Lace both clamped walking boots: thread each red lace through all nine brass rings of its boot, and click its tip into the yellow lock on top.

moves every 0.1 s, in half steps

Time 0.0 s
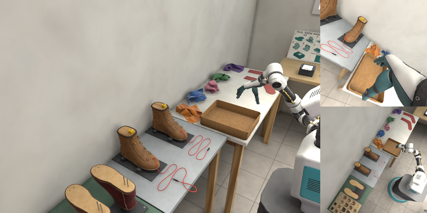C532 R621686567500600500421500561096t515488623i521606624m504606625r487607622l472604602e693697542

R499496497
Rm500498500
Ri498500500m500481499r500489501l500498501
Ri496500500m500456485r500458494l502476507
Ri495500500m502445462r502437467l506446496
Rm502459456r503450448l507439468
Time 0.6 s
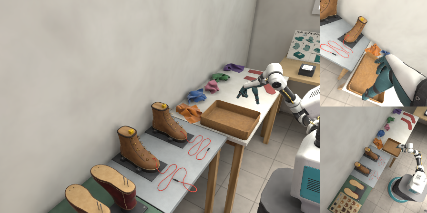C532 R621686567500600500421500561076t515488623i517605624m505552599r488550602l476562605e693697542

Ri498500500m502483469r502477457l505462455
Rl501489465
Rm500499494l500500486
Rm500500496r500500498l500502495
R499492496r500500498l500501497
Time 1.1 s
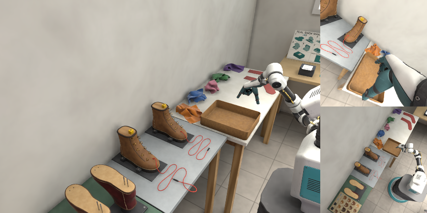C532 R621686567500600500421500561072t515488623i515605624m506544575r490539570l478539562e693697542

R499482496r500500498e503488499
R499470496r500500498e497480495
R501458496502500501500l501500499e492472493
R501452496e483472494
R499442497r500501499e470470496
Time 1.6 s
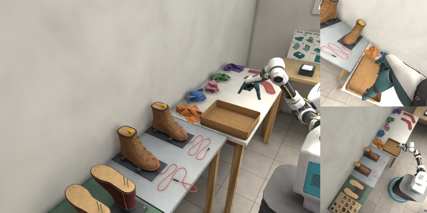C532 R621677567500600500421499561072t515488623i515605624m506544575r490539567l479539560e690693541

R499440497e470466495
R497450497r500501499e481466494
R499452497e488464492
R499452497e492460491
R499450497e496458492
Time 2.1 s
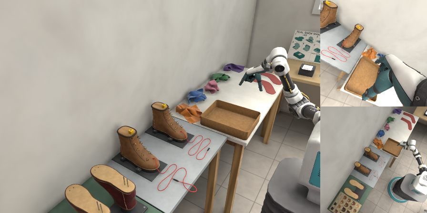C532 R621664567500600500421500561072t515488623i515605624m506544575r490540566l479539560e682684540

R499450496e500456494
R501450498e506454494
R501448496500500500500e508452494
R499448496e508452496
R502442494501500503500e509450497
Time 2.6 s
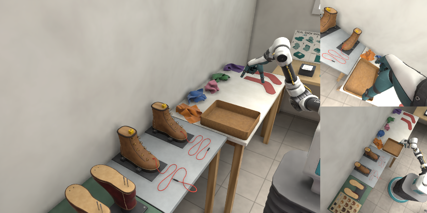C532 R622651566499600500420499560072t515488623i515605624m506544575r490540566l479539560e681672538

R502442494e511450499
R502444494502500501500e511450497
R502442494502500501500e511448497
R502440494502500501500e513446500
R502444494e511448499
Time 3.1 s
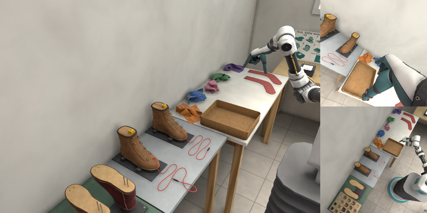C532 R623637566497600502420497560072t515488623i515605624m506544575r490540566l479539560e681659537

R499458496e522454497
R499472497e521470499
R499484497e516484501
R499494496500500500500
hold
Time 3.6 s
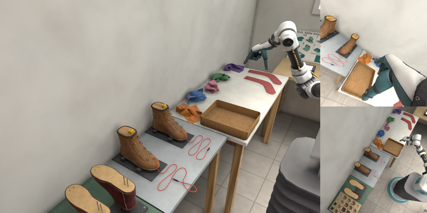C532 R623632566498600502420497560072t515488623i515605624m506544575r490540566l479539560e683652537

R499494497
hold
hold
B500499501
B501496507
R499494497 B501491517
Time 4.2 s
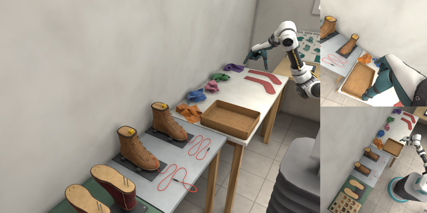C532 R622632566497600502420497560072t515488623i515605624m506544575r490540566l479539560e683652538

B502486528
B503480539
B505475548
B506470557
B506467563
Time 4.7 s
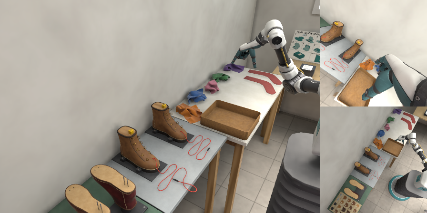C532 R605632570497600501412497547072t515488623i515605624m506544575r490540566l479539560e670652551

B507463569
B508461574
B509460578
B509459580
B509459580
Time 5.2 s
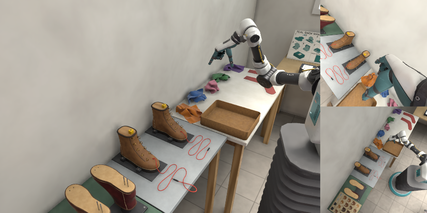C532 R574632571497600500402497520072t515488623i515605624m506544575r490540566l479539560e641652571

B508460578
B508461576
B507463571
B507466564
B506470558
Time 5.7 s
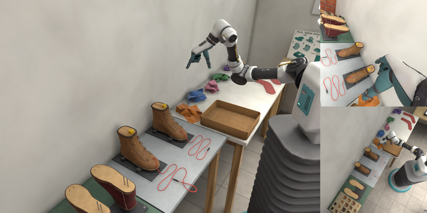C532 R545632563497600499400497493072t515488623i515605624m506544575r490540566l479539560e608652580

B505474551
B503479540
B502484530
B502490519
B501495509
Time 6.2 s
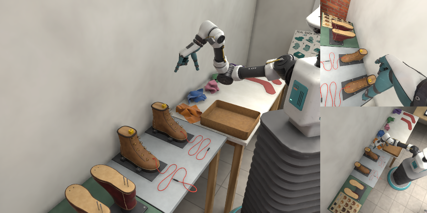C532 R530632556497600499402497479072t515488623i515606624m506544575r490540566l479539560e591653582

hold
hold
hold
hold
hold
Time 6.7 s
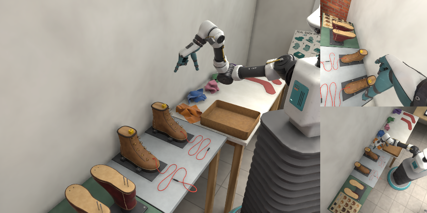C532 R530632555497600499402497479072t515488623i515606624m506544575r490540566l479539560e591652582

hold
hold
hold
R506522489506484496500t500503501i500497501
R510552482512464489500t500512501i500489501
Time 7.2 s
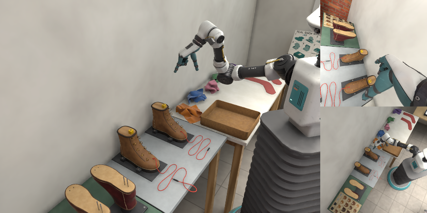C532 R530634555498600500403498475071t515488623i515605624m506544575r490540566l479539560e592653583

R516580478518446485500i500489501
R519596473521436481500t500511500i500487497
R523606469520430483500t500509496i500487489
R526612466516426484500t500511489i500486483
R529614469511426487500t501512483i501489486
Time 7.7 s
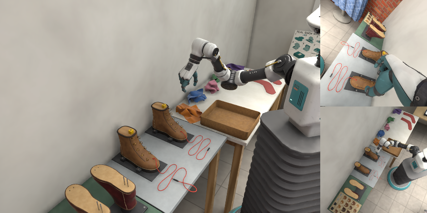C532 R536660549507598519433519428040t515508620i516581615m506544575r490540566l479539560e598663581

R530616472506426489500t501509486i501490493
R532618473502424492500t501512492i501490499
R533618475497424495500t500511497i501488500
R535618476493424496500t501512499i501492500
R537618476490426497500i501495500
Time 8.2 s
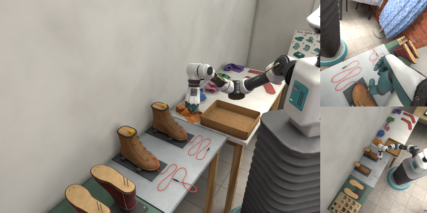C532 R543691543499598522494522403014t517525606i517565608m506544575r490540566l479539560e607677576

R539618477485426499500t501505500i501497500
R542620480482426503500i500499499
R543620483480428504500t500500499i501492497m500500498r500500498l500500499
R545622483477430507500t500499500i500499500m500500499r500500499l500499500
R543618483474434508500t500504499i500496499l500500499
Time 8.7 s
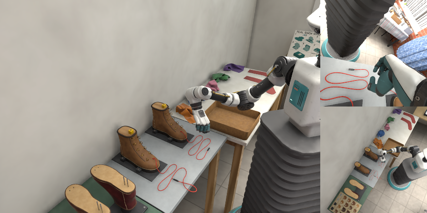C532 R554724537489599502555507417007t518530606i519559607m506544573r490540565l479539559e618690567

R541612484474440510500t501513495i502491495m500500498r500501498l500500498
R538600485475448513500t500502499i500499499m500500501r500500501l501500500
R535592488477456513500t500498501i499505502l500500501
R523574493485470508500
R510556495494486504500t500498502
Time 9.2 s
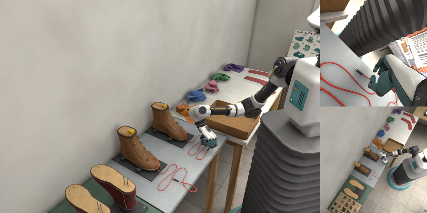C532 R563750534485596475584499446004t518533605i518560607m506544574r490540566l479539559e625696558

R501528496499496502500
hold
hold
R501496498
hold
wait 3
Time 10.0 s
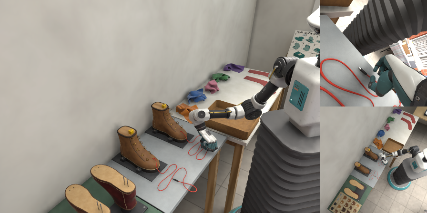C532 R563754533485596475585500448005t518533606i518561608m506544574r490540566l478539559e625697556

R501494498
hold
R501496498
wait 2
R501498498
R500502500
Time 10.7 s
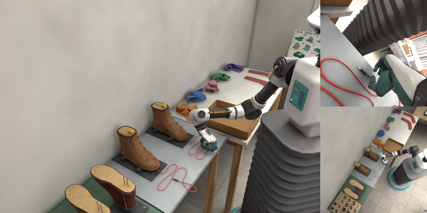C532 R563754533485596475585500448005t518533606i518561608m506544574r490540566l478539559e625697556

R501504503499500502500
R503506505
R502508507
R500508506
R501508504
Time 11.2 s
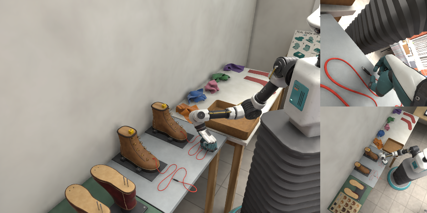C532 R563756535484595474585500448005t518533606i518561608m506544574r490540566l478539559e625696557

R501506504500502500500
R501506504
R501508503
R500510500
R501510496
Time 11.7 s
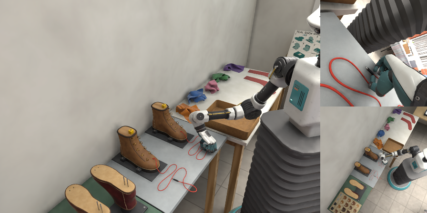C532 R563759536484595474585500447004t518533606i518562607m506544574r490540566l478539559e624696556

R501496498
hold
Rt500499500i500500501
hold
hold
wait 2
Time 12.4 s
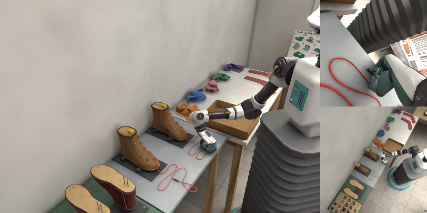C532 R563758536484595474585500447005t518532606i518561608m506544574r490540566l478539559e624696557

R501500498t500505500i500495500
R501500498502500501500
hold
Ri501495500
hold
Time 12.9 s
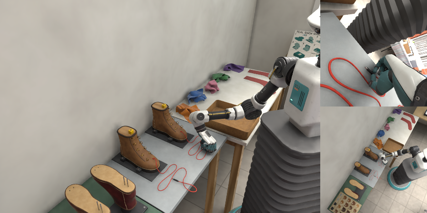C532 R563758536484595475585500447000t518537606i519555607m506544574r490540566l478539559e624696556

Rt500501500i501496500
Rt500502500i500496500
Rt500503500i500499500
Rt500501499i500499499
Rt500504498i500496498m500500498r500500498l501500498
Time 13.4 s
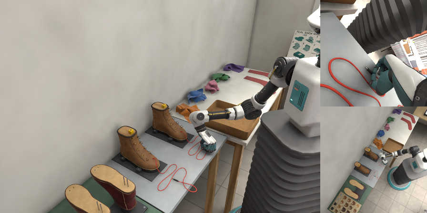C532 R563758536484596475585500447000t518538606i519553607m506544574r490540566l478539559e624696556

Ri501495498m500500497r500500497
Ri501496499m500500497r500500497l501500497
Rm500500497r500500497
Rm500500497r500500497l500500498
Ri500496498m500500497r500500497l500500498
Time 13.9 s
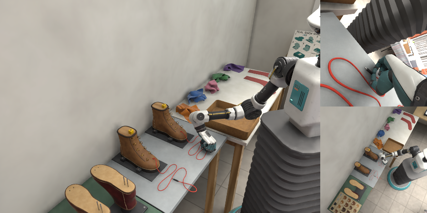C532 R563758536484596475585500447000t518539606i520552607m506544569r490540562l479539556e624696556

Rt500504498m500500497r500500497l500501498
R498490499m500500497r500501497l501501498
R491476501m500500497l500501498
R466464508498502512500m500501498
R429460519493504527500m500501498r500501499l500501499
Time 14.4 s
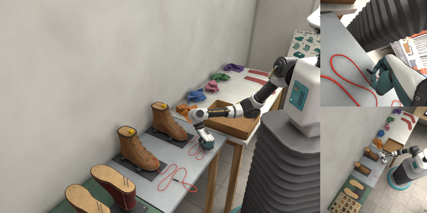C532 R558754537478594474584505446000t517539606i519552608m506544565r490541558l478541553e623696558

R400454529490506539500m500501498r500501498l500501499
R388444533488506542500l500501499
R390432534493510542500r499501499
R395420533498514539500r499501499l500500499
R405424539498514537500
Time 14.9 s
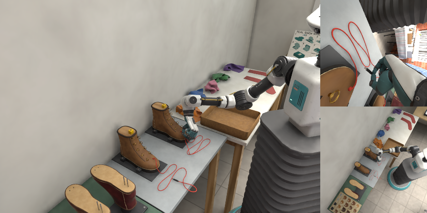C532 R528737546445579472573529439000t517539606i519552608m506545563r490542556l478542551e615688567

R413436548493512540500r500501499
R444460551494510532500
R486480550496506518500
R514494536
R513498517499500504500
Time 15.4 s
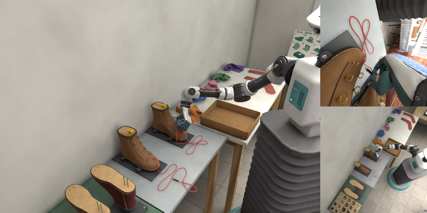C532 R520730557430567473563540434000t517539606i519552608m506545563r490543556l478542551e614681577

R506498502
hold
hold
hold
hold
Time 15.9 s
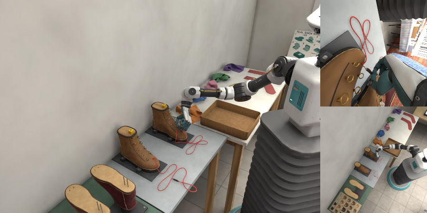C532 R520730558430566473563540433000t517539606i519552608m506545563r490543556l478542551e615681578

R504498499
R504498499
hold
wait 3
R502502507
R500508513502500501500
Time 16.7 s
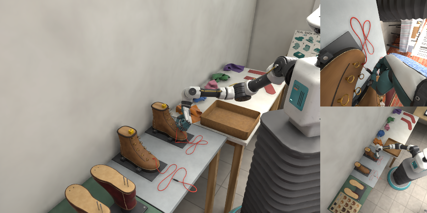C532 R520731558430566473563540434000t517539606i519552608m506545563r490543556l478542551e615680579

R501510517
R499510515
hold
R502500501
R503496499
R503496499
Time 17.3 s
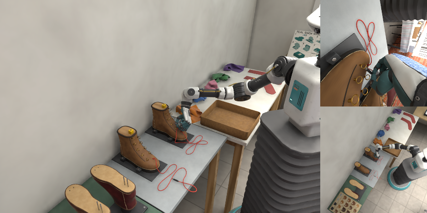C532 R520733562430566474563541434000t517539606i519552608m506545563r490543556l478542551e615680579

hold
hold
hold
R501496496
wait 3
R503498499504498499500
R506500502509498497500
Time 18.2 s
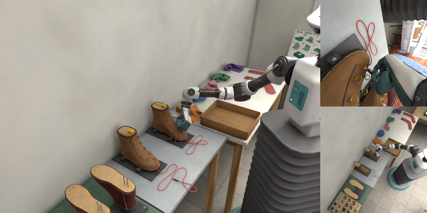C532 R520733562430567474564542435000t517539606i519552608m506545563r490543556l478542551e615680578

R508500502514498494500
R508502502515500492500
R506502502513502492500
R503502503511504491500
R501502504514508488500
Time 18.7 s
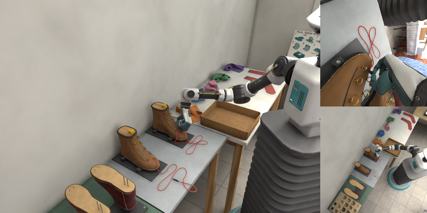C532 R521735563435574483566544439000t517539606i519552608m506545563r490543556l478542551e613682575

R503504505514508488500
R503502503511506491500
R504502506511504493500
R505502504508504494500
R503502503508504494500
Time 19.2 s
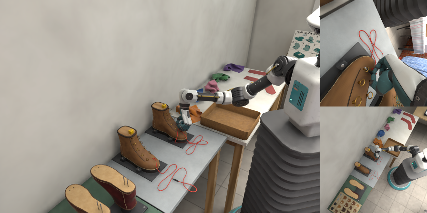C532 R522737565441580494566545440000t517539606i519552608m506545563r490543556l478542551e611684570

R504500506509506492500
R506500506511506493500
R506498506513504492500
R507498504513502492500
R507498504513502492500
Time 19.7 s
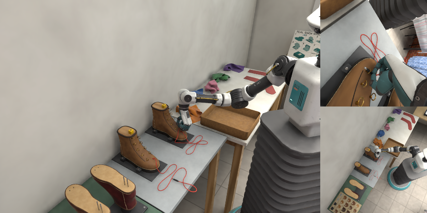C532 R523738567446584504568546442000t517539606i519552608m506545563r490543556l478542551e608685567

R506500506513502492500
R506498506514502490500
R508498507514504490500
R507498504511504491500
R505498504508502494500
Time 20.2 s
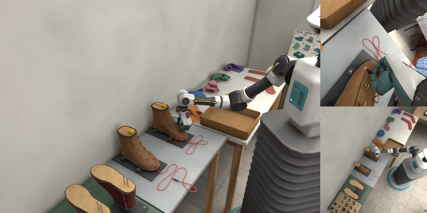C532 R525738570454588515570546445000t517539606i519552608m506545563r490543556l478542551e605685562

hold
hold
hold
Rt501503498i501497498m500500501r500500501l500500501
Rt501499499i500503499m500500502r500499502
Rt500494501i499508500m500500506r500498506l501498505
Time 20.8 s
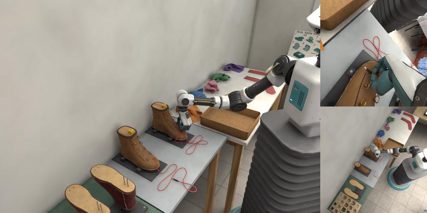C532 R525738570454588516570546446000t518538606i519554607m506545565r490542557l478541552e605686561

Rt500493502i499509501m500499509r500498509l501498507
Rt500493502i499507501l501498506
Rt500497500m500499504l500499504
R503496499m500500502l500500502
hold
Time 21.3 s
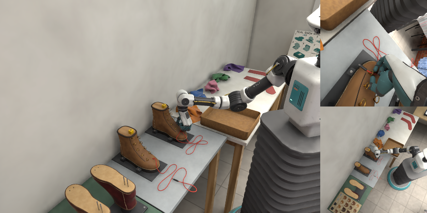C532 R525738570454588516570546446007t517531607i518562608m506544573r490540566l478539560e605686561

R506484496490500499500t501500499
R513466494474500496500
R518470508465502493500
R523496533459502491500
R515516537465502493500
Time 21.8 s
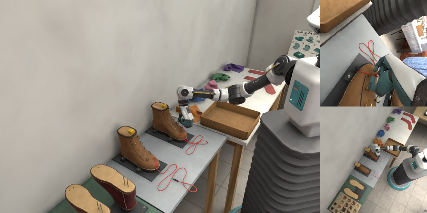C532 R529736573459591493572527436007t518532606i518562608m506544574r490540566l478539560e605680571

R498522518474502496500
R492518499486500498500
R496508492
hold
hold
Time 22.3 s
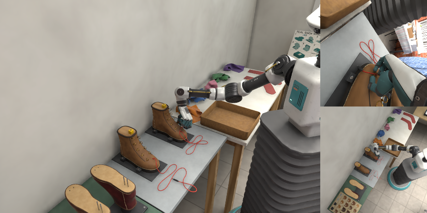C532 R527739573461591485572520433007t518532606i518562608m506544574r490540566l478539560e601677570

hold
hold
hold
R503496499497500503500
R504494499487496513500
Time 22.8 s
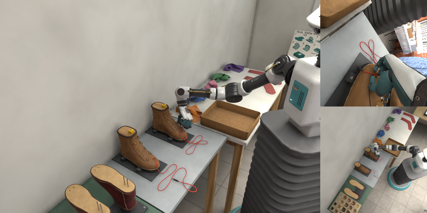C532 R528739573459590483572520433007t518532606i518562608m506544574r490540566l478539560e601677571

R508496501476494522500
R509500499470492528500
R507504498472492527500
R501504496484496516500
R497502495494498506500
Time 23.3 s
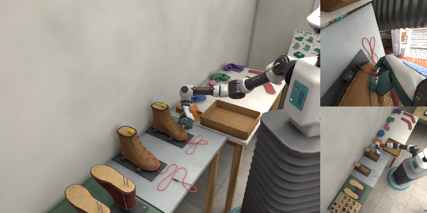C532 R528740573445576465571521433007t518532606i518562608m506544574r490540566l478539560e607676578

R496500492
R499500496t499505501i500495500
R501500496
Ri501495500
Rt500498500i501495500
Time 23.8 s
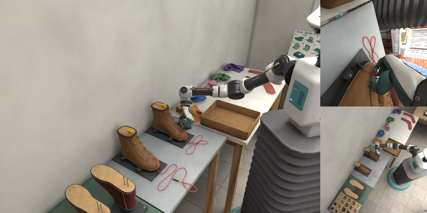C532 R527741572445575464571521433001t517535607i519557608m506544574r490540566l478539560e606676577

Ri501495500
Ri500495500
Rt501501499i500499500
Rt500505498i500498498m500500499r500500499l501500499
Rt501507497i501496497m500500497r500500497l501500497
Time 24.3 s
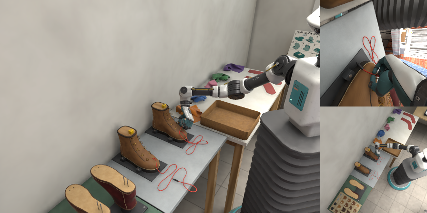C532 R527741572445575464571521433000t518535606i519552607m506544573r490540565l479539559e606676577

Rt501507497i501495497
Ri501496499m500500497r500500497l501500497
Rm500500497r500500497l501500498
Rt500506498i500496499m500500497l501500498
Rt500507497i500496498m500500497r500500497l500500498
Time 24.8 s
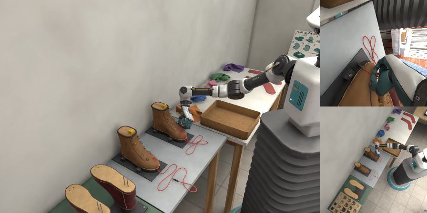C532 R527741572445575464571521433000t518536606i519550607m507544568r490540561l479539555e606676577

Rm500500497l500500498
Rt500508497i501496498m500500497r500501497l500500498
R511490504t501511495i502493496m500500497l500501498
R523480514501500498500t501512494i502492495l500501499
R529454526513504492500t501512494i502491495r500502499l500501500
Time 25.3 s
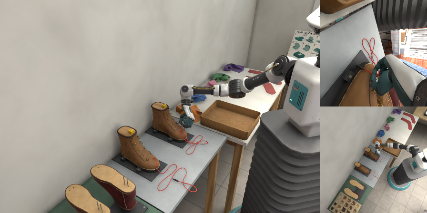C532 R529738574446577465572520433000t518538606i520550607m507544564r490541558l479540552e608675579

R527424534531510483500t501512493i502491494l500501500
R522402535547516477500t501511494i502491495m500501500
R519388533557524479500t501508497i501494497m500501499r499501499l500501499
R515384530564532485500t501509496i501493496
R513384525566540498500t501511494i502491494
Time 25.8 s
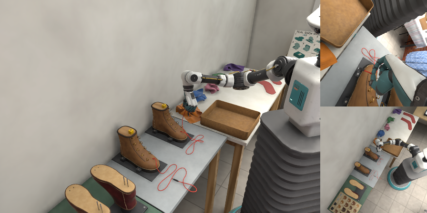C532 R535713585457589515562541434000t518538607i521550608m507545563r490543556l478542552e615668590

R510392522561546511500t501512493i501489493l500500499
R504394520556550522500i501490493r500500499
R498396518546552532500
R493394517539552542500t502514492i503488492
R489388515530550550500t502515491i503487491
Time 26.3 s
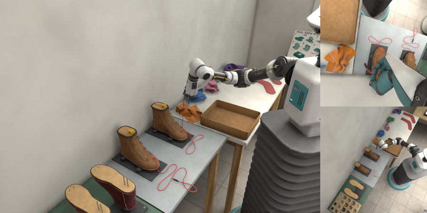C532 R534685593457559569515579441000t517539607i519549607m507545563r490543556l478542551e617666593

R483382513523548554500t502516490i503487490
R479374514516542554500
R475370511509536551500
R476368509501530549500
R475368507497524547500
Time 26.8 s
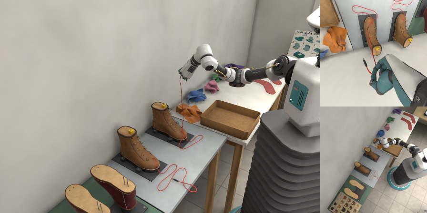C532 R529651597463534586459578452000t517540606i520549607m507545563r490543556l478542551e610664591

R477380505497516541500
R482402505496510532500
R489432501498506520500
R496464499501502511500
Rt502511494i502490493
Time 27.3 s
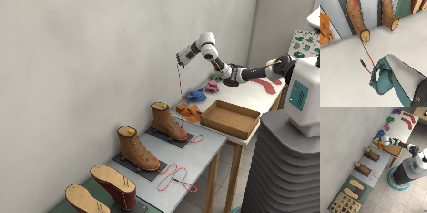C532 R526633599463529588441566454000t517540606i520549607m507545563r490543556l478542551e601660587

Rt501507497i501494496m500500499
hold
hold
Rt501507496
R499496496
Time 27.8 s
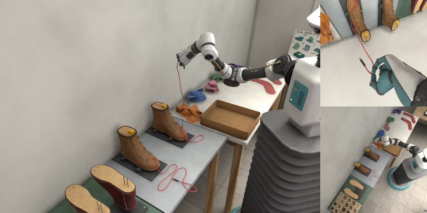C532 R526633599462528588441566454000t517539607i521551608m507545562r490543556l478542551e601660587

R497496495
hold
Rm500500501
R501496496
hold
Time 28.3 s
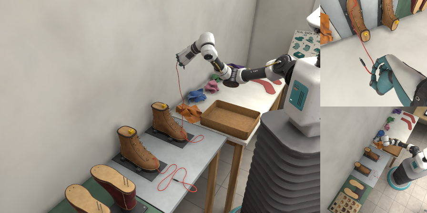C532 R525633598462529588441566454000t517539607i521551608m507545563r490543556l478542551e600660586

hold
hold
hold
hold
hold
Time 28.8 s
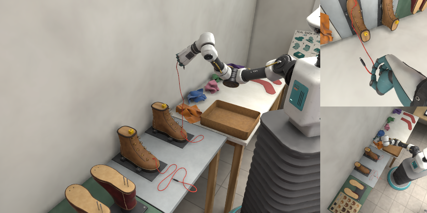C532 R525633598462529588441566454000t517539607i521551608m507545563r490543556l478542551e600661586

hold
hold
hold
hold
hold
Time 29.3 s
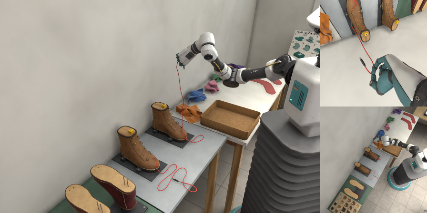C532 R525633598462529588441566454000t517539607i521551608m507545563r490543556l478542551e600661586

hold
hold
hold
R503520490496498494500
R507548483492498487500
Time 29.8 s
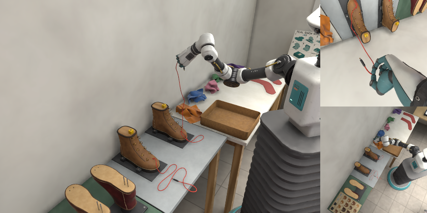C532 R526637598463531587443567452000t516539607i521551608m507545563r490543556l478542551e601660587

R512578476488496477500
R514598469484494472500
R517608468481494469500
R521608467481494469500t502510494i500491494
R526608466479492466500t502511493i500489493
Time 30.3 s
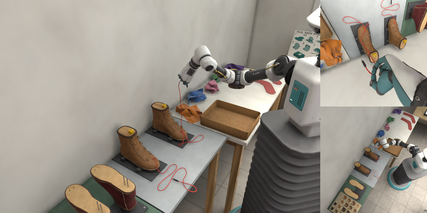C532 R530664590469552580464571440000t516539607i520551608m507545563r490543556l478542551e609665589

R530604466478490465500t503513492i501488492
R536602467474488462500t504514491i503487490
R540602467473486460500t504516490i503486489
R544598468471486461500i503485489
R548598467469486460500
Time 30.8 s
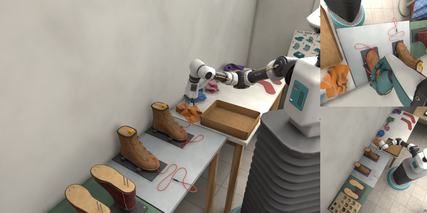C532 R541693582484577562496562421000t516539607i519551608m507545563r490543556l478542551e616667591

R554594471466488462500
R558594470463488465500
R560592471459490470500
R562590472456492473500
R566588473456496480500
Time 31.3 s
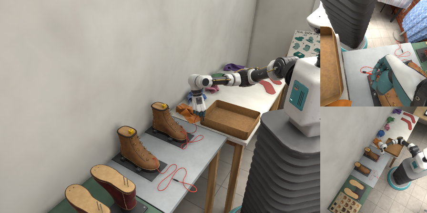C532 R557718573504595530517529406000t516539607i520551608m507545563r490543556l478542551e624667595

R565582475458498486500
R564578477463498492500
R557574479466500495500
R538570487478500497500t504514491i503487490
R513564494488500498500t503510494i502490494m500500499
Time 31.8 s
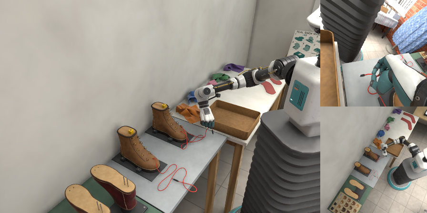C532 R571739568510599503519501402000t516539607i519551608m507545563r490543556l478542551e633668597

R489554501t503508495i502492495
R473544504
R466534508
R461530510t503509495m500500501
R458524512t502501500i500501499m500500502r500499502l501500501
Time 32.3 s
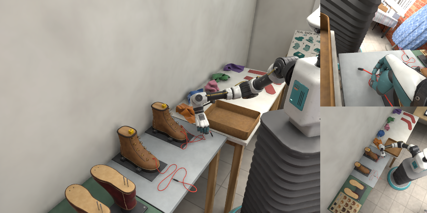C532 R563750570510599501519499402000t516538607i519550608m507545563r490543556l478542551e627680585

R459516510t500488505i497518505m500499504r500498506l501498505
R473506506t499476506i496530506m499499510r500499506l500499506
Rt498475505i496528505m500499506r500499508l501498507
Rt498484502m500500506r500499505
R503496499499500502500t500493500m500500504
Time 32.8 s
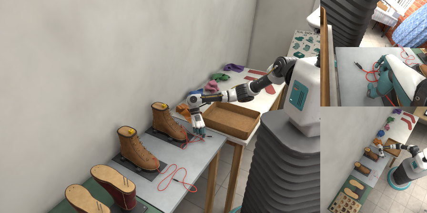C532 R559752572510599502519500402035t514512613i515582614m507544572r490540565l479539559e620682579

Rl500500501
hold
hold
hold
hold
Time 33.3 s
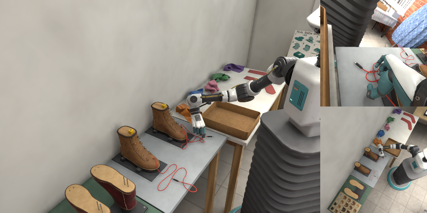C532 R558752572510600501519500402037t515511613i515583614m506544574r490540566l479539560e620682579

R502496501
hold
hold
hold
hold
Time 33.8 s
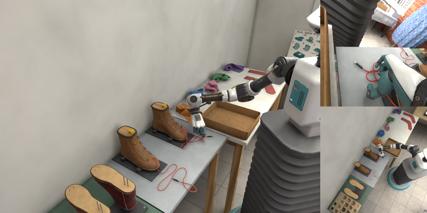C532 R559752572510600501519500402037t515511613i515583614m506544574r490540566l479539560e620682579

hold
hold
hold
hold
R521502499500516506500t501507494i502492493
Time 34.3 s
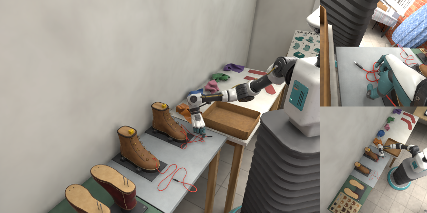C532 R559752572509600501518500402037t515511613i515582614m506544574r490540566l479539560e620682579

R542508495500530513500t502512493i502488493
R548518495499532515500t502511494i502490495
R536522493498526512500t501509498i501490499
R518516495500516506500t501508500i501490500
Ri501495500
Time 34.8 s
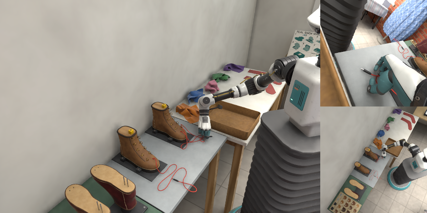C532 R567756571501600501496501400012t517527607i518564608m506544574r490540566l479539560e636677590

R499498497t501505500i501496500
Rt499497499i500498499
Rt500501498i501493497m500500498r500500498l500500498
Rt500501500i500499500m500500499r500500501l501500500
Rm500500501r500500501
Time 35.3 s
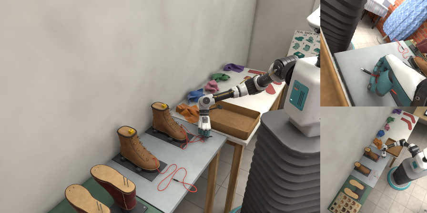C532 R567756571501600501497501400007t517530606i518560607m506543573r490540565l479539559e637677590

Rt500501500i500500501m500500501l500500501
R503502497499496502500t501505498i501495498m500500499r500500498l500500499
R508512496499488502500t500502500i500499500m500500499r500500499l500501500
R509514497499486502500t500504499i500498499m500500497r500500498l500501498
R505508497t500503501i500497502m500500501r500500501l500500501
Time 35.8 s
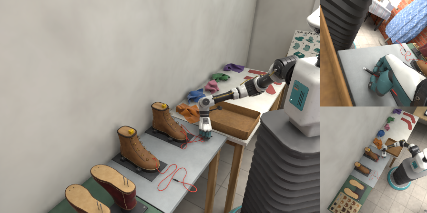C532 R568759571499600500504500400002t518534605i519558606m506543572r490540564l478540558e636679589

Rt500503501
Rt500503501i500496501
Rt499503500i500495500
Rt500503500
Rt500499499i500499499
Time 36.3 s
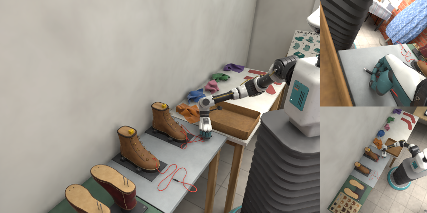C532 R568759571499600500504500400000t517537607i519554608m506543574r490540566l478539560e636679588

Rt501503498i501496498m500500498r500500498l501500498
Rt501504498i501495498m500500497r500500497l501500497
Rm500500497
R501498498m500500497r500500497l500500497
Rm500500497r500500497
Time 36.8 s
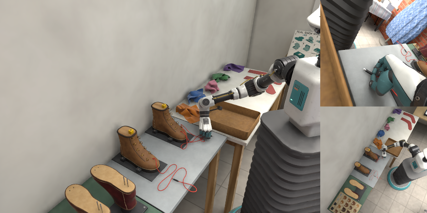C532 R568759571499600500504500400000t518537606i519552608m507543570r490540562l479539556e636679588

Rm500500497l500500498
R501496498m500500497r500501498l500501498
R500484500503502499500
R496468501508506496500m500501498r500501498
R488456505523522495500t500503499i500497499r500501499l500501499
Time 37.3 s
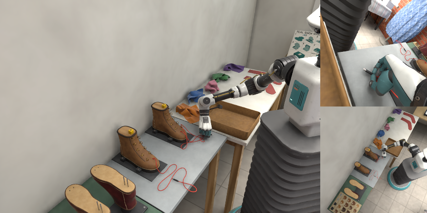C532 R567755571501600504500504400000t518537607i519552608m507544566r490541559l478540554e637677590

R481452506536540493500m500500501r500501500
R479454508544552495500l501500501
R474454508546558502500r500500501
R474456510540562513500
R474460510535564522500t500504498
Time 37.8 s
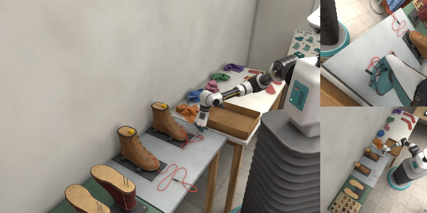C532 R561744576509593537453537419000t518537607i519552608m507544567r490541560l479540554e642675593

R474462510531566527500i501496498
R472464510527566532500t501505497m500501499r500500499l500500499
R472468510522564536500i501495497m500501498r500501498
R470470509519564540500t501506497l500501498
R466474508514564540500m500500498r499501498
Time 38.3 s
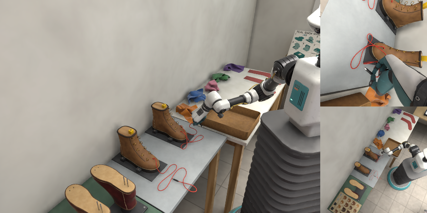C532 R554735579507587549409526468000t518537607i519552608m507545565r490542558l479541553e648684584

R462478507512564542500m500500498r499501498l500501498
R460480506511562544500
R458482505512560546500
R456486505512560548500
R453488504511560550500
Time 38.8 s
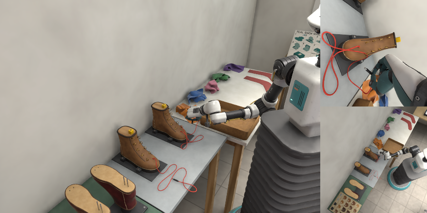C532 R543731581501584554403487522000t518538607i519552608m507545563r490543557l478542551e646697562

R449488500511556552500
R448490500511552552500
R446496491509542543500
R447504481508530532500t500505498
R455510471505516518500t500503498i500497498m500500501l500500501
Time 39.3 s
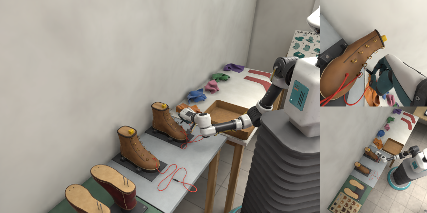C532 R529730580493578562429453552000t517538607i519552608m507545563r490543557l478542551e631701545

R467514471m500500502r500499502l501499502
R483508480m500499503r500499503
Rl501499502
hold
hold
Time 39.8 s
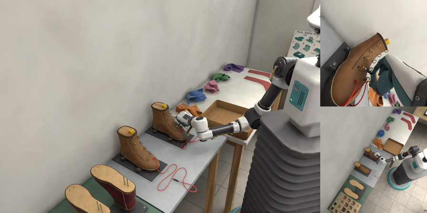C532 R526732576492578562430452553000t517537607i519552608m507544566r490542559l479540554e626701540

Rm500500502r500500501l500500501
R501496498
hold
hold
hold
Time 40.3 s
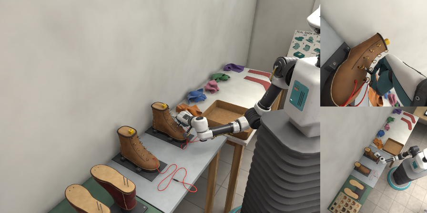C532 R526732576492578562430452553000t517537607i519552608m507543568r490542560l478540555e627701540

hold
hold
hold
hold
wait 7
R499496497503500499500
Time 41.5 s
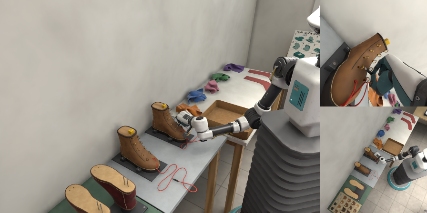C532 R526732576492578562430452553000t517537607i519552608m507543568r490542560l478540555e627701540

R496496494506498494500
R493496489510496489500
R493498489508494490500
R492500491501494498500
R496502494492492506500
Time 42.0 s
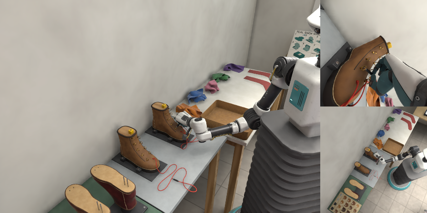C532 R524732575495576565426453548000t517537607i519552608m507543568r490542560l478540555e625701539

R497504497484490510500
R497504497482490511500
R497502497484492510500
R497502495487492508500
R496502494487492508500
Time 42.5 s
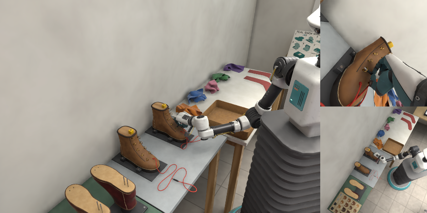C532 R522734574483583554426454548000t517537607i519552608m507543568r490542560l478540555e629701542

R496504494487492508500
R495502496486492510500
R496500494486492510500
R496500492490496505500
R495500488495500503500
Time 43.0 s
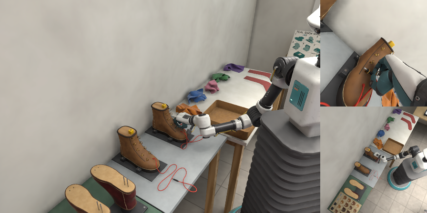C532 R521736572474587542426454549000t517537607i519552608m507543568r490542560l478540555e631701545

R494498487497504501500
R494498487499504502500
R495496488499504502500
R495496488499504502500
hold
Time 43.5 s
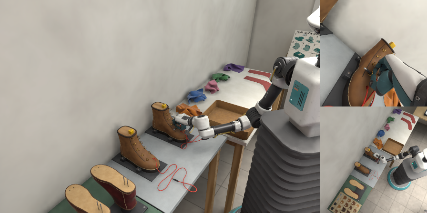C532 R519736569474587542428454552000t517537607i519552608m507543568r490542560l478540555e629701542

hold
hold
hold
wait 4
Ri501498499
Rt500501499i500501499m500500502r500499501l501499501
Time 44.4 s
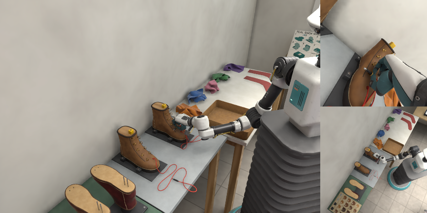C532 R519736569474587542429454552000t517537606i519552608m507543568r490542560l478540555e629701542

Rt500497500i499507500r500498503l500500502
Rt500495500i498510500m500500502r500499505l500500503
Rt501494500i499509500m499500502
Rt500497500m499500502r500500502
Rt500499500m500500502r500500501l501500501
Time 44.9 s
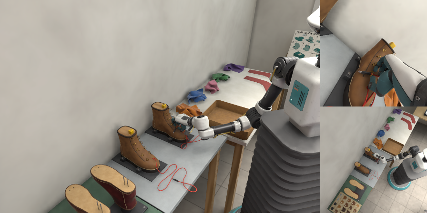C532 R519736569474587542428454552006t518532606i518562607m506543572r490540565l478540558e629701542

Rm500500502
R503492497503500497500m500500502l500499501
R509478492513500487500l500499501
R506474483524500478500i500499500
R490490467531500474500
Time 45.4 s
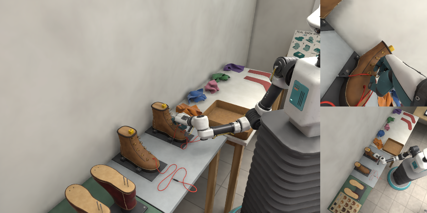C532 R520732568483584552424456547006t517532606i518562607m506543574r490540566l478539559e628701539

R474512462531500474500
R479524481523500480500
R490522505513500487500
R498512512506500496500
R501500504
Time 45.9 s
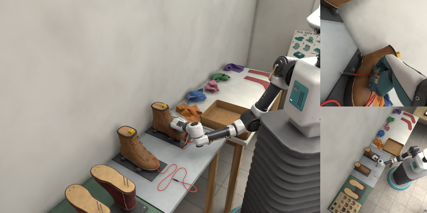C532 R516737566493577564419459541006t517532606i518562607m506543574r490540566l478539559e619699533

hold
hold
hold
hold
hold
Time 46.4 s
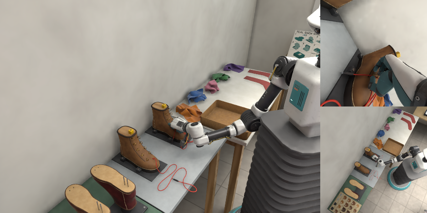C532 R516737566493577563419459541006t517532606i518562607m506543574r490540566l478539559e619699533

R501496496509500490500
R502496494524500478500
R501500492534502473500
R502506494535502471500
R502506501526500479500
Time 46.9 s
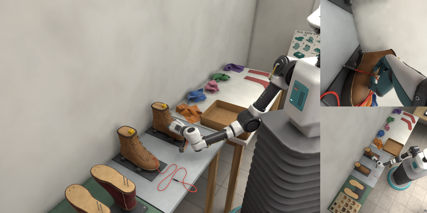C532 R517738565507561579412467533006t517532606i518562607m506543574r490540566l478539559e613697529

R503504505512500489500
R502500507
R503498505t500502500i500498500
Rt500505500i500496500
Ri500496500
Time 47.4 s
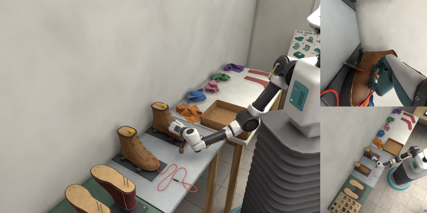C532 R517738567509558581411469532002t517535606i518560607m506543574r490540566l478539559e611696529

R502500501i500496500
Ri500496500
Rt500501500i500496501
Rt500496500i500496501
Ri500496501
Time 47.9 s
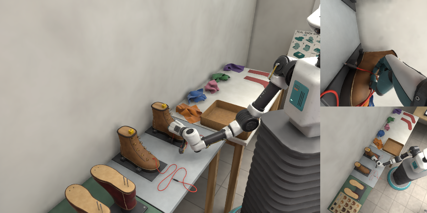C532 R517738567509558581411468532000t517535606i519554608m506543574r490540566l478539559e611696529

Ri500496500
Ri501496500
Ri501496499
Ri500496499
Rt500501500i499500500
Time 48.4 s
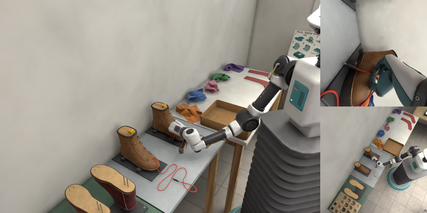C532 R517738567509558581411468532000t517533606i520549607m506543574r490540566l478539559e611696529

Rt500504499i500498499m500500499r500500499l501500499
Rt501507498i501496498m500500497r500500497l501500497
Rt501507497i501495497
Ri501495497m500500497r500500497l501500497
Rt501506497i501495497m500500497r500500497l501501498
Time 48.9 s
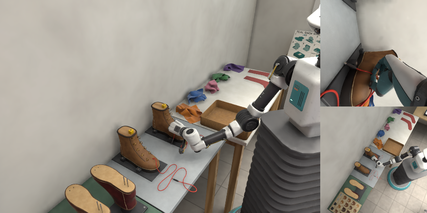C532 R517738567509558581411469532000t518536605i520549606m506543570r490540562l479539556e611696529

Ri501495498m500500497l501501498
Rm500500497r500500497l500500498
Rm500500497l500500498
Rm500500497r500501497l500500498
Rm500500497l500501498
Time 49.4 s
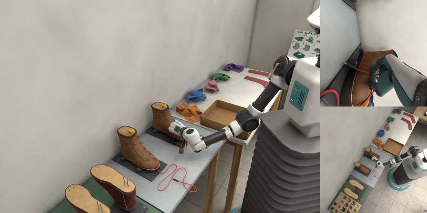C532 R517738567509558581411469532000t518536606i521549606m506543565r490540558l479540553e611696529

R503496497t500508496i500493496m500501498
R499488485t501513494i501489493r500501499l500501499
R491474470497500501500m500501499l500501499
R485448449492500504500t501509496i501493495m500501499r500501499
R484426434486500506500
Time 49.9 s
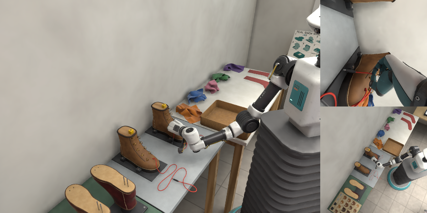C532 R515732560508561579411469534000t517537606i520549607m506545563r490542557l478542551e611696525

R482410425479500508500r499501499
R483398423474498510500r499501499
R485392424471496512500
R488392427469494511500
R489390431469492511500
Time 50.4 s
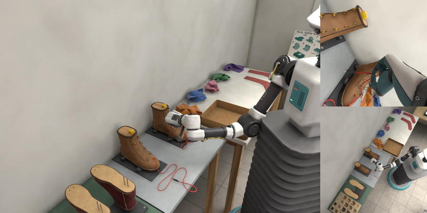C532 R510707540499579561413470538000t517537606i520549607m506545563r490543556l478542551e609693514

R490386434468490513500
R491382438468486513500
R491382443470484514500
R494380446470484515500
R496380448470482515500
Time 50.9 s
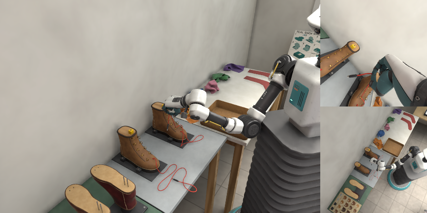C532 R507678524482592536412469535000t517537606i520549607m506545563r490543556l478542551e603686503

R499376451471480518500
R500376456472478520500
R499378458476478524500
R498378460477478524500
R500378460477476524500
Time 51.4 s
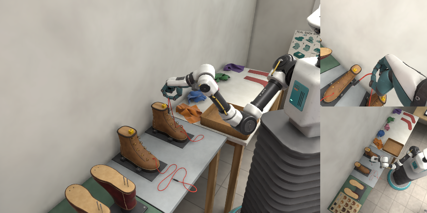C532 R505647512460591509412459526000t517537606i520549607m506545563r490543556l478542551e594676496

R499382464480476523500
R501404471484480518500i502491495
R503426478489486513500t501511495i502490494
R504458487493492508500t502512494i503489493
Rt502514492i503488491
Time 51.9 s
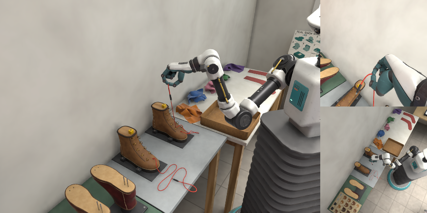C532 R504628505449586493415451519000t517537606i520548607m506545563r490543556l478542551e587667495

Rt502516491i503486490
hold
hold
R503496499
Ri503486489
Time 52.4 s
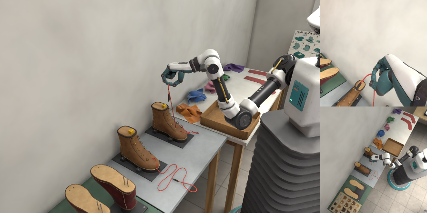C532 R504628505449585492415451519000t517538606i520548607m506545563r490543556l478542551e587667495

hold
hold
hold
hold
R508522501505494497500
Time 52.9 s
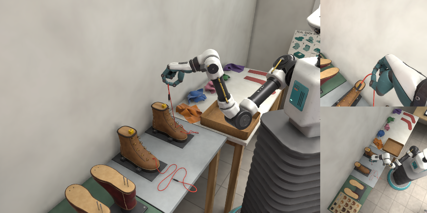C532 R504628505449586492415451519000t517538606i520548607m506545563r490543556l478542551e587667495

R513552504509486492500
R520584511513478485500
R523600514516472482500
R527612515518466483500
R529612514518464483500
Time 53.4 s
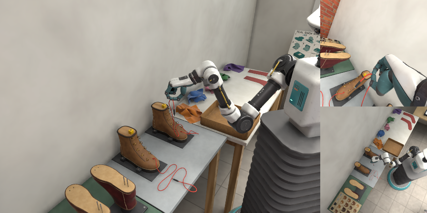C532 R509654509462592494408462492000t517538606i520548607m506545563r490543556l478542551e594680505

R532612512516464482500
R532610512516464482500
R534610513516464482500
R535608516514464482500
R539610517512464481500
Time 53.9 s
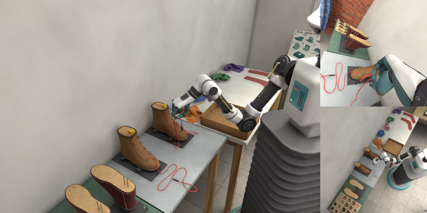C532 R518683513479598498412480458000t516538606i520548607m506545563r490543556l478542551e606693524

R541608517510464482500
R543608518506464483500
R544608519504464482500
R546604519502466482500
R548602520497468482500
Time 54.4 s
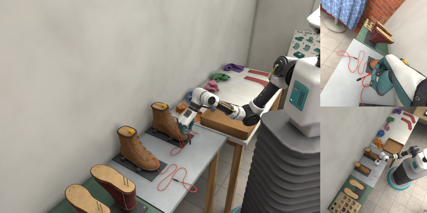C532 R530712518496600499428496431000t516538606i520548607m506545563r490543556l478542551e618698543

R548598520495472484500
R546594521494476486500
R541590517495478488500
R532584517496482492500
R515572511497490495500
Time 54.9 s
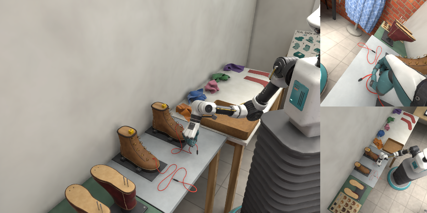C532 R540736524507600495442500418000t516538606i520548607m506545563r490543556l478542551e627698555

R499560510
R482544511
R474538517
R469532519
R468528521i503487490
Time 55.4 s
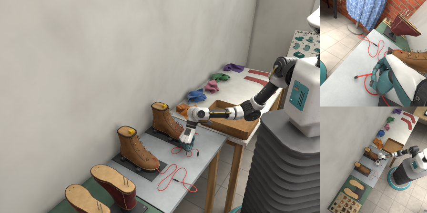C532 R535748528508600494443500418000t516538606i520548607m506545563r490543556l478542551e623697554

R465524524t502506498i501496497m500500502r500499502l500499501
R465518522t500488506i497517505m500499505r500499504l500499503
R477508513t497475507i495532506m500500508r500498508l501497506
Rt498476506i494533506m500500506l501498507
R502496501t499484502i496520502m500500506
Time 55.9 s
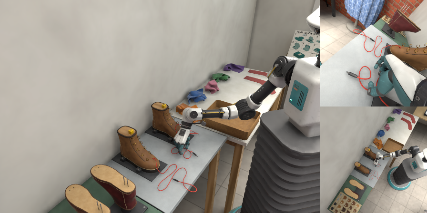C532 R529752532508600494443500418032t514515614i515580615m506545571r490540564l479539558e615694553

Rt500493500i499507500m500499504r500500502
Ri500501500r500500502
hold
Rt501500500
hold
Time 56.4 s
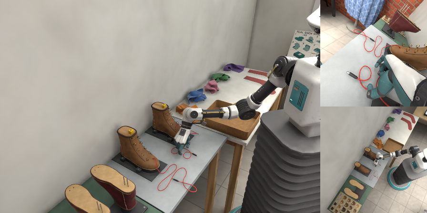C532 R529752532508600495443500418038t515511613i515583615m506544574r490540566l479539559e616694553

hold
hold
hold
hold
hold
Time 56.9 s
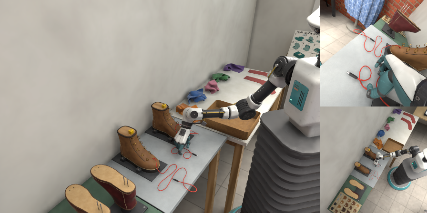C532 R529752532508600495443500418037t515511613i515583615m506544574r490540566l479539559e616694553

R525502500504506506500t500506494i501493493
R547508503507510511500t502512493i502488493
R556518503507510511500i502489495
R541522503505508510500t501508498i501492499
R523518499504506506500t501509499i501489500
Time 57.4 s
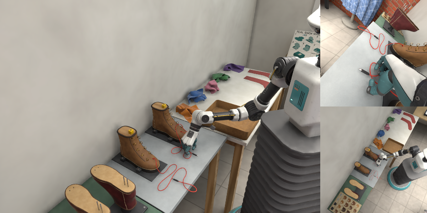C532 R539756533500600499437499422018t517524607i517569608m506544574r490540566l479539559e629698555

Ri500495500
R499498497500500500500i501495500
R501498498t500499500i501498499
Rt499500499i501493497m500500498r500500498l500501499
Rt500501500i500498500m500500501r501500500l500500501
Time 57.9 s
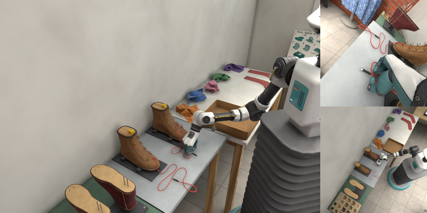C532 R539757533500600500437499423008t517529606i518560606m506544573r490540565l478539559e631698555

Rt500503500m500500501l500500501
Rt500503499i500498500m500500501l501500500
Rt501509496i501492496m500500497r500500497l501500497
Rt500501500i500501500m499500500r499500500l501500500
Rt500499502m500500501l500500501
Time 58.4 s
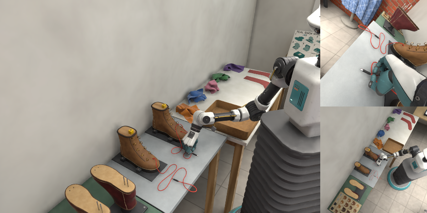C532 R539757533500600500437499423000t518535605i519558606m506543573r490540565l479539559e631698555

hold
hold
hold
R517498487500486500500t500498500i500502500
R531498476502472501500
R525498481502478501500
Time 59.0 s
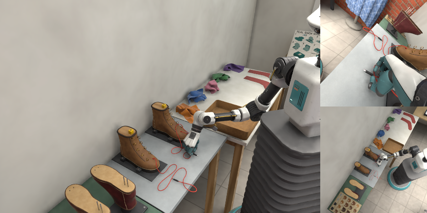C532 R542757531500600500444500417007t517532607i518563607m506543574r490540566l479539560e632699555

R511496491
hold
hold
hold
hold
R498506499
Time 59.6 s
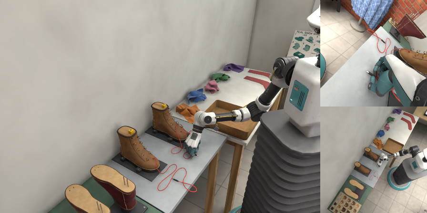C532 R543757530500600500447500415007t517531607i518563607m506543574r490540566l479539560e632699555

R498514499499500497500t500505500i500495500
R501512498
Ri500495500
Ri500495500
Ri500495500
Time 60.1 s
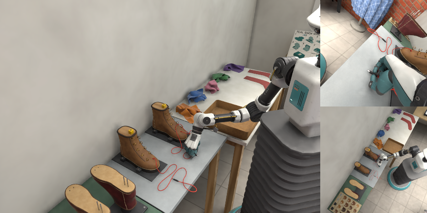C532 R543759530501600500447500415000t517536607i518557608m506543574r490540566l479539560e631699554

Rt500501500i501495500
Rt500499499i500499499
Rt501502498i501498498m500500498r500500498l500500498
Rt501502497m500500497r500500497
Rt501504498i501497499m500500497l501500497
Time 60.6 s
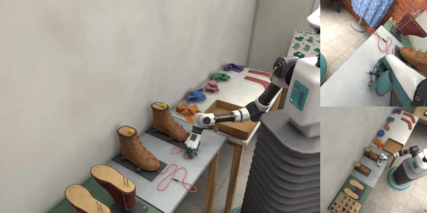C532 R543759530501600500447500415000t518536605i519555607m507543572r490540564l478539558e631699554

Ri500497499m500500497r500500497
Rt500504499i500496499m500500497r500500497l501501498
Rm500500497l501500498
Rm500500497r500500497l500500498
Ri501496498m500500497l500500498
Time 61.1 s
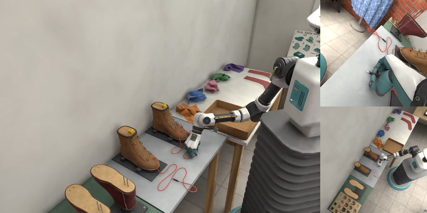C532 R543759530501600500447500415000t518536606i519554608m507544567r490540560l479539554e631699554

hold
R498500499m500500497r500501498l500501498
hold
hold
Rm500501498r500501499l500501499
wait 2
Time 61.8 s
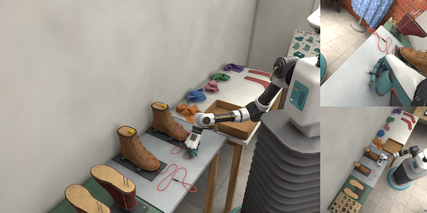C532 R543759530501600500447500415000t518536606i519554608m507545563r490541557l478541552e631699554

R509492497502502501500r500501499l500501499
R519486494501504503500
R531488489501506503500
R535494488500506500500
R533502488500506500500
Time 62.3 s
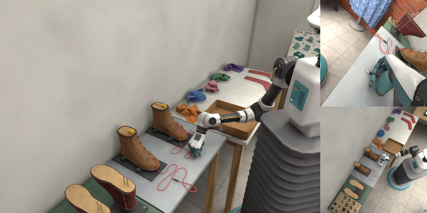C532 R549758528500600500444500417000t518536606i519554608m507545562r490542556l478542551e638700555

R524508491500504500500t500503499i500497498r500501500
R513508494t500501500i500499500
Rt500499500i500501500r500499500
Rt500496501i500503500r500499500
Rt500495500i500505500
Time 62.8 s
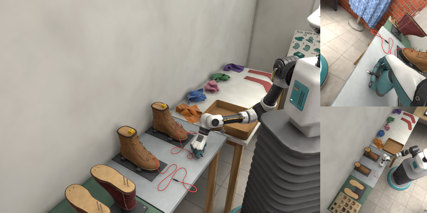C532 R551759528500600500443500418001t517534606i519556608m507545562r490542556l478542551e641700554

R501498498
Rt500500499
hold
Rt500501500i499502500m500499503r500499502l500499501
R498494499
R495490503
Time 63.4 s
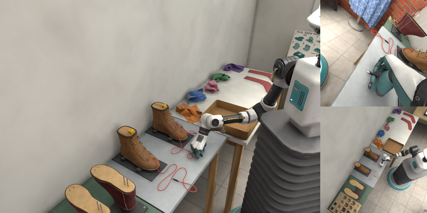C532 R551759528500600500443500418004t517533606i518561608m507544565r490541558l478541551e641700554

R482486511m500500503r500500503l500500501
R474488517m500500506r500500504l501497503
R476492515t500500501m500500506l501498505
R486494510m500500505l501499503
R493496502r500500502l501500502
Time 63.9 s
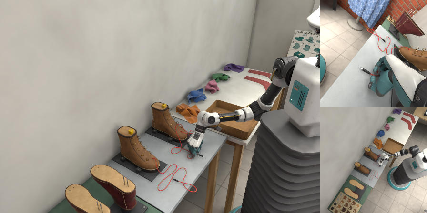C532 R546757531500600500443500418005t517533606i518561608m507543572r490541562l478539556e637699557

Rm500500502l500500502
Rr499500502l500500502
Rr499500502l500500502
Rr500500502
R508502496m499500501l500500502
R516510490r500499501
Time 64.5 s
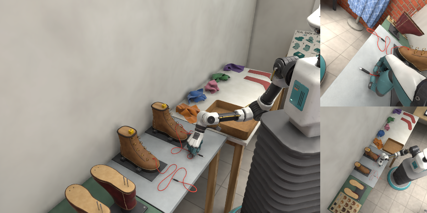C532 R547757531500600500443500418005t517533607i518561608m506543574r490541565l478539559e637699556

R518512489500498500500t500505500i501495500m500500501
hold
Ri500495500
Ri500495500
Ri500495500
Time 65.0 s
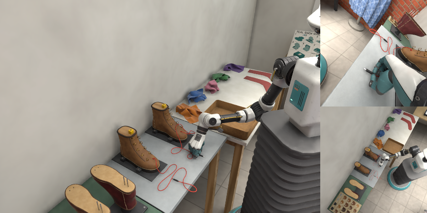C532 R549759530500600500444500417000t517538607i519556608m507543574r490540566l478539560e639700556

Rt500497500i500499500
Rt500500498i500499498m500500499r500500499l501500499
Rt501502497i501498497m500500497r500500497l501500497
hold
Rt500503499i500496499m500500497r500500497l501500497
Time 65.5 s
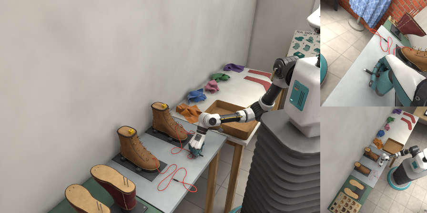C532 R549759530500600500444500417000t518537605i519554606m507543572r490540563l479539558e639700556

Ri500496499m500500497r500500497l501500497
Rt500504499m500500497
Rm500500497r500500497l500500498
Ri501497499m500500497r500501497l500500498
Rm500500497l500501498
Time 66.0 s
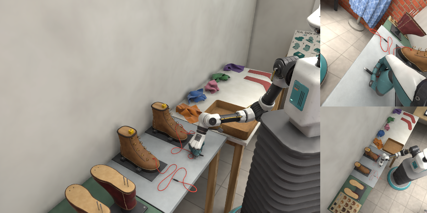C532 R549759530500600500444500417000t518537606i519552607m507543567r490540559l479539554e639700556

Rt500502499i500498499
R499488497i500498499m500501499r500502500l500501500
R496472499501496503500m500501501r500501501
R484456499508480509500r500501502l500500501
R465442499515460519500
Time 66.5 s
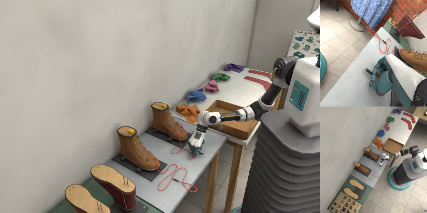C532 R547754530497600502448500415000t517537606i519552607m507544566r490542559l478540553e638699557

R448434500520444528500
R444436505522438530500m500500501l501500501
R442440511522436530500
R446444518522436530500
R447448527521436532500
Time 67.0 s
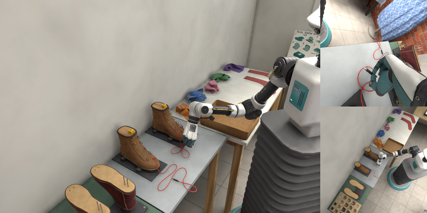C532 R532739533467594511498511401000t517537606i519552607m507544567r490542560l479540554e623696557

R450456538523436533500
R450462549526436531500
R452466558528436530500
R455472567529438528500
R454476578529438528500
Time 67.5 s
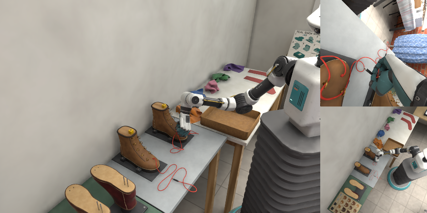C532 R518729546439579503545538419000t517537606i519552607m507544567r490542560l479540555e612689562

R464484579526446525500
R481496572517462518500
R500506559511478512500
R512510548
R515510530
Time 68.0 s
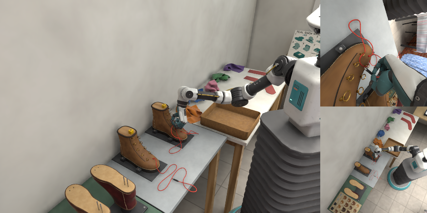C532 R513729563429570493560555442000t517537606i519552607m507544567r490542560l479540555e610683570

R510504514
hold
hold
hold
hold
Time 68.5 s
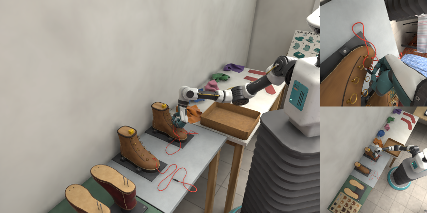C532 R514730565429570494559555442000t517537606i519552607m507544567r490542560l479540555e611683572

hold
R503496497
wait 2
R501496498
hold
R503496499
R505496504499496502500
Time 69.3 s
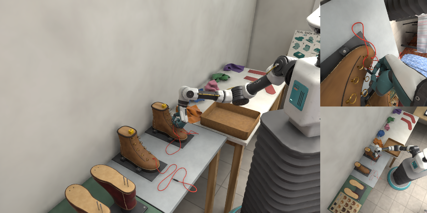C532 R514730565429570494559555442000t517537606i519552607m507544567r490542560l479540555e611683572

R506496508498490506500
R507498511498490506500
R507498511499494504500
R506500506502500501500
R503500505508506494500
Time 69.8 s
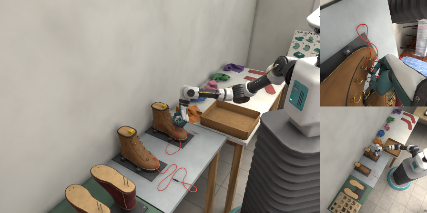C532 R515730568427568489561557445000t517537606i519552607m507544567r490542560l479540555e613682575

R501502503512510489500
R501502503514512488500
R501504503516512488500
R501504504514510488500
R501504504514510488500
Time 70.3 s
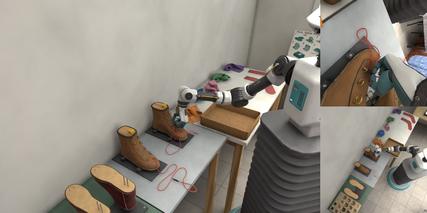C532 R516732570434575504561557446000t517537606i519552607m507544567r490542560l479540555e609684568

R501502504514512488500
R503502505517512487500
R504500506516510490500
R507500504511504493500
R508498507508502494500
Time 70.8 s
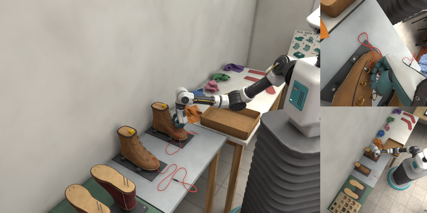C532 R516734572442579519563558448000t517537606i519552607m507544567r490542560l479540555e604685561

R508496507508500494500
R510498508508500494500
R508498507508500496500
R507496504506500496500
R506496502
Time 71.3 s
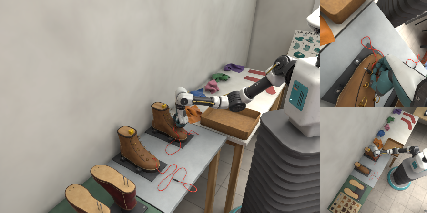C532 R518734574446581524565558451000t517537606i519552607m507544567r490542560l479540555e603685559

hold
hold
hold
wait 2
Rt500501500i500501500m500500502r500499501l500500501
Rt500498500i499505500m500499504r500500502l500499502
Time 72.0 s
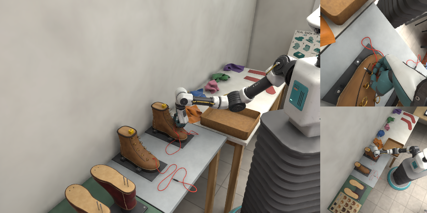C532 R518734574447581524566558451000t517537606i519553607m507544568r490541561l479540555e603685559

Rt500495501i499509500m500499504r500500502l500499504
Ri499508501m499500505r500500502l500499504
Rm499500502r499500502l500500502
R503494499t500499500m500500502l500500501
R508482496487492502500m500500501r500500502
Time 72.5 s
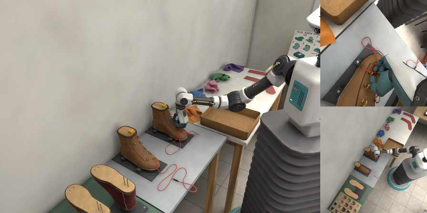C532 R518734574446581523566557451005t517533607i518562608m506543574r490541564l478539559e603685559

R517466493470484503500
R526476517459476504500
R531500548454474504500r500499501
R517516545463478505500
R494520519473486504500
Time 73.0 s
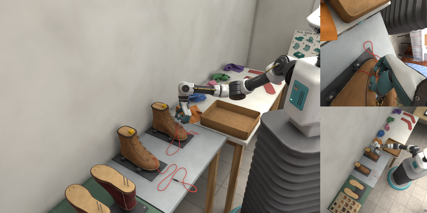C532 R523733580443581486574543448006t517532607i518562608m506543574r490541566l478539559e607677577

R485514493487492502500
R490504486
R497498491500500500500
hold
hold
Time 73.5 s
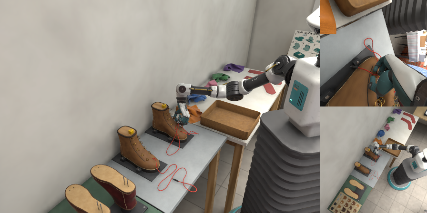C532 R520735578443580481575541448006t517532607i518562608m506543574r490540566l478539559e603676574

hold
hold
R502500494
R501502492
R501504492
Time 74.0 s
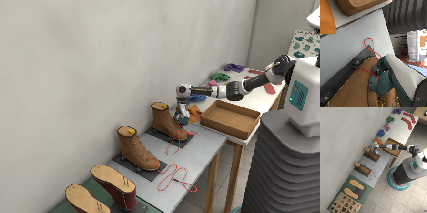C532 R521736578443580481575541448005t518532607i518562608m506543574r490540566l478539559e603676574

R499504491
R498504493i499500500
hold
Rt499499500i499501500
Rt499504500i500495500
hold
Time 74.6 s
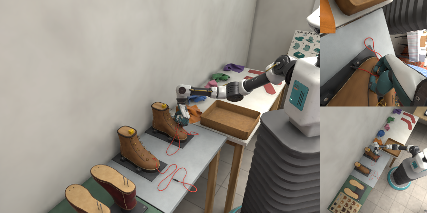C532 R521736577443580481575541448004t518533606i518561608m506543574r490540566l478539559e603677573

Rt500501500i501495500
Rt500499499i501495499
Ri501495500
Ri500495500
Ri500495500
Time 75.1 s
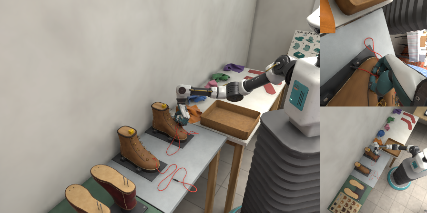C532 R521737577443580481575541448001t518533606i519555608m506543574r490540566l478539559e603677573

Ri500495499
R497496495i501495499
Rt500501500i500499500
Rt500504499i501498499m500500499r500500499
Rt500507498i501496497m500500497r500500497l501500497
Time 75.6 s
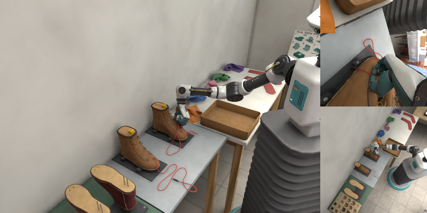C532 R520736577443580481575541448000t519534606i520550607m506544574r490540566l478539559e603677573

Rt500508497i501495496
Ri501495497m500500497r500500497
Rt499507497i500495497m500500497r500500497l501501498
Ri499495497m500500497l501501498
Rt499508497m500500497r500500497l500500498
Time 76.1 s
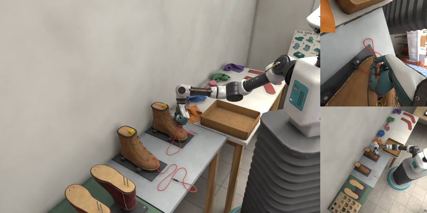C532 R520736577443580481575541448000t519535606i523548607m506544569r490540561l479540555e603677573

Rm500500497l500500498
Rm500500497r500501497l500500498
R508494501t500512494i499492494m500500497l500501498
R520484511t500516491i500488491
R529460520508506496500i501487490m500501498r499501499l500501499
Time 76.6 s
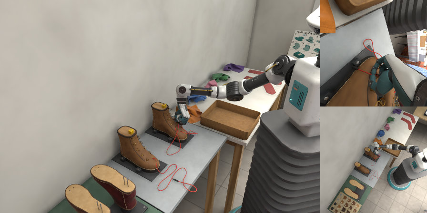C532 R521735578443580481575541448000t518536606i520548607m506544565r490541558l479540552e604676575

R528426524519518494500t501516491m500501498r499501499l500501499
R523398520530528493500t501512494i502490493r500501499
R520380517538536493500t501510495i502491494r500501499l500501499
R518374514540542498500t501512494i502490493r500501499
R515374511542548507500t501513492i503488491
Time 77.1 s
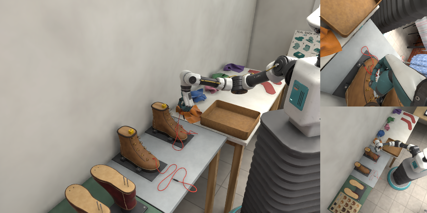C532 R527710585446583518562553442000t518536607i520549608m506545563r490543556l478542551e612671586

R513374511539552517500t501515491i503487490
R510374509535554528500t501516490i503486489
R503378509528554536500
R497376510519556544500
R491376510510554547500
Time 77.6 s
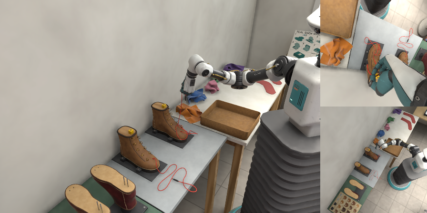C532 R529678590449557564515579441000t518537607i520548607m506545563r490543556l478542551e612666590

R485376508503550549500t501514492i503487491
R481376506499542548500t501515491i503487490
R481374506495532547500t501514492i503488491
R484372505497520541500t501516491i503487490
R487372502499508535500i503486489
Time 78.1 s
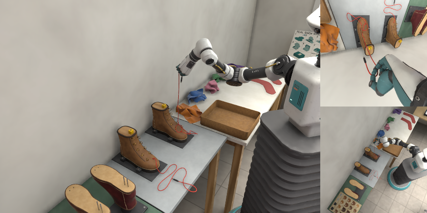C532 R525645593454538580463573443000t518537607i520548608m506545563r490543556l478542551e605660589

R488372498505496529500t502516490
R492370498513484525500t501512493i502489492
R496372494521474519500t501511494i502491493
R498370493530468516500t500508496i501493495
R499370491537462514500t501509495i502492494
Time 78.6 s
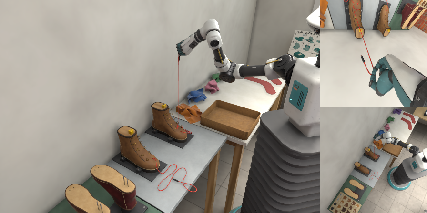C532 R522612593435517574457572446000t518537607i520549608m506545563r490543556l478542551e594651586

R501372492544460512500t501510494i502490493
R504384493543464510500t501512493i502489492
R504408493535472507500t501513492i503487491
R502438492525480506500t501515491i503486490
Rt502516490i504485489
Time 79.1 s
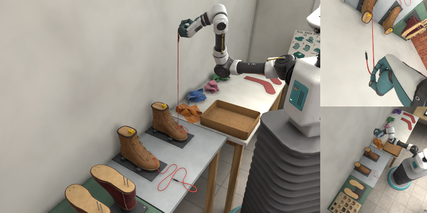C532 R521586591416491554464584460000t518537607i520549608m506545563r490543556l478542551e587642583

hold
hold
hold
hold
hold
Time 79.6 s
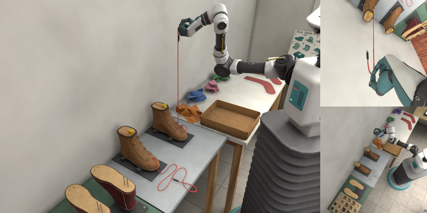C532 R521586591416489553464585461000t518537607i519549608m506545563r490543556l478542551e587642584

hold
R502496494
hold
hold
hold
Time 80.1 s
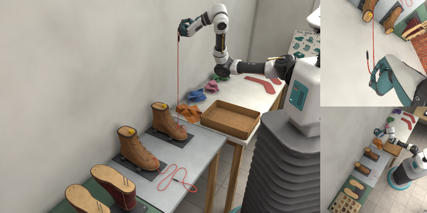C532 R521586591416489553464585461000t518537607i519549608m506545563r490543556l478542551e587642583

hold
hold
hold
hold
hold
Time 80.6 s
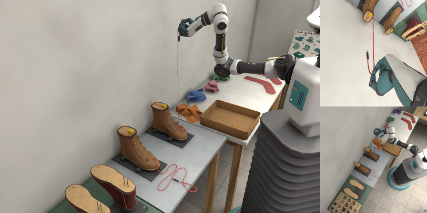C532 R521586591416489553464585461000t518537607i519549608m506545563r490543556l478542551e587642583

R511474497491502508500
R521452499480506517500
R528436498472508522500
R530432499470508522500
R528436498472506520500
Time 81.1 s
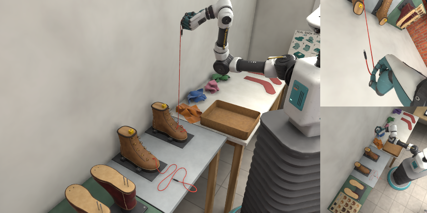C532 R526575591420489559452571449000t518537607i519549608m506545563r490543556l478542551e585636583

R523446499475506517500
R513466498486504512500
R505484497
hold
hold
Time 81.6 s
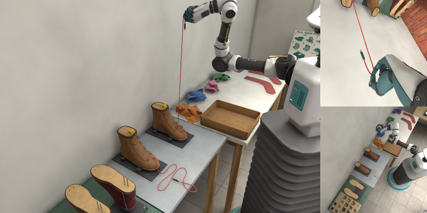C532 R529569592423489563445560443000t518537607i519549608m506545563r490543556l478542551e583633582

hold
hold
hold
hold
hold
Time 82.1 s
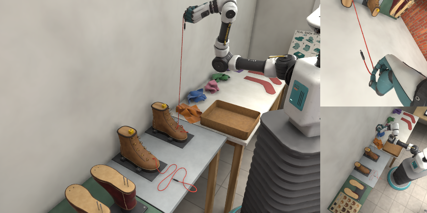C532 R529569592423489563445560443000t518537607i519549608m506545563r490543556l478542551e583633582

R503494497
hold
hold
hold
hold
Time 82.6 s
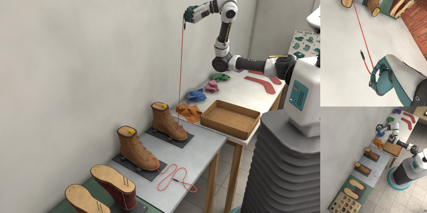C532 R529569592423489563445560443000t518537607i519549608m506545563r490543556l478542551e583633582

hold
hold
R494518492496502494500
R487544487489502488500
R478574482483504482500
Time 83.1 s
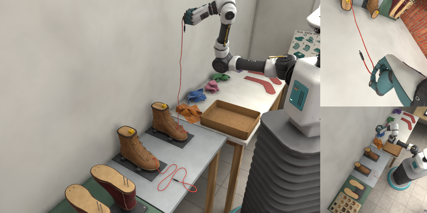C532 R528573591423494564447560441000t518537607i519549608m506545563r490543556l478542551e584635582

R475594479480506477500
R473606479479506474500t501512493i503489492
R476608477477506474500t501508496i502492495
R480606477480506472500t501509495i502492494
R484606478481504473500t501511494i502490493
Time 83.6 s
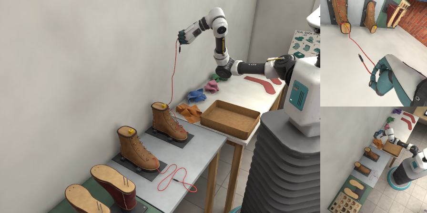C532 R521602587429523566456559433000t518537607i519549608m506545563r490543556l478542551e590645585

R488610477482504471500t501508495i502492494
R493610477482504471500t501509495
R498610474485502470500t501508495
R502610475486500470500
R510610476487500468500
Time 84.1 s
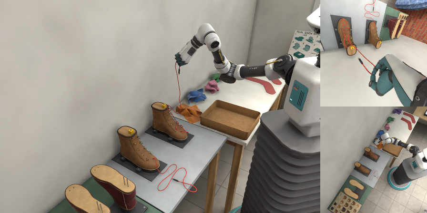C532 R520633581440549563470559425000t518536607i519549608m506545563r490543556l478542551e597654587

R516608476487500468500
R523608476486498466500t501510495i502491494
R528608478486496464500t501509495i502492494
R534606479487494462500t501510495i502491494
R540602479485494462500t501512494i502490493
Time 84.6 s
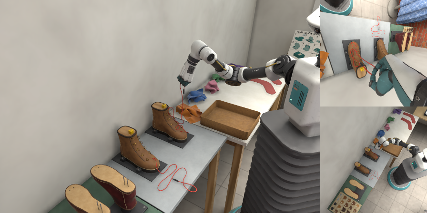C532 R527663576457572555489556418000t518536607i519549608m506545563r490543556l478542551e605661589

R544602481483494461500t501511494i502491493
R549600484481494462500i502490492
R551598485480494464500t501513492i502489491
R556596484478494464500t501514491i503487490
R558596483475494467500t502516490i503486489
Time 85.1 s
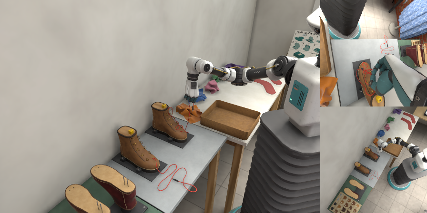C532 R541691571483590539511542410000t518537607i520549608m506545563r490543556l478542551e614663593

R559594486474496469500
R561592486474496475500
R564590485473498479500
R565584487476500484500
R562580491476502488500
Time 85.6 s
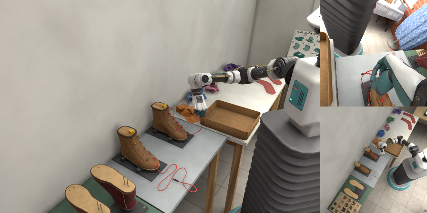C532 R557715567503598518520517403000t518537607i520549608m506545563r490543556l478542551e625663598

R562578491478502491500
R557574491480502491500t501512493i502489492
R540572494485502493500t501508496i502493495
R515566499490500497500t500508496
R491556501496500499500
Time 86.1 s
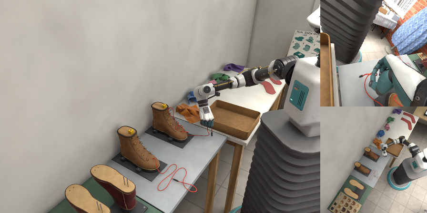C532 R569735565509600502519500402000t518537607i519549608m506545563r490543556l478542551e633668596

R475544505t501509495i502492494
R466534508
R461528510
R459526510
R459528510
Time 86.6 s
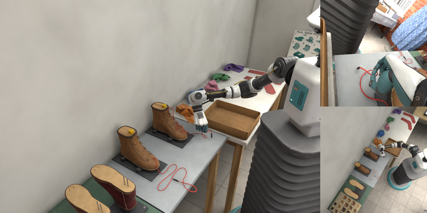C532 R561745568510600502519500402000t518537607i519549608m506545563r490543556l478542551e624680584

R461532510t500501500i500501499m500500502r500499502l500499501
R466530508t498489504i497519505m500499504r500499504l501498505
R480518504t497477506i496532506m500499509r500497507l501498506
Rt497476506i496529505m500499506r500498507
Rm500500506r500499505
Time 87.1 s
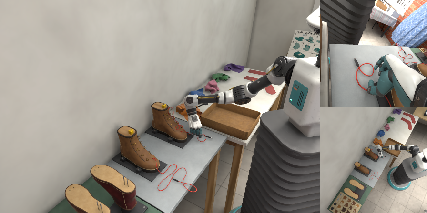C532 R553752570510599502519500402028t515517613i516577614m506543570r490540563l479540556e615683575

Rm500500504r500500502l500500502
Rt500498500r500500502
Rl500500502
hold
hold
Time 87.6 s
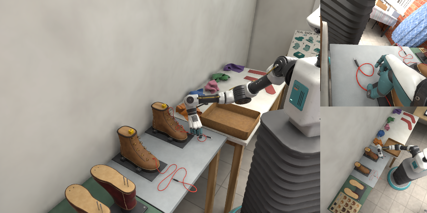C532 R554752570510600502519500402037t515511614i515582614m506543574r490540566l478540559e615683575

Rl501499501
R502496501
hold
hold
hold
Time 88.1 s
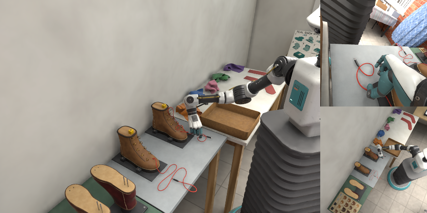C532 R554752570510600502519500402037t515511614i515582614m506543574r490540566l479539560e615683575

hold
R516496501501520504500t502511493i502489494
R531498502500540506500
R545506504501554509500t502509494i502490495
R548514501501560511500t501505498i501491499
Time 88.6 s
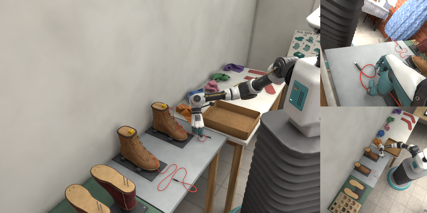C532 R558752571506600501496501400021t517521607i517571608m506543574r490540566l479539560e628680585

R545518498499554510500t501508499i501495500
R537518497499544510500t501507500i501495500
R520512498498526506500t500507500i500497500
R507504498499510502500t499499499i500495498m500500499r500501499l500500499
Rt500499500i500497500m500501500r500501500l500501500
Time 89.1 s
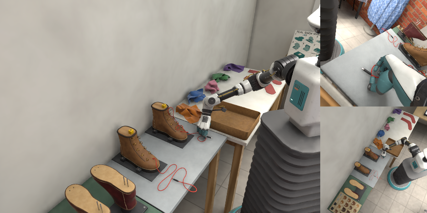C532 R565756571500600499465499406008t517530607i518563608m506543574r490540566l479539560e642672595

Rt500501500m500500501
Rt501503500m500500501
Rt500502499i500497499
Rt501507497i502492496m500500497r500500497l500500498
Rt500502499i500498499m500500499r500500499l500499500
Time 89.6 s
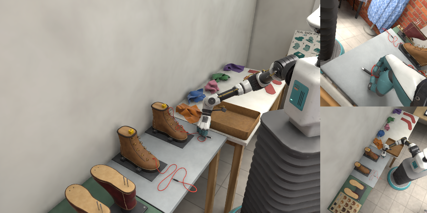C532 R565756571500600500465500406004t518532605i518559607m506543574r490541566l479540559e642672595

Rt500500501i499503501m500500501r500499500
R498498499
Rm500500501r500500501
R499498497
hold
hold
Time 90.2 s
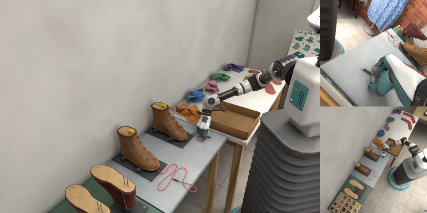C532 R565757571500600500465500406005t518532606i518562608m506543575r490540566l479539560e642673595

hold
R516498490
R530498485502502501500
R528506486
R516514490
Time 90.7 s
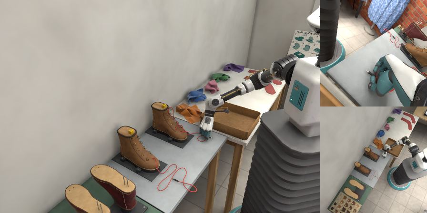C532 R570758569500600500464500407005t518532606i518562608m506543575r490540566l479539560e645671596

R506512494
hold
hold
Rt500505500i501496501
hold
Ri501495500
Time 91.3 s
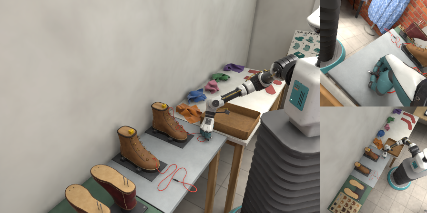C532 R570759569500600500464500407000t518536606i519559608m506543575r490540566l479539560e646672595

Ri500495500
Ri500495500
Rt500498499i500499499m500500499
Rt501501498i501498498m500500497r500500497l500501498
Rl501500497
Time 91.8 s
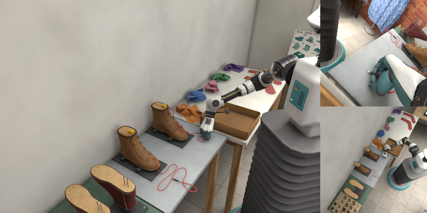C532 R570759569500600500464500407000t518535606i519556607m506543573r490540565l479539559e646672595

Rt500504498i500497499m500500497r500500497l501500497
Rm500500497r500500497l501500497
Rt500503499m500500497r500500497
Rm500500497r500500497l500500498
Rm500500497r500501498l500501498
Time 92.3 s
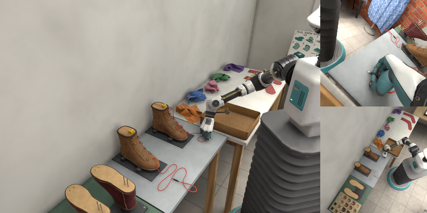C532 R570759569500600500464500407000t517536606i519555607m507543568r490540561l479539555e646672595

R499494497i501497499m500501498
R499480497m500501500r499501500l500501500
R498460499503500497500t500503499m500500502r499500502l500500502
R494440500513502487500t500504498i500496498
R487426500525506474500t500505498i500495498
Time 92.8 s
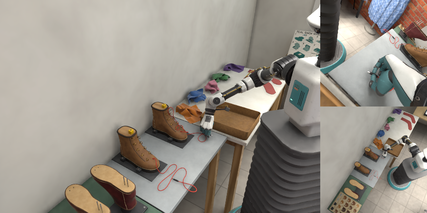C532 R570752569503600504464505407000t518537606i519555608m507544568r490541561l479540555e645666599

R475418505540512469500t501506498i501495497
R468416513550518470500i501494497
R464414522557526481500t501507497i501493496r500501499l500500499
R459408531563532493500t501508496i502492495m500500499
R458404533565534508500
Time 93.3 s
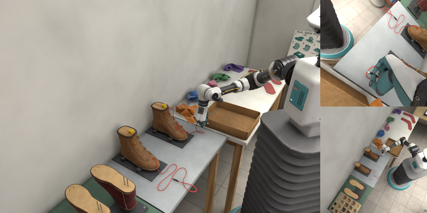C532 R563730575527587542453550427000t518537606i519555608m507544568r490541561l478540555e636673594

R459402529563534520500t501509496i502491495r500500499
R467402523560528528500
R478406516555520531500t501510495i500490494m500500499l501500499
R486404512556514529500
R495400509557510525500t501511493i499489493r500501499
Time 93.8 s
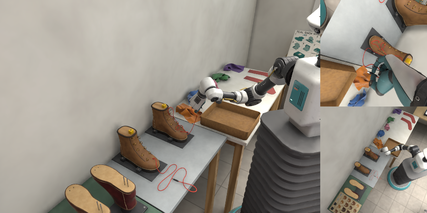C532 R555705583522563575426561471000t518538606i522554608m507544567r490541560l479540554e629689574

R500394506560506522500
R504386506561502513500t502513493i501488492m500501499r500501498l500501499
R504380506562500503500
R501374504561500494500t502514492i503487491m500501498l500501499
R494372504556500489500
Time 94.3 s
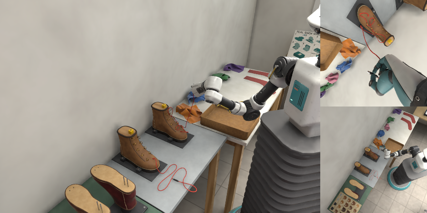C532 R555674586520520596419559505000t518538607i519554608m507545566r490542558l478541553e620696552

R488372505546500488500t502515491i503486491r500500499l500500499
R484372505538502487500t502516490i504484490m500500499
R483372507527502488500
R482370511520500492500t502517489i504483489m500500499r500501499l500500499
R485368514510496495500
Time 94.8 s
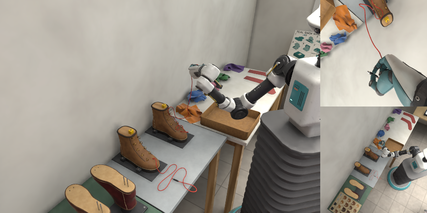C532 R551640589522490597425562523000t518537607i519554609m507545564r490542557l478541552e600688547

R488366517504490499500t502518489i504483488m500500499
R490366518502480501500r500500499
R492366518503472499500l501501500
R491366516507464498500
R489368515512456495500
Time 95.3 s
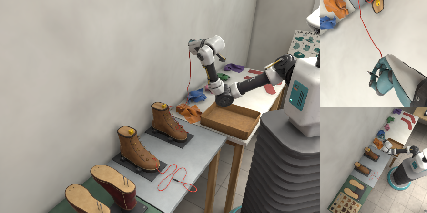C532 R547606594503486599423562511000t518537607i519554609m507545563r490543556l478542551e581667551

R485372514521450492500
R483370513528446490500
R481374513536444486500
R484374512542442482500
R490378511547442479500
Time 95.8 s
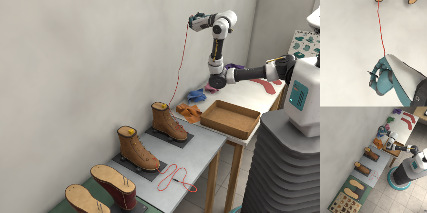C532 R540573598456465582430571493000t518537607i519554609m507545563r490543556l478542551e575645564

R499386510547444479500
R506404508542450480500
R509426505535458482500
R506456500522474490500
R503480497509490497500
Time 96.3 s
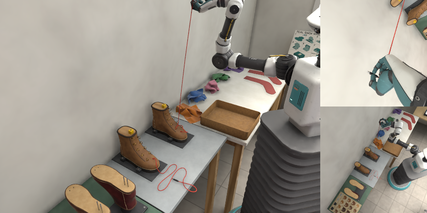C532 R539551599424453545445583493000t518538607i519554609m507545563r490543556l478542551e584628583

hold
hold
R497494495
hold
hold
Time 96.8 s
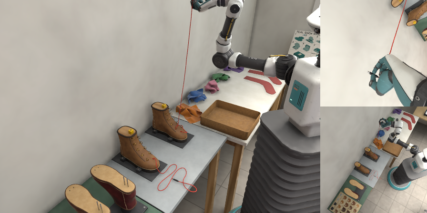C532 R539551599423453544445583494000t518538607i519554609m507545563r490543556l478542551e584628583

hold
hold
hold
hold
hold
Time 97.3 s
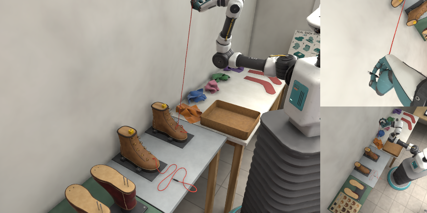C532 R539551599424453544445583494000t518538607i519554609m507545563r490543556l478542551e584628583

hold
hold
hold
hold
hold
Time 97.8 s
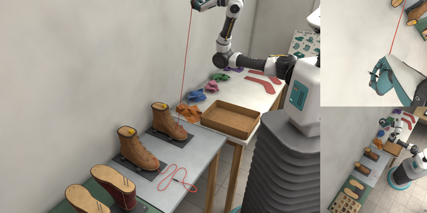C532 R539551599424453544445583494000t518538607i519554609m507545563r490543556l478542551e584628583

hold
hold
hold
hold
hold
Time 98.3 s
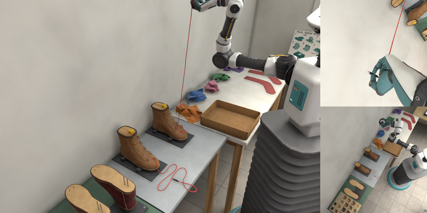C532 R539551599424453544445583494000t518538607i519554609m507545563r490543556l478542551e584628583

hold
hold
hold
hold
hold
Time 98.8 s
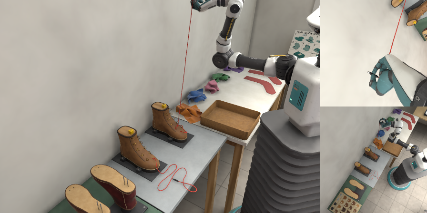C532 R539551599424453544445583494000t518538607i519554609m507545563r490543556l478542551e584628583

hold
hold
hold
hold
hold
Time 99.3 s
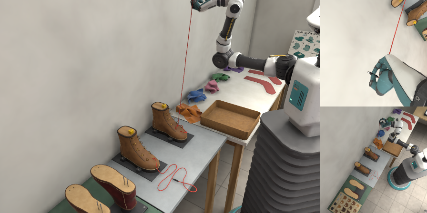C532 R539551599424453544445583494000t518538607i519554609m507545563r490543556l478542551e584628583

hold
hold
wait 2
R503498499500502500500
R511514510492518504500t502516491i503485490
R519532525486536510500t502514492i503487491
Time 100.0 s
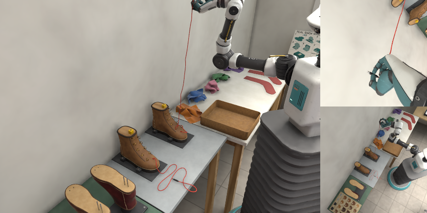C532 R541554601428453552443582495000t518538607i519554609m507545563r490543556l478542551e584629584

R528550536481552515500t501513493i502488492
R536562545477562518500t501512493
R540570546476568522500t501511494i502489493
R542574545480570523500t501510494
R543580541483572526500i501490493
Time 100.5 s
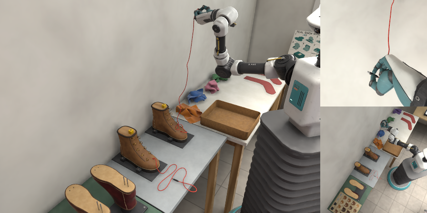C532 R552572615477457587432572517000t518537607i519554609m507545563r490543556l478542551e589643585

R541584541489572528500i502490494
R536590539495572528500
R530596537504570527500t501509495
R524604531513564525500
R517608526520554523500
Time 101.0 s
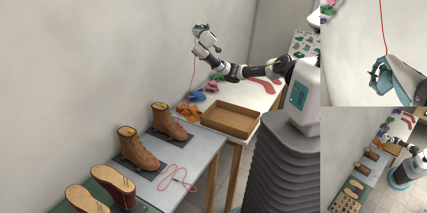C532 R562598625540457581439554559000t518537607i521554609m507545563r490543556l478542551e602656591

R511610518524540518500
R507614511525526512500i499491494
R506614502520510509500
R504616493513496506500
R505612485501486504500
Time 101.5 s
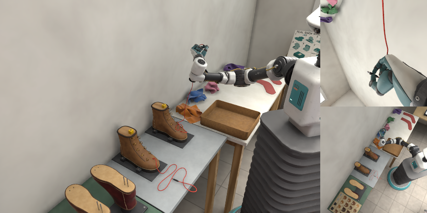C532 R564628626554448567443537574000t517537607i519554609m507545563r490543556l478542551e617665593

R504612480489480503500
R502608473477476501500
R502606469466474500500
R499604464456474498500
R498602461448474498500
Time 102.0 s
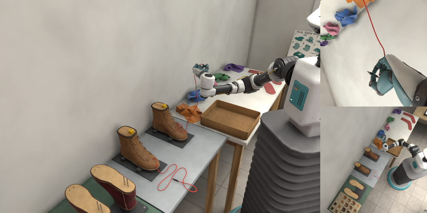C532 R563657620537470588430553547000t517537607i519554609m507545563r490543556l478542551e630675591

R493598458442476496500
R489596455439480495500
R486594451437484492500
R484592451436488490500
R484592451435492485500
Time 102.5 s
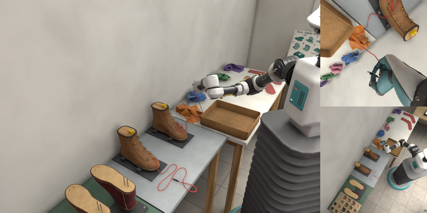C532 R560685609522520595430572501000t517537607i519554609m507545563r490543556l478542551e634677590

R484592451434496483500
R488594448431498480500
R491592449431500480500
R496592446431502480500
R501592446430502484500
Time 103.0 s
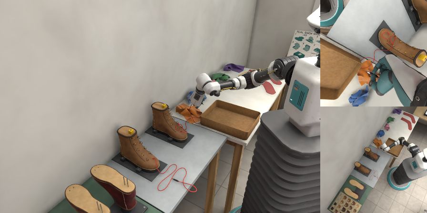C532 R559711595530566569443570457000t517537607i519554609m507545563r490543556l478542551e631670595

R504590442432500490500
R506590441435498498500
R510586442441494513500
R514584444446492524500
R516582444450492532500
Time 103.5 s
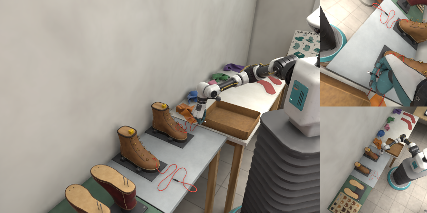C532 R561735579522594527444535425000t517537607i519554609m507545563r490543556l478542551e637662601

R517582442453494533500
R520578445460494531500
R524572447468494527500
R531558451480498517500
R534544452491500508500
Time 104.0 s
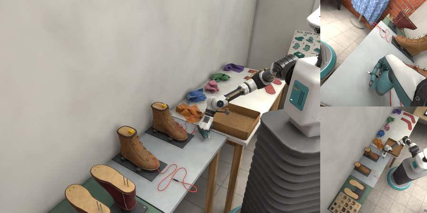C532 R567754564501600500443500418000t517537607i519554609m507545563r490543556l478542551e648670597

R533530462
R526522473t501507496i502493496
R515512486t500502499i500497499
Rt500499500i499501500
Rt500497500i499503500
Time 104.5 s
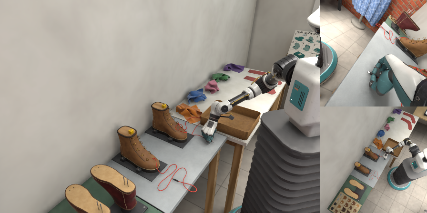C532 R571758560500600500443500418000t517536607i519555609m507545563r490543556l478542551e654675592

Rt500494501i499505500
Rt500494500i499508499m500499505r500500503l500498502
Rt500498499i499505499m500498507r500499504l500499502
Rm500498508r500498507l501498505
R499496497m499500506l500499503
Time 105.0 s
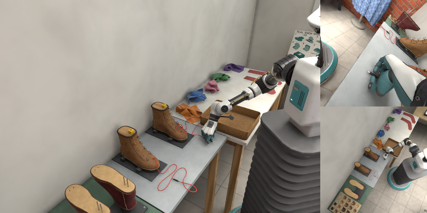C532 R571758560500600500443500418005t517532606i518562608m507543571r490541562l479540555e654675592

R498492499r500500503
R496490501r500500502l500500502
R496492501m500500502r500500502
hold
Rr500499501l500500502
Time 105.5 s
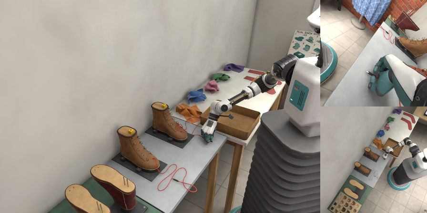C532 R570757560500600500443500418005t517532606i518562608m506543574r490541565l478540557e653674593

Rr500499501
hold
hold
Rl501499501
R498498499
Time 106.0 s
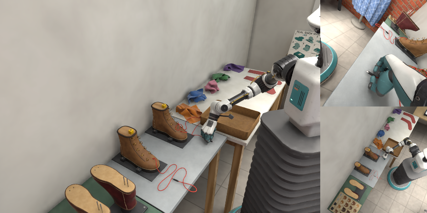C532 R570757560500600500443500418005t517532606i518562608m506543574r490540566l479539560e653674593

R486494506
R474490515
R474490515
R484494510
hold
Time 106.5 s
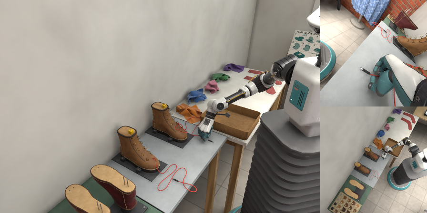C532 R566756563500600500443500418005t517532606i518562608m506543574r490540566l479539560e649674594

hold
hold
hold
R499498497
hold
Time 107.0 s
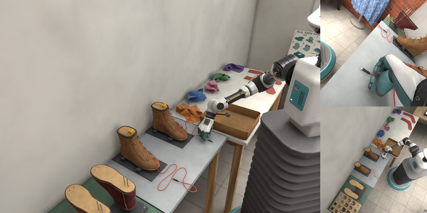C532 R566756563500600500443500418005t517532606i518562608m506543574r490540566l479539560e649674594

hold
hold
hold
hold
hold
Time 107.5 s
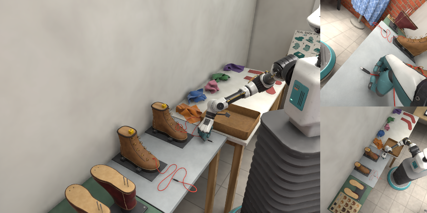C532 R566756563500600500443500418005t517532606i518562608m506543574r490540566l479539560e649674594

hold
hold
hold
hold
hold
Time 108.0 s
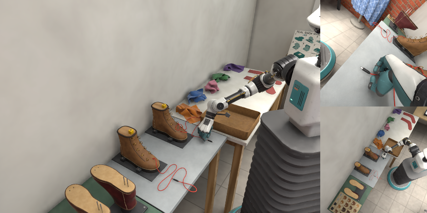C532 R566756563500600500443500418005t517532606i518562608m506543574r490540566l479539560e649674594

hold
hold
hold
hold
hold
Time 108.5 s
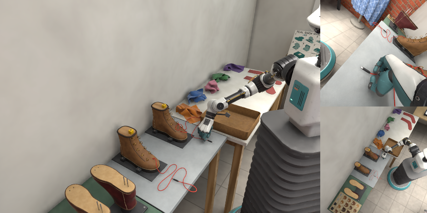C532 R566756563500600500443500418005t517532606i518562608m506543574r490540566l479539560e649674594

hold
R505508491500494500500
R507518483500490500500t500505500i501494499
R507516485500492500500
R502504492i501495500
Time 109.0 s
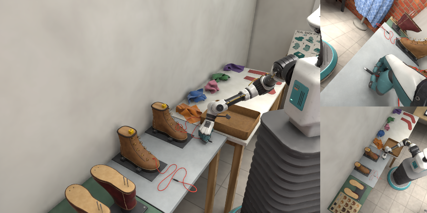C532 R567759561500600500447499415000t517536606i519557607m506543574r490540566l479539560e650677591

Ri500495500
hold
Rt500501500i500495500
Rt500498500i500499500
Rt501502498i501497498m500501498r500501499l500501499
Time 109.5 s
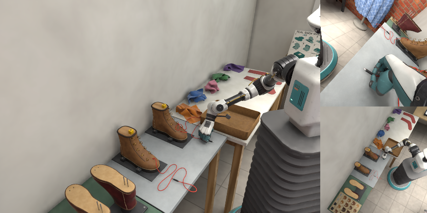C532 R567759561500600500447499415000t517536606i519554608m506543574r490540566l479539560e650677591

Rt501504498i501495498m500500497r500500497l500500497
Rm500500497
Rm500500497r500500497l500500497
Rt500504498m500500497r500500497
Rm500500497r500500497l501501498
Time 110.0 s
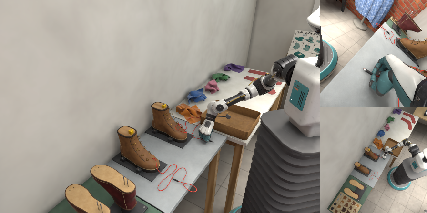C532 R567759561500600500447500415000t517537606i519552608m506543569r490540561l479539556e650677591

Ri501496498m500500497r500500497l501501498
R498490499503500499500t501505498m500500497l500501498
R497474503504502499500m500500497r500501498l500500498
R490456511513514498500t500504498i500497498m500501498l500501498
R481444525527530494500t500503499i500498499m500501500r499502499l500501500
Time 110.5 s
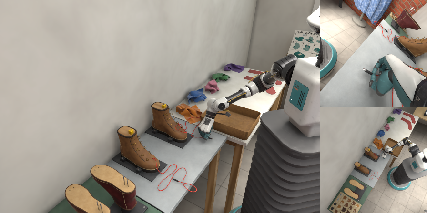C532 R566753564502600507441506419000t517537606i519552608m506544565r491541558l479541553e650674594

R472438533535542497500m500500501r499501501l500500501
R468440534537550508500i500497499m500500502
R466442533536556518500t500504498i500496498
R466446533532562525500t501504498
R464450533527564532500t501505497i501495497m500500499r500501499l500500499
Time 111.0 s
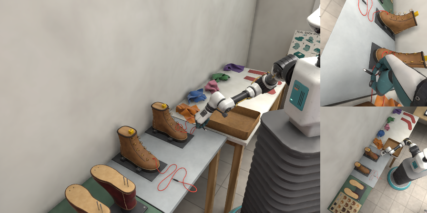C532 R557738575501594535410516460000t517537607i519552608m506544567r490542559l478540554e653675592

R459454529522564536500m500501498r500501498l500501498
R454460525519562540500m500500497
R448466523516564541500m500501498r500501498
R443472519516564543500m500500498l500500499
R438474516515564545500
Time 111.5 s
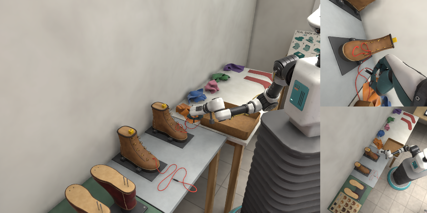C532 R545729582492586550403482516000t517537606i519552608m506545563r490543557l478541551e652693571

R433478512515562545500
R427480512515560545500
R422484508516554543500
R426492495512542533500
R436500483509528524500t501504498i501497498
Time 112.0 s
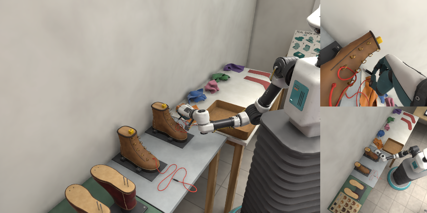C532 R526725584490577564431448551000t518537606i519552608m506545563r490543557l478541551e630700549

R452508474t500503499i500498499m500500502r500499501l501500501
R469510473m500500503r500499502l501500502
R485506482m500500504r500499503l501499502
R496500494499500502500l501499502
hold
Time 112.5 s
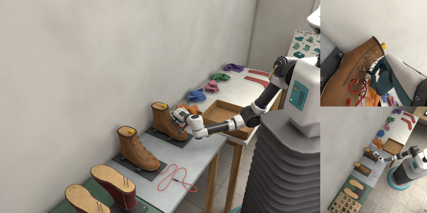C532 R519727581490575565435445553000t517537607i519552608m506544567r490542560l479540554e621699542

hold
R503496499
hold
hold
R504496499
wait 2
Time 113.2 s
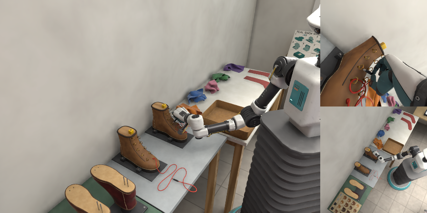C532 R520727581489575565435445553000t517537607i519552608m506544567r490542560l479540554e621699542

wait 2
R501496496502500501500
R498494493504502499500
R497494489507506498500
R495494488507506498500
R495496490500500500500
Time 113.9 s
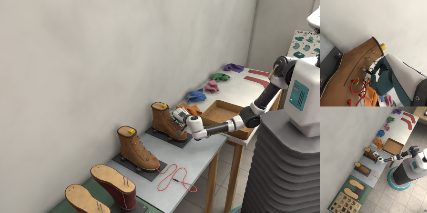C532 R519727579492573568436444553000t517537607i519552608m506544567r490542560l479540554e619699540

R494500492494494504500
R497502497489490509500
R498504499484486510500
R496504499484486510500
R494502498486488510500
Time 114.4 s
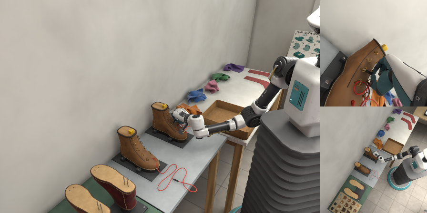C532 R517728578482578559435445552000t517537607i519552608m506544567r490542560l479540554e622699543

R495502496487490508500
R495502496487490508500
R495502496487488508500
R495502496487488508500
R496500492487490508500
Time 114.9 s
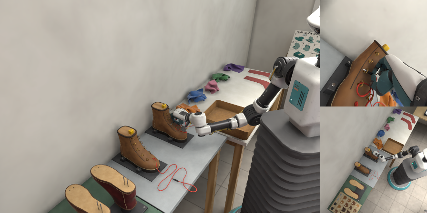C532 R515730578470583547434447552000t517537607i519552608m506544567r490542560l479540554e626700547

R503496499503502499500
hold
hold
R501498498503502499500
hold
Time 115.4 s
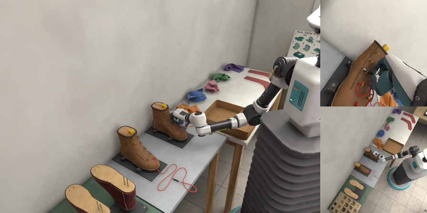C532 R515730578471583548434446552000t517537607i519552608m506544567r490542560l479540554e626700546

hold
hold
hold
hold
R505494497
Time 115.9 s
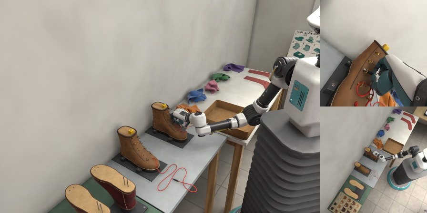C532 R516730578472583549434446552000t517537607i519552608m506544567r490542560l479540554e626700546

R507494498
R506496496495496503500
R500498494492494506500
R494498492490494505500
R494498492492496506500
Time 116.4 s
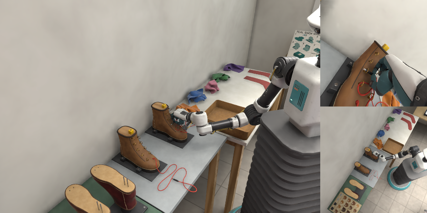C532 R515730576468584543434447553000t517537607i519552608m506544567r490542560l479540554e627700548

R495496490492496506500
R497498489492498506500
R495498488490498505500
R495498490492498506500
R497496491492498506500
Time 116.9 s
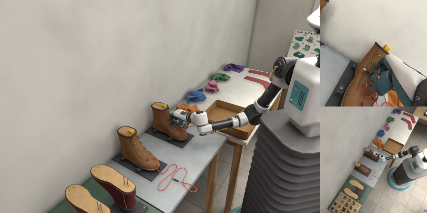C532 R514730574462585536435448556000t517537607i519553608m506544567r490542560l479540554e628700548

hold
R499496496
hold
hold
hold
hold
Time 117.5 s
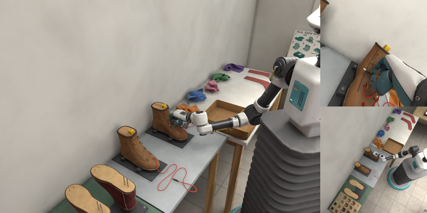C532 R513730573462586534436448556000t517537607i519553608m506544567r490542560l479540554e628700548

Rm500499501r500499501l500500501
Rt501501499i500500499m500500502r500500502l500500502
Rt501497500i500506499m500500502r500500503l501499503
Rt501495500i499509500m500500502r500501503l501498503
Rt500495500i499508500m500500502r500500502l500499503
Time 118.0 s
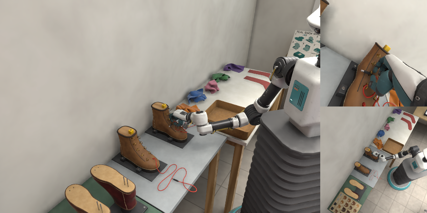C532 R513730573461586534436448556003t518534607i518560608m507544570r490542563l479539558e628700548

Rm500500502r500500502
Rm500500502
Rm500500502r500499501l500500501
R503494497505502497500m500500502r500499501
R509482490525512489500m500500502
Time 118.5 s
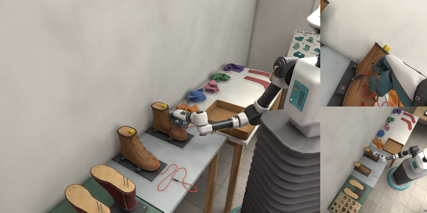C532 R514730573463585538435448556006t518532607i518562608m507544573r490541565l478539559e628700547

R512474483542522480500r500499501
R495488471545524479500m500500501
R474508462542522480500
R466518462540520481500
R476516484532514485500
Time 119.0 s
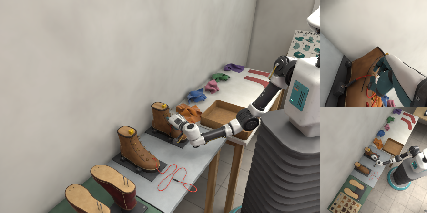C532 R511729567488568572436440547006t518532607i518562608m507544574r490540566l478539560e613697531

R489516507523510488500
R502512520513506494500
R508502513
R508498507
hold
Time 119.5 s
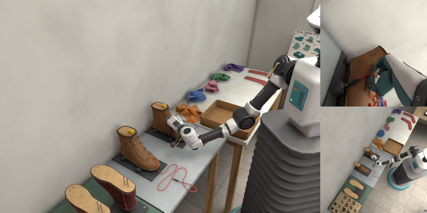C532 R511732571493563577435439544006t518532607i518562608m507544574r490540566l478539560e607694531

R501496498
hold
hold
R502500501506506496500
R501504503511510493500
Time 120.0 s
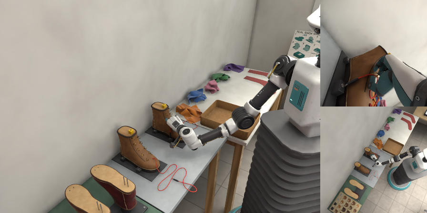C532 R511732571497561579435439544006t518532607i518562608m507544574r490540566l478539560e606693530

R499504502513512492500
R499506502513512492500
R501502503508508494500
hold
R504498501
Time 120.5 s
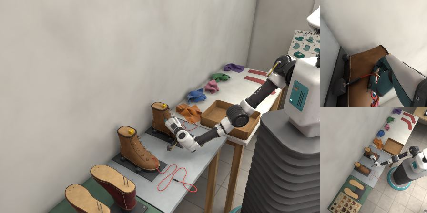C532 R511733571505555583435439544006t517532606i518562608m507544574r490540566l478539560e597688528

Rt500505500i500495500
hold
Ri501495500
hold
Ri500501500
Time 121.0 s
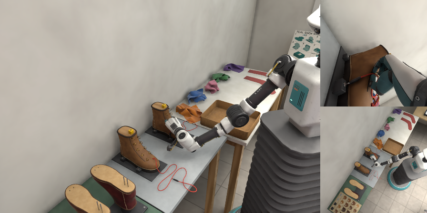C532 R511733571505555583435439545000t518537607i519557608m507544574r490540566l478539560e597688528

Rt500502500i500501500
Rt500498499i500498499
Rt500500498i500495498m500500499r500500498l501501499
Rt500504497i501492497m500500497r500500497l501501497
Rr500500497
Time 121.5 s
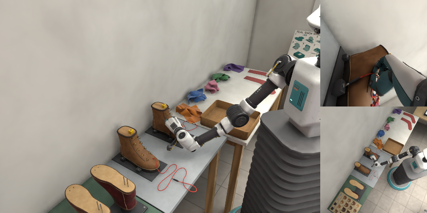C532 R510733572505555583435439544000t518539604i519556607m507544572r490540564l479539558e597688528

Rm500500497r500500497l501500497
Ri501494497m500500497r500500497
Ri501494497m500500497r500500497l500500498
Rt500502499m500500497r500500497l500500498
Ri501493497m500500497l500500498
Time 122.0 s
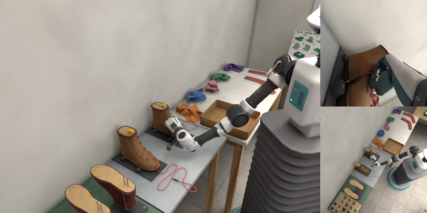C532 R510733572505555583435439544000t518540604i519555608m507544567r490540560l479540554e597688528

Rm500500497r500501497l500501498
Rm500500497l500501498
hold
R504496489t501506497i502490494m500501499r499501499l500501499
R497486476t502511494i503486491r499502499
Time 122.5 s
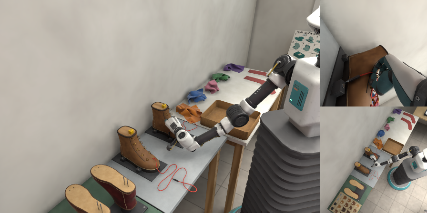C532 R510733571505555583435439545000t518541604i519554608m507544564r490541557l478541552e597688528

R491464457497500503500i503485491m500501499
R485436443491502510500
R484416434483504513500t501508496i502491495r500501499l500501499
R482400427477504518500t500505498i501494497
R484392427474500521500
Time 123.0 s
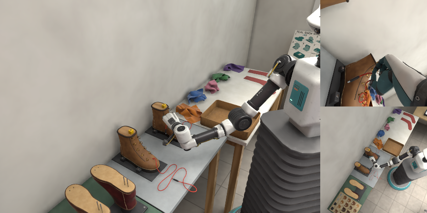C532 R505715555500566575442439554000t518540606i519552608m507545563r490543556l478542551e598688520

R485390428472496522500
R489388431469490524500t501506497i501493496
R488386433469486526500
R489388437469484526500
R490384440468480527500
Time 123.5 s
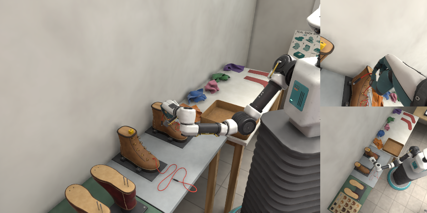C532 R501687537476582552448444565000t518539606i519552608m507545563r490543556l478542551e600687510

R491384444468478527500
R492384447468476527500
R489380450468474527500
R492380453467474529500
R493382456467472529500
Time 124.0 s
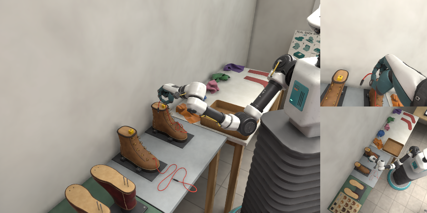C532 R497657523447583518447451569000t518539606i519552608m507545563r490543556l478542551e597681501

R493382458469470530500
R494380460471470531500
R493380462474472529500
R493380462474472529500
R491380463475470532500
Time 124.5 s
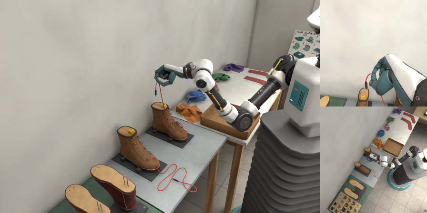C532 R493626511427566482441453566000t518539606i519552608m507545563r490543556l478542551e590672498

R492382466477470532500
R492382466477470531500t501507496i502492495
R493392470481474525500t501509495i502491494
R495416475486478518500t501510494i502490493
R499446483491486514500t501509495i502491494
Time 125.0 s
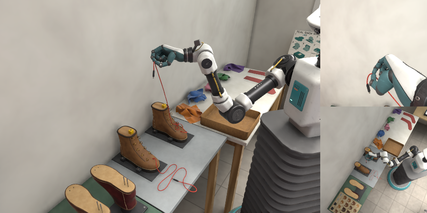C532 R490600503422544456438450560000t518540606i519552608m507545563r490543556l478542551e581662501

R502474492t501506497i501493496
hold
hold
hold
hold
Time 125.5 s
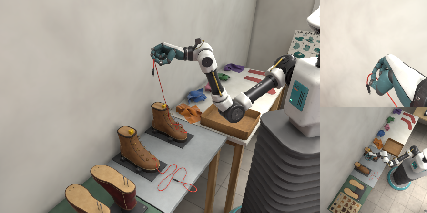C532 R490599503422542455438449560000t518539606i519552608m507545563r490543556l478542551e580662502

hold
hold
hold
hold
hold
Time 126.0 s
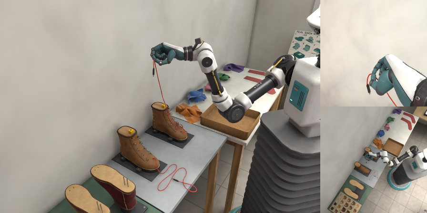C532 R490599503421542455438449560000t518539606i519552608m507545563r490543556l478542551e580662502

hold
hold
hold
hold
hold
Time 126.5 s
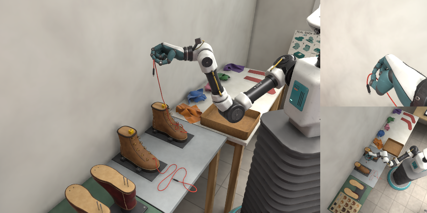C532 R490599503422542455438449560000t518539606i519552608m507545563r490543556l478542551e580662502

hold
hold
hold
hold
hold
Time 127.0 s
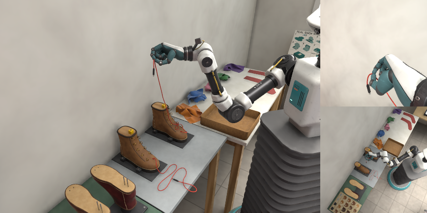C532 R490599503422542455438449560000t518539606i519552608m507545563r490543556l478542551e580662502

hold
hold
hold
hold
hold
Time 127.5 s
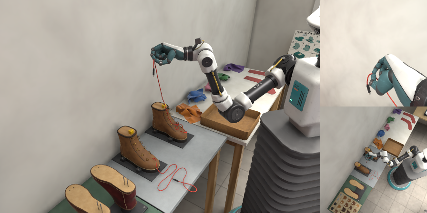C532 R490599503422542455438449560000t518539606i519552608m507545563r490543556l478542551e580662502

hold
hold
hold
hold
hold
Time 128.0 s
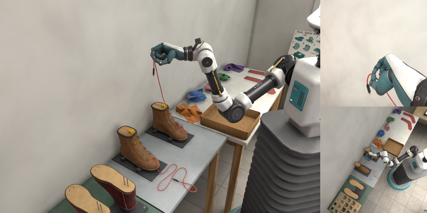C532 R490599503422542455438449560000t518539606i519552608m507545563r490543556l478542551e580662502

R508520502508496496500
R514548509517490493500
R518578516529486488500
R523598520536484486500
R525608521538480485500
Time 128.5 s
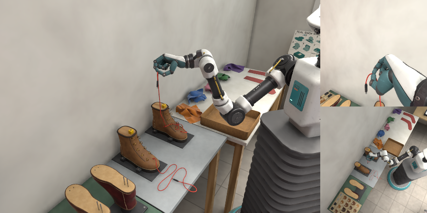C532 R494617507431558458428444541000t518539606i519552608m507545563r490543556l478542551e584671508

R527610521540476486500
R527606521540474486500t501507496i502492495
R527610521538472485500t501507497i502493496
R525608521538472485500
R527610521538472485500
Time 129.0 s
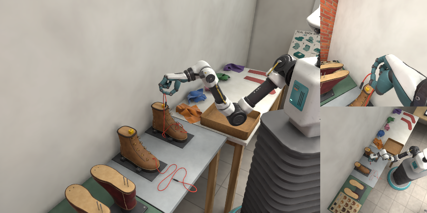C532 R501647513448580468416446502000t519539606i523552609m507545563r490543556l478542551e593685527

R527608521539472483500
R529608522537470483500
R529610522537470485500
R529608522535468484500
R529608522533468483500
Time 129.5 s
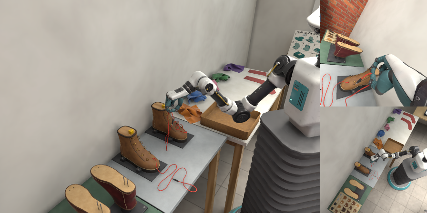C532 R508677520468594486414465464000t519539606i523552609m507545563r490543556l478542551e604691542

R530608524530468485500
R532610525528466484500
R534608526526464485500
R534608526523464487500
R532604525519466487500
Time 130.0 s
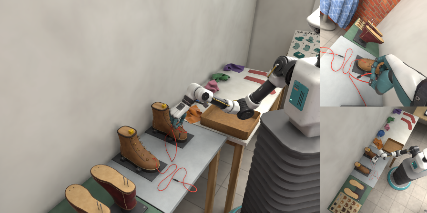C532 R517707528482598501427488433000t519539606i523552609m507545563r490543556l478542551e613693553

R532600525516468488500
R535594522515470492500
R547582511513476494500
R560566496508484496500
R573546482505490497500
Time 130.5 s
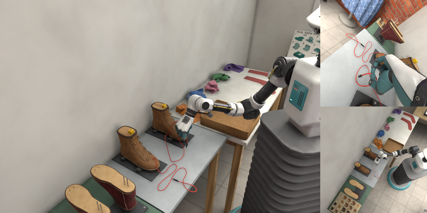C532 R529729531488599508443500418000t519539606i523552609m507545563r490543556l478542551e622696556

R578534475
R572530473
R560536477
R531546489
R501550503
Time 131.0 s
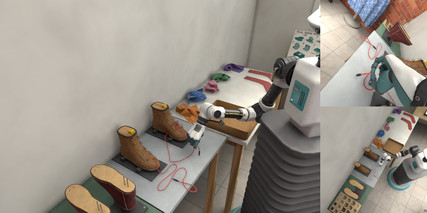C532 R543740527488599509444500417000t519539606i523552609m507545563r490543556l478542551e638700553

R481546513
R471536518
R466532521
R466528521
R465524522t498499501i496500499m500499502r500499502l501499502
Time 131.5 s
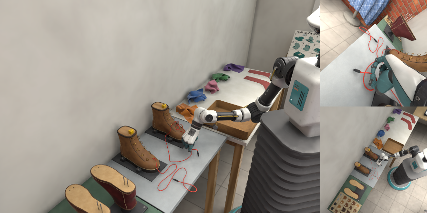C532 R535749532488599509444501417000t519539606i523552609m507545563r490543556l478542551e632699553

R465520522t496483507i494516505m500499506r500498506l501497504
R479512514t496475507i494529506m499499510r500499506l501498505
R492502504t497475506i495528505m499499509r500499507l501498507
Rt498485501l500499505
Rm500500502r500499503
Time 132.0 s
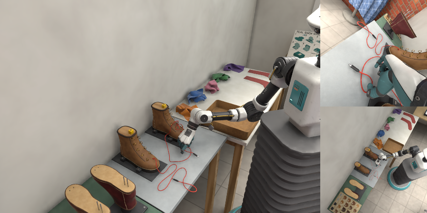C532 R531752535488599509444501417036t514512614i515582615m506543574r490541565l479539559e627698553

Rr500500502
Rr500500501
Rt501500500
hold
hold
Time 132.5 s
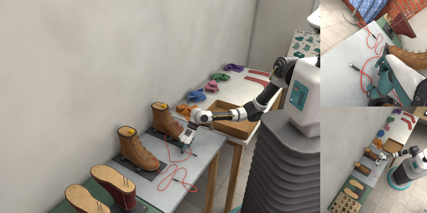C532 R531752535488599509444501417038t515511614i515583615m506543574r490541566l478539559e627698553

R501498498
R499498497
R499498497
hold
hold
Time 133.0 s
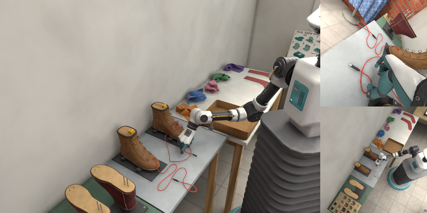C532 R531752535488599509444501417038t515511614i515583615m506543574r490541566l478539559e627698553

hold
hold
hold
hold
hold
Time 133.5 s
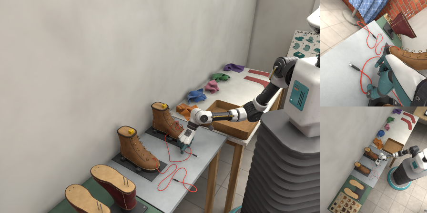C532 R531752535488599509444501417038t515511614i515583615m506543574r490541566l478539559e627698553

hold
hold
R520502492494498492500t502511493i502489493
R535506482488496484500t502512493
R538516481487496483500i501490494
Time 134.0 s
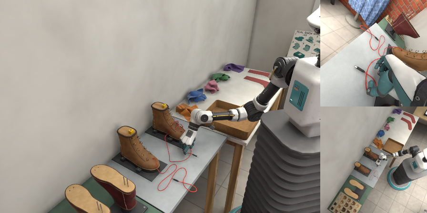C532 R536753532495600503445500416022t517521608i517573608m506543574r490541566l478539559e628698554

R528522484490496486500t500505498i501491499
R518518491t501508499i502489500
Ri501495500
Rt501506500
Rt500500499i500497498m500500499r500500499
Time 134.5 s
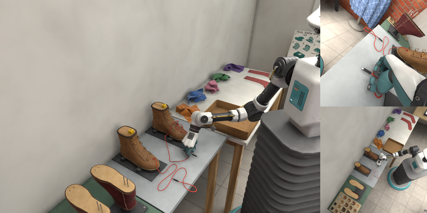C532 R539757531500600500446500416009t518530606i518564608m506543574r490541566l478539559e628698554

Rt500499500i500497500m500501500r500499500
Rt500501500m500500501
Rt500503501m500500501r500500501
Rt500503499i500497499m500500499r500501500
Rt501508496i502492496m500500497r500501498l501501498
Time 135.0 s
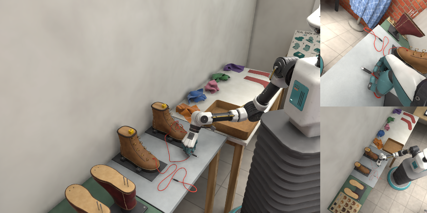C532 R539757531500600500446500416005t518532606i518560607m506543574r490540566l478539559e628698554

Rt500501500i500501500m500500501r499500500l501500500
Ri499503501m500500501r500500501l500500501
hold
hold
hold
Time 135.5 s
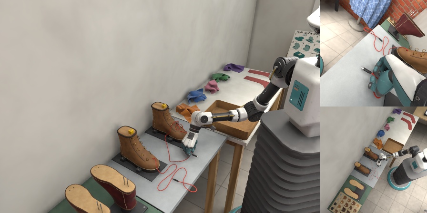C532 R539757531500600500446500416005t518533606i518561607m506543574r490541566l478539560e628698554

hold
hold
hold
hold
hold
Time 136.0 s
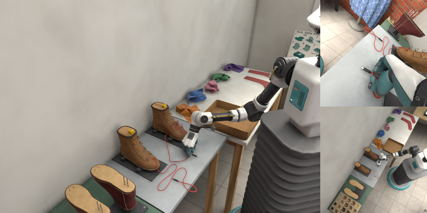C532 R539757531500600500446500416005t518532606i518561607m506543574r490541566l478539560e628698554

hold
hold
hold
hold
hold
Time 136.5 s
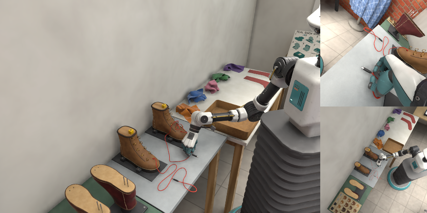C532 R539757531500600500446500416005t518532606i518561607m506543574r490541566l478539560e628698554

hold
hold
hold
hold
hold
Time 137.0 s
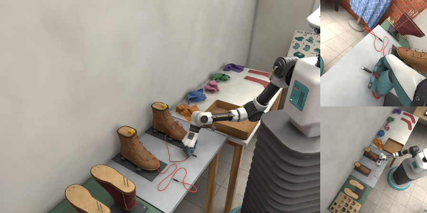C532 R539757531500600500446500416005t518532606i518561607m506543574r490541566l478539560e628698554

hold
hold
hold
hold
hold
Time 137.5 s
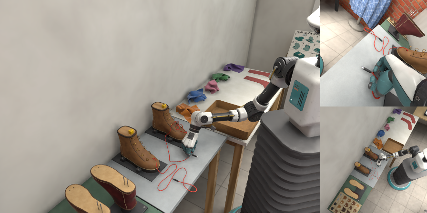C532 R539757531500600500446500416005t518532606i518561607m506543574r490541566l478539560e628698554

hold
hold
hold
hold
hold
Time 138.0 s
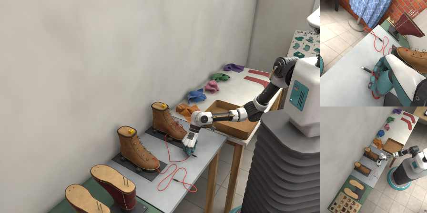C532 R539757531500600500446500416005t518532606i518561607m506543574r490541566l478539560e628698554

R503506490498490499500
R504514482498482499500t500505500i501496500
R503510484500486500500
Ri500495500
Ri500495500
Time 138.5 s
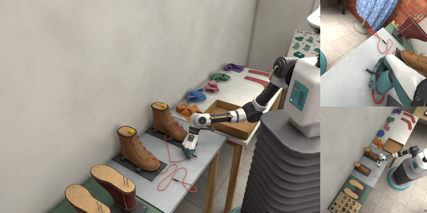C532 R539759528500600500454500411000t518537606i518557608m506543574r490541566l478539560e626698552

Ri500495500
Rt500501500i501495500
Rt500499499i500499499r500500499l501500499
Rt501504498i501495498m500500497r500500497l501500497
hold
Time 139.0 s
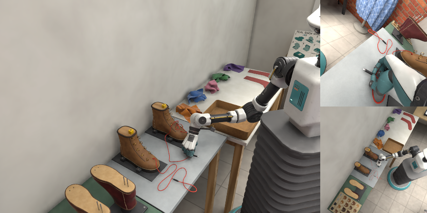C532 R539759529500600500454500411000t518537606i519553608m506543572r490541564l479539558e626698552

Rm500500497r500500497l501500497
Rt500504498m500500497r500500497l500500497
Ri500496498m500500497r500500497
Rt500505498m500500497r500500497l500500498
Ri501496498m500500497r500500497l501501498
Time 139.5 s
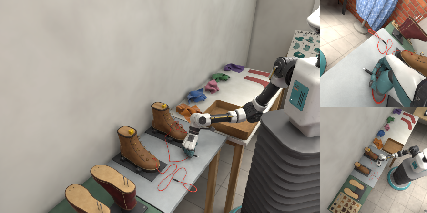C532 R539759529500600500454500411000t517538606i519552608m506543568r490540560l479539554e626698552

hold
R500488500502498501500m500500497r500501498l500501498
R498472499501496503500
R488454505507482511500
R474440510516462522500m500501499r499501499l500501499
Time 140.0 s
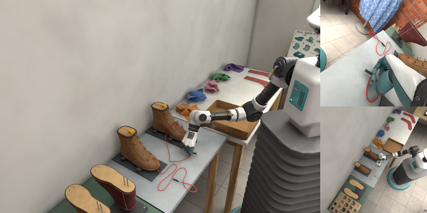C532 R537753530495600503462501408000t517538607i519552608m506544564r490541558l479540552e626698553

R462430515521446532500
R458428518524440537500
R460434525526440536500
R460438531527440534500
R459442537529440535500
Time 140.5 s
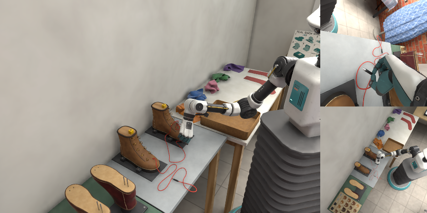C532 R525736537459591512511518402000t517538607i519552608m506544564r490542557l478541551e618694556

R459450543531440535500
R458456552531440535500
R455460561533442534500
R457466568536442533500
R456468572536442533500
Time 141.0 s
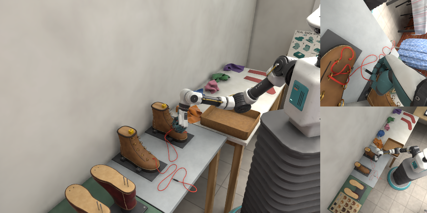C532 R513725552429570506547553429000t517538607i519552608m506544564r490542557l478541551e611689562

R464478572531450527500
R478490568523464520500
R495502559515480511500
R507508549506492506500
R512508533
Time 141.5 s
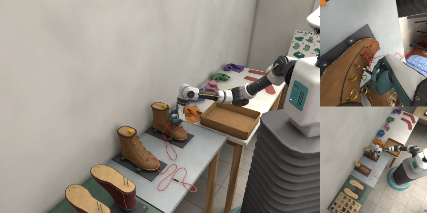C532 R509725568420560498553568450000t517538607i519552608m506544564r490542557l478541551e611684570

hold
hold
hold
hold
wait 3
R502496501
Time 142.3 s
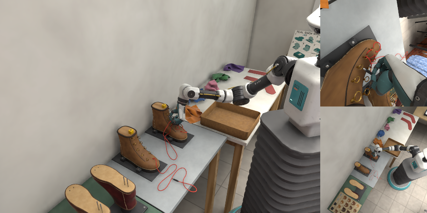C532 R509725569420560498553568449000t517538607i519552608m506544564r490542557l478541551e612683572

R503496503499498502500
R506494506497496501500
R508496509
R506498508503502499500
R504500506506506496500
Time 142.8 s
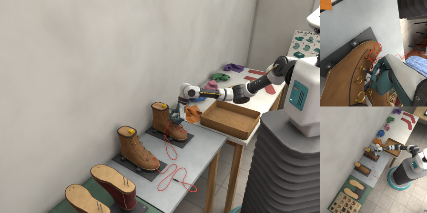C532 R510725571420560497553568450000t517538607i519552608m506544564r490542557l478541551e613682574

R503500505506508496500
R501500504506510496500
R501502504509512492500
R501502504511514491500
R499502504513514492500
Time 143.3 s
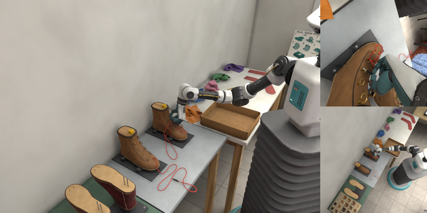C532 R510726573424565509553568449000t517538607i519552608m506544564r490542557l478541551e610684570

R499502504513514492500
R501502504511514491500
R500500506512516489500
R504502508514516490500
R503496497497496503500i501495497r500501499
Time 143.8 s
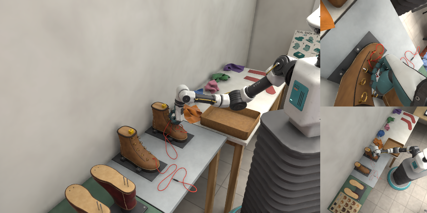C532 R510728574432569525552570450000t517538607i519552608m506544564r490542557l478541551e605685562

Rt502505497
Rm500501499
hold
hold
hold
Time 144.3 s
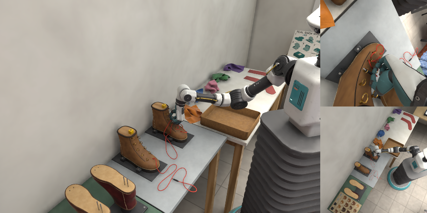C532 R510727574429568520552569450000t517538607i520552608m506545563r490543556l478541551e607685565

hold
hold
hold
R501492498
R501488496
R501490498504504499500
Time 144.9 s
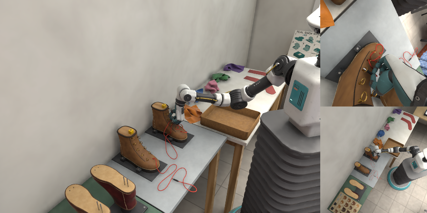C532 R510727574429568519552569450000t518538607i520552608m506545563r490543556l478541551e607685565

R503496503508510496500
R504498506511512493500
R506498506511510493500
R508498507511508493500
R508498507511506493500
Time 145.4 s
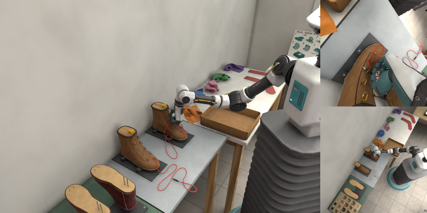C532 R510727576434569530551570451000t518538606i520552608m506545563r490543556l478541551e604685561

R508496507511506493500
R508496507509506492500
R511496506509506492500
R501494496497498503500
hold
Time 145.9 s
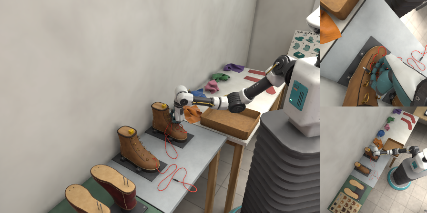C532 R512727577439570536553571453000t518538606i520552608m506545563r490543556l478541551e603685558

hold
hold
hold
hold
Rt500503499i500497498m500499501
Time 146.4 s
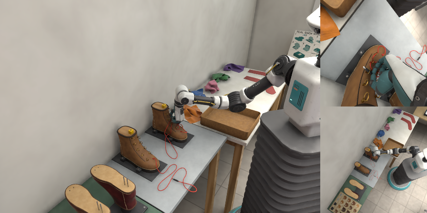C532 R511727577437570534552571452000t518538606i520552608m506545563r490543556l478541551e603685559

R507494498m500499503r500500502l500500502
R508494501m500499504r500499503l500499502
R509494505l501499503
R508496507
R510496509
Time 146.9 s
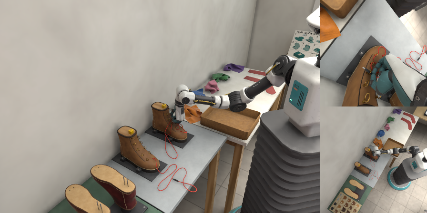C532 R512727578437570534552571452000t518538607i519553609m506544567r490542559l479540554e604685560

hold
Rt500503498i501496497
R503494497t501504498i501495497l500500499
Rm500500499r500500499
hold
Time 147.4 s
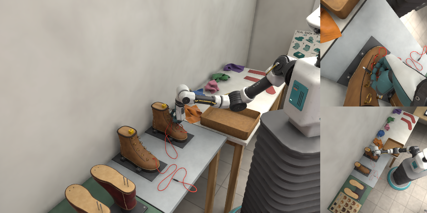C532 R513727578437570534552571452000t517539606i519553609m506544567r490542559l478540554e605685561

Rr500501498l500501499
hold
hold
Rt501503498
R503494499t500500499i500500498m500500502r500499502l501499502
Rt500495501i499506499r500499503l500499503
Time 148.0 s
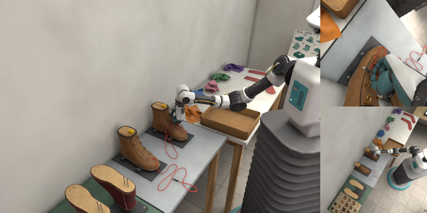C532 R513727578437570534552571452000t517539606i519554609m506544567r490542559l478541554e605685561

Rt500493502i499508499m500499507r500498507l501498506
Rt500493502i499508500
Rt500495500i499504500m500500505r500499505l501499504
Rt501497499i500501500
Rt501498499
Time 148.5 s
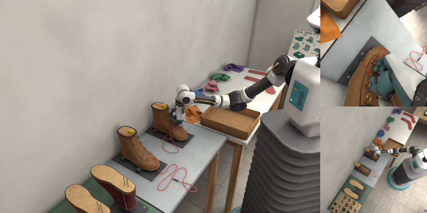C532 R513727578437570534552571453007t517531607i518562608m507544574r490540566l479539560e605685561

R506490496493494502500t501498499
R516476488472480508500t501499499
R527472494456468513500t500501500
R530492524451464514500
R527514553451464514500
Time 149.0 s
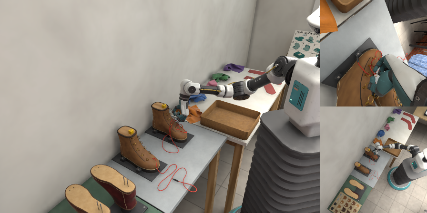C532 R517725579428569500558560446007t518531606i518562608m507544574r490540566l479539560e613679579

R509520549460470512500t500501500
R489516522472480510500
R481510494484488505500
R488504486493494502500
R497498491
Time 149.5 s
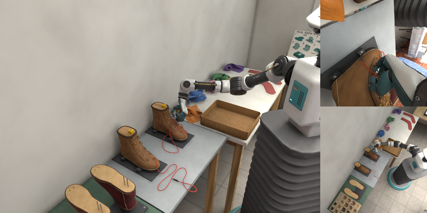C532 R515728582426563477562554443006t518532606i518562608m507544574r490540566l479539560e610673583

hold
R503496499
hold
hold
R501502496
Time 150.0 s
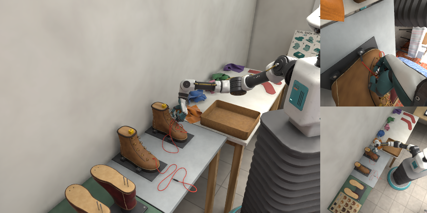C532 R515728582426563477562554443006t518532606i518562608m507544574r490540566l479539560e610673583

R501508496
R501512498
R501510498
hold
R501500496
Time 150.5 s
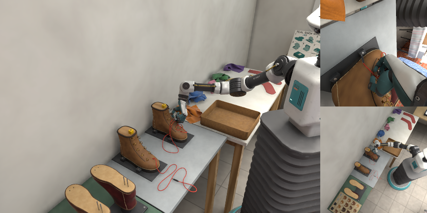C532 R515731582426563477563554443006t518532606i518561608m507544574r490540566l479539560e609674581

Rt500505500i500496500
Ri500495500
hold
Ri501495500
Rt500501500i501495500
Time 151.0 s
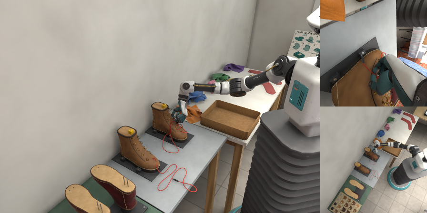C532 R515732582426563477563554443000t518537606i519555608m507544574r490540566l479539560e609674581

Rt500501500i501495500
Rt500502500i501495499
R501496498t500504500i500495499
Ri500495499
Rt499505499
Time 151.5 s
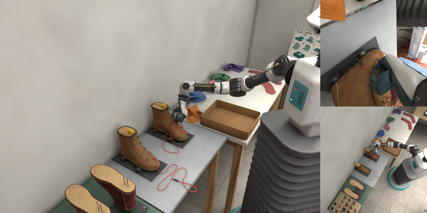C532 R515732582426563477562554443000t518538608i519551609m507544574r490540566l479539560e609674581

Rt500503498i500498498
Rt500506496i501495496m500500499r500500498l500500498
Rt501508495i502493495m500500497r500500497
Rr500500497l501500497
Rm500500497r500500497
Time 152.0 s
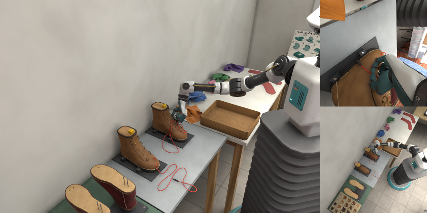C532 R514731582426563477562554443000t519538607i524551608m507544571r490540563l479539557e609674581

Rm500500497r500500497l501501497
Rm500500497r500500497
Rm500500497r500500497l500500498
Rm500500497r500500497l500500498
Rm500500497l500500498
R509490505t500512493i497491493m500500497r500501498l500501498
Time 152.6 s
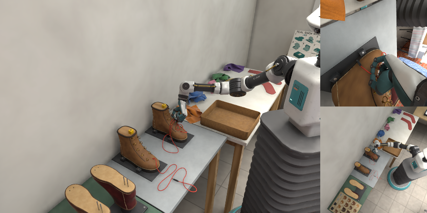C532 R515731582426563477562554443000t519538607i524550608m507544565r490540558l479540553e609674581

R520480515t500516490i498487491m500501498
R528454524508504494500t501516490i499486490m500501498l500501499
R530420524523512487500i502485490r499501499l500501499
R527388519538520481500
R526372517547526479500r500501499l500501499
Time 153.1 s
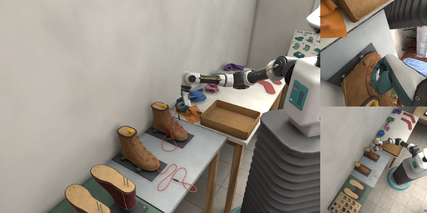C532 R521714588431572497563558448000t517539607i519550608m507545563r490541557l478541551e616668591

R522366516549532486500r500502499
R519366512551538500500
R516368509548544514500
R510370508542548526500
R504368508534548536500
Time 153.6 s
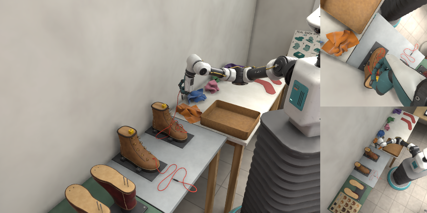C532 R525680594435557550538582456000t517539607i519550608m507545563r490543556l478542551e615663594

R498370506528546545500
R494370504518540548500
R491370503511532550500
R489366503506522546500
R487366500502514540500
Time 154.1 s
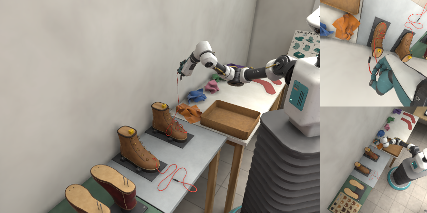C532 R523645597437524574489592462000t517539607i519550608m507545563r490543556l478542551e608662591

R487364496501504536500
R487368494500496532500
R490368492502488528500
R492366491507482525500
R494380492508482521500
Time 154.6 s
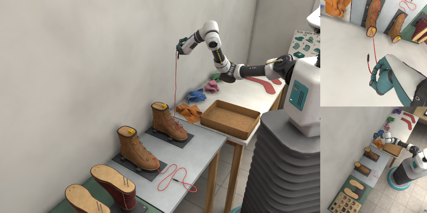C532 R520611596428505569469587461000t517539607i519550608m507545563r490543556l478542551e596653587

R496404492509484518500
R498436493507488511500
R501470496504494506500
R501490496
hold
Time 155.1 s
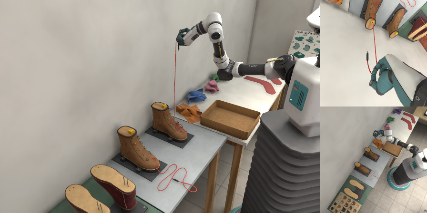C532 R520600595423498564466586462000t517539607i519550608m507545563r490543556l478542551e592648586

hold
hold
hold
R500494494
hold
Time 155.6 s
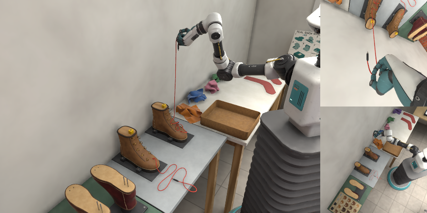C532 R520600595423497564466586462000t517539607i519550608m507545563r490543556l478542551e591648585

hold
R501494496
hold
hold
hold
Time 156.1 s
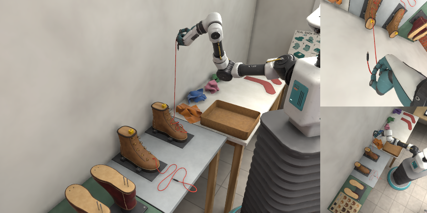C532 R520600595423498564466586462000t517539607i519550608m507545563r490543556l478542551e591648584

hold
hold
hold
hold
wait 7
R513516506499518504500
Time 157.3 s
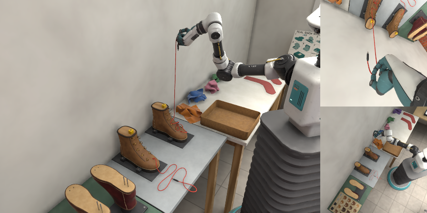C532 R520600595423498564466586462000t517539607i519550608m507545563r490543556l478542551e591648584

R526538517498536508500
R539562529496554511500
R549574537497566516500
R557586537499570516500
R562592537501570517500
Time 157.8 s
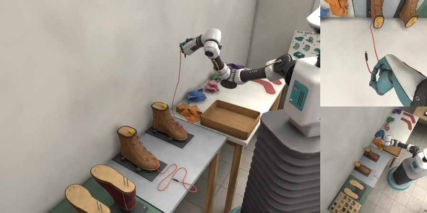C532 R531616604461493592443580482000t517539607i519550608m507545563r490543556l478542551e598662583

R559596532506562514500
R557600527510554509500
R553606519509542505500
R548610514505534504500t503517490i503486489
R542612507497522503500
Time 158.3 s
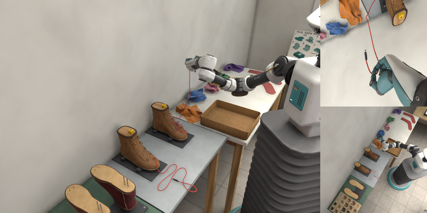C532 R547643611504486599435575514000t517539607i519550608m507545563r490543556l478542551e614676583

R534612498487512502500
R523612487473504498500
R514612477460498493500
R504606468449492483500
R498600460439488474500
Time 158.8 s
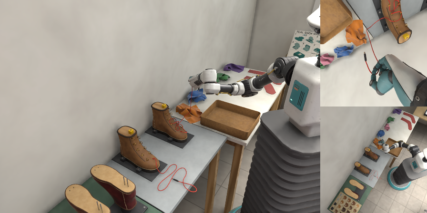C532 R552674608507511599439579495000t517539607i519550608m507545563r490543556l478542551e627678587

R495592452436484464500
R495582450438480459500
R498572449439478455500
R499566451439476455500
R500562454440474459500
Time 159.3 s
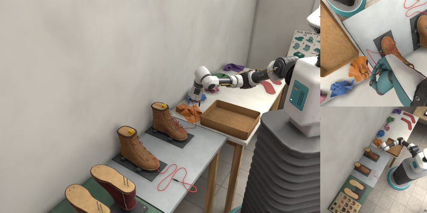C532 R552698596506559580475579443000t517539607i519550608m507545563r490543556l478542551e625669594

R502560456438472463500
R503560457433472472500
R502562456428472481500
R503562457426476489500
R507564454427478491500
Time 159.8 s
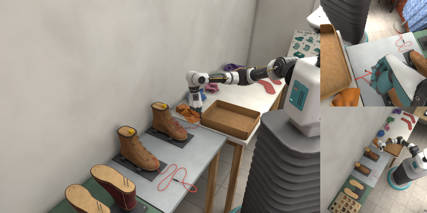C532 R553716583509593535509534406000t517539607i519551609m507545563r490543556l478542551e622665596

R522562452439482495500
R538558447453484495500
R556546449473492498500
R567536450
R561534461
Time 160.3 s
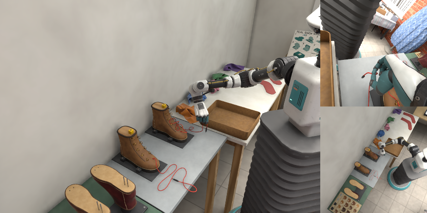C532 R564730569510599502519500402000t517539607i519551609m507545563r490543556l478542551e628667596

R543542472
R515548486
R490548499
R470540507
R461534509
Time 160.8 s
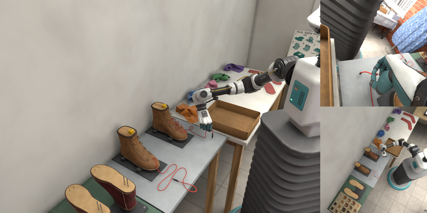C532 R567742567510599502519500402000t517539607i519551609m507545563r490543556l478542551e630676590

R459528510
R459528510t503516490
R458530512t501507497i501495496m500500502r500499502l500499501
R463528509t499487506i497515504m500499506r500499504l501499503
R478516503t498477506i496530506m500497509r500497507l501498507
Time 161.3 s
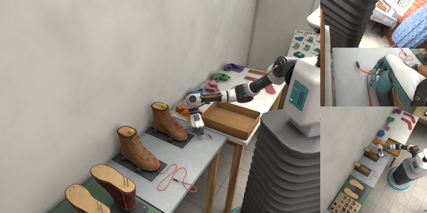C532 R556751570510599501519499402000t517538608i519553609m507544565r490542558l478541552e617683577

R492502499502498501500t497474505i496531505m500499509r500498507l500499504
R500496500t499483502i498519502r500499505
Rt499492500i499506500r500500502l500500502
Rr500500502
hold
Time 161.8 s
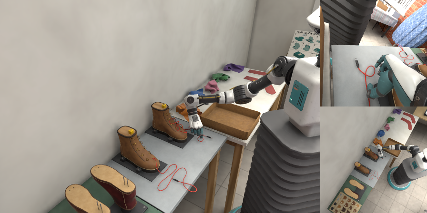C532 R555752570510599502520500402037t514511613i515583615m507543574r490540565l478540558e615683575

Rt501499500l500500501
hold
R503496499
R504498501
Rl501499501
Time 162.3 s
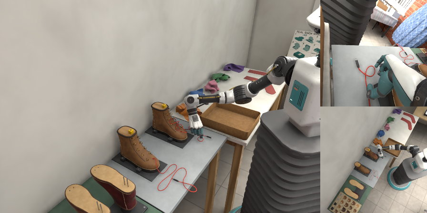C532 R555752570510599502520500402038t515511613i515583614m507543574r490540566l478540559e616683575

hold
hold
R510496501501518503500t500504495i501494493
R520496504501538504500t501512493i502488493
R532498506501556509500t502512494i502489495
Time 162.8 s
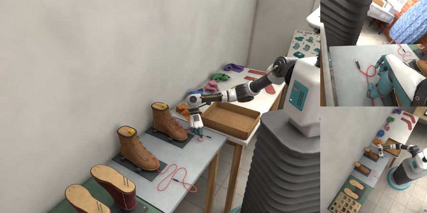C532 R556752571509600502508501400030t515515609i516576609m507543574r490540566l479539560e621682580

R536500505501564509500t501509497i501491499
R539508504501568509500t501509499i501489500
R535514503501568511500i501495500
R529516501499558508500t501505500i501495500
R523514501500546506500t500501500i500498499
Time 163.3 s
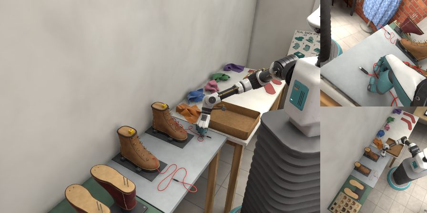C532 R565755573502600500453501412010t517529606i518564608m507543574r490540566l479539560e643669597

R513508500501528504500t500500498i501493497m500500498r500501498l500501499
Rt500502500i500499500m499500500r500501500l500501500
Rt500501500i500499500
Rt501506498i501496498m500500499r500500499l500500499
Rt501502500i500501500m500500501r500499500l500499500
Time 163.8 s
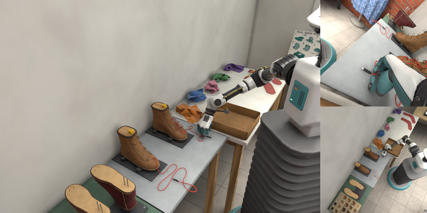C532 R567756573500600500443500418005t517532606i518559607m506543573r490541566l479540559e647667599

Rt500503499i500497499m500500499r500500499l500499499
Rt500499501i499503502m500500501r500500501l500500501
hold
hold
R499498497t500499501
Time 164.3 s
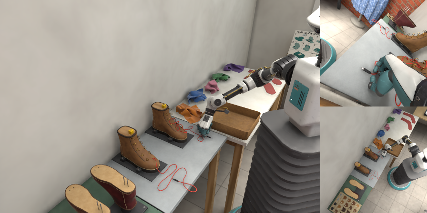C532 R566756573500600500443500418004t518533606i518561608m506543574r490540566l478539560e647667599

hold
R499498497
hold
hold
R502508492500496500500
R504516489500494500500t500505500i501495500
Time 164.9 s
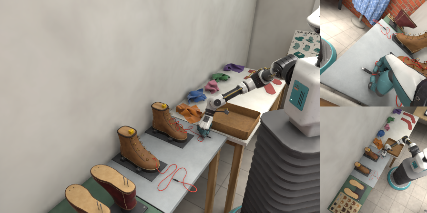C532 R567758572500600500444500417005t518533606i518561608m506543574r490540566l478539560e647669598

R504514489
Ri501495500
Ri500495500
hold
Rt500497500i499500500
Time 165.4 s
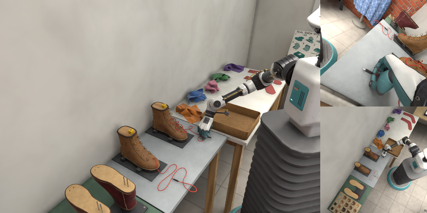C532 R567759571500600500445500416000t518537607i519554608m506543574r490540566l478539560e647671596

Rt500501499i500498499r500500499l501500499
Rt500504497i501495497m500500497r500500497l501500497
Ri501495498
R501498498t500503499m500500497r500500497l501500497
Ri500498500m500500497r500500497l500500498
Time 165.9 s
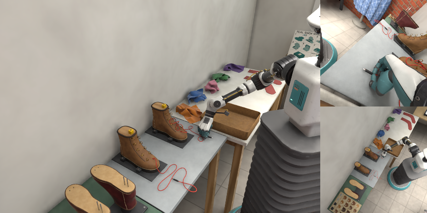C532 R567759571500600500445500417000t517537606i519552607m506543571r490540563l479539556e647671596

Rt500501500i500499500m500500497r500500497l500500498
Rr500501498l500501498
Ri500498500m500501499l500501499
R498490499503500499500
R497474501504502499500
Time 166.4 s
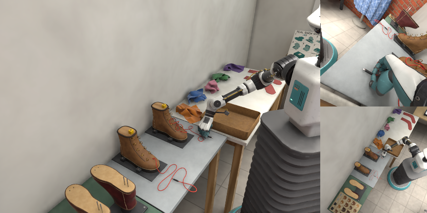C532 R567758572500600501445501417000t517537606i519552608m506544568r490541560l479540554e647671596

R490458505511510497500
R480448510523520495500t500503499
R470444514532532498500
R467444517536540505500
R467446517533546515500
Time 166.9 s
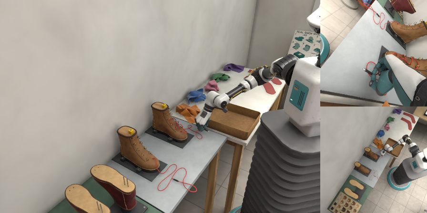C532 R561745577503597523426518435000t517538606i519552608m506544568r490541560l479540554e648665600

R470448515530548524500t501504498i501497498m500500499
R470452515526550531500i501496498r499501499l500500499
R467452517521552540500t501505498m500500498r499501498
R465454516518554548500m500500497r500501497l500501498
R460456514516556554500i501496498
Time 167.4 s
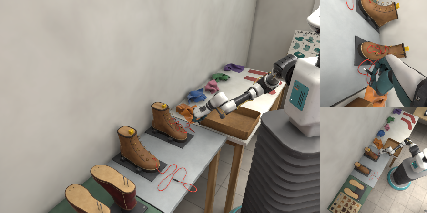C532 R552732582487589543403497478000t517538607i520552608m507544565r490542558l478541553e656675592

R455462515514556555500i501495497m500501498r500501498l500501498
R451466514512556554500
R448470512512556554500
R443474509512554554500
R439476506514552555500
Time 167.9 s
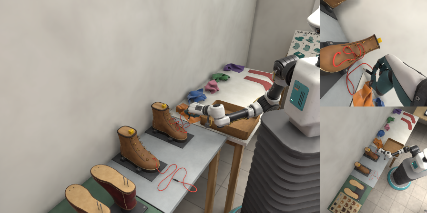C532 R538724587473574562416451522000t517538607i520552608m507545564r490543557l478542551e652695568

R435476506515548557500
R429478506518544561500t501504498i500497498
R429484498516534554500m500499501r500500501l501499501
R433492487512522540500m500499502l501499502
R444500478505512523500i500496498
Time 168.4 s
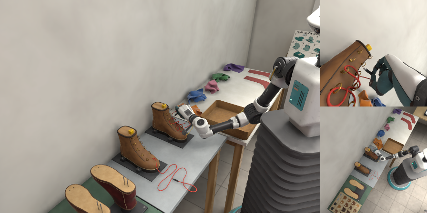C532 R520720587467552579454418534000t518538607i520552608m507544565r490543558l479541552e628699550

R456506475t500505498
R475506479t500504498m500501499l500500499
Ri501497498
Rt501503499i501498499m500500501r500499500l500500501
Rr500499501
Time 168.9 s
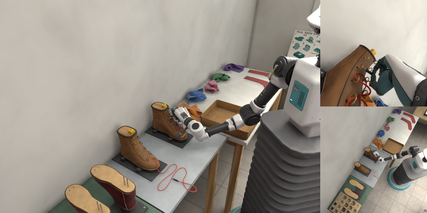C532 R516721584467551579456417535000t517538607i520552608m507544565r490542558l478541553e620698545

Rm500499503r500499502
Rt500503498l501500501
hold
R503496499
hold
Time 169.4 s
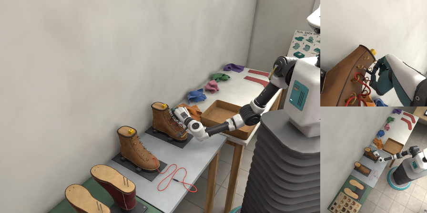C532 R516721584467551579456418535000t517538607i520552608m507544567r490541560l479541554e620698545

hold
R502496501
hold
hold
hold
hold
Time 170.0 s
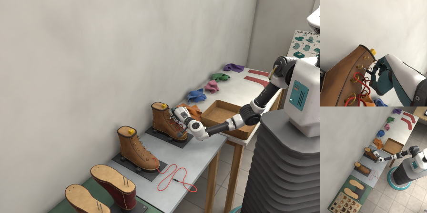C532 R516721584467551579456418535000t517538607i520552608m507544567r490541560l479541554e620698545

R501498496502500501500
R500496494504504499500
R499494489509512497500
R496494486512518495500
R494496486510514495500
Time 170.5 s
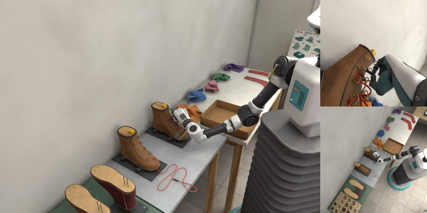C532 R515721583475547585457416533000t517538607i520552608m507544567r490541560l479541554e616697542

R493496489503504499500
R496500494495494503500
R496500499490486505500
R496500501489482507500
R496502501489482507500
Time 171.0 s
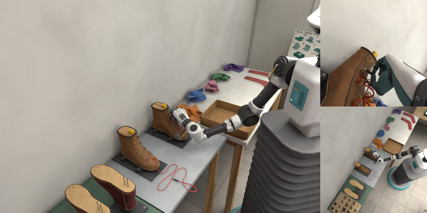C532 R513722582467550580456417534000t517538607i520552608m507544567r490541560l479541554e617697542

R494502498490482505500
R492500498490484505500
R492500498492486506500
R493502496489484507500
R496500494489482507500
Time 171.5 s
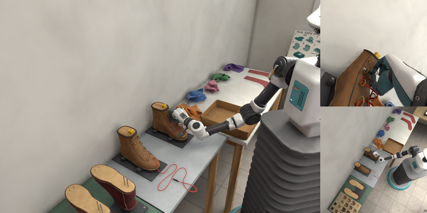C532 R511723581453555569455418536000t517538607i520552608m507544567r490541560l479541554e621698546

R496500494489484507500
R496498494489488507500
R496498492489490507500
R495498490489490507500
R495498490489490507500
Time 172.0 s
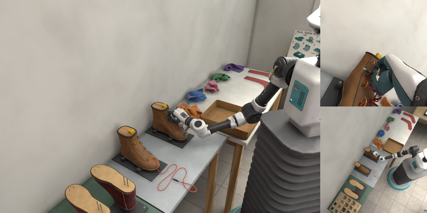C532 R509724579443558558456419539000t517538607i520552608m507544567r490541560l479541554e624698550

R494498492490490505500
R496498492490488505500
R498498493492490506500
R499498496
hold
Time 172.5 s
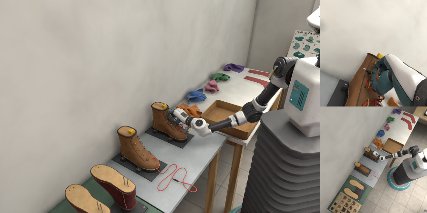C532 R507724577437559550457420541000t517538607i520552608m507544567r490541560l479541554e626698552

hold
hold
Rt501502499m500500501r500500501l501499501
Rt500499499i499502499m500500503r500500502l500500502
Rt500496500i498508500m500500505l500500503
Rt500494500i498510500m500500506r500500502l500500503
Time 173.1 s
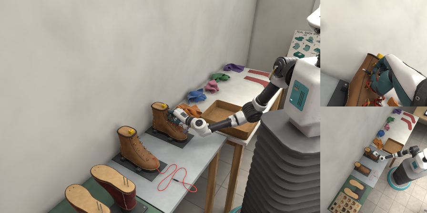C532 R507724577437559550457420541000t517536606i519556608m507544572r490541562l479540556e626698552

Rm500500502r500500502
Rt501496500m500500502r500500502l500500502
Rr500500502l500499501
Rl500499501
R507490492506510494500r500499501
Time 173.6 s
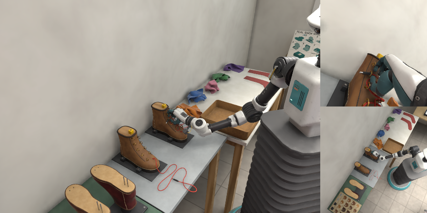C532 R507724578437559550457420541006t517532606i518562608m507544574r490541564l478539559e626698552

R521476480521526481500r500499501l500500501
R521474469530538474500r500499501
R497492465527538475500
R471508465524532478500t500501500r500500501
R462514469522528478500
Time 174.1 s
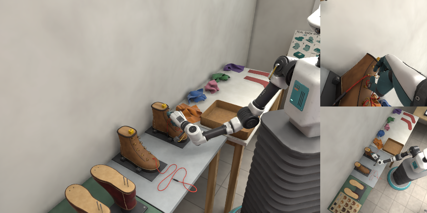C532 R508722571468555577452420536006t518531606i518562608m507544574r490540566l478539560e615697537

R470514488519526481500
R482512509515520486500
R498510520509512490500
R507502517
hold
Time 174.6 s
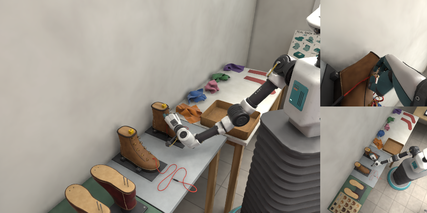C532 R505725574483549585449422535006t518532606i518562608m507544574r490540566l478539560e600689532

hold
hold
R501500498501498496500
R501506498502494492500
R502508501504492489500
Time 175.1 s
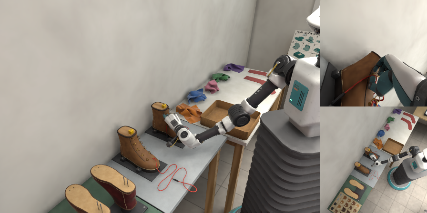C532 R505726574483549585445423533006t518532606i518562608m507544574r490540566l478539560e601690532

R503506499502492488500
R503506499502494488500
R503508499504494489500
hold
R503500499501498498500t499500500
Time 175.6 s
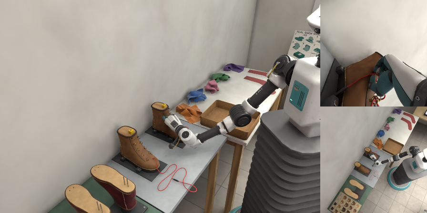C532 R505729574483549585437428529005t518533606i518562608m507544574r490540566l478539560e603691533

hold
Rt500504500i501495500
hold
Ri501495500
Ri500495500
Rt499501500i500495500
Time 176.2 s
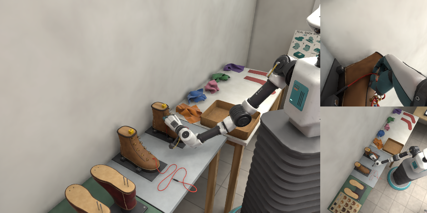C532 R505729574483549585437428529000t518537606i519555608m507544574r490540566l478539560e603691533

Rt499497500i500495500
Ri501495499
Rt500497500i501495498
Rt500499500i500499499
Rt500503499i500498499m500500499r500500499l501500499
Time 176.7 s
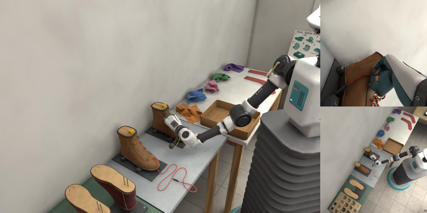C532 R505729574483549585437428529000t518534606i519551607m507544574r490540566l478539560e603691533

Rt501506498i501496498m500500497r500500497l501500497
Rt500507498i501495497
Rt500507498i501494497m500500497r500500497l501500497
Rm500500497r500500497l500500498
Rm500500497r500500497l500500498
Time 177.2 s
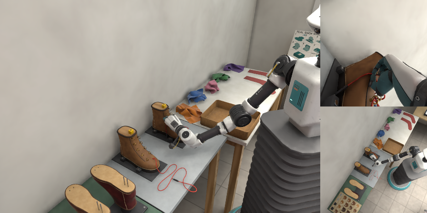C532 R505729574483549585437428529000t518537606i519549608m507544570r490540562l479540556e603691533

Rt500507497i501494496m500500497r500500497l500500498
Rm500500497r500500497l500501498
Rm500500497l500501498
Ri499494496m500500497r500501498l500501498
Rm500500497l500501498
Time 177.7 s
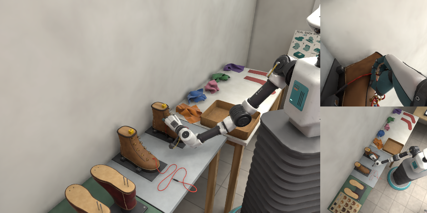C532 R505729574483549585437428529000t517538606i521549607m507544565r491541558l479541552e603691533

Rm500501498r499501498
Rm500501498r499501499l500501499
hold
Rr500502499
hold
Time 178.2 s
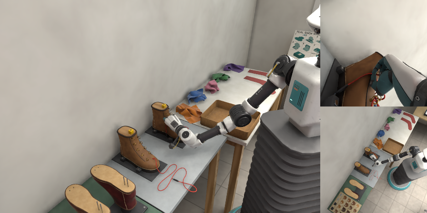C532 R505729574483549585437428529000t517538606i520549607m507545563r490542556l478542551e603691533

R499488489t502510495i502490493m500500501r500501500
R493478475t503514492i503487490
R488456454493500502500
R487430437486502506500t503514492
R489404425476500509500m500500499
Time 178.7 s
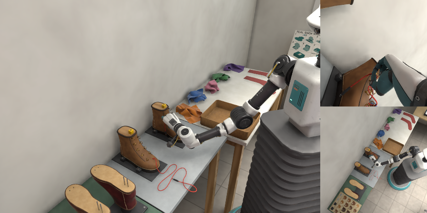C532 R502719563482555582439429534000t517539605i520548607m507545564r490543556l478542551e603692529

R494392422472496510500r500500499
R495384425467492510500
R496382429465488510500
R494376433465484512500
R497374438467480512500
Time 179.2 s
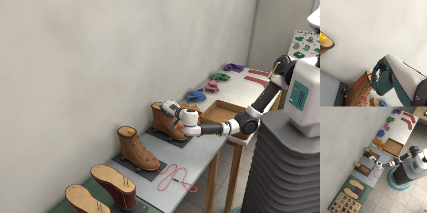C532 R500690544469574559441436549000t517539606i520548607m507545563r490543556l478542551e605692517

R499370445467478512500
R501370450467476512500
R503368457468474515500
R505366459467470517500
R503368463471468518500
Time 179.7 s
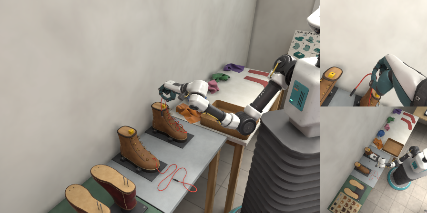C532 R499657531448582525436443552000t517538606i520549607m507545563r490543556l478542551e599686508

R503368463474468517500i503486490
R505384470478470516500
R505404477485476514500
R505442485492484510500t502515491i503486489
R505472491
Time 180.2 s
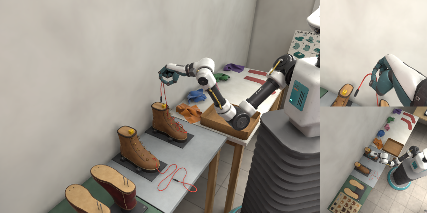C532 R499634524436577502432443546000t517538606i520549607m507545563r490543556l478542551e590677507

R503492497
hold
hold
hold
hold
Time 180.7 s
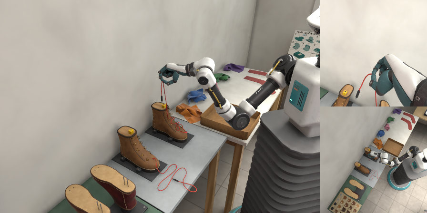C532 R498634524436577502432443546000t517538606i520549607m507545563r490543556l478542551e590677507

hold
hold
hold
hold
hold
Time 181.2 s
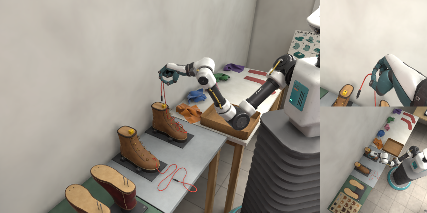C532 R498634525436577502432443546000t517538606i520549607m507545563r490543556l478542551e590677507

hold
hold
hold
hold
hold
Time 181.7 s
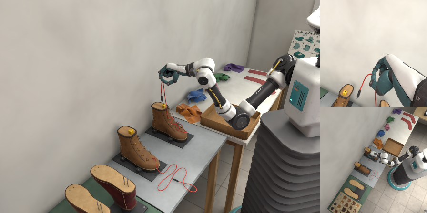C532 R498634525436577502432443546000t517538606i520549607m507545563r490543556l478542551e590677507

hold
hold
hold
hold
hold
hold
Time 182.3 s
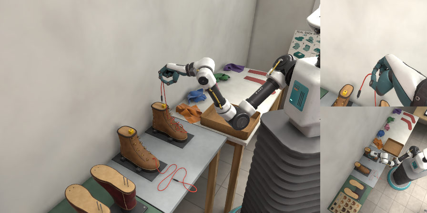C532 R498634525436577502432443546000t517538606i520549607m507545563r490543556l478542551e590677507

hold
hold
R506522500507490492500
R510552503516478484500
R514584509524466478500
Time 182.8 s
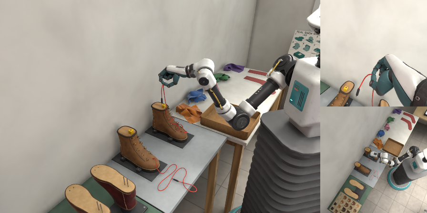C532 R499639525440580502426444538000t517538606i520549607m507545563r490543556l478542551e591679510

R518602510528458473500
R522612511531452470500
R522612509531448470500
R522612509530446472500
R522614509530446474500
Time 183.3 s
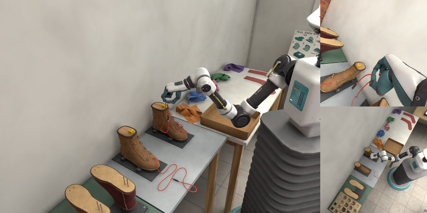C532 R504669528461592504408462489000t517538606i520549608m507545563r490543556l478542551e600690531

R524614510526446473500
R526614511524444472500
R526612511521442475500
R527610513516444476500
R529608514511446478500
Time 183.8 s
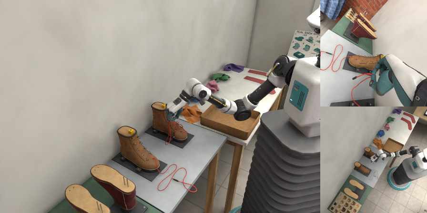C532 R511699532480598510421490439000t517538606i520549608m507545563r490543556l478542551e608692549

R532602512507450483500
R544584502504460489500
R557566491502472492500
R572548479501486496500
R576534472
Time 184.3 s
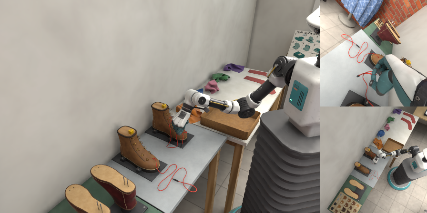C532 R524721532488599509443500418000t517538606i520549608m507545563r490543556l478542551e617694556

R574528472
R564534477
R535544488
R504550501
R479542512
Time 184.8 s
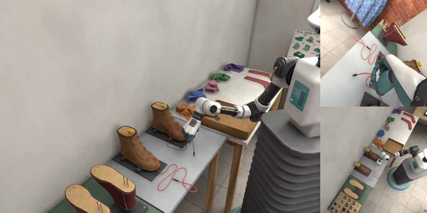C532 R536731528487599509443500418000t517538606i520549608m507545563r490543556l478542551e630699554

R467530519
R463524524
R463522524
R465524524
R465528522
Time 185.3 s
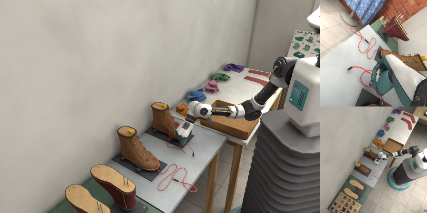C532 R527739534488599508443500418000t517538606i520549608m507545563r490543556l478542551e623697555

R470538520
R474544517
R479544512t501506498i501496497m500500502r500499502l500499501
R482540511t499488505i497517505m499499506r500498506l501499502
R489522507t497478507i495532507m499499510l501498507
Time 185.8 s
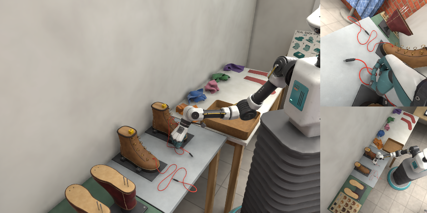C532 R520751538488599508443500418000t517537608i520552609m507544565r490541558l478541552e616695552

R497506501t496474506i494533506m500499509l500498505
Rt498483502i497519501m500500506r500500502l500499503
Rt500492500r500500502l500500502
Ri500501500r500500502
Rr500500502
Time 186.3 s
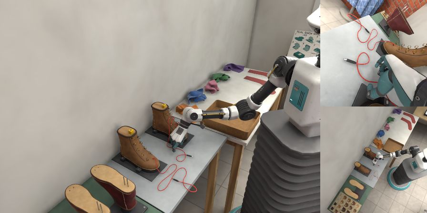C532 R519752539488599509443500418038t514511613i515583614m506543574r490541563l478539558e616695552

Rr500500502l500500501
Rr500500502
hold
Rl501500501
hold
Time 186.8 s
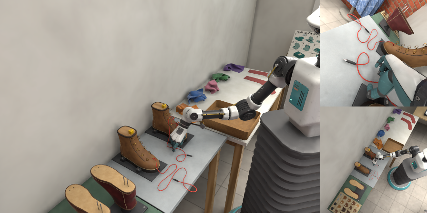C532 R519752539488599509443500418038t515511613i515583615m506544574r490541566l478539559e616695552

hold
hold
hold
hold
hold
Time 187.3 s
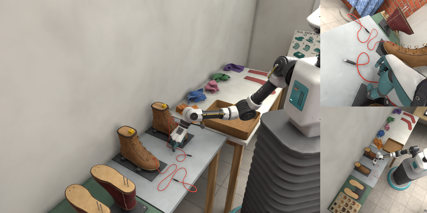C532 R519752539488599509443500418038t515511613i515583615m506544574r490541566l479539560e616695552

hold
R518496485498486493500t501506494i501493493
R533498471494474487500t502512493i502488493
R537506464492468487500i502489495
R536514467494470487500t501509498i501491499
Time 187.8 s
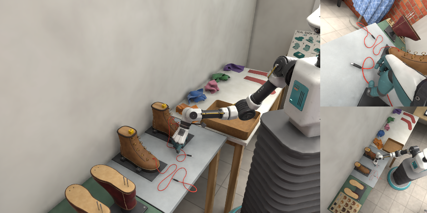C532 R525753534493600504456500410022t516521607i517572608m506544574r490541566l479539560e614694552

R531518470495474488500t501509499i501489500
R525518474495480490500i501495500
R516510484496488492500t501505500i501494500
Rt500499500i500498499
R503496499t500500499i501493497m500500498r500500498l500500498
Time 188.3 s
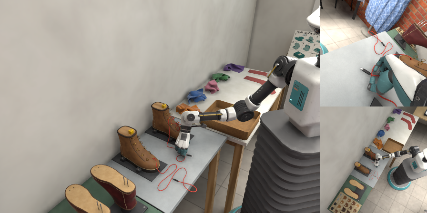C532 R530756529500600500470500405008t517530606i518563608m506543574r490541566l479539560e612694549

Rt500501500i500499500m500500499r500499500l500499500
Rt500503500m500500501r500500501
Rt500503499i500498500m500500501r500500501
Rt501508496i501492496m500500497r500500498l500501498
Rt500501500i500501500m500501500r499500500l500501500
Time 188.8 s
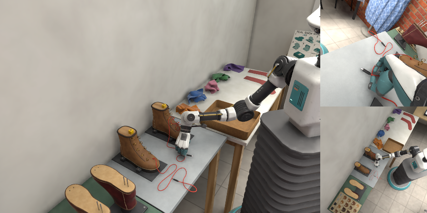C532 R530757529500600500470500405002t517534605i519558606m506543573r490540566l479539559e612694549

Rm500500501r500500501
hold
hold
hold
hold
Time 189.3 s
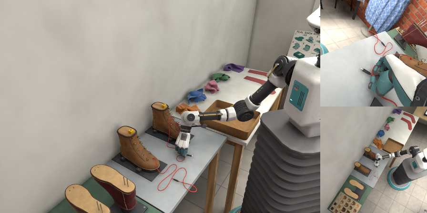C532 R530757529500600500470500405005t517533606i518562608m506543574r490540566l479539560e612694549

hold
hold
hold
hold
hold
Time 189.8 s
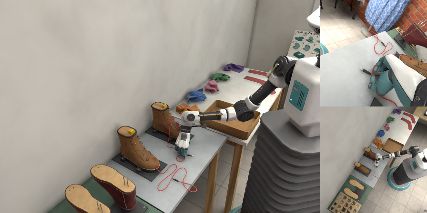C532 R530757529500600500470500405005t517533606i518562608m506543574r490540566l479539560e612694549

hold
hold
hold
hold
hold
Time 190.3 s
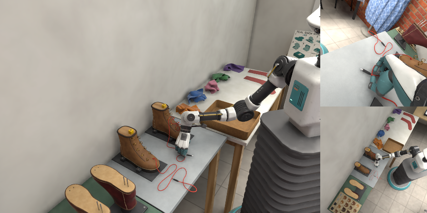C532 R530757529500600500470500405005t517533606i518562608m506543574r490540566l479539560e612694549

hold
hold
hold
hold
hold
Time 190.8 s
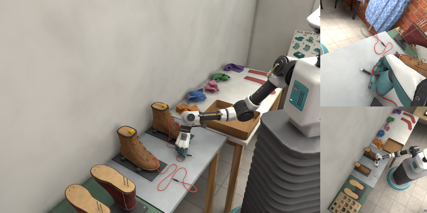C532 R530757529500600500470500405005t517533606i518562608m506543574r490540566l479539560e612694549

hold
hold
hold
hold
hold
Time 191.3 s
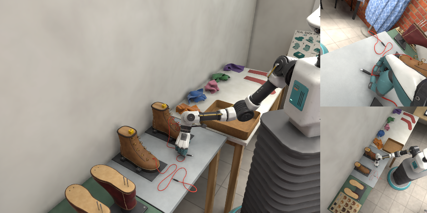C532 R530757529500600500470500405005t517533606i518562608m506543574r490540566l479539560e612694549

hold
hold
hold
hold
R509498497502490501500
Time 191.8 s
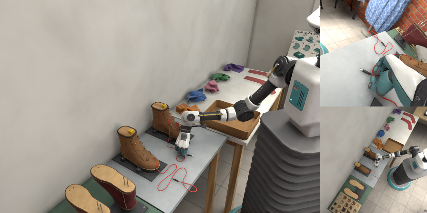C532 R530757529500600500470500405005t517533606i518562608m506543574r490540566l479539560e612694549

R516502497501482503500
R512508495499484502500
R509512497500490500500
hold
hold
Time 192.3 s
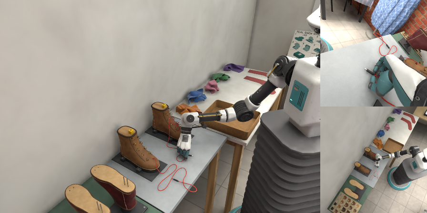C532 R532759529500600500480500402005t517533606i518562608m506543574r490540566l479539560e611694548

R503498499
Rt500504500i500495500
hold
hold
Rt500502500i500495500
hold
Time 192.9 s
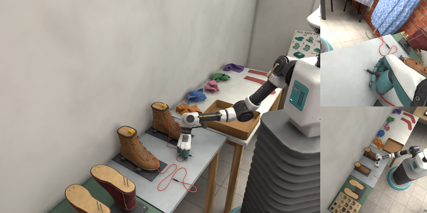C532 R532759529500600500480500402000t517537606i518557608m506543574r490540566l479539560e611694548

Rt500496500i500498500
Rt501499499i501499499r500500499
Rt501502499i501497498m500500497r500500497l500500497
Rt501505498i501496498
Rt500503499m500500497r500500497l501500497
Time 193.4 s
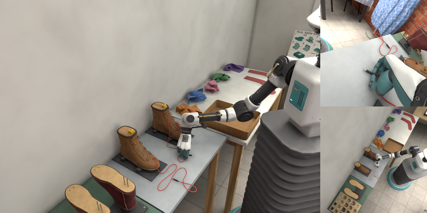C532 R532759529500600500480500402000t518536606i519554607m506543572r490540564l478539557e611694548

Rt500503499m500500497r500500497l501501498
Rt500501500i500499500m500500497r500500497l501501498
Rm500500497r500501498l500501498
R501494498m500501498
R498480499501498503500t500502499
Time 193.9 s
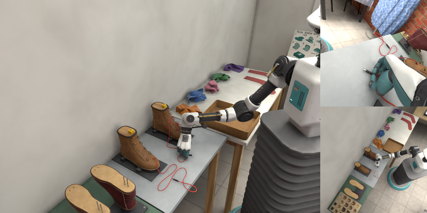C532 R532759529500600500480500402000t518536606i519554607m506544567r490541560l479541554e611694548

R495462503504492508500i500498499
R485440508514476521500m500500501
R474426515524460535500l500499501
R468422521530452543500
R469424526533450547500
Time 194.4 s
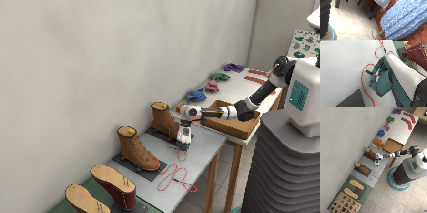C532 R526744532476596512503513401000t518536606i519553607m506544568r490541560l479540555e612694549

R467428531535450547500
R467432538538450546500
R466440546538452544500
R466446552541454543500
R464452560545456542500
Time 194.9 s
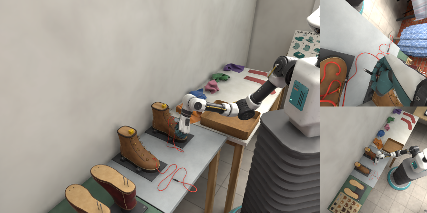C532 R515728543433572520531551420000t518537606i519553607m506544568r490541560l478540555e614694553

R464458566548458541500
R465464571551458538500
R465468575550458535500t500503499i500498499m500500499r499501499l500501499
R476478574540468526500
R489490568528480517500r500501499
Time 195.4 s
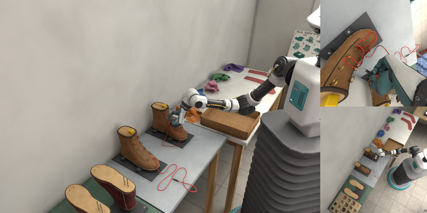C532 R506718562409539515531586461000t518537606i519553607m506544567r490542560l478541554e617692562

R500498557514490509500i500497499m500500499r500500499l501500499
R507504544
R507502525t500503499m500500499r500500499
Rl500500499
hold
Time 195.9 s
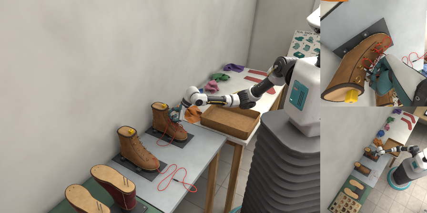C532 R506719572407535513529590467000t517537606i519553608m506544566r490542559l479541553e620689570

hold
hold
Rm500500501r500500501l501500501
hold
Ri500498500m500500502l500500502
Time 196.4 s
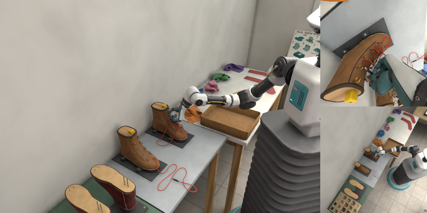C532 R506719572407535513529590467000t517537606i519553607m507544567r490542559l479541554e620689570

R502496501502498501500
R505496504504494501500
R508496507506490502500
R508498509506494500500
R503498509507504498500
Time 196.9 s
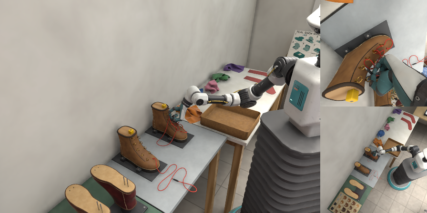C532 R507719573407534510530591472000t517537606i519553608m507544568r490542560l478541555e622688572

R499500508506514496500
R497500503506522494500
R495500503508526494500
R497500503508522494500
R501500504506516496500
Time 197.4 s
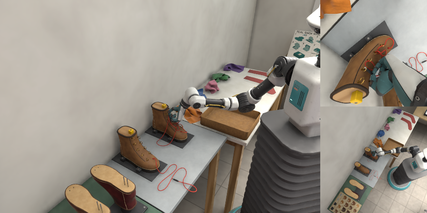C532 R506720576411537527530591472000t517537606i519553608m507544568r490542560l478541555e617691564

R502500507506514496500
R502498507505512497500
R502498507506514496500
R502498507506514496500i501497498r500500501
R503498505506512496500
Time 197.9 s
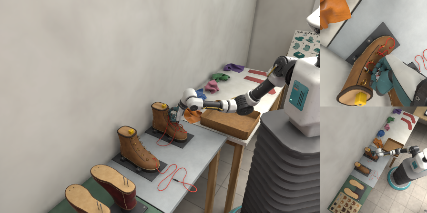C532 R506720579417539539530591473000t517537606i519553608m507544568r490542560l478541555e614691559

R506498506506510496500
R508498507506508496500
R508498507508506496500
R508498509508506496500
R506496506506504496500
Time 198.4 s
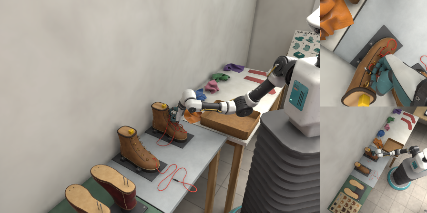C532 R508721581421540547532592476000t517537606i519553608m507544568r490542560l478541555e612692557

hold
hold
hold
hold
Rt501501499i500499499m500500501r500499501l501499501
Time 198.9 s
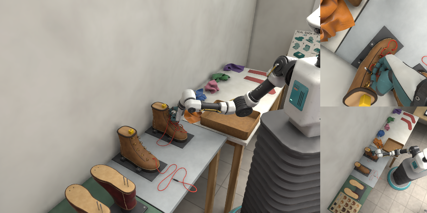C532 R508721582422541548533591476000t517537606i519553608m507544568r490542560l478541555e612692556

Rt500498500i499504500m500500504r500499503l500500502
Rt500495500i498508500m500500506r500498504l500500502
Ri499509500m500500502l500500502
Rm500500502r500500502
R503496499m500500502r500500502l500500501
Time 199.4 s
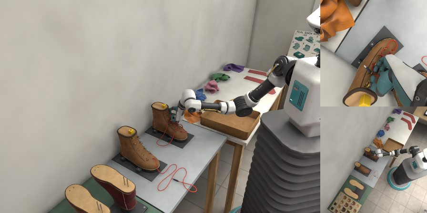C532 R508721582422541548533591476005t517533606i518561608m507544572r490540565l478540558e612692556

R516488488492486499500m500500502l500500501
R533478477479468500500r500500501
R540482500473458500500l501499501
R538494538472456497500
R522502555474460496500
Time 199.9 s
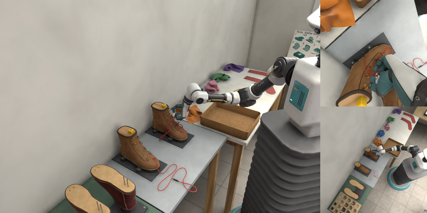C532 R515719582414547520541587471006t517532606i518562608m507544574r490540566l479539559e622684578

R490508537480470498500
R469512511487482500500
R471508493494490500500
R487500487
hold
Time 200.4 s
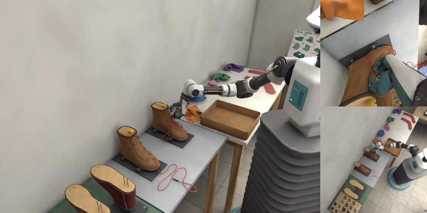C532 R510722585413549502546583469006t517532606i518562608m507544574r490540566l479539559e619678583

R503496499
hold
hold
hold
hold
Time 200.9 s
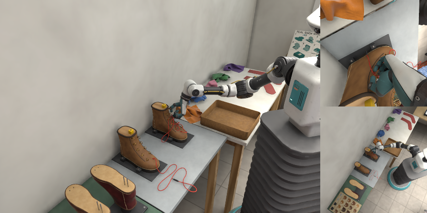C532 R511722585413549502546583469006t517532606i518562608m507544574r490540566l479539559e619679583

hold
hold
hold
hold
R505496497484512505500
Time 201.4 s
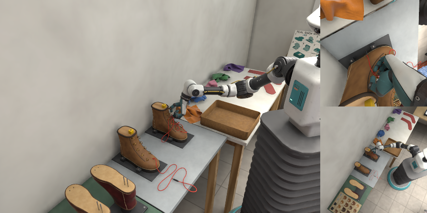C532 R511722585413549502546583469006t517532606i518562608m507544574r490540566l479539559e619679583

R509496497460528512500
R513496498446536518500
R511496497441540521500
R506498496440540523500
R499498491440540523500i499500501
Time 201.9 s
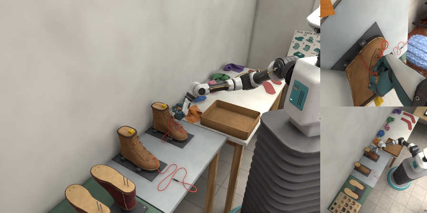C532 R513722586408538510518564426005t517532606i519561607m507544574r490540566l479539559e630670594

R497494495509494497500
Ri498503502
hold
hold
hold
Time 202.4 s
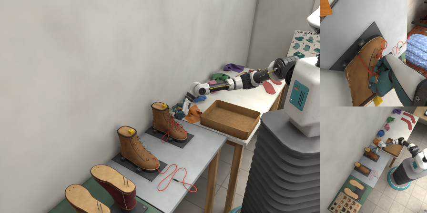C532 R513721585409539509522567429005t517532606i518560607m507544574r490540566l479539559e629670594

Ri499503501
Rt500505500i500497501
Ri500496501
hold
Ri501495500
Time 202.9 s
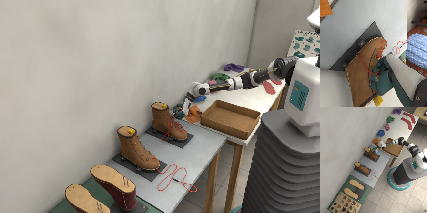C532 R513722586409539509522566428000t517537606i518557608m507544574r490540566l479539559e629670594

Rt500501500i501495500
Rt500501500i501495500
Rt500502500
Rt500504500
Rt500504500
Rt500502499
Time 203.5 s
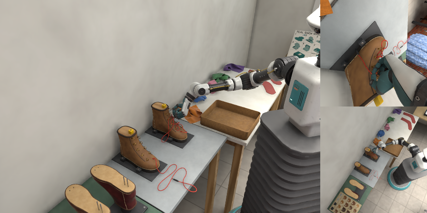C532 R513722586408539509521567429000t517540606i519552608m507544574r490540566l479539559e629671594

Rt500502498i500496498m500500499r500501499l500500499
Rm500500497r500500497l500500498
Rt501502499l500500497
Rm500500497r500500497
R510494501m500500497l500501498
R524486510501500498500r500501498
R531468514505502485500
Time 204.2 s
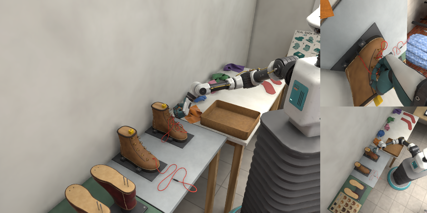C532 R515721587409540509522567429000t517540606i519551608m507544569r491540562l479540555e630667597

R527442515512506464500m500500499
R521422513522512452500t500502499i500498499r499501499
R519410512529518455500
R519408512532520460500
R519394512538524474500
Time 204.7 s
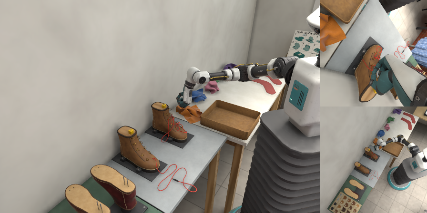C532 R522704591429564529538569438000t517540606i519551608m507544568r490541561l478540555e622661598

R521380507545526489500t501501499
R517368506544526506500i501499499
R509362505534526517500
R499364504525522527500
R490364499517518531500i500499499
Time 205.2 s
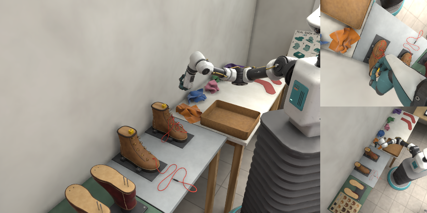C532 R525671595436546561521587456000t518539606i520551608m507544568r490541561l478540555e613663593

R485366495510514533500
R480368491507510536500
R482386492505506535500i500498499
R485412493505504529500
R492444498503502518500t500502499
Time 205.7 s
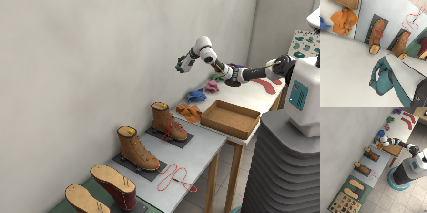C532 R520640594431523569491592461000t518539606i519551608m507544568r490541561l478540555e603661588

R497474497502500507500
hold
hold
hold
hold
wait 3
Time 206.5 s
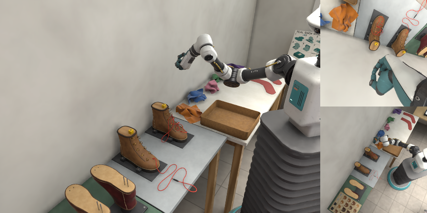C532 R520637595431520569488592462000t518539606i519551608m507544568r490541561l478540555e601661587

R498524493500494494500t500501499i500499499
R495554490502486486500t500498500i500503500m500500502r500499501l501499501
R491588489503478478500t500494501i499509500r500498503l501499503
R490610486502472473500t500492502i499511500r500499505l500499504
R488624484500468473500t500494500m499500504l500499502
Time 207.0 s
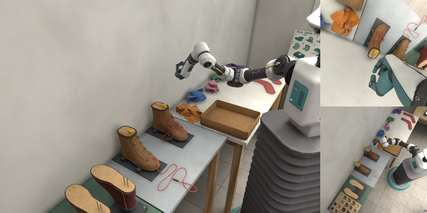C532 R518654592425529560507593463002t517534607i519559608m507544570r490540564l479539558e608663590

R490630484500464475500t500498500i499503500l500500502
R492628487496462480500
R495630488492460480500
R499630489490460486500m500500501
R501628490489460490500
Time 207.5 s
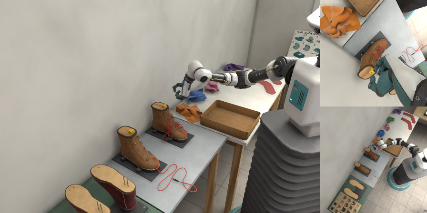C532 R515690588416546531535587467006t517532607i518562608m506544574r490540566l478539560e619668592

R503618490487464494500
R503602490488470498500
R502584492489476501500
R500568494491482501500
R492546493493488502500
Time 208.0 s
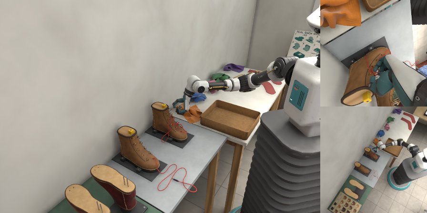C532 R515716586413549504545583468006t517532607i518562608m506543574r490540566l478539560e624673590

R482528492
R475516492
R477512493
R485504495
hold
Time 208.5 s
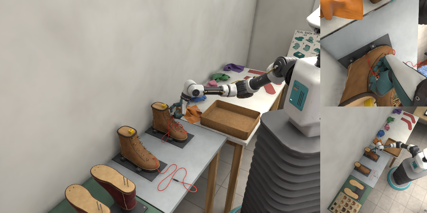C532 R510722585413549501546583468006t518532607i518562608m506543574r490540566l478539560e619679583

hold
Rt499499500
hold
hold
R506496496480512504500t499498500
R508496494458526507500
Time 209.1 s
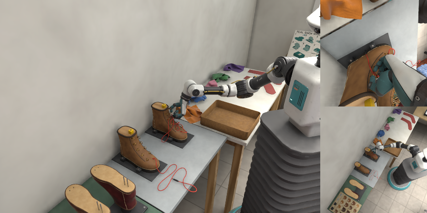C532 R510722584412548502544582463006t518532606i518562608m506543574r490540566l478539560e620678584

R509496497446532510500
R507496492446534512500t500501500
R502496488446534512500t500501500
R494498486446534512500i499502501
R485502489446534512500i498504502
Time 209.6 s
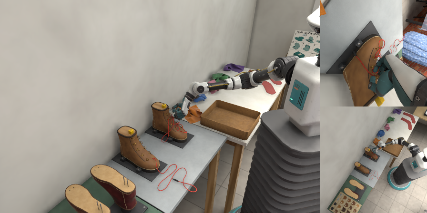C532 R512721585409541507519557420005t517532606i518560606m506544574r490540566l478539560e628670594

R481510494448532511500i499503502
R487508500467520506500
R497502501489508503500
hold
Ri500499499
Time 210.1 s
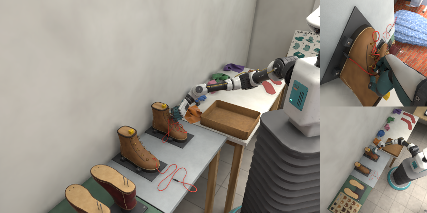C532 R509723584409539511504536407006t517532606i518563608m506544574r490540566l478539560e628670594

hold
R501496496
hold
R497496501
R497496503
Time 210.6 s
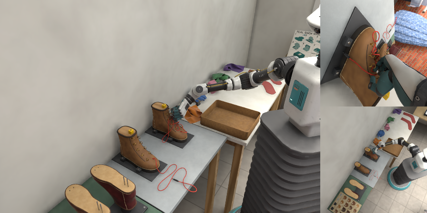C532 R509723585409539511504536407006t517532606i518562608m506544574r490540566l478539560e628670594

R495498503
R494500500
hold
R496498499
hold
Rt500505500i500496501
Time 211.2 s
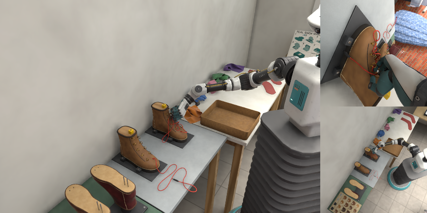C532 R509723585409539511504536407005t517532606i518561607m506544573r490540566l478539560e627671593

hold
Ri500495500
Ri500495500
Ri500495500
Rt500501500i500496500
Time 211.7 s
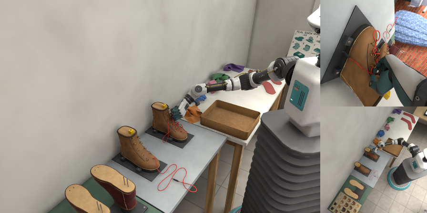C532 R509723585409539511504536407000t517537606i519555608m506543573r490540566l478539560e627671593

Rt500502500i500496500
Rt500504500i500496500
Rt500504500i500496500
Rt500505500i500498500
Rt500501499
Rt501504497i501496498m500500499r500500499l500500499
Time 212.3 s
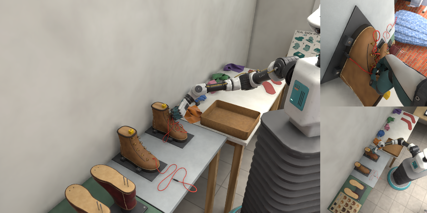C532 R509723585409539511504536407000t517539607i519553608m506543574r490540566l478539560e627671593

Rt501506495i501493496m500500497r500500497l501500497
Rt501508496
Rm500500497r500500497l501501497
Ri501494497m500500497r500500497l501501497
Rm500500497
Rm500500497r500500497l500500498
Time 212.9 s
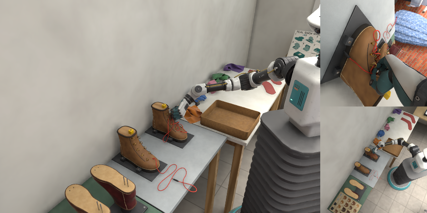C532 R509723585409539511504536407000t517540607i519552607m506544568r490540561l479540555e627671593

Rm500500497l500500498
Rm500500497r500501497l500500498
R502494501t501511494i502490495l500501498
R510492501t502515491i503487492m500501498
R518488502t502515490i503487491r500501499
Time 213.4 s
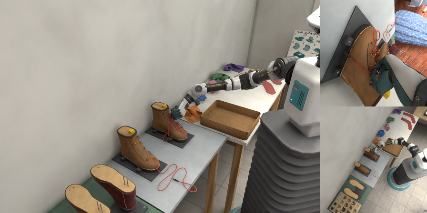C532 R509723585409539511504536407000t517540607i519551607m506544564r490541558l478541552e627670594

R523486501t502511493i502490494m500501498r500501499l500501499
R521488500500500500500t501512492i502489493
Rt502513491i503488492r500501499
Rt501510494i501491494
R501496496t501507496i501493496r499501499
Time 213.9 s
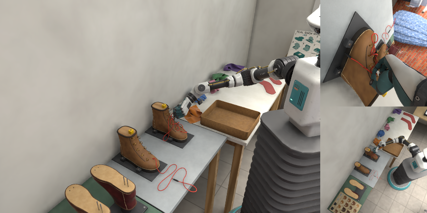C532 R513721586409539512504536407000t518540607i520551608m506545563r490542556l478542551e630666598

hold
hold
hold
hold
hold
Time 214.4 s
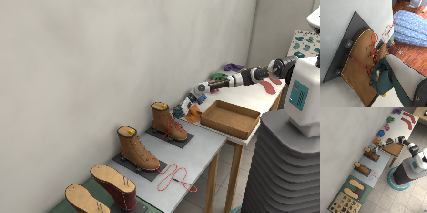C532 R513721586409539511504536407000t517539607i519552608m506545562r489543556l478542551e630666598

hold
hold
hold
hold
hold
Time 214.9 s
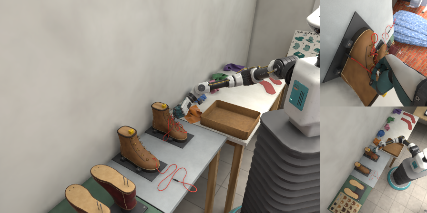C532 R513721586409539511504536407000t517539607i519552608m506545562r489543556l478542551e630666598

hold
hold
hold
hold
hold
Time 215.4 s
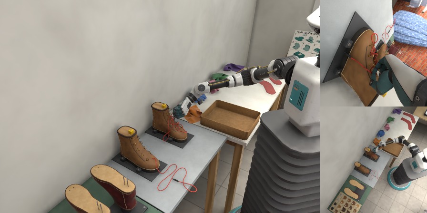C532 R513721586409539511504536407000t517539607i519552608m506545562r489543556l478542551e630666598

hold
hold
hold
hold
hold
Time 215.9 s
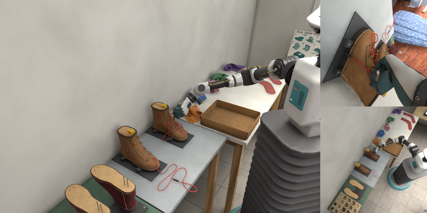C532 R513721586409539511504536407000t517539607i519552608m506545562r489543556l478542551e630666598

hold
hold
hold
hold
R512486508
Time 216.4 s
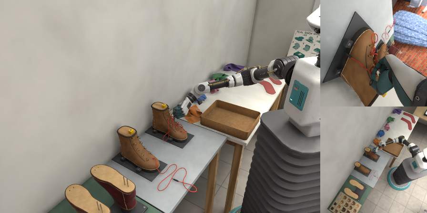C532 R513721586409539511504536407000t517539607i519552608m506545562r489543556l478542551e630666598

R524474518
R530468524
R527472519
R515482511
R506490502
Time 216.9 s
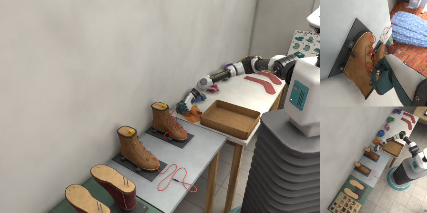C532 R519716591409539512504536407000t517539607i519552608m506545562r489543556l478542551e632649606

hold
hold
hold
hold
hold
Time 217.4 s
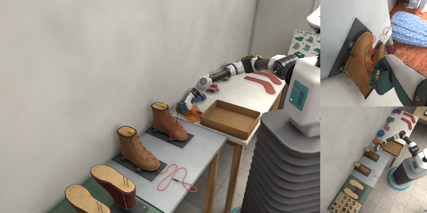C532 R519716591409539511504536407000t517539607i519552608m506545562r489543556l478542551e631648607

R501498498
hold
hold
hold
hold
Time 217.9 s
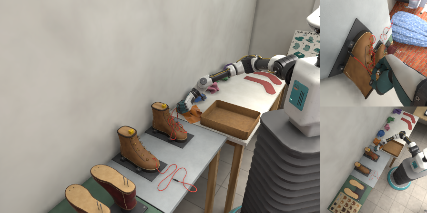C532 R519716591409539511504536407000t517539607i519552608m506545562r489543556l478542551e631648607

hold
hold
R507474504499496496500
R511450510497490489500
R511434512497482478500t501509495
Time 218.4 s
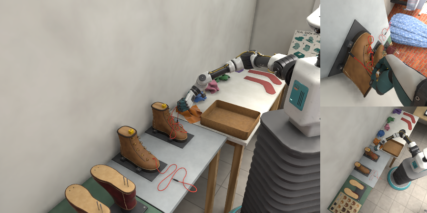C532 R520712592410542508508535407000t517539607i519552608m506545562r489543556l478542551e629639609

R510432509495474469500t502510494i502491495
R509428511497470463500t502512493i502490494
R515420511505474459500t502513492i502488493
R520412511514478458500t502515490i503487491
R519402506529486463500t503516489i503486490
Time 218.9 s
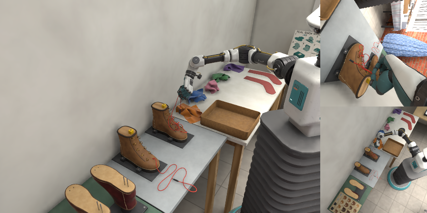C532 R523694595428569491539529412000t517540607i520551608m506545562r489543556l478542551e623634608

R513396500545494471500
R506392496561504482500
R499392489566510496500
R494392486568516511500
R488394484559520525500
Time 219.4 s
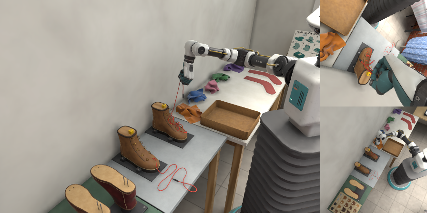C532 R525668596437572530541563434000t517540607i519551608m506545562r489543556l478542551e617639605

R483394482551524538500
R477394480542524547500
R473396479532522550500
R478412482524516543500
R484434484516512535500
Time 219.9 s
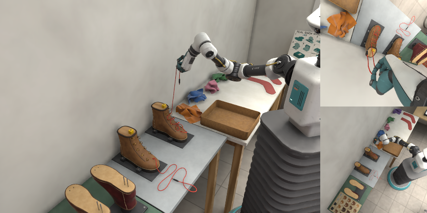C532 R519640593427531561500590456000t517540607i519551608m506545562r489543556l478542551e604656592

R492464491508506520500
R497486495504502508500
hold
hold
hold
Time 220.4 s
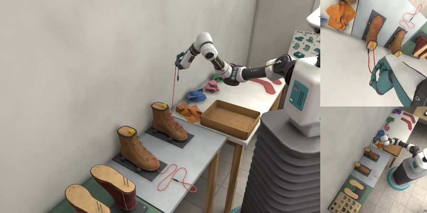C532 R518636593427522565491591459000t517540607i519551608m506545562r489543556l478542551e601659588

hold
hold
hold
hold
R501496496
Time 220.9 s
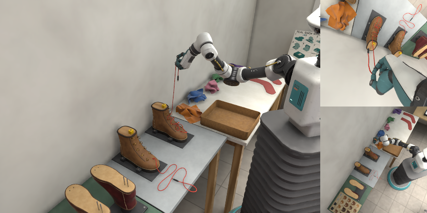C532 R518636592427522564491591459000t517540607i519551608m506545562r489543556l478542551e601659588

hold
hold
hold
R515512507500520506500
R532528519501542515500
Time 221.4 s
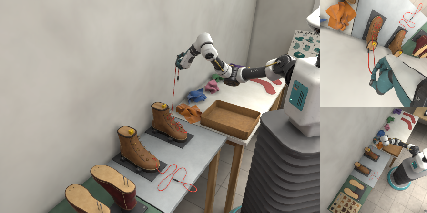C532 R519637593430521568488591460000t517540607i519551608m506545562r489543556l478542551e602660588

R546542526501558521500
R553548530502566526500
R558556529499572529500
R562564529498572531500
R563578525499566529500
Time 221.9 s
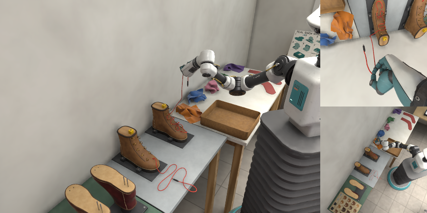C532 R535651602475510596449583478000t517540607i519551608m506545562r489543556l478542551e610674582

R563590518496558526500
R556600508486544518500
R546604496473530512500
R529602482454520500500t503515491i503487492
R516598470439514487500t502513492i502489493
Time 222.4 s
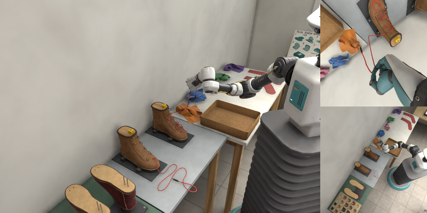C532 R549677604508527596433573485000t517540607i519551608m506545562r489543556l478542551e624678585

R508584463433510474500t503515491i503487492
R505574459431508465500t503516489i503486490
R507562460431504461500
R510554463433500459500
R513546466430494463500
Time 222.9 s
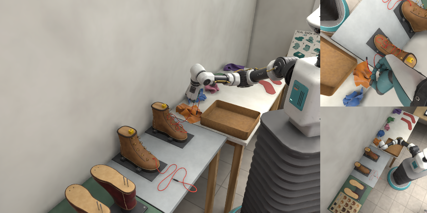C532 R552699594530570565453570446000t517540607i519551608m506545562r489543556l478542551e621666594

R515544467428490470500
R518540470425488478500
R520540471423488485500
R524544464426488489500
R532548454439490489500
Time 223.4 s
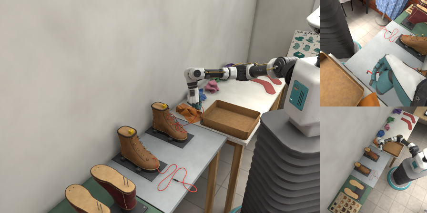C532 R558712584542589515472529408000t517540607i519551608m506545562r489543556l478542551e620659598

R542548442462490488500
R547544440487492489500t502514491i502488491
R540546448499496497500t502510494i502492494
R524548466502502507500t501508496i501493496
R504548489499508515500t501508495
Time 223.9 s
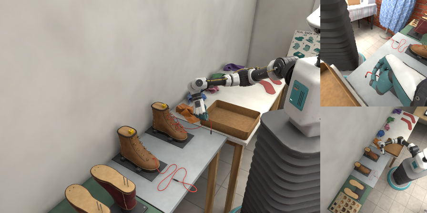C532 R567725571546589503478515404000t517539607i519551608m506545562r489543556l478542551e626667596

R487544506496510520500
R475534519496512524500
R467526523498514525500
R465520524501514523500
R465522522499512523500
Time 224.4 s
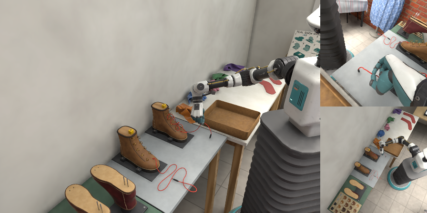C532 R560734575528596497465507407000t517539607i519551608m506545562r489543556l478542551e629666597

R470528522501512523500
R473538519501512521500
R479546514503510518500t502509495i502492495
R481550513503508516500t501508495i501493496
R484550510503508516500t500501500i500501500m500500502r500499502l500499501
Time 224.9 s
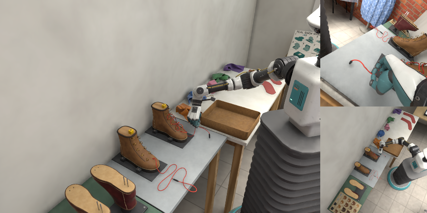C532 R552745580511599496456501410000t517539607i519551608m506545562r489543556l478542551e629671594

R487544508504508514500t499485505i498518505m500499507r500499503l501499502
R492526504t498474506i496530506m500500507r501498508l501498507
Rt498475505i497527505m500499509r500499505l501499505
Rt498484501m500500506
Rt499494500r500500502l500500502
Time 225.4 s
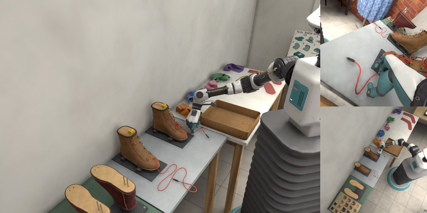C532 R550752582505600497452500412035t515513613i515582615m506544573r490541563l479540557e629674591

Rm500500501
Rr500500502
Rt501500500r500500502l500500501
hold
hold
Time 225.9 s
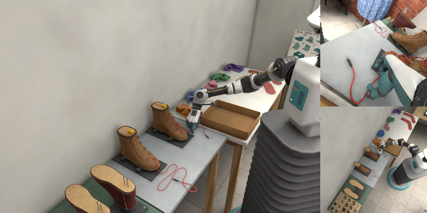C532 R550752582505600498452500412037t515511613i515583615m506544574r490540566l478540559e629674591

Rl501499501
hold
hold
hold
hold
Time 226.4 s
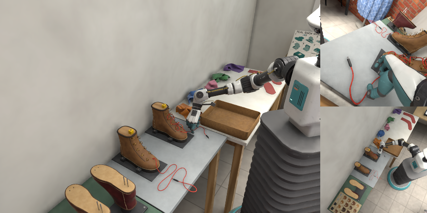C532 R550752582505600498452500412037t515511613i515583615m506544574r490540566l479539560e629674591

hold
hold
hold
R514496494502516501500t501504495i501495493
R529498488503534503500t501512493i501489493
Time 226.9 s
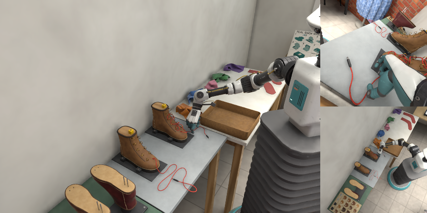C532 R551752582504600498449500414035t515512612i516581613m506544574r490540566l479539560e631673592

R545500483505548504500t501511494i501489495
R550504481503554503500t501509497i501491499
R547510479501552503500t501509499i501489500
R540514479501546504500i501495500
R533516481501540503500t501505500i501494500
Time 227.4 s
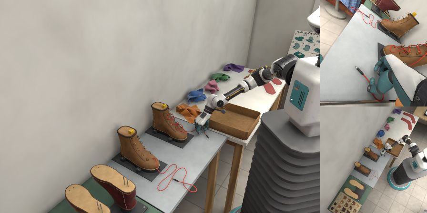C532 R562754578501600499418501443011t517528606i517565608m506544574r490540566l479539560e650666599

R528514486501532503500t500501500i500499499
R516506490501520503500t500498499i501494498m500500499r500500499l500500499
R506500496502508501500t500499500i500498500m500500501r500499500
R499498497t500503500i500500501m500500501r500499500
Rt501506498i501496498m500500499r500500499l500500499
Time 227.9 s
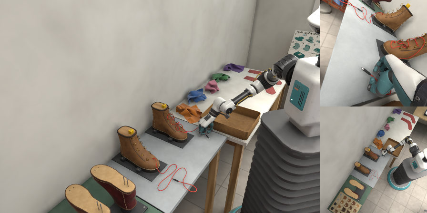C532 R566756576500600500410500457008t517529606i518561608m506543574r490540566l479539559e657670596

Rt500503500i500501500m499500500r500501500l500500501
Rt500503499i500496499m500500499r500501499l500501500
Rt500500501i499502501m500500501r500500501l500500501
R501502496500502500500
R505512491500506500500t500499501
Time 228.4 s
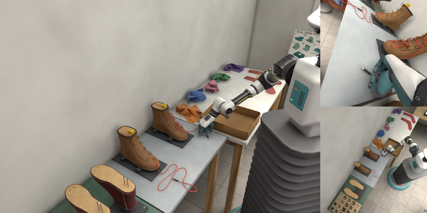C532 R566757576500600500409500458004t518533606i518561607m506543574r490540566l479539560e657670596

R506514489t500504500i501496500
R502508492
Rt500504500i501495500
Rt500502500i500496500
Ri500496500
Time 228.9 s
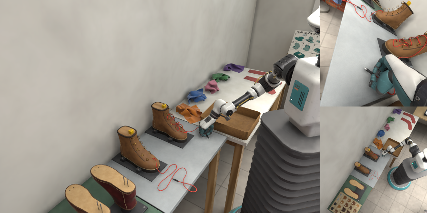C532 R567759575500600500409500459000t518537606i519555608m506543574r490540566l478539560e659673593

R501498498t500497500i499500500
Rt500501499i500498499m500500499r500500499l500500499
Rt501503498i501496498m500500497r500500497l501500497
hold
Rm500500497r500500497l501501497
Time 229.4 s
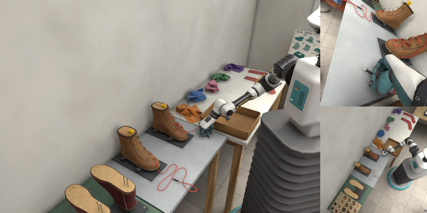C532 R567759575500600500409500459000t518537606i519553607m506543572r490540563l479539557e659673593

Rt500503499m500500497r500500497l500500497
Ri500498499m500500497r500500497
Rt500502500i500499500m500500497r500501498l500501498
R499494497500502500500
R498480499502502501500t500502499l500501500
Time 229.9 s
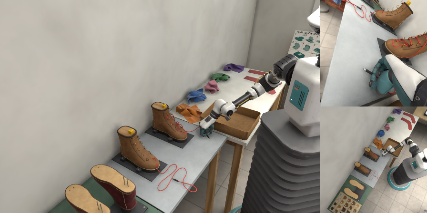C532 R567758575500600500408500460000t518537606i519553607m506544567r490541560l479540554e659673594

R493464502506504500500i500498499
R484450505515512505500m500500501
R475444511522522509500
R473442512527528515500
R470444514527532521500t500502499i500497499
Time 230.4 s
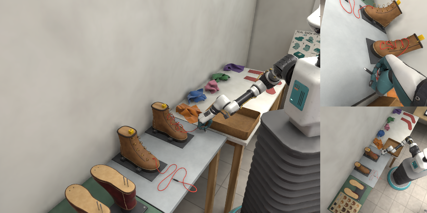C532 R562746578494598517403498475000t518537606i519553607m507543568r490541560l478540554e660669596

R470444514526536530500t500503499m500501499
R468444515524540537500m500501498r499501499l500500499
R467446512524542543500t501504498i501496498m500500497r500501498l500501498
R462448513524544548500t501505498m500500497r500501497
R456450513525544552500i501496498l500501498
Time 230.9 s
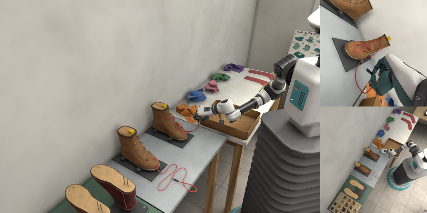C532 R552731584471585543407464508000t518538606i519552608m507544565r490542558l478541552e665682584

R450452511526544557500m500501498r500501498
R443458509528544557500
R437462507529544560500
R431466505528542562500t500504498
R432468503529534560500t500502499i500497499m500500501
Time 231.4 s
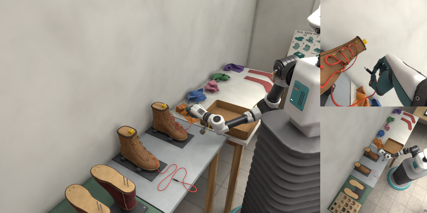C532 R536720588457551575445420523000t518538606i519552608m507545563r490543557l478542551e650698562

R432472501527524553500m500499502r500499502l501499502
R434474502526516548500m500499503
R434478497522512543500m500499503r500499503l501499502
R432484490519508533500
R438492482510504520500t500504498
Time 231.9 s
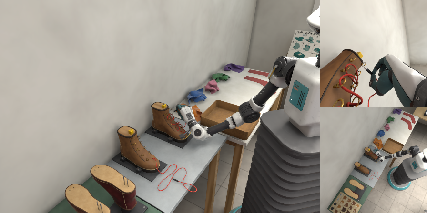C532 R519714588455517588482402509000t518538607i519552608m507543567r490541560l479540554e620697550

R449500477504500508500i501496498m500501500r499500499
R468502481t500505498m500501499r499501498l500501499
R489500490t500503498i500497498r500501499
Rt500503499m500500501l500500501
Rr500500501
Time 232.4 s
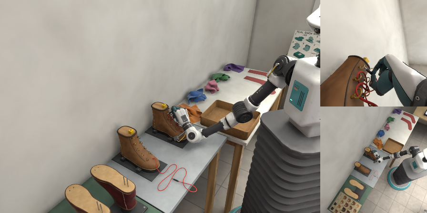C532 R513714585454516588483402509000t517538607i519552608m507544567r490542559l478541554e609693545

hold
hold
hold
R502496501
hold
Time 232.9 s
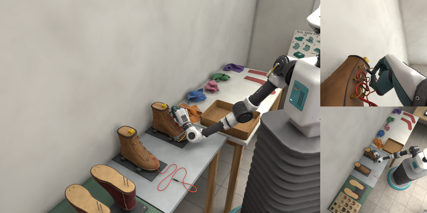C532 R513714585454516588483402509000t517538607i519552608m507544567r490542560l478541554e609693545

hold
hold
R503496497502502501500
R502496492505506497500
R500494487509510492500
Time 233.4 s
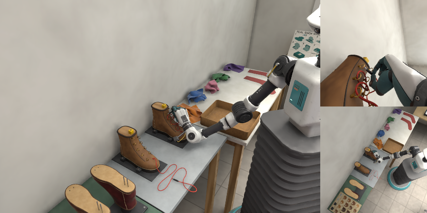C532 R513714584457514589482402507000t517538607i519552608m507544567r490542560l478541554e608693544

R495496488506504494500
R494496492501496498500
R495498496498490499500
R496498499497488501500
R496496499497486501500
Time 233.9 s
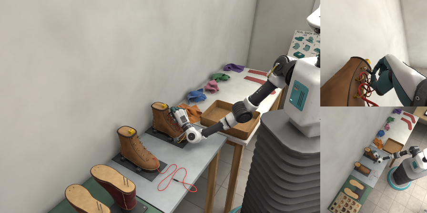C532 R511715583453515587480402506000t517538607i519552608m507544567r490542560l478541554e608693544

R494498498497484501500
R492498498496480501500
R492498498495480503500
R494496498495478503500
R494498498495476503500
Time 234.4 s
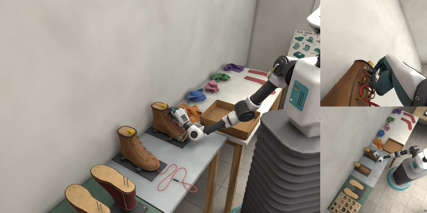C532 R508715583438517576480402506000t517538607i519552608m507544567r490542560l478541554e613694549

R494498498496476501500
R493498496495482503500
R494498492494484504500
R495498490494486504500
R497496491494488504500
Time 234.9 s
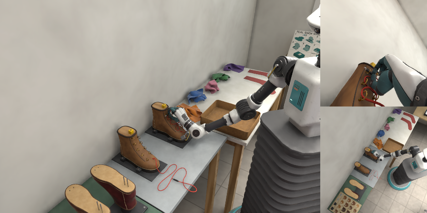C532 R506716581426519565482402508000t517538607i519552608m507544567r490542560l478541554e616695553

R495496490494488504500
R494498492494486504500
R496498492495488503500
hold
hold
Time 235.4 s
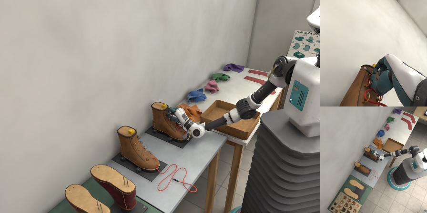C532 R504716579421520558483402510000t517538607i519552608m507544567r490542560l478541554e617694554

hold
Ri500498499m500500501r500499501
Rt500500499i500502499m500500502r500500502l501499502
Rt500496500i499507500r500500502l501498503
Rt500494501i499509500m500500502r500500502l500499503
Rt500495500m500500502r500500502l500499503
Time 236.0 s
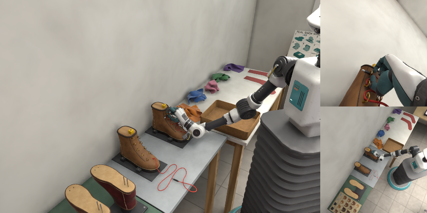C532 R505716579421520558483402510003t517534607i518560608m507544570r490541562l478539557e617694554

Rm500500502r500500502
Rm499500502r500500502
Rm499500502r500500502
R506494496501508496500m500500502
R520488490501526485500m500500502r500499501
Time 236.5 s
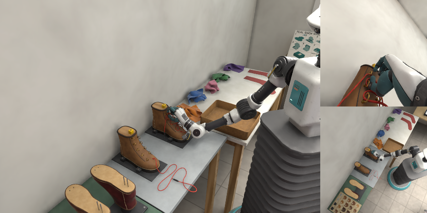C532 R505716579424521561481402511006t517533606i518562608m506544573r490541565l479538559e617695554

R519488475499544477500r500499501
R487496456497552470500m500500501
R458504453499550470500m500500501
R460506481499538477500
R480504510501522485500
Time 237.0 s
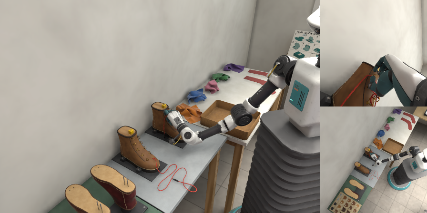C532 R502717573459536584466409522006t517532606i518562608m506544574r490540566l479538559e605693537

R498500520500510494500
R506498513
R509496505
hold
hold
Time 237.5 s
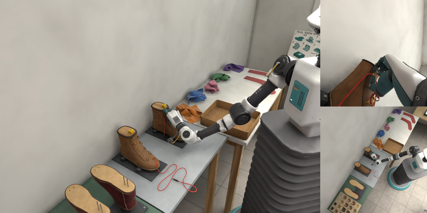C532 R503717576461536585465409523006t517532606i518562608m506544574r490540566l479538559e603691537

hold
hold
hold
hold
hold
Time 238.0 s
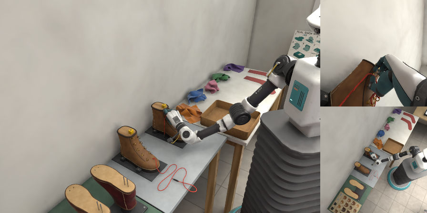C532 R502717576461536585465409523006t517532606i518562608m506544574r490540566l479538559e603691537

hold
hold
hold
hold
hold
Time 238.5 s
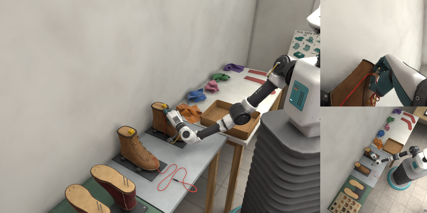C532 R502717576461536585465409523006t517532606i518562608m506544574r490540566l479538559e603691537

hold
hold
hold
hold
R501496498501500496500
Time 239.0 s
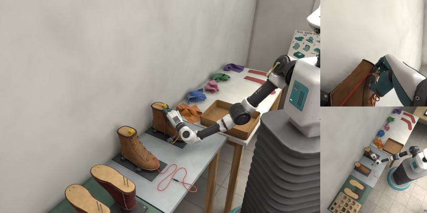C532 R502717576461536585465409523006t517532606i518562608m506544574r490540566l479538559e603691537

R496498494513506473500
R490500491527512448500
R484500491534514433500
R483502494532514435500
R490502497520510458500
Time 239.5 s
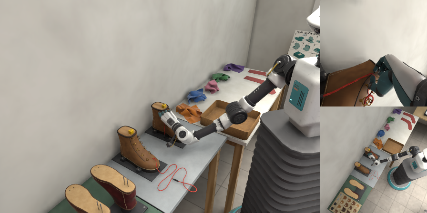C532 R500718575486528595429431510006t517532606i518562608m506544574r490540566l479538559e597687535

R499498497507504483500
hold
hold
hold
hold
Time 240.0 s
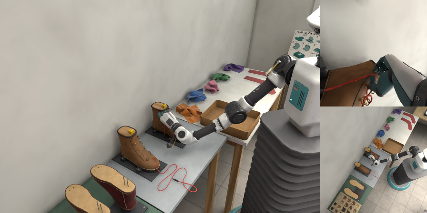C532 R500718575488527596426433509006t517532606i518562608m506544574r490540566l479538559e596687534

hold
hold
hold
R501494498502498494500
R499494502503494484500
R499494504504492474500
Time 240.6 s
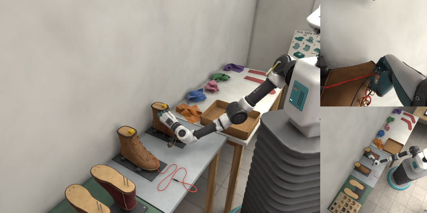C532 R499718575487527596421439507006t517532606i518562608m506544574r490540566l479538559e598688535

R501498504505490472500
R500498506503492478500
R501498511
R503496499500500500500
R504496499t499500500
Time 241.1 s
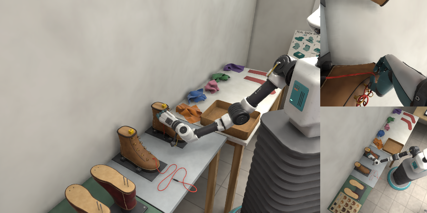C532 R499718575487527595415448503006t518532606i518562608m506544574r490540566l479538559e601690536

R504496499502500501500
hold
hold
hold
Rt499502501i500497500
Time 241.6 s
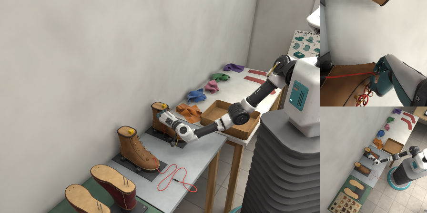C532 R499718575487526596414448503005t518533606i518562608m506544574r490540566l479538559e601690536

R504496501501498498500t499504500i500495500
Ri500495500
R504496501t500503500i501495500
Ri501495500
Rt500501500i501495499
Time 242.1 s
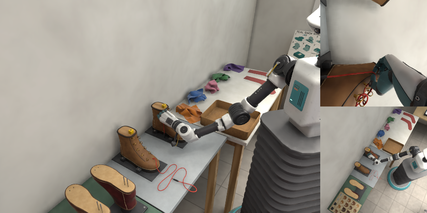C532 R499718576487526596414449502000t518537606i519555608m506544574r490540566l479538559e602691537

Rt500497500i501495499
Rt500496500i501495499
Ri500496499
Rt500501500i499500500
Rt500504499i500498499m500500499r500500499l500501499
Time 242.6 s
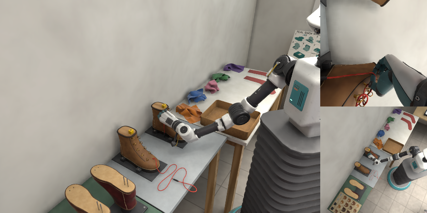C532 R499718576487526596414449502000t518535606i519550608m506544574r490540566l479539559e602691537

Rt501507497i501496497m500500497r500500497l501501498
R503494499t500507497i501494496l501501497
Rm500500497r500500497
Rt500506498m500500497r500500497l500500498
Ri501495497m500500497r500500497l500500498
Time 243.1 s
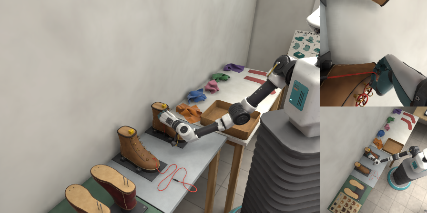C532 R499718576487526596414449502000t518539605i520549606m506544570r490540561l479540555e602691537

Rm500500497r500500497l500500498
Rm500500497r500500497l501501498
Rm500500497l500501498
Rm500500497r500501498l500501498
R503496497m500500497r500501498
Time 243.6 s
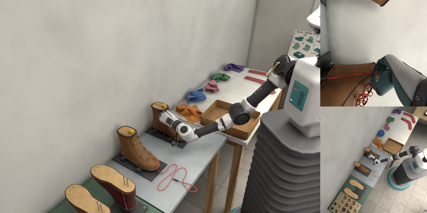C532 R499718576487526596414449502000t517539606i520549607m506544565r490541558l479541552e602691537

Rm500501498l500501499
Rm500501498r499501499l500501499
hold
Rr500501499
Rr500501499
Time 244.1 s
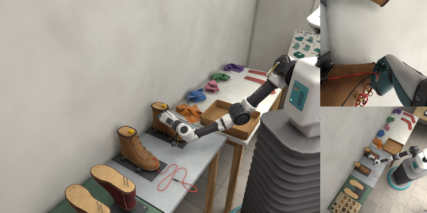C532 R499718575487526596414449502000t517539606i520549607m506545562r490542556l478542551e602691537

hold
R501496496t501502499i500500499m500499504r500499502l501499502
Rt501496501i499508501m500499509r500498506l501499503
R502494494t500493502i498513501m500500508l501498507
R504494495497500501500m500500506
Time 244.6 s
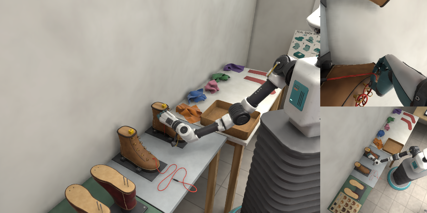C532 R499718575487526596414449502002t518534607i519558607m506544571r490541561l479540556e602691536

R508496494489494501500t500497500m500500504r500500502l500499504
R510498495481488500500t500499499m500500502r500500502
R510498495477486501500m500500502r500500502l500500502
R509496497477486501500r500500502
R509496497477486501500r500500502
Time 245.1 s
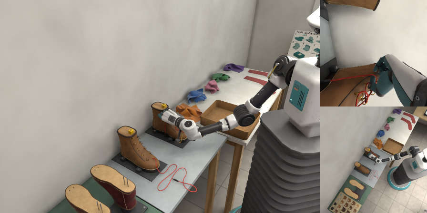C532 R500719574477543587414449502006t518532606i518562608m506544574r490540565l479539560e610695539

R508496496479488501500r500500502
hold
R503498497
R501498496500500500500
hold
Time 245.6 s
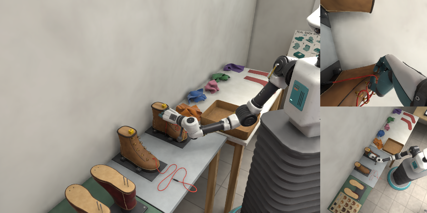C532 R501719573473549583414449503006t518532606i518562608m506544574r490540566l479539560e613696541

hold
hold
hold
hold
hold
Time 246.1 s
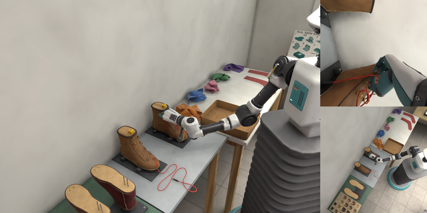C532 R501719573474549583414449503006t518532606i518562608m506544574r490540566l479539560e613696541

R506494496
R509494492
hold
hold
R503496499
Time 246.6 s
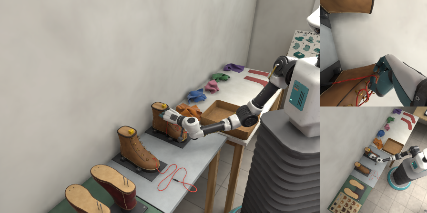C532 R502719572473549583414449503006t518532606i518562608m506544574r490540566l479539560e614697540

hold
hold
hold
hold
R504498499t499490501i498510500
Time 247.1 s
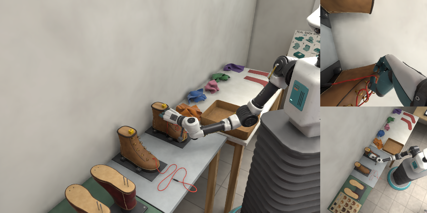C532 R502719572474549583414449503006t518532606i518562608m506544574r490540566l479539560e614697540

R506500500t499489501
R506500500i499508500
R506500500t500497500
Rt500500499
Rt500500499
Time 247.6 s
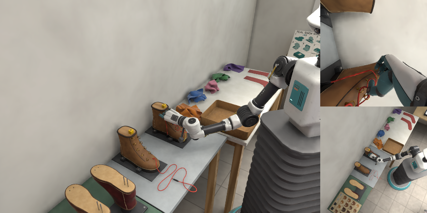C532 R503720573474549583414449503021t517522607i517572608m506544574r490540566l479539560e615697541

hold
hold
R503496499
hold
hold
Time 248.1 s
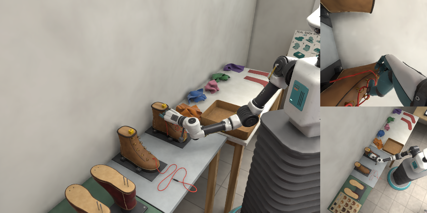C532 R503720573474549583414449503021t517522606i517572608m506544574r490540566l479539560e615697541

hold
R502494501496496501500
R501492503491494501500t500505500i500495500
R501492504487492500500
R501492504487492500500i500495500
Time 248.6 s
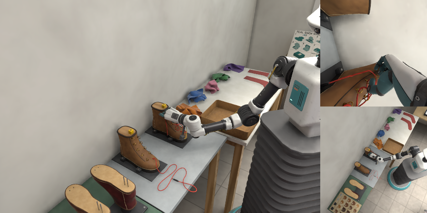C532 R502719573470555578414449502015t517526606i517568608m506544574r490540566l479539560e617697543

R501492504489494501500i501495500
R501492503489494501500
R502494501t501502500
Rt501503500
Rt501503500i500499500
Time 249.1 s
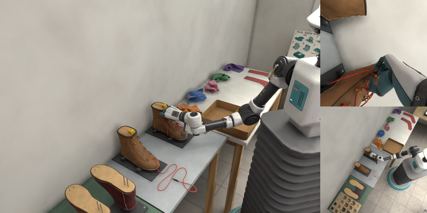C532 R502719574467559574414449503009t518529606i518564608m506544574r490540566l479539560e619698545

Rt500500499i500498499
Rt500502499i501495498m500500498r500500498l500500498
Rt500504500i501495500m500499500r500499500l500499500
Ri500496501r500500501
Rt500503501i500496501m500500501r500500501
Rt500503500i500495500
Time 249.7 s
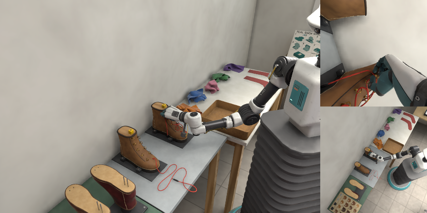C532 R502719574467559574414449503002t518533606i519558608m506543574r490540566l478538560e619698545

Rt500503500i501495500
Rt500503500i501495500
Rt500503500i501495499
Rt499503500i500495499
Rt499503500
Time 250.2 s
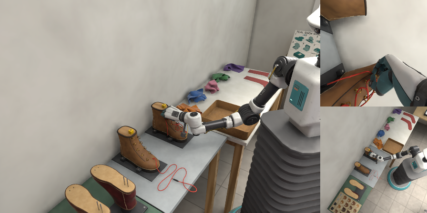C532 R502719574467559574414449503000t518537607i519551608m506543574r490540566l478538560e618698545

Rt500505499
Rt500506499i501496498
Rt500503498i501497497
Rt500505497i501494496m500500498r500500498l501501498
R501494496t501508495i502491494m500500497r500500497
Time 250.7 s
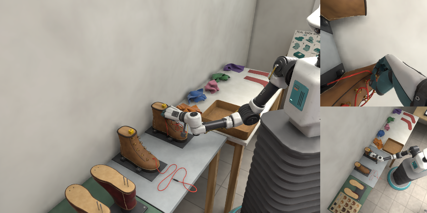C532 R502719574467559574414449503000t518538607i519552609m507544574r490540566l479539559e619698545

R500488481t502513492i503487491m500500497r500500497l501500497
R500480462498498499500t502516490i504485489m500500497r500500497l500500497
R498456442491496501500m500500497r500500497
R496430429484494503500m500500497r500500497l501500498
R495404425477490505500m500500497r500500497l501501498
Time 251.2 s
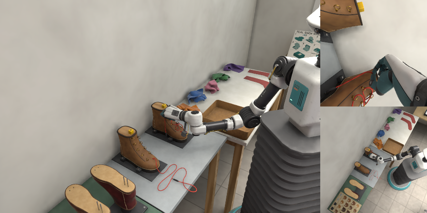C532 R501711563465563569414448503000t518538607i519550608m507544569r490540561l479539555e618699538

R495392431473488504500m500500497l501501498
R497380444473486506500m500500497r500501497l500500498
R499372458475484507500m500500497l500500498
R502368473479480506500m500500497
R502368482481480506500m500501498r499501499l500501499
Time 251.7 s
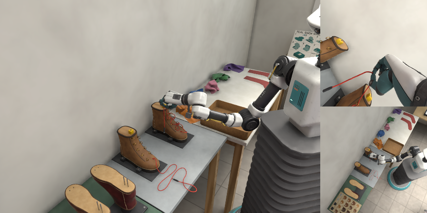C532 R500681549453574548417445504000t518538607i519550608m507544564r490541557l479540552e612696531

R503390490486482504500
R504418493491486503500m500501499r500501499l500501499
R504454495r500501499l500501499
R503482497
Rr500502499
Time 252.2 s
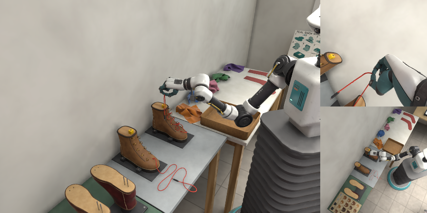C532 R500664548447576537418443500000t518538607i519550608m507545563r490542556l478542551e605692534

hold
hold
hold
hold
hold
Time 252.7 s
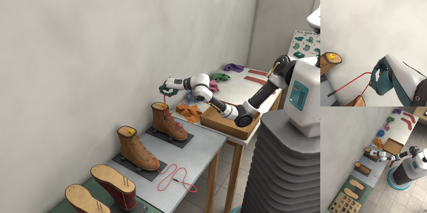C532 R500664548447576537418443500000t518538607i519550608m507545563r490543556l478542551e605692534

hold
hold
hold
hold
hold
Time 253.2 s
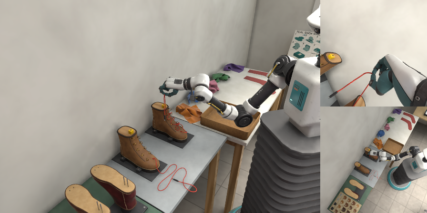C532 R500664548447576537418443500000t518538607i519550608m507545563r490543556l478542551e605692534

hold
hold
hold
hold
hold
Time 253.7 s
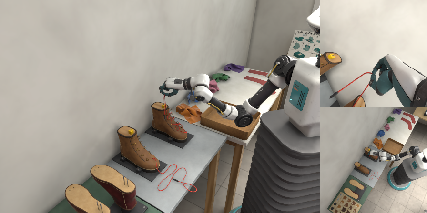C532 R500664548447576537418443500000t518538607i519550608m507545563r490543556l478542551e605692534

hold
hold
hold
hold
R507524492502484486500
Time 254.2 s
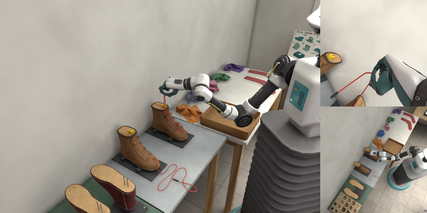C532 R500664548447576537418443500000t518538607i519550608m507545563r490543556l478542551e605692534

R511552487505468472500
R516572484509454461500
R518582483508446454500
R521586480508440454500
R521588480506438456500
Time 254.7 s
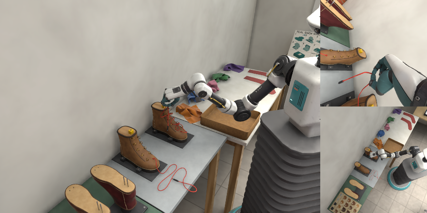C532 R504683544463589525411474462000t518538607i519550608m507545563r490543556l478542551e606691548

R523588480504436455500
R525586481499436458500
R534580479495440465500
R545572477492450472500
R563556474495468484500
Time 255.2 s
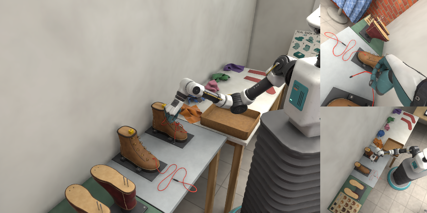C532 R512706538485598510439499421000t518538607i519550608m507545563r490543556l478542551e605687558

R576538472
R583528470
R577528470
R550540481
R519550494
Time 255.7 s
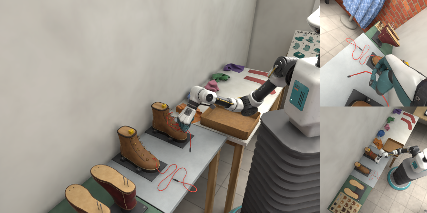C532 R530716532487599509444500417000t518538607i519550608m507545563r490543556l478542551e621694560

R491548508
R474538517
R465528522
R463524524
R464524522
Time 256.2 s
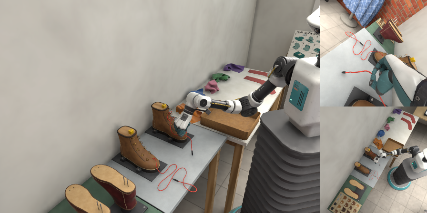C532 R524726536488599508444500417000t518538607i519550608m507545563r490543556l478542551e619693559

R466526521
R471536518
R478546516500500500500
R482552511
R484554510
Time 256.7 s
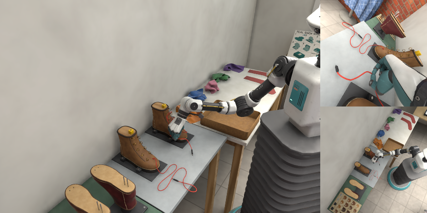C532 R517737541488599508444500417000t518538607i519550608m507545563r490543556l478542551e613692557

R486550510t500507497i501495496m500500502r499499502l500499501
R489542509t498488505i498515504m500499504r500498506l501498505
R492524504t497477506i496529506m499499509r500499506l501497506
Rt497474506i496532506m499499505r500498508l501499506
Rt499484502i498519502m500500506l500500504
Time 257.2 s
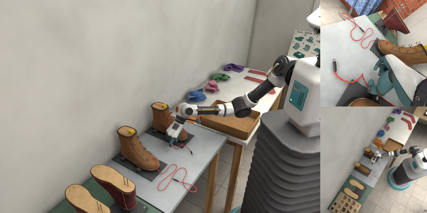C532 R514747543488599508444500417027t515519613i516576614m506544570r490541562l479539557e610691554

Rt499492500m500500504
Rl500500502
hold
Rt500499500
hold
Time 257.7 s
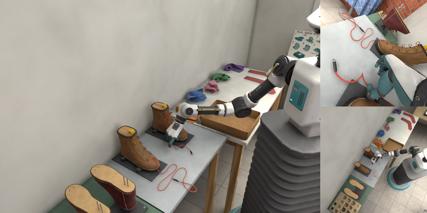C532 R514747543488599508444500417038t514511613i515583614m506544574r490540566l478539560e610691554

hold
hold
hold
hold
hold
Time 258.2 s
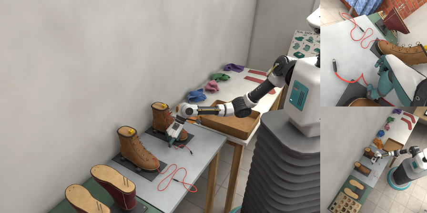C532 R514747543488599508444500417038t515511613i515583614m506544574r490540566l478539560e610691554

hold
hold
R520500496496518499500t501503497i501496494
R540506494495536496500t502512493i502488493
R559512492491550495500t502512494i502488495
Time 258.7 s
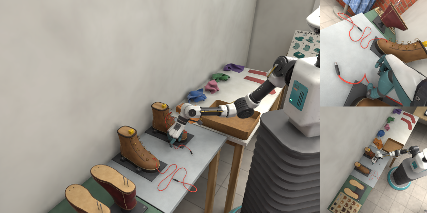C532 R518748542490599508434499425031t516515610i516577609m506544574r490540566l478539560e616694555

R562512491491556495500t501509496i501490498
R560516490491552495500t501509499i501489500
R551518491493546496500t501507500i500495500
R542522493494540494500t501506500i501495500
R538522493494538494500t500502500i500499500
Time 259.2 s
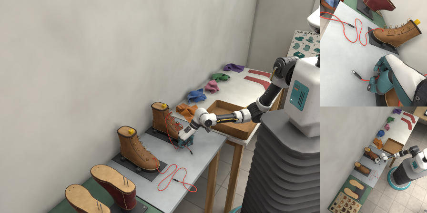C532 R532753541497600503408499460010t517529607i518564608m506544574r490540566l478539560e634700552

R536520493495534496500t500498499i501495498m500500499r500500499l500500499
R533518494497528497500t500499500i500498500m500500501r500500501
R520510496499518497500t500502500i500499500m500500501r500500501
Rt501506498i501495498m500500499r500500499l501500499
R501498498t500503500i500500501m500500501r500500499l501500501
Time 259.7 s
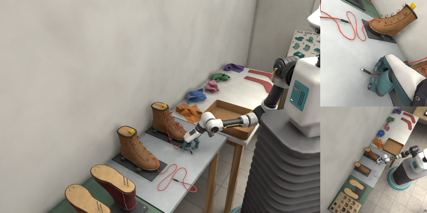C532 R538756540500600500402500480006t518531606i518561607m506544574r490540566l478539559e641702548

Rt500504499i500496499m500500499l501500500
Rt500500501i499502501m500500501r500500501l500500501
hold
hold
hold
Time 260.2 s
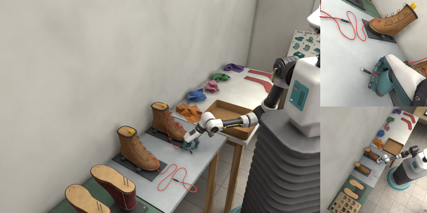C532 R538756540500600500402500480004t518533606i518561608m506543574r490540566l479539560e641702548

Ri500501500
R499500497
hold
hold
hold
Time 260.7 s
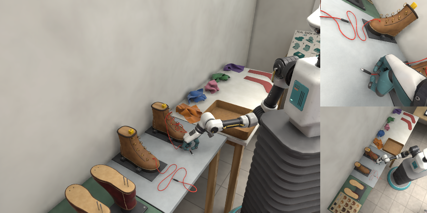C532 R538757539500600500402500480005t518533606i518561608m506544574r490540566l479539560e641702548

R500498494499490502500
R501500490499482502500
R501506490500484500500
R500512494
R501510496498496499500
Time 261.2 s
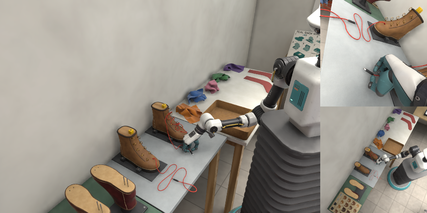C532 R538759538500600500404500471005t518533606i518561608m506544574r490540566l479539560e640702549

R501502498
hold
Rt500505500i501496500
hold
Ri500495500
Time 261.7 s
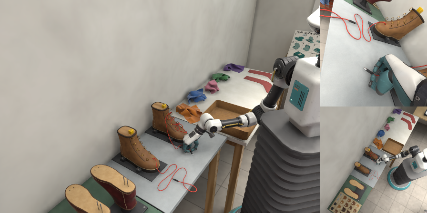C532 R538759538500600499405500470000t518537606i519558607m506544574r490540566l479539560e640702549

Ri500496500
Ri500496500
Rt500501500i500498500
Rt500498499
Rt500501498i500498498m500500498r500500498l500500498
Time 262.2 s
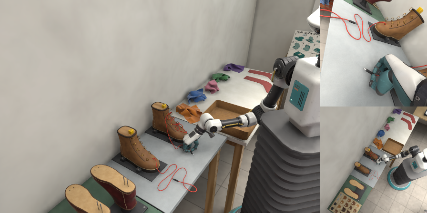C532 R538759538500600499405499470000t518537606i519555608m506543574r490540566l479539560e640702549

Rm500500497r500500497l501500497
Rt500503499i500496499m500500497r500500497
Rm500500497r500500497l501501497
Ri500497499m500500497r500500497
Rt501504498i501496498m500500497r500500497l500500498
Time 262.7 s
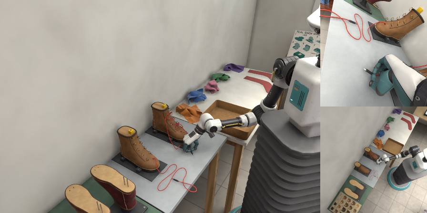C532 R538759538500600499405500470000t518537606i519553607m506544569r490540561l479540555e640702549

Ri501497499m500500497r500500497l500500498
R499488497502498501500t500502500i500499500m500500497r500501498l500501498
R497472497506494502500m500501499l500501499
R489454496515480507500t500502499i500498499l500500501
R475446494528460511500m500500501r500501501
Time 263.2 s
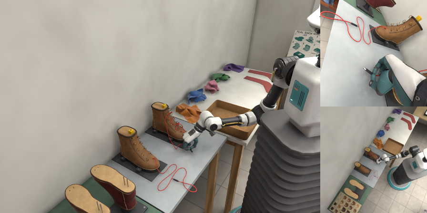C532 R536753538496600506408499460000t518538606i519553607m506544567r490541559l478540554e639701549

R466440493537446514500
R465440493541440515500
R466442495543440516500m500500501
R466444500543440516500
R467446504546440515500
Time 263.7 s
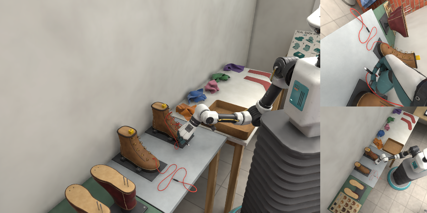C532 R526738538472589535440512421000t518538606i519553607m507544568r490541560l478540555e631701546

R466448508546440515500
R467452510546440515500
R469454517546440513500
R470456522547442511500
R470458528549442512500
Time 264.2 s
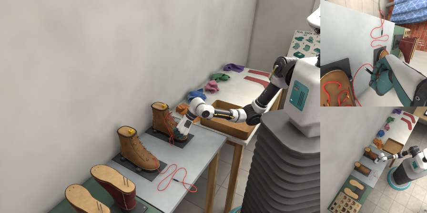C532 R516726543440567544483543411000t518538606i519553607m507544568r490541560l478540555e623699546

R472462535549442512500
R473464539549444510500
R471464543552444508500
R473466546552444508500
R471468551554444507500
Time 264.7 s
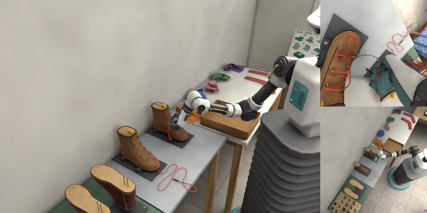C532 R508717554416543532518578440000t518538606i519553607m507544568r490541560l478540555e618696552

R472468554553446507500
R475470557547452505500
R485478560537462503500
R496488558525476502500
R506494552
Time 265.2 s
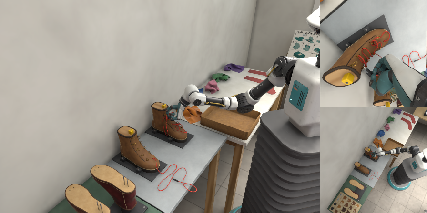C532 R503712569407533514529593477000t518538606i519553607m507544568r490541560l478540555e616690563

R509498537
hold
hold
R501496496
hold
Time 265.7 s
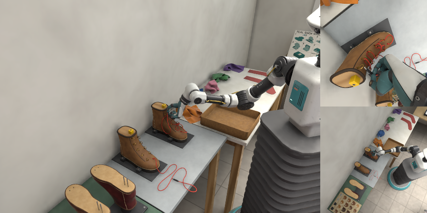C532 R504712572407533514529593477000t518538606i519553607m507544568r490541560l478540555e617688568

hold
hold
hold
hold
hold
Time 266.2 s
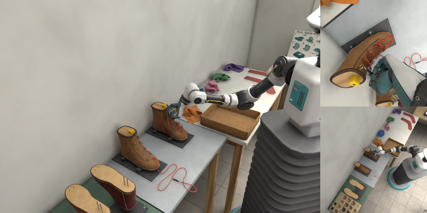C532 R504712573407533514529593477000t518538606i519553607m507544568r490541560l478540555e617688568

hold
hold
hold
hold
hold
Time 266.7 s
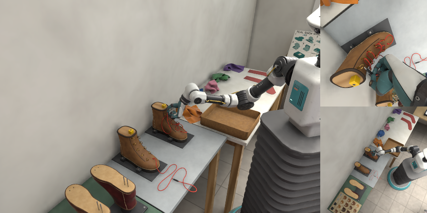C532 R504712573407533514529593477000t518538606i519553607m507544568r490541560l478540555e617688568

hold
R502496501502500501500
R503494503504504499500
R506494506507506498500
R506492508509508499500
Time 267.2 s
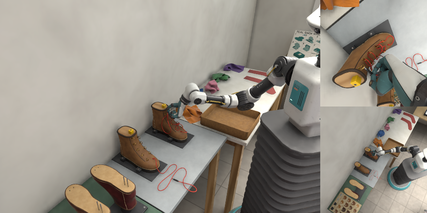C532 R504711574407533518530593480000t518538606i519553607m507544568r490541560l478540555e617689567

R506494508
R504496508
R504498508500508500500
R500498506503518499500
R499498504503518499500
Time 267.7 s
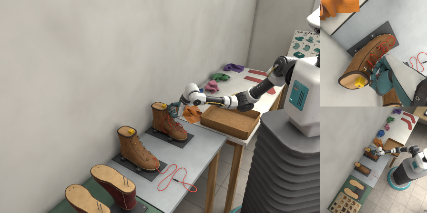C532 R505711577410533527528594479000t518538606i519553607m507544568r490541560l478540555e616689566

R499496504500514500500
R502496507500510500500
R502498507500508500500
R503496499500500500500
hold
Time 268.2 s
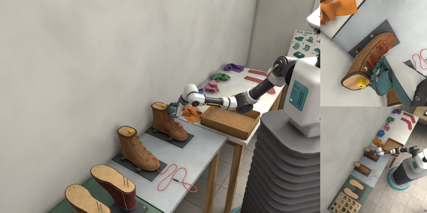C532 R504711578411533532527594478000t518538606i519553608m507544568r490541560l478540555e615690563

hold
hold
hold
hold
hold
R499498497
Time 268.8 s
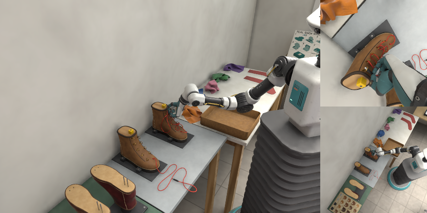C532 R504711578411533532527594478000t517538606i519553608m507544568r490541560l478540555e615690564

R496502499
R498500499
R503498503
R505496504500502500500
R504498506500504500500
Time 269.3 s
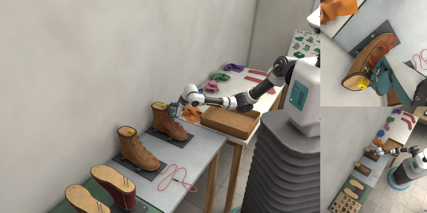C532 R504712579412534532527594477000t518538606i519553607m507544568r490541560l478540555e615690564

R503496505500508500500
R504496508501510498500
R506498506503508499500
R508498509505504497500
R508498507
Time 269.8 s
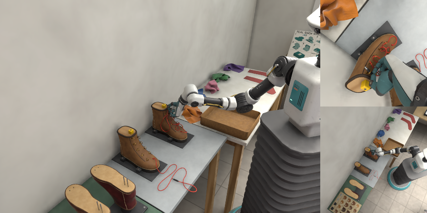C532 R505712581414534538527594478000t518538606i519553607m507544568r490541560l478540555e614690563

R508496509503500497500
R510498508503500497500
R508498507505500497500
R507498504
hold
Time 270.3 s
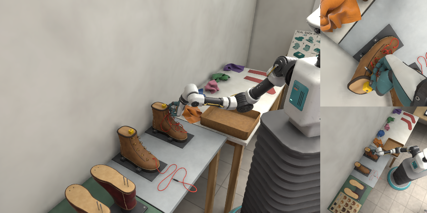C532 R507713583415535539529594480000t517538606i519553607m507544568r490541560l478540555e615690564

R504496501
R501496498t500503499i500497499
Rm500500499
R503496499r500500499l500500499
Rt501503499
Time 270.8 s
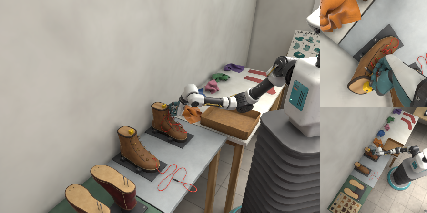C532 R507713583415535539529594480000t517538606i519553608m507544567r490541560l478540554e615690564

hold
hold
Rt501504498i501497498m500500499
Rt500502499i500498499
Rm500500501
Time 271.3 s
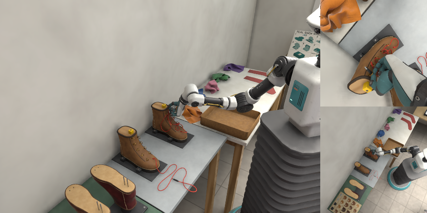C532 R507713583415535539529594480000t517538606i519553608m507544566r490541559l478540554e615690564

Rr500500501l501500501
hold
Rt501502499
Rt501499500i500502500m500500502r500500502l500500502
Rt500495501i499507500m500500505r500498503l500500503
Rt500494501i499509500m500500505r500498504l500500503
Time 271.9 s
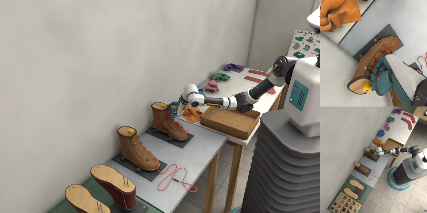C532 R507712583415535539529594480000t517537606i519555608m507543570r490541562l479540556e615690564

Rt500494501i499508500m500500505
R501496498t500497499i499504500r500500502l500500502
Rt500499499i500501500
Rr500501501l500499501
R506496494491496501500
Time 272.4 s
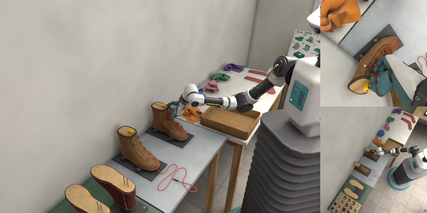C532 R507712583415535539529594480006t517532606i518562608m507543574r491540565l478540559e615690564

R518494483472490502500
R528492486456486500500
R529490501451484501500
R526490517449482500500
R522492524452482499500
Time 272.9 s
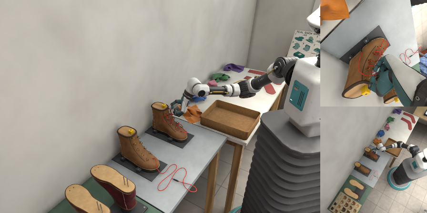C532 R512712582411543516532582453006t517532606i518562608m507543574r491540566l478539559e624676588

R516492528454484500500
R511492531456484500500
R493494527462488500500
R474500515473492500500
R472502497483494501500
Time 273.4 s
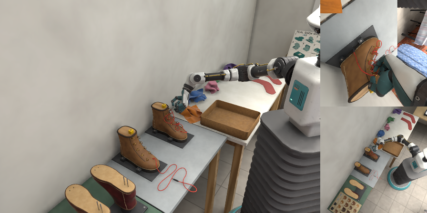C532 R512712588411544490539562432006t517532606i518562608m507543574r491540566l478539559e622661598

R481500488
R493498489
hold
hold
hold
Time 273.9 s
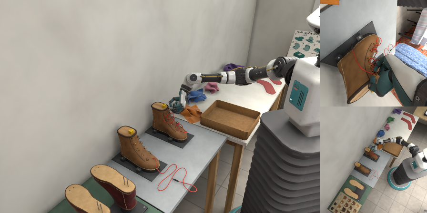C532 R509712586411544487539560430006t517532606i518562608m507543574r491540566l478539559e620664595

hold
R503500499496518513500
R505504497491538527500
R506508496490546532500
R502506494489546534500
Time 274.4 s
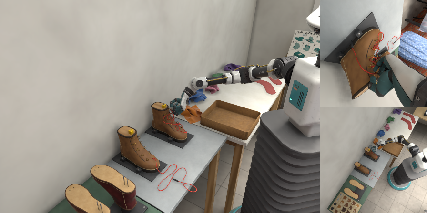C532 R509713587405530505515561422006t517532606i518562608m507543574r491540566l478539559e628663599

R499506491490542532500
R499506491491536527500
R498508493493532523500
R498506493494524519500
hold
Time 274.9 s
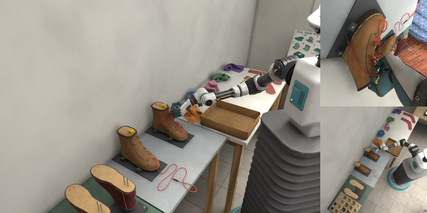C532 R509714587406510532478553418006t517532606i518562607m507543574r491540566l478539559e637678590

hold
hold
hold
R501498498500500500500i499500501
R500498500494496498500
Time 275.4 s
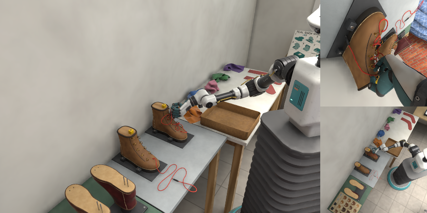C532 R509714587406509534476552418006t517532606i518562608m507543574r491540566l478539559e637679589

R499500502488492498500
R499500502485490499500
R500498500484490499500
R498496499488492498500
R494496500494496498500
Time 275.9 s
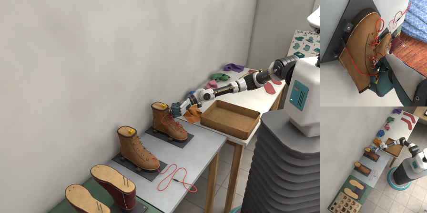C532 R508715587404514525482542411006t517532606i518562609m507543574r491540566l478539559e635671595

R490498499i500499499
R490498497t500505500i501494499
hold
R497496497i501495500
Ri501495500
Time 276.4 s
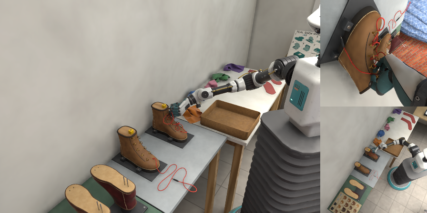C532 R507715587404514525483541411000t517536606i518558608m507543573r491540566l478539559e633671594

Ri500494499
Rt500496500i500494499
Ri501494498
Ri501494498
hold
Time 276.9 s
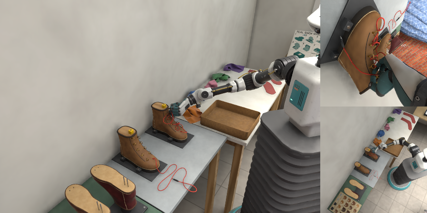C532 R507715587404514525483541410000t517533606i519553608m507543573r491540566l478539559e633671594

Ri501495498
Rt501502499i501498498m499501501
Rt501505498i501496497m499501499r499500498l501500499
Rt501507497i501494496m500500497r500500497l501500497
Rm500500497r500500497
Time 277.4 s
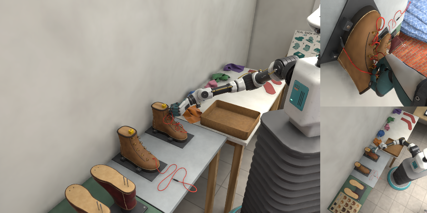C532 R507715587404514525483541410000t518536605i519551607m506544571r490540564l479539558e633672594

Ri501494497m500500497r500500497l501500497
Ri501494497m500500497r500500497
Rm500500497r500500497l500500498
Rt500505498i501494497m500500497r500500497l500500498
Rm500500497l500500498
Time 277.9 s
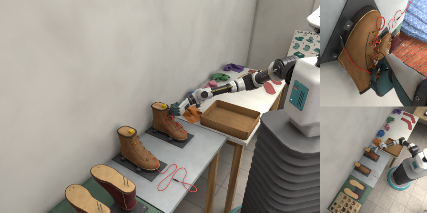C532 R507715587404514525483541411000t518537605i519550607m506544566r491540559l479539554e633672594

Rt500506498i501493496r500501498l500501498
R512490502t501510495i503489493m500501498
R528484505t501513493i502486491l500501499
R532484506506500494500i502486490r499501499l500501499
R526484504512502489500t501512493i503487490
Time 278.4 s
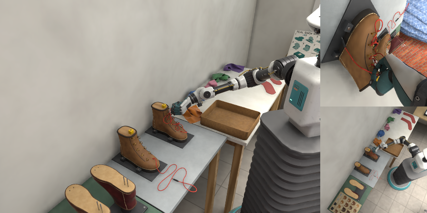C532 R510713589404516525483543411000t518539605i520548607m506545563r490541557l479541552e636667598

R517482499514502488500t501512494i503488491m500500499l500501499
R513482498518504485500r500501499
R511476499524510476500i503487491
R510472503529518469500t501513493i503487490r500501499
R513464506528524465500r500501499
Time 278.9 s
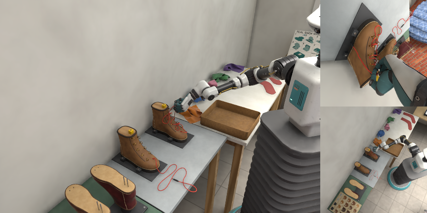C532 R514709590411527536487561422000t518539605i520548607m507545562r490542556l478542551e637666599

R517458507519530460500
R523452507513534454500
R525450506499530445500
R526450504484524438500
R519446506467516439500
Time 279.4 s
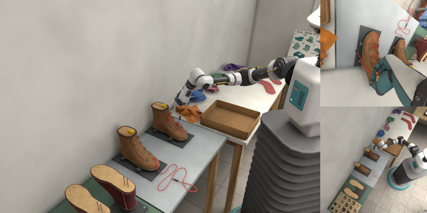C532 R521699593441558556498569427000t518539605i520548607m507545562r490543556l478542551e623665596

R511448506450508446500
R504448506438504459500
R503452505430502471500
R501456504425504484500
R499462502426508495500
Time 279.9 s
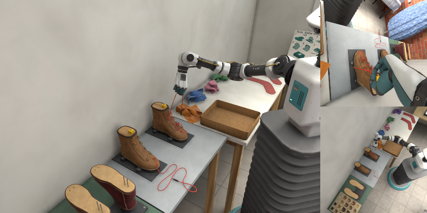C532 R523689594468594515511520403000t518539605i520548607m507545562r490543556l478542551e608654595

R502464501425512503500
R501466496425512509500
R501464496428514515500
R498462493429516519500
R497460491430518521500
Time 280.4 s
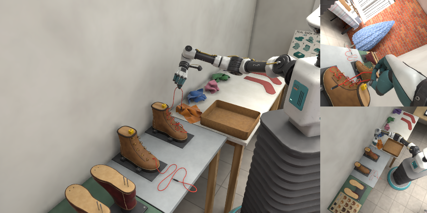C532 R522680592459582460502456410000t518539605i520548607m507545562r490543556l478542551e609647599

R494456486432520522500
R491454482439520518500
R491456482448516512500
R494470487467508506500
R499484491
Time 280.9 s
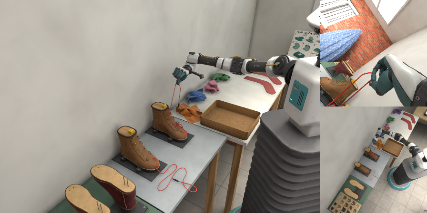C532 R518669588442549435499419441000t518539605i520548607m507545562r490543556l478542551e612649600

hold
hold
hold
hold
hold
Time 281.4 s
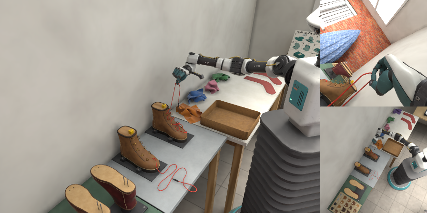C532 R518669588442548434499419442000t518539605i520548607m507545562r490543556l478542551e612649600

R506494496
hold
hold
hold
hold
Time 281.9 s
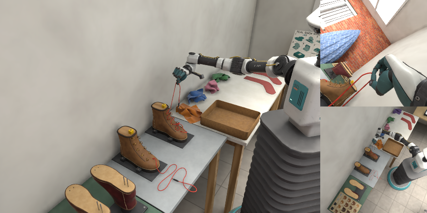C532 R518669588442548434499419442000t518539605i520548607m507545562r490543556l478542551e613649600

hold
hold
hold
hold
R527506502507490483500
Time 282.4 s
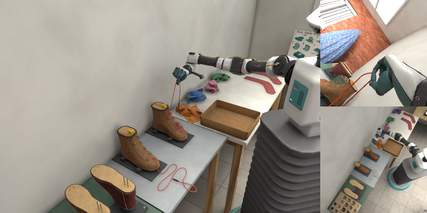C532 R518669588442548434499419442000t518539605i520548607m507545562r490543556l478542551e613649600

R548516507514480464500
R562524510522474450500
R565534506527472442500
R560542503532474439500
R553552498539480439500
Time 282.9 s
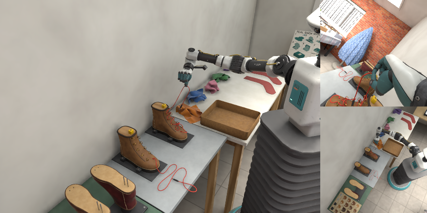C532 R534678591483577439481436425000t518539605i520548607m507545562r490543556l478542551e611647600

R546560494546488441500
R540570488551494445500
R533578483556502451500
R530584480558506458500
R532584473551506466500
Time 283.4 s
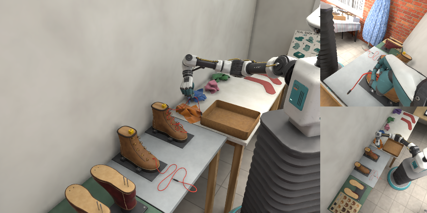C532 R545699590527594479464489407000t518539605i520548607m507545562r490543556l478542551e613653598

R534578465540504475500
R539568458525500483500
R537558457509498490500
R521552475501502504500
R504552495498506514500
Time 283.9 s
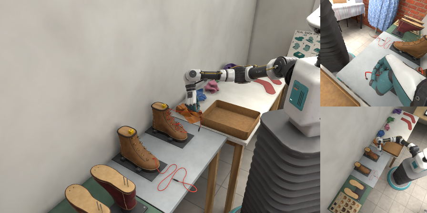C532 R553717582539592496463511408000t518539605i520548607m507545562r490543556l478542551e619662597

R486540512500510521500
R474530517503512524500
R468522521505514525500
R467520523505514525500
R467522523505514523500
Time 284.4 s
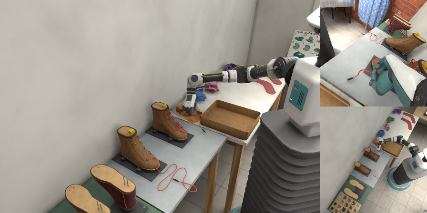C532 R546726586519598494452504412000t518539605i520548607m507545562r490543556l478542551e623662598

R468526521506512521500
R474534517503508516500
R479544512503506511500
R484552510504504508500
R487552508503504505500
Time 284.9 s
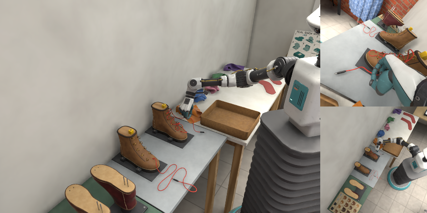C532 R539737591506600496445501416000t518539605i520548607m507545562r490543556l478542551e620668593

R487550508503504505500t500504500i501496497m500500502r500499502l500499501
R489542507t497487508i497517506m500499507r500498506l500499503
R495524503t497476508i496529507m500497509r500497507l501497506
Rt497473507i495534505m500499508r500499507l501498507
Rt498484501i497521501m500501506
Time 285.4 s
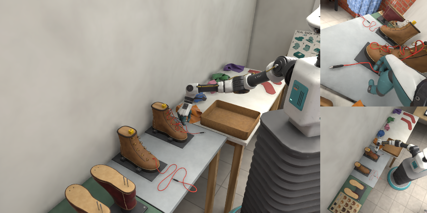C532 R536746593504600497444500417025t515519613i516575614m507542571r490540563l479539557e615673586

Rt500492500i499508500r500500502
R503496499t500497500r500500502
Ri500499500
hold
Rt501500500
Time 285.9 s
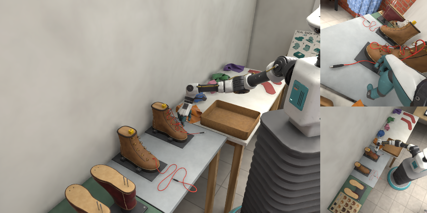C532 R536746593504600497444500417038t514511614i515583614m507544575r490540566l479539559e615673586

hold
R501496498
hold
hold
hold
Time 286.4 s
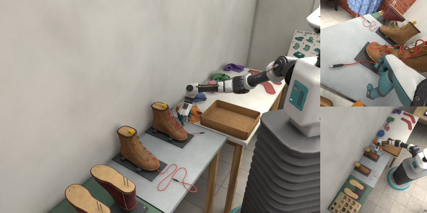C532 R536746593504600497444500417038t515511614i515583614m507544575r490540566l479539559e615673586

hold
hold
hold
hold
hold
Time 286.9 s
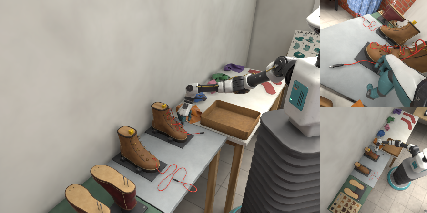C532 R536746593504600497444500417038t515511614i515583614m507544575r490540566l479539559e615673586

hold
hold
R519500487501482503500t500502497i501497495
R536506474501464504500t502512493i502488494
R551512466501450504500i501488495
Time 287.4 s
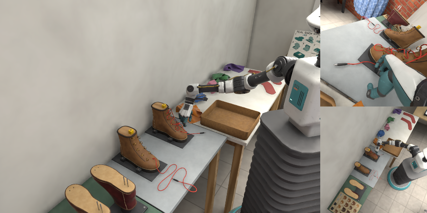C532 R540747591503600498454500411032t516515611i516578610m507544575r490540566l479539559e616673587

R556514463501444503500t501509496i501490498
R553518465501446503500t500508498i501489499
R546518469499454502500t501508500i501494500
R540520473499460502500t501506500i501495500
R535520476499464502500t500502500i500499500
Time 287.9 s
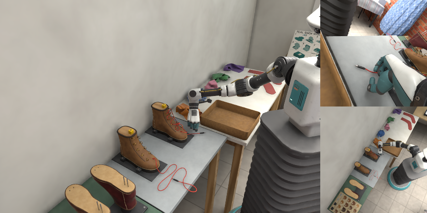C532 R552752583500600500497500400010t518529607i518564608m507544575r490540566l479539559e620677584

R532518479501468503500t500498499i501495498m500500498r500500499
R530516480501472503500t500499500i500498500m500499500r499500500
R519510487500482500500t500503500r499500500
Rm500500501r500500501
R501496498t501504498i501496498m500500499r500500499
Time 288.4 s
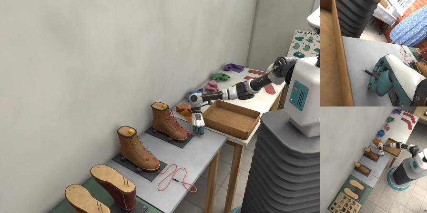C532 R557756580499600500517500401006t517531607i518561608m507543575r490540566l479539559e621680582

Rt500502500i500501500m499500500r501500500
Ri500501500
hold
hold
R509508499502498501500
R513516498t500504500i500495501
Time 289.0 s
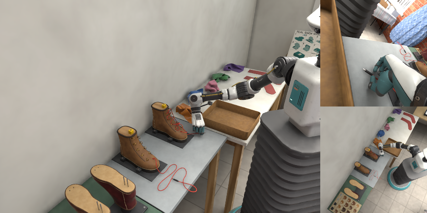C532 R558757580499600500517500402004t518533607i518561608m506543574r491540566l479539559e621680582

R512512495501498498500
R505502497t500504500i500495500
Ri501495500
Rt500497500i501495500
Rt500498499i500499499
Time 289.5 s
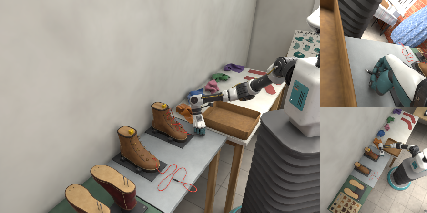C532 R559759579500600500518500402000t517536607i519555608m506543574r491540566l479539559e621681581

Rt500502498i500498498m501501498r499500498l500501499
Rm501500497r499500497l501500497
Rt501504498i501497499m500500497l501500497
Rm500500497r500500497l501500497
Ri500497499m500500497r500500497
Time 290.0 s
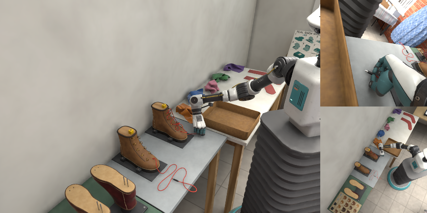C532 R559759579500600500518500402000t518536605i519555607m506543571r490540563l479539556e621681581

Rt500503499m500500497l500501498
Rm500500497r500501498
Rr500501498l500501499
R500488500502500501500
R498470499504500501500m500501499r500501498l500501499
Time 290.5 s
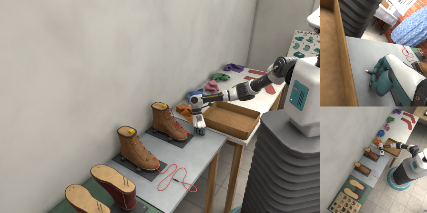C532 R559759580500600501518500402000t518536606i519555607m506544567r490541560l479540554e621681581

R490448497518504502500
R481430494537508502500t501504498i501496498m500501498l500500499
R473418493551514506500m500501498r500501498l500500498
R468412494555522518500m500500497
R466410495555528531500t500504499m500500498l500501499
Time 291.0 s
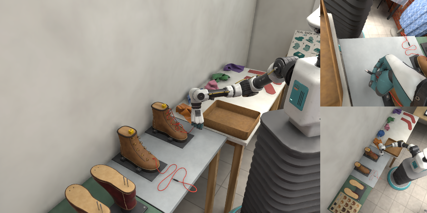C532 R554741581496594533508533406000t518537605i519555608m507545564r490542557l478541552e628678587

R463412497552534542500r500501499
R461416498543534550500
R458420499534534557500
R454422500528534564500
R448428500521534566500
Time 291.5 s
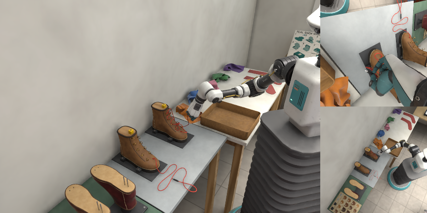C532 R542719582475569568459556428000t518537606i519555608m507545563r490543556l478542551e637680587

R443434500516532566500
R437438501516530568500
R434442502515528570500
R430446501518526569500
R429450500521522564500
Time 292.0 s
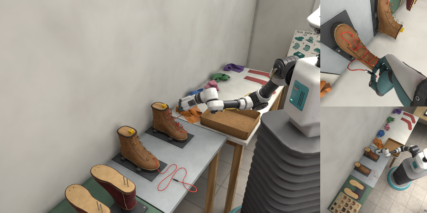C532 R526702583462540584417525451000t518537606i519555608m507545563r490543556l478542551e637693570

R420454499523518558500
R416460500526514550500
R415468504526510544500
R416474506523508539500
R434492508515504526500
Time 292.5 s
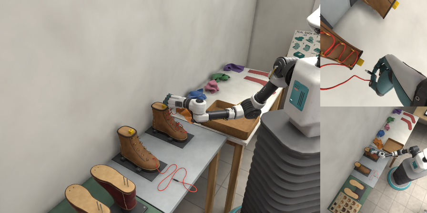C532 R505691585464505593407494464000t518537606i519555608m507545563r490543556l478542551e622696557

R459512510506500513500
R482516509
hold
hold
hold
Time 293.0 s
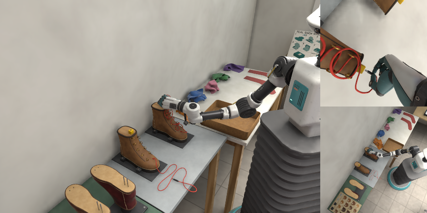C532 R499694587464500593407490464000t518537606i519555608m507545563r490543556l478542551e617694557

hold
hold
hold
hold
hold
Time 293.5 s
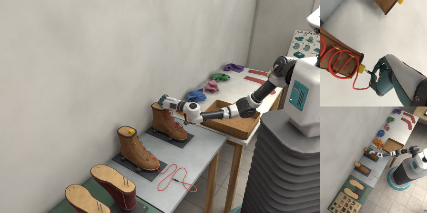C532 R499694587464500593407490464000t518537606i519555608m507545563r490543556l478542551e617694557

hold
hold
R501502498501500498500
R501506498499500496500
R501508498498500493500
R503506499
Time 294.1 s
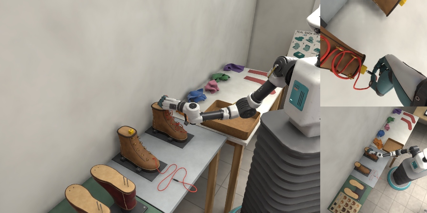C532 R499695587464502593407493464000t517537606i519555608m507545563r490543556l478542551e617694556

R503504499499500496500
hold
R501494498499500502500t502503499i501495497
hold
hold
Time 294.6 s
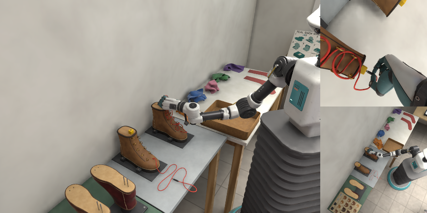C532 R499695587464503593407493464000t517537606i519555608m507545563r490543556l478542551e617694556

R503496499502500501500
hold
hold
R500498500
R500500500
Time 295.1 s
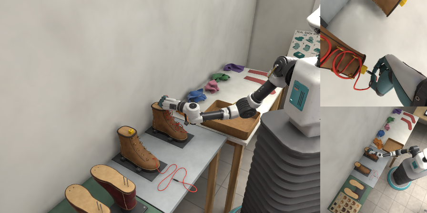C532 R499695587464502593407493464000t518537606i519555608m507545563r490543556l478542551e617694556

hold
R503502499
R503504499
hold
hold
R501500498
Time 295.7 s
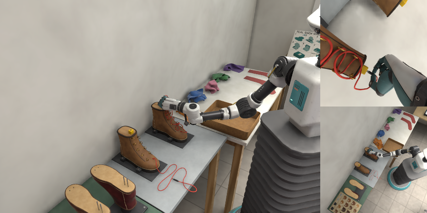C532 R499696587464502593407493464000t518537606i519555608m507545563r490543556l478542551e617694556

hold
Rt502505498i501493496
Rt503512493i502487491m500500502r500499501l501499501
Rt504520487i504481485
R501504498503500499500t505523484i505478482m500500501r499500500
R501506498503500497500t505524484m500500499l500501499
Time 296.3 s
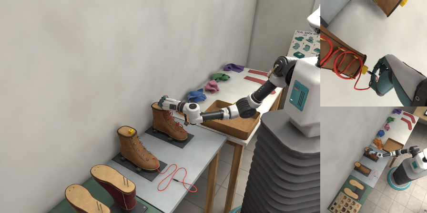C532 R499696587464501593407493464000t518537606i519554608m507545565r490542557l479541552e617694556

R501510498
R502514501r500501499
R504518501m500500499
R506518502
R506522502
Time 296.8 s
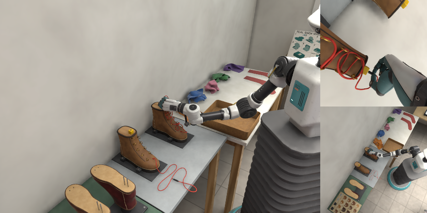C532 R499697586464501593407494464000t517538606i519555608m507545563r490543556l478542551e617694556

R505524504
R503524503
R504526501
R504530501t505522483
R504534501
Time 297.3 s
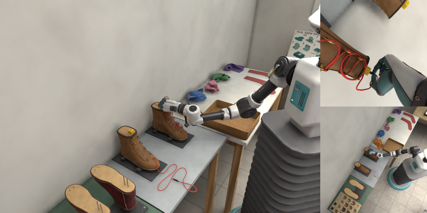C532 R499699587464500593407493464000t515538606i519555609m507545563r490543556l478542551e617694556

R504534501
R506530502
hold
hold
hold
R504524499t507520485i505478482
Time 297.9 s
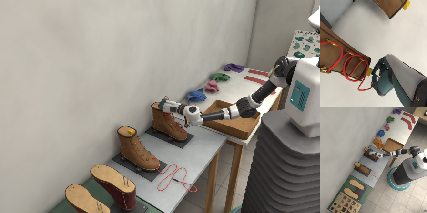C532 R499700587464500593407493464000t513539606i519555609m507545563r490543556l478542551e617694556

R503518499t506516488i504481486r500500499
R501514498t506512492i503485490
R499512497t506510493i503487491
R501508498t505509495i502489493
R501506498t505508496i502490494
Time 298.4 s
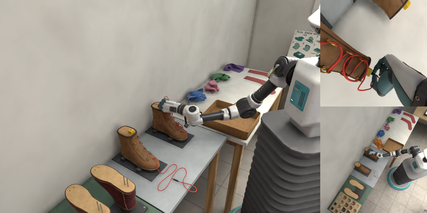C532 R499700587464501593407493464000t514538606i519555608m507545563r490543556l478542551e617694556

Rt505507496i502491494
Ri501492495
Rt504507497
Rt503506497i502493496
hold
R503504499
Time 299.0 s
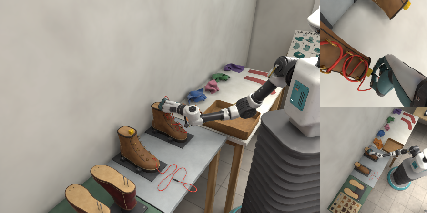C532 R499700587464501593407494464000t515537606i520554608m507545563r490543556l478542551e617694556

R502498501
R500494500t502506497i500494496
R500490500
R503488499
R503488499502500501500
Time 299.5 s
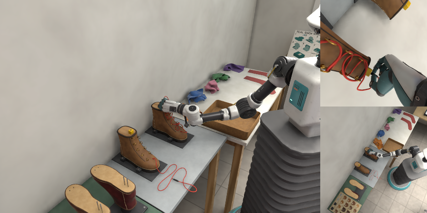C532 R499700587464501593407495464000t517537606i519554608m507545563r490543556l478542551e617694556

hold
hold
hold
R503496497
hold
hold
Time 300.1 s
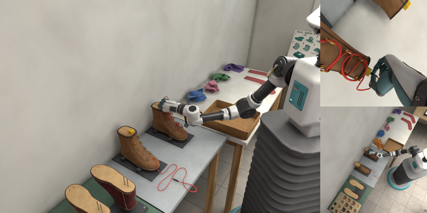C532 R499699587464500593407495464000t517537606i519554608m507545563r490543556l478542551e617694556

R503496499t499506497
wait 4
Ri501494497
R503494499t499503499i500497499
R503490499t500499500i500501500
Rt500497500i500502500
Rt500495500i500505500
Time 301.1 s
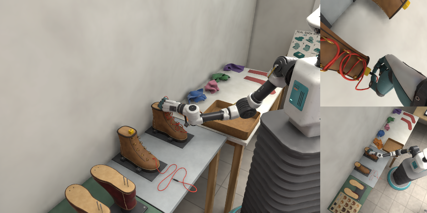C532 R499698587464501593407494464000t517535606i519556608m507545563r490543556l478542551e617694556

R502496501t500491502i499511500m500499503r500498502l500499502
Rt500495501i498509500m500499507r500499504
Rm500498507r500497505l501498506
Rm500500506r500499506l501499503
R501496496m500500505l501498504
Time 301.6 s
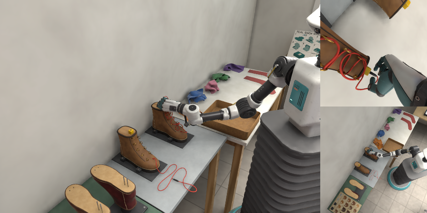C532 R499698587464501593407495464010t517529607i517565608m507543571r490540562l478540556e617694556

Rt501500500r500500504l501499503
R507494483r500500502
R517492461r500500502l500500502
R528486433
R535476411
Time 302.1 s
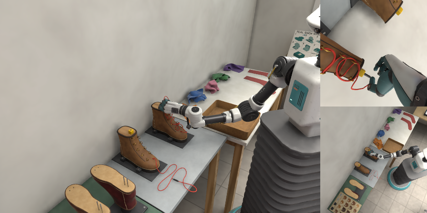C532 R502697577464501593407495464010t518529607i517566608m507543574r490540566l479539559e620696552

R535472411
R530474426
R519482456
R508492482
hold
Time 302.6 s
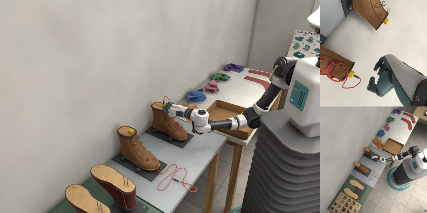C532 R507693564464501593407495464010t518529607i517566608m507543574r490540566l479539559e624700541

hold
hold
B501501500
B505504500
B512511500
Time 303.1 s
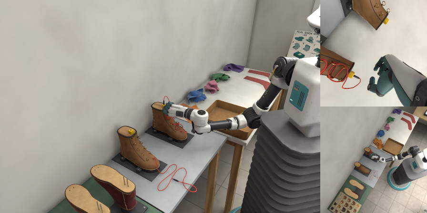C532 R507693564464501593407494464010t518529607i517566608m507543574r490540566l479539559e623700540

B521519500
R495498490 B529526501
B535532501
B540538501
B544541501
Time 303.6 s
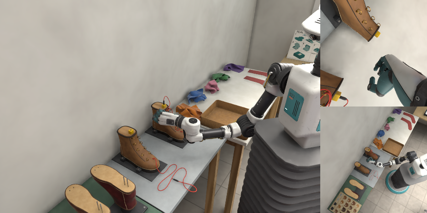C532 R492693543463501593407495464010t518529607i517566608m507543574r490540566l479539559e611700522

B546542501
B547543501
B545542501
B544540501
B540536501
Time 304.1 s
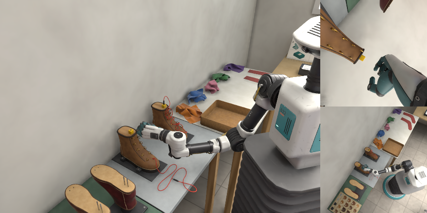C532 R472693515463501593407495463010t518529607i517566608m507543574r490540566l479539559e591700495

B535532500
B528525500
B521519500
B512512501
hold
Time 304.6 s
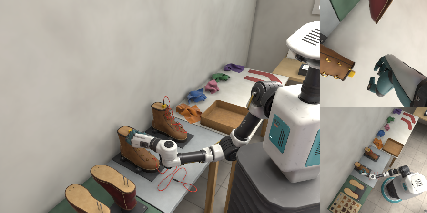C532 R463693501463500593407495463010t518529607i517566608m507543574r490540566l479539559e581700480

hold
hold
hold
hold
hold
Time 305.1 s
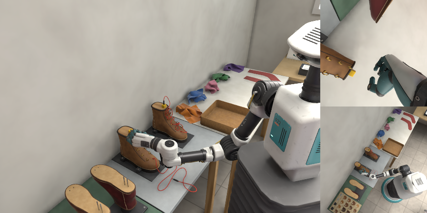C532 R464693502463501593407495463010t518529607i517566608m507543574r490540566l479539559e580700479

hold
hold
hold
R516510495483510507500t500502499i500499499
R530524486463522515500t500503499i501496499r500500499l500500499
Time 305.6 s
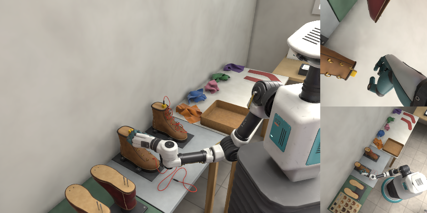C532 R465695502467507594406489468009t518530606i517565608m507543574r490540566l479539559e580700478

R540534479448532523500t500503500r500500501l501500500
R547538479443538526500t500501499i500498499r500501500
R548542482441542527500t500501500i500499500r500500501l500500501
R550544482442544530500i500498500r500500499l500501500
R549546484444548530500i500499501r500499500l500500501
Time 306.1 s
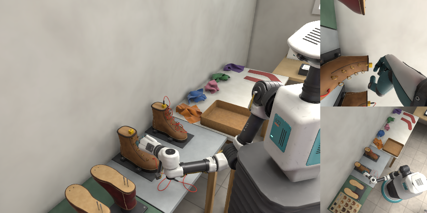C532 R478708497493550587409461515005t518533606i518561607m507543574r490540566l479539559e581701466

R549546484448550530500t500501500i500498500l500500499
R550546482450552530500t500500501i500501500l500499500
R552548481450554530500
R554548482453556529500i500501500
R555548480457558530500r500501500
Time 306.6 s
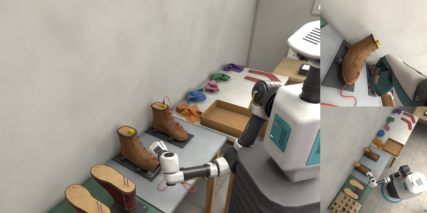C532 R492723492509583555442459571005t518533607i518562608m507543574r490540566l479538560e581701459

R557550481459562529500l500501500
R557552481462562528500t500500499
R557554479466566527500
R558554477469568524500
R559556475472570522500
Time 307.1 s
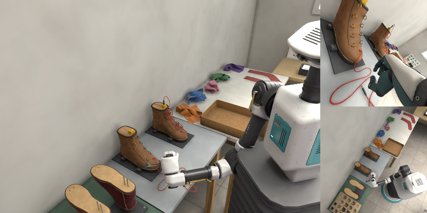C532 R507738485509597521501479598005t518533606i518562608m507543574r490541566l478539560e582700457

R561558475472572520500
R563560474475572517500
R561558474478568516500
R542556480486548510500
R522550490494524506500
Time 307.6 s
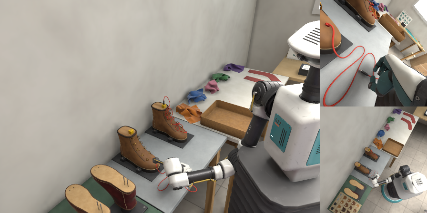C532 R520754478501600501553499585005t518533606i518562608m507543574r490541566l478539560e586702458

R508530496497508501500
hold
R498498499500500500500
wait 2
R501496498
hold
R498496499
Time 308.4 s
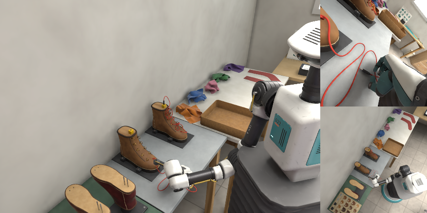C532 R520756478500600500555500584005t518533606i518562608m507543574r490541566l478539560e586702458

hold
hold
hold
R493508502500498500500
R488516505500496500500t500504500i500495500
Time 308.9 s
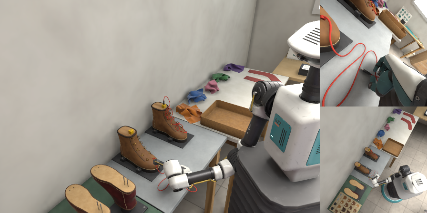C532 R519757479500600500554500584005t518533606i518562608m507543574r490541566l478539560e585702459

R491514503
Rt500504500i501495500
Ri501495500
hold
Rt500499500i500498500
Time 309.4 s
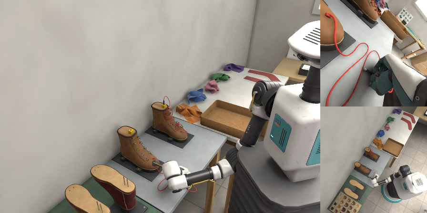C532 R518759479500600500553500585000t518537606i519555608m507543574r490541566l478539560e584701459

Rt500499499i500499499
Rt500501498i500498498m500500497r500500497l501500498
hold
Rt500503499i500497499m500500497r500500497l501500497
Rm500500497r500500497
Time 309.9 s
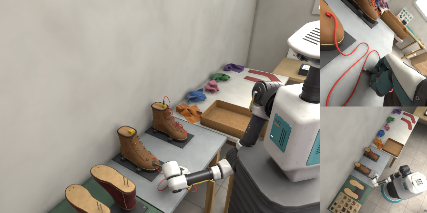C532 R518759479500600500553500585000t517537605i519554606m507543571r490541563l479539557e584701459

Rt500501500i500499500m500500497r500500497l500500498
Ri500499500r500501498l500500498
Rl500501498
Rl500501499
hold
R500498500
hold
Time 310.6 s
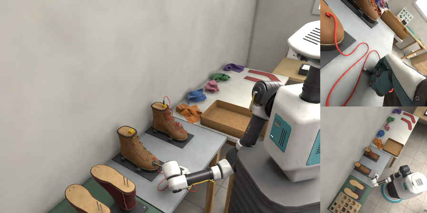C532 R518759479500600500553500585000t517537605i519553607m507543568r490541560l479540554e584701459

hold
hold
R497482503502496501500
R492466510504488499500
R477452531511466497500
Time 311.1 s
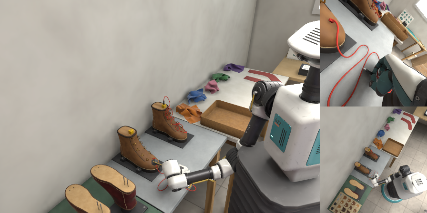C532 R517756481500600501550499587000t517537605i519553607m507543568r490541560l479540554e584701459

R464446553520446496500i500499500
R456444564525434495500
R458446564527430496500t500502500
R457448562531430495500i500498499
R458450560534432492500t500503499m500501499r500500499
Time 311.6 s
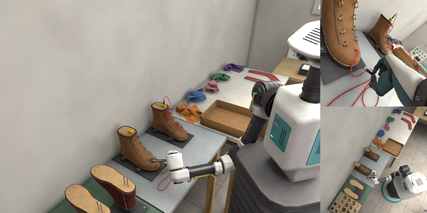C532 R507743497498598522496478597000t517537606i519553607m507543568r490541560l479540554e589703467

R456452557537432491500i501497499m500501498r499501498l500500499
R454456557537434491500t501504498i501496498m500501498l500501498
R454464552538436485500m500500497r500501498
R451474547538440481500m500500497r500501498l500501498
R450488526533450481500r500501498
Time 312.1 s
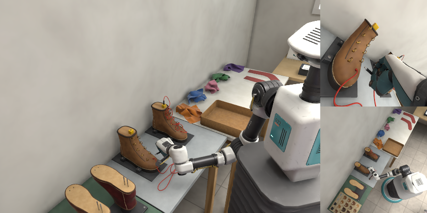C532 R494733512490586549442454567000t518538606i520552607m507544564r490543558l478541552e593703480

R450502505528464486500m500501499
R457510482517480493500
R469512471
R484506478i500497499
R494500492t500502499i500499499m500499501r500500501
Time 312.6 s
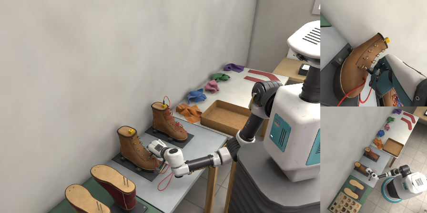C532 R484734510486580558428451550000t518538606i519552607m507545563r490543556l478542551e588702479

Ri500499500m500499503r500499502l501499502
Rr500499503
Rm500500503l501499502
hold
R501498496501498498500
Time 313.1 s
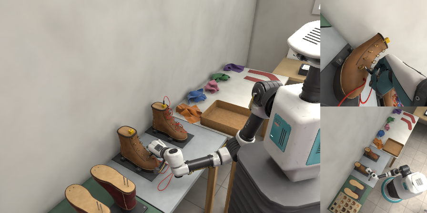C532 R484734510486580558428451550000t517538606i519552608m507544567r490542559l479541554e588702479

R500496494507494492500
R497494489511488485500
R495494488509488486500
R495498490499492496500
R496502494492494506500
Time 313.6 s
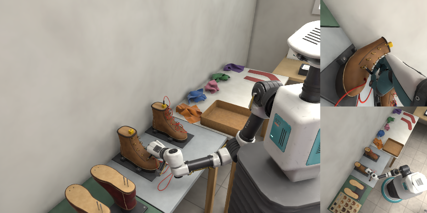C532 R483734508487579560421455542000t517538606i519552608m507544567r490542560l479541554e588702478

R495504496484492510500
R497504497484492510500
R496502494487494508500
R496502494490494505500
R496502494492496506500
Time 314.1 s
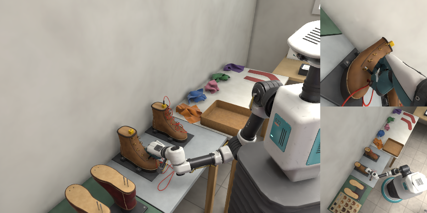C532 R482736508478584550422455543000t517538606i519553608m507544567r490542560l479541554e591702481

R501496498500500500500
Rt501503499i501497498
hold
hold
Ri500497498m500500499
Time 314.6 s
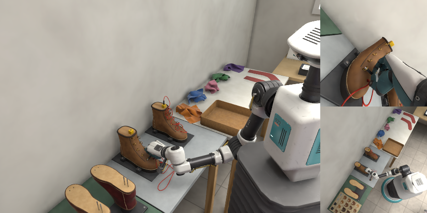C532 R482736508479584550422455543000t517538606i520553608m507544567r490542560l479541554e591702481

hold
Ri500498499
R498498499m500500501
R497500503
R496500501l500500501
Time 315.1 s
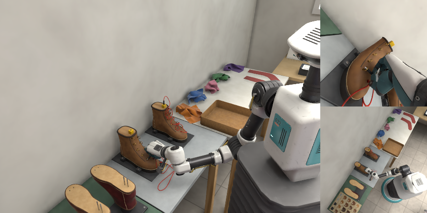C532 R481736508479584550422455543000t518538606i519552608m507544567r490542560l479541554e590702481

R497500497502500501500
R498500493499500502500
R498500493496498505500
R496500492492496506500
R496500494490496505500
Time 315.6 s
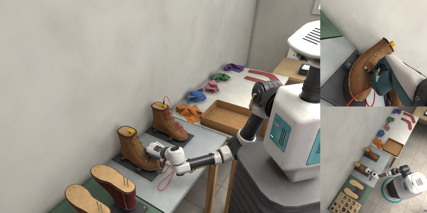C532 R480737507476585547422454543000t518538606i519552608m507544567r490542560l478541555e590702481

R496498492492498506500
R495498490494500504500
R495498488495502503500
R494498487
R495498488497504503500
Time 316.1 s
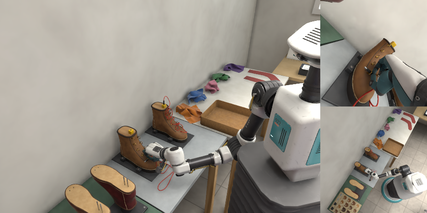C532 R478738504473586543424454546000t518538606i519552608m507544567r490542560l478541555e590702480

R495496488497504503500
R497496491
hold
R501496498
Ri500497499
R501498498
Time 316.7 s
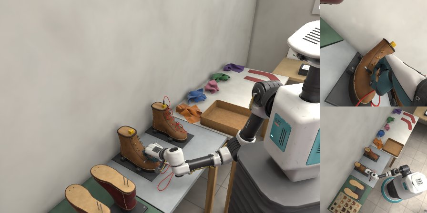C532 R478738503473587542425454548000t518538606i519552608m507544567r490542560l478541555e589702479

Rl501500500
Rt500503499
hold
hold
Rt500501499i500500499m499500501r500499501
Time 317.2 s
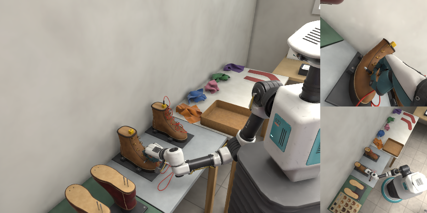C532 R478738503473587542425454548000t517538607i519552608m507544567r490542560l479541555e589702479

Rt500497499i499505499m499500502r500498503l500500502
Rt500494501i499509499r500498504l500500503
Rt500494500i499509500m500500502
Ri499507500m500500502r500500502
R498496499i499503501m500500502r500500502l500500501
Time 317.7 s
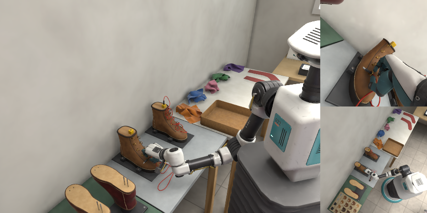C532 R478738503473587542425454548006t517532606i518561607m506544570r490540564l479540557e589702479

Rm500500502
R501494498501500498500m500500502r500500502l500499501
R504484493508500488500m500500502
R506472487518502478500m500500502
R494482473524504470500l500499501
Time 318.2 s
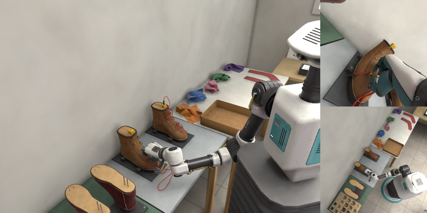C532 R479735503480586547422457545007t517532606i518563608m506544573r490540566l478540559e587702477

R478504459525504468500
R476518469519502473500m500500501
R489522496514502483500
R499516510507502492500
hold
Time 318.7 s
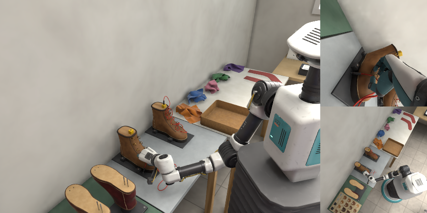C532 R476739499498580560416466542006t517532606i518563608m506544574r490540566l478539560e577700469

hold
R503496499
hold
hold
R502500501508502496500
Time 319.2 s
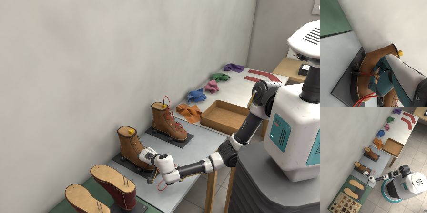C532 R476739499498580560416466542006t517532606i518563608m506544574r490540566l478539560e577700469

R501504503515504492500
R502506501518506491500
R502506501517508493500
hold
hold
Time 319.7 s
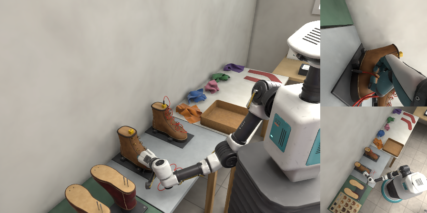C532 R476740500505572569416466542006t517532606i518563608m506544574r490540566l478539560e572698466

hold
Rt500505501i501495500
hold
Rt500504500i501494500
Ri500494500
Ri500495500
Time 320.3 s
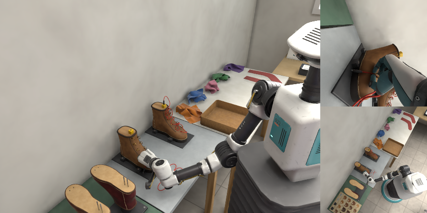C532 R476740500505572569416466542000t517537607i519556608m506544574r490540566l478539560e572698466

Rt500496500i500497499
Rt501500499i501497498m500500499r500500499l501500499
Rt500503500i501495499m500499500l501500500
Rm500500501
Rt500504500m500500501
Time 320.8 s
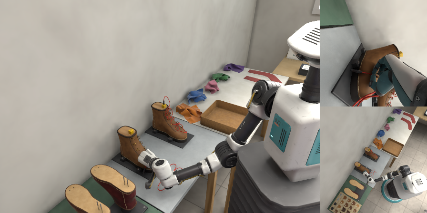C532 R476740500505572569416466542000t518537607i519551608m506543574r490540566l479539559e572698466

Rt500505500i500496499
Rt500506499
Rt500502498i500498498
Rt500505497i501495496m500500498l500501499
Rt501505497m500500497r500500497l500500497
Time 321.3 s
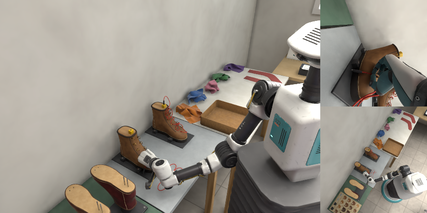C532 R476740500505572569416466542000t517538607i519551609m506543574r490540566l479539559e572698466

Ri501494496m500500497
R499490489t501508496i502492495m500500497r500500497l501500497
R495482475t501509495m500500497r500500497
R489462456493498502500m500500497l501501498
R487440443484494505500i502491494m500500497r500500497l500500498
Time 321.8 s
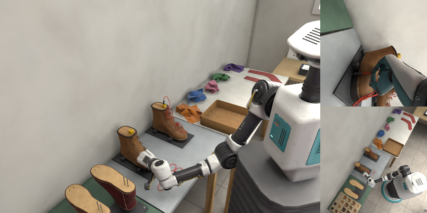C532 R475737496505573568416467542000t517538607i519551609m507544569r490540561l479539555e572698464

R488418433475490507500m500500497l500500498
R489406429468490507500t501509495m500500497r500501497l500500498
R488398427468492507500t501510495m500500497l500501498
R489398429471494505500m500500497
R489394431472496502500t501510494i502490493m500501498r499501499l500501499
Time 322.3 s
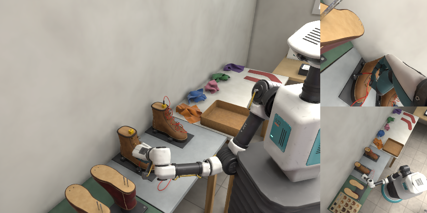C532 R471715477496588547414473543000t518538607i519551609m507544564r490540558l479540552e571696453

R489392436473496500500m500501498l500501499
R490386440475492500500t501511494r500501499
R494386446474488502500i502489493r500501499l500501499
R499384451475484505500
R502382454476482509500t501512493i502489492r500502499
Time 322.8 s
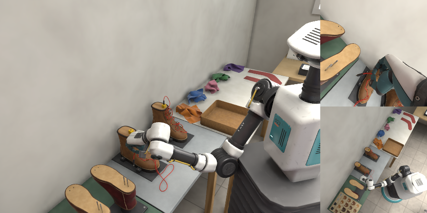C532 R468687462491597525411481541000t518538607i519551609m507545563r490542556l478542551e561688443

R501380458477478512500
R500382460479478512500
R502380463481476513500i502488492
R503384465483476513500t501513492
R503398472486478512500i502488491
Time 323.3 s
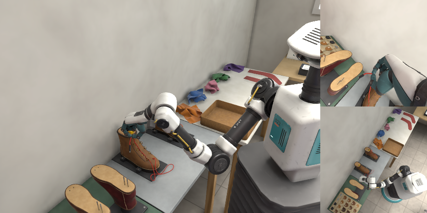C532 R467657451477597504406477526000t518538607i520551609m507545563r490543556l478542550e550677438

R503420478490482511500
R502452486494490506500i502487491
R502478492t501514492
Ri503487490
Rt502514491
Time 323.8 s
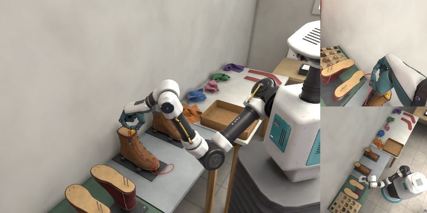C532 R467646448473596497405474519000t518538607i519551608m507545563r490543556l478542550e545671438

Ri503486490
R504498499t502515491
hold
Ri503486489
hold
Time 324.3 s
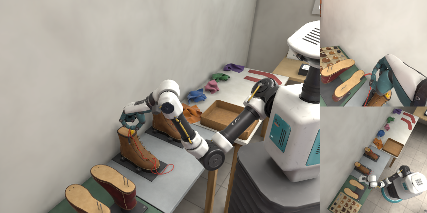C532 R467646448473596497405474519000t518539607i519551608m507545562r490543556l478542550e545672438

Rt502516490i503485489
hold
hold
hold
hold
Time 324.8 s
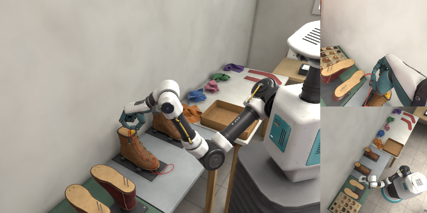C532 R467646448473596497405474519000t518539607i519551608m507545562r490543556l478542550e545672438

hold
hold
hold
hold
hold
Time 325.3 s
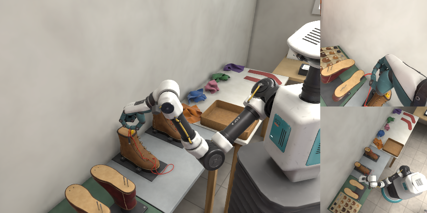C532 R467646448473596497405474519000t518539607i519551608m507545562r490543556l478542550e545672438

hold
hold
hold
hold
hold
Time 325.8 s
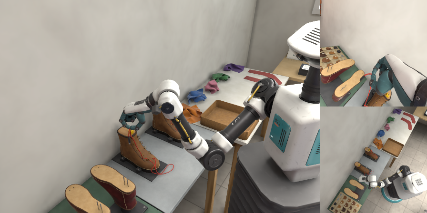C532 R467646448473596497405474519000t518539607i519551608m507545562r490543556l478542550e545672438

R503524503503488497500
R505556510509476492500
R506590519513464487500
R508608521514456483500
R509618524512450481500
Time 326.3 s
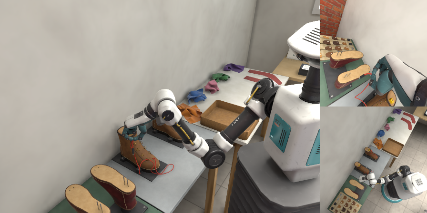C532 R468666452484599499402484490000t518539607i519551608m507545562r490543556l478542550e549681450

R509616524510450482500
R512618523510450482500
R513618523507450483500
R515618524503450484500
R517618526501450485500
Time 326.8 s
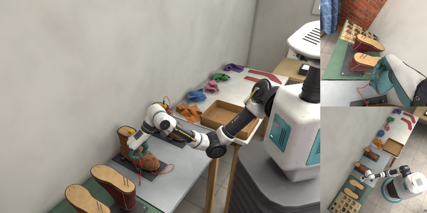C532 R472698459499600502415500447000t518539607i519551608m507545562r490543556l478542550e558690474

R518618529496450486500
R518616529491454489500
R520612528488458492500
R526602523487466496500
R546578507490476499500
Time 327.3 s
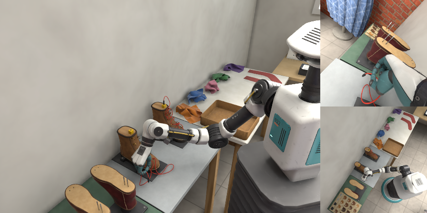C532 R478727466508600495440501420000t518539607i519551608m507545562r490543556l478542550e564691490

R566558490494486500500
R579540475
R581532471
R565534475
R543544484
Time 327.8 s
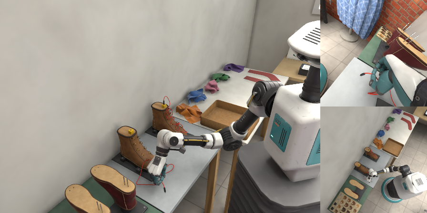C532 R496739461507600494444499417000t518539607i519551608m507545562r490543556l478542550e581697492

R513550498
R489548509
R474538517
R468530521
R462522526t500507497i501495496m500500503r500499502l500499501
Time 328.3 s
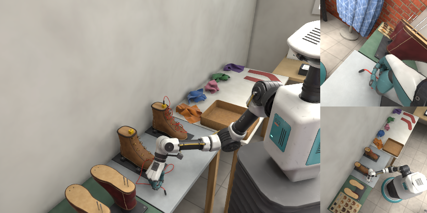C532 R491750464508599494444499417000t518539607i519551608m507545563r490543556l478542551e579697491

R463516524t498488505i497515504m500499506r500499503l501499503
R476506515t497477506i496530506m499501508r500497508l501498507
Rt497474505i496531505m500499508r500498505l500498505
Ri498519502m500500506l500499503
Rt499492500i499506500r500500502l500500502
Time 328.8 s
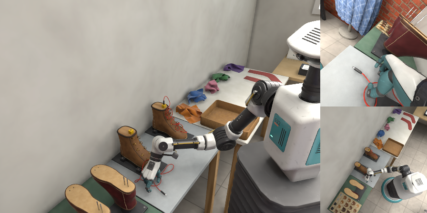C532 R487752467508600494444499417036t514513613i515583614m506544573r490540563l478539557e573695491

Rm500500501
Rr500500502
R501498498t501499500r500500502l500500502
hold
hold
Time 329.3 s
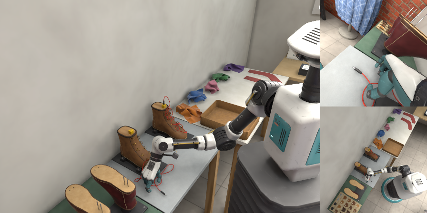C532 R487752467508600494444499417038t515511613i515583614m506544574r490540566l478539560e573695490

Rl501500500
hold
hold
hold
R518504491505510504500t501510494i502489493
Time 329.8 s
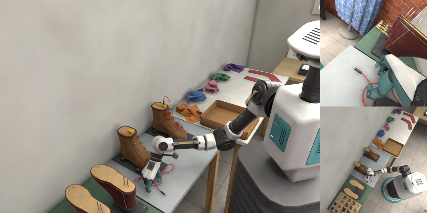C532 R487752467507600494443499418037t515511613i515583614m506544574r490540566l479539560e573695490

R532510485510518509500t501513493i502488493
R537520485511518512500i502490495
R526520490508514509500t501507498i501491499
R514516494505508504500t501508500i501490500
Ri500495500
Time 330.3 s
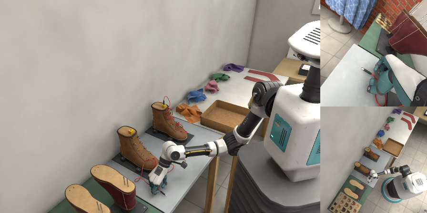C532 R493757465501600500434501425012t517527607i518564608m506544574r490540566l479539560e586700487

Rt500506500i500498500
Rt500499499i501497499l500500499
Rt500499500i500498500l500499500
Rt501501500i500498500
Rt501503500l500500501
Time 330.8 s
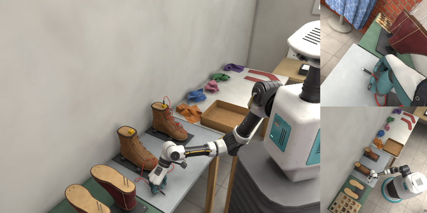C532 R493757465501600500434501425008t517530606i518562608m506544574r490540566l479539560e585700487

Rt501503498i501495498l500501500
R503502497499502502500t500502500i500499500
R507510492t500503499i501497499m500500499r500500499l500500499
R508512490t499503501i500497501m500500501r499500500l500499500
R506508494t499504501i500496501m500500501
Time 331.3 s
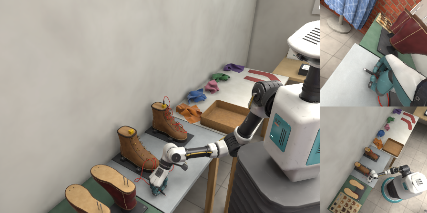C532 R494759464500600500433500426001t517535606i519557608m507544574r490540565l479539559e587701486

Rt500503501i500496501r500500501
Rt500503500i500495500
Ri501495500
Rt500499499i500499499
Rt501503498i501496498m500500498r500500498l500501498
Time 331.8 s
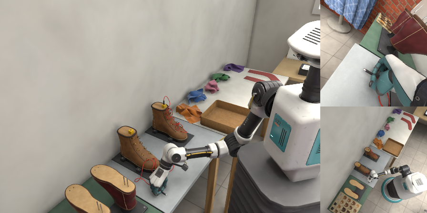C532 R494759464500600500433500426000t517536606i519554608m507544574r490540566l479539560e587701486

Rt501504498i501495498m500500497r500500497l501500497
R501498498m500500497r500500497l501501497
Rm500500497r500500497l501501497
R501498498t500505498i500496498m500500497r500500497
Ri501495497m500500497r500500497l500500498
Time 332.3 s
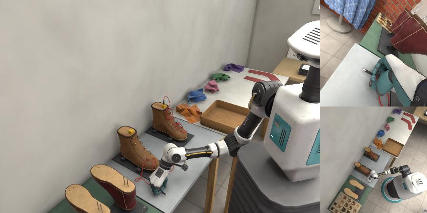C532 R494759464500600500433500426000t517537606i519552608m507544569r490540561l479540555e587701486

Rm500500497r500500497l500500498
R501496498t501503499i501497499m500500497
R498480499501496503500i500498499r500501499l500501499
R496462501504488506500l500501500
R486446504510468514500m500500501r499501501l500500501
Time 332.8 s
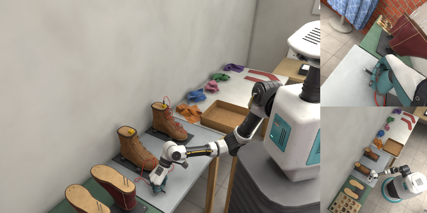C532 R493754464497600502438500422000t518537607i519552608m507544566r490541559l479541553e587700486

R474440508515448519500
R468438513517436525500
R469440517519432525500
R470444522520432528500
R470448528520432528500
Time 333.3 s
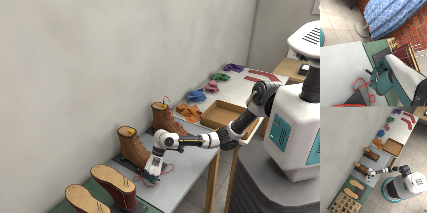C532 R484740469471595509490507401000t518537607i519552608m507544567r490541560l478540554e577696492

R470456534519432527500
R469460543520432528500
R469466549520434528500
R469472555521432526500
R470478562520432528500
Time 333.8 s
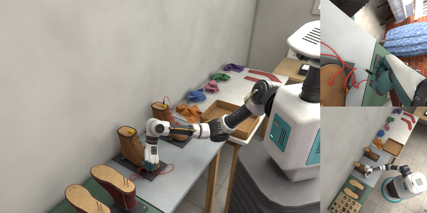C532 R475731481446584500544528415000t518537607i519552608m507544567r490541560l478540554e567689499

R472482567519436527500
R482492568516450522500
R496502564512466516500
R509510551506482508500
R514512540503494503500
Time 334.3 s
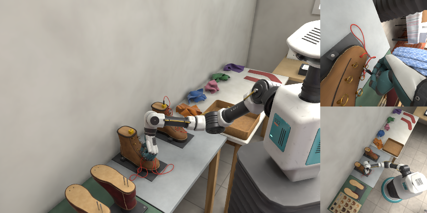C532 R472731497436576487564544437000t518537607i519552608m507544567r490541560l478540554e564683507

R512508523
hold
R503496499
hold
hold
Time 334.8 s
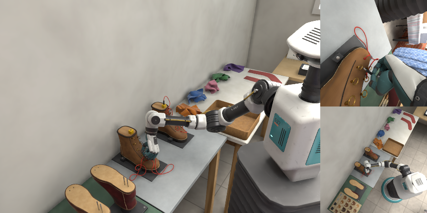C532 R473732499436576488564544437000t518537607i519552608m507544567r490541560l478540554e565683509

hold
hold
R503496499
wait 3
R504496499501496503500
R507496504503492503500
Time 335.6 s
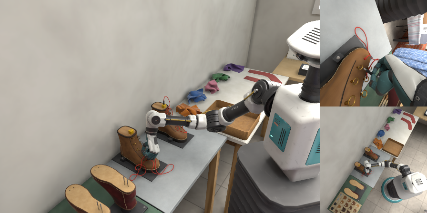C532 R473732499435575487565545438000t518537607i519552608m507544567r490541560l478540554e565683509

R508496507503492503500
R508498509504494501500
R506500506507498498500
R504502506510504495500
R503502503508506494500
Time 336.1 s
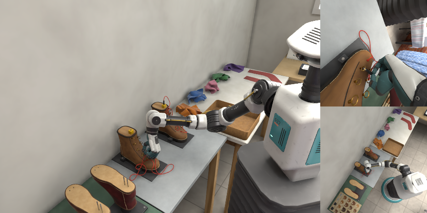C532 R475733502437577490566548442000t518537607i519552608m507544567r490541560l478540554e566683509

R503502503509506492500
R503502505511508491500
R503502505514510490500
R501504503514508488500
R501504504516508488500
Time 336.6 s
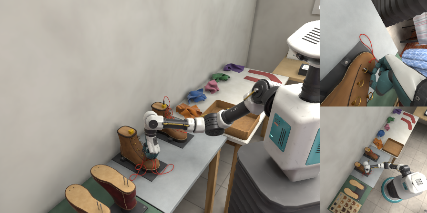C532 R475735504444583503567548443000t518537607i519552608m507544567r490541560l478540554e562684504

R501504504516510488500
R503502505516512488500
R504500506514508490500
R507498504511502493500
R508496507508500494500
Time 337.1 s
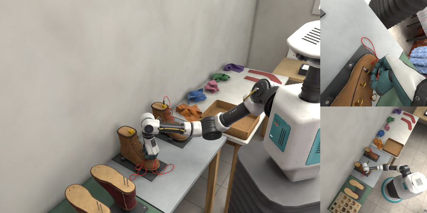C532 R476736506451586516567549444000t518537607i519552608m507544567r490541560l478540554e558684497

R510496508508500494500
R510498508508500496500
R509498505508500496500
R509498505506500496500
R505496504503500497500
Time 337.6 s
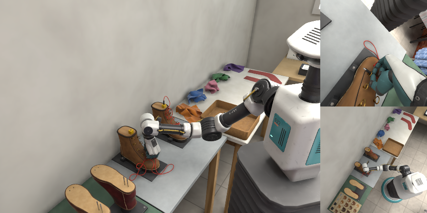C532 R478736508455587521570549447000t518537607i519552608m507544567r490541560l478540554e557684496

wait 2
R503496499
hold
Rt500502499m500500501r500500501l501500501
Rt500499499i499503499m500500502r500500502l501499502
Rt500496501i499508500l500499504
Rt500495501i499509500m500500502r500500502l500499504
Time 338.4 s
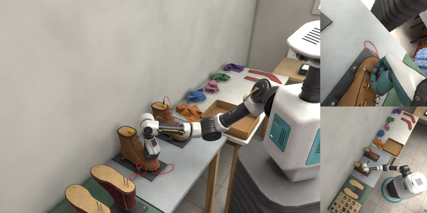C532 R478736508455587521570549447000t518536606i519555607m507544569r490541562l479539556e557684496

Rt500496500m500500502r500500502
Rm500500502r500500502
Rm499500504r500500502
Rr500500502
R507486498491500501500
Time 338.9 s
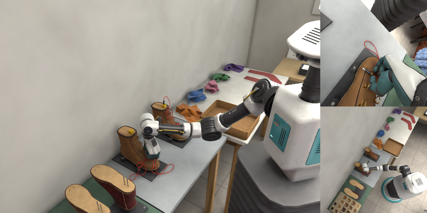C532 R478736508455587521570549447005t518532606i518562608m506543573r490541565l478539559e557684496

R516470497477498501500m500500501r500499501
R520470509466498502500
R521492532458496499500
R512514535462498500500
R498524520472500502500
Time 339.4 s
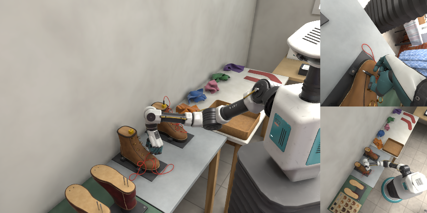C532 R481734512455589496570533437005t518532606i518562608m506543574r490540566l478539559e560678510

R492520499485500501500
R494508494
hold
hold
hold
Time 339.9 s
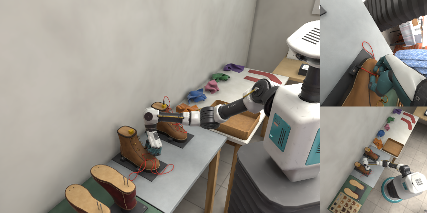C532 R480737512454588490570529435005t518532606i518562608m506543574r490540566l478539559e558677509

hold
hold
hold
hold
hold
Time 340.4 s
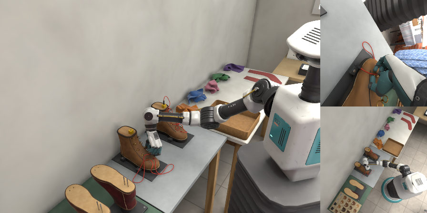C532 R480737512454588490570529435005t518532606i518562608m506543574r490540566l478539559e558677509

hold
hold
hold
hold
hold
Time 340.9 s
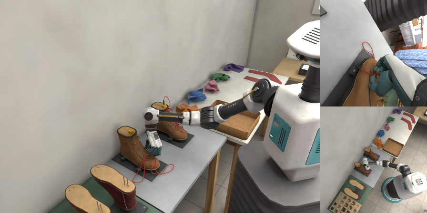C532 R480737512454588490570529435005t518532606i518562608m506543574r490540566l478539559e558677509

hold
R503498499491496508500
R503500499485492514500
R504502501482492517500
R504502499479492519500
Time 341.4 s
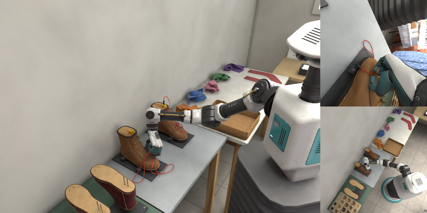C532 R479738512448583481571529435005t518532606i518562608m506543574r490540566l478539559e560677512

R503502499479492519500
R503502497482492517500
R503500497488496511500
hold
hold
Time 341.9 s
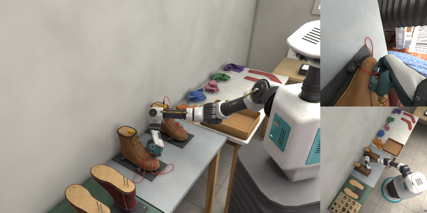C532 R479739511440573468570528435005t518532606i518562608m506543574r490540566l478539559e562675515

Rt500505500i500495500
hold
Ri500495500
Ri501495500
Ri501495500
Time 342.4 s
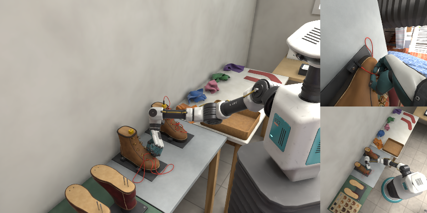C532 R479739511440574468570528435000t518537606i519556608m506543574r490540566l478539559e562675515

Rt500501500i501495500
Rt500502500i501495499
Rt500504500i501495499
Ri500495498
Rt500500499i500499499
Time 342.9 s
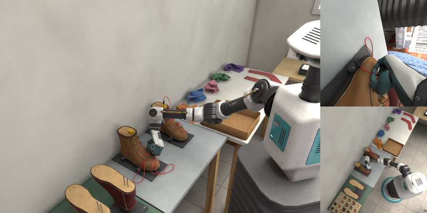C532 R479739511440574468570528435000t518538607i520552609m506543574r490540566l478539559e562675515

Rt500503498i500496497
Rt500506497i501494496m500500497r500500497l501501498
Rt500505498i501495497
Rt500503499i501496498m500500497r500500497l501500497
Rm500500497r500500497l500500498
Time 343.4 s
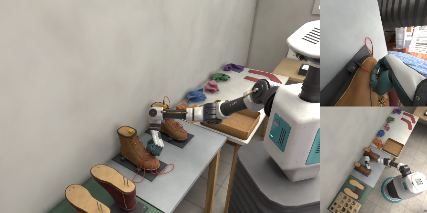C532 R479739511440574468570528435000t518538607i519551608m506543571r490540563l479540557e562675515

Rm500500497l500500498
Rt500503498m500500497r500501498l500501498
hold
R507492504t500506497i501494496m500501498r500501499
R518482514t500507496i501493495m500501498r500501498l500501498
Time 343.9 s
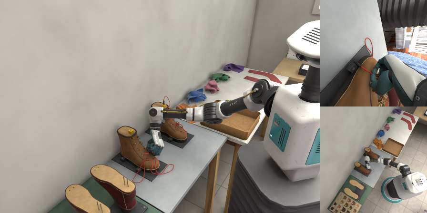C532 R480738512440574468570528435000t518538606i520551608m506544567r490541560l479541554e562675516

R526460523510504495500t500508496m500500497r500501497
R527430528525512487500m500500497l500501498
R524402529540520481500r500501498l500500498
R520386528552528477500
R517384525556536482500i502493495m500501499r500501499l500500499
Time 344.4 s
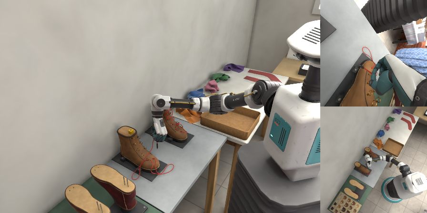C532 R486718521449586502564539434000t518539606i519551608m506544564r490542557l478541551e571670527

R513384523559542494500t501509495i502491494
R512390521554546507500t501511494i502490493
R508394520549550518500t501512493i502489492
R507396517542552526500t502513492i503488491
R501396517537554535500t502514492i503487491r499501499
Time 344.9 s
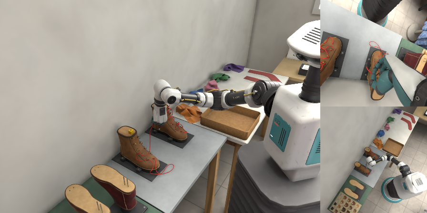C532 R488689529454567558528573438000t518540606i520550607m506545563r490543556l478542551e572666531

R494394517528554543500
R491394516521552547500t502514492i503487491
R489388515516548549500t501512493i502489492
R487382515511542550500i503488492
R485378514507534549500t502514492i503487491
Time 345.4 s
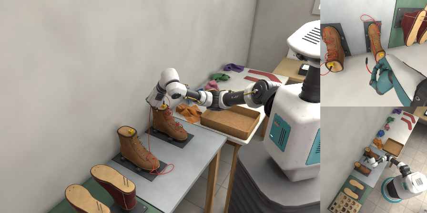C532 R486660535463538585469581450000t517541606i520549607m506545563r489543556l478542551e568665529

R486376512504526546500
R486376510504516541500
R487374506505508535500
R490372505505502531500
R491374501505496529500
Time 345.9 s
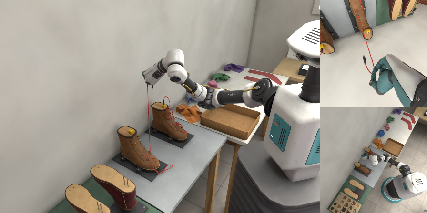C532 R483627538462524589440567456000t517541606i520549607m506545563r489543556l478542551e557659525

R493388502507492525500
R496412501507492517500
R498442499505494510500t503515490
R499472496503498505500
hold
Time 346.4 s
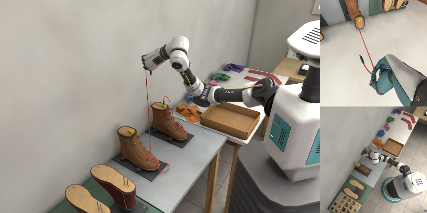C532 R481611539455516588434561456000t517540607i519550608m506545563r489543556l478542551e550653523

hold
hold
hold
hold
hold
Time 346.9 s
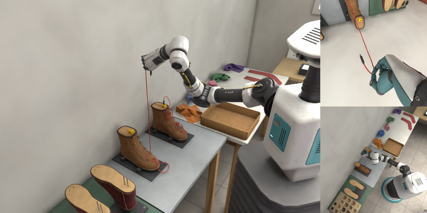C532 R481612539455516588434561456000t517540607i519550608m506545563r489543556l478542551e550654523

R500496494
hold
hold
hold
hold
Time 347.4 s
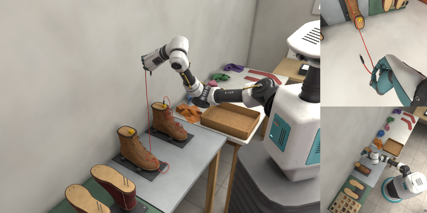C532 R481612538455516588434561456000t517540607i519550608m506545563r489543556l478542551e549654522

hold
hold
hold
hold
hold
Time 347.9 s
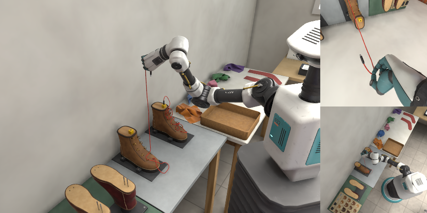C532 R481612538455516588434561456000t517540607i519550608m506545563r489543556l478542551e549654522

hold
hold
hold
hold
hold
hold
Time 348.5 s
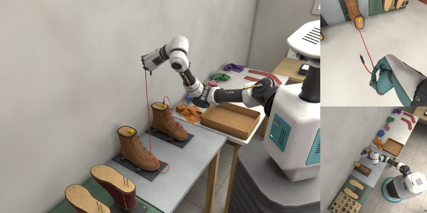C532 R481612538455516588434561456000t517540607i519550608m506545563r489543556l478542551e549654522

R512520502502512501500
R523548507502524501500
R534578513504536501500
R543596516506546502500
R546608513509546499500
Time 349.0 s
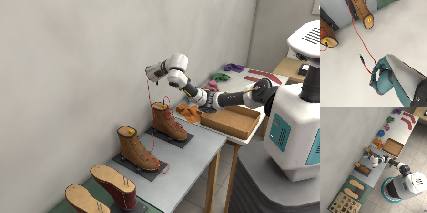C532 R490630542481512597424562478000t517540607i519550608m506545563r489543556l478542551e557663523

R546612508508540496500
R543612503506532496500
R539614502500526494500
R536616499490518491500
R530616493481510488500t503514491i503488491
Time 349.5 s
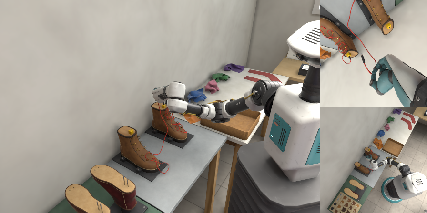C532 R501660544505513599426567495000t517540607i519550608m506545563r489543556l478542551e572678520

R524612485468502481500t502512493i502489493
R516610476458494474500t503513492i503488492
R513602466451486463500t503515490i503487490
R511594459447478456500t503516490i503486489
R510580455446472451500
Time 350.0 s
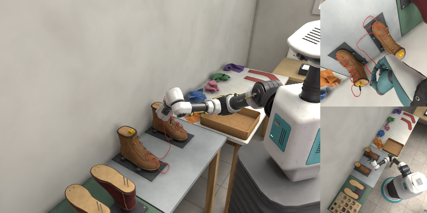C532 R505689536505548587451577460000t516540607i519550608m506545563r489543556l478542551e581673529

R509570452446468451500
R508564454446464453500
R506562456443462456500
R505560458440462464500
R505562458435466473500
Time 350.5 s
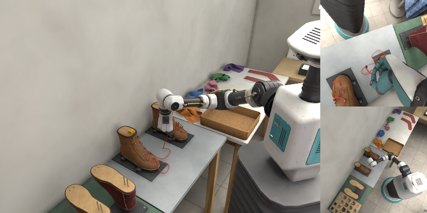C532 R508708524507582556499556417000t517540607i519550608m506545563r489543556l478542551e578667533

R503568457430470482500
R506572456428476489500
R518572451433480493500
R531566449445486495500
R550554449465492497500t503514491i503487490
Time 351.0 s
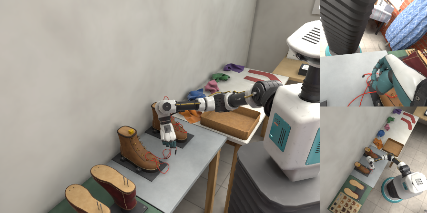C532 R512727511509599506519504402000t516540607i519550608m506545563r489543556l478542551e578669531

R565540449484496499500t502509494i502491494
R567534456t502508495i502492495
R556540463
R528546480
R497550495
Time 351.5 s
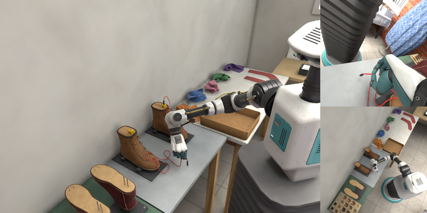C532 R525738502509600502520500402000t516539607i519550608m506545563r489543556l478542551e588671533

R473546504
R463538509
R459530510
R459528510t502510495i502492494
R459528510t501502500i500500499m500500502r500499502l501500501
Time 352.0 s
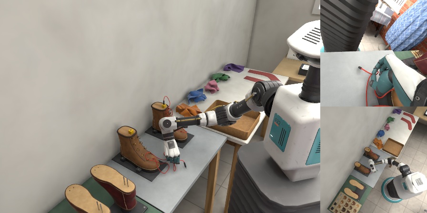C532 R515749505510600501520499402000t516538607i519550608m506545563r489543556l478542551e579682519

R461524510t499486505i497518505m500499507r501498506l501499503
R475514507t498474507i496530506r500499506l501498507
Rt498477505i496529505m500499508r500499504l500498504
Rt499484501r500500502
Rm500500504r500500502l500500502
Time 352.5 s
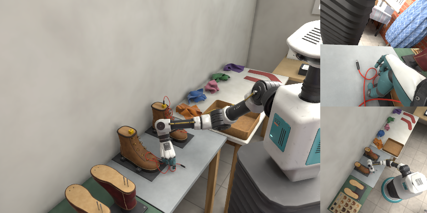C532 R510752507510600502520500402036t514513613i515582614m506544573r490541562l478539556e572683513

Rm500500502r500500502
Rr500500502
Rt501500500l501500501
Rr500499501l501500501
Rr500499501
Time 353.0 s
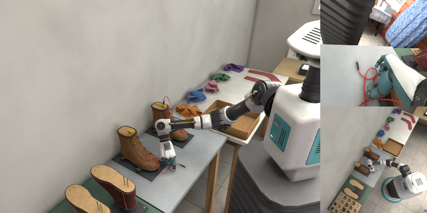C532 R510752507510600502520500402038t515511613i515583614m506544574r490541565l479539559e572683513

hold
R502496501
Rr500500501
hold
hold
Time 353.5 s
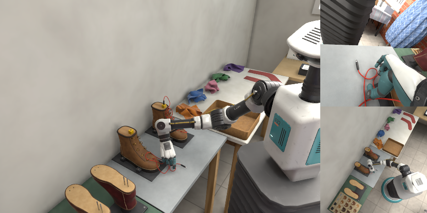C532 R510752507510600502520500402038t515511613i515583614m506544574r490541566l479540559e572683514

hold
R510496501501520503500t501506494i502493493
R520498504501542504500t501512493i502488493
R530500510502560507500i502489495
R532502510501570509500t501510498i501491499
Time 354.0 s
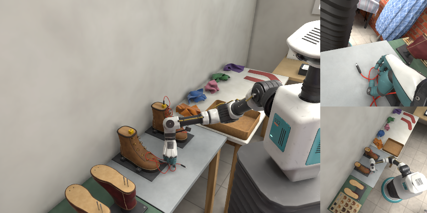C532 R514752508507600501488502401021t516522607i517571608m506544574r490541566l479540559e583680523

R535508509501574509500t501509500i501489500
R534514507501574509500i500495500
R528518505499564508500i501495500
R522516505500550506500t500499499i500498499
R512508502501530504500t500500498i501493497m500500498r500500498l500500499
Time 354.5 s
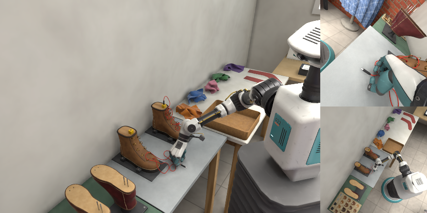C532 R521756510501600500438500422009t517529606i518562607m506544574r490541566l479540559e602669536

Rt500502500i500499500m499500500r500499500l500499500
Rm500500501
Rt501502499i500499500m500500501
Rt501507497i501493497m500500497r500501498l500501498
R501498498t500502499i500498499m500500499r500501500l500501500
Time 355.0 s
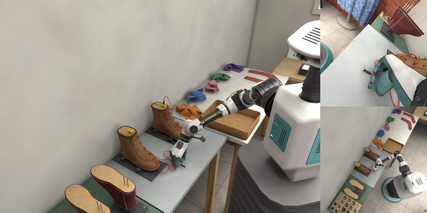C532 R521756510500600500436500423001t518534604i519557606m506543572r490540565l478539558e604668537

Rt500500501i500503501m500500501l500500501
R501504496501498498500i499505502r500500501
R504514493501494498500
R505514491t500504501i500496501
R502506492
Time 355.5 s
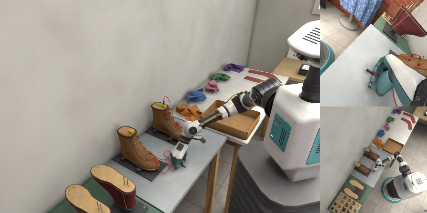C532 R522759509500600500438500421002t518535606i518559608m506543574r490540566l478539560e604671535

Rt500504500i501495500
Ri501495500
Ri501495500
Rt500497500i499500500
Rt500500499i500499499m500500499r500500499l501500499
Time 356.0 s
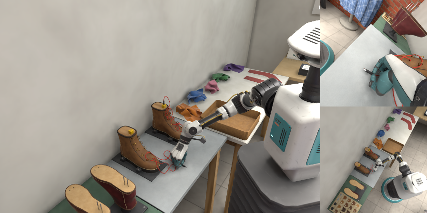C532 R522759509501600500439500421000t518536606i519555608m506543574r490540566l478539560e604672534

Rt500502498i500498498m500500497r500500497l501500497
Rt501504498i501496498
Rt500503499m500500497r500500497l501500497
Rm500500497r500500497l500500498
Rt500501500i500498500m500500497l500501498
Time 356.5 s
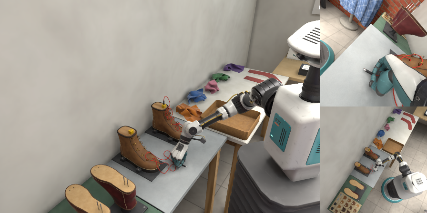C532 R522759510501600500438500421000t518537606i519553607m506544570r490540561l479539556e604672534

Rm500500497r500501498
Rl500501499
Rt500502499
hold
R498500499
hold
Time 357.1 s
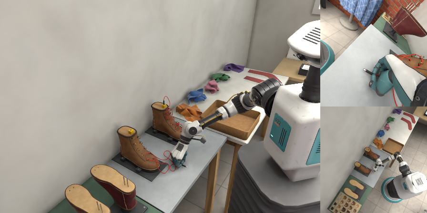C532 R522759510501600500439500421000t517537606i519553607m506544567r490541560l479540554e604672534

hold
hold
R499484497503500499500t500503499i500497499
R496468501505504497500t501504499m500501499r500501498l500500499
R485450508517514493500m500501498l500501499
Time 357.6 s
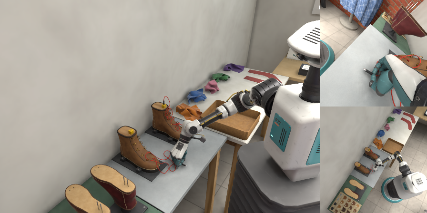C532 R521756510501600501438502422000t517537606i519553607m506544567r490541560l479540554e604669536

R475442513528528490500t500502499i500498499m500500499
R468440513533540496500t500502499m500500501r500500501
R467444512535546503500t500503499i500497499l501499501
R467446512534552513500t500504498
R465448512531560523500i501496498m500500499r499500499l500500499
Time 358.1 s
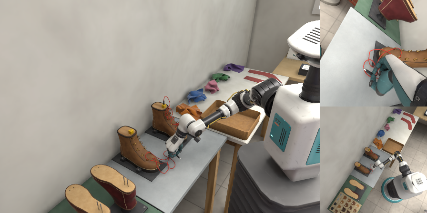C532 R514742515507596526415520451000t517537607i519553608m507544567r490542560l479540554e605671535

R461452510526564530500t501505498m500500498
R457458509523564533500t501505497m500500497r500501498
R453466510520564536500i501496498r500501498l500501498
R451472507517564537500m500501498r500501498
R448476504517562537500
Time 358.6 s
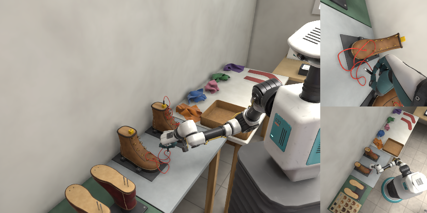C532 R503732519499591542400496508000t518538606i520552608m507545564r490543557l478542551e605691513

R445480501517562537500
R439482499517562537500
R434484497517562537500
R432492489517550533500
R437500480513534523500
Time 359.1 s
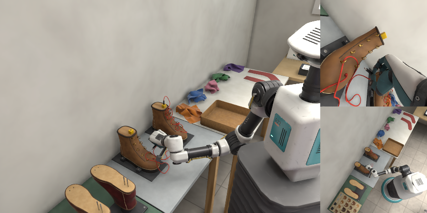C532 R487728520497583556424462553000t518538606i520552608m507545563r490543556l478542551e587700486

R450508473508520513500t500504498i500497498
R463512471t500503499m500499501l501500501
R480510477t500502499i500498499m500499502r500499502l501499502
R493502489m500499503
Rm500499503r500499503l500499502
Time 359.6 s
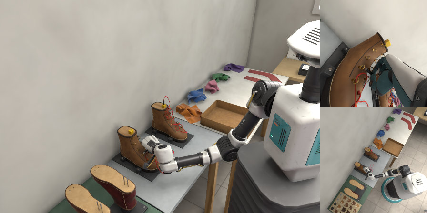C532 R478730514498581559431456558000t518538606i519552608m507544565r490542558l479541553e576699477

hold
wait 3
R503496499
hold
hold
R503496499
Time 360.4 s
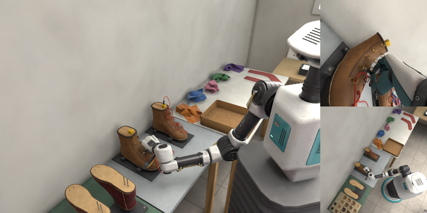C532 R478730515498581559431456558000t518537606i519552608m507543567r490541560l478540554e576699478

R501494496506500496500
R497494491514500488500
R494492487516500482500
R495496490508498490500
R496500494497494501500
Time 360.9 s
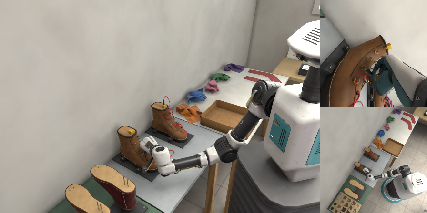C532 R477730513504576565427457554000t518537606i519552608m507543567r490541560l478540554e573698475

R497504497489490509500
R497504501481488513500
R497504501479486512500
R498502499484488512500
R496502494486490510500
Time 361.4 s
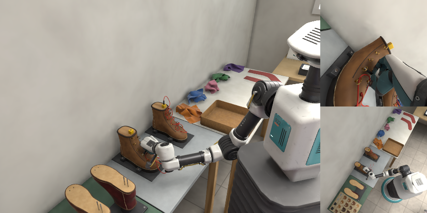C532 R476732513490584553426458552000t518537606i519552608m507543567r490541560l478540554e578700479

R496502494487490508500
R496502494487490508500
R497502495487490508500
R496502494486490510500
R494500492489494509500
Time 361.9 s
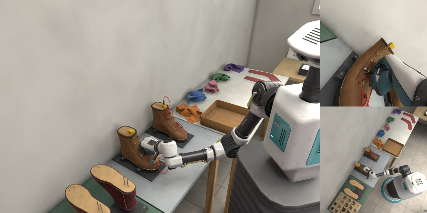C532 R474733511479589541425458551000t518537606i519552608m507543567r490541560l478540554e582700483

R497498491490498505500
R495498488492500504500
R495498490492500504500
R495498490492500506500
R495496490494500506500
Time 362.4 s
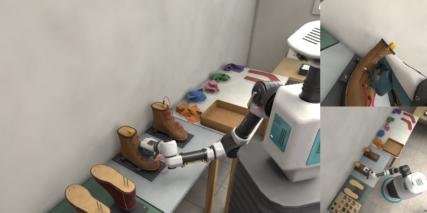C532 R472734509475590535426459554000t518537606i519552608m507543567r490541560l478540554e583700483

R498498493494500504500
R499498496497500501500
hold
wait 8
Ri500499499m500500502r500500501l501500501
Rt500499500i499503500r500500502l501499502
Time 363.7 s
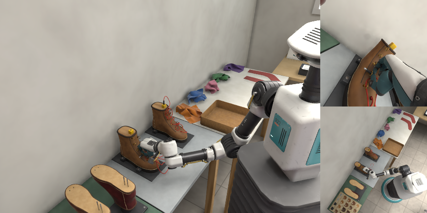C532 R472734508474591533427459554000t518537606i519552608m507543567r490541560l478540554e583700483

Rt500495501i499508500m500500502l500499504
Rt500494501i499509500m500500502r500500502l500499504
R503496499t500496500m500500502r500500502l500500504
Rm500500502r500500502l500500502
R506486496510504495500m500500504r500500502
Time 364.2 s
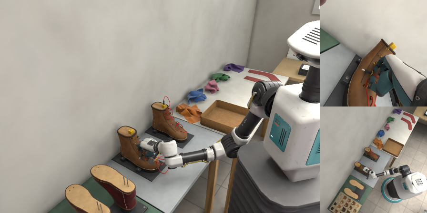C532 R472734508474591533427459554005t517532607i518562608m507543571r490541564l478539559e583700483

R513470487530514485500
R505472477542520480500r500499501l501500500
R486494464543520478500r500499501
R471514461540520479500
R473520474535516484500
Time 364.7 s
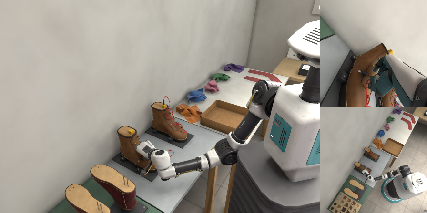C532 R471731503495578563428454551006t517532607i518562608m507543574r490540565l479539560e570697469

R484522497525510487500r500500501
R498516512513506492500
R506504514505502497500
hold
R506498502
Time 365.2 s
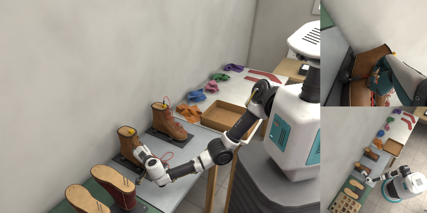C532 R469734505503569572427452549006t517532607i518562608m507543574r490540566l479539560e564694467

hold
hold
hold
R503502499505498491500
R503506499511496480500
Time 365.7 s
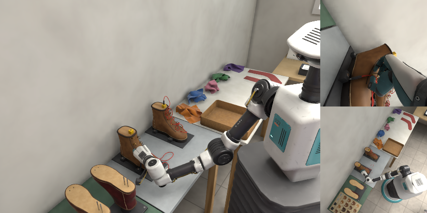C532 R469735505504569573426453548006t518532606i518562608m507543574r490540566l479539560e563694466

R503510497514496475500
R503508497514496477500
R503504499509498486500t500499500
R504500499504498493500
hold
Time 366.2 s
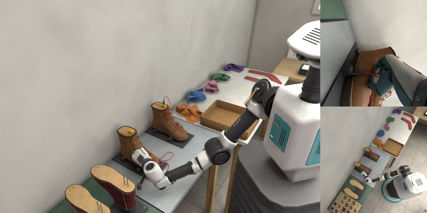C532 R470737505513560579418462542005t518533606i518562608m507543574r490540566l479539560e560692465

Rt499504500i500495500
hold
Ri500495500
Ri501495500
Ri501495500
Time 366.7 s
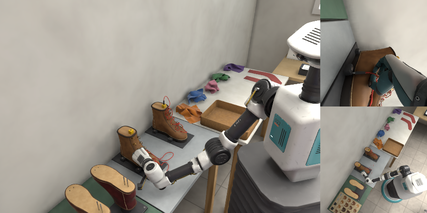C532 R470737504512560579418462542000t518536606i519556608m507543574r490540566l479539560e560692465

Rt500502500i501495500
Rt500497500i501495499
R502496501i500495499
Ri500495498
Rt499502500i500499499r500500499
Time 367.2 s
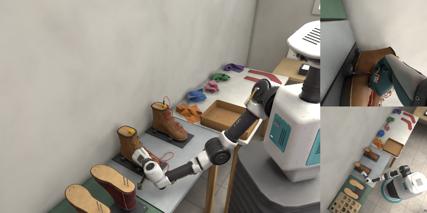C532 R470737505512560579418462542000t518534606i519550608m507543574r490540566l479539560e560692465

Rt500505499i501497498m500500498r500500498l500500498
Rt500508498i501495497m500500497r500500497
Rt500507497m500500497r500500497l501500497
Ri501494496m500500497r500500497
Rt499506497m500500497r500500497l501501498
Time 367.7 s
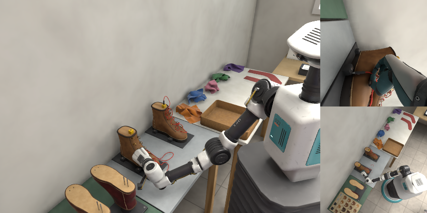C532 R470737505512560579418462542000t519537605i519549607m507543571r490540563l479539557e560692465

Rm500500497r500500497l500500498
Rm500500497r500500497l500500498
Rm500500497l500500498
R499490491t500510496i502491495m500500497r500501498l500501498
R493480477t501514493i503488491l500501498
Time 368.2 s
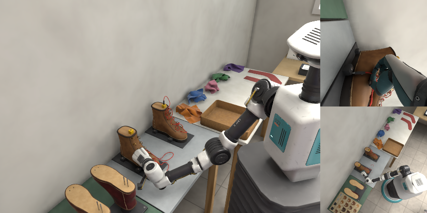C532 R470736504512560579418462542000t518538605i520549607m507544566r491540559l479540553e560692465

R491464463494494500500i503487491m500501498r499501498
R491446455487484502500t501514492r499501498l500501499
R496432454480476502500m500501498l500501499
R497418451476470503500r500501499
R496406446473466504500i503487490r500502499
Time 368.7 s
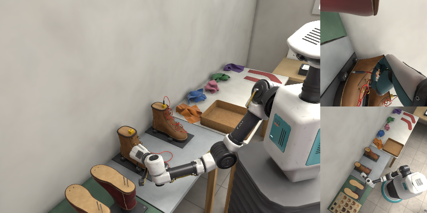C532 R467723493500570571412466534000t519539606i520549607m507545563r490542556l478542551e568696462

R494394439472466508500
R494386435472470514500
R491384430473478519500
R490384427472486520500
R488386427471494518500i503487491
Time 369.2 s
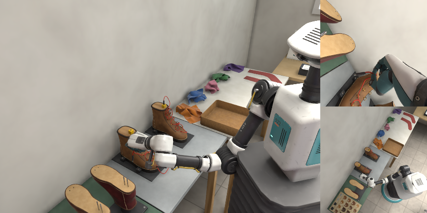C532 R464696476475584549410461521000t518539605i520549607m507545563r490543556l478542551e570696454

R485386428468498515500
R484382432468498513500
R489380436469494511500
R494380439469488511500
R498376442470482514500
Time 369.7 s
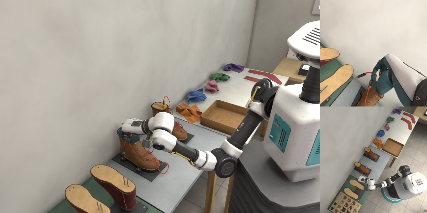C532 R459666457463590523414458529000t518539606i520548606m507545563r490543556l478542551e558684440

R501376446475478519500
R502376448475474526500
R504378449475472532500
R503376451473472538500
R501378452472474541500
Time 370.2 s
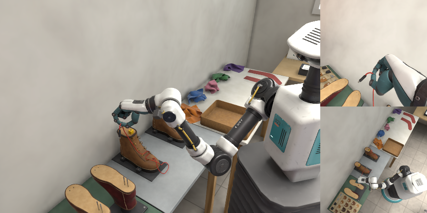C532 R458635443441580492420444521000t518539606i520548607m507545563r490543556l478542551e550675434

R501378452470476541500
R500378449471476539500
R500376449474478534500
R500376449478480529500
R501376452482480524500
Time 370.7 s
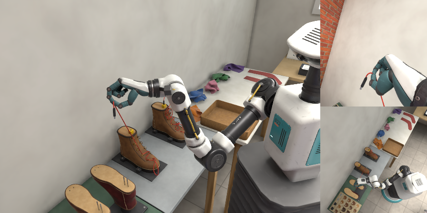C532 R456603430424553462437426522000t518539606i520548607m507545563r490543556l478542551e544665431

R501388458488480519500
R502410467493484515500
R503438478497490510500
R504468489
hold
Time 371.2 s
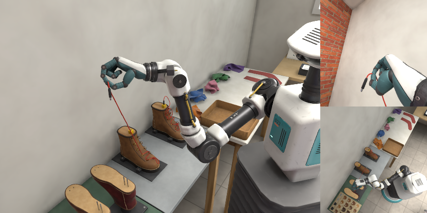C532 R456583422424542450443420519000t518539606i520548607m507545563r490543556l478542551e537654431

hold
hold
hold
R505498497
hold
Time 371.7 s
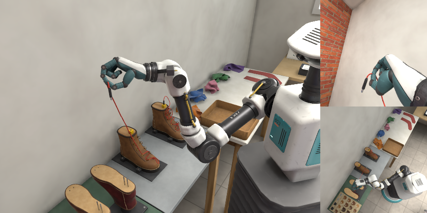C532 R456583422424542450443420519000t518539606i520548607m507545563r490543556l478542551e537655431

hold
hold
hold
hold
hold
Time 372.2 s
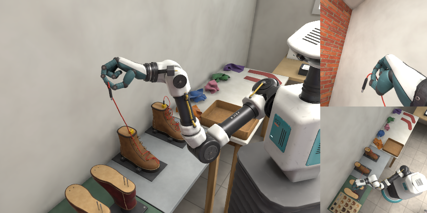C532 R456583422424542450443420519000t518539606i520548607m507545563r490543556l478542551e538655431

hold
hold
hold
hold
R505516512506500496500
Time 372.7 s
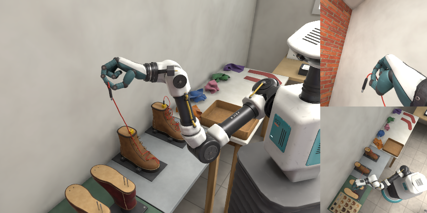C532 R456584422424543450443420519000t518539606i520548607m507545563r490543556l478542551e538655431

R507538532513500492500
R507564551521500486500
R509578564529500482500
R509588568532498479500
R509590568532496479500
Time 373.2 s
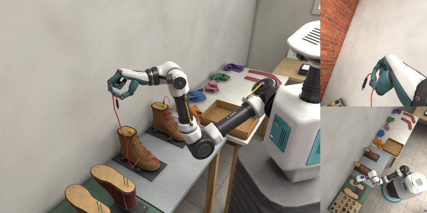C532 R458604438432563462431427502000t518539606i520548607m507545563r490543556l478542551e536663445

R511592564532494479500
R510592560530490478500
R511596558531488476500
R511596558531488476500
R510598554528486478500
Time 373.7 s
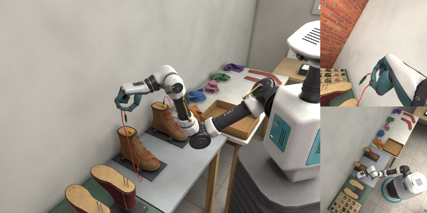C532 R461630454450583477419445477000t518539606i520548607m507545563r490543556l478542551e539673471

R512602548528482478500
R514606542527480475500
R513608538525482474500
R513610532523480476500
R515612524520478477500
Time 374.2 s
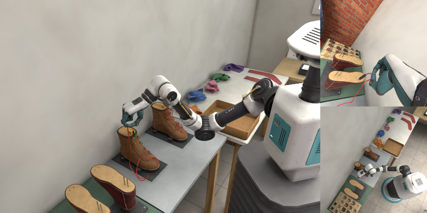C532 R464660465472596490417471453000t518539606i520548607m507545563r490543556l478542551e548679490

R517612518518478476500
R517614514516478476500
R518614508511478478500
R520616504507478479500
R520616502504478480500
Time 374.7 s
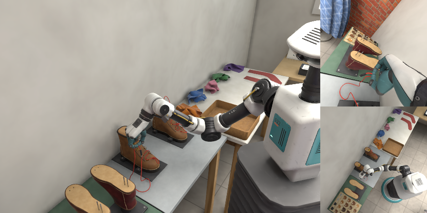C532 R469691469494600497425494435000t518539606i520548607m507545563r490543556l478542551e556684495

R519614500502478482500
R518612497500478487500t502514492
R521612494497480489500
R521606492496482492500
R523600493496484494500
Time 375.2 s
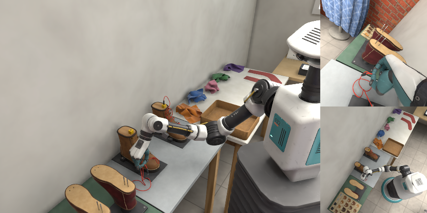C532 R474721468506600496438500422000t518539606i520548607m507545563r490543556l478542551e562689493

R535590488495486496500
R550578482497488497500
R564556477
R574538473500498500500
R579530471
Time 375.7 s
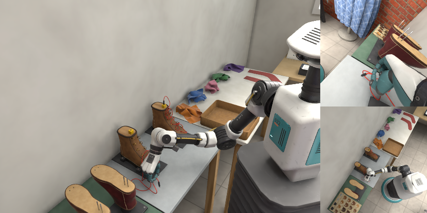C532 R489738463508600494443500418000t518539606i520548607m507545563r490543556l478542551e574695492

R572532473
R540540486
R509550499
R481544513
R469532519
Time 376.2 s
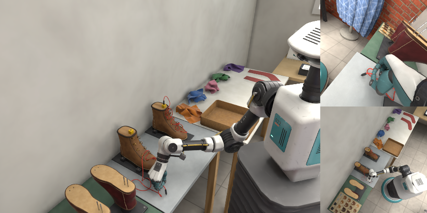C532 R494749462508599494443500418000t518539606i520548607m507545563r490543556l478542551e582698490

R462520526t501505499i501497498m500500502r500499502l500499501
R465514524t498488507i497517506m499499507r500499503l501497503
R479506514t497476508i496529508m499500508r500498508l501498507
R492500504t496471507i494534506r500498507
Rt499482502i497521502m500500505l500500504
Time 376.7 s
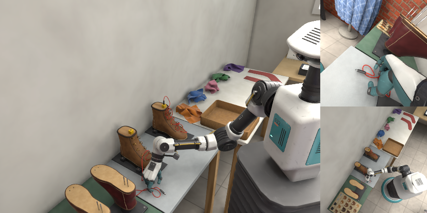C532 R488752467508599494443500418033t514514614i515580615m506545571r490541564l479539558e575696490

Ri499508500m500499504r500499503l500500502
hold
hold
hold
hold
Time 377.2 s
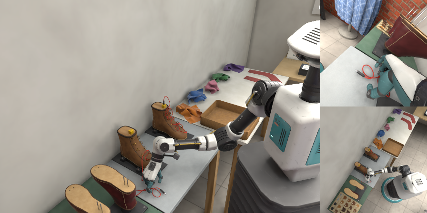C532 R488752467508600494443500418038t515511614i515583615m506543574r490540566l479539559e575696490

hold
hold
hold
hold
hold
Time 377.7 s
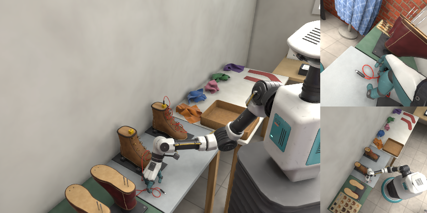C532 R488752466508600494443500418038t515511614i515583615m506543574r490540566l479539559e575696490

hold
R511502499504508506500t501504495i501494493
R521508499510514509500t502512493i502488493
R526518498509516511500i502489495
R517520499508512509500t501508497i501491499
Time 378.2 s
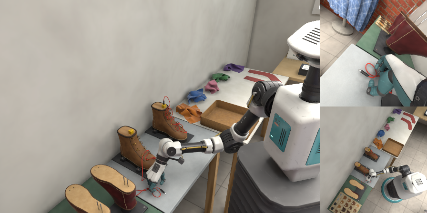C532 R491755467502600499436500423021t517522607i517572608m506543574r490540566l479539559e582698490

R511516499504508506500t501509499i501489500
Ri501495500
R500500500500500500500i501494500
Rt500501499i500498499
Rt500500498i501493497m500500498r500501498l500500499
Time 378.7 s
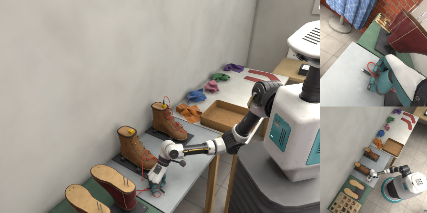C532 R492757467500600500434500424009t517529606i518563608m506543574r490540566l479539559e584699489

Rt500501500i500498500m501500500r500501500l500500501
Rt500503501m500500501r500500501l500500501
R501496498t500505499i500497499m500501500r500499500l501500500
Rt500502500i500501500m500500501r500500501l501500500
R499496497
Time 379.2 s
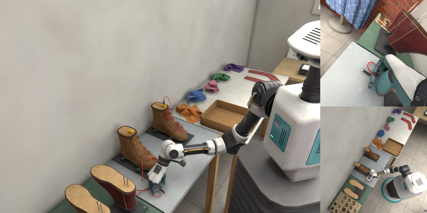C532 R492756467500600500435500424004t517533606i518560607m507543574r490540566l479539560e584699489

R499496497m500500501
hold
hold
hold
hold
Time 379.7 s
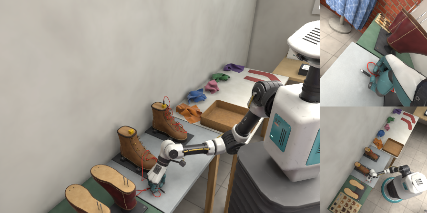C532 R492756467500600500435500424005t517533607i518561608m506544575r490540567l479539560e584699489

hold
hold
R503498497
R516498490500504500500
R531502483500508500500
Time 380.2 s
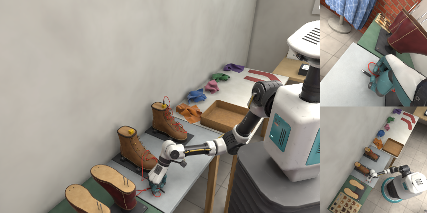C532 R493757466500600500433500426005t517533607i518561608m506544575r490540567l479539560e585700488

R531508483500508500500
R523514487
R511510493502502501500
hold
hold
R503500499500500500500t500505500i500496501
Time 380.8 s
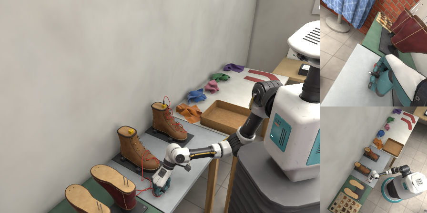C532 R497759464500600500431500428005t517533607i518561607m506544575r490540567l479539560e591701486

hold
Ri500496501
Ri501495500
Ri501495500
Rt500501500i501495500
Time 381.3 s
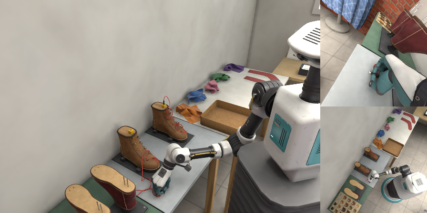C532 R497759463499600500431500428000t517537607i519556608m506544575r490540567l479539560e591701486

Rt500500499i500498499m500500499r500500499
Rt501504497i501495497m500500497r500500497l500500498
Rt501505497i501494497l500500497
Rm500500497r500500497
Rm500500497r500500497l501500497
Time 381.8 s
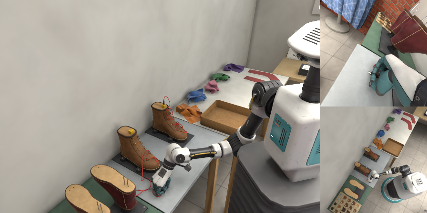C532 R497759464499600500431500428000t518537606i519554608m507544572r490540564l479539557e591701486

Rm500500497r500500497
Rm500500497r500500497l501501498
Rm500500497r500500497l500500498
hold
Rm500500497r500501497l500500498
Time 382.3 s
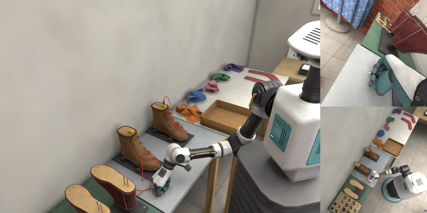C532 R497759464500600500431500428000t518537606i519554608m507544567r490540559l479539554e591701486

R504500499
R518496504501490498500m500500497l500501498
R534490507501482498500
R539496509500478500500m500501498r499501499l500501499
R538506506500480500500
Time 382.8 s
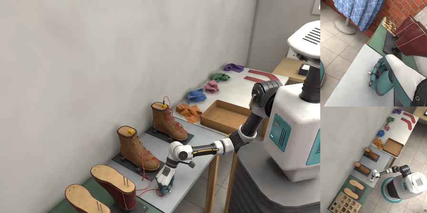C532 R504758465500600500440500420000t518537606i519554608m507544563r490542557l478541551e594701490

R525508502500486500500t500503498i500497498m500500502r500500501l500500501
Rt500499499i500503499m500499506l500499503
Rt500496500i499507499m500498508r500499505l501498507
Rt500496501i499507500m500500505r500499505
Rt500496501i499505501m500500506
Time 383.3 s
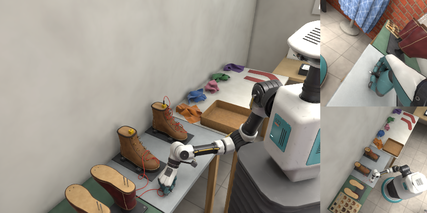C532 R506759465500600500443500418003t518534606i518560607m507543570r490540562l479539558e595700492

Ri499503501m500500502r500500502l500500502
R497494501i499503501m500500502r500500502
R493490502m500500502r500500502
R482488509t500501500i500501501r500500502
R474488515i500499500r500500502
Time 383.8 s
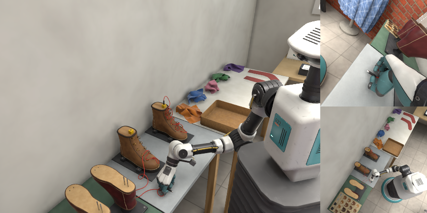C532 R503758467500600500443500418006t518532606i518563608m507543574r490540565l479539559e594700493

R476490515i500498500
R484494510
hold
R498496499500500500500
R501496498
hold
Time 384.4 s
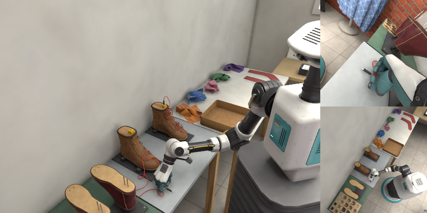C532 R500757469500600500443500418005t518533606i518562608m507543574r490540566l479539559e590699494

hold
R506506496500502500500
R509512492t500503500i501495500
R509510492500502500500
R503502497t500503500i501494500
Rt500502500i501495500
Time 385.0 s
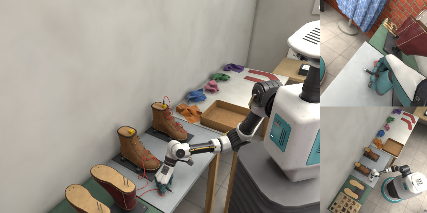C532 R501759468500600500442500418000t518536607i519557608m507543575r490540566l479539559e591700493

Rt500502500i501495500
Ri500495499
Rt500500499i500498499m500501499
Rt500503497i500495497m500500498r500500498l500501499
Rt500504498m500500497r500500497l501500497
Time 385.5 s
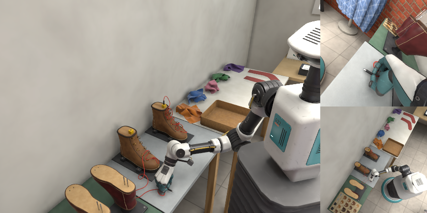C532 R501759468500600500442500418000t518536606i519553608m507544574r490540566l479539559e591699493

Rm500500497l501500497
Rt500504498m500500497r500500497l501500497
Ri501496498m500500497r500500497
Rm500500497r500500497l500501498
hold
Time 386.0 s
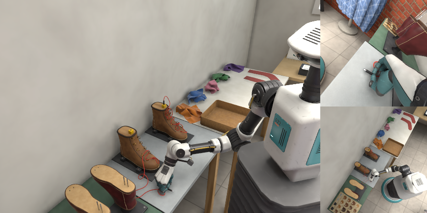C532 R501759468500600500442500418000t517537606i519553608m507544569r490540561l479539555e591699493

R501490498502498501500i501495498m500500497r500500497l500501498
R496472499501494503500
R482454498507480511500t501505498m500500497r500501498l500501498
R463438498516460522500
R449432500522444530500m500501498r499501499
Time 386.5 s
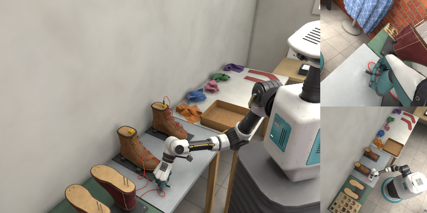C532 R497751469492600505455501411000t518536606i520552608m507544565r491541558l479541552e588699494

R446434504523438533500
R446438510525436533500m500501498r499501499l500501499
R448440519525436533500
R448446530527436534500
R452452539529438533500r500501499
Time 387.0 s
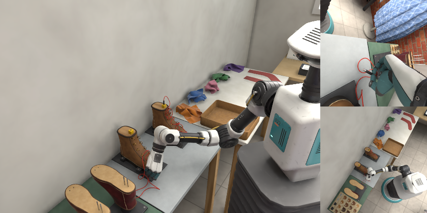C532 R482736473457590512508517402000t518536606i520552608m507545562r490542557l478542551e576695495

R452458550531438533500
R454464559532438531500
R455468567533438529500
R455472574535438528500
R463480576529446526500
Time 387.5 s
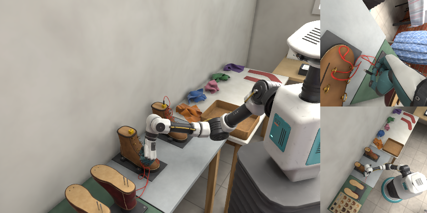C532 R469726489430572503548550428000t518536606i520552608m507545562r490543556l478542551e566688501

R478492573523460520500
R497504562513478511500
R509510549507490504500
R514510534
hold
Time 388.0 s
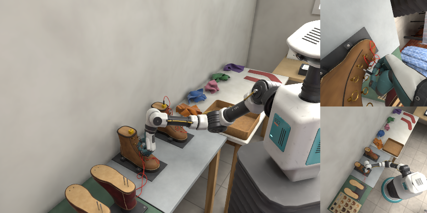C532 R467728504424565496556562444000t518536606i520552608m507545562r490543556l478542551e567683509

hold
hold
hold
hold
R506496502497504501500
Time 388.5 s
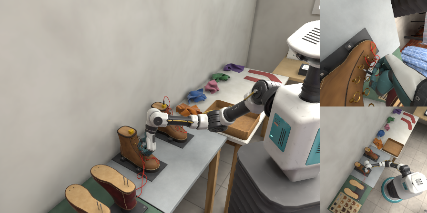C532 R467728504424565496555562444000t518536606i520552608m507545562r490543556l478542551e567683510

R509496505496506501500
R510498508496506499500
R508498509498504499500
R506498506503504499500
R503500505508508494500
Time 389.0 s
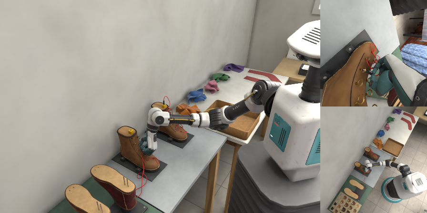C532 R468728506424565499553561441000t518536606i520552608m507545562r490543556l478542551e569682512

R499504502512512489500
R499504502514514488500
R501502503514514488500
R500502506514512490500
R500504506514512490500
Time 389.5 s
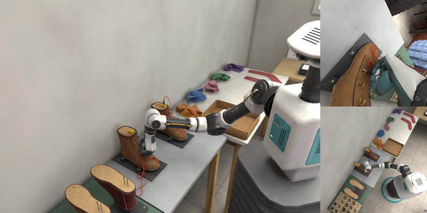C532 R468730508432571515553562442000t518536606i520552608m507545562r490543556l478542551e564685505

R501504504514514488500
R503502505516514488500
R503496499497498501500
R503494497491492508500
hold
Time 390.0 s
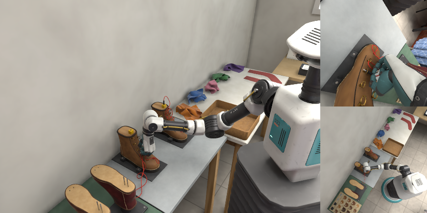C532 R468731509435573520552563442000t518536607i520552608m507545562r490543556l478542551e562685502

hold
hold
hold
hold
R501494498
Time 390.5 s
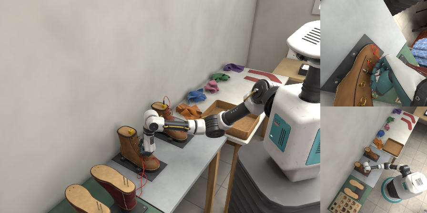C532 R468731509434573520552563442000t518536607i520552608m507545562r490543556l478542551e563685502

R501492496
R503492499503504497500
R504496501509508492500
R505500504511510491500
R506500506511508491500
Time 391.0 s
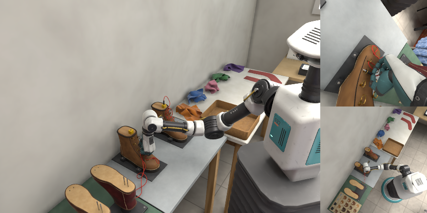C532 R469730510438574526552563443000t518536607i520552608m507545562r490543556l478542551e561685499

R506498506511506491500
R508498507513506492500
R508498507513506492500
R506496506513506492500
R506496506513504492500
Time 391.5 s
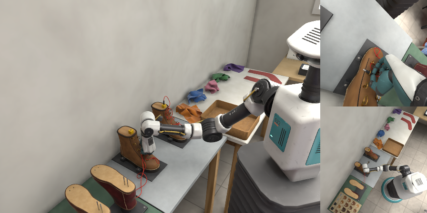C532 R470731512446576537555565447000t518536607i520552608m507545562r490543556l478542551e557685494

R507498504511504493500
R506496502
hold
hold
hold
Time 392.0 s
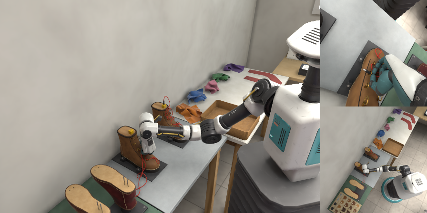C532 R471731513449575541556566449000t518536607i520552608m507545562r490543556l478542551e556685492

hold
R504496499
hold
hold
hold
Rm500500501
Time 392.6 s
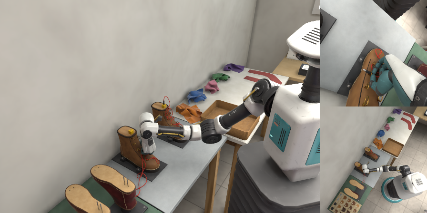C532 R471731513449575541556566449000t518536607i520552608m507545562r490543556l478542551e556685492

Rt500502499i500501499m500499505r500499504l501498502
R503494499t500497499i499507499m499501507r500498508l501498506
Rt500496500i499509500m499499509r500499506
Rt500495500i498508500m500499507l500499503
Rt500496501r500500502l500500502
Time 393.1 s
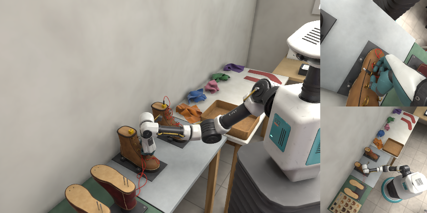C532 R471731513449575541556566449005t517533606i518561607m506543573r490541563l479540557e556685492

R508490496491492501500m500500502r500500502
R517474493473476504500t500498501r500500502l500500502
R525470506458462507500r500500502
R529490535451454507500t500501500
R523510552453456508500r500499501l501500501
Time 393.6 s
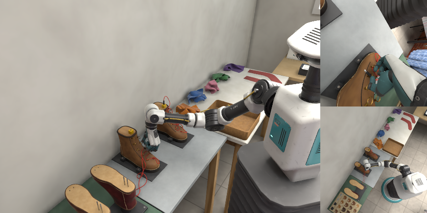C532 R476729516440580504567553449007t517531607i518562607m506544574r490541566l478540559e563681509

R503518535464468507500
R489518507476480503500
R485510487489490501500
R492500485
hold
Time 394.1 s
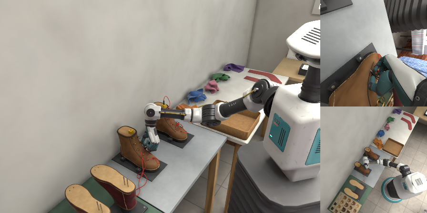C532 R473732516438577484572548450006t517532607i518562607m506544574r490540566l479540559e560676513

R503496499
hold
hold
hold
hold
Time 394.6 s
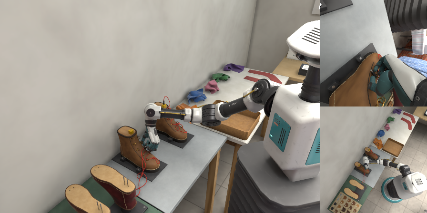C532 R473732517438577485572548450006t517532607i518562607m506544574r490540566l479540559e560676513

hold
R501496496
hold
hold
R503500497
R503504497t500504499i501495500
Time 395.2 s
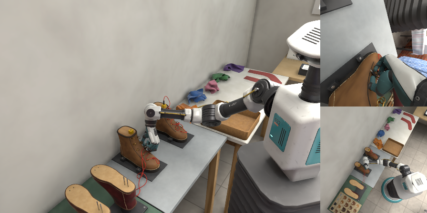C532 R473732516438577485572548450006t518532607i518562607m506544574r490540566l479540559e560676513

R503504497t500504500
hold
Rt500502500i500495500
Rt500497500
Rt500498499i500499499
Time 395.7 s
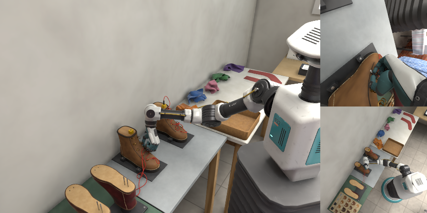C532 R473733516438577485572548450001t517534607i519556608m506543574r490540566l479540559e560677512

Rt500503498i500497498m500500499r500500499l500500499
Rt501507497i501495497m500500497r500500497l500500497
Rt501507497
Ri501495498m500500497r500500497l501500497
Rm500500497r500500497
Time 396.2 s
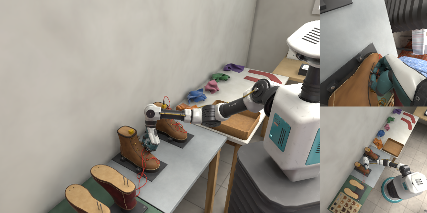C532 R473733516438577485572548450000t518536605i519554607m506544571r490540563l479540556e560677512

Rm500500497l501501498
Rt500506498m500500497r500500497l500500498
Ri501495498m500500497l500500498
R507496504t501510495i502491495m500500497r500501497l500500498
R515498518t502516491i503486491m500500497
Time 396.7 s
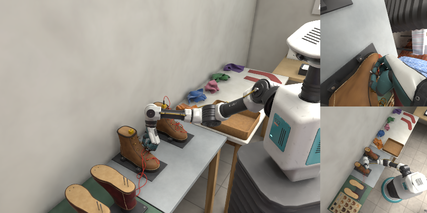C532 R474733517438577485572548450000t517537605i522554607m506544566r490540559l479540553e560676513

R524486529506500500500i502485490m500501498r500501498l500501499
R527458534518502497500t502516491m500501498r500501498l500501499
R523422533534506498500l500501499
R522392528548510501500r500501499l500501499
R522378522554514507500r499501499
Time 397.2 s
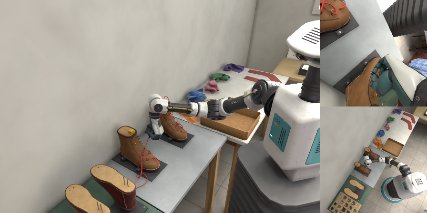C532 R480717526438578509570560461000t516538605i519553607m506545563r490542557l478542551e567674521

R521376519555518513500
R519376519556522522500
R517380520553524530500
R513378517551524538500
R512380516545524542500
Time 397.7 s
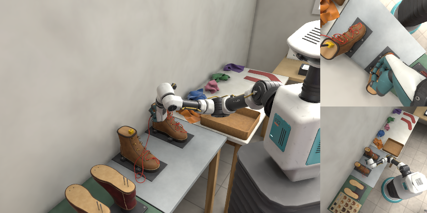C532 R484684533429547553546588484000t516538605i519553607m506545563r490542556l478542551e572673525

R510380516543524543500
R507378517538522544500
R505378516535520543500
R503376516531518540500
R503376516526516536500
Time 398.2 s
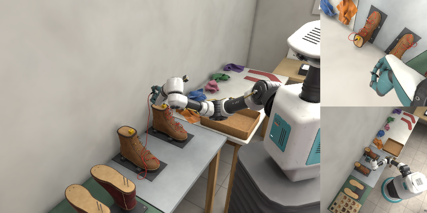C532 R486651539432501573509599508000t516538605i519553607m506545563r490542556l478542551e569675522

R502374513519514533500
R500374513514510530500
R501372511510504528500
R501370509507500525500
R501370509501494523500
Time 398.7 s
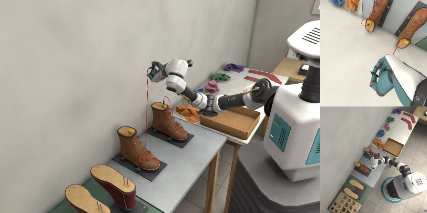C532 R486618543439478576485598516000t516538605i519553607m506545563r490542556l478542551e558667521

R502370507498490520500
R502366507496484518500
R500368506495478515500
R501366509495474515500
R503368509493470515500
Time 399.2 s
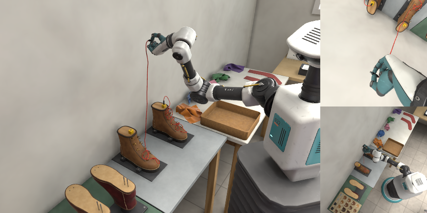C532 R486585546430472565469595507000t516538605i519553607m506545563r490542556l478542551e548648523

R504368508493466515500
R504384506496468511500
R505406504499474510500
R504440499499482508500
R504468499
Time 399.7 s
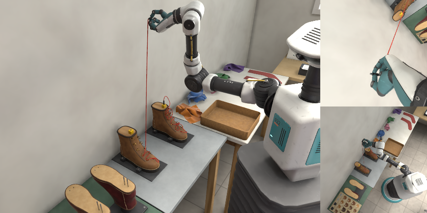C532 R486562547419467549460592496000t514538605i519553607m506545563r490542556l478542551e541631523

hold
R501494496500500500500
Rt507515492i503486491r500501499
hold
hold
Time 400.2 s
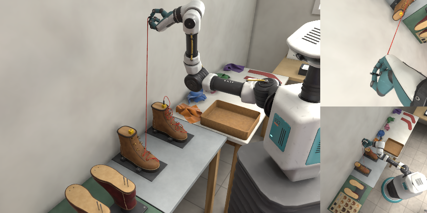C532 R486562547419467549460592496000t514538605i519553607m506545563r490543556l478542551e541630522

hold
hold
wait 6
R504524493493514502500t507514492i503487492
R506556489486528506500t506512494i502489494
R507586483480540508500t506511495i502491495
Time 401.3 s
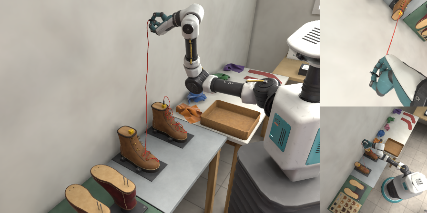C532 R487568547425468558458591495000t517538605i519554607m506545563r490543556l478542551e542635523

R512604483477548512500t504510496i502491495
R514614483477550513500t503509496i502492495
R518614485480548517500
R519612487487544515500t502509496
R520612492490540511500
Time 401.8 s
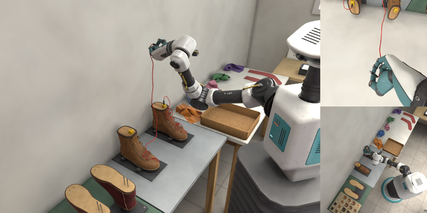C532 R492597545459474587446584500000t518537606i521554608m506545563r490543556l478542551e548657518

R520614492493536508500t501508496
R520614492494532506500
R518612491495528503500
R518614491494524500500t502508496i499493495
R516614488490518499500
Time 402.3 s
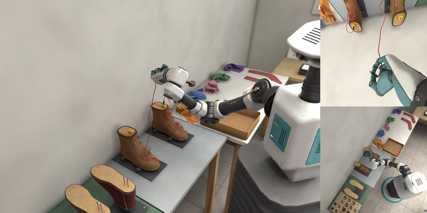C532 R497628544486477596444582511000t518537606i521554608m506545563r490543556l478542551e560675514

R518612489485512499500
R518612489479510500500i501493496
R518610491475508500500
R516610490468506500500
R516608490465506499500
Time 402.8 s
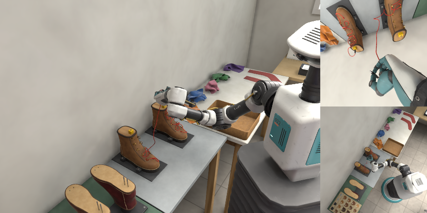C532 R502659542494496600444583500000t518537606i519554608m506545563r490543556l478542551e573683515

R514608488459506497500
R513610487454506493500
R511608485451508490500
R510606482449510488500
R511606480446510485500
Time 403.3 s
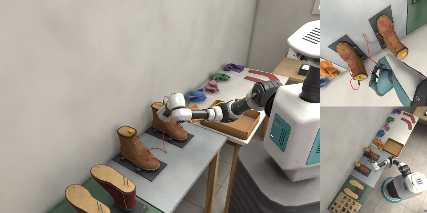C532 R506689539502535593449581471000t518537606i519554608m506545563r490543556l478542551e583679524

R512606476442510483500
R516604471440510483500
R516604465440510485500
R514600456439506489500
R515596448439504495500
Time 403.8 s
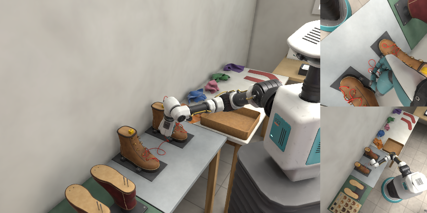C532 R510719530517575563456563437000t518537606i519554608m506545563r490543556l478542551e587669534

R517588442439506506500
R518586438443506513500
R518582437445506520500
R519578435448508525500t501507497
R523574436454508525500
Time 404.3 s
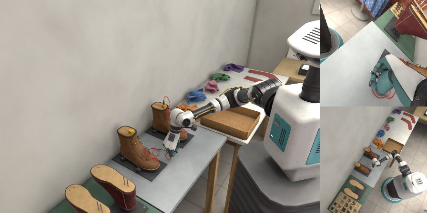C532 R515742513510598519447521418000t518537606i519554608m506545563r490543556l478542551e596666538

R527570437462506521500
R531558443477504513500
R535544450
R534532460497500503500
R528522471t501506497i501494497
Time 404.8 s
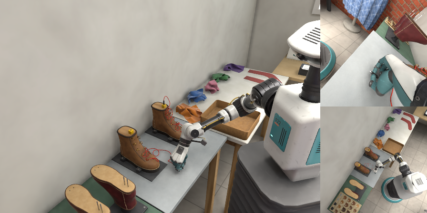C532 R523757499500600500443500418000t518537606i519554608m506545563r490543556l478542551e606676531

R516510484t500502499i500498499
R504502493t500499500i500501500
Rt500497500i499503499
Rt500495501i499504499
hold
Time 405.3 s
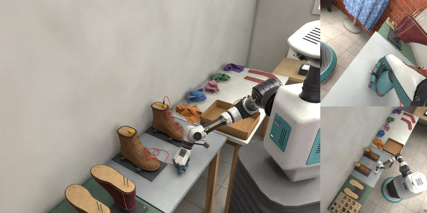C532 R525759498500600499443499418002t517534606i518557607m506545563r490543556l478542551e608677530

Rt500499500i499504500m500499502r500499502l500499501
Rm500499506r500499504l501498503
Rr500498507l501498506
R496494499m500500506l500500504
R493490502m500500505r500500502l500499502
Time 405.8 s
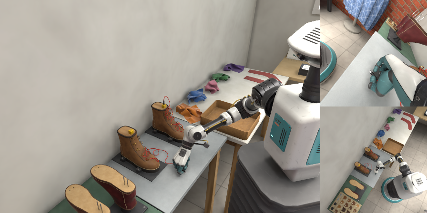C532 R525758498500600499443499418005t517533606i518561607m506543569r490541562l478540556e608677530

R482488511m500500504r500500502l500500502
R474488517r500500502
R475490513m500500502
R485494508r500500502l501500501
hold
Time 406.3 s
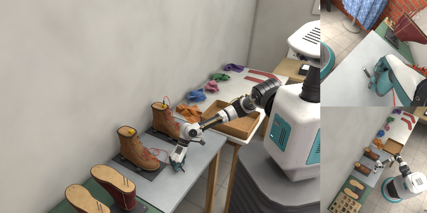C532 R520756501500600499443499418005t517533606i518562607m506543574r490541565l478540558e604676531

hold
R501498498l500499501
hold
hold
hold
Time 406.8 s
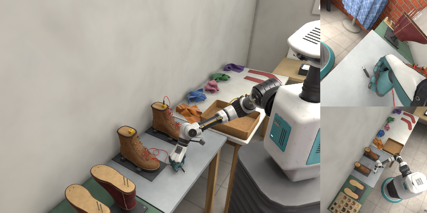C532 R520756501500600499443499418005t517533606i518562607m506543574r490540566l478539559e604676531

hold
R498498499
hold
R499498497
R499498497
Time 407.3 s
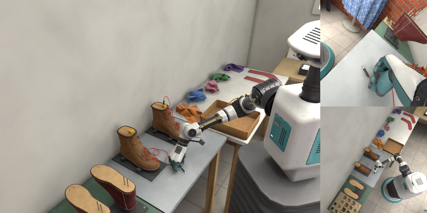C532 R519757501500600499443499418005t517533606i518562607m506543574r490540566l478539559e604676531

hold
hold
R504498499501518498500
R510500501503538499500
R516500501503556499500
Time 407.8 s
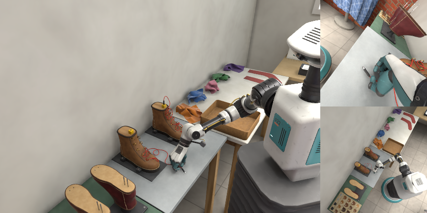C532 R521757502501600500430501429005t517533606i518562607m506543574r490540566l478539559e607676531

R517500499500562500500
R515506499499550502500
R509512499499532502500t500505500i500496500
R503510499
R498504499503504499500i500495500
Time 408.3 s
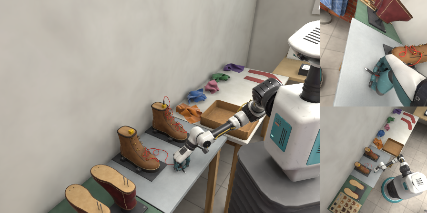C532 R523759502500600499411500454000t517537606i518558607m506543574r490540566l478539559e617679526

Ri500495500
hold
R501498498500500500500t500501500
Rt500499499i500499499
Rt501501498i501497498m500500497r500500498l501501498
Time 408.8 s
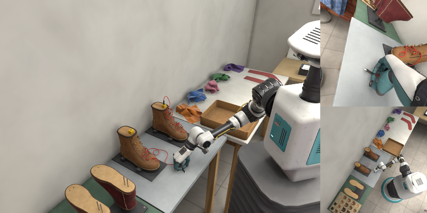C532 R523759502500600500411500455000t517537606i519555607m507543574r490540566l478539559e617680526

Rr500500497
Rt501503499i501497499m500500497l501500497
Ri500498500m500500497r500500497l500500498
Rt500501500i500499500m500500497r500500497l500500498
Ri500498500m500500497r500501498l500501498
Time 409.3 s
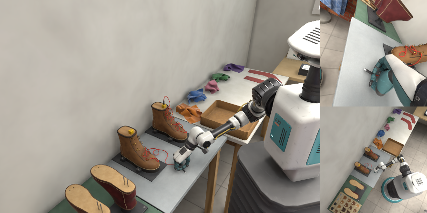C532 R523759502500600500411500455000t518537606i519554607m507543569r490540561l479540555e617680526

Rm500501498
R498490499
R497474501502502501500
R489454509510510503500
R474438521523524507500t500503499m500500501
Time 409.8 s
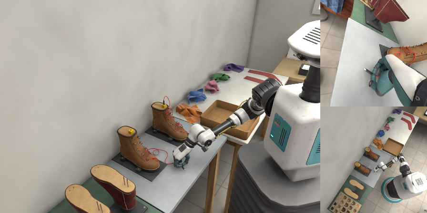C532 R522753504499600505409501459000t518537606i519553608m507544567r490541560l479540555e617677528

R463428530531536514500
R458428533532546523500i500498499
R456430532532552531500t500503499m500500499r500500499
R452436531530556537500i500497498r500501499l500500499
R446442529527556540500t501504498i501496498m500500498r500501498
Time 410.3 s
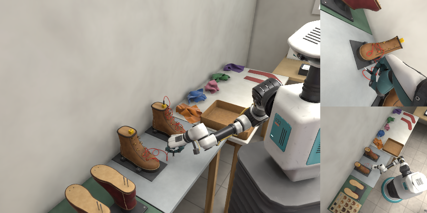C532 R510735514484593534401484499000t518538606i519553607m507544567r490542560l478540554e618684521

R437450526524556543500m500500497r500501498l500501498
R429456523524556543500t501505498i501496498r500501497
R422462519524556542500m500501497l500501498
R417466515524554542500
R410470513524550542500
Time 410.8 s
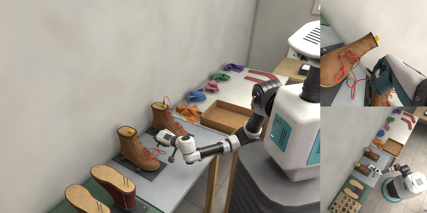C532 R491725522476575562424446537000t518538606i519553608m507545563r490543557l478542551e603699497

R410476506521542538500t500504498
R424488494517528526500t500502499i500498499m500500501
R440500483510516516500m500499502r500499502l501499502
R457508476m500499503
R471508478
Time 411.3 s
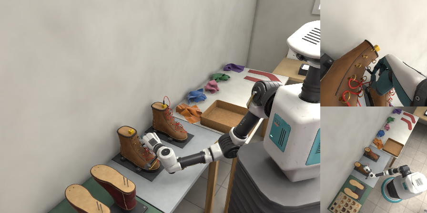C532 R474724519477564573442430543000t518538606i519553608m507544565r490542558l479541553e579699482

R487504487m500500502r500500501l500500501
R497500495m500500502r500500501l500500501
hold
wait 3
R503496499
R504496499
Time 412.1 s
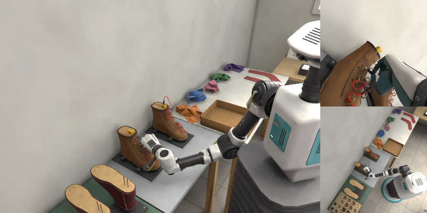C532 R473725518477564573442431543000t518538606i519553608m507544567r490542560l478541554e577699481

hold
hold
hold
R501496498
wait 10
R501496498503500499500
R498496493509500492500
R495496488513500485500
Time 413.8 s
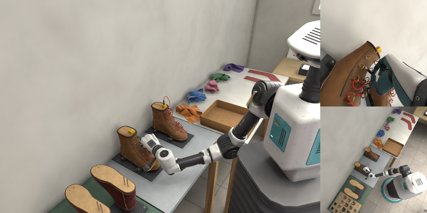C532 R473724518478563575441431541000t518538606i519553608m507544567r490542560l478541554e577699480

R494498486510498489500
R495498490501494496500
R495502496492490504500
R496502501487486506500
R494502498487484508500
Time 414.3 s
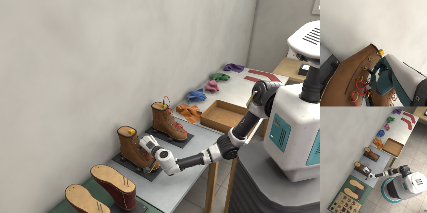C532 R471725517475564573436433537000t518538606i519553608m507544567r490542560l478541554e577699481

R495500496487484508500
R495500496489486507500
R495500496489488507500
R493502496489488507500
R501496498500500500500
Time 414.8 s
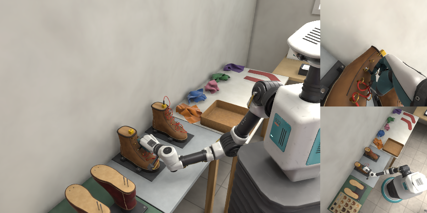C532 R469727516463569562436432537000t517538607i519553608m507544567r490542560l478541554e581699485

hold
hold
hold
hold
hold
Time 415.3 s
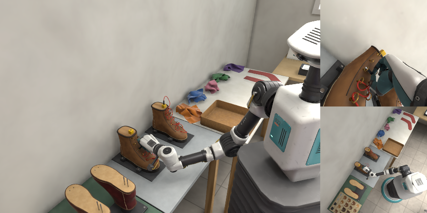C532 R469726516465568564436432537000t518538606i519553608m507544567r490542560l478541554e581699484

hold
hold
R500498500
R499498504r500500501
R497498503
R495498496497496501500
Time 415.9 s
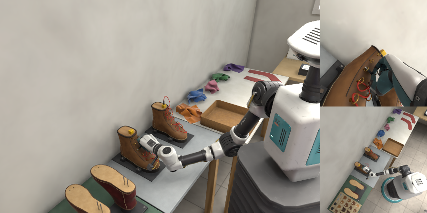C532 R469727517465568564436433537000t518538606i519553608m507544567r490542560l478541554e580699485

R494498492494492504500
R494500492490488505500
R503496499503502499500
hold
Rr499500499
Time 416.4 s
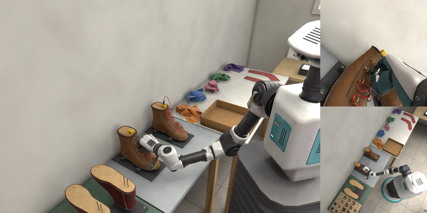C532 R468727516463568563436432536000t518537607i519553608m507544568r490542560l479541554e581699485

R501496498500500500500
hold
hold
hold
R503496497
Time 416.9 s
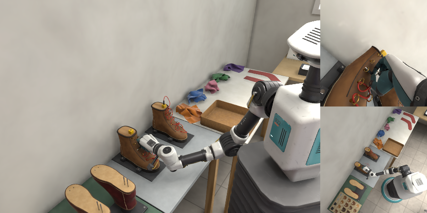C532 R468727516463569563436433536000t518537607i519553608m507544568r490542560l478541554e581699485

R508494496
R510492495
R510492495497498501500
R504494493
R498498493495496503500
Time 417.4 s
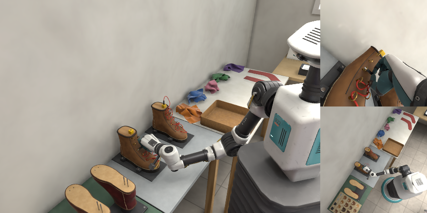C532 R470726515462569562436433536000t517537607i519553608m507544568r490542560l478541554e583700485

R494500492492492506500
R503496499503500499500
Rt501504498i501496498
R501494498503504499500m500500499
hold
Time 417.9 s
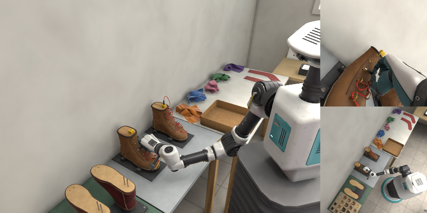C532 R470726515462569562436433537000t517537607i519553608m507544567r490542560l478541554e583700485

hold
hold
Rt500503498i500497498
R503494499m500500501
R504490501
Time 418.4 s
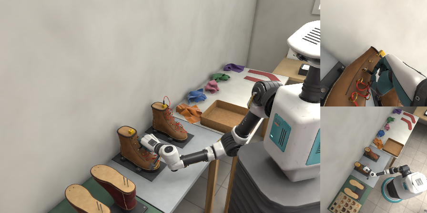C532 R470725515462569561436433537000t517537606i519553608m507544567r490542560l478541554e583700485

R503492499503500499500t501503499r500500501
R500494494
R497498491497496503500
R494500492490490505500
R503496499503502499500
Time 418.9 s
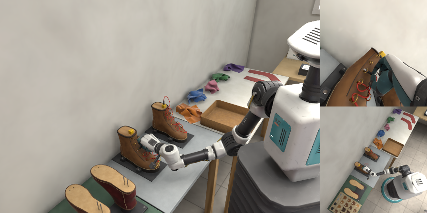C532 R469725514459570558435433536000t518537607i519553608m507544567r490542560l478541554e584700486

hold
hold
hold
hold
hold
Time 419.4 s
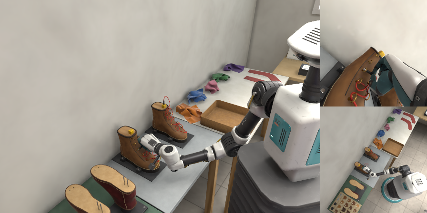C532 R470725515463569562436432536000t518537607i519553608m507544567r490542560l478541554e583700485

Rr500500499
R502492501
R504488501t500504498
R501492498495496503500
R497498495492492506500m500500499
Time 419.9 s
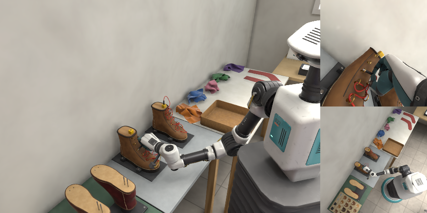C532 R470724515461570560436433536000t517537607i519554608m507544567r490541560l478541554e584700486

R496498492490490505500i501496498
R501496498500500500500r500500499l500500499
Rt502505497m500500499
Rm500500498r500501498
Rl501501499
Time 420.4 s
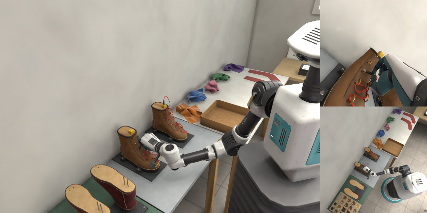C532 R469724515460570559436432536000t517537607i519554608m507544565r490542558l478541553e584700487

hold
hold
hold
R502498501497498503500
R501502503493496508500
R501504503487494513500
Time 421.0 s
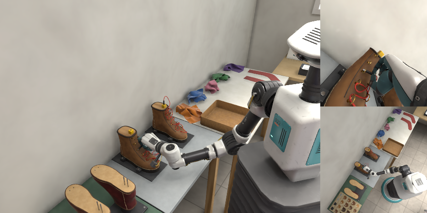C532 R469725515456570556438431537000t518537607i519554608m507544565r490542558l479541552e585700488

R501506504483492513500i501495497m500501499r500500499l500500499
R501506504479490512500
R501506504480490510500
R500502500487494508500m500500499r500501499
R501498498494498504500
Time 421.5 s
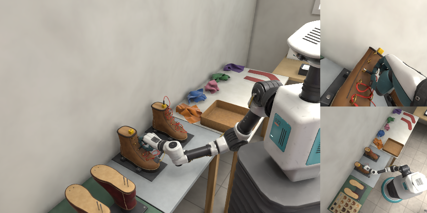C532 R469727516446573542441432543000t518537607i519553608m507545563r490543557l478541552e588699493

hold
hold
R501498498508510494500
R501498496516520488500
R499498496514516490500
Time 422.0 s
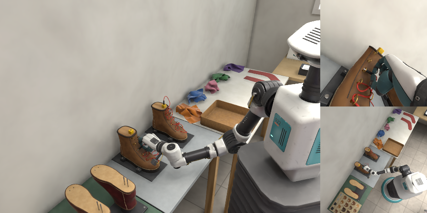C532 R469727516453572551442432544000t518537607i519553608m507545563r490543556l478542551e586699490

R499496496
hold
hold
hold
hold
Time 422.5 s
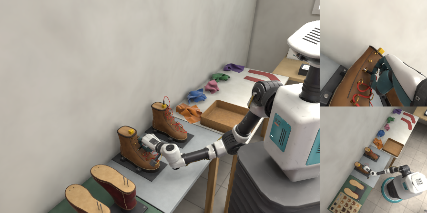C532 R469727516454572552441432544000t518537607i519553608m507545563r490543556l478542551e585700488

R497498495
R496498492
R495498490
R496498492499496502500
R497498497494488504500
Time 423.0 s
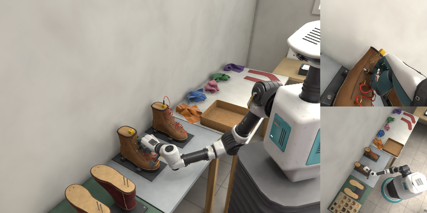C532 R468727515453572551441431543000t518537607i519553608m507545563r490543556l478542551e584700487

R497500501492482506500
R497498501490480505500
R496498499490484505500
R496498492492494504500
R495498488497502503500
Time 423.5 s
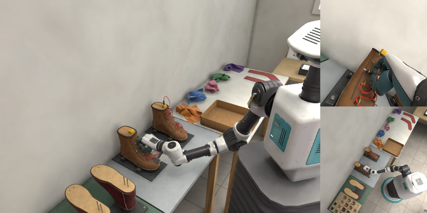C532 R466728514445574539439432541000t518537607i519553608m507545563r490543556l478542551e587699493

R494496486497504503500
R495496488497504503500
R498498493497504501500
hold
hold
R501496498
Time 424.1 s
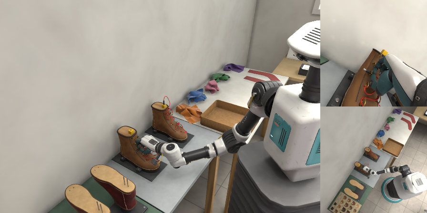C532 R465728512445573539441432544000t518537607i519553608m507545563r490543556l478542551e585699490

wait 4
R501496498
hold
hold
R499496496
hold
R499498496
hold
Rt501503498i500497498m500500501r500499501
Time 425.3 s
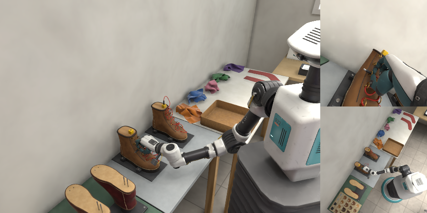C532 R465728512445573539441432544000t518537607i519553608m507545563r490543557l478542551e585699490

Rm500500502l500499501
Rr500499502
Rt500502499i500499499r500500501l500500501
Rt500500501i501500500m500500499r500501499l500501499
Rt500498500i500502500
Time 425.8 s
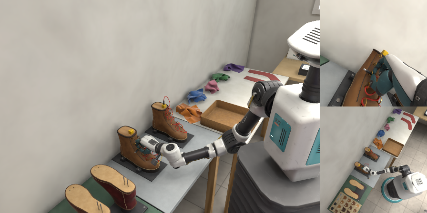C532 R465728512445573539441432544000t517537607i519554608m507545564r490543557l478541552e585699490

Rt501495500i500504500
Rt500492501i499509500m500499502r500499502l500500501
Rt500494501i499509500m500499505r500498504l501497503
Rt500496500i499507500m499499507r500499504l501499503
R501496498t500498499i499502500m499500506r500500504l501498504
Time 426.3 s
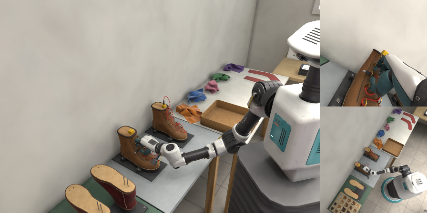C532 R465728512445573539441432544009t517530607i518564608m506543570r490541561l479540554e585699490

R508486494509506492500t500500499m500500506r500499506l500499506
R521472488521516480500t500503499i500497499m500500503r500499504l500499504
R516472478534526465500t501506498i501495498m500500498r500500499l500501500
R495488469545534453500t501506498i501494498r500500497l501501497
R476502465545534453500t500499500i500499500m500500501r500500501l501500501
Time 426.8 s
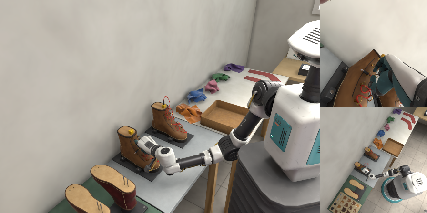C532 R467724508474571566432438540001t518535604i518559606m506543571r490541563l479540557e578700478

R470510469536528459500t500500501i500499500m500500502r500500501l500500501
R470514476531524464500t499497502i499503502m500500502r500500502l500500502
R480514491526518473500t500499501m500501502r500500502l500500501
R491514510519514481500i500502501
R502512520510508489500m500500501
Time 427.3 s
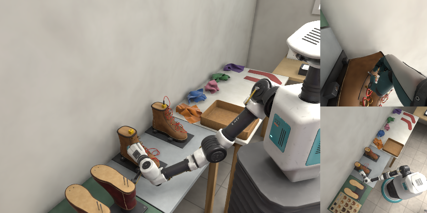C532 R463728507504556583425447539006t518532606i518562608m506544574r490540566l479539559e556689466

R505502516
R508498509
R506498502
hold
hold
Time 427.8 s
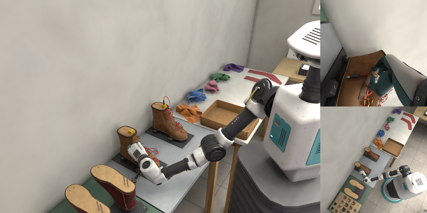C532 R463729509505555583424448539005t518532606i518562608m506543574r490541566l479539559e555689467

hold
hold
hold
hold
hold
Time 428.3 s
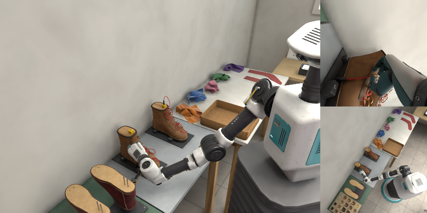C532 R463729509505555583424448539005t518532606i518562608m506543574r490541566l479539559e555689467

hold
hold
hold
hold
hold
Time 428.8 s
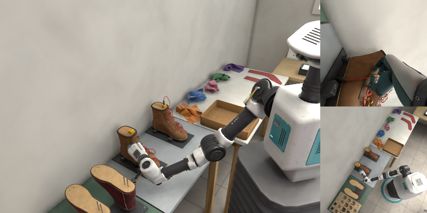C532 R463729509505555583424448539005t518532606i518562608m506543574r490541566l479539559e555689467

hold
hold
hold
hold
hold
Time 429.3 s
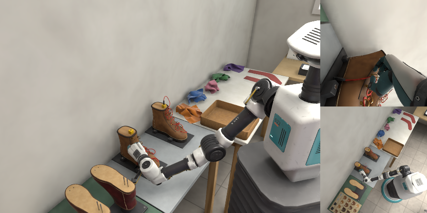C532 R463729509505555583424448539005t518532606i518562608m506543574r490541566l479539559e555689467

hold
hold
hold
hold
hold
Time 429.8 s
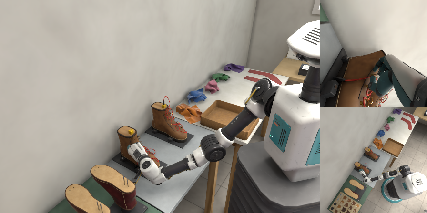C532 R463729509505555583424448539005t518532606i518562608m506543574r490541566l479539559e555689467

hold
hold
hold
hold
hold
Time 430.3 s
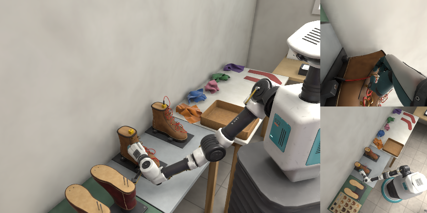C532 R463729509505555583424448539005t518532606i518562608m506543574r490541566l479539559e555689467

hold
hold
hold
R504500499
R506504500
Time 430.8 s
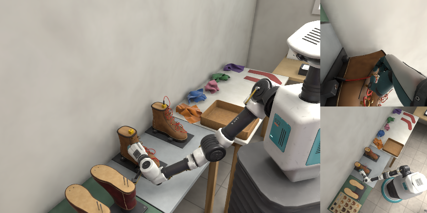C532 R463729509505555583424448539005t518532606i518562608m506543574r490541566l479539559e555689467

R509506499
R507506498
hold
R504498499
Rt500499500
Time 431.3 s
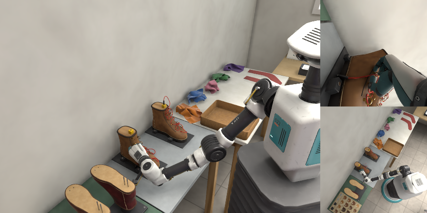C532 R464731509505555583424448539005t518533606i518562608m506543574r490541566l479539559e556689467

Rt500505500i500495500
hold
Rt500504500i501495500
Ri501494500
R502496501
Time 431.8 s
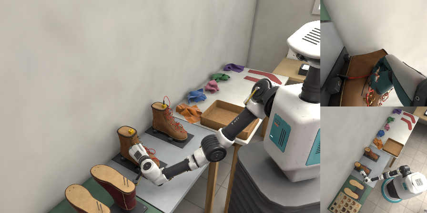C532 R464731509505555583424448539000t518537606i519555608m506543574r490541566l479539559e556689467

Rt499496500i500495499
Ri500495499
Ri501495498
Rt500499500i501498499
Rt500503499i500499499m500500499r500500499
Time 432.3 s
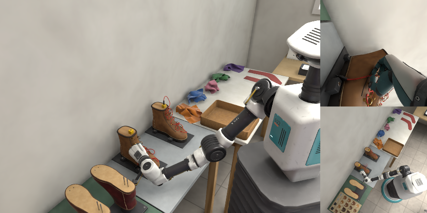C532 R464731509505555583424448539000t518534606i520549607m506543574r490541566l479539559e556689467

Ri500499499m500500497r500500497l500500498
Rt500503499i500498499
Rt500503499m500500497r500500497l501500497
Rm500500497r500500497
Rm500500497l500501498
Rt500503499i501497499r499501498l500501498
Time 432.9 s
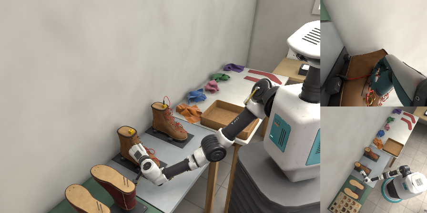C532 R464731509505555583424448539000t518536606i519550607m507543569r491540562l479539556e556689467

Rm500501498
Rr500501498
Rt500504499i500497498
hold
hold
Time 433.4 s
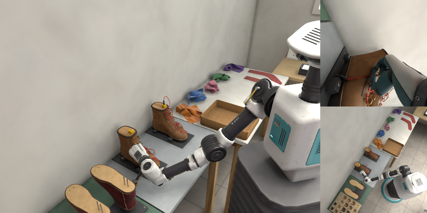C532 R464731509505555583424448539000t518536607i520550608m507544567r490542559l479540554e556689467

hold
R497486484t500506497i501495496
R490468472497502503500t500508496i501493495m500500498r499501498l500501498
R483434475483504513500m500500497
R478406484468508521500r500501498
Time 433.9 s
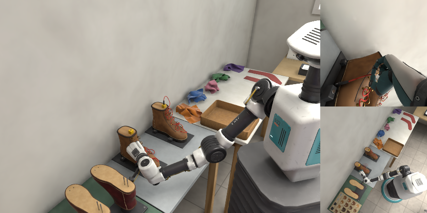C532 R461722505504562579428447545000t518537606i521549607m507544565r490542558l478541553e555689465

R473390472463506524500t500508496i500493495m500500498r500501498l500501498
R471388446467502519500t500510495i500491494
R472392424471498512500
R474396412474494508500t501511494i502490493m500501499
R478400407476490509500
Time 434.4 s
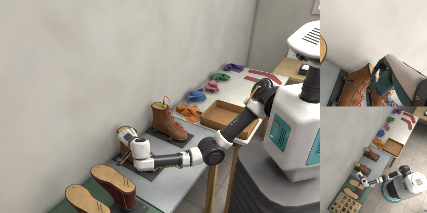C532 R453696488494581558434453559000t518537607i519549607m507545563r490543556l478542551e551685457

R483400408474488508500
R487396416470482514500t501512494i502489493
R489392425467476517500t501512493
R494382433465472522500i502489492
R500378441468468527500t501513492i502488491
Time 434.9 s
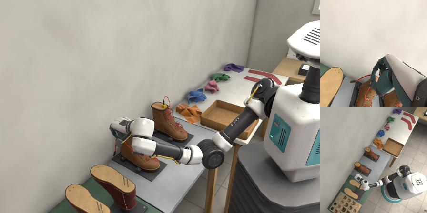C532 R449669467472591530429459557000t518537607i520549608m507545563r490543556l478542551e547678446

R504374449472468529500
R508374454477468526500t501514492
R512370458481468527500
R516374457485466527500
R518374457489466528500i503487490
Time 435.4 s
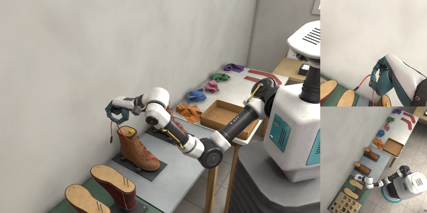C532 R450637454446584501425450543000t518537607i520549608m507545563r490543556l478542551e544672441

R521378461492466531500t502515491
R521398469495470528500
R520420477496474524500i503486490
R513454485498486514500i503486489
Rt502516490
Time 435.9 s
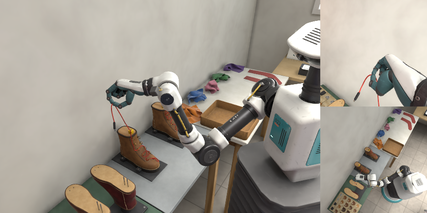C532 R453617448432572486428438530000t518537607i520549608m507545563r490543556l478542551e541667439

hold
hold
hold
hold
hold
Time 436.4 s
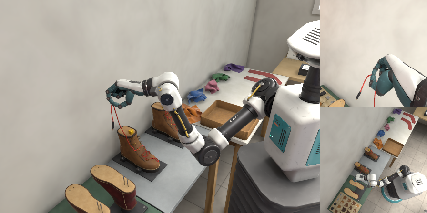C532 R453617447432572486428438530000t518537607i520549608m507545563r490543556l478542551e541667439

hold
hold
R503498497
hold
hold
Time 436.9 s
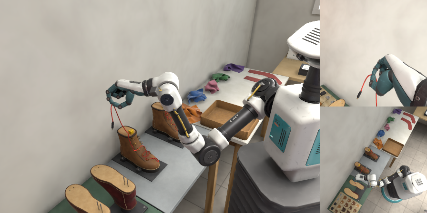C532 R453617447432572486428438530000t518537607i520549608m507545563r490543556l478542551e541667439

hold
hold
hold
hold
hold
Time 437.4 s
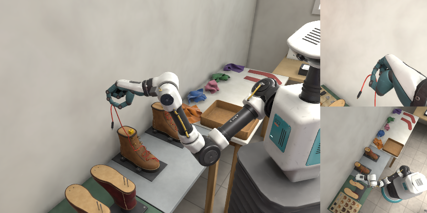C532 R453617447432572486428438530000t518537607i520549608m507545563r490543556l478542551e541667439

hold
hold
hold
hold
hold
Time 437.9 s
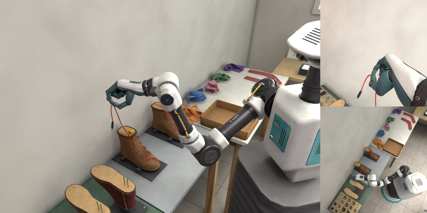C532 R453617447432572486428438530000t518537607i520549608m507545563r490543556l478542551e541667439

hold
hold
hold
hold
hold
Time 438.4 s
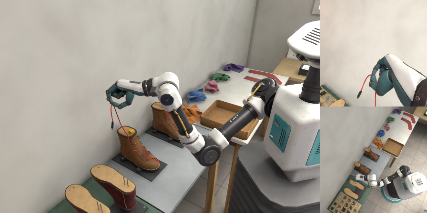C532 R453617447432572486428438530000t518537607i520549608m507545563r490543556l478542551e541667439

hold
hold
hold
hold
hold
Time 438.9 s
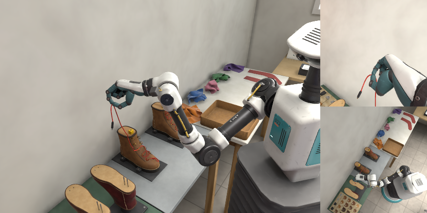C532 R453617447432572486428438530000t518537607i520549608m507545563r490543556l478542551e541667439

hold
hold
hold
hold
hold
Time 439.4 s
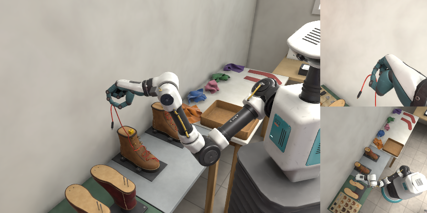C532 R453617447432572486428438530000t518537607i520549608m507545563r490543556l478542551e541667439

hold
hold
hold
hold
hold
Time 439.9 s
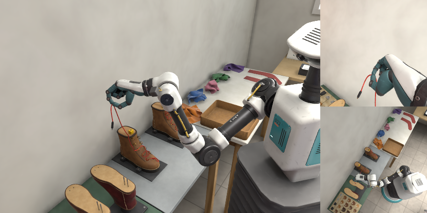C532 R453617447432572486428438530000t518537607i520549608m507545563r490543556l478542551e541667439

hold
hold
R508520513508494494500
R512546527514488488500
R517574543521482481500
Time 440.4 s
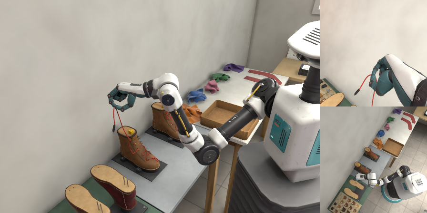C532 R455624451437576487423440522000t518537607i520549608m507545563r490543556l478542551e541670443

R521590551526478477500
R524602554530472474500
R526604550530470472500
R526606544528466471500
R526608536526464471500
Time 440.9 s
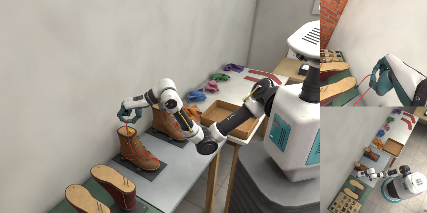C532 R461652465460591495410460486000t518537607i520549608m507545563r490543556l478542551e547682470

R524610529524462470500
R525612521523460469500
R525616514518458470500
R525616508512456470500
R525616502507456471500
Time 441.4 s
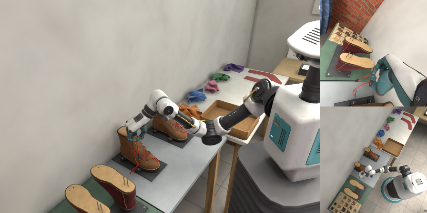C532 R468683470486599501415489448000t518537607i520549608m507545563r490543556l478542551e556686490

R526614498502458473500
R527616494497458476500
R528614492494460479500
R529604488492466485500
R537596485491470489500
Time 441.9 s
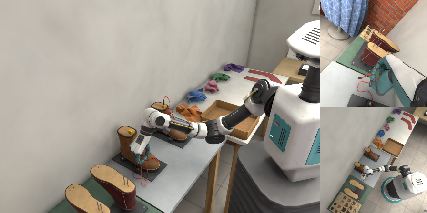C532 R476713468506600497437501422000t518537607i520549608m507545563r490543556l478542551e561688494

R553574479494480494500
R569554474495488496500
R579536471
R579530471
R562536478
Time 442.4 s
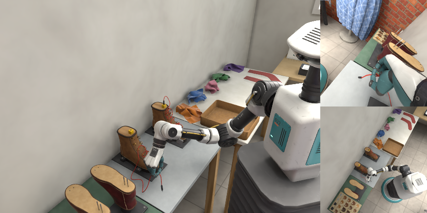C532 R494727462508599494444500417000t518537607i520549608m507545563r490543556l478542551e576695496

R536544486
R506548500
R484546512
R469534519
R465526522
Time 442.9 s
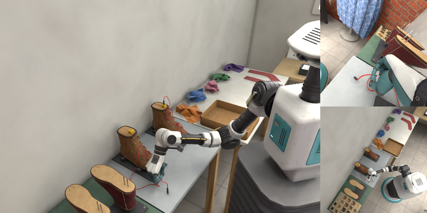C532 R492738464509599494444500417000t518537607i520549608m507545563r490543556l478542551e579696494

R463524524
R465526524
R465532522
R469540519t502516491
R474542517t500507497i501496496m500499503r500499502l500499501
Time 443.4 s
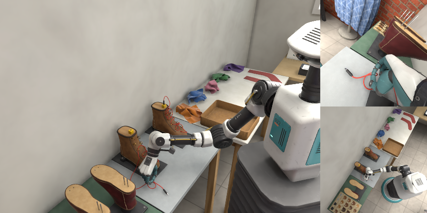C532 R483748470509599494444500417000t518537607i520549608m507545563r490543556l478542551e570693492

R479538514t498489505i497516505m500499506r500498506l501499503
R489524509t497478506i495532506m500497509r500498505l501497506
Rt497476506i495532506m500499508r500498507l501498507
Rm500500506r500499505
Rt499492500i499506500r500499503
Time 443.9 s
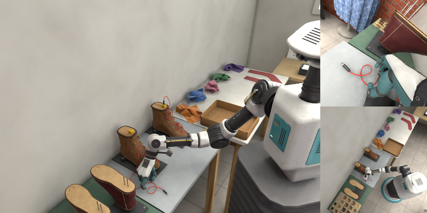C532 R480752472509599494444500417034t514514613i515583614m507543574r490540565l479539559e566692491

Ri500501500r500500502l500500501
Rt500498500
hold
Rt501500500
hold
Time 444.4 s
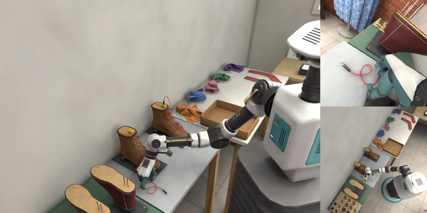C532 R480752472509599494444500417037t515511613i515583614m507544574r490540566l479539559e566692491

R501496498
hold
hold
R500496500
hold
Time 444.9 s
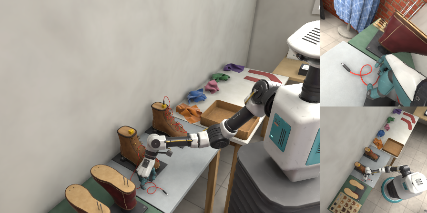C532 R480752472509599494444500417037t515511613i515583614m507544574r490540566l479539559e566692490

hold
hold
hold
R526496490505514504500t501506494i501493493
R552498483508526507500t502512493i502488493
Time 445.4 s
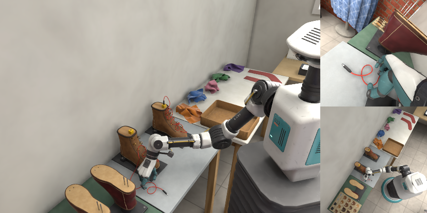C532 R483752471507600496439501421031t516515610i516578610m507544574r490540566l479539559e568693491

R566506479508530509500i502489495
R561512482508528509500t501509498i501491499
R550518482506526506500t501508499i501489500
R538518485504520506500i501495500
R522512490503512503500t500505500i500495500
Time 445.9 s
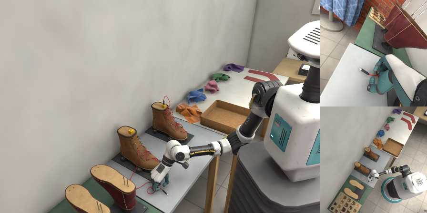C532 R496756467500600500423500436010t518529606i518564608m507544574r490540566l479539559e590701488

R509504497t499498500i500498499r500500499
Rt500500499i501493498m500500498r500501498l500500499
Rt500501500i500499500m499500500r500501500l501500500
R501498498t501503501r500500501
Rt500502501i500501501m500500501l500500501
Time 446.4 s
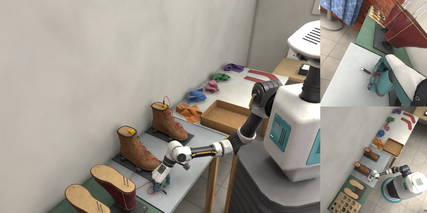C532 R496756467500600500422500437007t518530607i518561607m506543574r490540566l479539559e592701488

Rt501505498i501495498m500500498r500500499l500500499
R501502496t500501499i500499500m501500500r500500499l499500500
R507512492500502500500t500501500i500502501m500500501r499500500l500500501
R508516490t500503501i500497501r500500501l500500501
hold
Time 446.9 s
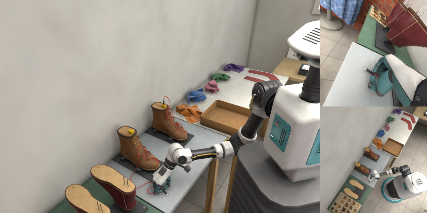C532 R497759466500600500422500438002t518534606i518558608m506543574r490540566l478539560e593702486

Rt500504500
Rt500504500i501495500
hold
Rt500498500i500500499
Rt500502498i500497498m500500498r500500499l500500499
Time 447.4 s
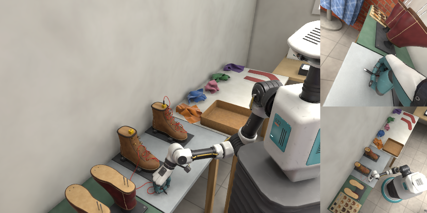C532 R497759466500600500422500438000t518536607i519555608m506543575r490540566l478539560e593702486

Rt500504498i500495498m500500497r500500497l501500497
Rt500504498m500500497
Rm500500497r500500497l501501497
Rm500500497r500500497l501500497
Rt501504498m500500497r500500497
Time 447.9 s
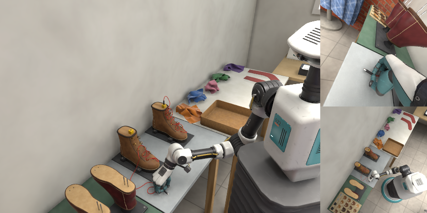C532 R497759466500600500422500438000t517537606i519553608m506544569r490540562l479539555e593702486

Rm500500497r500500497l500500498
Rm500500497r500500497l500501498
hold
Rt500504498m500501497r500501498l500501499
R501500498
hold
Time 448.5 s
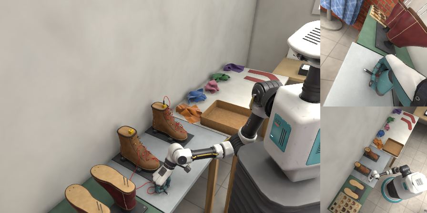C532 R497759466500600500422500438000t518537606i519553608m507544565r491541558l479540553e593702486

Rr499501499l500501499
Rt501505498i501496498
Rm500500499l500501499
R501496498r500501499
R498482499502498501500l500500499
R494466500505492504500
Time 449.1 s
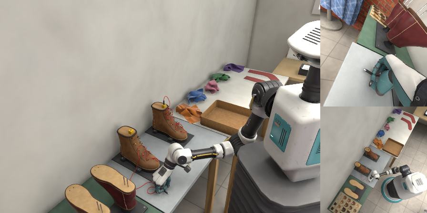C532 R497758466500600501422500437000t518537606i519553608m507545563r490542557l478542551e593702486

R482450503513472513500
R471444505522454522500
R464440507529442526500
R465442512531440527500
R466442514533440528500
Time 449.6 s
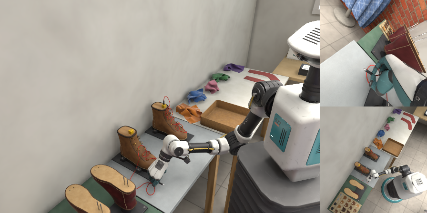C532 R489744469478596516452504412000t518537607i519553608m507545563r490542556l478542551e587700488

R465446516533442528500
R465450522533442528500
R464452526534442526500
R464454533536442526500
R465458537536442524500
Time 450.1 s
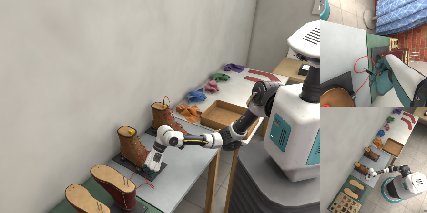C532 R478731475446581523498527404000t518537607i519553608m507545563r490542556l478542551e579697493

R467464544538442525500
R468466548539442523500
R468470553539444523500
R464472558541442524500
R465474562541442522500
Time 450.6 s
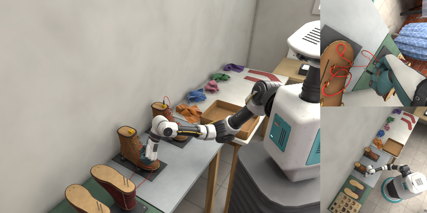C532 R468723488421560513534560428000t518537607i519553608m507545563r490542556l478542551e573691501

R466476565540446519500
R478486562530460516500
R489496560520474511500
R502506553511488506500
R507508542
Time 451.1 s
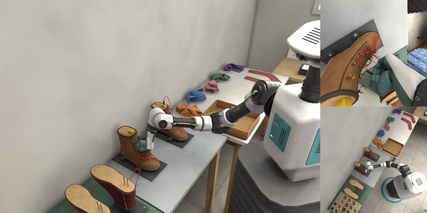C532 R463721504412548499544579457000t518537607i519553608m507545563r490542556l478542551e571685510

R507506523
R504500508500500500500
hold
hold
hold
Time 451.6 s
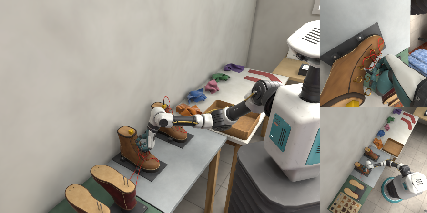C532 R463722507412548498544579457000t518537607i519553608m507545563r490542556l478542551e572684513

hold
R503496497
hold
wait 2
R502496501500502500500
R501498503501508498500
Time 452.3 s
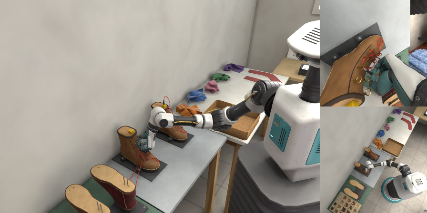C532 R464722507412548500544579457000t518537607i519553608m507545563r490542556l478542551e572684513

R502498507503512497500
R502500507506512496500
R502500507506512496500
R503500505506510496500
R503500505506510496500
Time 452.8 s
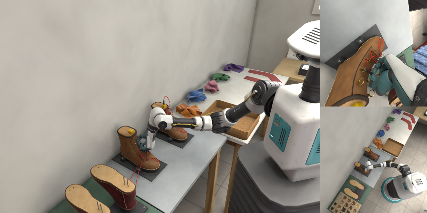C532 R464723510415552510543579456000t518537607i519553608m507545563r490542556l478542551e571685510

R501500504506512494500
R499500504509516492500
R499500504511518493500
R498502506511518493500
R498502506509518490500
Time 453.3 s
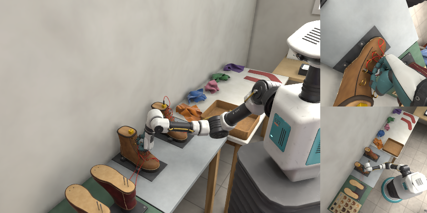C532 R463724512421556526541580456000t518537607i519553608m507545563r490542556l478542551e567687503

R500502506511518491500
R503500505511516491500
R505498504511514493500
R506496506511512493500
R508498507511510493500
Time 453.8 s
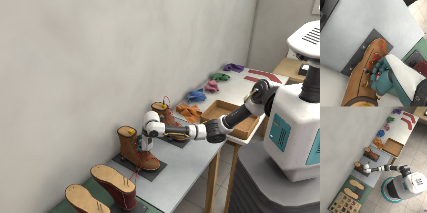C532 R464725515430558541542581458000t518537607i519553608m507545563r490542556l478542551e563688496

R508498507511510493500
R506498506511510493500
R504496506509508492500
R504496501506504496500
R504498499503502499500
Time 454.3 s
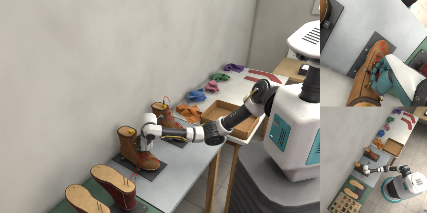C532 R465725517436559550544581461000t518537607i519553608m507545563r490542556l478542551e560688492

hold
hold
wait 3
Rt500502498i500500499m500500503r500499502l500499501
Rt500497500i499506500m500500506r500498507l501499503
Rt500495501i499509500m500500506r500499505l501498507
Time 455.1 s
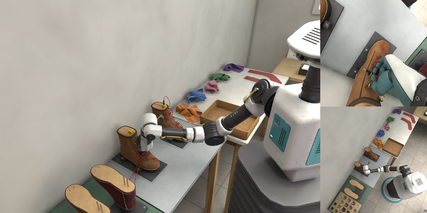C532 R465725517436558550544581461000t518537606i519554607m507544566r490541559l478541552e560688491

Rt500494500m500500505r500499503
Rt500497500i499504500r500500502
Rm500499504r500500502l500500502
Rr500500502l500500502
R506492496495496503500r500500502
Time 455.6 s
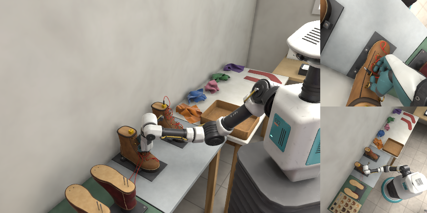C532 R465725517436558550544581461006t518532606i518562608m507543573r490541564l478539559e560688491

R519478485483484507500r500500502
R531470481472472510500
R531478502465462512500
R526494525460458514500
R518504542456456513500
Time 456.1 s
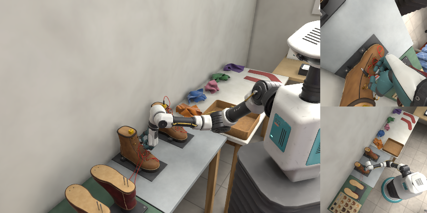C532 R471722516422560518547575453006t518532606i518562608m507543574r490541566l478539560e572683514

R511508545458458514500
R494510532467468510500
R480512510479480508500
R477508493488488505500
R487502487
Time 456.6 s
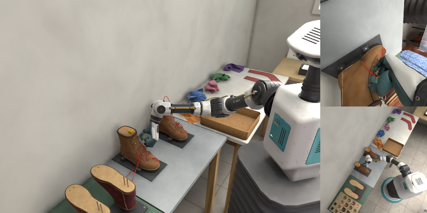C532 R468725521418554483554566448006t518532606i518562608m507543574r490541566l478539560e572673525

R497496491500500500500
hold
hold
hold
Ri500500501
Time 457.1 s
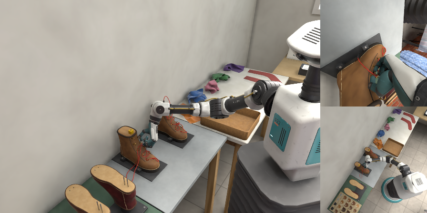C532 R468725520418554483554566448006t518532606i518562607m507543574r490541566l478539560e571674524

hold
hold
R501498498i500501500
hold
hold
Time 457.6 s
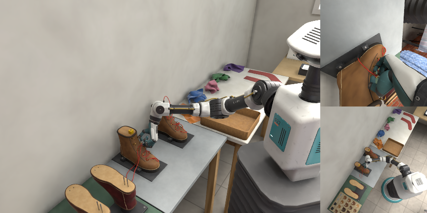C532 R468725520418554483554566448006t518532606i518562608m507543574r490541566l478539560e571674524

hold
Ri499500500
hold
hold
hold
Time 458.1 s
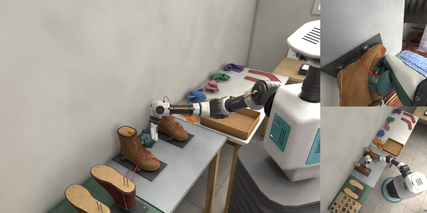C532 R468725520418554483554566448006t518532606i518562608m507543574r490541566l478539560e571674524

hold
hold
hold
hold
R499500496508496502500
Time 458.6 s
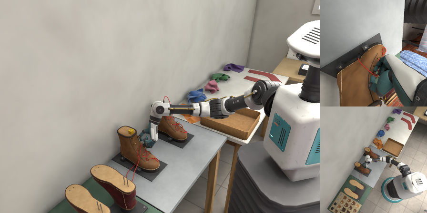C532 R468725520418554483554566448006t518532606i518562608m507543574r490541566l478539560e571674524

R497504495514492502500
R497506495518488504500
R497506497516490503500
R499504497510494501500
R499502497504498501500
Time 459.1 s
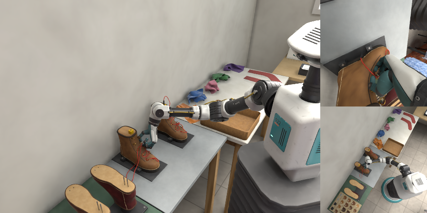C532 R467727519418554483556573461006t518531607i518562607m507543574r490541566l478539560e570676521

hold
R499500497i501496501
hold
Ri501495500
Ri500495500
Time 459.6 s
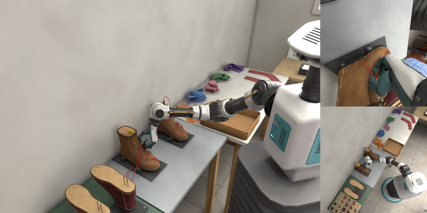C532 R467727520418554483556573461005t518531607i519558608m507543574r490541566l478539560e570676521

Ri500495500
Ri500495500
Ri501494499
Ri501495498
Ri501495498
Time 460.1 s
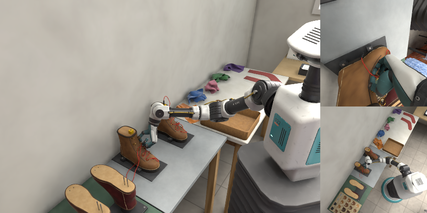C532 R467727520418554483556573461000t518531607i520550608m507543574r490541566l478539560e570676521

Rt500504498i500498499l500500499
Rt500507497i500497498m500500498r500500498l500500498
Rt501509496i501496497m500500497r500500497l501500497
Rt500509496i501495497m500500497
Rm500500497r500500497l501501497
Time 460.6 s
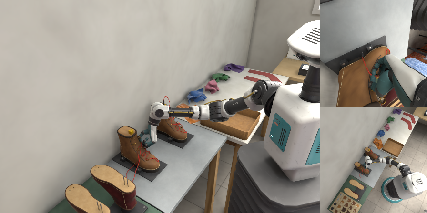C532 R467727520417554483556574461000t518534607i521547606m507544571r490541563l479539557e570676521

Rt500509496i500495497m500500497r500500497
Rm500500497l500500498
Rm500500497r500500497l500500498
Rm500500497l500500498
Rm500500497r500501497l500501498
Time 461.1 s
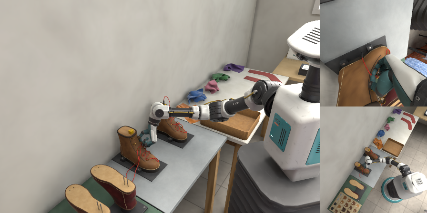C532 R467727520417554483556574461000t518534607i520547606m507544567r490540559l479540553e570676521

Rm500500497l500501498
hold
Rm500501498r500501499l500501499
Rl500501499
Rr499501499
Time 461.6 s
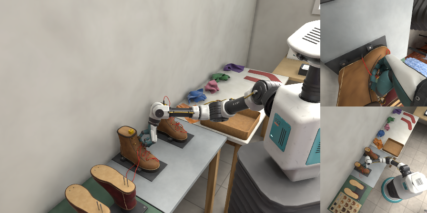C532 R467727520417554483556574461000t518534607i520547606m507545563r490542557l478542551e570676521

Rr499501499
hold
hold
hold
hold
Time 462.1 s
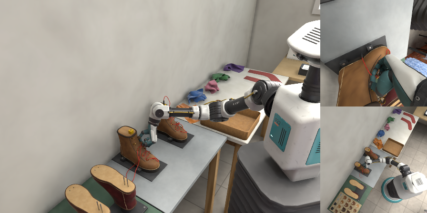C532 R467727520417554483556574461000t518534607i520547606m507545563r490543556l478542551e570676521

hold
hold
R515496507
R526484517501502496500t501513493i502492494m500500501
R534454526511506491500t502517491i503488491
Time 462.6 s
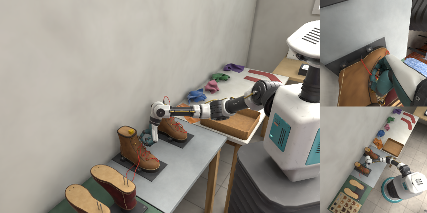C532 R469726521418555484556573461000t518535607i520547606m507545563r490543556l478542551e573675524

R536420526522510484500
R536394524532518479500m500500499
R535380522538526479500t502517490i503487490
R530372518544532489500
R525372514544538500500
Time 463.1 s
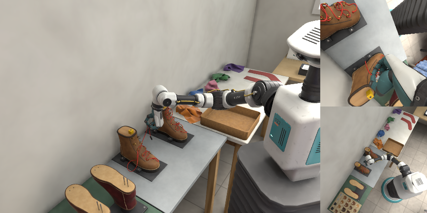C532 R478701529427566515561574472000t518536607i520547607m507545563r490543556l478542551e574666532

R520374511540542513500
R514374509536542526500
R506372506528540536500
R499374504522534543500
R493374502513528544500
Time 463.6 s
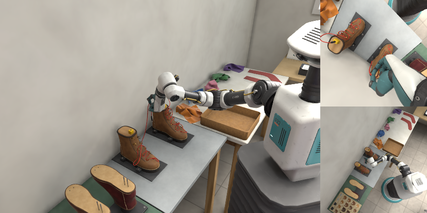C532 R481668533427539556532592478000t518536607i520548607m507545563r490543556l478542551e569665530

R488374498507522544500
R485372495500514540500
R481372494497508537500
R481374494495500534500
R480380491494496532500
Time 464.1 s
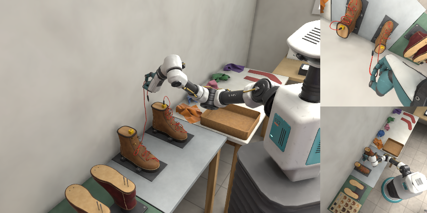C532 R477635533425513565496597475000t517536607i520548607m507545563r490543556l478542551e559660527

R486398491494494525500
R490424492496494518500
R496456494499496510500
hold
hold
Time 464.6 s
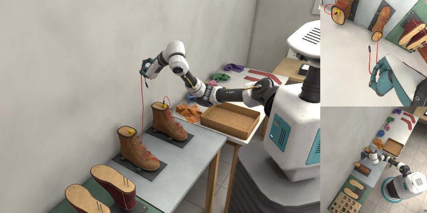C532 R474618532421505562483594471000t517536607i520548607m507545563r490543556l478542551e554655526

hold
hold
hold
R499494496
hold
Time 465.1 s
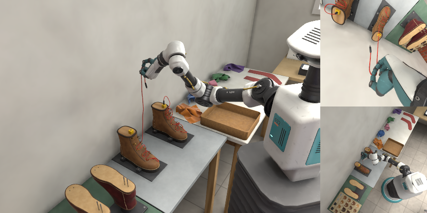C532 R474618532421505561483594472000t517536607i520548607m507545563r490543556l478542551e553655525

R499496496
hold
R501496496
hold
hold
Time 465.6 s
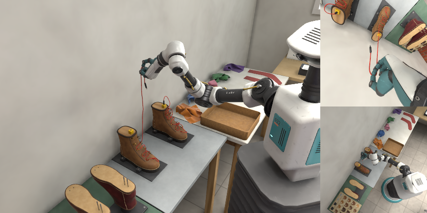C532 R474618532421505562483594472000t517536607i520548607m507545563r490543556l478542551e553655525

hold
hold
hold
hold
hold
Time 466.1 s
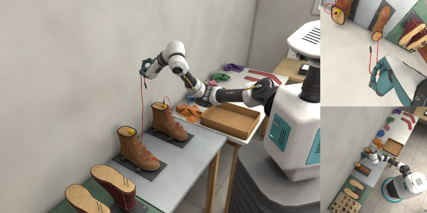C532 R474618532421505562483594472000t517536607i520548607m507545563r490543556l478542551e553655525

hold
hold
hold
hold
hold
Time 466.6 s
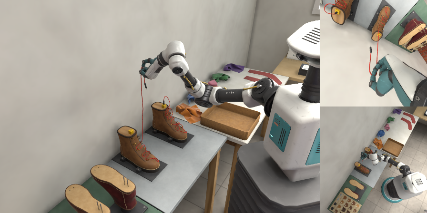C532 R474618532421505562483594472000t517536607i520548607m507545563r490543556l478542551e553655525

hold
hold
hold
hold
hold
hold
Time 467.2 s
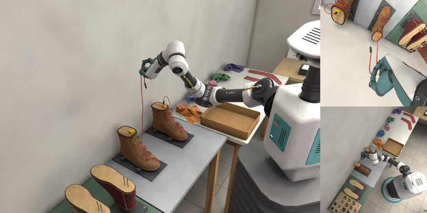C532 R474618532421505562483594472000t517536607i520548607m507545563r490543556l478542551e553655525

R514516502498518506500
R529538509498540514500
R541558515496556520500
R551570519495566523500
R559580519496570524500
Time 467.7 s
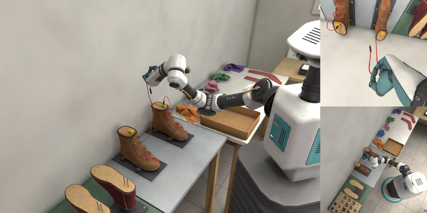C532 R483629537448499585463590478000t517536607i520548607m507545563r490543556l478542551e556667519

R562586518497568522500
R560592515500560521500
R556600514499550516500
R551604510492534512500
R542606505483520507500
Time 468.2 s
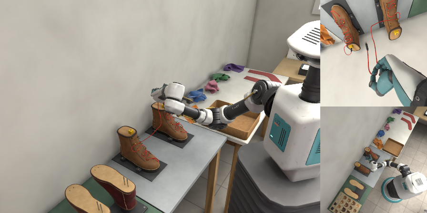C532 R499655542493497600443582499000t517536607i520548607m507545563r490543556l478542551e569682513

R528606497468510502500
R514606490452506493500
R502594482440502483500
R495584475437498473500
R492572472438496465500
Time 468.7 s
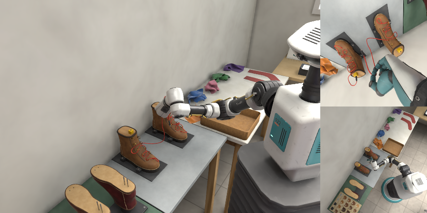C532 R503683540500537593450581468000t517536607i520548607m507545563r490543556l478542551e579675526

R494564473437494461500
R494558473435490462500
R498556474434486464500
R497556476429484473500
R497556478425484484500
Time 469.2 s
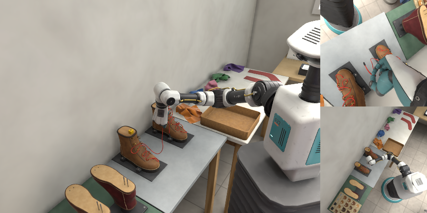C532 R502701532513580559480560423000t517536607i520548607m507545563r490543556l478542551e574663534

R499556479424486494500
R500558475424488501500
R510556463434490504500
R524554451446494504500
R542546442468496502500
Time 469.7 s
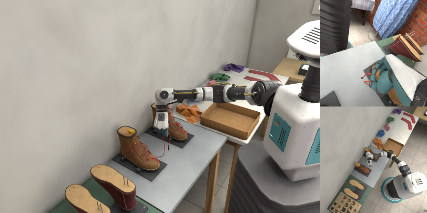C532 R504717522511599505489506401000t517536607i520548607m507545563r490543556l478542551e577659537

R552534437487498502500
R553530439
R544536449
R522544471
R498548493
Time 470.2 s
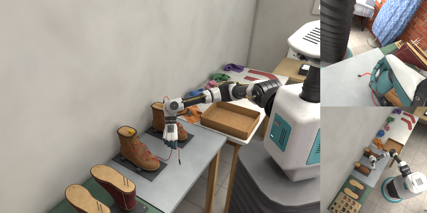C532 R515728509510599500490500400000t517536607i520548607m507545563r490543556l478542551e585659540

R478542510
R469532519
R465524522
R463522524
R464524522
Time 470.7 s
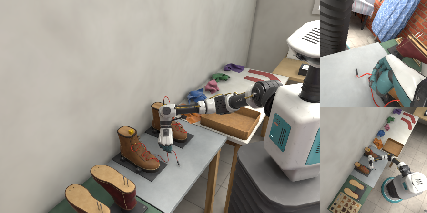C532 R507737515510599499490500400000t517536607i520548607m507545563r490543556l478542551e578672528

R466530521
R471538518
R476544515
R479546514t501511495i501494495m500500502r500500501l501499501
R481542513t499494504i498513504m500499507r500499504l501498504
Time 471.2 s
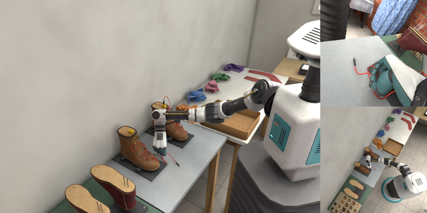C532 R499748520510599499490500400000t517536607i520548607m507545563r490543556l478542551e563676516

R490528505t498478507i496531507m500497508r500498508l500499505
Rt497475506i495534507m499499508r500499505l501498507
Rt497482502i497523503m499501506l500499505
Rt499492500i499508500r500500502l501499503
hold
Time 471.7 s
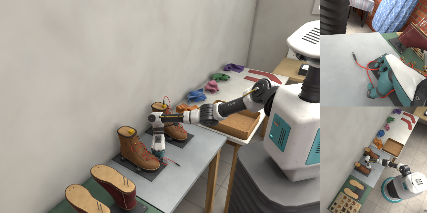C532 R498752521510599499490500400036t514512613i515583615m506544574r490541563l478539559e557675511

Rr500500502
Rr500500502
hold
hold
R504494499
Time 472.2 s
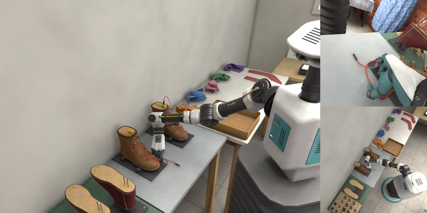C532 R498752521510599499490500400038t515511614i515583614m506544574r490541566l479539559e557675512

R506494500
hold
hold
hold
hold
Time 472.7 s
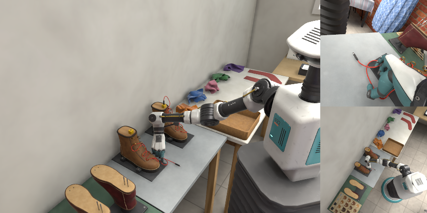C532 R498752521510599499490500400038t515511614i515583614m506544574r490541566l479539559e558675512

hold
R513496494501510503500t500502497i500497495
R525496487503522505500t502512492i501488493
R535496484503526505500t502512493
R536496480500528506500t502509496i502490498
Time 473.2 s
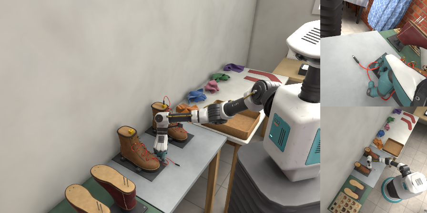C532 R501752519508600500479502402023t516520607i516573608m506544574r490541566l479539559e571678519

R542506476501534509500t501509499i501488500
R548514474501542509500i501495500
R547520471501542509500t501506500i501495500
R540518475499534508500t500501500i500498499
R522510484500520506500t500499498i501493497m500500498r500500499l500500499
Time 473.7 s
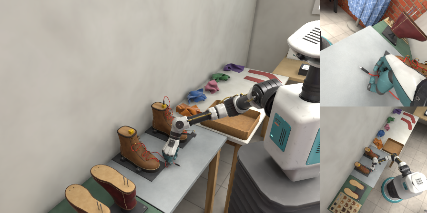C532 R512756513501600500448500414009t518530607i518564608m506544574r490541566l479539559e594675531

R508502494t500501500i500498500m500499500r500499500l500500501
Rt500503500
Rm500500501r500500501l500500501
Rt501504498i501494498m500501499r500500499l500500499
Rt500501500i500499500m500501500r500501500
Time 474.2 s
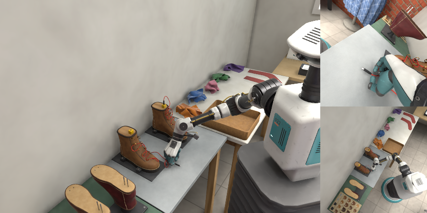C532 R513756513499600500445499416005t518532606i518560608m506543574r490540566l478539560e596674532

Ri500501500r500500501
Rm500500501r500500501l501500500
R499498497
R496498499
hold
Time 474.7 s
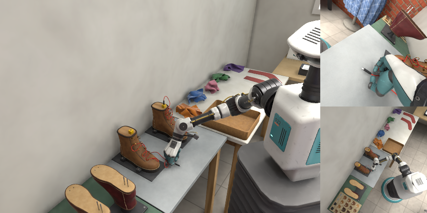C532 R513756513499600500446499416005t517533606i518561608m506544574r490540566l479539559e596674532

R499498497
hold
hold
hold
hold
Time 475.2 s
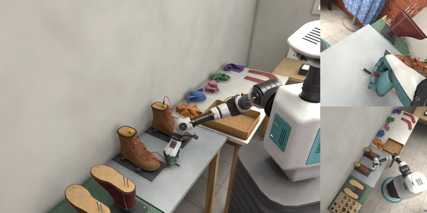C532 R513757512499600500446499416005t517533606i518561608m506544574r490540566l479539559e596675531

hold
hold
hold
hold
hold
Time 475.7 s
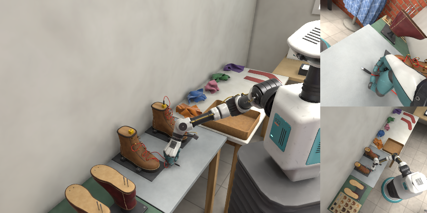C532 R513757513499600500446499416005t517533606i518561608m506544574r490540566l479539559e596675531

hold
hold
hold
hold
hold
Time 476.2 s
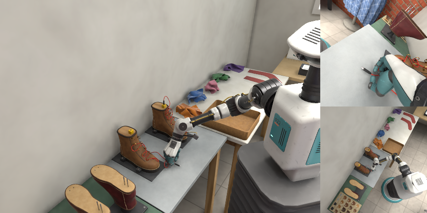C532 R513757513499600500446499416005t517533606i518561608m506544574r490540566l479539559e596675531

hold
hold
hold
hold
hold
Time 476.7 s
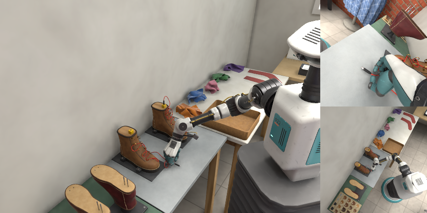C532 R513757513499600500446499416005t517533606i518561608m506544574r490540566l479539559e596675531

hold
hold
hold
hold
hold
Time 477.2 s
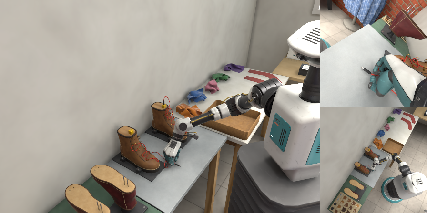C532 R513757513499600500446499416005t517533606i518561608m506544574r490540566l479539559e596675531

hold
hold
hold
hold
hold
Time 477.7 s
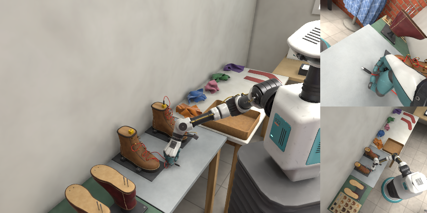C532 R513757513499600500446499416005t517533606i518561608m506544574r490540566l479539559e596675531

hold
hold
hold
hold
hold
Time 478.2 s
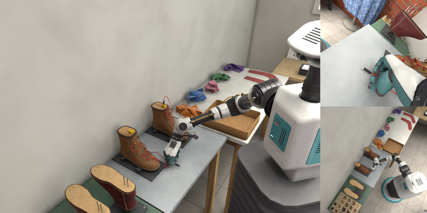C532 R513757513499600500446499416005t517533606i518561608m506544574r490540566l479539559e596675531

hold
hold
hold
hold
hold
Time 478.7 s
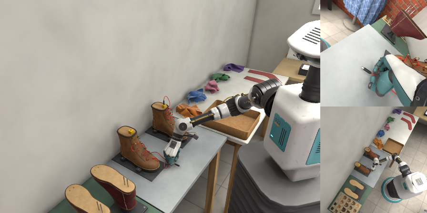C532 R513757513499600500446499416005t517533606i518561608m506544574r490540566l479539559e596675531

hold
hold
hold
hold
hold
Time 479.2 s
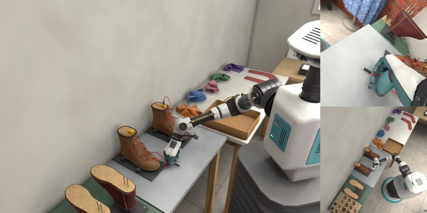C532 R513757513499600500446499416005t517533606i518561608m506544574r490540566l479539559e596675531

hold
hold
hold
hold
hold
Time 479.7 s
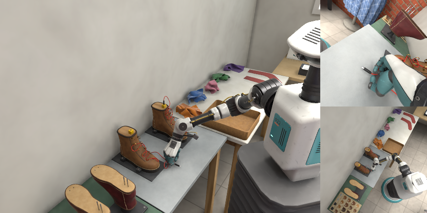C532 R513757513499600500446499416005t517533606i518561608m506544574r490540566l479539559e596675531

hold
hold
hold
hold
hold
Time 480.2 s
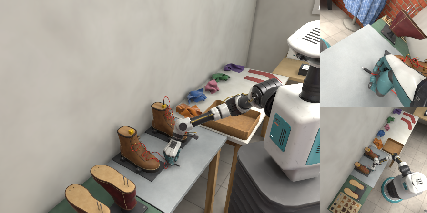C532 R513757513499600500446499416005t517533606i518561608m506544574r490540566l479539559e596675531

hold
hold
hold
hold
hold
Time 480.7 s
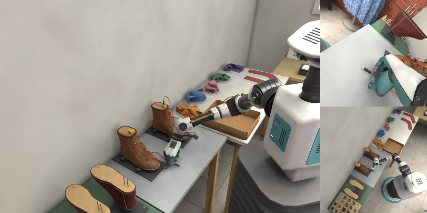C532 R513757513499600500446499416005t517533606i518561608m506544574r490540566l479539559e596675531

hold
hold
hold
hold
hold
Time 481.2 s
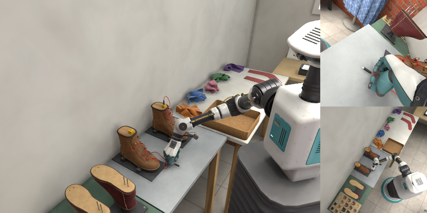C532 R513757513499600500446499416005t517533606i518561608m506544574r490540566l479539559e596675531

hold
hold
hold
hold
hold
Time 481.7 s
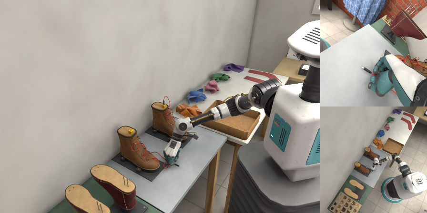C532 R513757513499600500446499416005t517533606i518561608m506544574r490540566l479539559e596675531

hold
hold
hold
hold
hold
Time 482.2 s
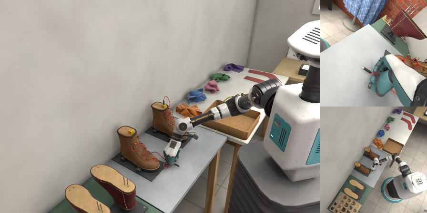C532 R513757513499600500446499416005t517533606i518561608m506544574r490540566l479539559e596675531

hold
hold
hold
R502506492501504498500
R504514487501506498500t500505500i500495500
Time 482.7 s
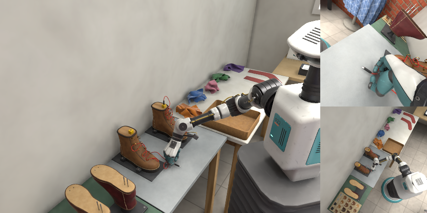C532 R513757512500600500445500417005t517533606i518561608m506544574r490540566l479539559e596675531

R504512487501506498500
Ri500495500
Ri501495500
Ri501495500
Rt500501500i501495500
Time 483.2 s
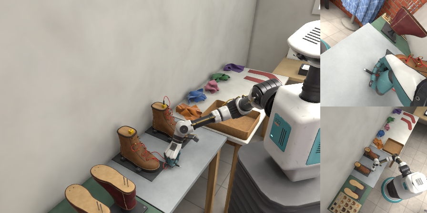C532 R513759511501600500443500418000t517537607i519555608m506544574r490540566l479539559e597677529

Rt500499499i500499499r500500499
Rt500503498i500496498m500500498r500500497l500501498
Rt501504498i501495498m500500497l500500497
Ri501496498m500500497r500500497
Rt501505498i501496498m500500497r500500497l500500498
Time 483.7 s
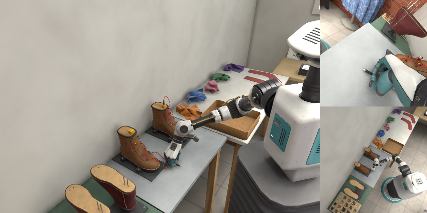C532 R513759511501600500443500418000t518537606i520552608m506544571r490540563l479539557e597677529

Ri500496498m500500497r500500497l501501498
Rm500500497r500500497l501501498
Rm500500497r500500497l501501498
R501488498
R498474499503502499500m500500497r500501497l500500498
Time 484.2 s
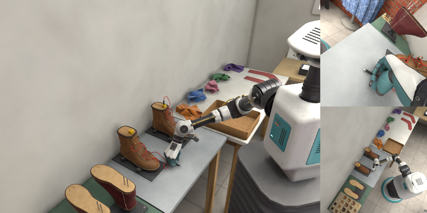C532 R513758511501600500443500418000t518537606i519552608m506544567r490540559l479540554e597676530

R492458504513512498500
R484446510526528498500m500500497l500501498
R481440515533542502500
R479440514534548511500m500501498r500501499l500501499
R479446512532550519500
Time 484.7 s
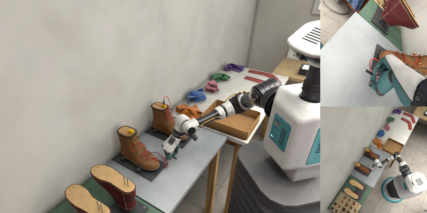C532 R510746515502598521423515437000t518537606i519552608m506544563r490541557l479541551e602672534

R479450512527552528500
R477452512522552535500r499501499
R477454513520552542500
R475454513518554548500
R471456512515554551500
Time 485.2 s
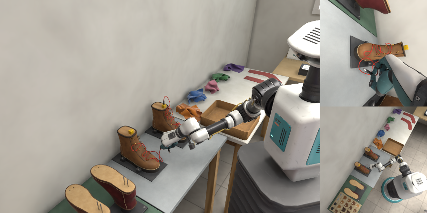C532 R503733520486590541402494481000t518537606i519552608m506545563r490542556l478542551e610682524

R465460510514556553500
R459466510514556553500
R455470509516556556500
R450472505517552558500
R448474504517550558500
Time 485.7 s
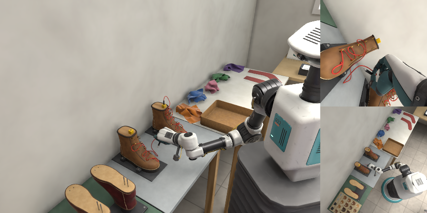C532 R492723523471572563418447523000t518537606i519552608m506545563r490542556l478542551e605697501

R444474505518544561500
R438472503521538564500
R436478496519528557500
R435488485516518543500
R444496480509508524500
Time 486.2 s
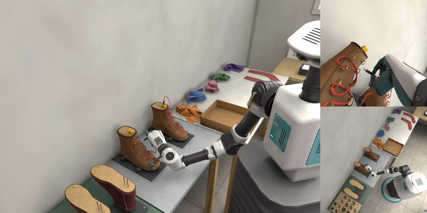C532 R476717524464544582462413531000t518537606i519552608m506545563r490542556l478542551e580699486

R456502475503502509500
R476504482
hold
R501498498
hold
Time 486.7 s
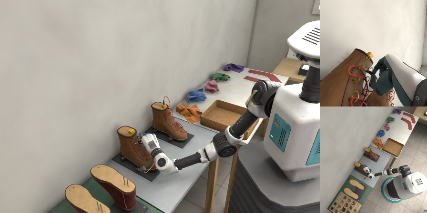C532 R470718521463542583466411530000t518537606i519552608m506545563r490542556l478542551e572697482

hold
hold
hold
R504496499
hold
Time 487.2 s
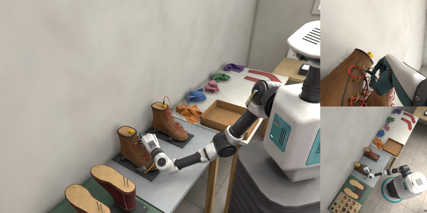C532 R470718521463542583466411530000t518537606i519552608m506545563r490542556l478542551e572697482

hold
hold
hold
hold
hold
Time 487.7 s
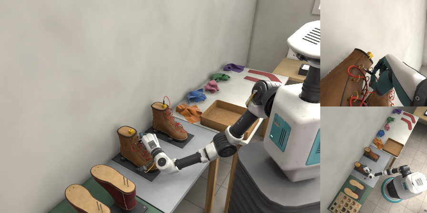C532 R470718521463542583466411530000t518537606i519552608m506545563r490542556l478542551e572697482

hold
hold
hold
hold
R501496498
R498496493503506499500
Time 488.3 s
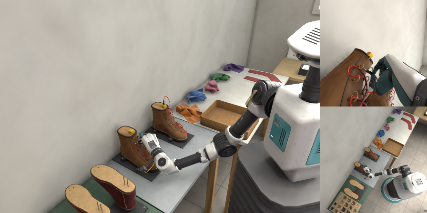C532 R470718521463542583466411530000t518537606i519552608m506545563r490542556l478542551e572697482

R495494488505510497500
R494494486505510497500
R495496490501502498500
R494498494497492501500
R494500500495484503500
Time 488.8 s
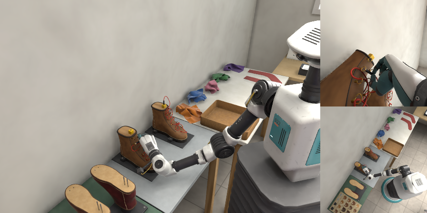C532 R468718519466541585466411529000t518537606i519552608m506545563r490542556l478542551e569696479

R494500500492480504500
R496500501492480506500
R494500498492480506500
R492498498494482504500
R492500498495484503500
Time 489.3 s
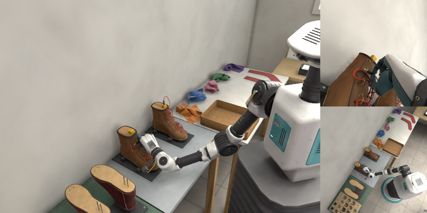C532 R465719519451544575464411529000t518537606i519552608m506545563r490542556l478542551e574697484

R494500498494482504500
R494500498492480504500
R495498496492482506500
R496498494492484506500
R495498490490486505500
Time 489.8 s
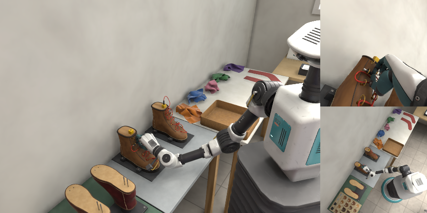C532 R463720518438547563463412529000t518537606i519552608m506545563r490542556l478542551e578697489

R495498490490486505500
R494498492492486506500
R496498492492486506500
R496498492492486506500
R498498493492490504500
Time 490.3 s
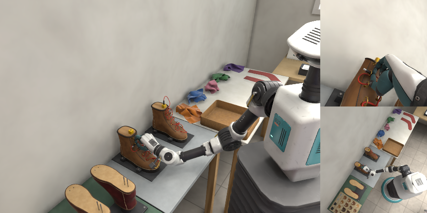C532 R461720515429548551464412532000t518537606i519552608m506545563r490542556l478542551e580697492

hold
hold
Rt500504498m500500501r500501500
Rt500503499i500498499m500500502r500500501l500500501
R500496500t500499499i500503499m500500504r500500503l501499503
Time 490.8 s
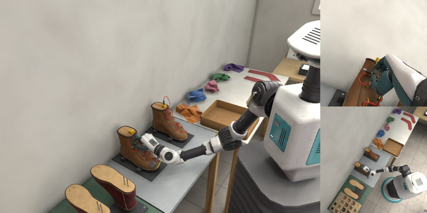C532 R461721515428549549464413533000t517537607i519552608m506545563r490543556l478542551e580697493

Rt500496500i499508500m500500506r500498507l501498506
Rt500495500i499509500m500499508r500498508l501498507
hold
Rm500499504r500499503l500499502
R512490489507510492500m500500502r500500502l500500501
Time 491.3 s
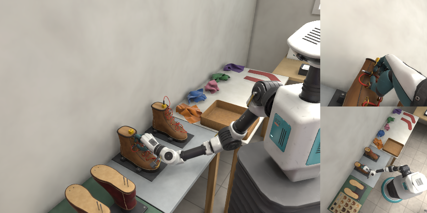C532 R461721515428549549464413533005t517532606i518561607m506543573r490540565l479539559e580697493

R526480477518524478500m500500502r500500501
R524480466526536464500
R500488460532548454500
R479496462532548452500
R468502469528542459500
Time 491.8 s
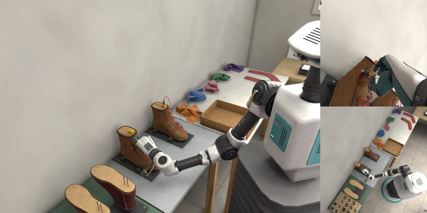C532 R464718509464552578447420529006t517532606i518562608m506543574r490540566l479539559e572697476

R469506477524534466500
R474508496519528473500
R481512521513522479500
R493510529509512486500
R501504521
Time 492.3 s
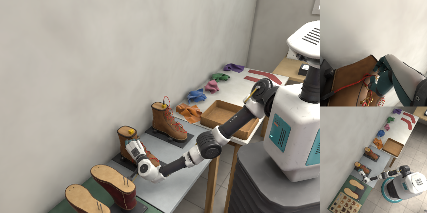C532 R458721510495543590437429530006t517532606i518562608m506543574r490540566l479539559e550685468

R508500509
hold
hold
hold
hold
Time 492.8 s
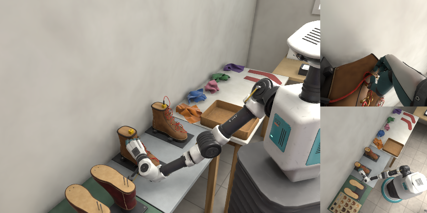C532 R459721511495543590436429530006t517532606i518562608m506543574r490540566l479539559e550685468

hold
hold
hold
R503496499500502500500
R503496499499500497500
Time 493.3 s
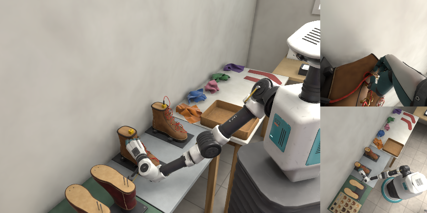C532 R459721512495543590436429530006t517532606i518562608m506543574r490540566l479539559e550685468

R504502489499492479500
R504510480497484457500
R503512478497480444500
R502514482496480442500
R503520484494478439500
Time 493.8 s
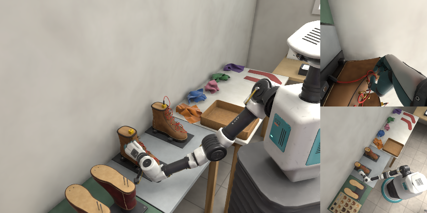C532 R459725508501546589412458523006t517532606i518562608m506543574r490540566l479539559e557690468

R502522486494478441500
R501522490496478442500
R502520492497480444500
R502512494498486461500
hold
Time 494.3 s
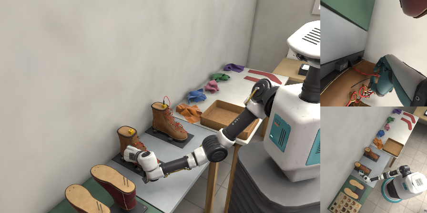C532 R460731506508548587400505507006t517532606i518562608m506543574r490540566l479539559e557690467

hold
hold
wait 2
R503494499
R504494499
hold
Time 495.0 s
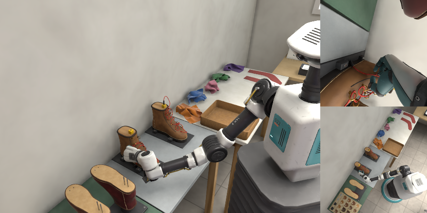C532 R460731506508548587400506506006t517532606i518562608m506543574r490540566l479539559e557690467

hold
hold
R502498501
R501502503
R503504503
R503504505
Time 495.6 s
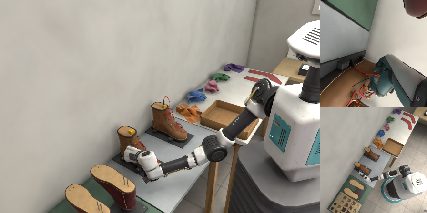C532 R460732506508548587400506506006t517532606i518562608m506543574r490540566l479539559e557690468

R504502506
hold
hold
Rt500501500i500499500
Rt500505500i500495500
hold
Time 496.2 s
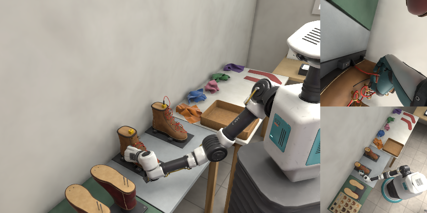C532 R460732507508548587400506507002t517535606i518559608m506543574r490540566l479539559e557690468

Ri501495500
Ri501495500
Ri501495500
Rt500496500i500495500
Rt500500499i500498499
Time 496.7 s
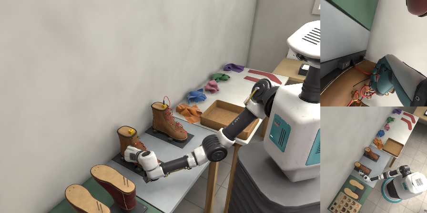C532 R460732507508548587400506506000t517535606i519552608m506543574r490540566l479539559e557690468

Rt501504498i501497498m500500498r500500498l500500498
Rt501507497i501495497m500500497r500500497l501500497
Rm500500497r500500497
Rt500506498m500500497r500500497l501501497
Ri501495498m500500497r500500497
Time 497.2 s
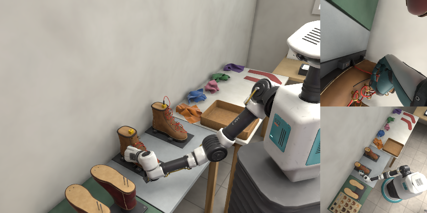C532 R460732507508548587400506506000t518538606i519551607m506544570r490540562l479540556e557690468

Rm500500497l500500498
Rt501506497m500500497r500500497l500500498
Ri501494497m500500497l500500498
R501494496t501509496i501493496m500500497r500501497l500501498
R495490484t501513492i502488492m500500497
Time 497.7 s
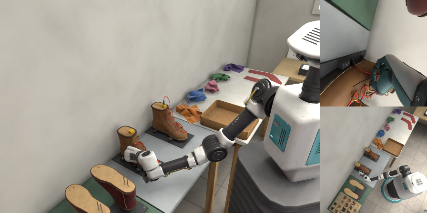C532 R460732507508548587400506506000t518539606i521551607m507544566r490541558l478540553e557690468

R489478469t502515491i502487491m500501498l500501499
R488454458494500504500m500501498r500501499l500501499
R488430452486498510500t502515491
R490406446480498517500r500501499
R492392447477498518500i503487491r500501499
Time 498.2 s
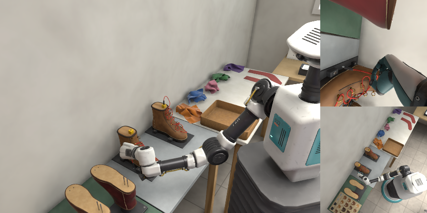C532 R456717495503558582400498505000t517540606i519550607m507545563r490542557l478542551e557690463

R494386446475496519500
R494384448474492521500r499501499
R493382449474490523500
R495382452474490521500t502516490
R496380454474488521500
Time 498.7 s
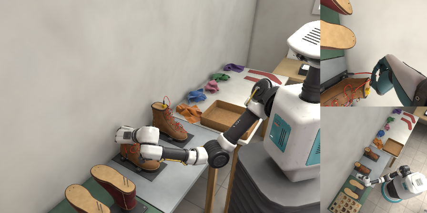C532 R453688481485574565402480500000t517539607i519550607m507545563r489543556l478542551e556689457

R499378458474486521500
R502378461474484523500
R503380463474482523500
R503378463474480523500
R505380466476480524500
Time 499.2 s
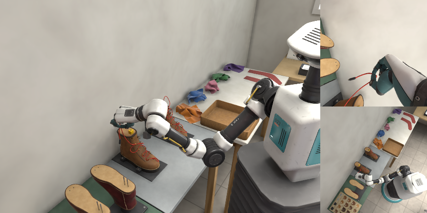C532 R452658471460581542409459492000t517539607i519550607m507545563r489543556l478542551e550683453

R504380468477480524500
R505388472480482523500
R505406477484484518500
R506432483487488513500
R503462490
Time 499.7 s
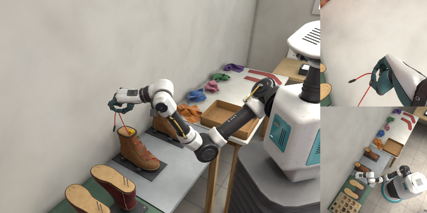C532 R452635465443578524418444487000t517539607i519550608m507545563r489543556l478542551e543676453

R503484497499498504500
hold
hold
hold
hold
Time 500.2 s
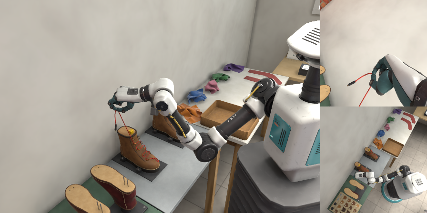C532 R452634465442578524419443487000t517539607i519550608m507545563r489543556l478542551e542675453

R503498497
hold
hold
hold
R503496497
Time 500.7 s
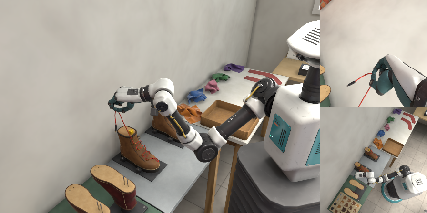C532 R452635464442578524419443487000t517539607i519550608m507545563r489543556l478542551e542675453

hold
hold
hold
R520512490495490488500
R539532483493478475500
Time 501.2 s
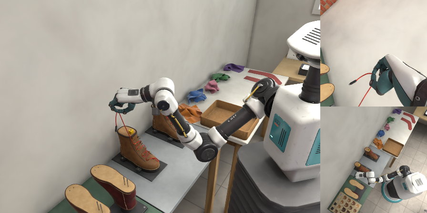C532 R454637463445581519416447484000t517539607i519550608m507545563r489543556l478542551e542675453

R558552477491464461500
R569568470488454452500
R573578469489448448500
R572582471491448451500
R569590476494450454500
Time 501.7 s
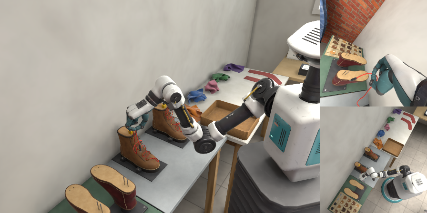C532 R472657455479598497415480451000t517539607i519550608m507545563r489543556l478542551e544679470

R564594479495454458500
R559600486498460466500
R555606493502466475500
R546610502502472486500
R536610512504478495500
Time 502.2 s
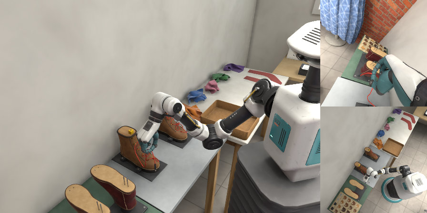C532 R486685454503600495432499427000t517539607i519550608m507545563r489543556l478542551e556687485

R529614520503482499500
R522612522502486501500
R517608525502488501500
R513604523502490501500
R515598519502492501500
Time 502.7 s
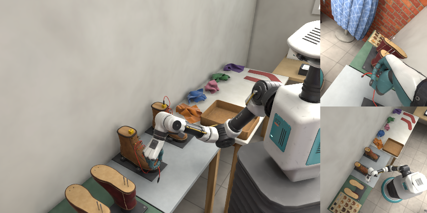C532 R491713460504600497441500419000t517539607i519550608m507545563r489543556l478542551e573694494

R517590514499494502500
R516584509500496500500
R515578507
R505568504503498499500
R494558506
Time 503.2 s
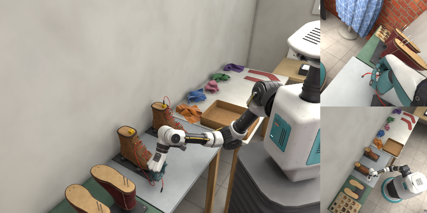C532 R494735463505600498444501417000t517539607i519550608m507545563r489543556l478542551e581697494

R479544512
R471534518
R468526521
R465524522502502501500
R467528523
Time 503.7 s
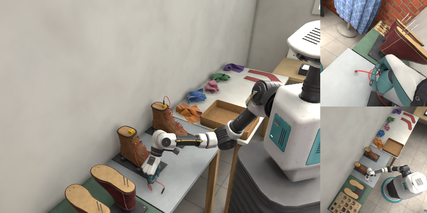C532 R486744468505600499443502418000t517539607i519550608m507545563r489543556l478542551e575695492

R470532522499500502500t502515491i503487491
R472534520t501507497i501496497m500500502r500499502l500499501
R475534517497500501500t499487505i498516505m500497504r500499503l501497503
R487522508t497477507i496529507m500499506r501498508l501498507
Rt497474506i496532506m500500505r500499505
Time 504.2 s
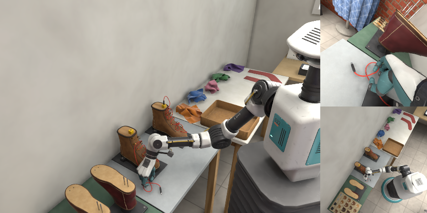C532 R480752473505600497443500418019t516523613i516571614m507543568r490541562l479539556e568693491

Rt499484502i498519502m500500506
Rt499492500m500500505r500500502l500500502
Rt500496500r500500502
Rt500498500r500500502
Ri500499500r500500502
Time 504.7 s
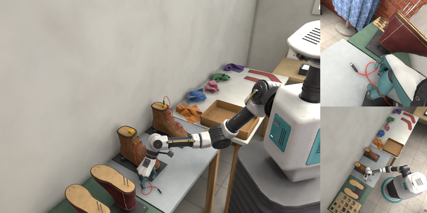C532 R480752473505600497443500418038t515511614i515583615m507543574r490541565l478539559e568693491

hold
hold
R500498500
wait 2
R501496498
hold
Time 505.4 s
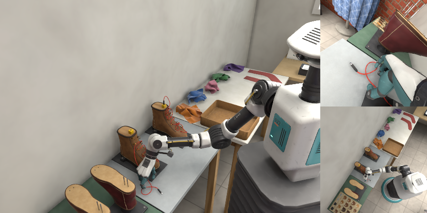C532 R479752473505600497443500418037t515511613i515583615m507543574r490541566l478539559e567692491

hold
R516496495501514503500t502511493i502489493
R531498489503530503500t502512493i501489493
R540506486505540504500i501491494
R539512483504542506500t501506498i501491499
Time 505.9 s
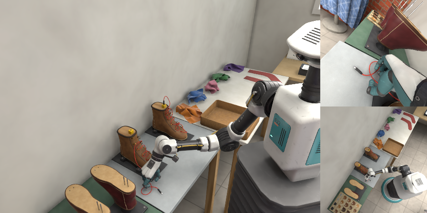C532 R485753471502600499427501432020t517522607i517571607m507543574r490541566l478539559e577697491

R537518485503538505500t501508499i501490500
R527518488503528503500i501495500
R514512494501516503500t500506500i500498500
Rt500499499i501497498r500500499
Rt500499500i500497500r500499500
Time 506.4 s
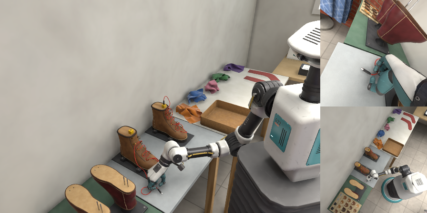C532 R490756469499600500416499445009t517529606i518562607m507543574r490541566l478539559e588701486

Rt500501500
Rt500503501
Rt500502499i500497499
Rt501507497i502493497m500500498r500501498l501500498
R504502495501500498500t500502499i500498499m499500500r500501500l501500500
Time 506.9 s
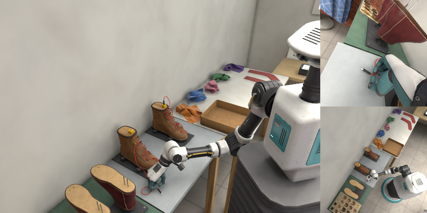C532 R490756469499600500416499445001t518534605i519557606m507543573r490540565l479539558e588701487

R506512489t500500501i499503501
R506516489503500499500t500501502i500498502r500500501
R504508493t500503501
Rt500504500
Rt500504500i500495500
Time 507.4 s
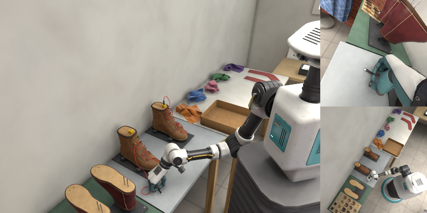C532 R491759468500600501416501445000t518537606i519555608m506543574r490540566l479539559e588701484

Ri500495500
Rt500499499i500499499
Rt501503498i501496498m501501499r500500498l500500499
Rt501504497i501495497m501500497r500500497l500500497
hold
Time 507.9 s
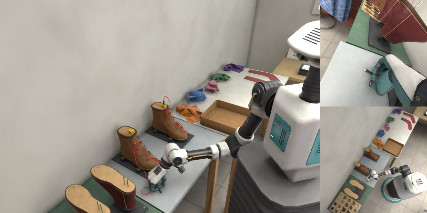C532 R491759468500600501416501445000t518537606i519553608m507543572r490540564l479539557e588701484

Rt500504498m500500497r500500497l501500497
Rt500505498i501495498m500500497r500500497
Rm500500497l501501498
Rm500500497r500500497l500500498
R501496498
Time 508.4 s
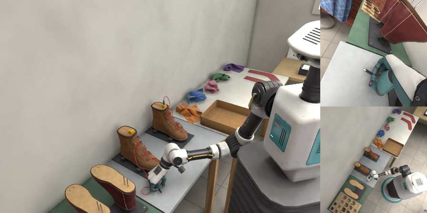C532 R491759468500600501416501445000t518537606i519553608m507543567r490540560l479540554e588701484

R498482499502496501500m500500497r500501497l500500498
R496464499507490504500
R487450502518474514500
R482446505529456522500m500501498r499501498l500501499
R477442507536446526500
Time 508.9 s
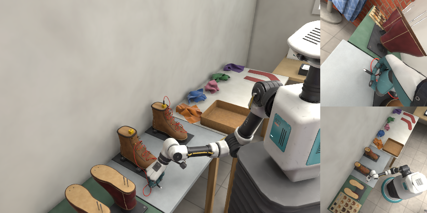C532 R487749469488598514431502428000t518537607i519552608m507544564r490541557l479540552e587701485

R477442507539444527500
R476444509539444527500m500501499r500502499l500501499
R475448511539446527500
R475450517542446526500
R475452519544446527500
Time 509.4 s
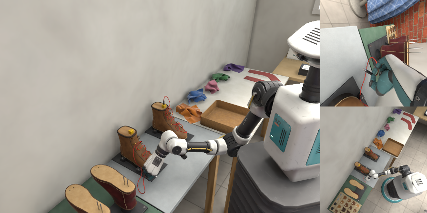C532 R479735474453582533470521407000t518537607i519552608m507545562r490543556l478541551e584700485

R476456524544448525500
R476458528544448525500
R475460532547448524500
R474462534548448522500
R474466540550450520500
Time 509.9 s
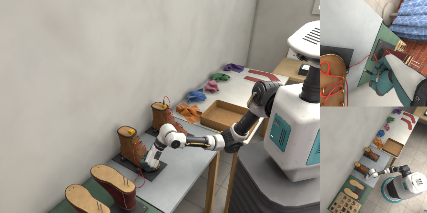C532 R471724482422554532505556417000t518537607i519552608m507545562r490543556l478541551e582698490

R475468544550450520500
R474470548552452521500
R473472550553452519500
R473474552555452518500
R472474554553454517500
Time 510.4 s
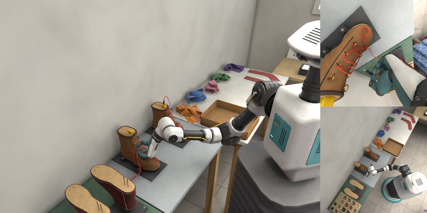C532 R463717495405528513521589459000t518537606i519552608m507545562r490543556l478541551e580695499

R480480556542466514500
R490488558527478509500
R499496554514488502500
R503500543
R505500525502500501500
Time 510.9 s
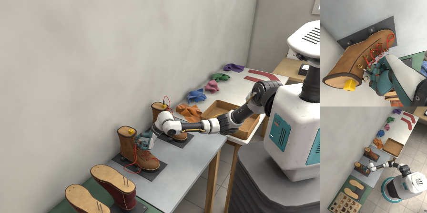C532 R461715508403522503521595478000t518537606i519552608m507545562r490543556l478541551e580689511

hold
R501496498
hold
hold
hold
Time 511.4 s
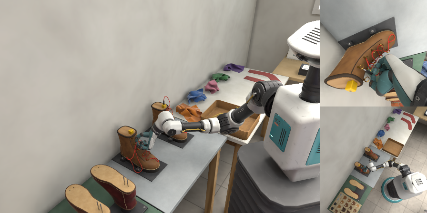C532 R461715508403522503521595478000t518537606i519552608m507545562r490543556l478541551e581688512

hold
hold
hold
hold
hold
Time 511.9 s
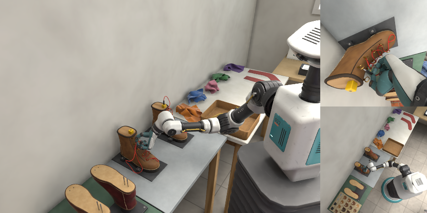C532 R461715508403522503521595478000t518537606i519552608m507545562r490543556l478541551e581688512

hold
hold
hold
hold
hold
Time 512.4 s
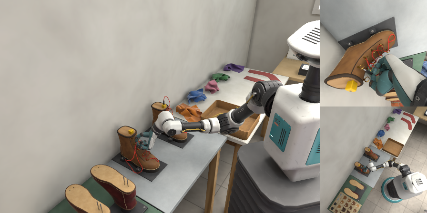C532 R461715508402522503521595478000t518537606i519552608m507545562r490543556l478541551e581688512

hold
hold
hold
hold
hold
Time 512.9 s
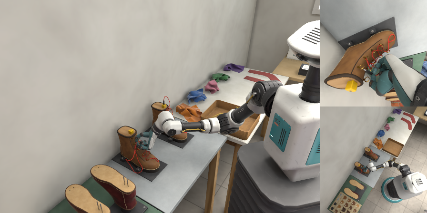C532 R461715508403522503521595478000t518537606i519552608m507545562r490543556l478541551e581688512

hold
hold
hold
hold
hold
hold
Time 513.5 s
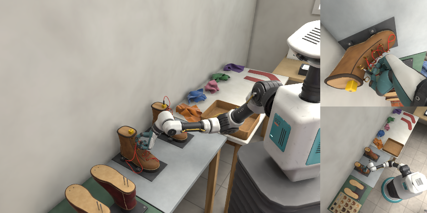C532 R461715508403522503521595478000t518537606i519552608m507545562r490543556l478541551e581688512

hold
hold
hold
hold
hold
R502498501496500501500
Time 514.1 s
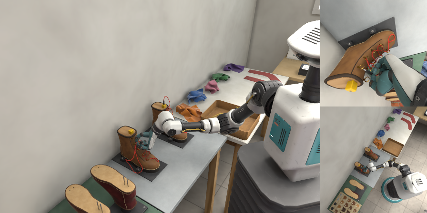C532 R461715508403522503521595478000t518537606i519552608m507545562r490543556l478541551e581688512

R505498504491504501500
R506498508491508501500
R502498507496514499500
R498498506501518498500
R497500503503518497500
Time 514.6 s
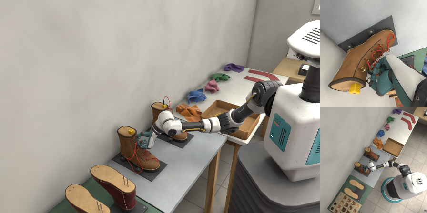C532 R461716511403522511519594471000t518537606i519552608m507545562r490543556l478541551e581688511

R499500504503514497500
R499498504503514499500
R500498506503518499500
R498498506503520497500
R496498507503520497500
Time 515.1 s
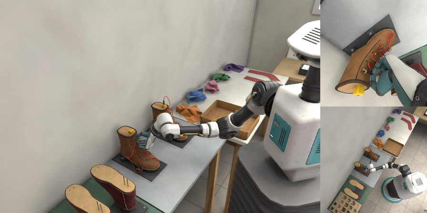C532 R461716513406524526517594471000t518537606i519552608m507545562r490543556l478541551e578691505

R496498505503520497500
R498498506503522497500
R500498506503522497500
R505500510505514497500
R503496497499492502500
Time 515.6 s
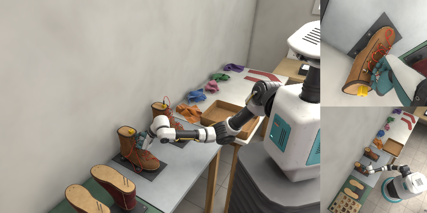C532 R460716515413526541514595471000t517537607i519553608m507545562r490543556l478541551e574693498

hold
hold
hold
hold
hold
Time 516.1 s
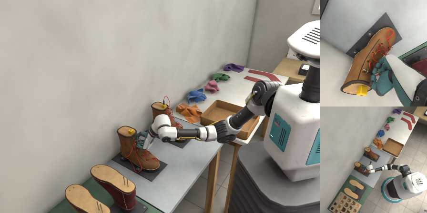C532 R460716515410525537515594471000t517537607i519552608m507545562r490543556l478541551e575692500

hold
hold
R501496496
R501494492
hold
hold
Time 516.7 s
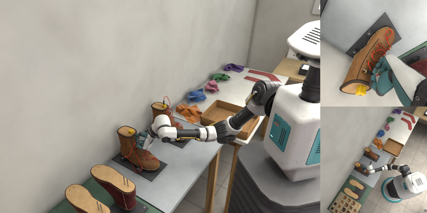C532 R460716514410525536515594471000t517537607i519552608m507545562r490543556l478541551e575693500

hold
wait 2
R503494499
R504494499
R506496502
R504498506
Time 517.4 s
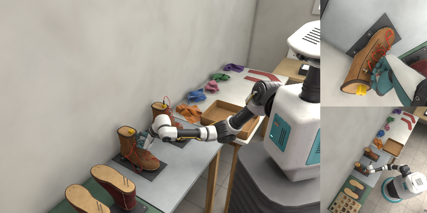C532 R461716514410525536515594471000t517537607i519552608m507545562r490543556l478541551e576693500

R504496506
R504498506501502498500
R503498503506508496500
R497500501509518492500
R496500499511522491500
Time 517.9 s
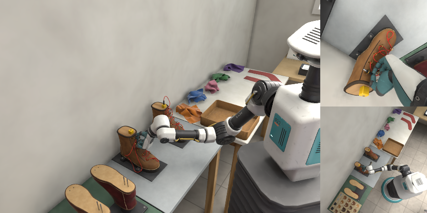C532 R461716516415527545516595473000t517537607i519552608m507545562r490543556l478541551e574693498

R496500499511522491500
R501500503511514493500
R506498506508506494500
R510498508506500496500
R510496508505498497500
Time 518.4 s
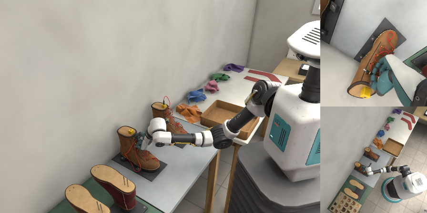C532 R462717518420528553520596479000t517537607i519552608m507545562r490543556l478541551e570693492

R510496508
R507496504503500499500
hold
hold
hold
Ri500497498m500500501r500500501l500500501
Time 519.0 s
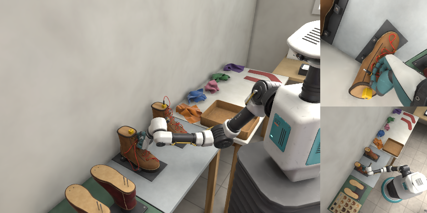C532 R463717519420528553520596481000t517537607i519552608m507545562r490543556l478541551e570693493

Rt501501499i500502499m500499505r500499502l501498502
Rt501497500i499507500m499501507r500498505l501498505
Rt500495500i499509500m500499506r500498508l501498507
Rl500499506
Rt500497500m500500502r500499505
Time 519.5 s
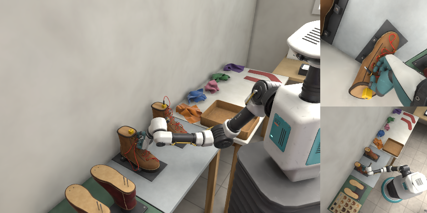C532 R463717519420528553520596480005t517533606i518561608m507544570r490541564l479539558e570693493

Rm500500502r500500502
Rr500500501
R508494494497488501500m500500502
R523490488491468501500m500500502
R533492502489452503500
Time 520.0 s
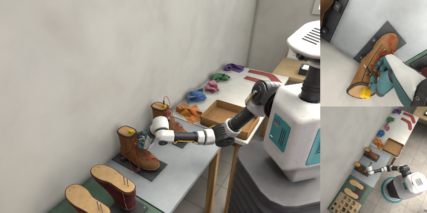C532 R464717518415529544522595480006t518532606i518562608m507544573r490541566l478539559e574693497

R535496534487446502500
R522500549487450500500m500500501
R496500532489464501500
R478502510493478502500
R479500493497488501500
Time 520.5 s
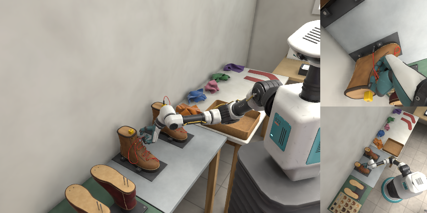C532 R466718524405530509528594480006t518532606i518562608m507544574r490541566l478539559e583681522

R489498488
hold
hold
hold
hold
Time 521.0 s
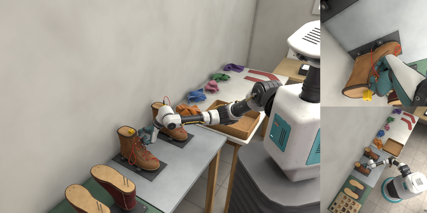C532 R465718522405530507528594480006t518532606i518562608m507544574r490541566l478539559e582682521

hold
hold
hold
hold
hold
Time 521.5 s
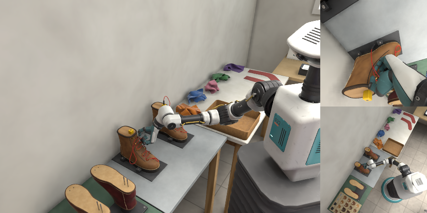C532 R465718522405530507528594480006t518532606i518562608m507544574r490541566l478539559e582682521

hold
hold
hold
hold
hold
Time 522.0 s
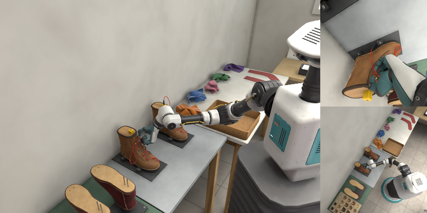C532 R465718522405530507528594480006t518532606i518562608m507544574r490541566l478539559e582682521

hold
hold
hold
hold
hold
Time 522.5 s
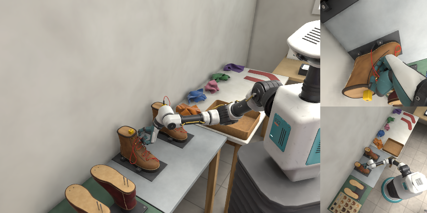C532 R465718522405530507528594480006t518532606i518562608m507544574r490541566l478539559e582682521

hold
hold
hold
hold
R503498499t499492500i499508500
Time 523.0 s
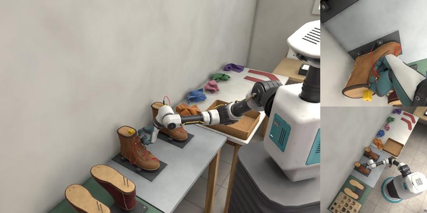C532 R465718522405530507528594480006t518532606i518562608m507544574r490541566l478539559e582682521

R505502497t499492501
R508506496
R508510494t500498500
R508512494
R509512497
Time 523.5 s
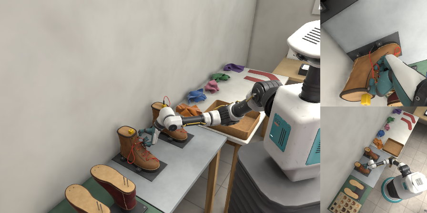C532 R466720522405530507528594480018t517524607i517570608m507544574r490541566l478539559e583682521

R512508502
R515504505
R522498511
R524494512
R518494508
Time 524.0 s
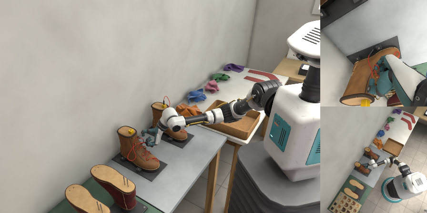C532 R470722524405530507528594480018t517524607i517570608m507544574r490541566l478539559e588680525

hold
hold
hold
hold
hold
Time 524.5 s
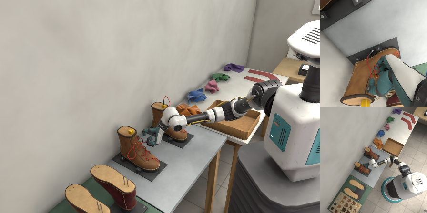C532 R471721524405530507528594480018t517524607i517570608m507544574r490541566l478539559e588679526

hold
hold
hold
hold
hold
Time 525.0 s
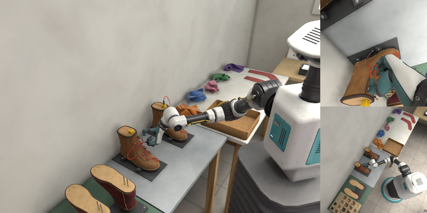C532 R471721524405530507528594480018t517524607i517570608m507544574r490541566l478539559e588679526

hold
hold
hold
hold
R499500496507498498500t499496500i499503500
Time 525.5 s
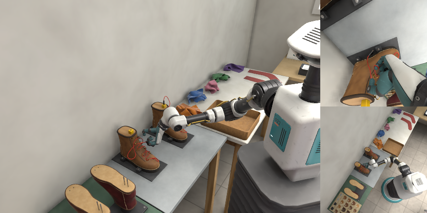C532 R471721524405530507528594480018t517524607i517570608m507544574r490541566l478539559e588679526

R497504491513496498500i499504500
R496506486520494498500
R497508482523494499500
R497510482523494499500
R495508482523494499500
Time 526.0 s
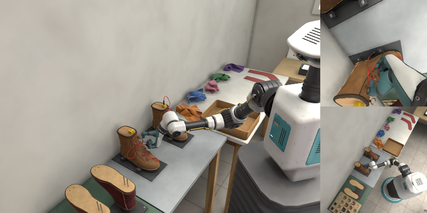C532 R470724521405530507530595498024t516520607i516574608m507544574r490541566l478539559e587686517

R496506486521494499500
R497506489517496499500
R498502493
hold
hold
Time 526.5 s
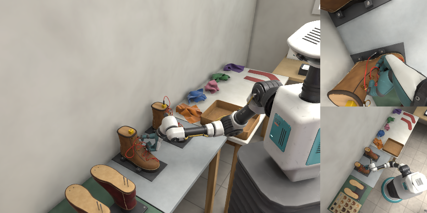C532 R470726519405530508531595510024t516520607i516574608m507544574r490541566l478539559e586691510

hold
hold
hold
hold
hold
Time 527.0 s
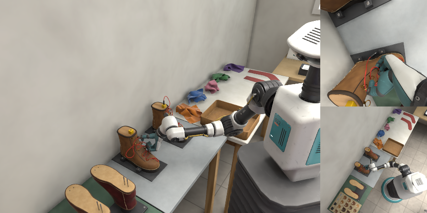C532 R470726519405530508531595510024t516520607i516574608m507544574r490541566l478539559e586691510

R506502502501498498500
R513508506501500496500
R515512507501500503500
R515514507499500510500
R517508514487502515500
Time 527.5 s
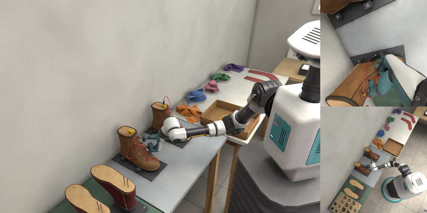C532 R472728521404528507529595510024t516520607i516574608m507544574r490541566l478539559e589690512

R519500521477506513500
R522486524468508507500
R522476522467508498500
R515478513477506495500
R506490502
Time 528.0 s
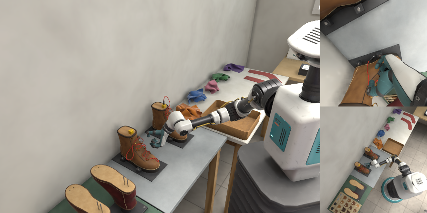C532 R477726527404526507525596485024t516520607i516574608m507544574r490541566l478539559e595679528

hold
hold
hold
hold
hold
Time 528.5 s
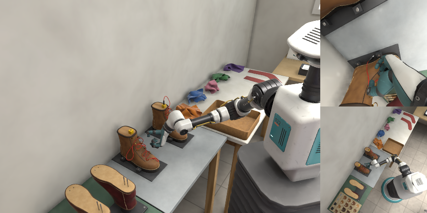C532 R477726526404527507525596485024t516520607i516574608m507544574r490541566l478539559e595678528

hold
hold
hold
hold
hold
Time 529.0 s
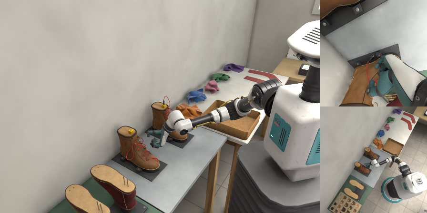C532 R477726526404527507525596485024t516520607i516574608m507544574r490541566l478539559e595678528

hold
hold
R499490496487504496500t501506500i501494500
R498482493474510489500t501507500i500497500
R494474492461514483500t500503499i500497499m500499499r500500499
R489472490452518480500t501507500i501495500m500499500r500500501
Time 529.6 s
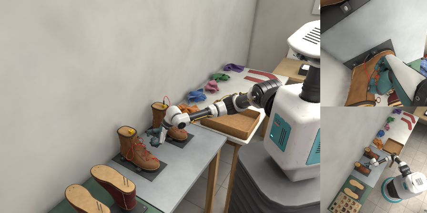C532 R476723525407536508531588463016t517526606i517570607m507544574r490541565l478539559e592673532

R482470490448518479500r500500501
R476474490446518478500t501504500
R471478491450518478500t500499500i500495500
R469482492452516480500t500499500
R471488491459514483500t500501500
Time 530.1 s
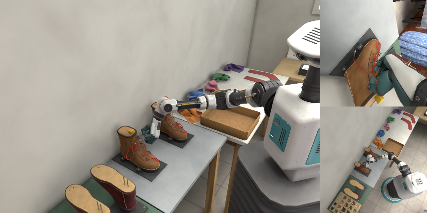C532 R470719524416555502535556425008t518530607i518562608m507543574r490541566l478539559e580667533

R477490493468510488500t500500499
R487494494483506493500t500503498i501496498m500500498r500500498l501501499
Rt500500499i500499500m500501500r500500499l501500500
R503498497500500500500t500503499i500498499m500501499r500500499
Rt500500501i500502501m500500502r500500501l500500501
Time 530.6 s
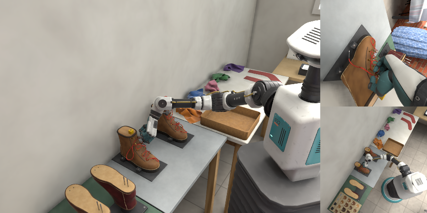C532 R467718523419559499534546418005t518532605i518560607m507544573r490541565l479539559e574668530

R503496499
R500498500i500502501
R498500499
R497502497
R495502496
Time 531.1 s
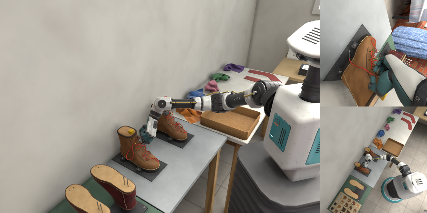C532 R466719523419559499534546418006t518532606i518562608m507543575r490541566l479539559e574669529

R494500498
hold
hold
hold
Rt500505500i500495500
hold
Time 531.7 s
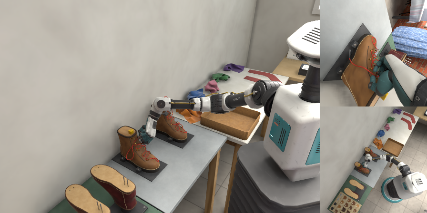C532 R466719523419559499534546418002t518534606i518560608m507543575r490541566l479539559e572669528

Ri500495500
Ri501495500
Ri501495500
Rt500496500i501495499
Rt500500499i500498498m500500499r500500499
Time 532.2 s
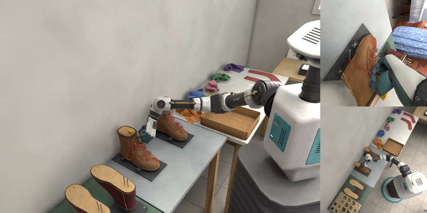C532 R466719523419559499534546418000t518535606i519552608m507543575r490541566l479539559e573669528

Rt500503500i500496499r500499500
Ri500496500m499500500
Rt500504501
R503496497500498500500t500505500
Rt500506499i501497498
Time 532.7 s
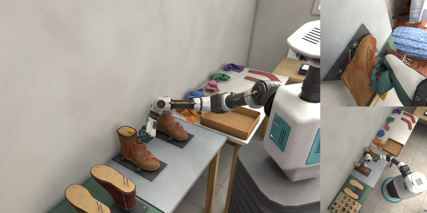C532 R466719523419559498535546418000t517539608i519551609m506543574r490540566l479539559e573669528

Rt500502498i500498498
Rt500504497i501495497m500501499r500501499l500500499
R502496501t501507495i502492494m500500497r500500497l500500498
R512490508t502512493i503488492l501500497
R524480518503502497500t502516490i503485489m500500497r500500497
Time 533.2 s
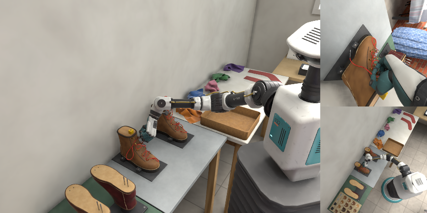C532 R467719524419559498535546418000t518539607i519550608m506543572r490540563l479539557e573668529

R533462529515506486500m500500497r500500497l501501497
R538446533528512473500m500500497r500500497
R538432533540520467500m500500497r500500497l500500498
R538428531549528465500m500500497r500500497l500500498
R536424531555536474500m500500497l500500498
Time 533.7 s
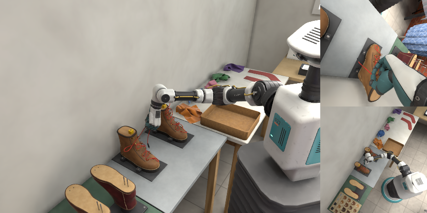C532 R477704534438572531535561429000t518539607i520550608m506544567r491540559l479540553e575661535

R534422532557540485500m500500497r500501498l500501498
R533422534555544499500m500500497
R530420537554548509500m500501498r499501499l500501499
R527418540553550519500r499501499l500501499
R520414542551550525500m500501499
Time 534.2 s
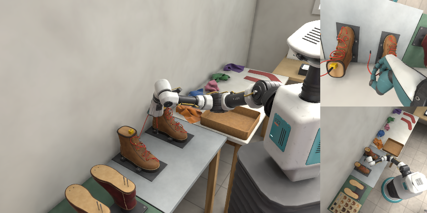C532 R485683546459543581507590456000t518539607i520550608m506544563r490541557l478541552e572668529

R516412543548550526500r500501499
R514414542544548527500r500501499
R512426535538540525500r500502499
R508442528532532519500
R505466516520518511500i503485489
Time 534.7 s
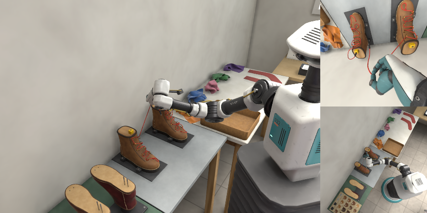C532 R489665556486507599478597490000t518539607i520550608m506545563r490543556l478542551e564675518

R504482506
Rt502516489
hold
hold
hold
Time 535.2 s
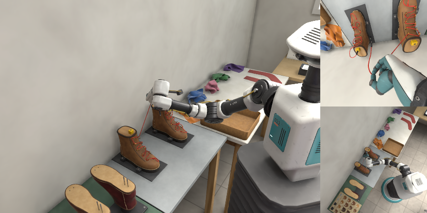C532 R489664557487505599477597492000t518539607i519551608m506545563r490543556l478542551e564675517

hold
hold
hold
hold
hold
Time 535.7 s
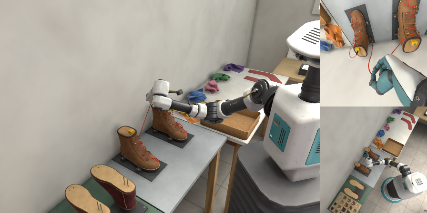C532 R489664557487505599477597492000t518539607i519551608m506545563r490543556l478542551e564675517

hold
hold
hold
hold
hold
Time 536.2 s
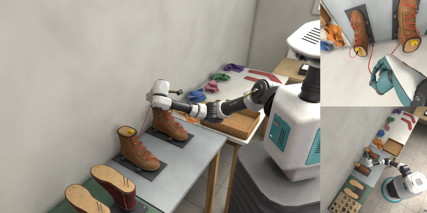C532 R489664557487505599477597492000t518539607i519551608m506545563r490543556l478542551e564675517

hold
hold
hold
hold
hold
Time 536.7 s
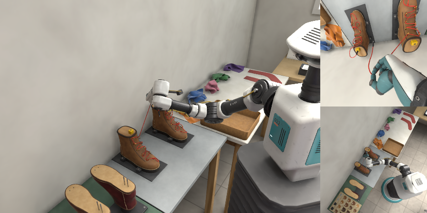C532 R489664557487505599477597492000t518539607i519550608m506545563r490543556l478542551e564675517

hold
R512506476487504515500
R520518452472510529500
R529534431458516539500
R532544420448522542500
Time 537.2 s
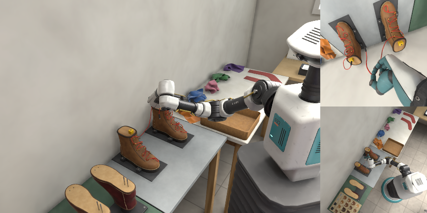C532 R493670547492524597456586475000t518539607i519550608m506545563r490543556l478542551e568675520

R534556421444530537500
R531562430442538523500
R527568442442548511500
R524572453443554500500
R520574464448556492500
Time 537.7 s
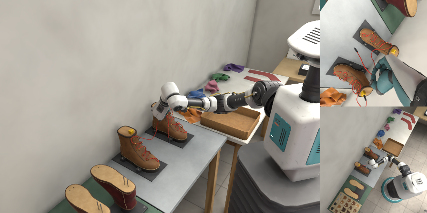C532 R502689531521566572431562462000t518539607i519550608m506545563r490543556l478542551e575670529

R522574471452556486500
R527576469460554487500
R532572466469546492500
R537564457483528501500
R540554454495512509500
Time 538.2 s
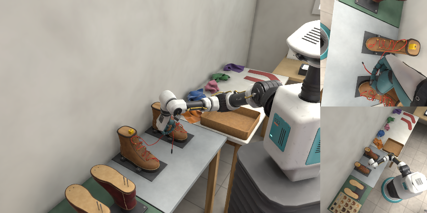C532 R511709521546580539423558473000t517539607i519550608m506545563r490543556l478542551e580669532

R526554466493500508500
R504554489484494503500
R482548509474494502500
R470538520470494503500
R465528524467494506500
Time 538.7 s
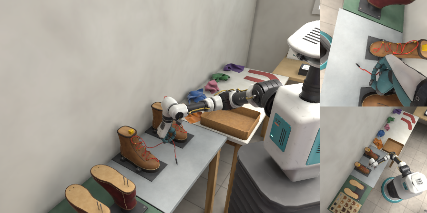C532 R509722521542587525422549460000t517539607i519550608m506545563r490543556l478542551e585668535

R463522524464496507500
R463522524465496510500
R465526522468498513500
R473536519479500520500
R481544515487506527500
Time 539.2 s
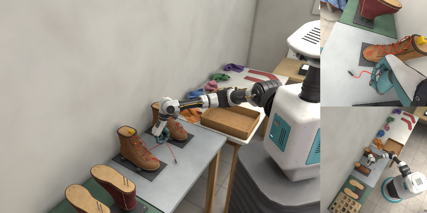C532 R500730526531595502419527449000t518539607i519550608m506545563r490543556l478542551e582665536

R488550511491508533500
R488552511495510534500t502516490i503486489
R489550507496510532500t501507497i501495496m500500502r500499502l500500501
R490542505497508528500t499487505i498515504m500499504r500499504l501498505
R495526503498506518500t497474506i496529506m500499510r500498508
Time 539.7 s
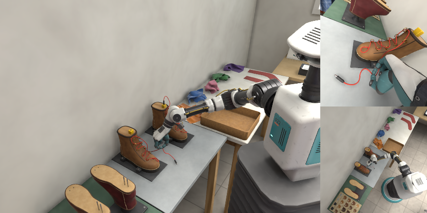C532 R496743528504600496411502455001t517534610i518557610m506544566r490542559l479540554e590668536

R496508499499502508500i496531505m500499506r500499505l501498506
Rt499484501i498519502m500500506l500499504
Rt499493500m500500503r500500502l500500502
Rm500500503r500500502l500500502
Rr500500502l500500501
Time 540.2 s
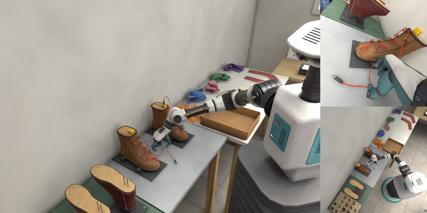C532 R496744528502600495411500455037t514511613i515583614m506543574r490541565l479539559e590668535

Rt501499500
Rr500499501
hold
hold
hold
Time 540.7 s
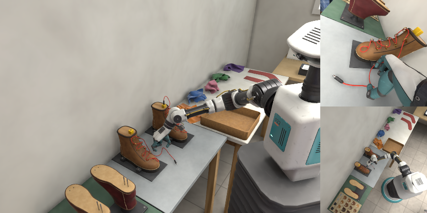C532 R496744528502600495411500455038t515510613i515583614m506543574r490540566l478539560e590668535

hold
hold
R506476500
R509452497503500499500t500505495i501494493
R505426477516494490500t501512493i501488493
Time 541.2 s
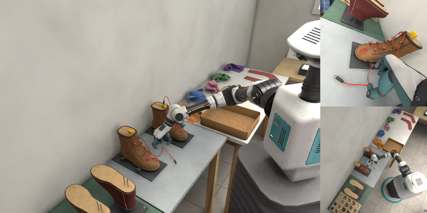C532 R497738528503600497411502455033t516514611i516578610m506543574r490540566l478539560e591663539

R500414454531488483500t501512494i501489495
R496406440544492487500t501509497i501491499
R494408439552496494500t501509499i501488500
R493414443553502505500t501507500i500495500
R493418445548508514500t501505500i501495500
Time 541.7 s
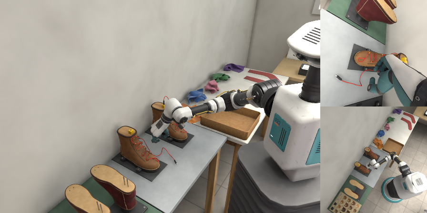C532 R496715516508593537413524458010t517529607i518564608m506543574r490540566l478539560e588669534

R491426449543514518500i500499499
R484438453537518521500t500496499i501495498m500500499r500500499l501500499
R477450455536522520500t500501500i500498500m500501500r500500501l501500500
R467466460536524518500t500503500r500500501
R457478463539524515500t500504500m500500501
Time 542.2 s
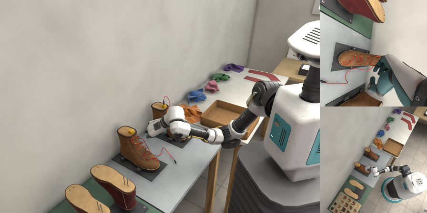C532 R490701506503577564403517483007t517531606i518561608m506544574r490540566l479539560e579696495

R445498468547522511500t500501500
R432514470556516508500t500501499i500497499m500500499r500500499l500500499
R425528473560510503500t500499500i500499500m499500500l499500500
R423538479559502500500t500502499i500497499m500500499l500500499
R425546484553496498500t500501500i500501500m500500501l500500501
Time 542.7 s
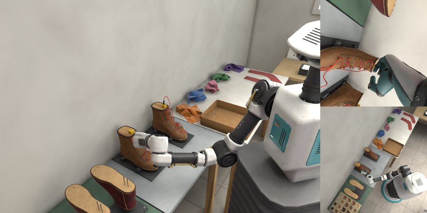C532 R472705502509540591401516503004t517532606i518559607m506543573r490540566l479539559e568696466

R430550490547492496500
R434548497544492495500
R446542510535492495500
R464532526523492495500
R479520537509494497500
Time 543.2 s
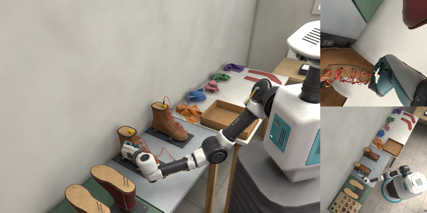C532 R458714505505510599402518503004t517533606i518561608m506544574r490540566l479539560e557690465

R490508543
R497502535
R501500517
hold
hold
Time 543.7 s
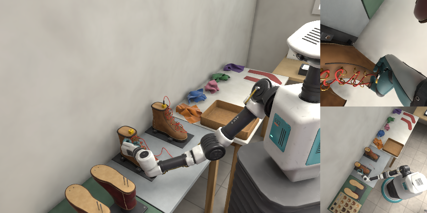C532 R457715511504510599402518503004t517533606i518561608m506543574r490540566l479539560e555689469

hold
R501496503
R501498509502500501500
R503498511
R503496509
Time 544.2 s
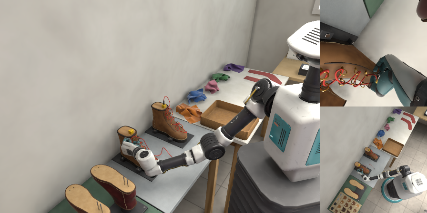C532 R457715512504510599402518503004t517533606i518561608m506544574r490540566l479539560e555689469

R503496505
hold
hold
Rt500504500i500495500
hold
Ri500495500
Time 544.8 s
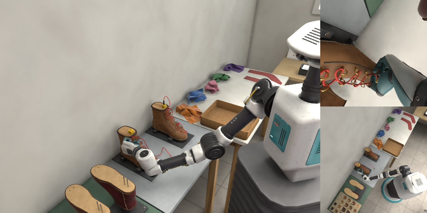C532 R457715513504510599402518503000t517536606i518557608m506543574r490540566l479539560e555689470

Rt500502501i500495500
Ri501495500
Rt500502500i501495499
Rt500504500i501495499
Ri500495499
Rt500505499
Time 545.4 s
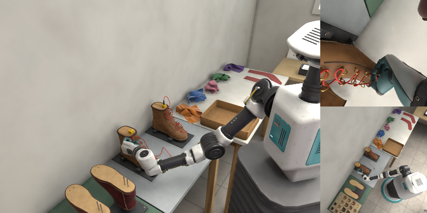C532 R457715513504510599402518503000t518538608i519552609m506543574r490540566l479539560e555689470

Rt500502498i500498498
Rt500505497i501495497m500500498r500500499l500500498
Rt500506496i501494496m500500497r500500497l501500497
R503494497m500500497
R504490493m500500497r500500497l501501497
R503488490498500499500i501495497m500500497r500500497
R502486492m500500497l500500498
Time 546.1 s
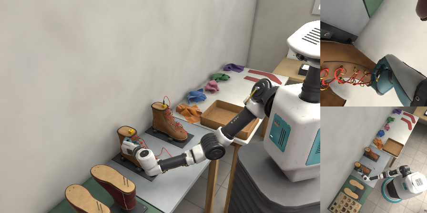C532 R457714512504510599402518502000t518539607i519551608m506544570r490540562l479540556e556689469

R502484494m500500497r500500497l500500498
R504484495m500500497r500501498l500500498
R505484497m500500497l500501498
R505484497r500501499
R505484497m500501498r499501499l500501499
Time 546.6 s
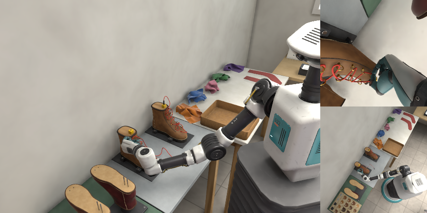C532 R458711511504511599402519502000t518539607i519551608m506544565r490541559l479540553e556690469

R505482497
R505486497r500501499
R503488499r500501499
hold
R503494499
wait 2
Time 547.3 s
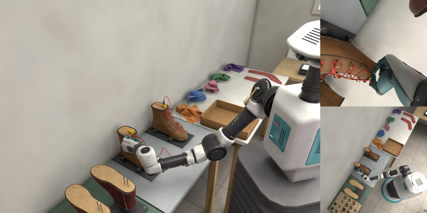C532 R458710511504510599402519502000t518539607i519551608m506545564r490542557l478541552e557690469

R508494494502500501500
R515494492
R518496489
R520500490
R520506490
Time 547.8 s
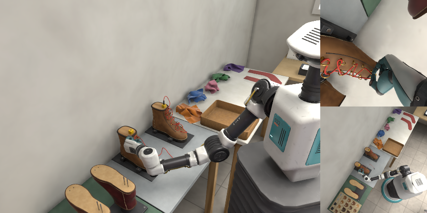C532 R461710510504510599402518502000t518539607i519551608m506545564r490542557l478541552e560692469

R520512492
R516518495
R513518498
R508512501
hold
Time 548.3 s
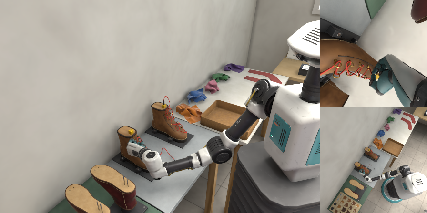C532 R464714509504510599402518502000t518539607i519551608m506545564r490542557l478541552e563694469

hold
hold
R507504504t501507496i502493496
R511510510l500500499
R510508509t500504497i500498497m500499502r500500501l500500501
R506500502t498497499i495505498m500499506r500499504l501498503
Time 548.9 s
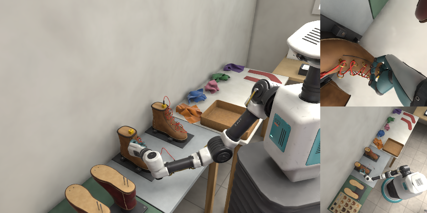C532 R465716511504510599402518502000t519538607i523551608m506544565r490542558l478541553e564694470

R504496495t498492500i495512499m500500506r500497505l500499505
R502496492t499490502i497513500m500500506r500499507l500499503
R501494484t500494501i498509501m500500505l500500502
R502494475t500498499l501500502
R507492460i499500500r500500501
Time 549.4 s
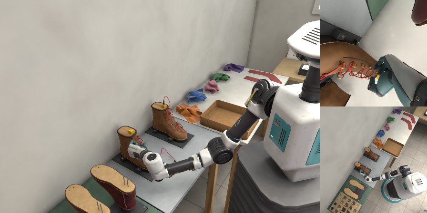C532 R466716507504510599402518503009t517530607i518565608m506544574r490541566l479539558e564694468

R512492451l500500502
R510494463
R505494485
Rl501500501
hold
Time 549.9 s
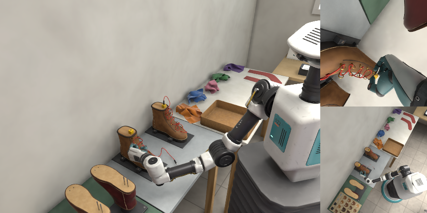C532 R467715501504510599402518503009t517530606i518564608m506544574r490540566l479539560e565694464

hold
hold
R525506508481498506500t500501500i500499500
R546516521462494513500t500504499i500496499m500500498r500500498l500500498
R565526534446490518500t500501500i500499500m499500500r499500500l500499500
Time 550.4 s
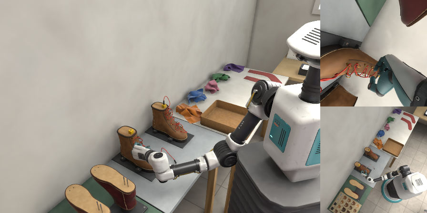C532 R472719504501527596401513497006t517532606i518562607m506544573r490540565l479539559e571698467

R570528537437486520500t500503499i500497499m500500499r500500499l500500499
R574532539434484516500t500499500i500499500m500500501r500500501l500500501
R572534538434482510500t500502499i500497499m500500499r500500499l500500499
R569536535437480499500t500499500i500499500m500500501r500500501l500500501
R562538530440478489500t500500501i500500501
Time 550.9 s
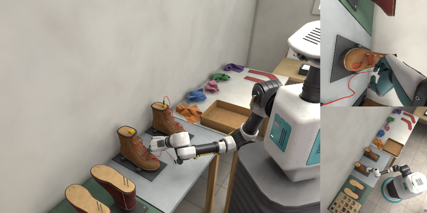C532 R490730513484575565402498478004t517533605i518560607m506543573r490540565l478539559e597700494

R558540527445478480500
R557544527450476473500
R555548524450478473500
R553550524449482475500
R551550523452490480500
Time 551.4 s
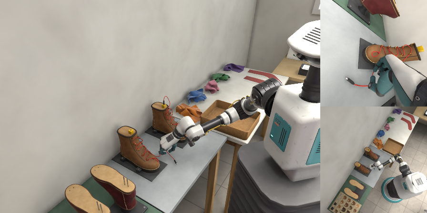C532 R505744519494597523409504460005t517533606i518561608m506543574r490540566l478539560e606678529

R549550524454498485500
R544550520461502490500
R527546513477502495500
R511540504489502496500
R503522497
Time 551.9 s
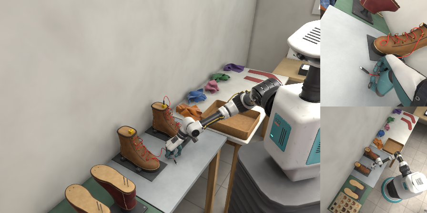C532 R513756522500600499408500460005t517533606i518561608m506543574r490540566l478539560e605671535

R501506496
hold
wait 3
R499498497
hold
hold
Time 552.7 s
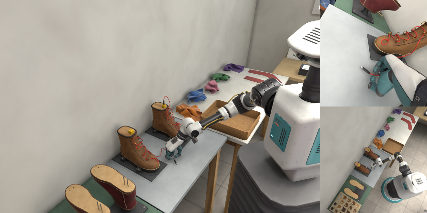C532 R512757522500600500408500460005t517533606i518561608m506543574r490540566l478539560e605672534

hold
R504500489502510501500
R506502483502520501500
R506508483499518502500
R504510489499510502500
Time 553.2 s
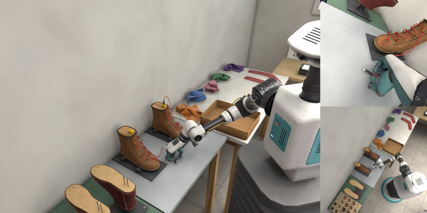C532 R513758519500600500405500470005t517533606i518561608m506543574r490540566l478539560e608675531

R502508494
hold
hold
Rt500505500i500495500
hold
Ri501495500
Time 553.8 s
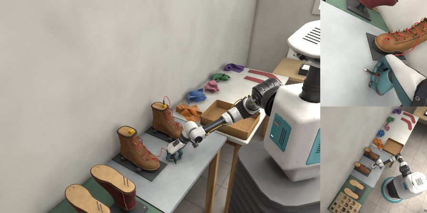C532 R513759519499600500405499470000t517537606i518557608m506543574r490540566l478539560e609677530

Ri501495500
Ri501495500
Rt500498499i500499499
Rt500501498i500498498m500500499r500500498l501500498
Rt501502498m500500497r500500497
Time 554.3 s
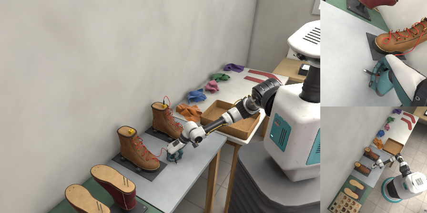C532 R514759519499600500405499470000t517536606i519554607m506544573r490540565l479539559e609677530

Rt501504499i501497499l501500497
Ri500497499m500500497r500500497
Rt500502500i500499500m500500497r500500497l500500498
Ri500498500m500500497l500500498
Rr500501498l500501498
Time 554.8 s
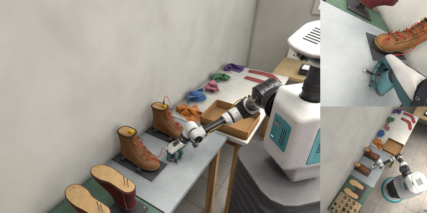C532 R514759519499600500405499470000t517537606i519553608m507544568r490540561l479539555e609677530

hold
R499490497503502499500
R498474499
R492456504508508502500
R485442508519518506500
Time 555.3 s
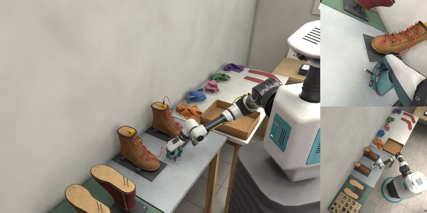C532 R512753520499600504403500475000t518537606i519553608m507544568r490541560l479540554e609674532

R479434508526528511500
R477434507527534519500t500503499i500497499
R477436507526538525500r500501500
R474438508524542535500t501504498i501496498m500501499r500501499l500500499
R472436510524546543500t501505498i501495498m500501498r500501498
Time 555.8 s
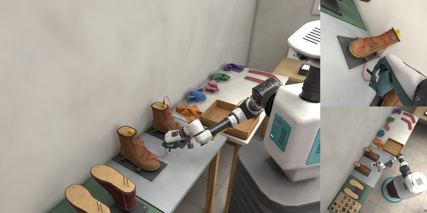C532 R506736524483594529402480505000t518537606i519552608m507544567r490541560l479540554e613677529

R468440507524546550500i501495497m500500497l500501498
R463442505525546552500m500500497r500501498
R455448502524546554500t500505497r499501498l500501498
R447452502522544555500m500501498
R441456500521542557500r500501498
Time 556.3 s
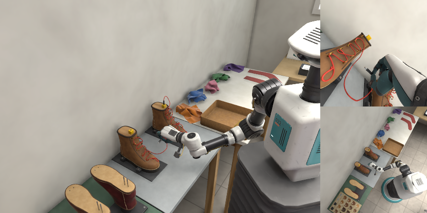C532 R494722527460571558431435532000t518537606i519552608m507545563r490543557l478542551e610693509

R438460497523540558500t500504498i501496498r500500499
R435462494525536559500i500497498m500500501r500500501l501500501
R430462494525530559500t500503499i500498499m500499502r500499502l501499502
R430468490522520549500m500499503r500499503
R434478483516512535500m500499503l500499502
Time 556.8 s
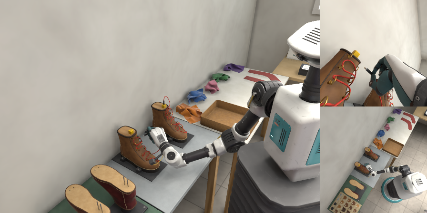C532 R476712526453535581479407528000t517538607i519552608m507544565r490542559l479541553e584699491

R445488476508506520500i500497498
R456494473t501504498i501496498
R471498480t500503498i500497498
R487498489500500500500m500500501
Rr500500501
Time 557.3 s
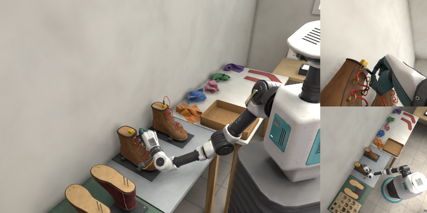C532 R467711522453530583485405526000t517537606i519552608m507543567r490542559l478540554e570696483

hold
hold
hold
hold
R504496499
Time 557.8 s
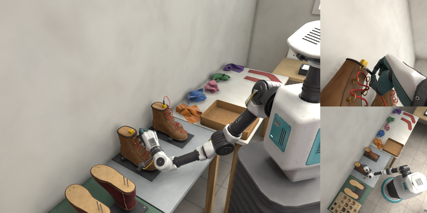C532 R468711522453531582485405526000t517537606i519552608m507543567r490542560l478540554e570696483

hold
hold
R503496499
hold
hold
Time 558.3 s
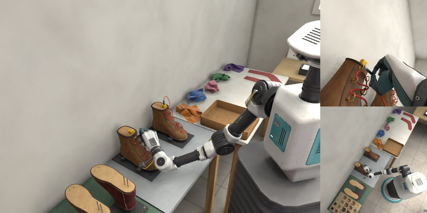C532 R468711522453531582484405526000t517537606i519552608m507543567r490542560l478540554e570696484

R501496498503498497500
R497494497508496490500
R495494496511494485500
R494494494513492485500
R494496494510490489500
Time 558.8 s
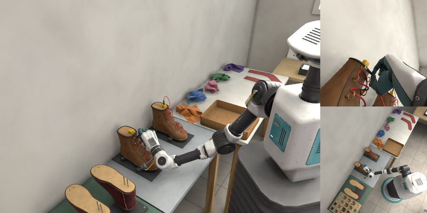C532 R467711521452529583474405518000t517537606i519552608m507543567r490542560l478540554e572696485

R494496494506488494500
R493496496503488499500
R495496496500488500500
R496498494497490501500
R496498494497490501500
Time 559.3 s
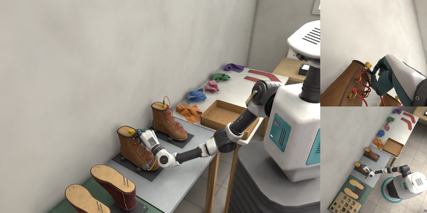C532 R464711520444529578471405515000t517537606i519552608m507543567r490542560l478540554e574696488

R494498494500490500500
R495496496500492500500
R495496496500492500500
R494496494500490500500
R494498492499490502500
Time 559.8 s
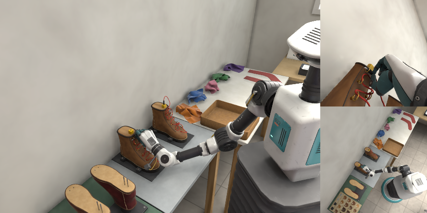C532 R462711519438529573470405512000t517537606i519552608m507543567r490542560l478540554e575696490

R495498490497494503500
R495498488495498503500
R494496487495500503500
R494496487
R495498488497500503500
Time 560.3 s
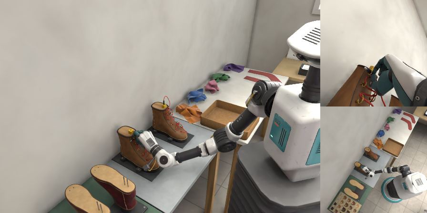C532 R460711517436530571472405515000t517537606i519552608m507543567r490542560l478540554e574696489

R499498491
R499496496
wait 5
R501496496
hold
hold
Rl501500501
Rt500502499i500499499m500500501r500500501
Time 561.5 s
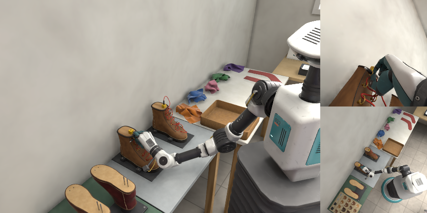C532 R460711516436530570473405516000t517537606i519552608m507543567r490542560l478540554e573696488

Rt500499500i500504500m500500502r500500502l501499502
Rt500496500i499508500m500500505r500500503l501498503
R501496498t500495500i499509500m499500505
Ri499507500m499500505r500500502l500500502
Rm500500502r500500502
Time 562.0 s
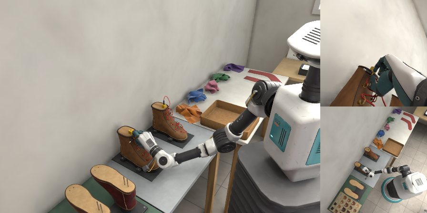C532 R460711516436530570473405516004t517533606i518561608m506543573r490541564l479538558e573696488

Rt500499500i500501500l500500501
Rr500499501l500500501
R511494493504504489500r500499501l500500501
R523494482507510471500
R516494471513516454500
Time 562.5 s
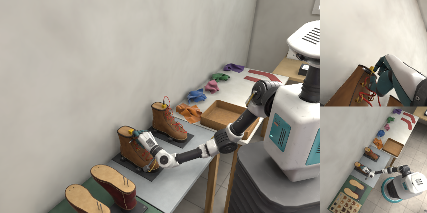C532 R462711515441534573464408515006t517532606i518562608m506543574r490540566l479539559e576697487

R495494465517520440500
R472496462518520438500
R460500466517518440500
R465502484516514451500
R477502512511510466500
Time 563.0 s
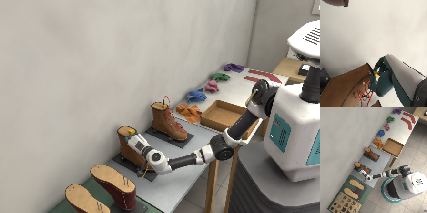C532 R457712508474544586426434512006t517532606i518562608m506543574r490540566l479539559e566695475

R494502525506506483500
R508498526502502494500
R512496514
R509496505500500500500
hold
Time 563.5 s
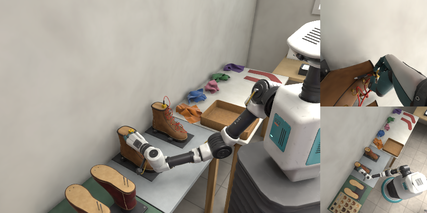C532 R457713513480544587421440513006t517532606i518562608m506543574r490540566l479539559e565694477

hold
hold
hold
hold
hold
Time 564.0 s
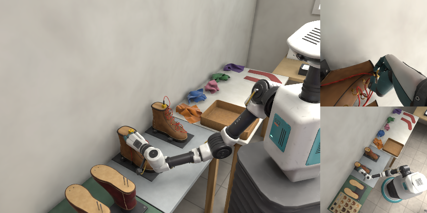C532 R457713513480544587421440513006t517532606i518562608m506543574r490540566l479539559e565694477

hold
hold
hold
hold
hold
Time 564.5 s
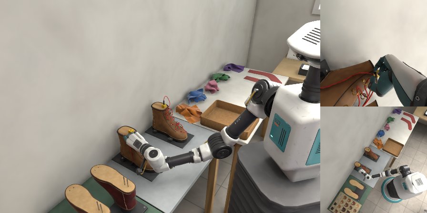C532 R457713513480544587421440513006t517532606i518562608m506543574r490540566l479539559e565694477

hold
R497502491500504479500
R492508485499506458500
R488512484498508449500
R487516487498508447500
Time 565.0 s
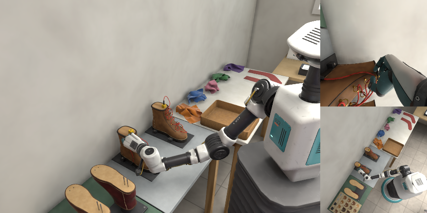C532 R456715511494548588410460516006t517532606i518562608m506543574r490540566l479539559e560692472

R485518493498508447500
R485520495498508449500
R486518498498508453500
R488516498499508458500
R492512499498506468500
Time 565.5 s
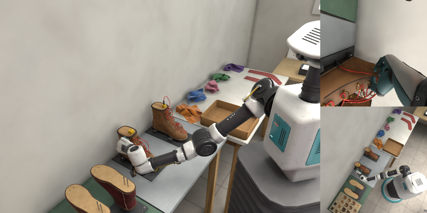C532 R453721510522545586403502524006t517532606i518562608m506543574r490540566l479539559e543678466

R498504499499502483500
R503498499
hold
hold
hold
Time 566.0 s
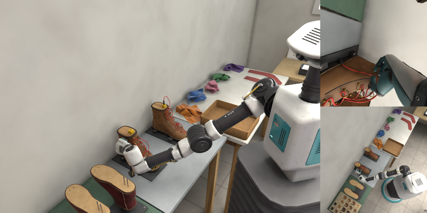C532 R453722510526544586404510525006t517532606i518562608m506543574r490540566l479539559e539673465

hold
R504496499
R505498504
R506502508
R507502511
R508500509498500499500
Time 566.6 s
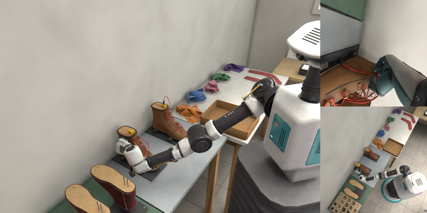C532 R453723512526544586404510525006t517532606i518562608m506543574r490540566l479539559e539674465

R508500509
R506500506
hold
hold
Rt500505500i500495500
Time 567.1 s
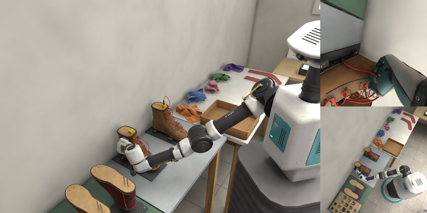C532 R454724513526544586404510524006t517532606i518562608m506543574r490540566l479539559e540675466

hold
Ri500495500
Ri500495500
Ri500495500
Rt500501500i501495500
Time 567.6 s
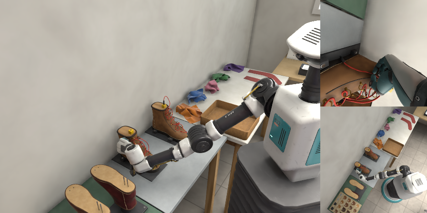C532 R454724513527544586404510524000t517537606i519554608m507543574r490540566l479539559e540675466

Rt500502500i501495499
Rt500504500i501495499
Rt500504500i500495499
Rt500505499
Rt500502498i500497498
Rt501505497i501495496m500500499r500500499l500500499
R502496501t501508495i502493494m500500497r500500497l501500497
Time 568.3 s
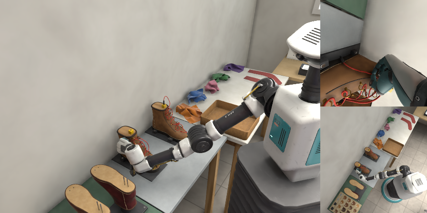C532 R454724513527544586404510524000t517538607i519551609m507543574r490540566l479539559e540675466

Ri502492495
Rm500500497r500500497l501501497
Rm500500497r500500497l501501497
Rm500500497
Rm500500497r500500497l500500498
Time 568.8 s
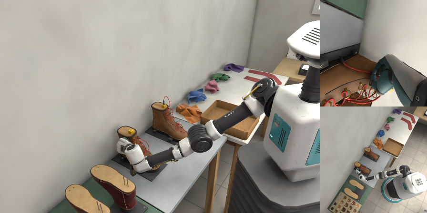C532 R454724513527544586404510525000t517539607i519551609m507543568r490540561l480540554e540674466

Rm500500497l500500498
Rm500500497r500501497l500500498
Rm500500497l500501498
hold
R505494497m500501498r499501498
Rl500501499
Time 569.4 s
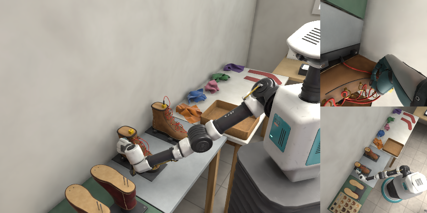C532 R454724513527544586404510525000t517539607i519551609m507544564r490541557l479541551e540675466

R504496499m500501499r499501499
Rr500501499
hold
Rt501507496i502493495
R500490494t501510494i502490493r500500501l500500501
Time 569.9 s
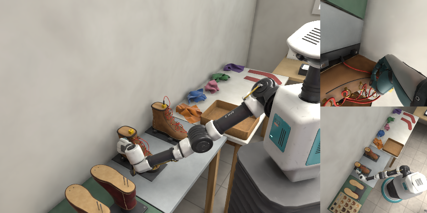C532 R454724513526544586404510524000t518539607i521551609m507545563r490543556l478542551e540675466

R497484482t501514492i501487491
R494478473t501515491r500501500
R492476472i502487490
R494480479l500500499
R499488489i503486490
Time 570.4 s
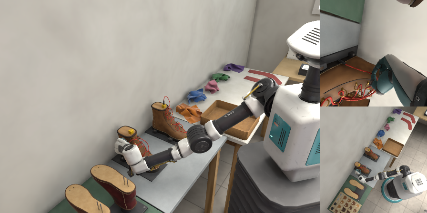C532 R452720508526544586404510524000t517539607i519551608m507545563r490543556l478542551e539673464

R501494496
Rt502515490i503486489
Rt502516490i503485489
hold
Ri503485489
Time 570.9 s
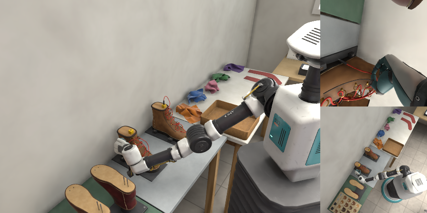C532 R451720508527544586404510524000t518540607i519551608m507545563r490543556l478542551e538672463

hold
hold
hold
hold
hold
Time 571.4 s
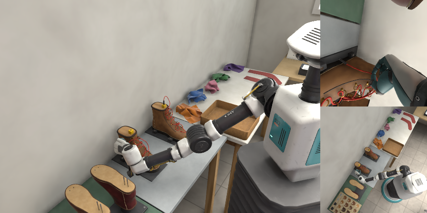C532 R451720508526544586404510524000t517540607i519551608m507545563r490543556l478542551e538672463

hold
hold
hold
hold
R507478485498492493500
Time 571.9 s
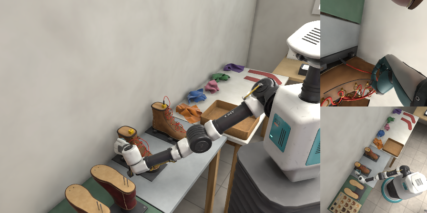C532 R451720508527544586404510524000t517540607i519551608m507545563r490543556l478542551e538672463

R512460470496482486500
R519442454492478487500
R524428445489480490500
R524416440481486494500
R522410440474494496500
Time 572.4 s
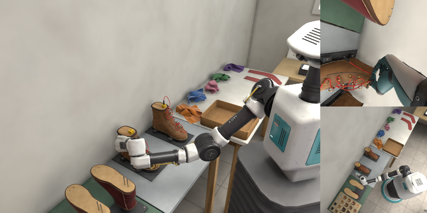C532 R455706497517550585402521507000t517540607i519551608m507545563r490543556l478542551e548682460

R519416447474496496500
R519430462478494495500
R516452478485494495500
hold
R503490497
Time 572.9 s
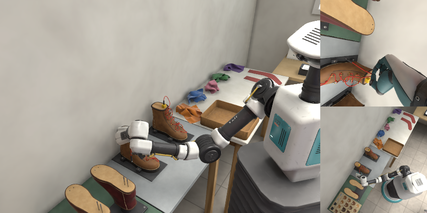C532 R459692488515563576403525499000t517540607i519551608m507545563r490543556l478542551e547681457

hold
hold
hold
hold
hold
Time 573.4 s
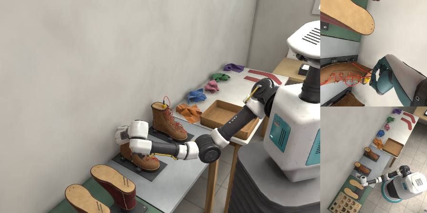C532 R459692488516563576403525499000t517540607i519551608m507545563r490543556l478542551e547681457

hold
hold
hold
hold
hold
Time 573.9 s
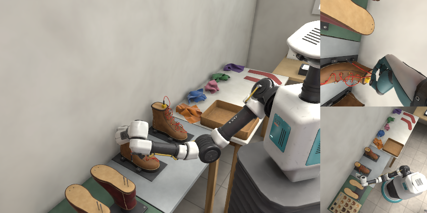C532 R459692488516563576403525500000t517540607i519551608m507545563r490543556l478542551e547681457

hold
hold
hold
hold
hold
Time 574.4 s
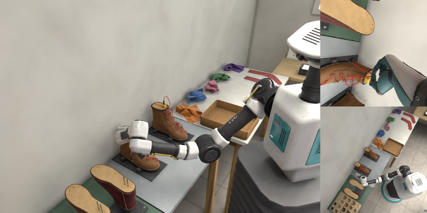C532 R459692488516563576403525500000t517540607i519551608m507545563r490543556l478542551e547681457

hold
R509474490494492498500
R517450480487486496500
R526420473478484497500
R533408471475484500500
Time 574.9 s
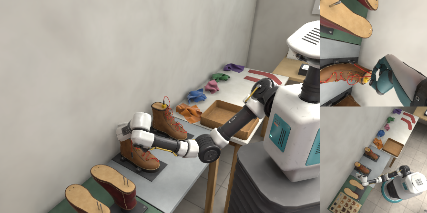C532 R461683485511569571404526490000t517540607i519551608m507545563r490543556l478542551e546680456

R531414476477484501500
R523436482483486501500
R513464492
R506486496496498499500
R503494499
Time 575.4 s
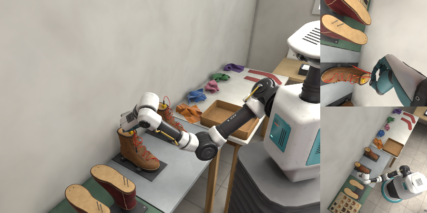C532 R465671481505578562405524477000t517540607i519551608m507545563r490543556l478542551e543677457

hold
hold
hold
hold
hold
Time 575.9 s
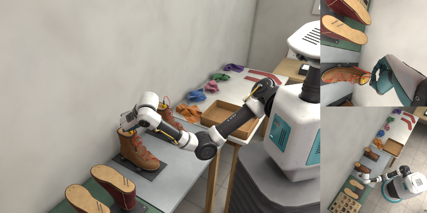C532 R465671481505578562406524477000t517540607i519551608m507545563r490543556l478542551e543677457

hold
hold
hold
hold
hold
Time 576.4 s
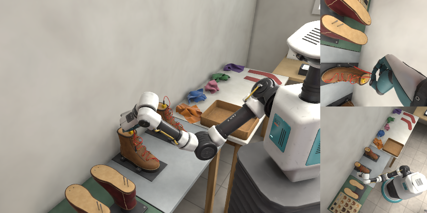C532 R465671481505578562406524477000t517540607i519551608m507545563r490543556l478542551e543677457

R524504485491492503500
R546516469478480503500
R567532455465468503500
R574544448458460501500
R566566452458452495500
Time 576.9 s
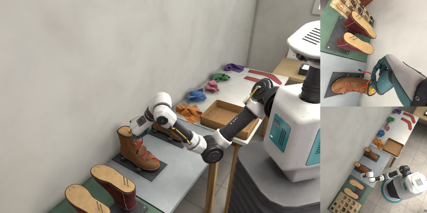C532 R476678472492590543412514454000t517540607i519551608m507545563r490543556l478542551e553687462

R545586464461450485500
R519604479461454477500
R501612492461460473500
R489608501463470478500
R487602506466478483500
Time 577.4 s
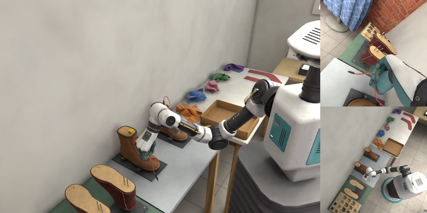C532 R481704466499600509438506422000t517540607i519551608m507545563r490543556l478542551e564691490

R498592508476486488500
R508586509488494492500
R508576507
R504566508498498499500
R492554510
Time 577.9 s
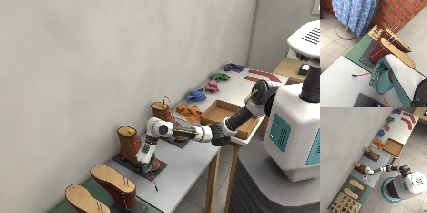C532 R481726468505600498443501418000t517540607i519551608m507545563r490543556l478542551e568692494

R483546513
R473532519
R468524521
R465520522502500501500
R465522522
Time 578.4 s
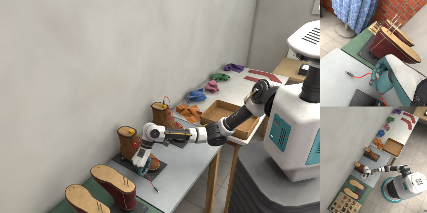C532 R474735473505600498444501417000t517540607i519551608m507545563r490543556l478542551e562689492

R470528522
R473534519
R479540514
R481546513499502502500t502515490i503486489
R486546512499502504500t501506497i501495496m500500502r500499502l501500501
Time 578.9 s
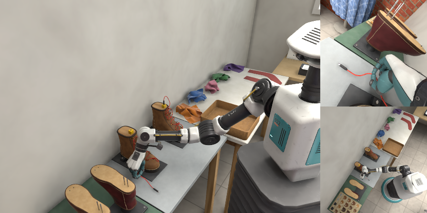C532 R467746478505600498443501418000t517540607i519551608m507545563r490543556l478542551e553684489

R488540511t499487506i498515504m500499507r500499503l501499503
R494522504t497474508i496530506r500498508l501498507
Rt496475506i496531506r500498507l500498505
R503496499t499484501i498518502m499500506
Rt499492499r500499503l500500502
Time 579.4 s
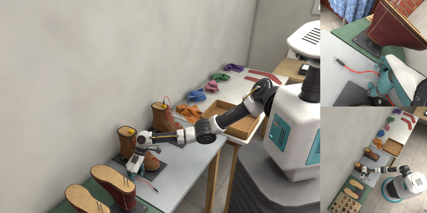C532 R465752479504600497443500418033t514515614i515582615m507543571r490541564l478539557e549681487

Rt500496500
Rt500498500
Rl501500501
hold
hold
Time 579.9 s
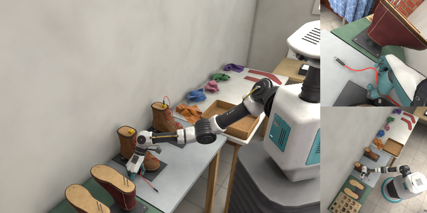C532 R465752480504600497443500418037t515511613i515583614m506544574r490540566l479539559e549681487

Rl500500501
R506496496500502500500t501504495i501494493
R523496487501506503500t502512493i502488493
R543496476501510503500i501489495
R560500471501512503500t501509497i501491499
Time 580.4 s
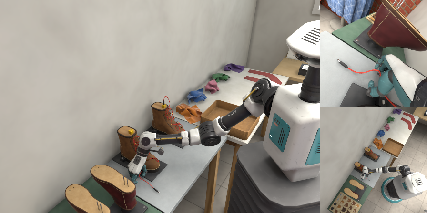C532 R469752477503600498440500420023t516520607i517572608m506544574r490540566l479539560e557687488

R563502468501514503500t501509499i501489500
R560510469501514503500i501495500
R551514472501512503500t501505500i501495500
R543514476501510503500t500501500i500498499
R538514479502508501500t500499498i501493497m500500498r500500499l500500499
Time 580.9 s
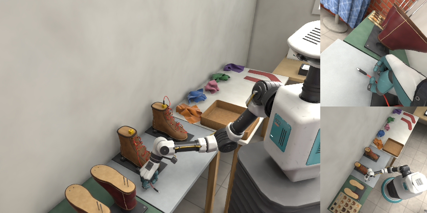C532 R483755470500600499431499427009t517530607i518563608m506543574r490540566l479539560e576697489

R526510485502506501500t500501500i500498500m501500500r500501500l501500500
Rt500501500i500499500
Rt501507498i501496498m500500499r500500499l500500499
Rt500501500i500499500m499500500r500499500l499500500
R501496498t501504499i501496499m500500499r500500499l500500499
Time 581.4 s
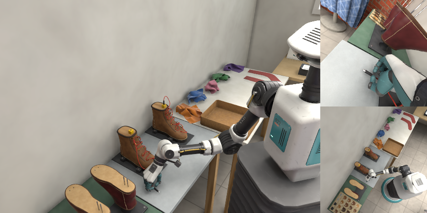C532 R486756469500600500429500429002t518533605i519558606m506543573r490540565l479539559e580698487

Rt500499502i499503502m500500501r500500501l500500501
hold
hold
Rt500499500
R501498498i500501500
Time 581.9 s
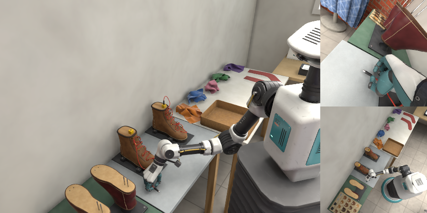C532 R486756469500600500429500429005t518533607i518561608m506543574r490540566l478539560e580698487

R499500497
hold
hold
hold
hold
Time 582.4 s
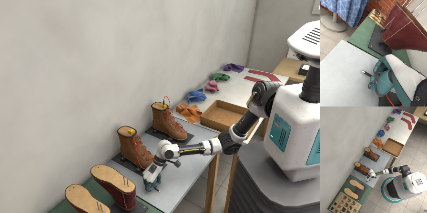C532 R485757468500600500429500429005t518532606i518561608m506543574r490540566l478539560e579698487

hold
R509506499500494500500
R515514499500488500500t500505500i501495500
R513512498
Ri500495500
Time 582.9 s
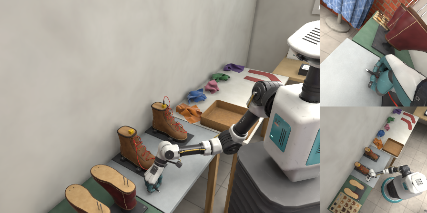C532 R487759468500600500433500426000t518536606i519558608m506543574r490540566l478539560e580698488

Ri500495500
Rt500497500i500499500
Rt500500498i500498498m500500499r500500498l501500499
Rt500502498i500498498m500500497r500500497l501500497
Rt500503498i500496498
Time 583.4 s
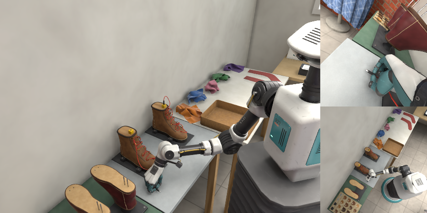C532 R487759468500600500433500426000t518536605i519555607m506543573r490540565l479539559e580698488

Rm500500497r500500497l500500497
Rt500503499m500500497r500500497
Ri501496499m500500497l500500498
Rt501504499m500500497r500500497l501501498
R500488500502500501500m500500497l501501498
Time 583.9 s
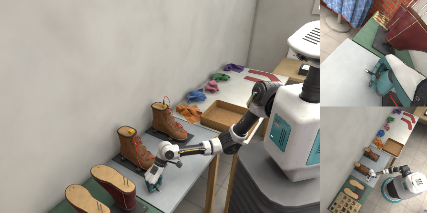C532 R487759468500600500433500426000t518536606i519554607m506543568r491540561l479540555e580698488

R499470502504500501500m500500497r500500497l500501498
R493442508511504510500i500495498m500500497r499501498l500500498
R483414520525510521500
R474394529538516531500t500505498i501495497m500501498r500501499l500501498
R467382536548524541500
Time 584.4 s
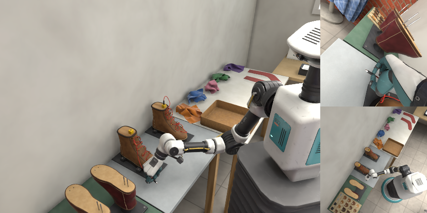C532 R483743473487598516428502430000t518536606i519554608m506544564r490541558l479541552e584700487

R466382541550528546500m500501499r500501499
R463384549550530548500
R460390559548530545500
R456396570550528541500r499501499
R456406578553526538500
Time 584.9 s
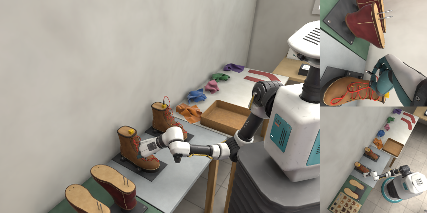C532 R473713489463571560413496451000t518536606i519554608m506545563r490542556l478541551e585701478

R455416586558526536500
R455424588562522535500
R455438586564516529500
R456452583562510524500
R458466579555506518500
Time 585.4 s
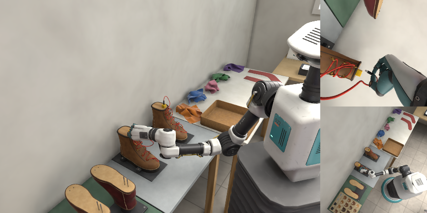C532 R461694513463519591407493464000t518536606i519554608m506545563r490542556l478542551e578698487

R464484564541504511500
R472506541522502505500
R482514517508500502500
R492508504
R500500500
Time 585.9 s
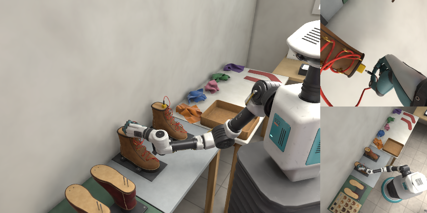C532 R454694523465500594407495465000t518536606i519554608m506545563r490542556l478542551e572694493

hold
hold
hold
hold
R503494497
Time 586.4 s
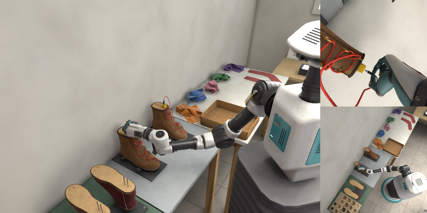C532 R454694523464500593407495464000t518536606i519554608m506545563r490542556l478542551e572694493

hold
hold
hold
hold
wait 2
R501500498498500499500
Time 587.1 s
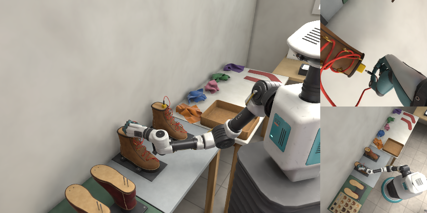C532 R454694523464500593407495464000t518536606i519554608m506545563r490542556l478542551e572694493

R500506500
R502508501496500499500
R503508499495500496500
R503504499
hold
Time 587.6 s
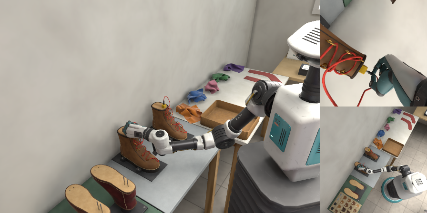C532 R454696523464504593407496465000t517537606i519554608m506545563r490542556l478542551e572694493

R501496498
hold
hold
R503496499
hold
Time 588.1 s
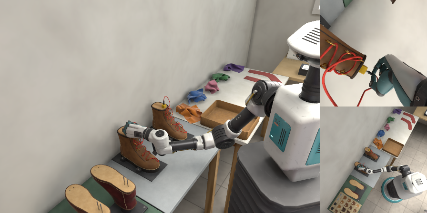C532 R454696523464504593407496465000t517537606i519554608m506545563r490542556l478542551e572694492

hold
hold
hold
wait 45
R503498499501500503500t501509496i501492495m500500501r500500501l500500501
Rt503516491i503485490m500500502
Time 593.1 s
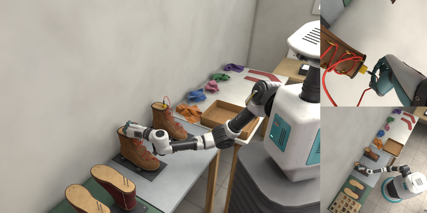C532 R454696523464503593407495465000t517537606i519554608m506545563r490542556l478542551e572694493

Rt504524484i505478483
R503500499t505524483i506478481m500501500r500501500
R503504499i506477481m500500499r500501499
R504508499t505524483l500500499
R504512501m500500499
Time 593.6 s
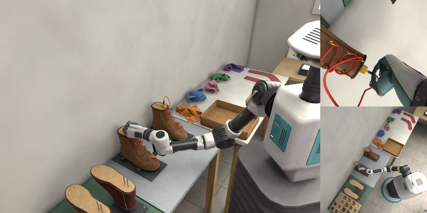C532 R455696523464503593407495464000t516538606i519554609m507545564r490543557l478542551e572694493

R506516502
R505514504
R507516504
R505518504
R506518502
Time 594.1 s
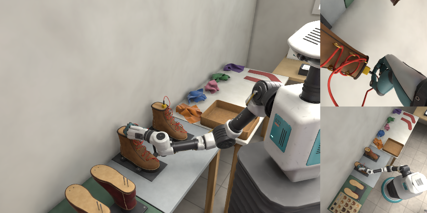C532 R455698523464503593407494464000t516539606i519555609m507545563r490543556l478542551e573694493

R506522502
R506526502i506475479
R506530502
R506532502
hold
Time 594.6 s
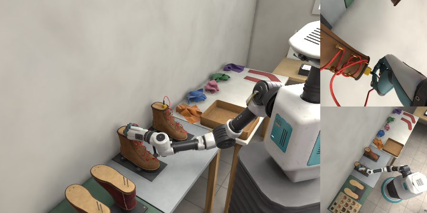C532 R455699523464502593407493464000t514539606i518555610m507545563r490543556l478542551e573694493

R506526502
hold
hold
R504516501t507522484i506476480
R502510501t507518488i505479484m500500499r500500499
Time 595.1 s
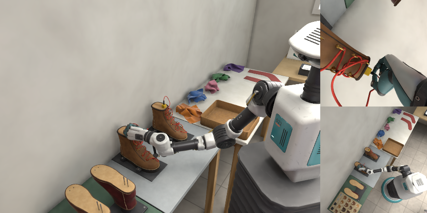C532 R455699523464503593407493464000t514539606i518555610m507545563r490543556l478542551e573694493

R500502500t506514492i504482488
R500496500t505512493i503485490
R500494500t505511494i503486491
R500492500t504510495i502487492
Rt503509496i502488493
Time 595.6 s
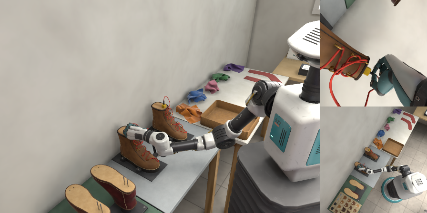C532 R455699523464503593407495464000t516538606i519555610m507545562r490543556l478542551e573694493

Ri502489493
Rt502508496
Ri502490494
hold
R503494499
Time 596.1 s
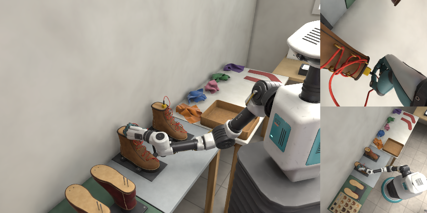C532 R455699523464503593407495465000t516538606i518554610m507545562r490543556l478542551e573694493

Ri502491494
R503492499t502508496
R503490499
R503488499500500500500
hold
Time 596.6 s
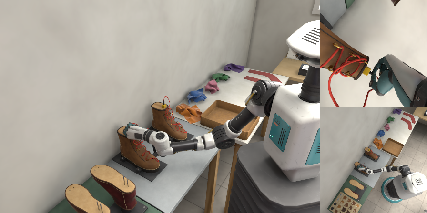C532 R455698523464503593407495465000t517537606i519554610m507545562r490543556l478542551e573694493

hold
hold
R503496499
hold
hold
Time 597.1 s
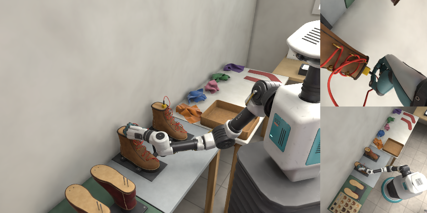C532 R455698523464503593407495465000t517537607i519554609m507545562r490543556l478542551e573694493

R503496499
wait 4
Rt500506497i501494496
R503492499t500502499i500498499
R503490499t500499500i500501500
Rt500496500i500503500
Rt500494500i500507500m500500501r500500501
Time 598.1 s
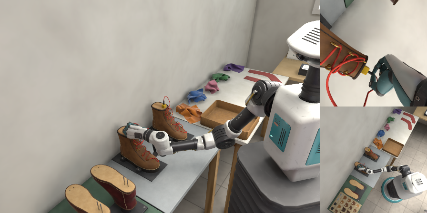C532 R455697523464503593407495465001t517535606i519556609m507545562r490543556l478542551e573694493

Rt500490500i499512499m500499505r500499502l500499501
Rt500494501i499508499m500499506r500498506l501498505
Rt500498500i499504499m500500506r500499504l501499504
Ri500500499m500500506r500499506l501498504
R501496498m500500505r500499505l501499505
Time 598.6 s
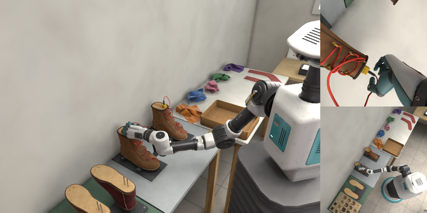C532 R455697523464503593407495465011t517529607i518565608m507544571r490541562l478539556e573694493

R504494493m500499504
R511492474
R521490448r500500501
R532480422
R536470409
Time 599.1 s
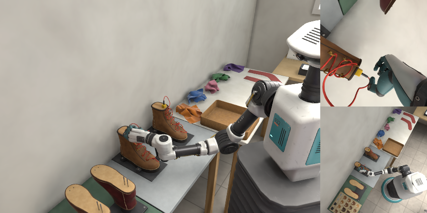C532 R459695511464503593407495464010t518529606i518565608m507543574r490540566l479539559e576697487

R533468418m500500501
R525476441
R514488471
R503494490
R501496498
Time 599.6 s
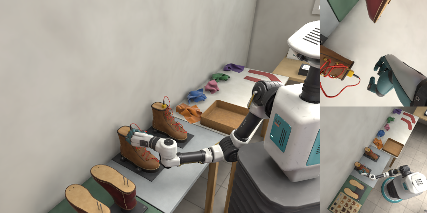C532 R463691501464503593407495465010t518529606i518565608m507543574r490540566l479539559e579700477

hold
hold
hold
hold
hold
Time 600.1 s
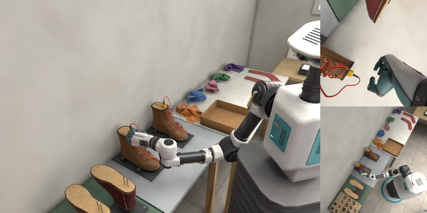C532 R463691501464503593407495465010t518529606i518565608m507543574r490540566l479539559e579700477

hold
hold
hold
hold
hold
hold
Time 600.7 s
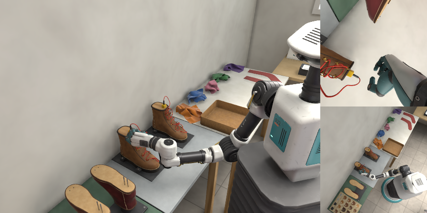C532 R463691501464503593407495465010t518529606i518565608m507543574r490540566l479539559e579700477

hold
hold
hold
hold
hold
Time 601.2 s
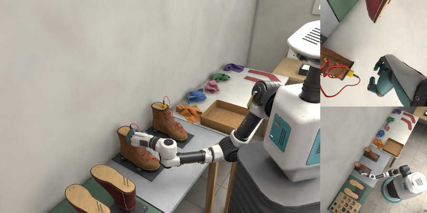C532 R463691501464503593407495465010t518529606i518565608m507543574r490540566l479539559e579700477

done
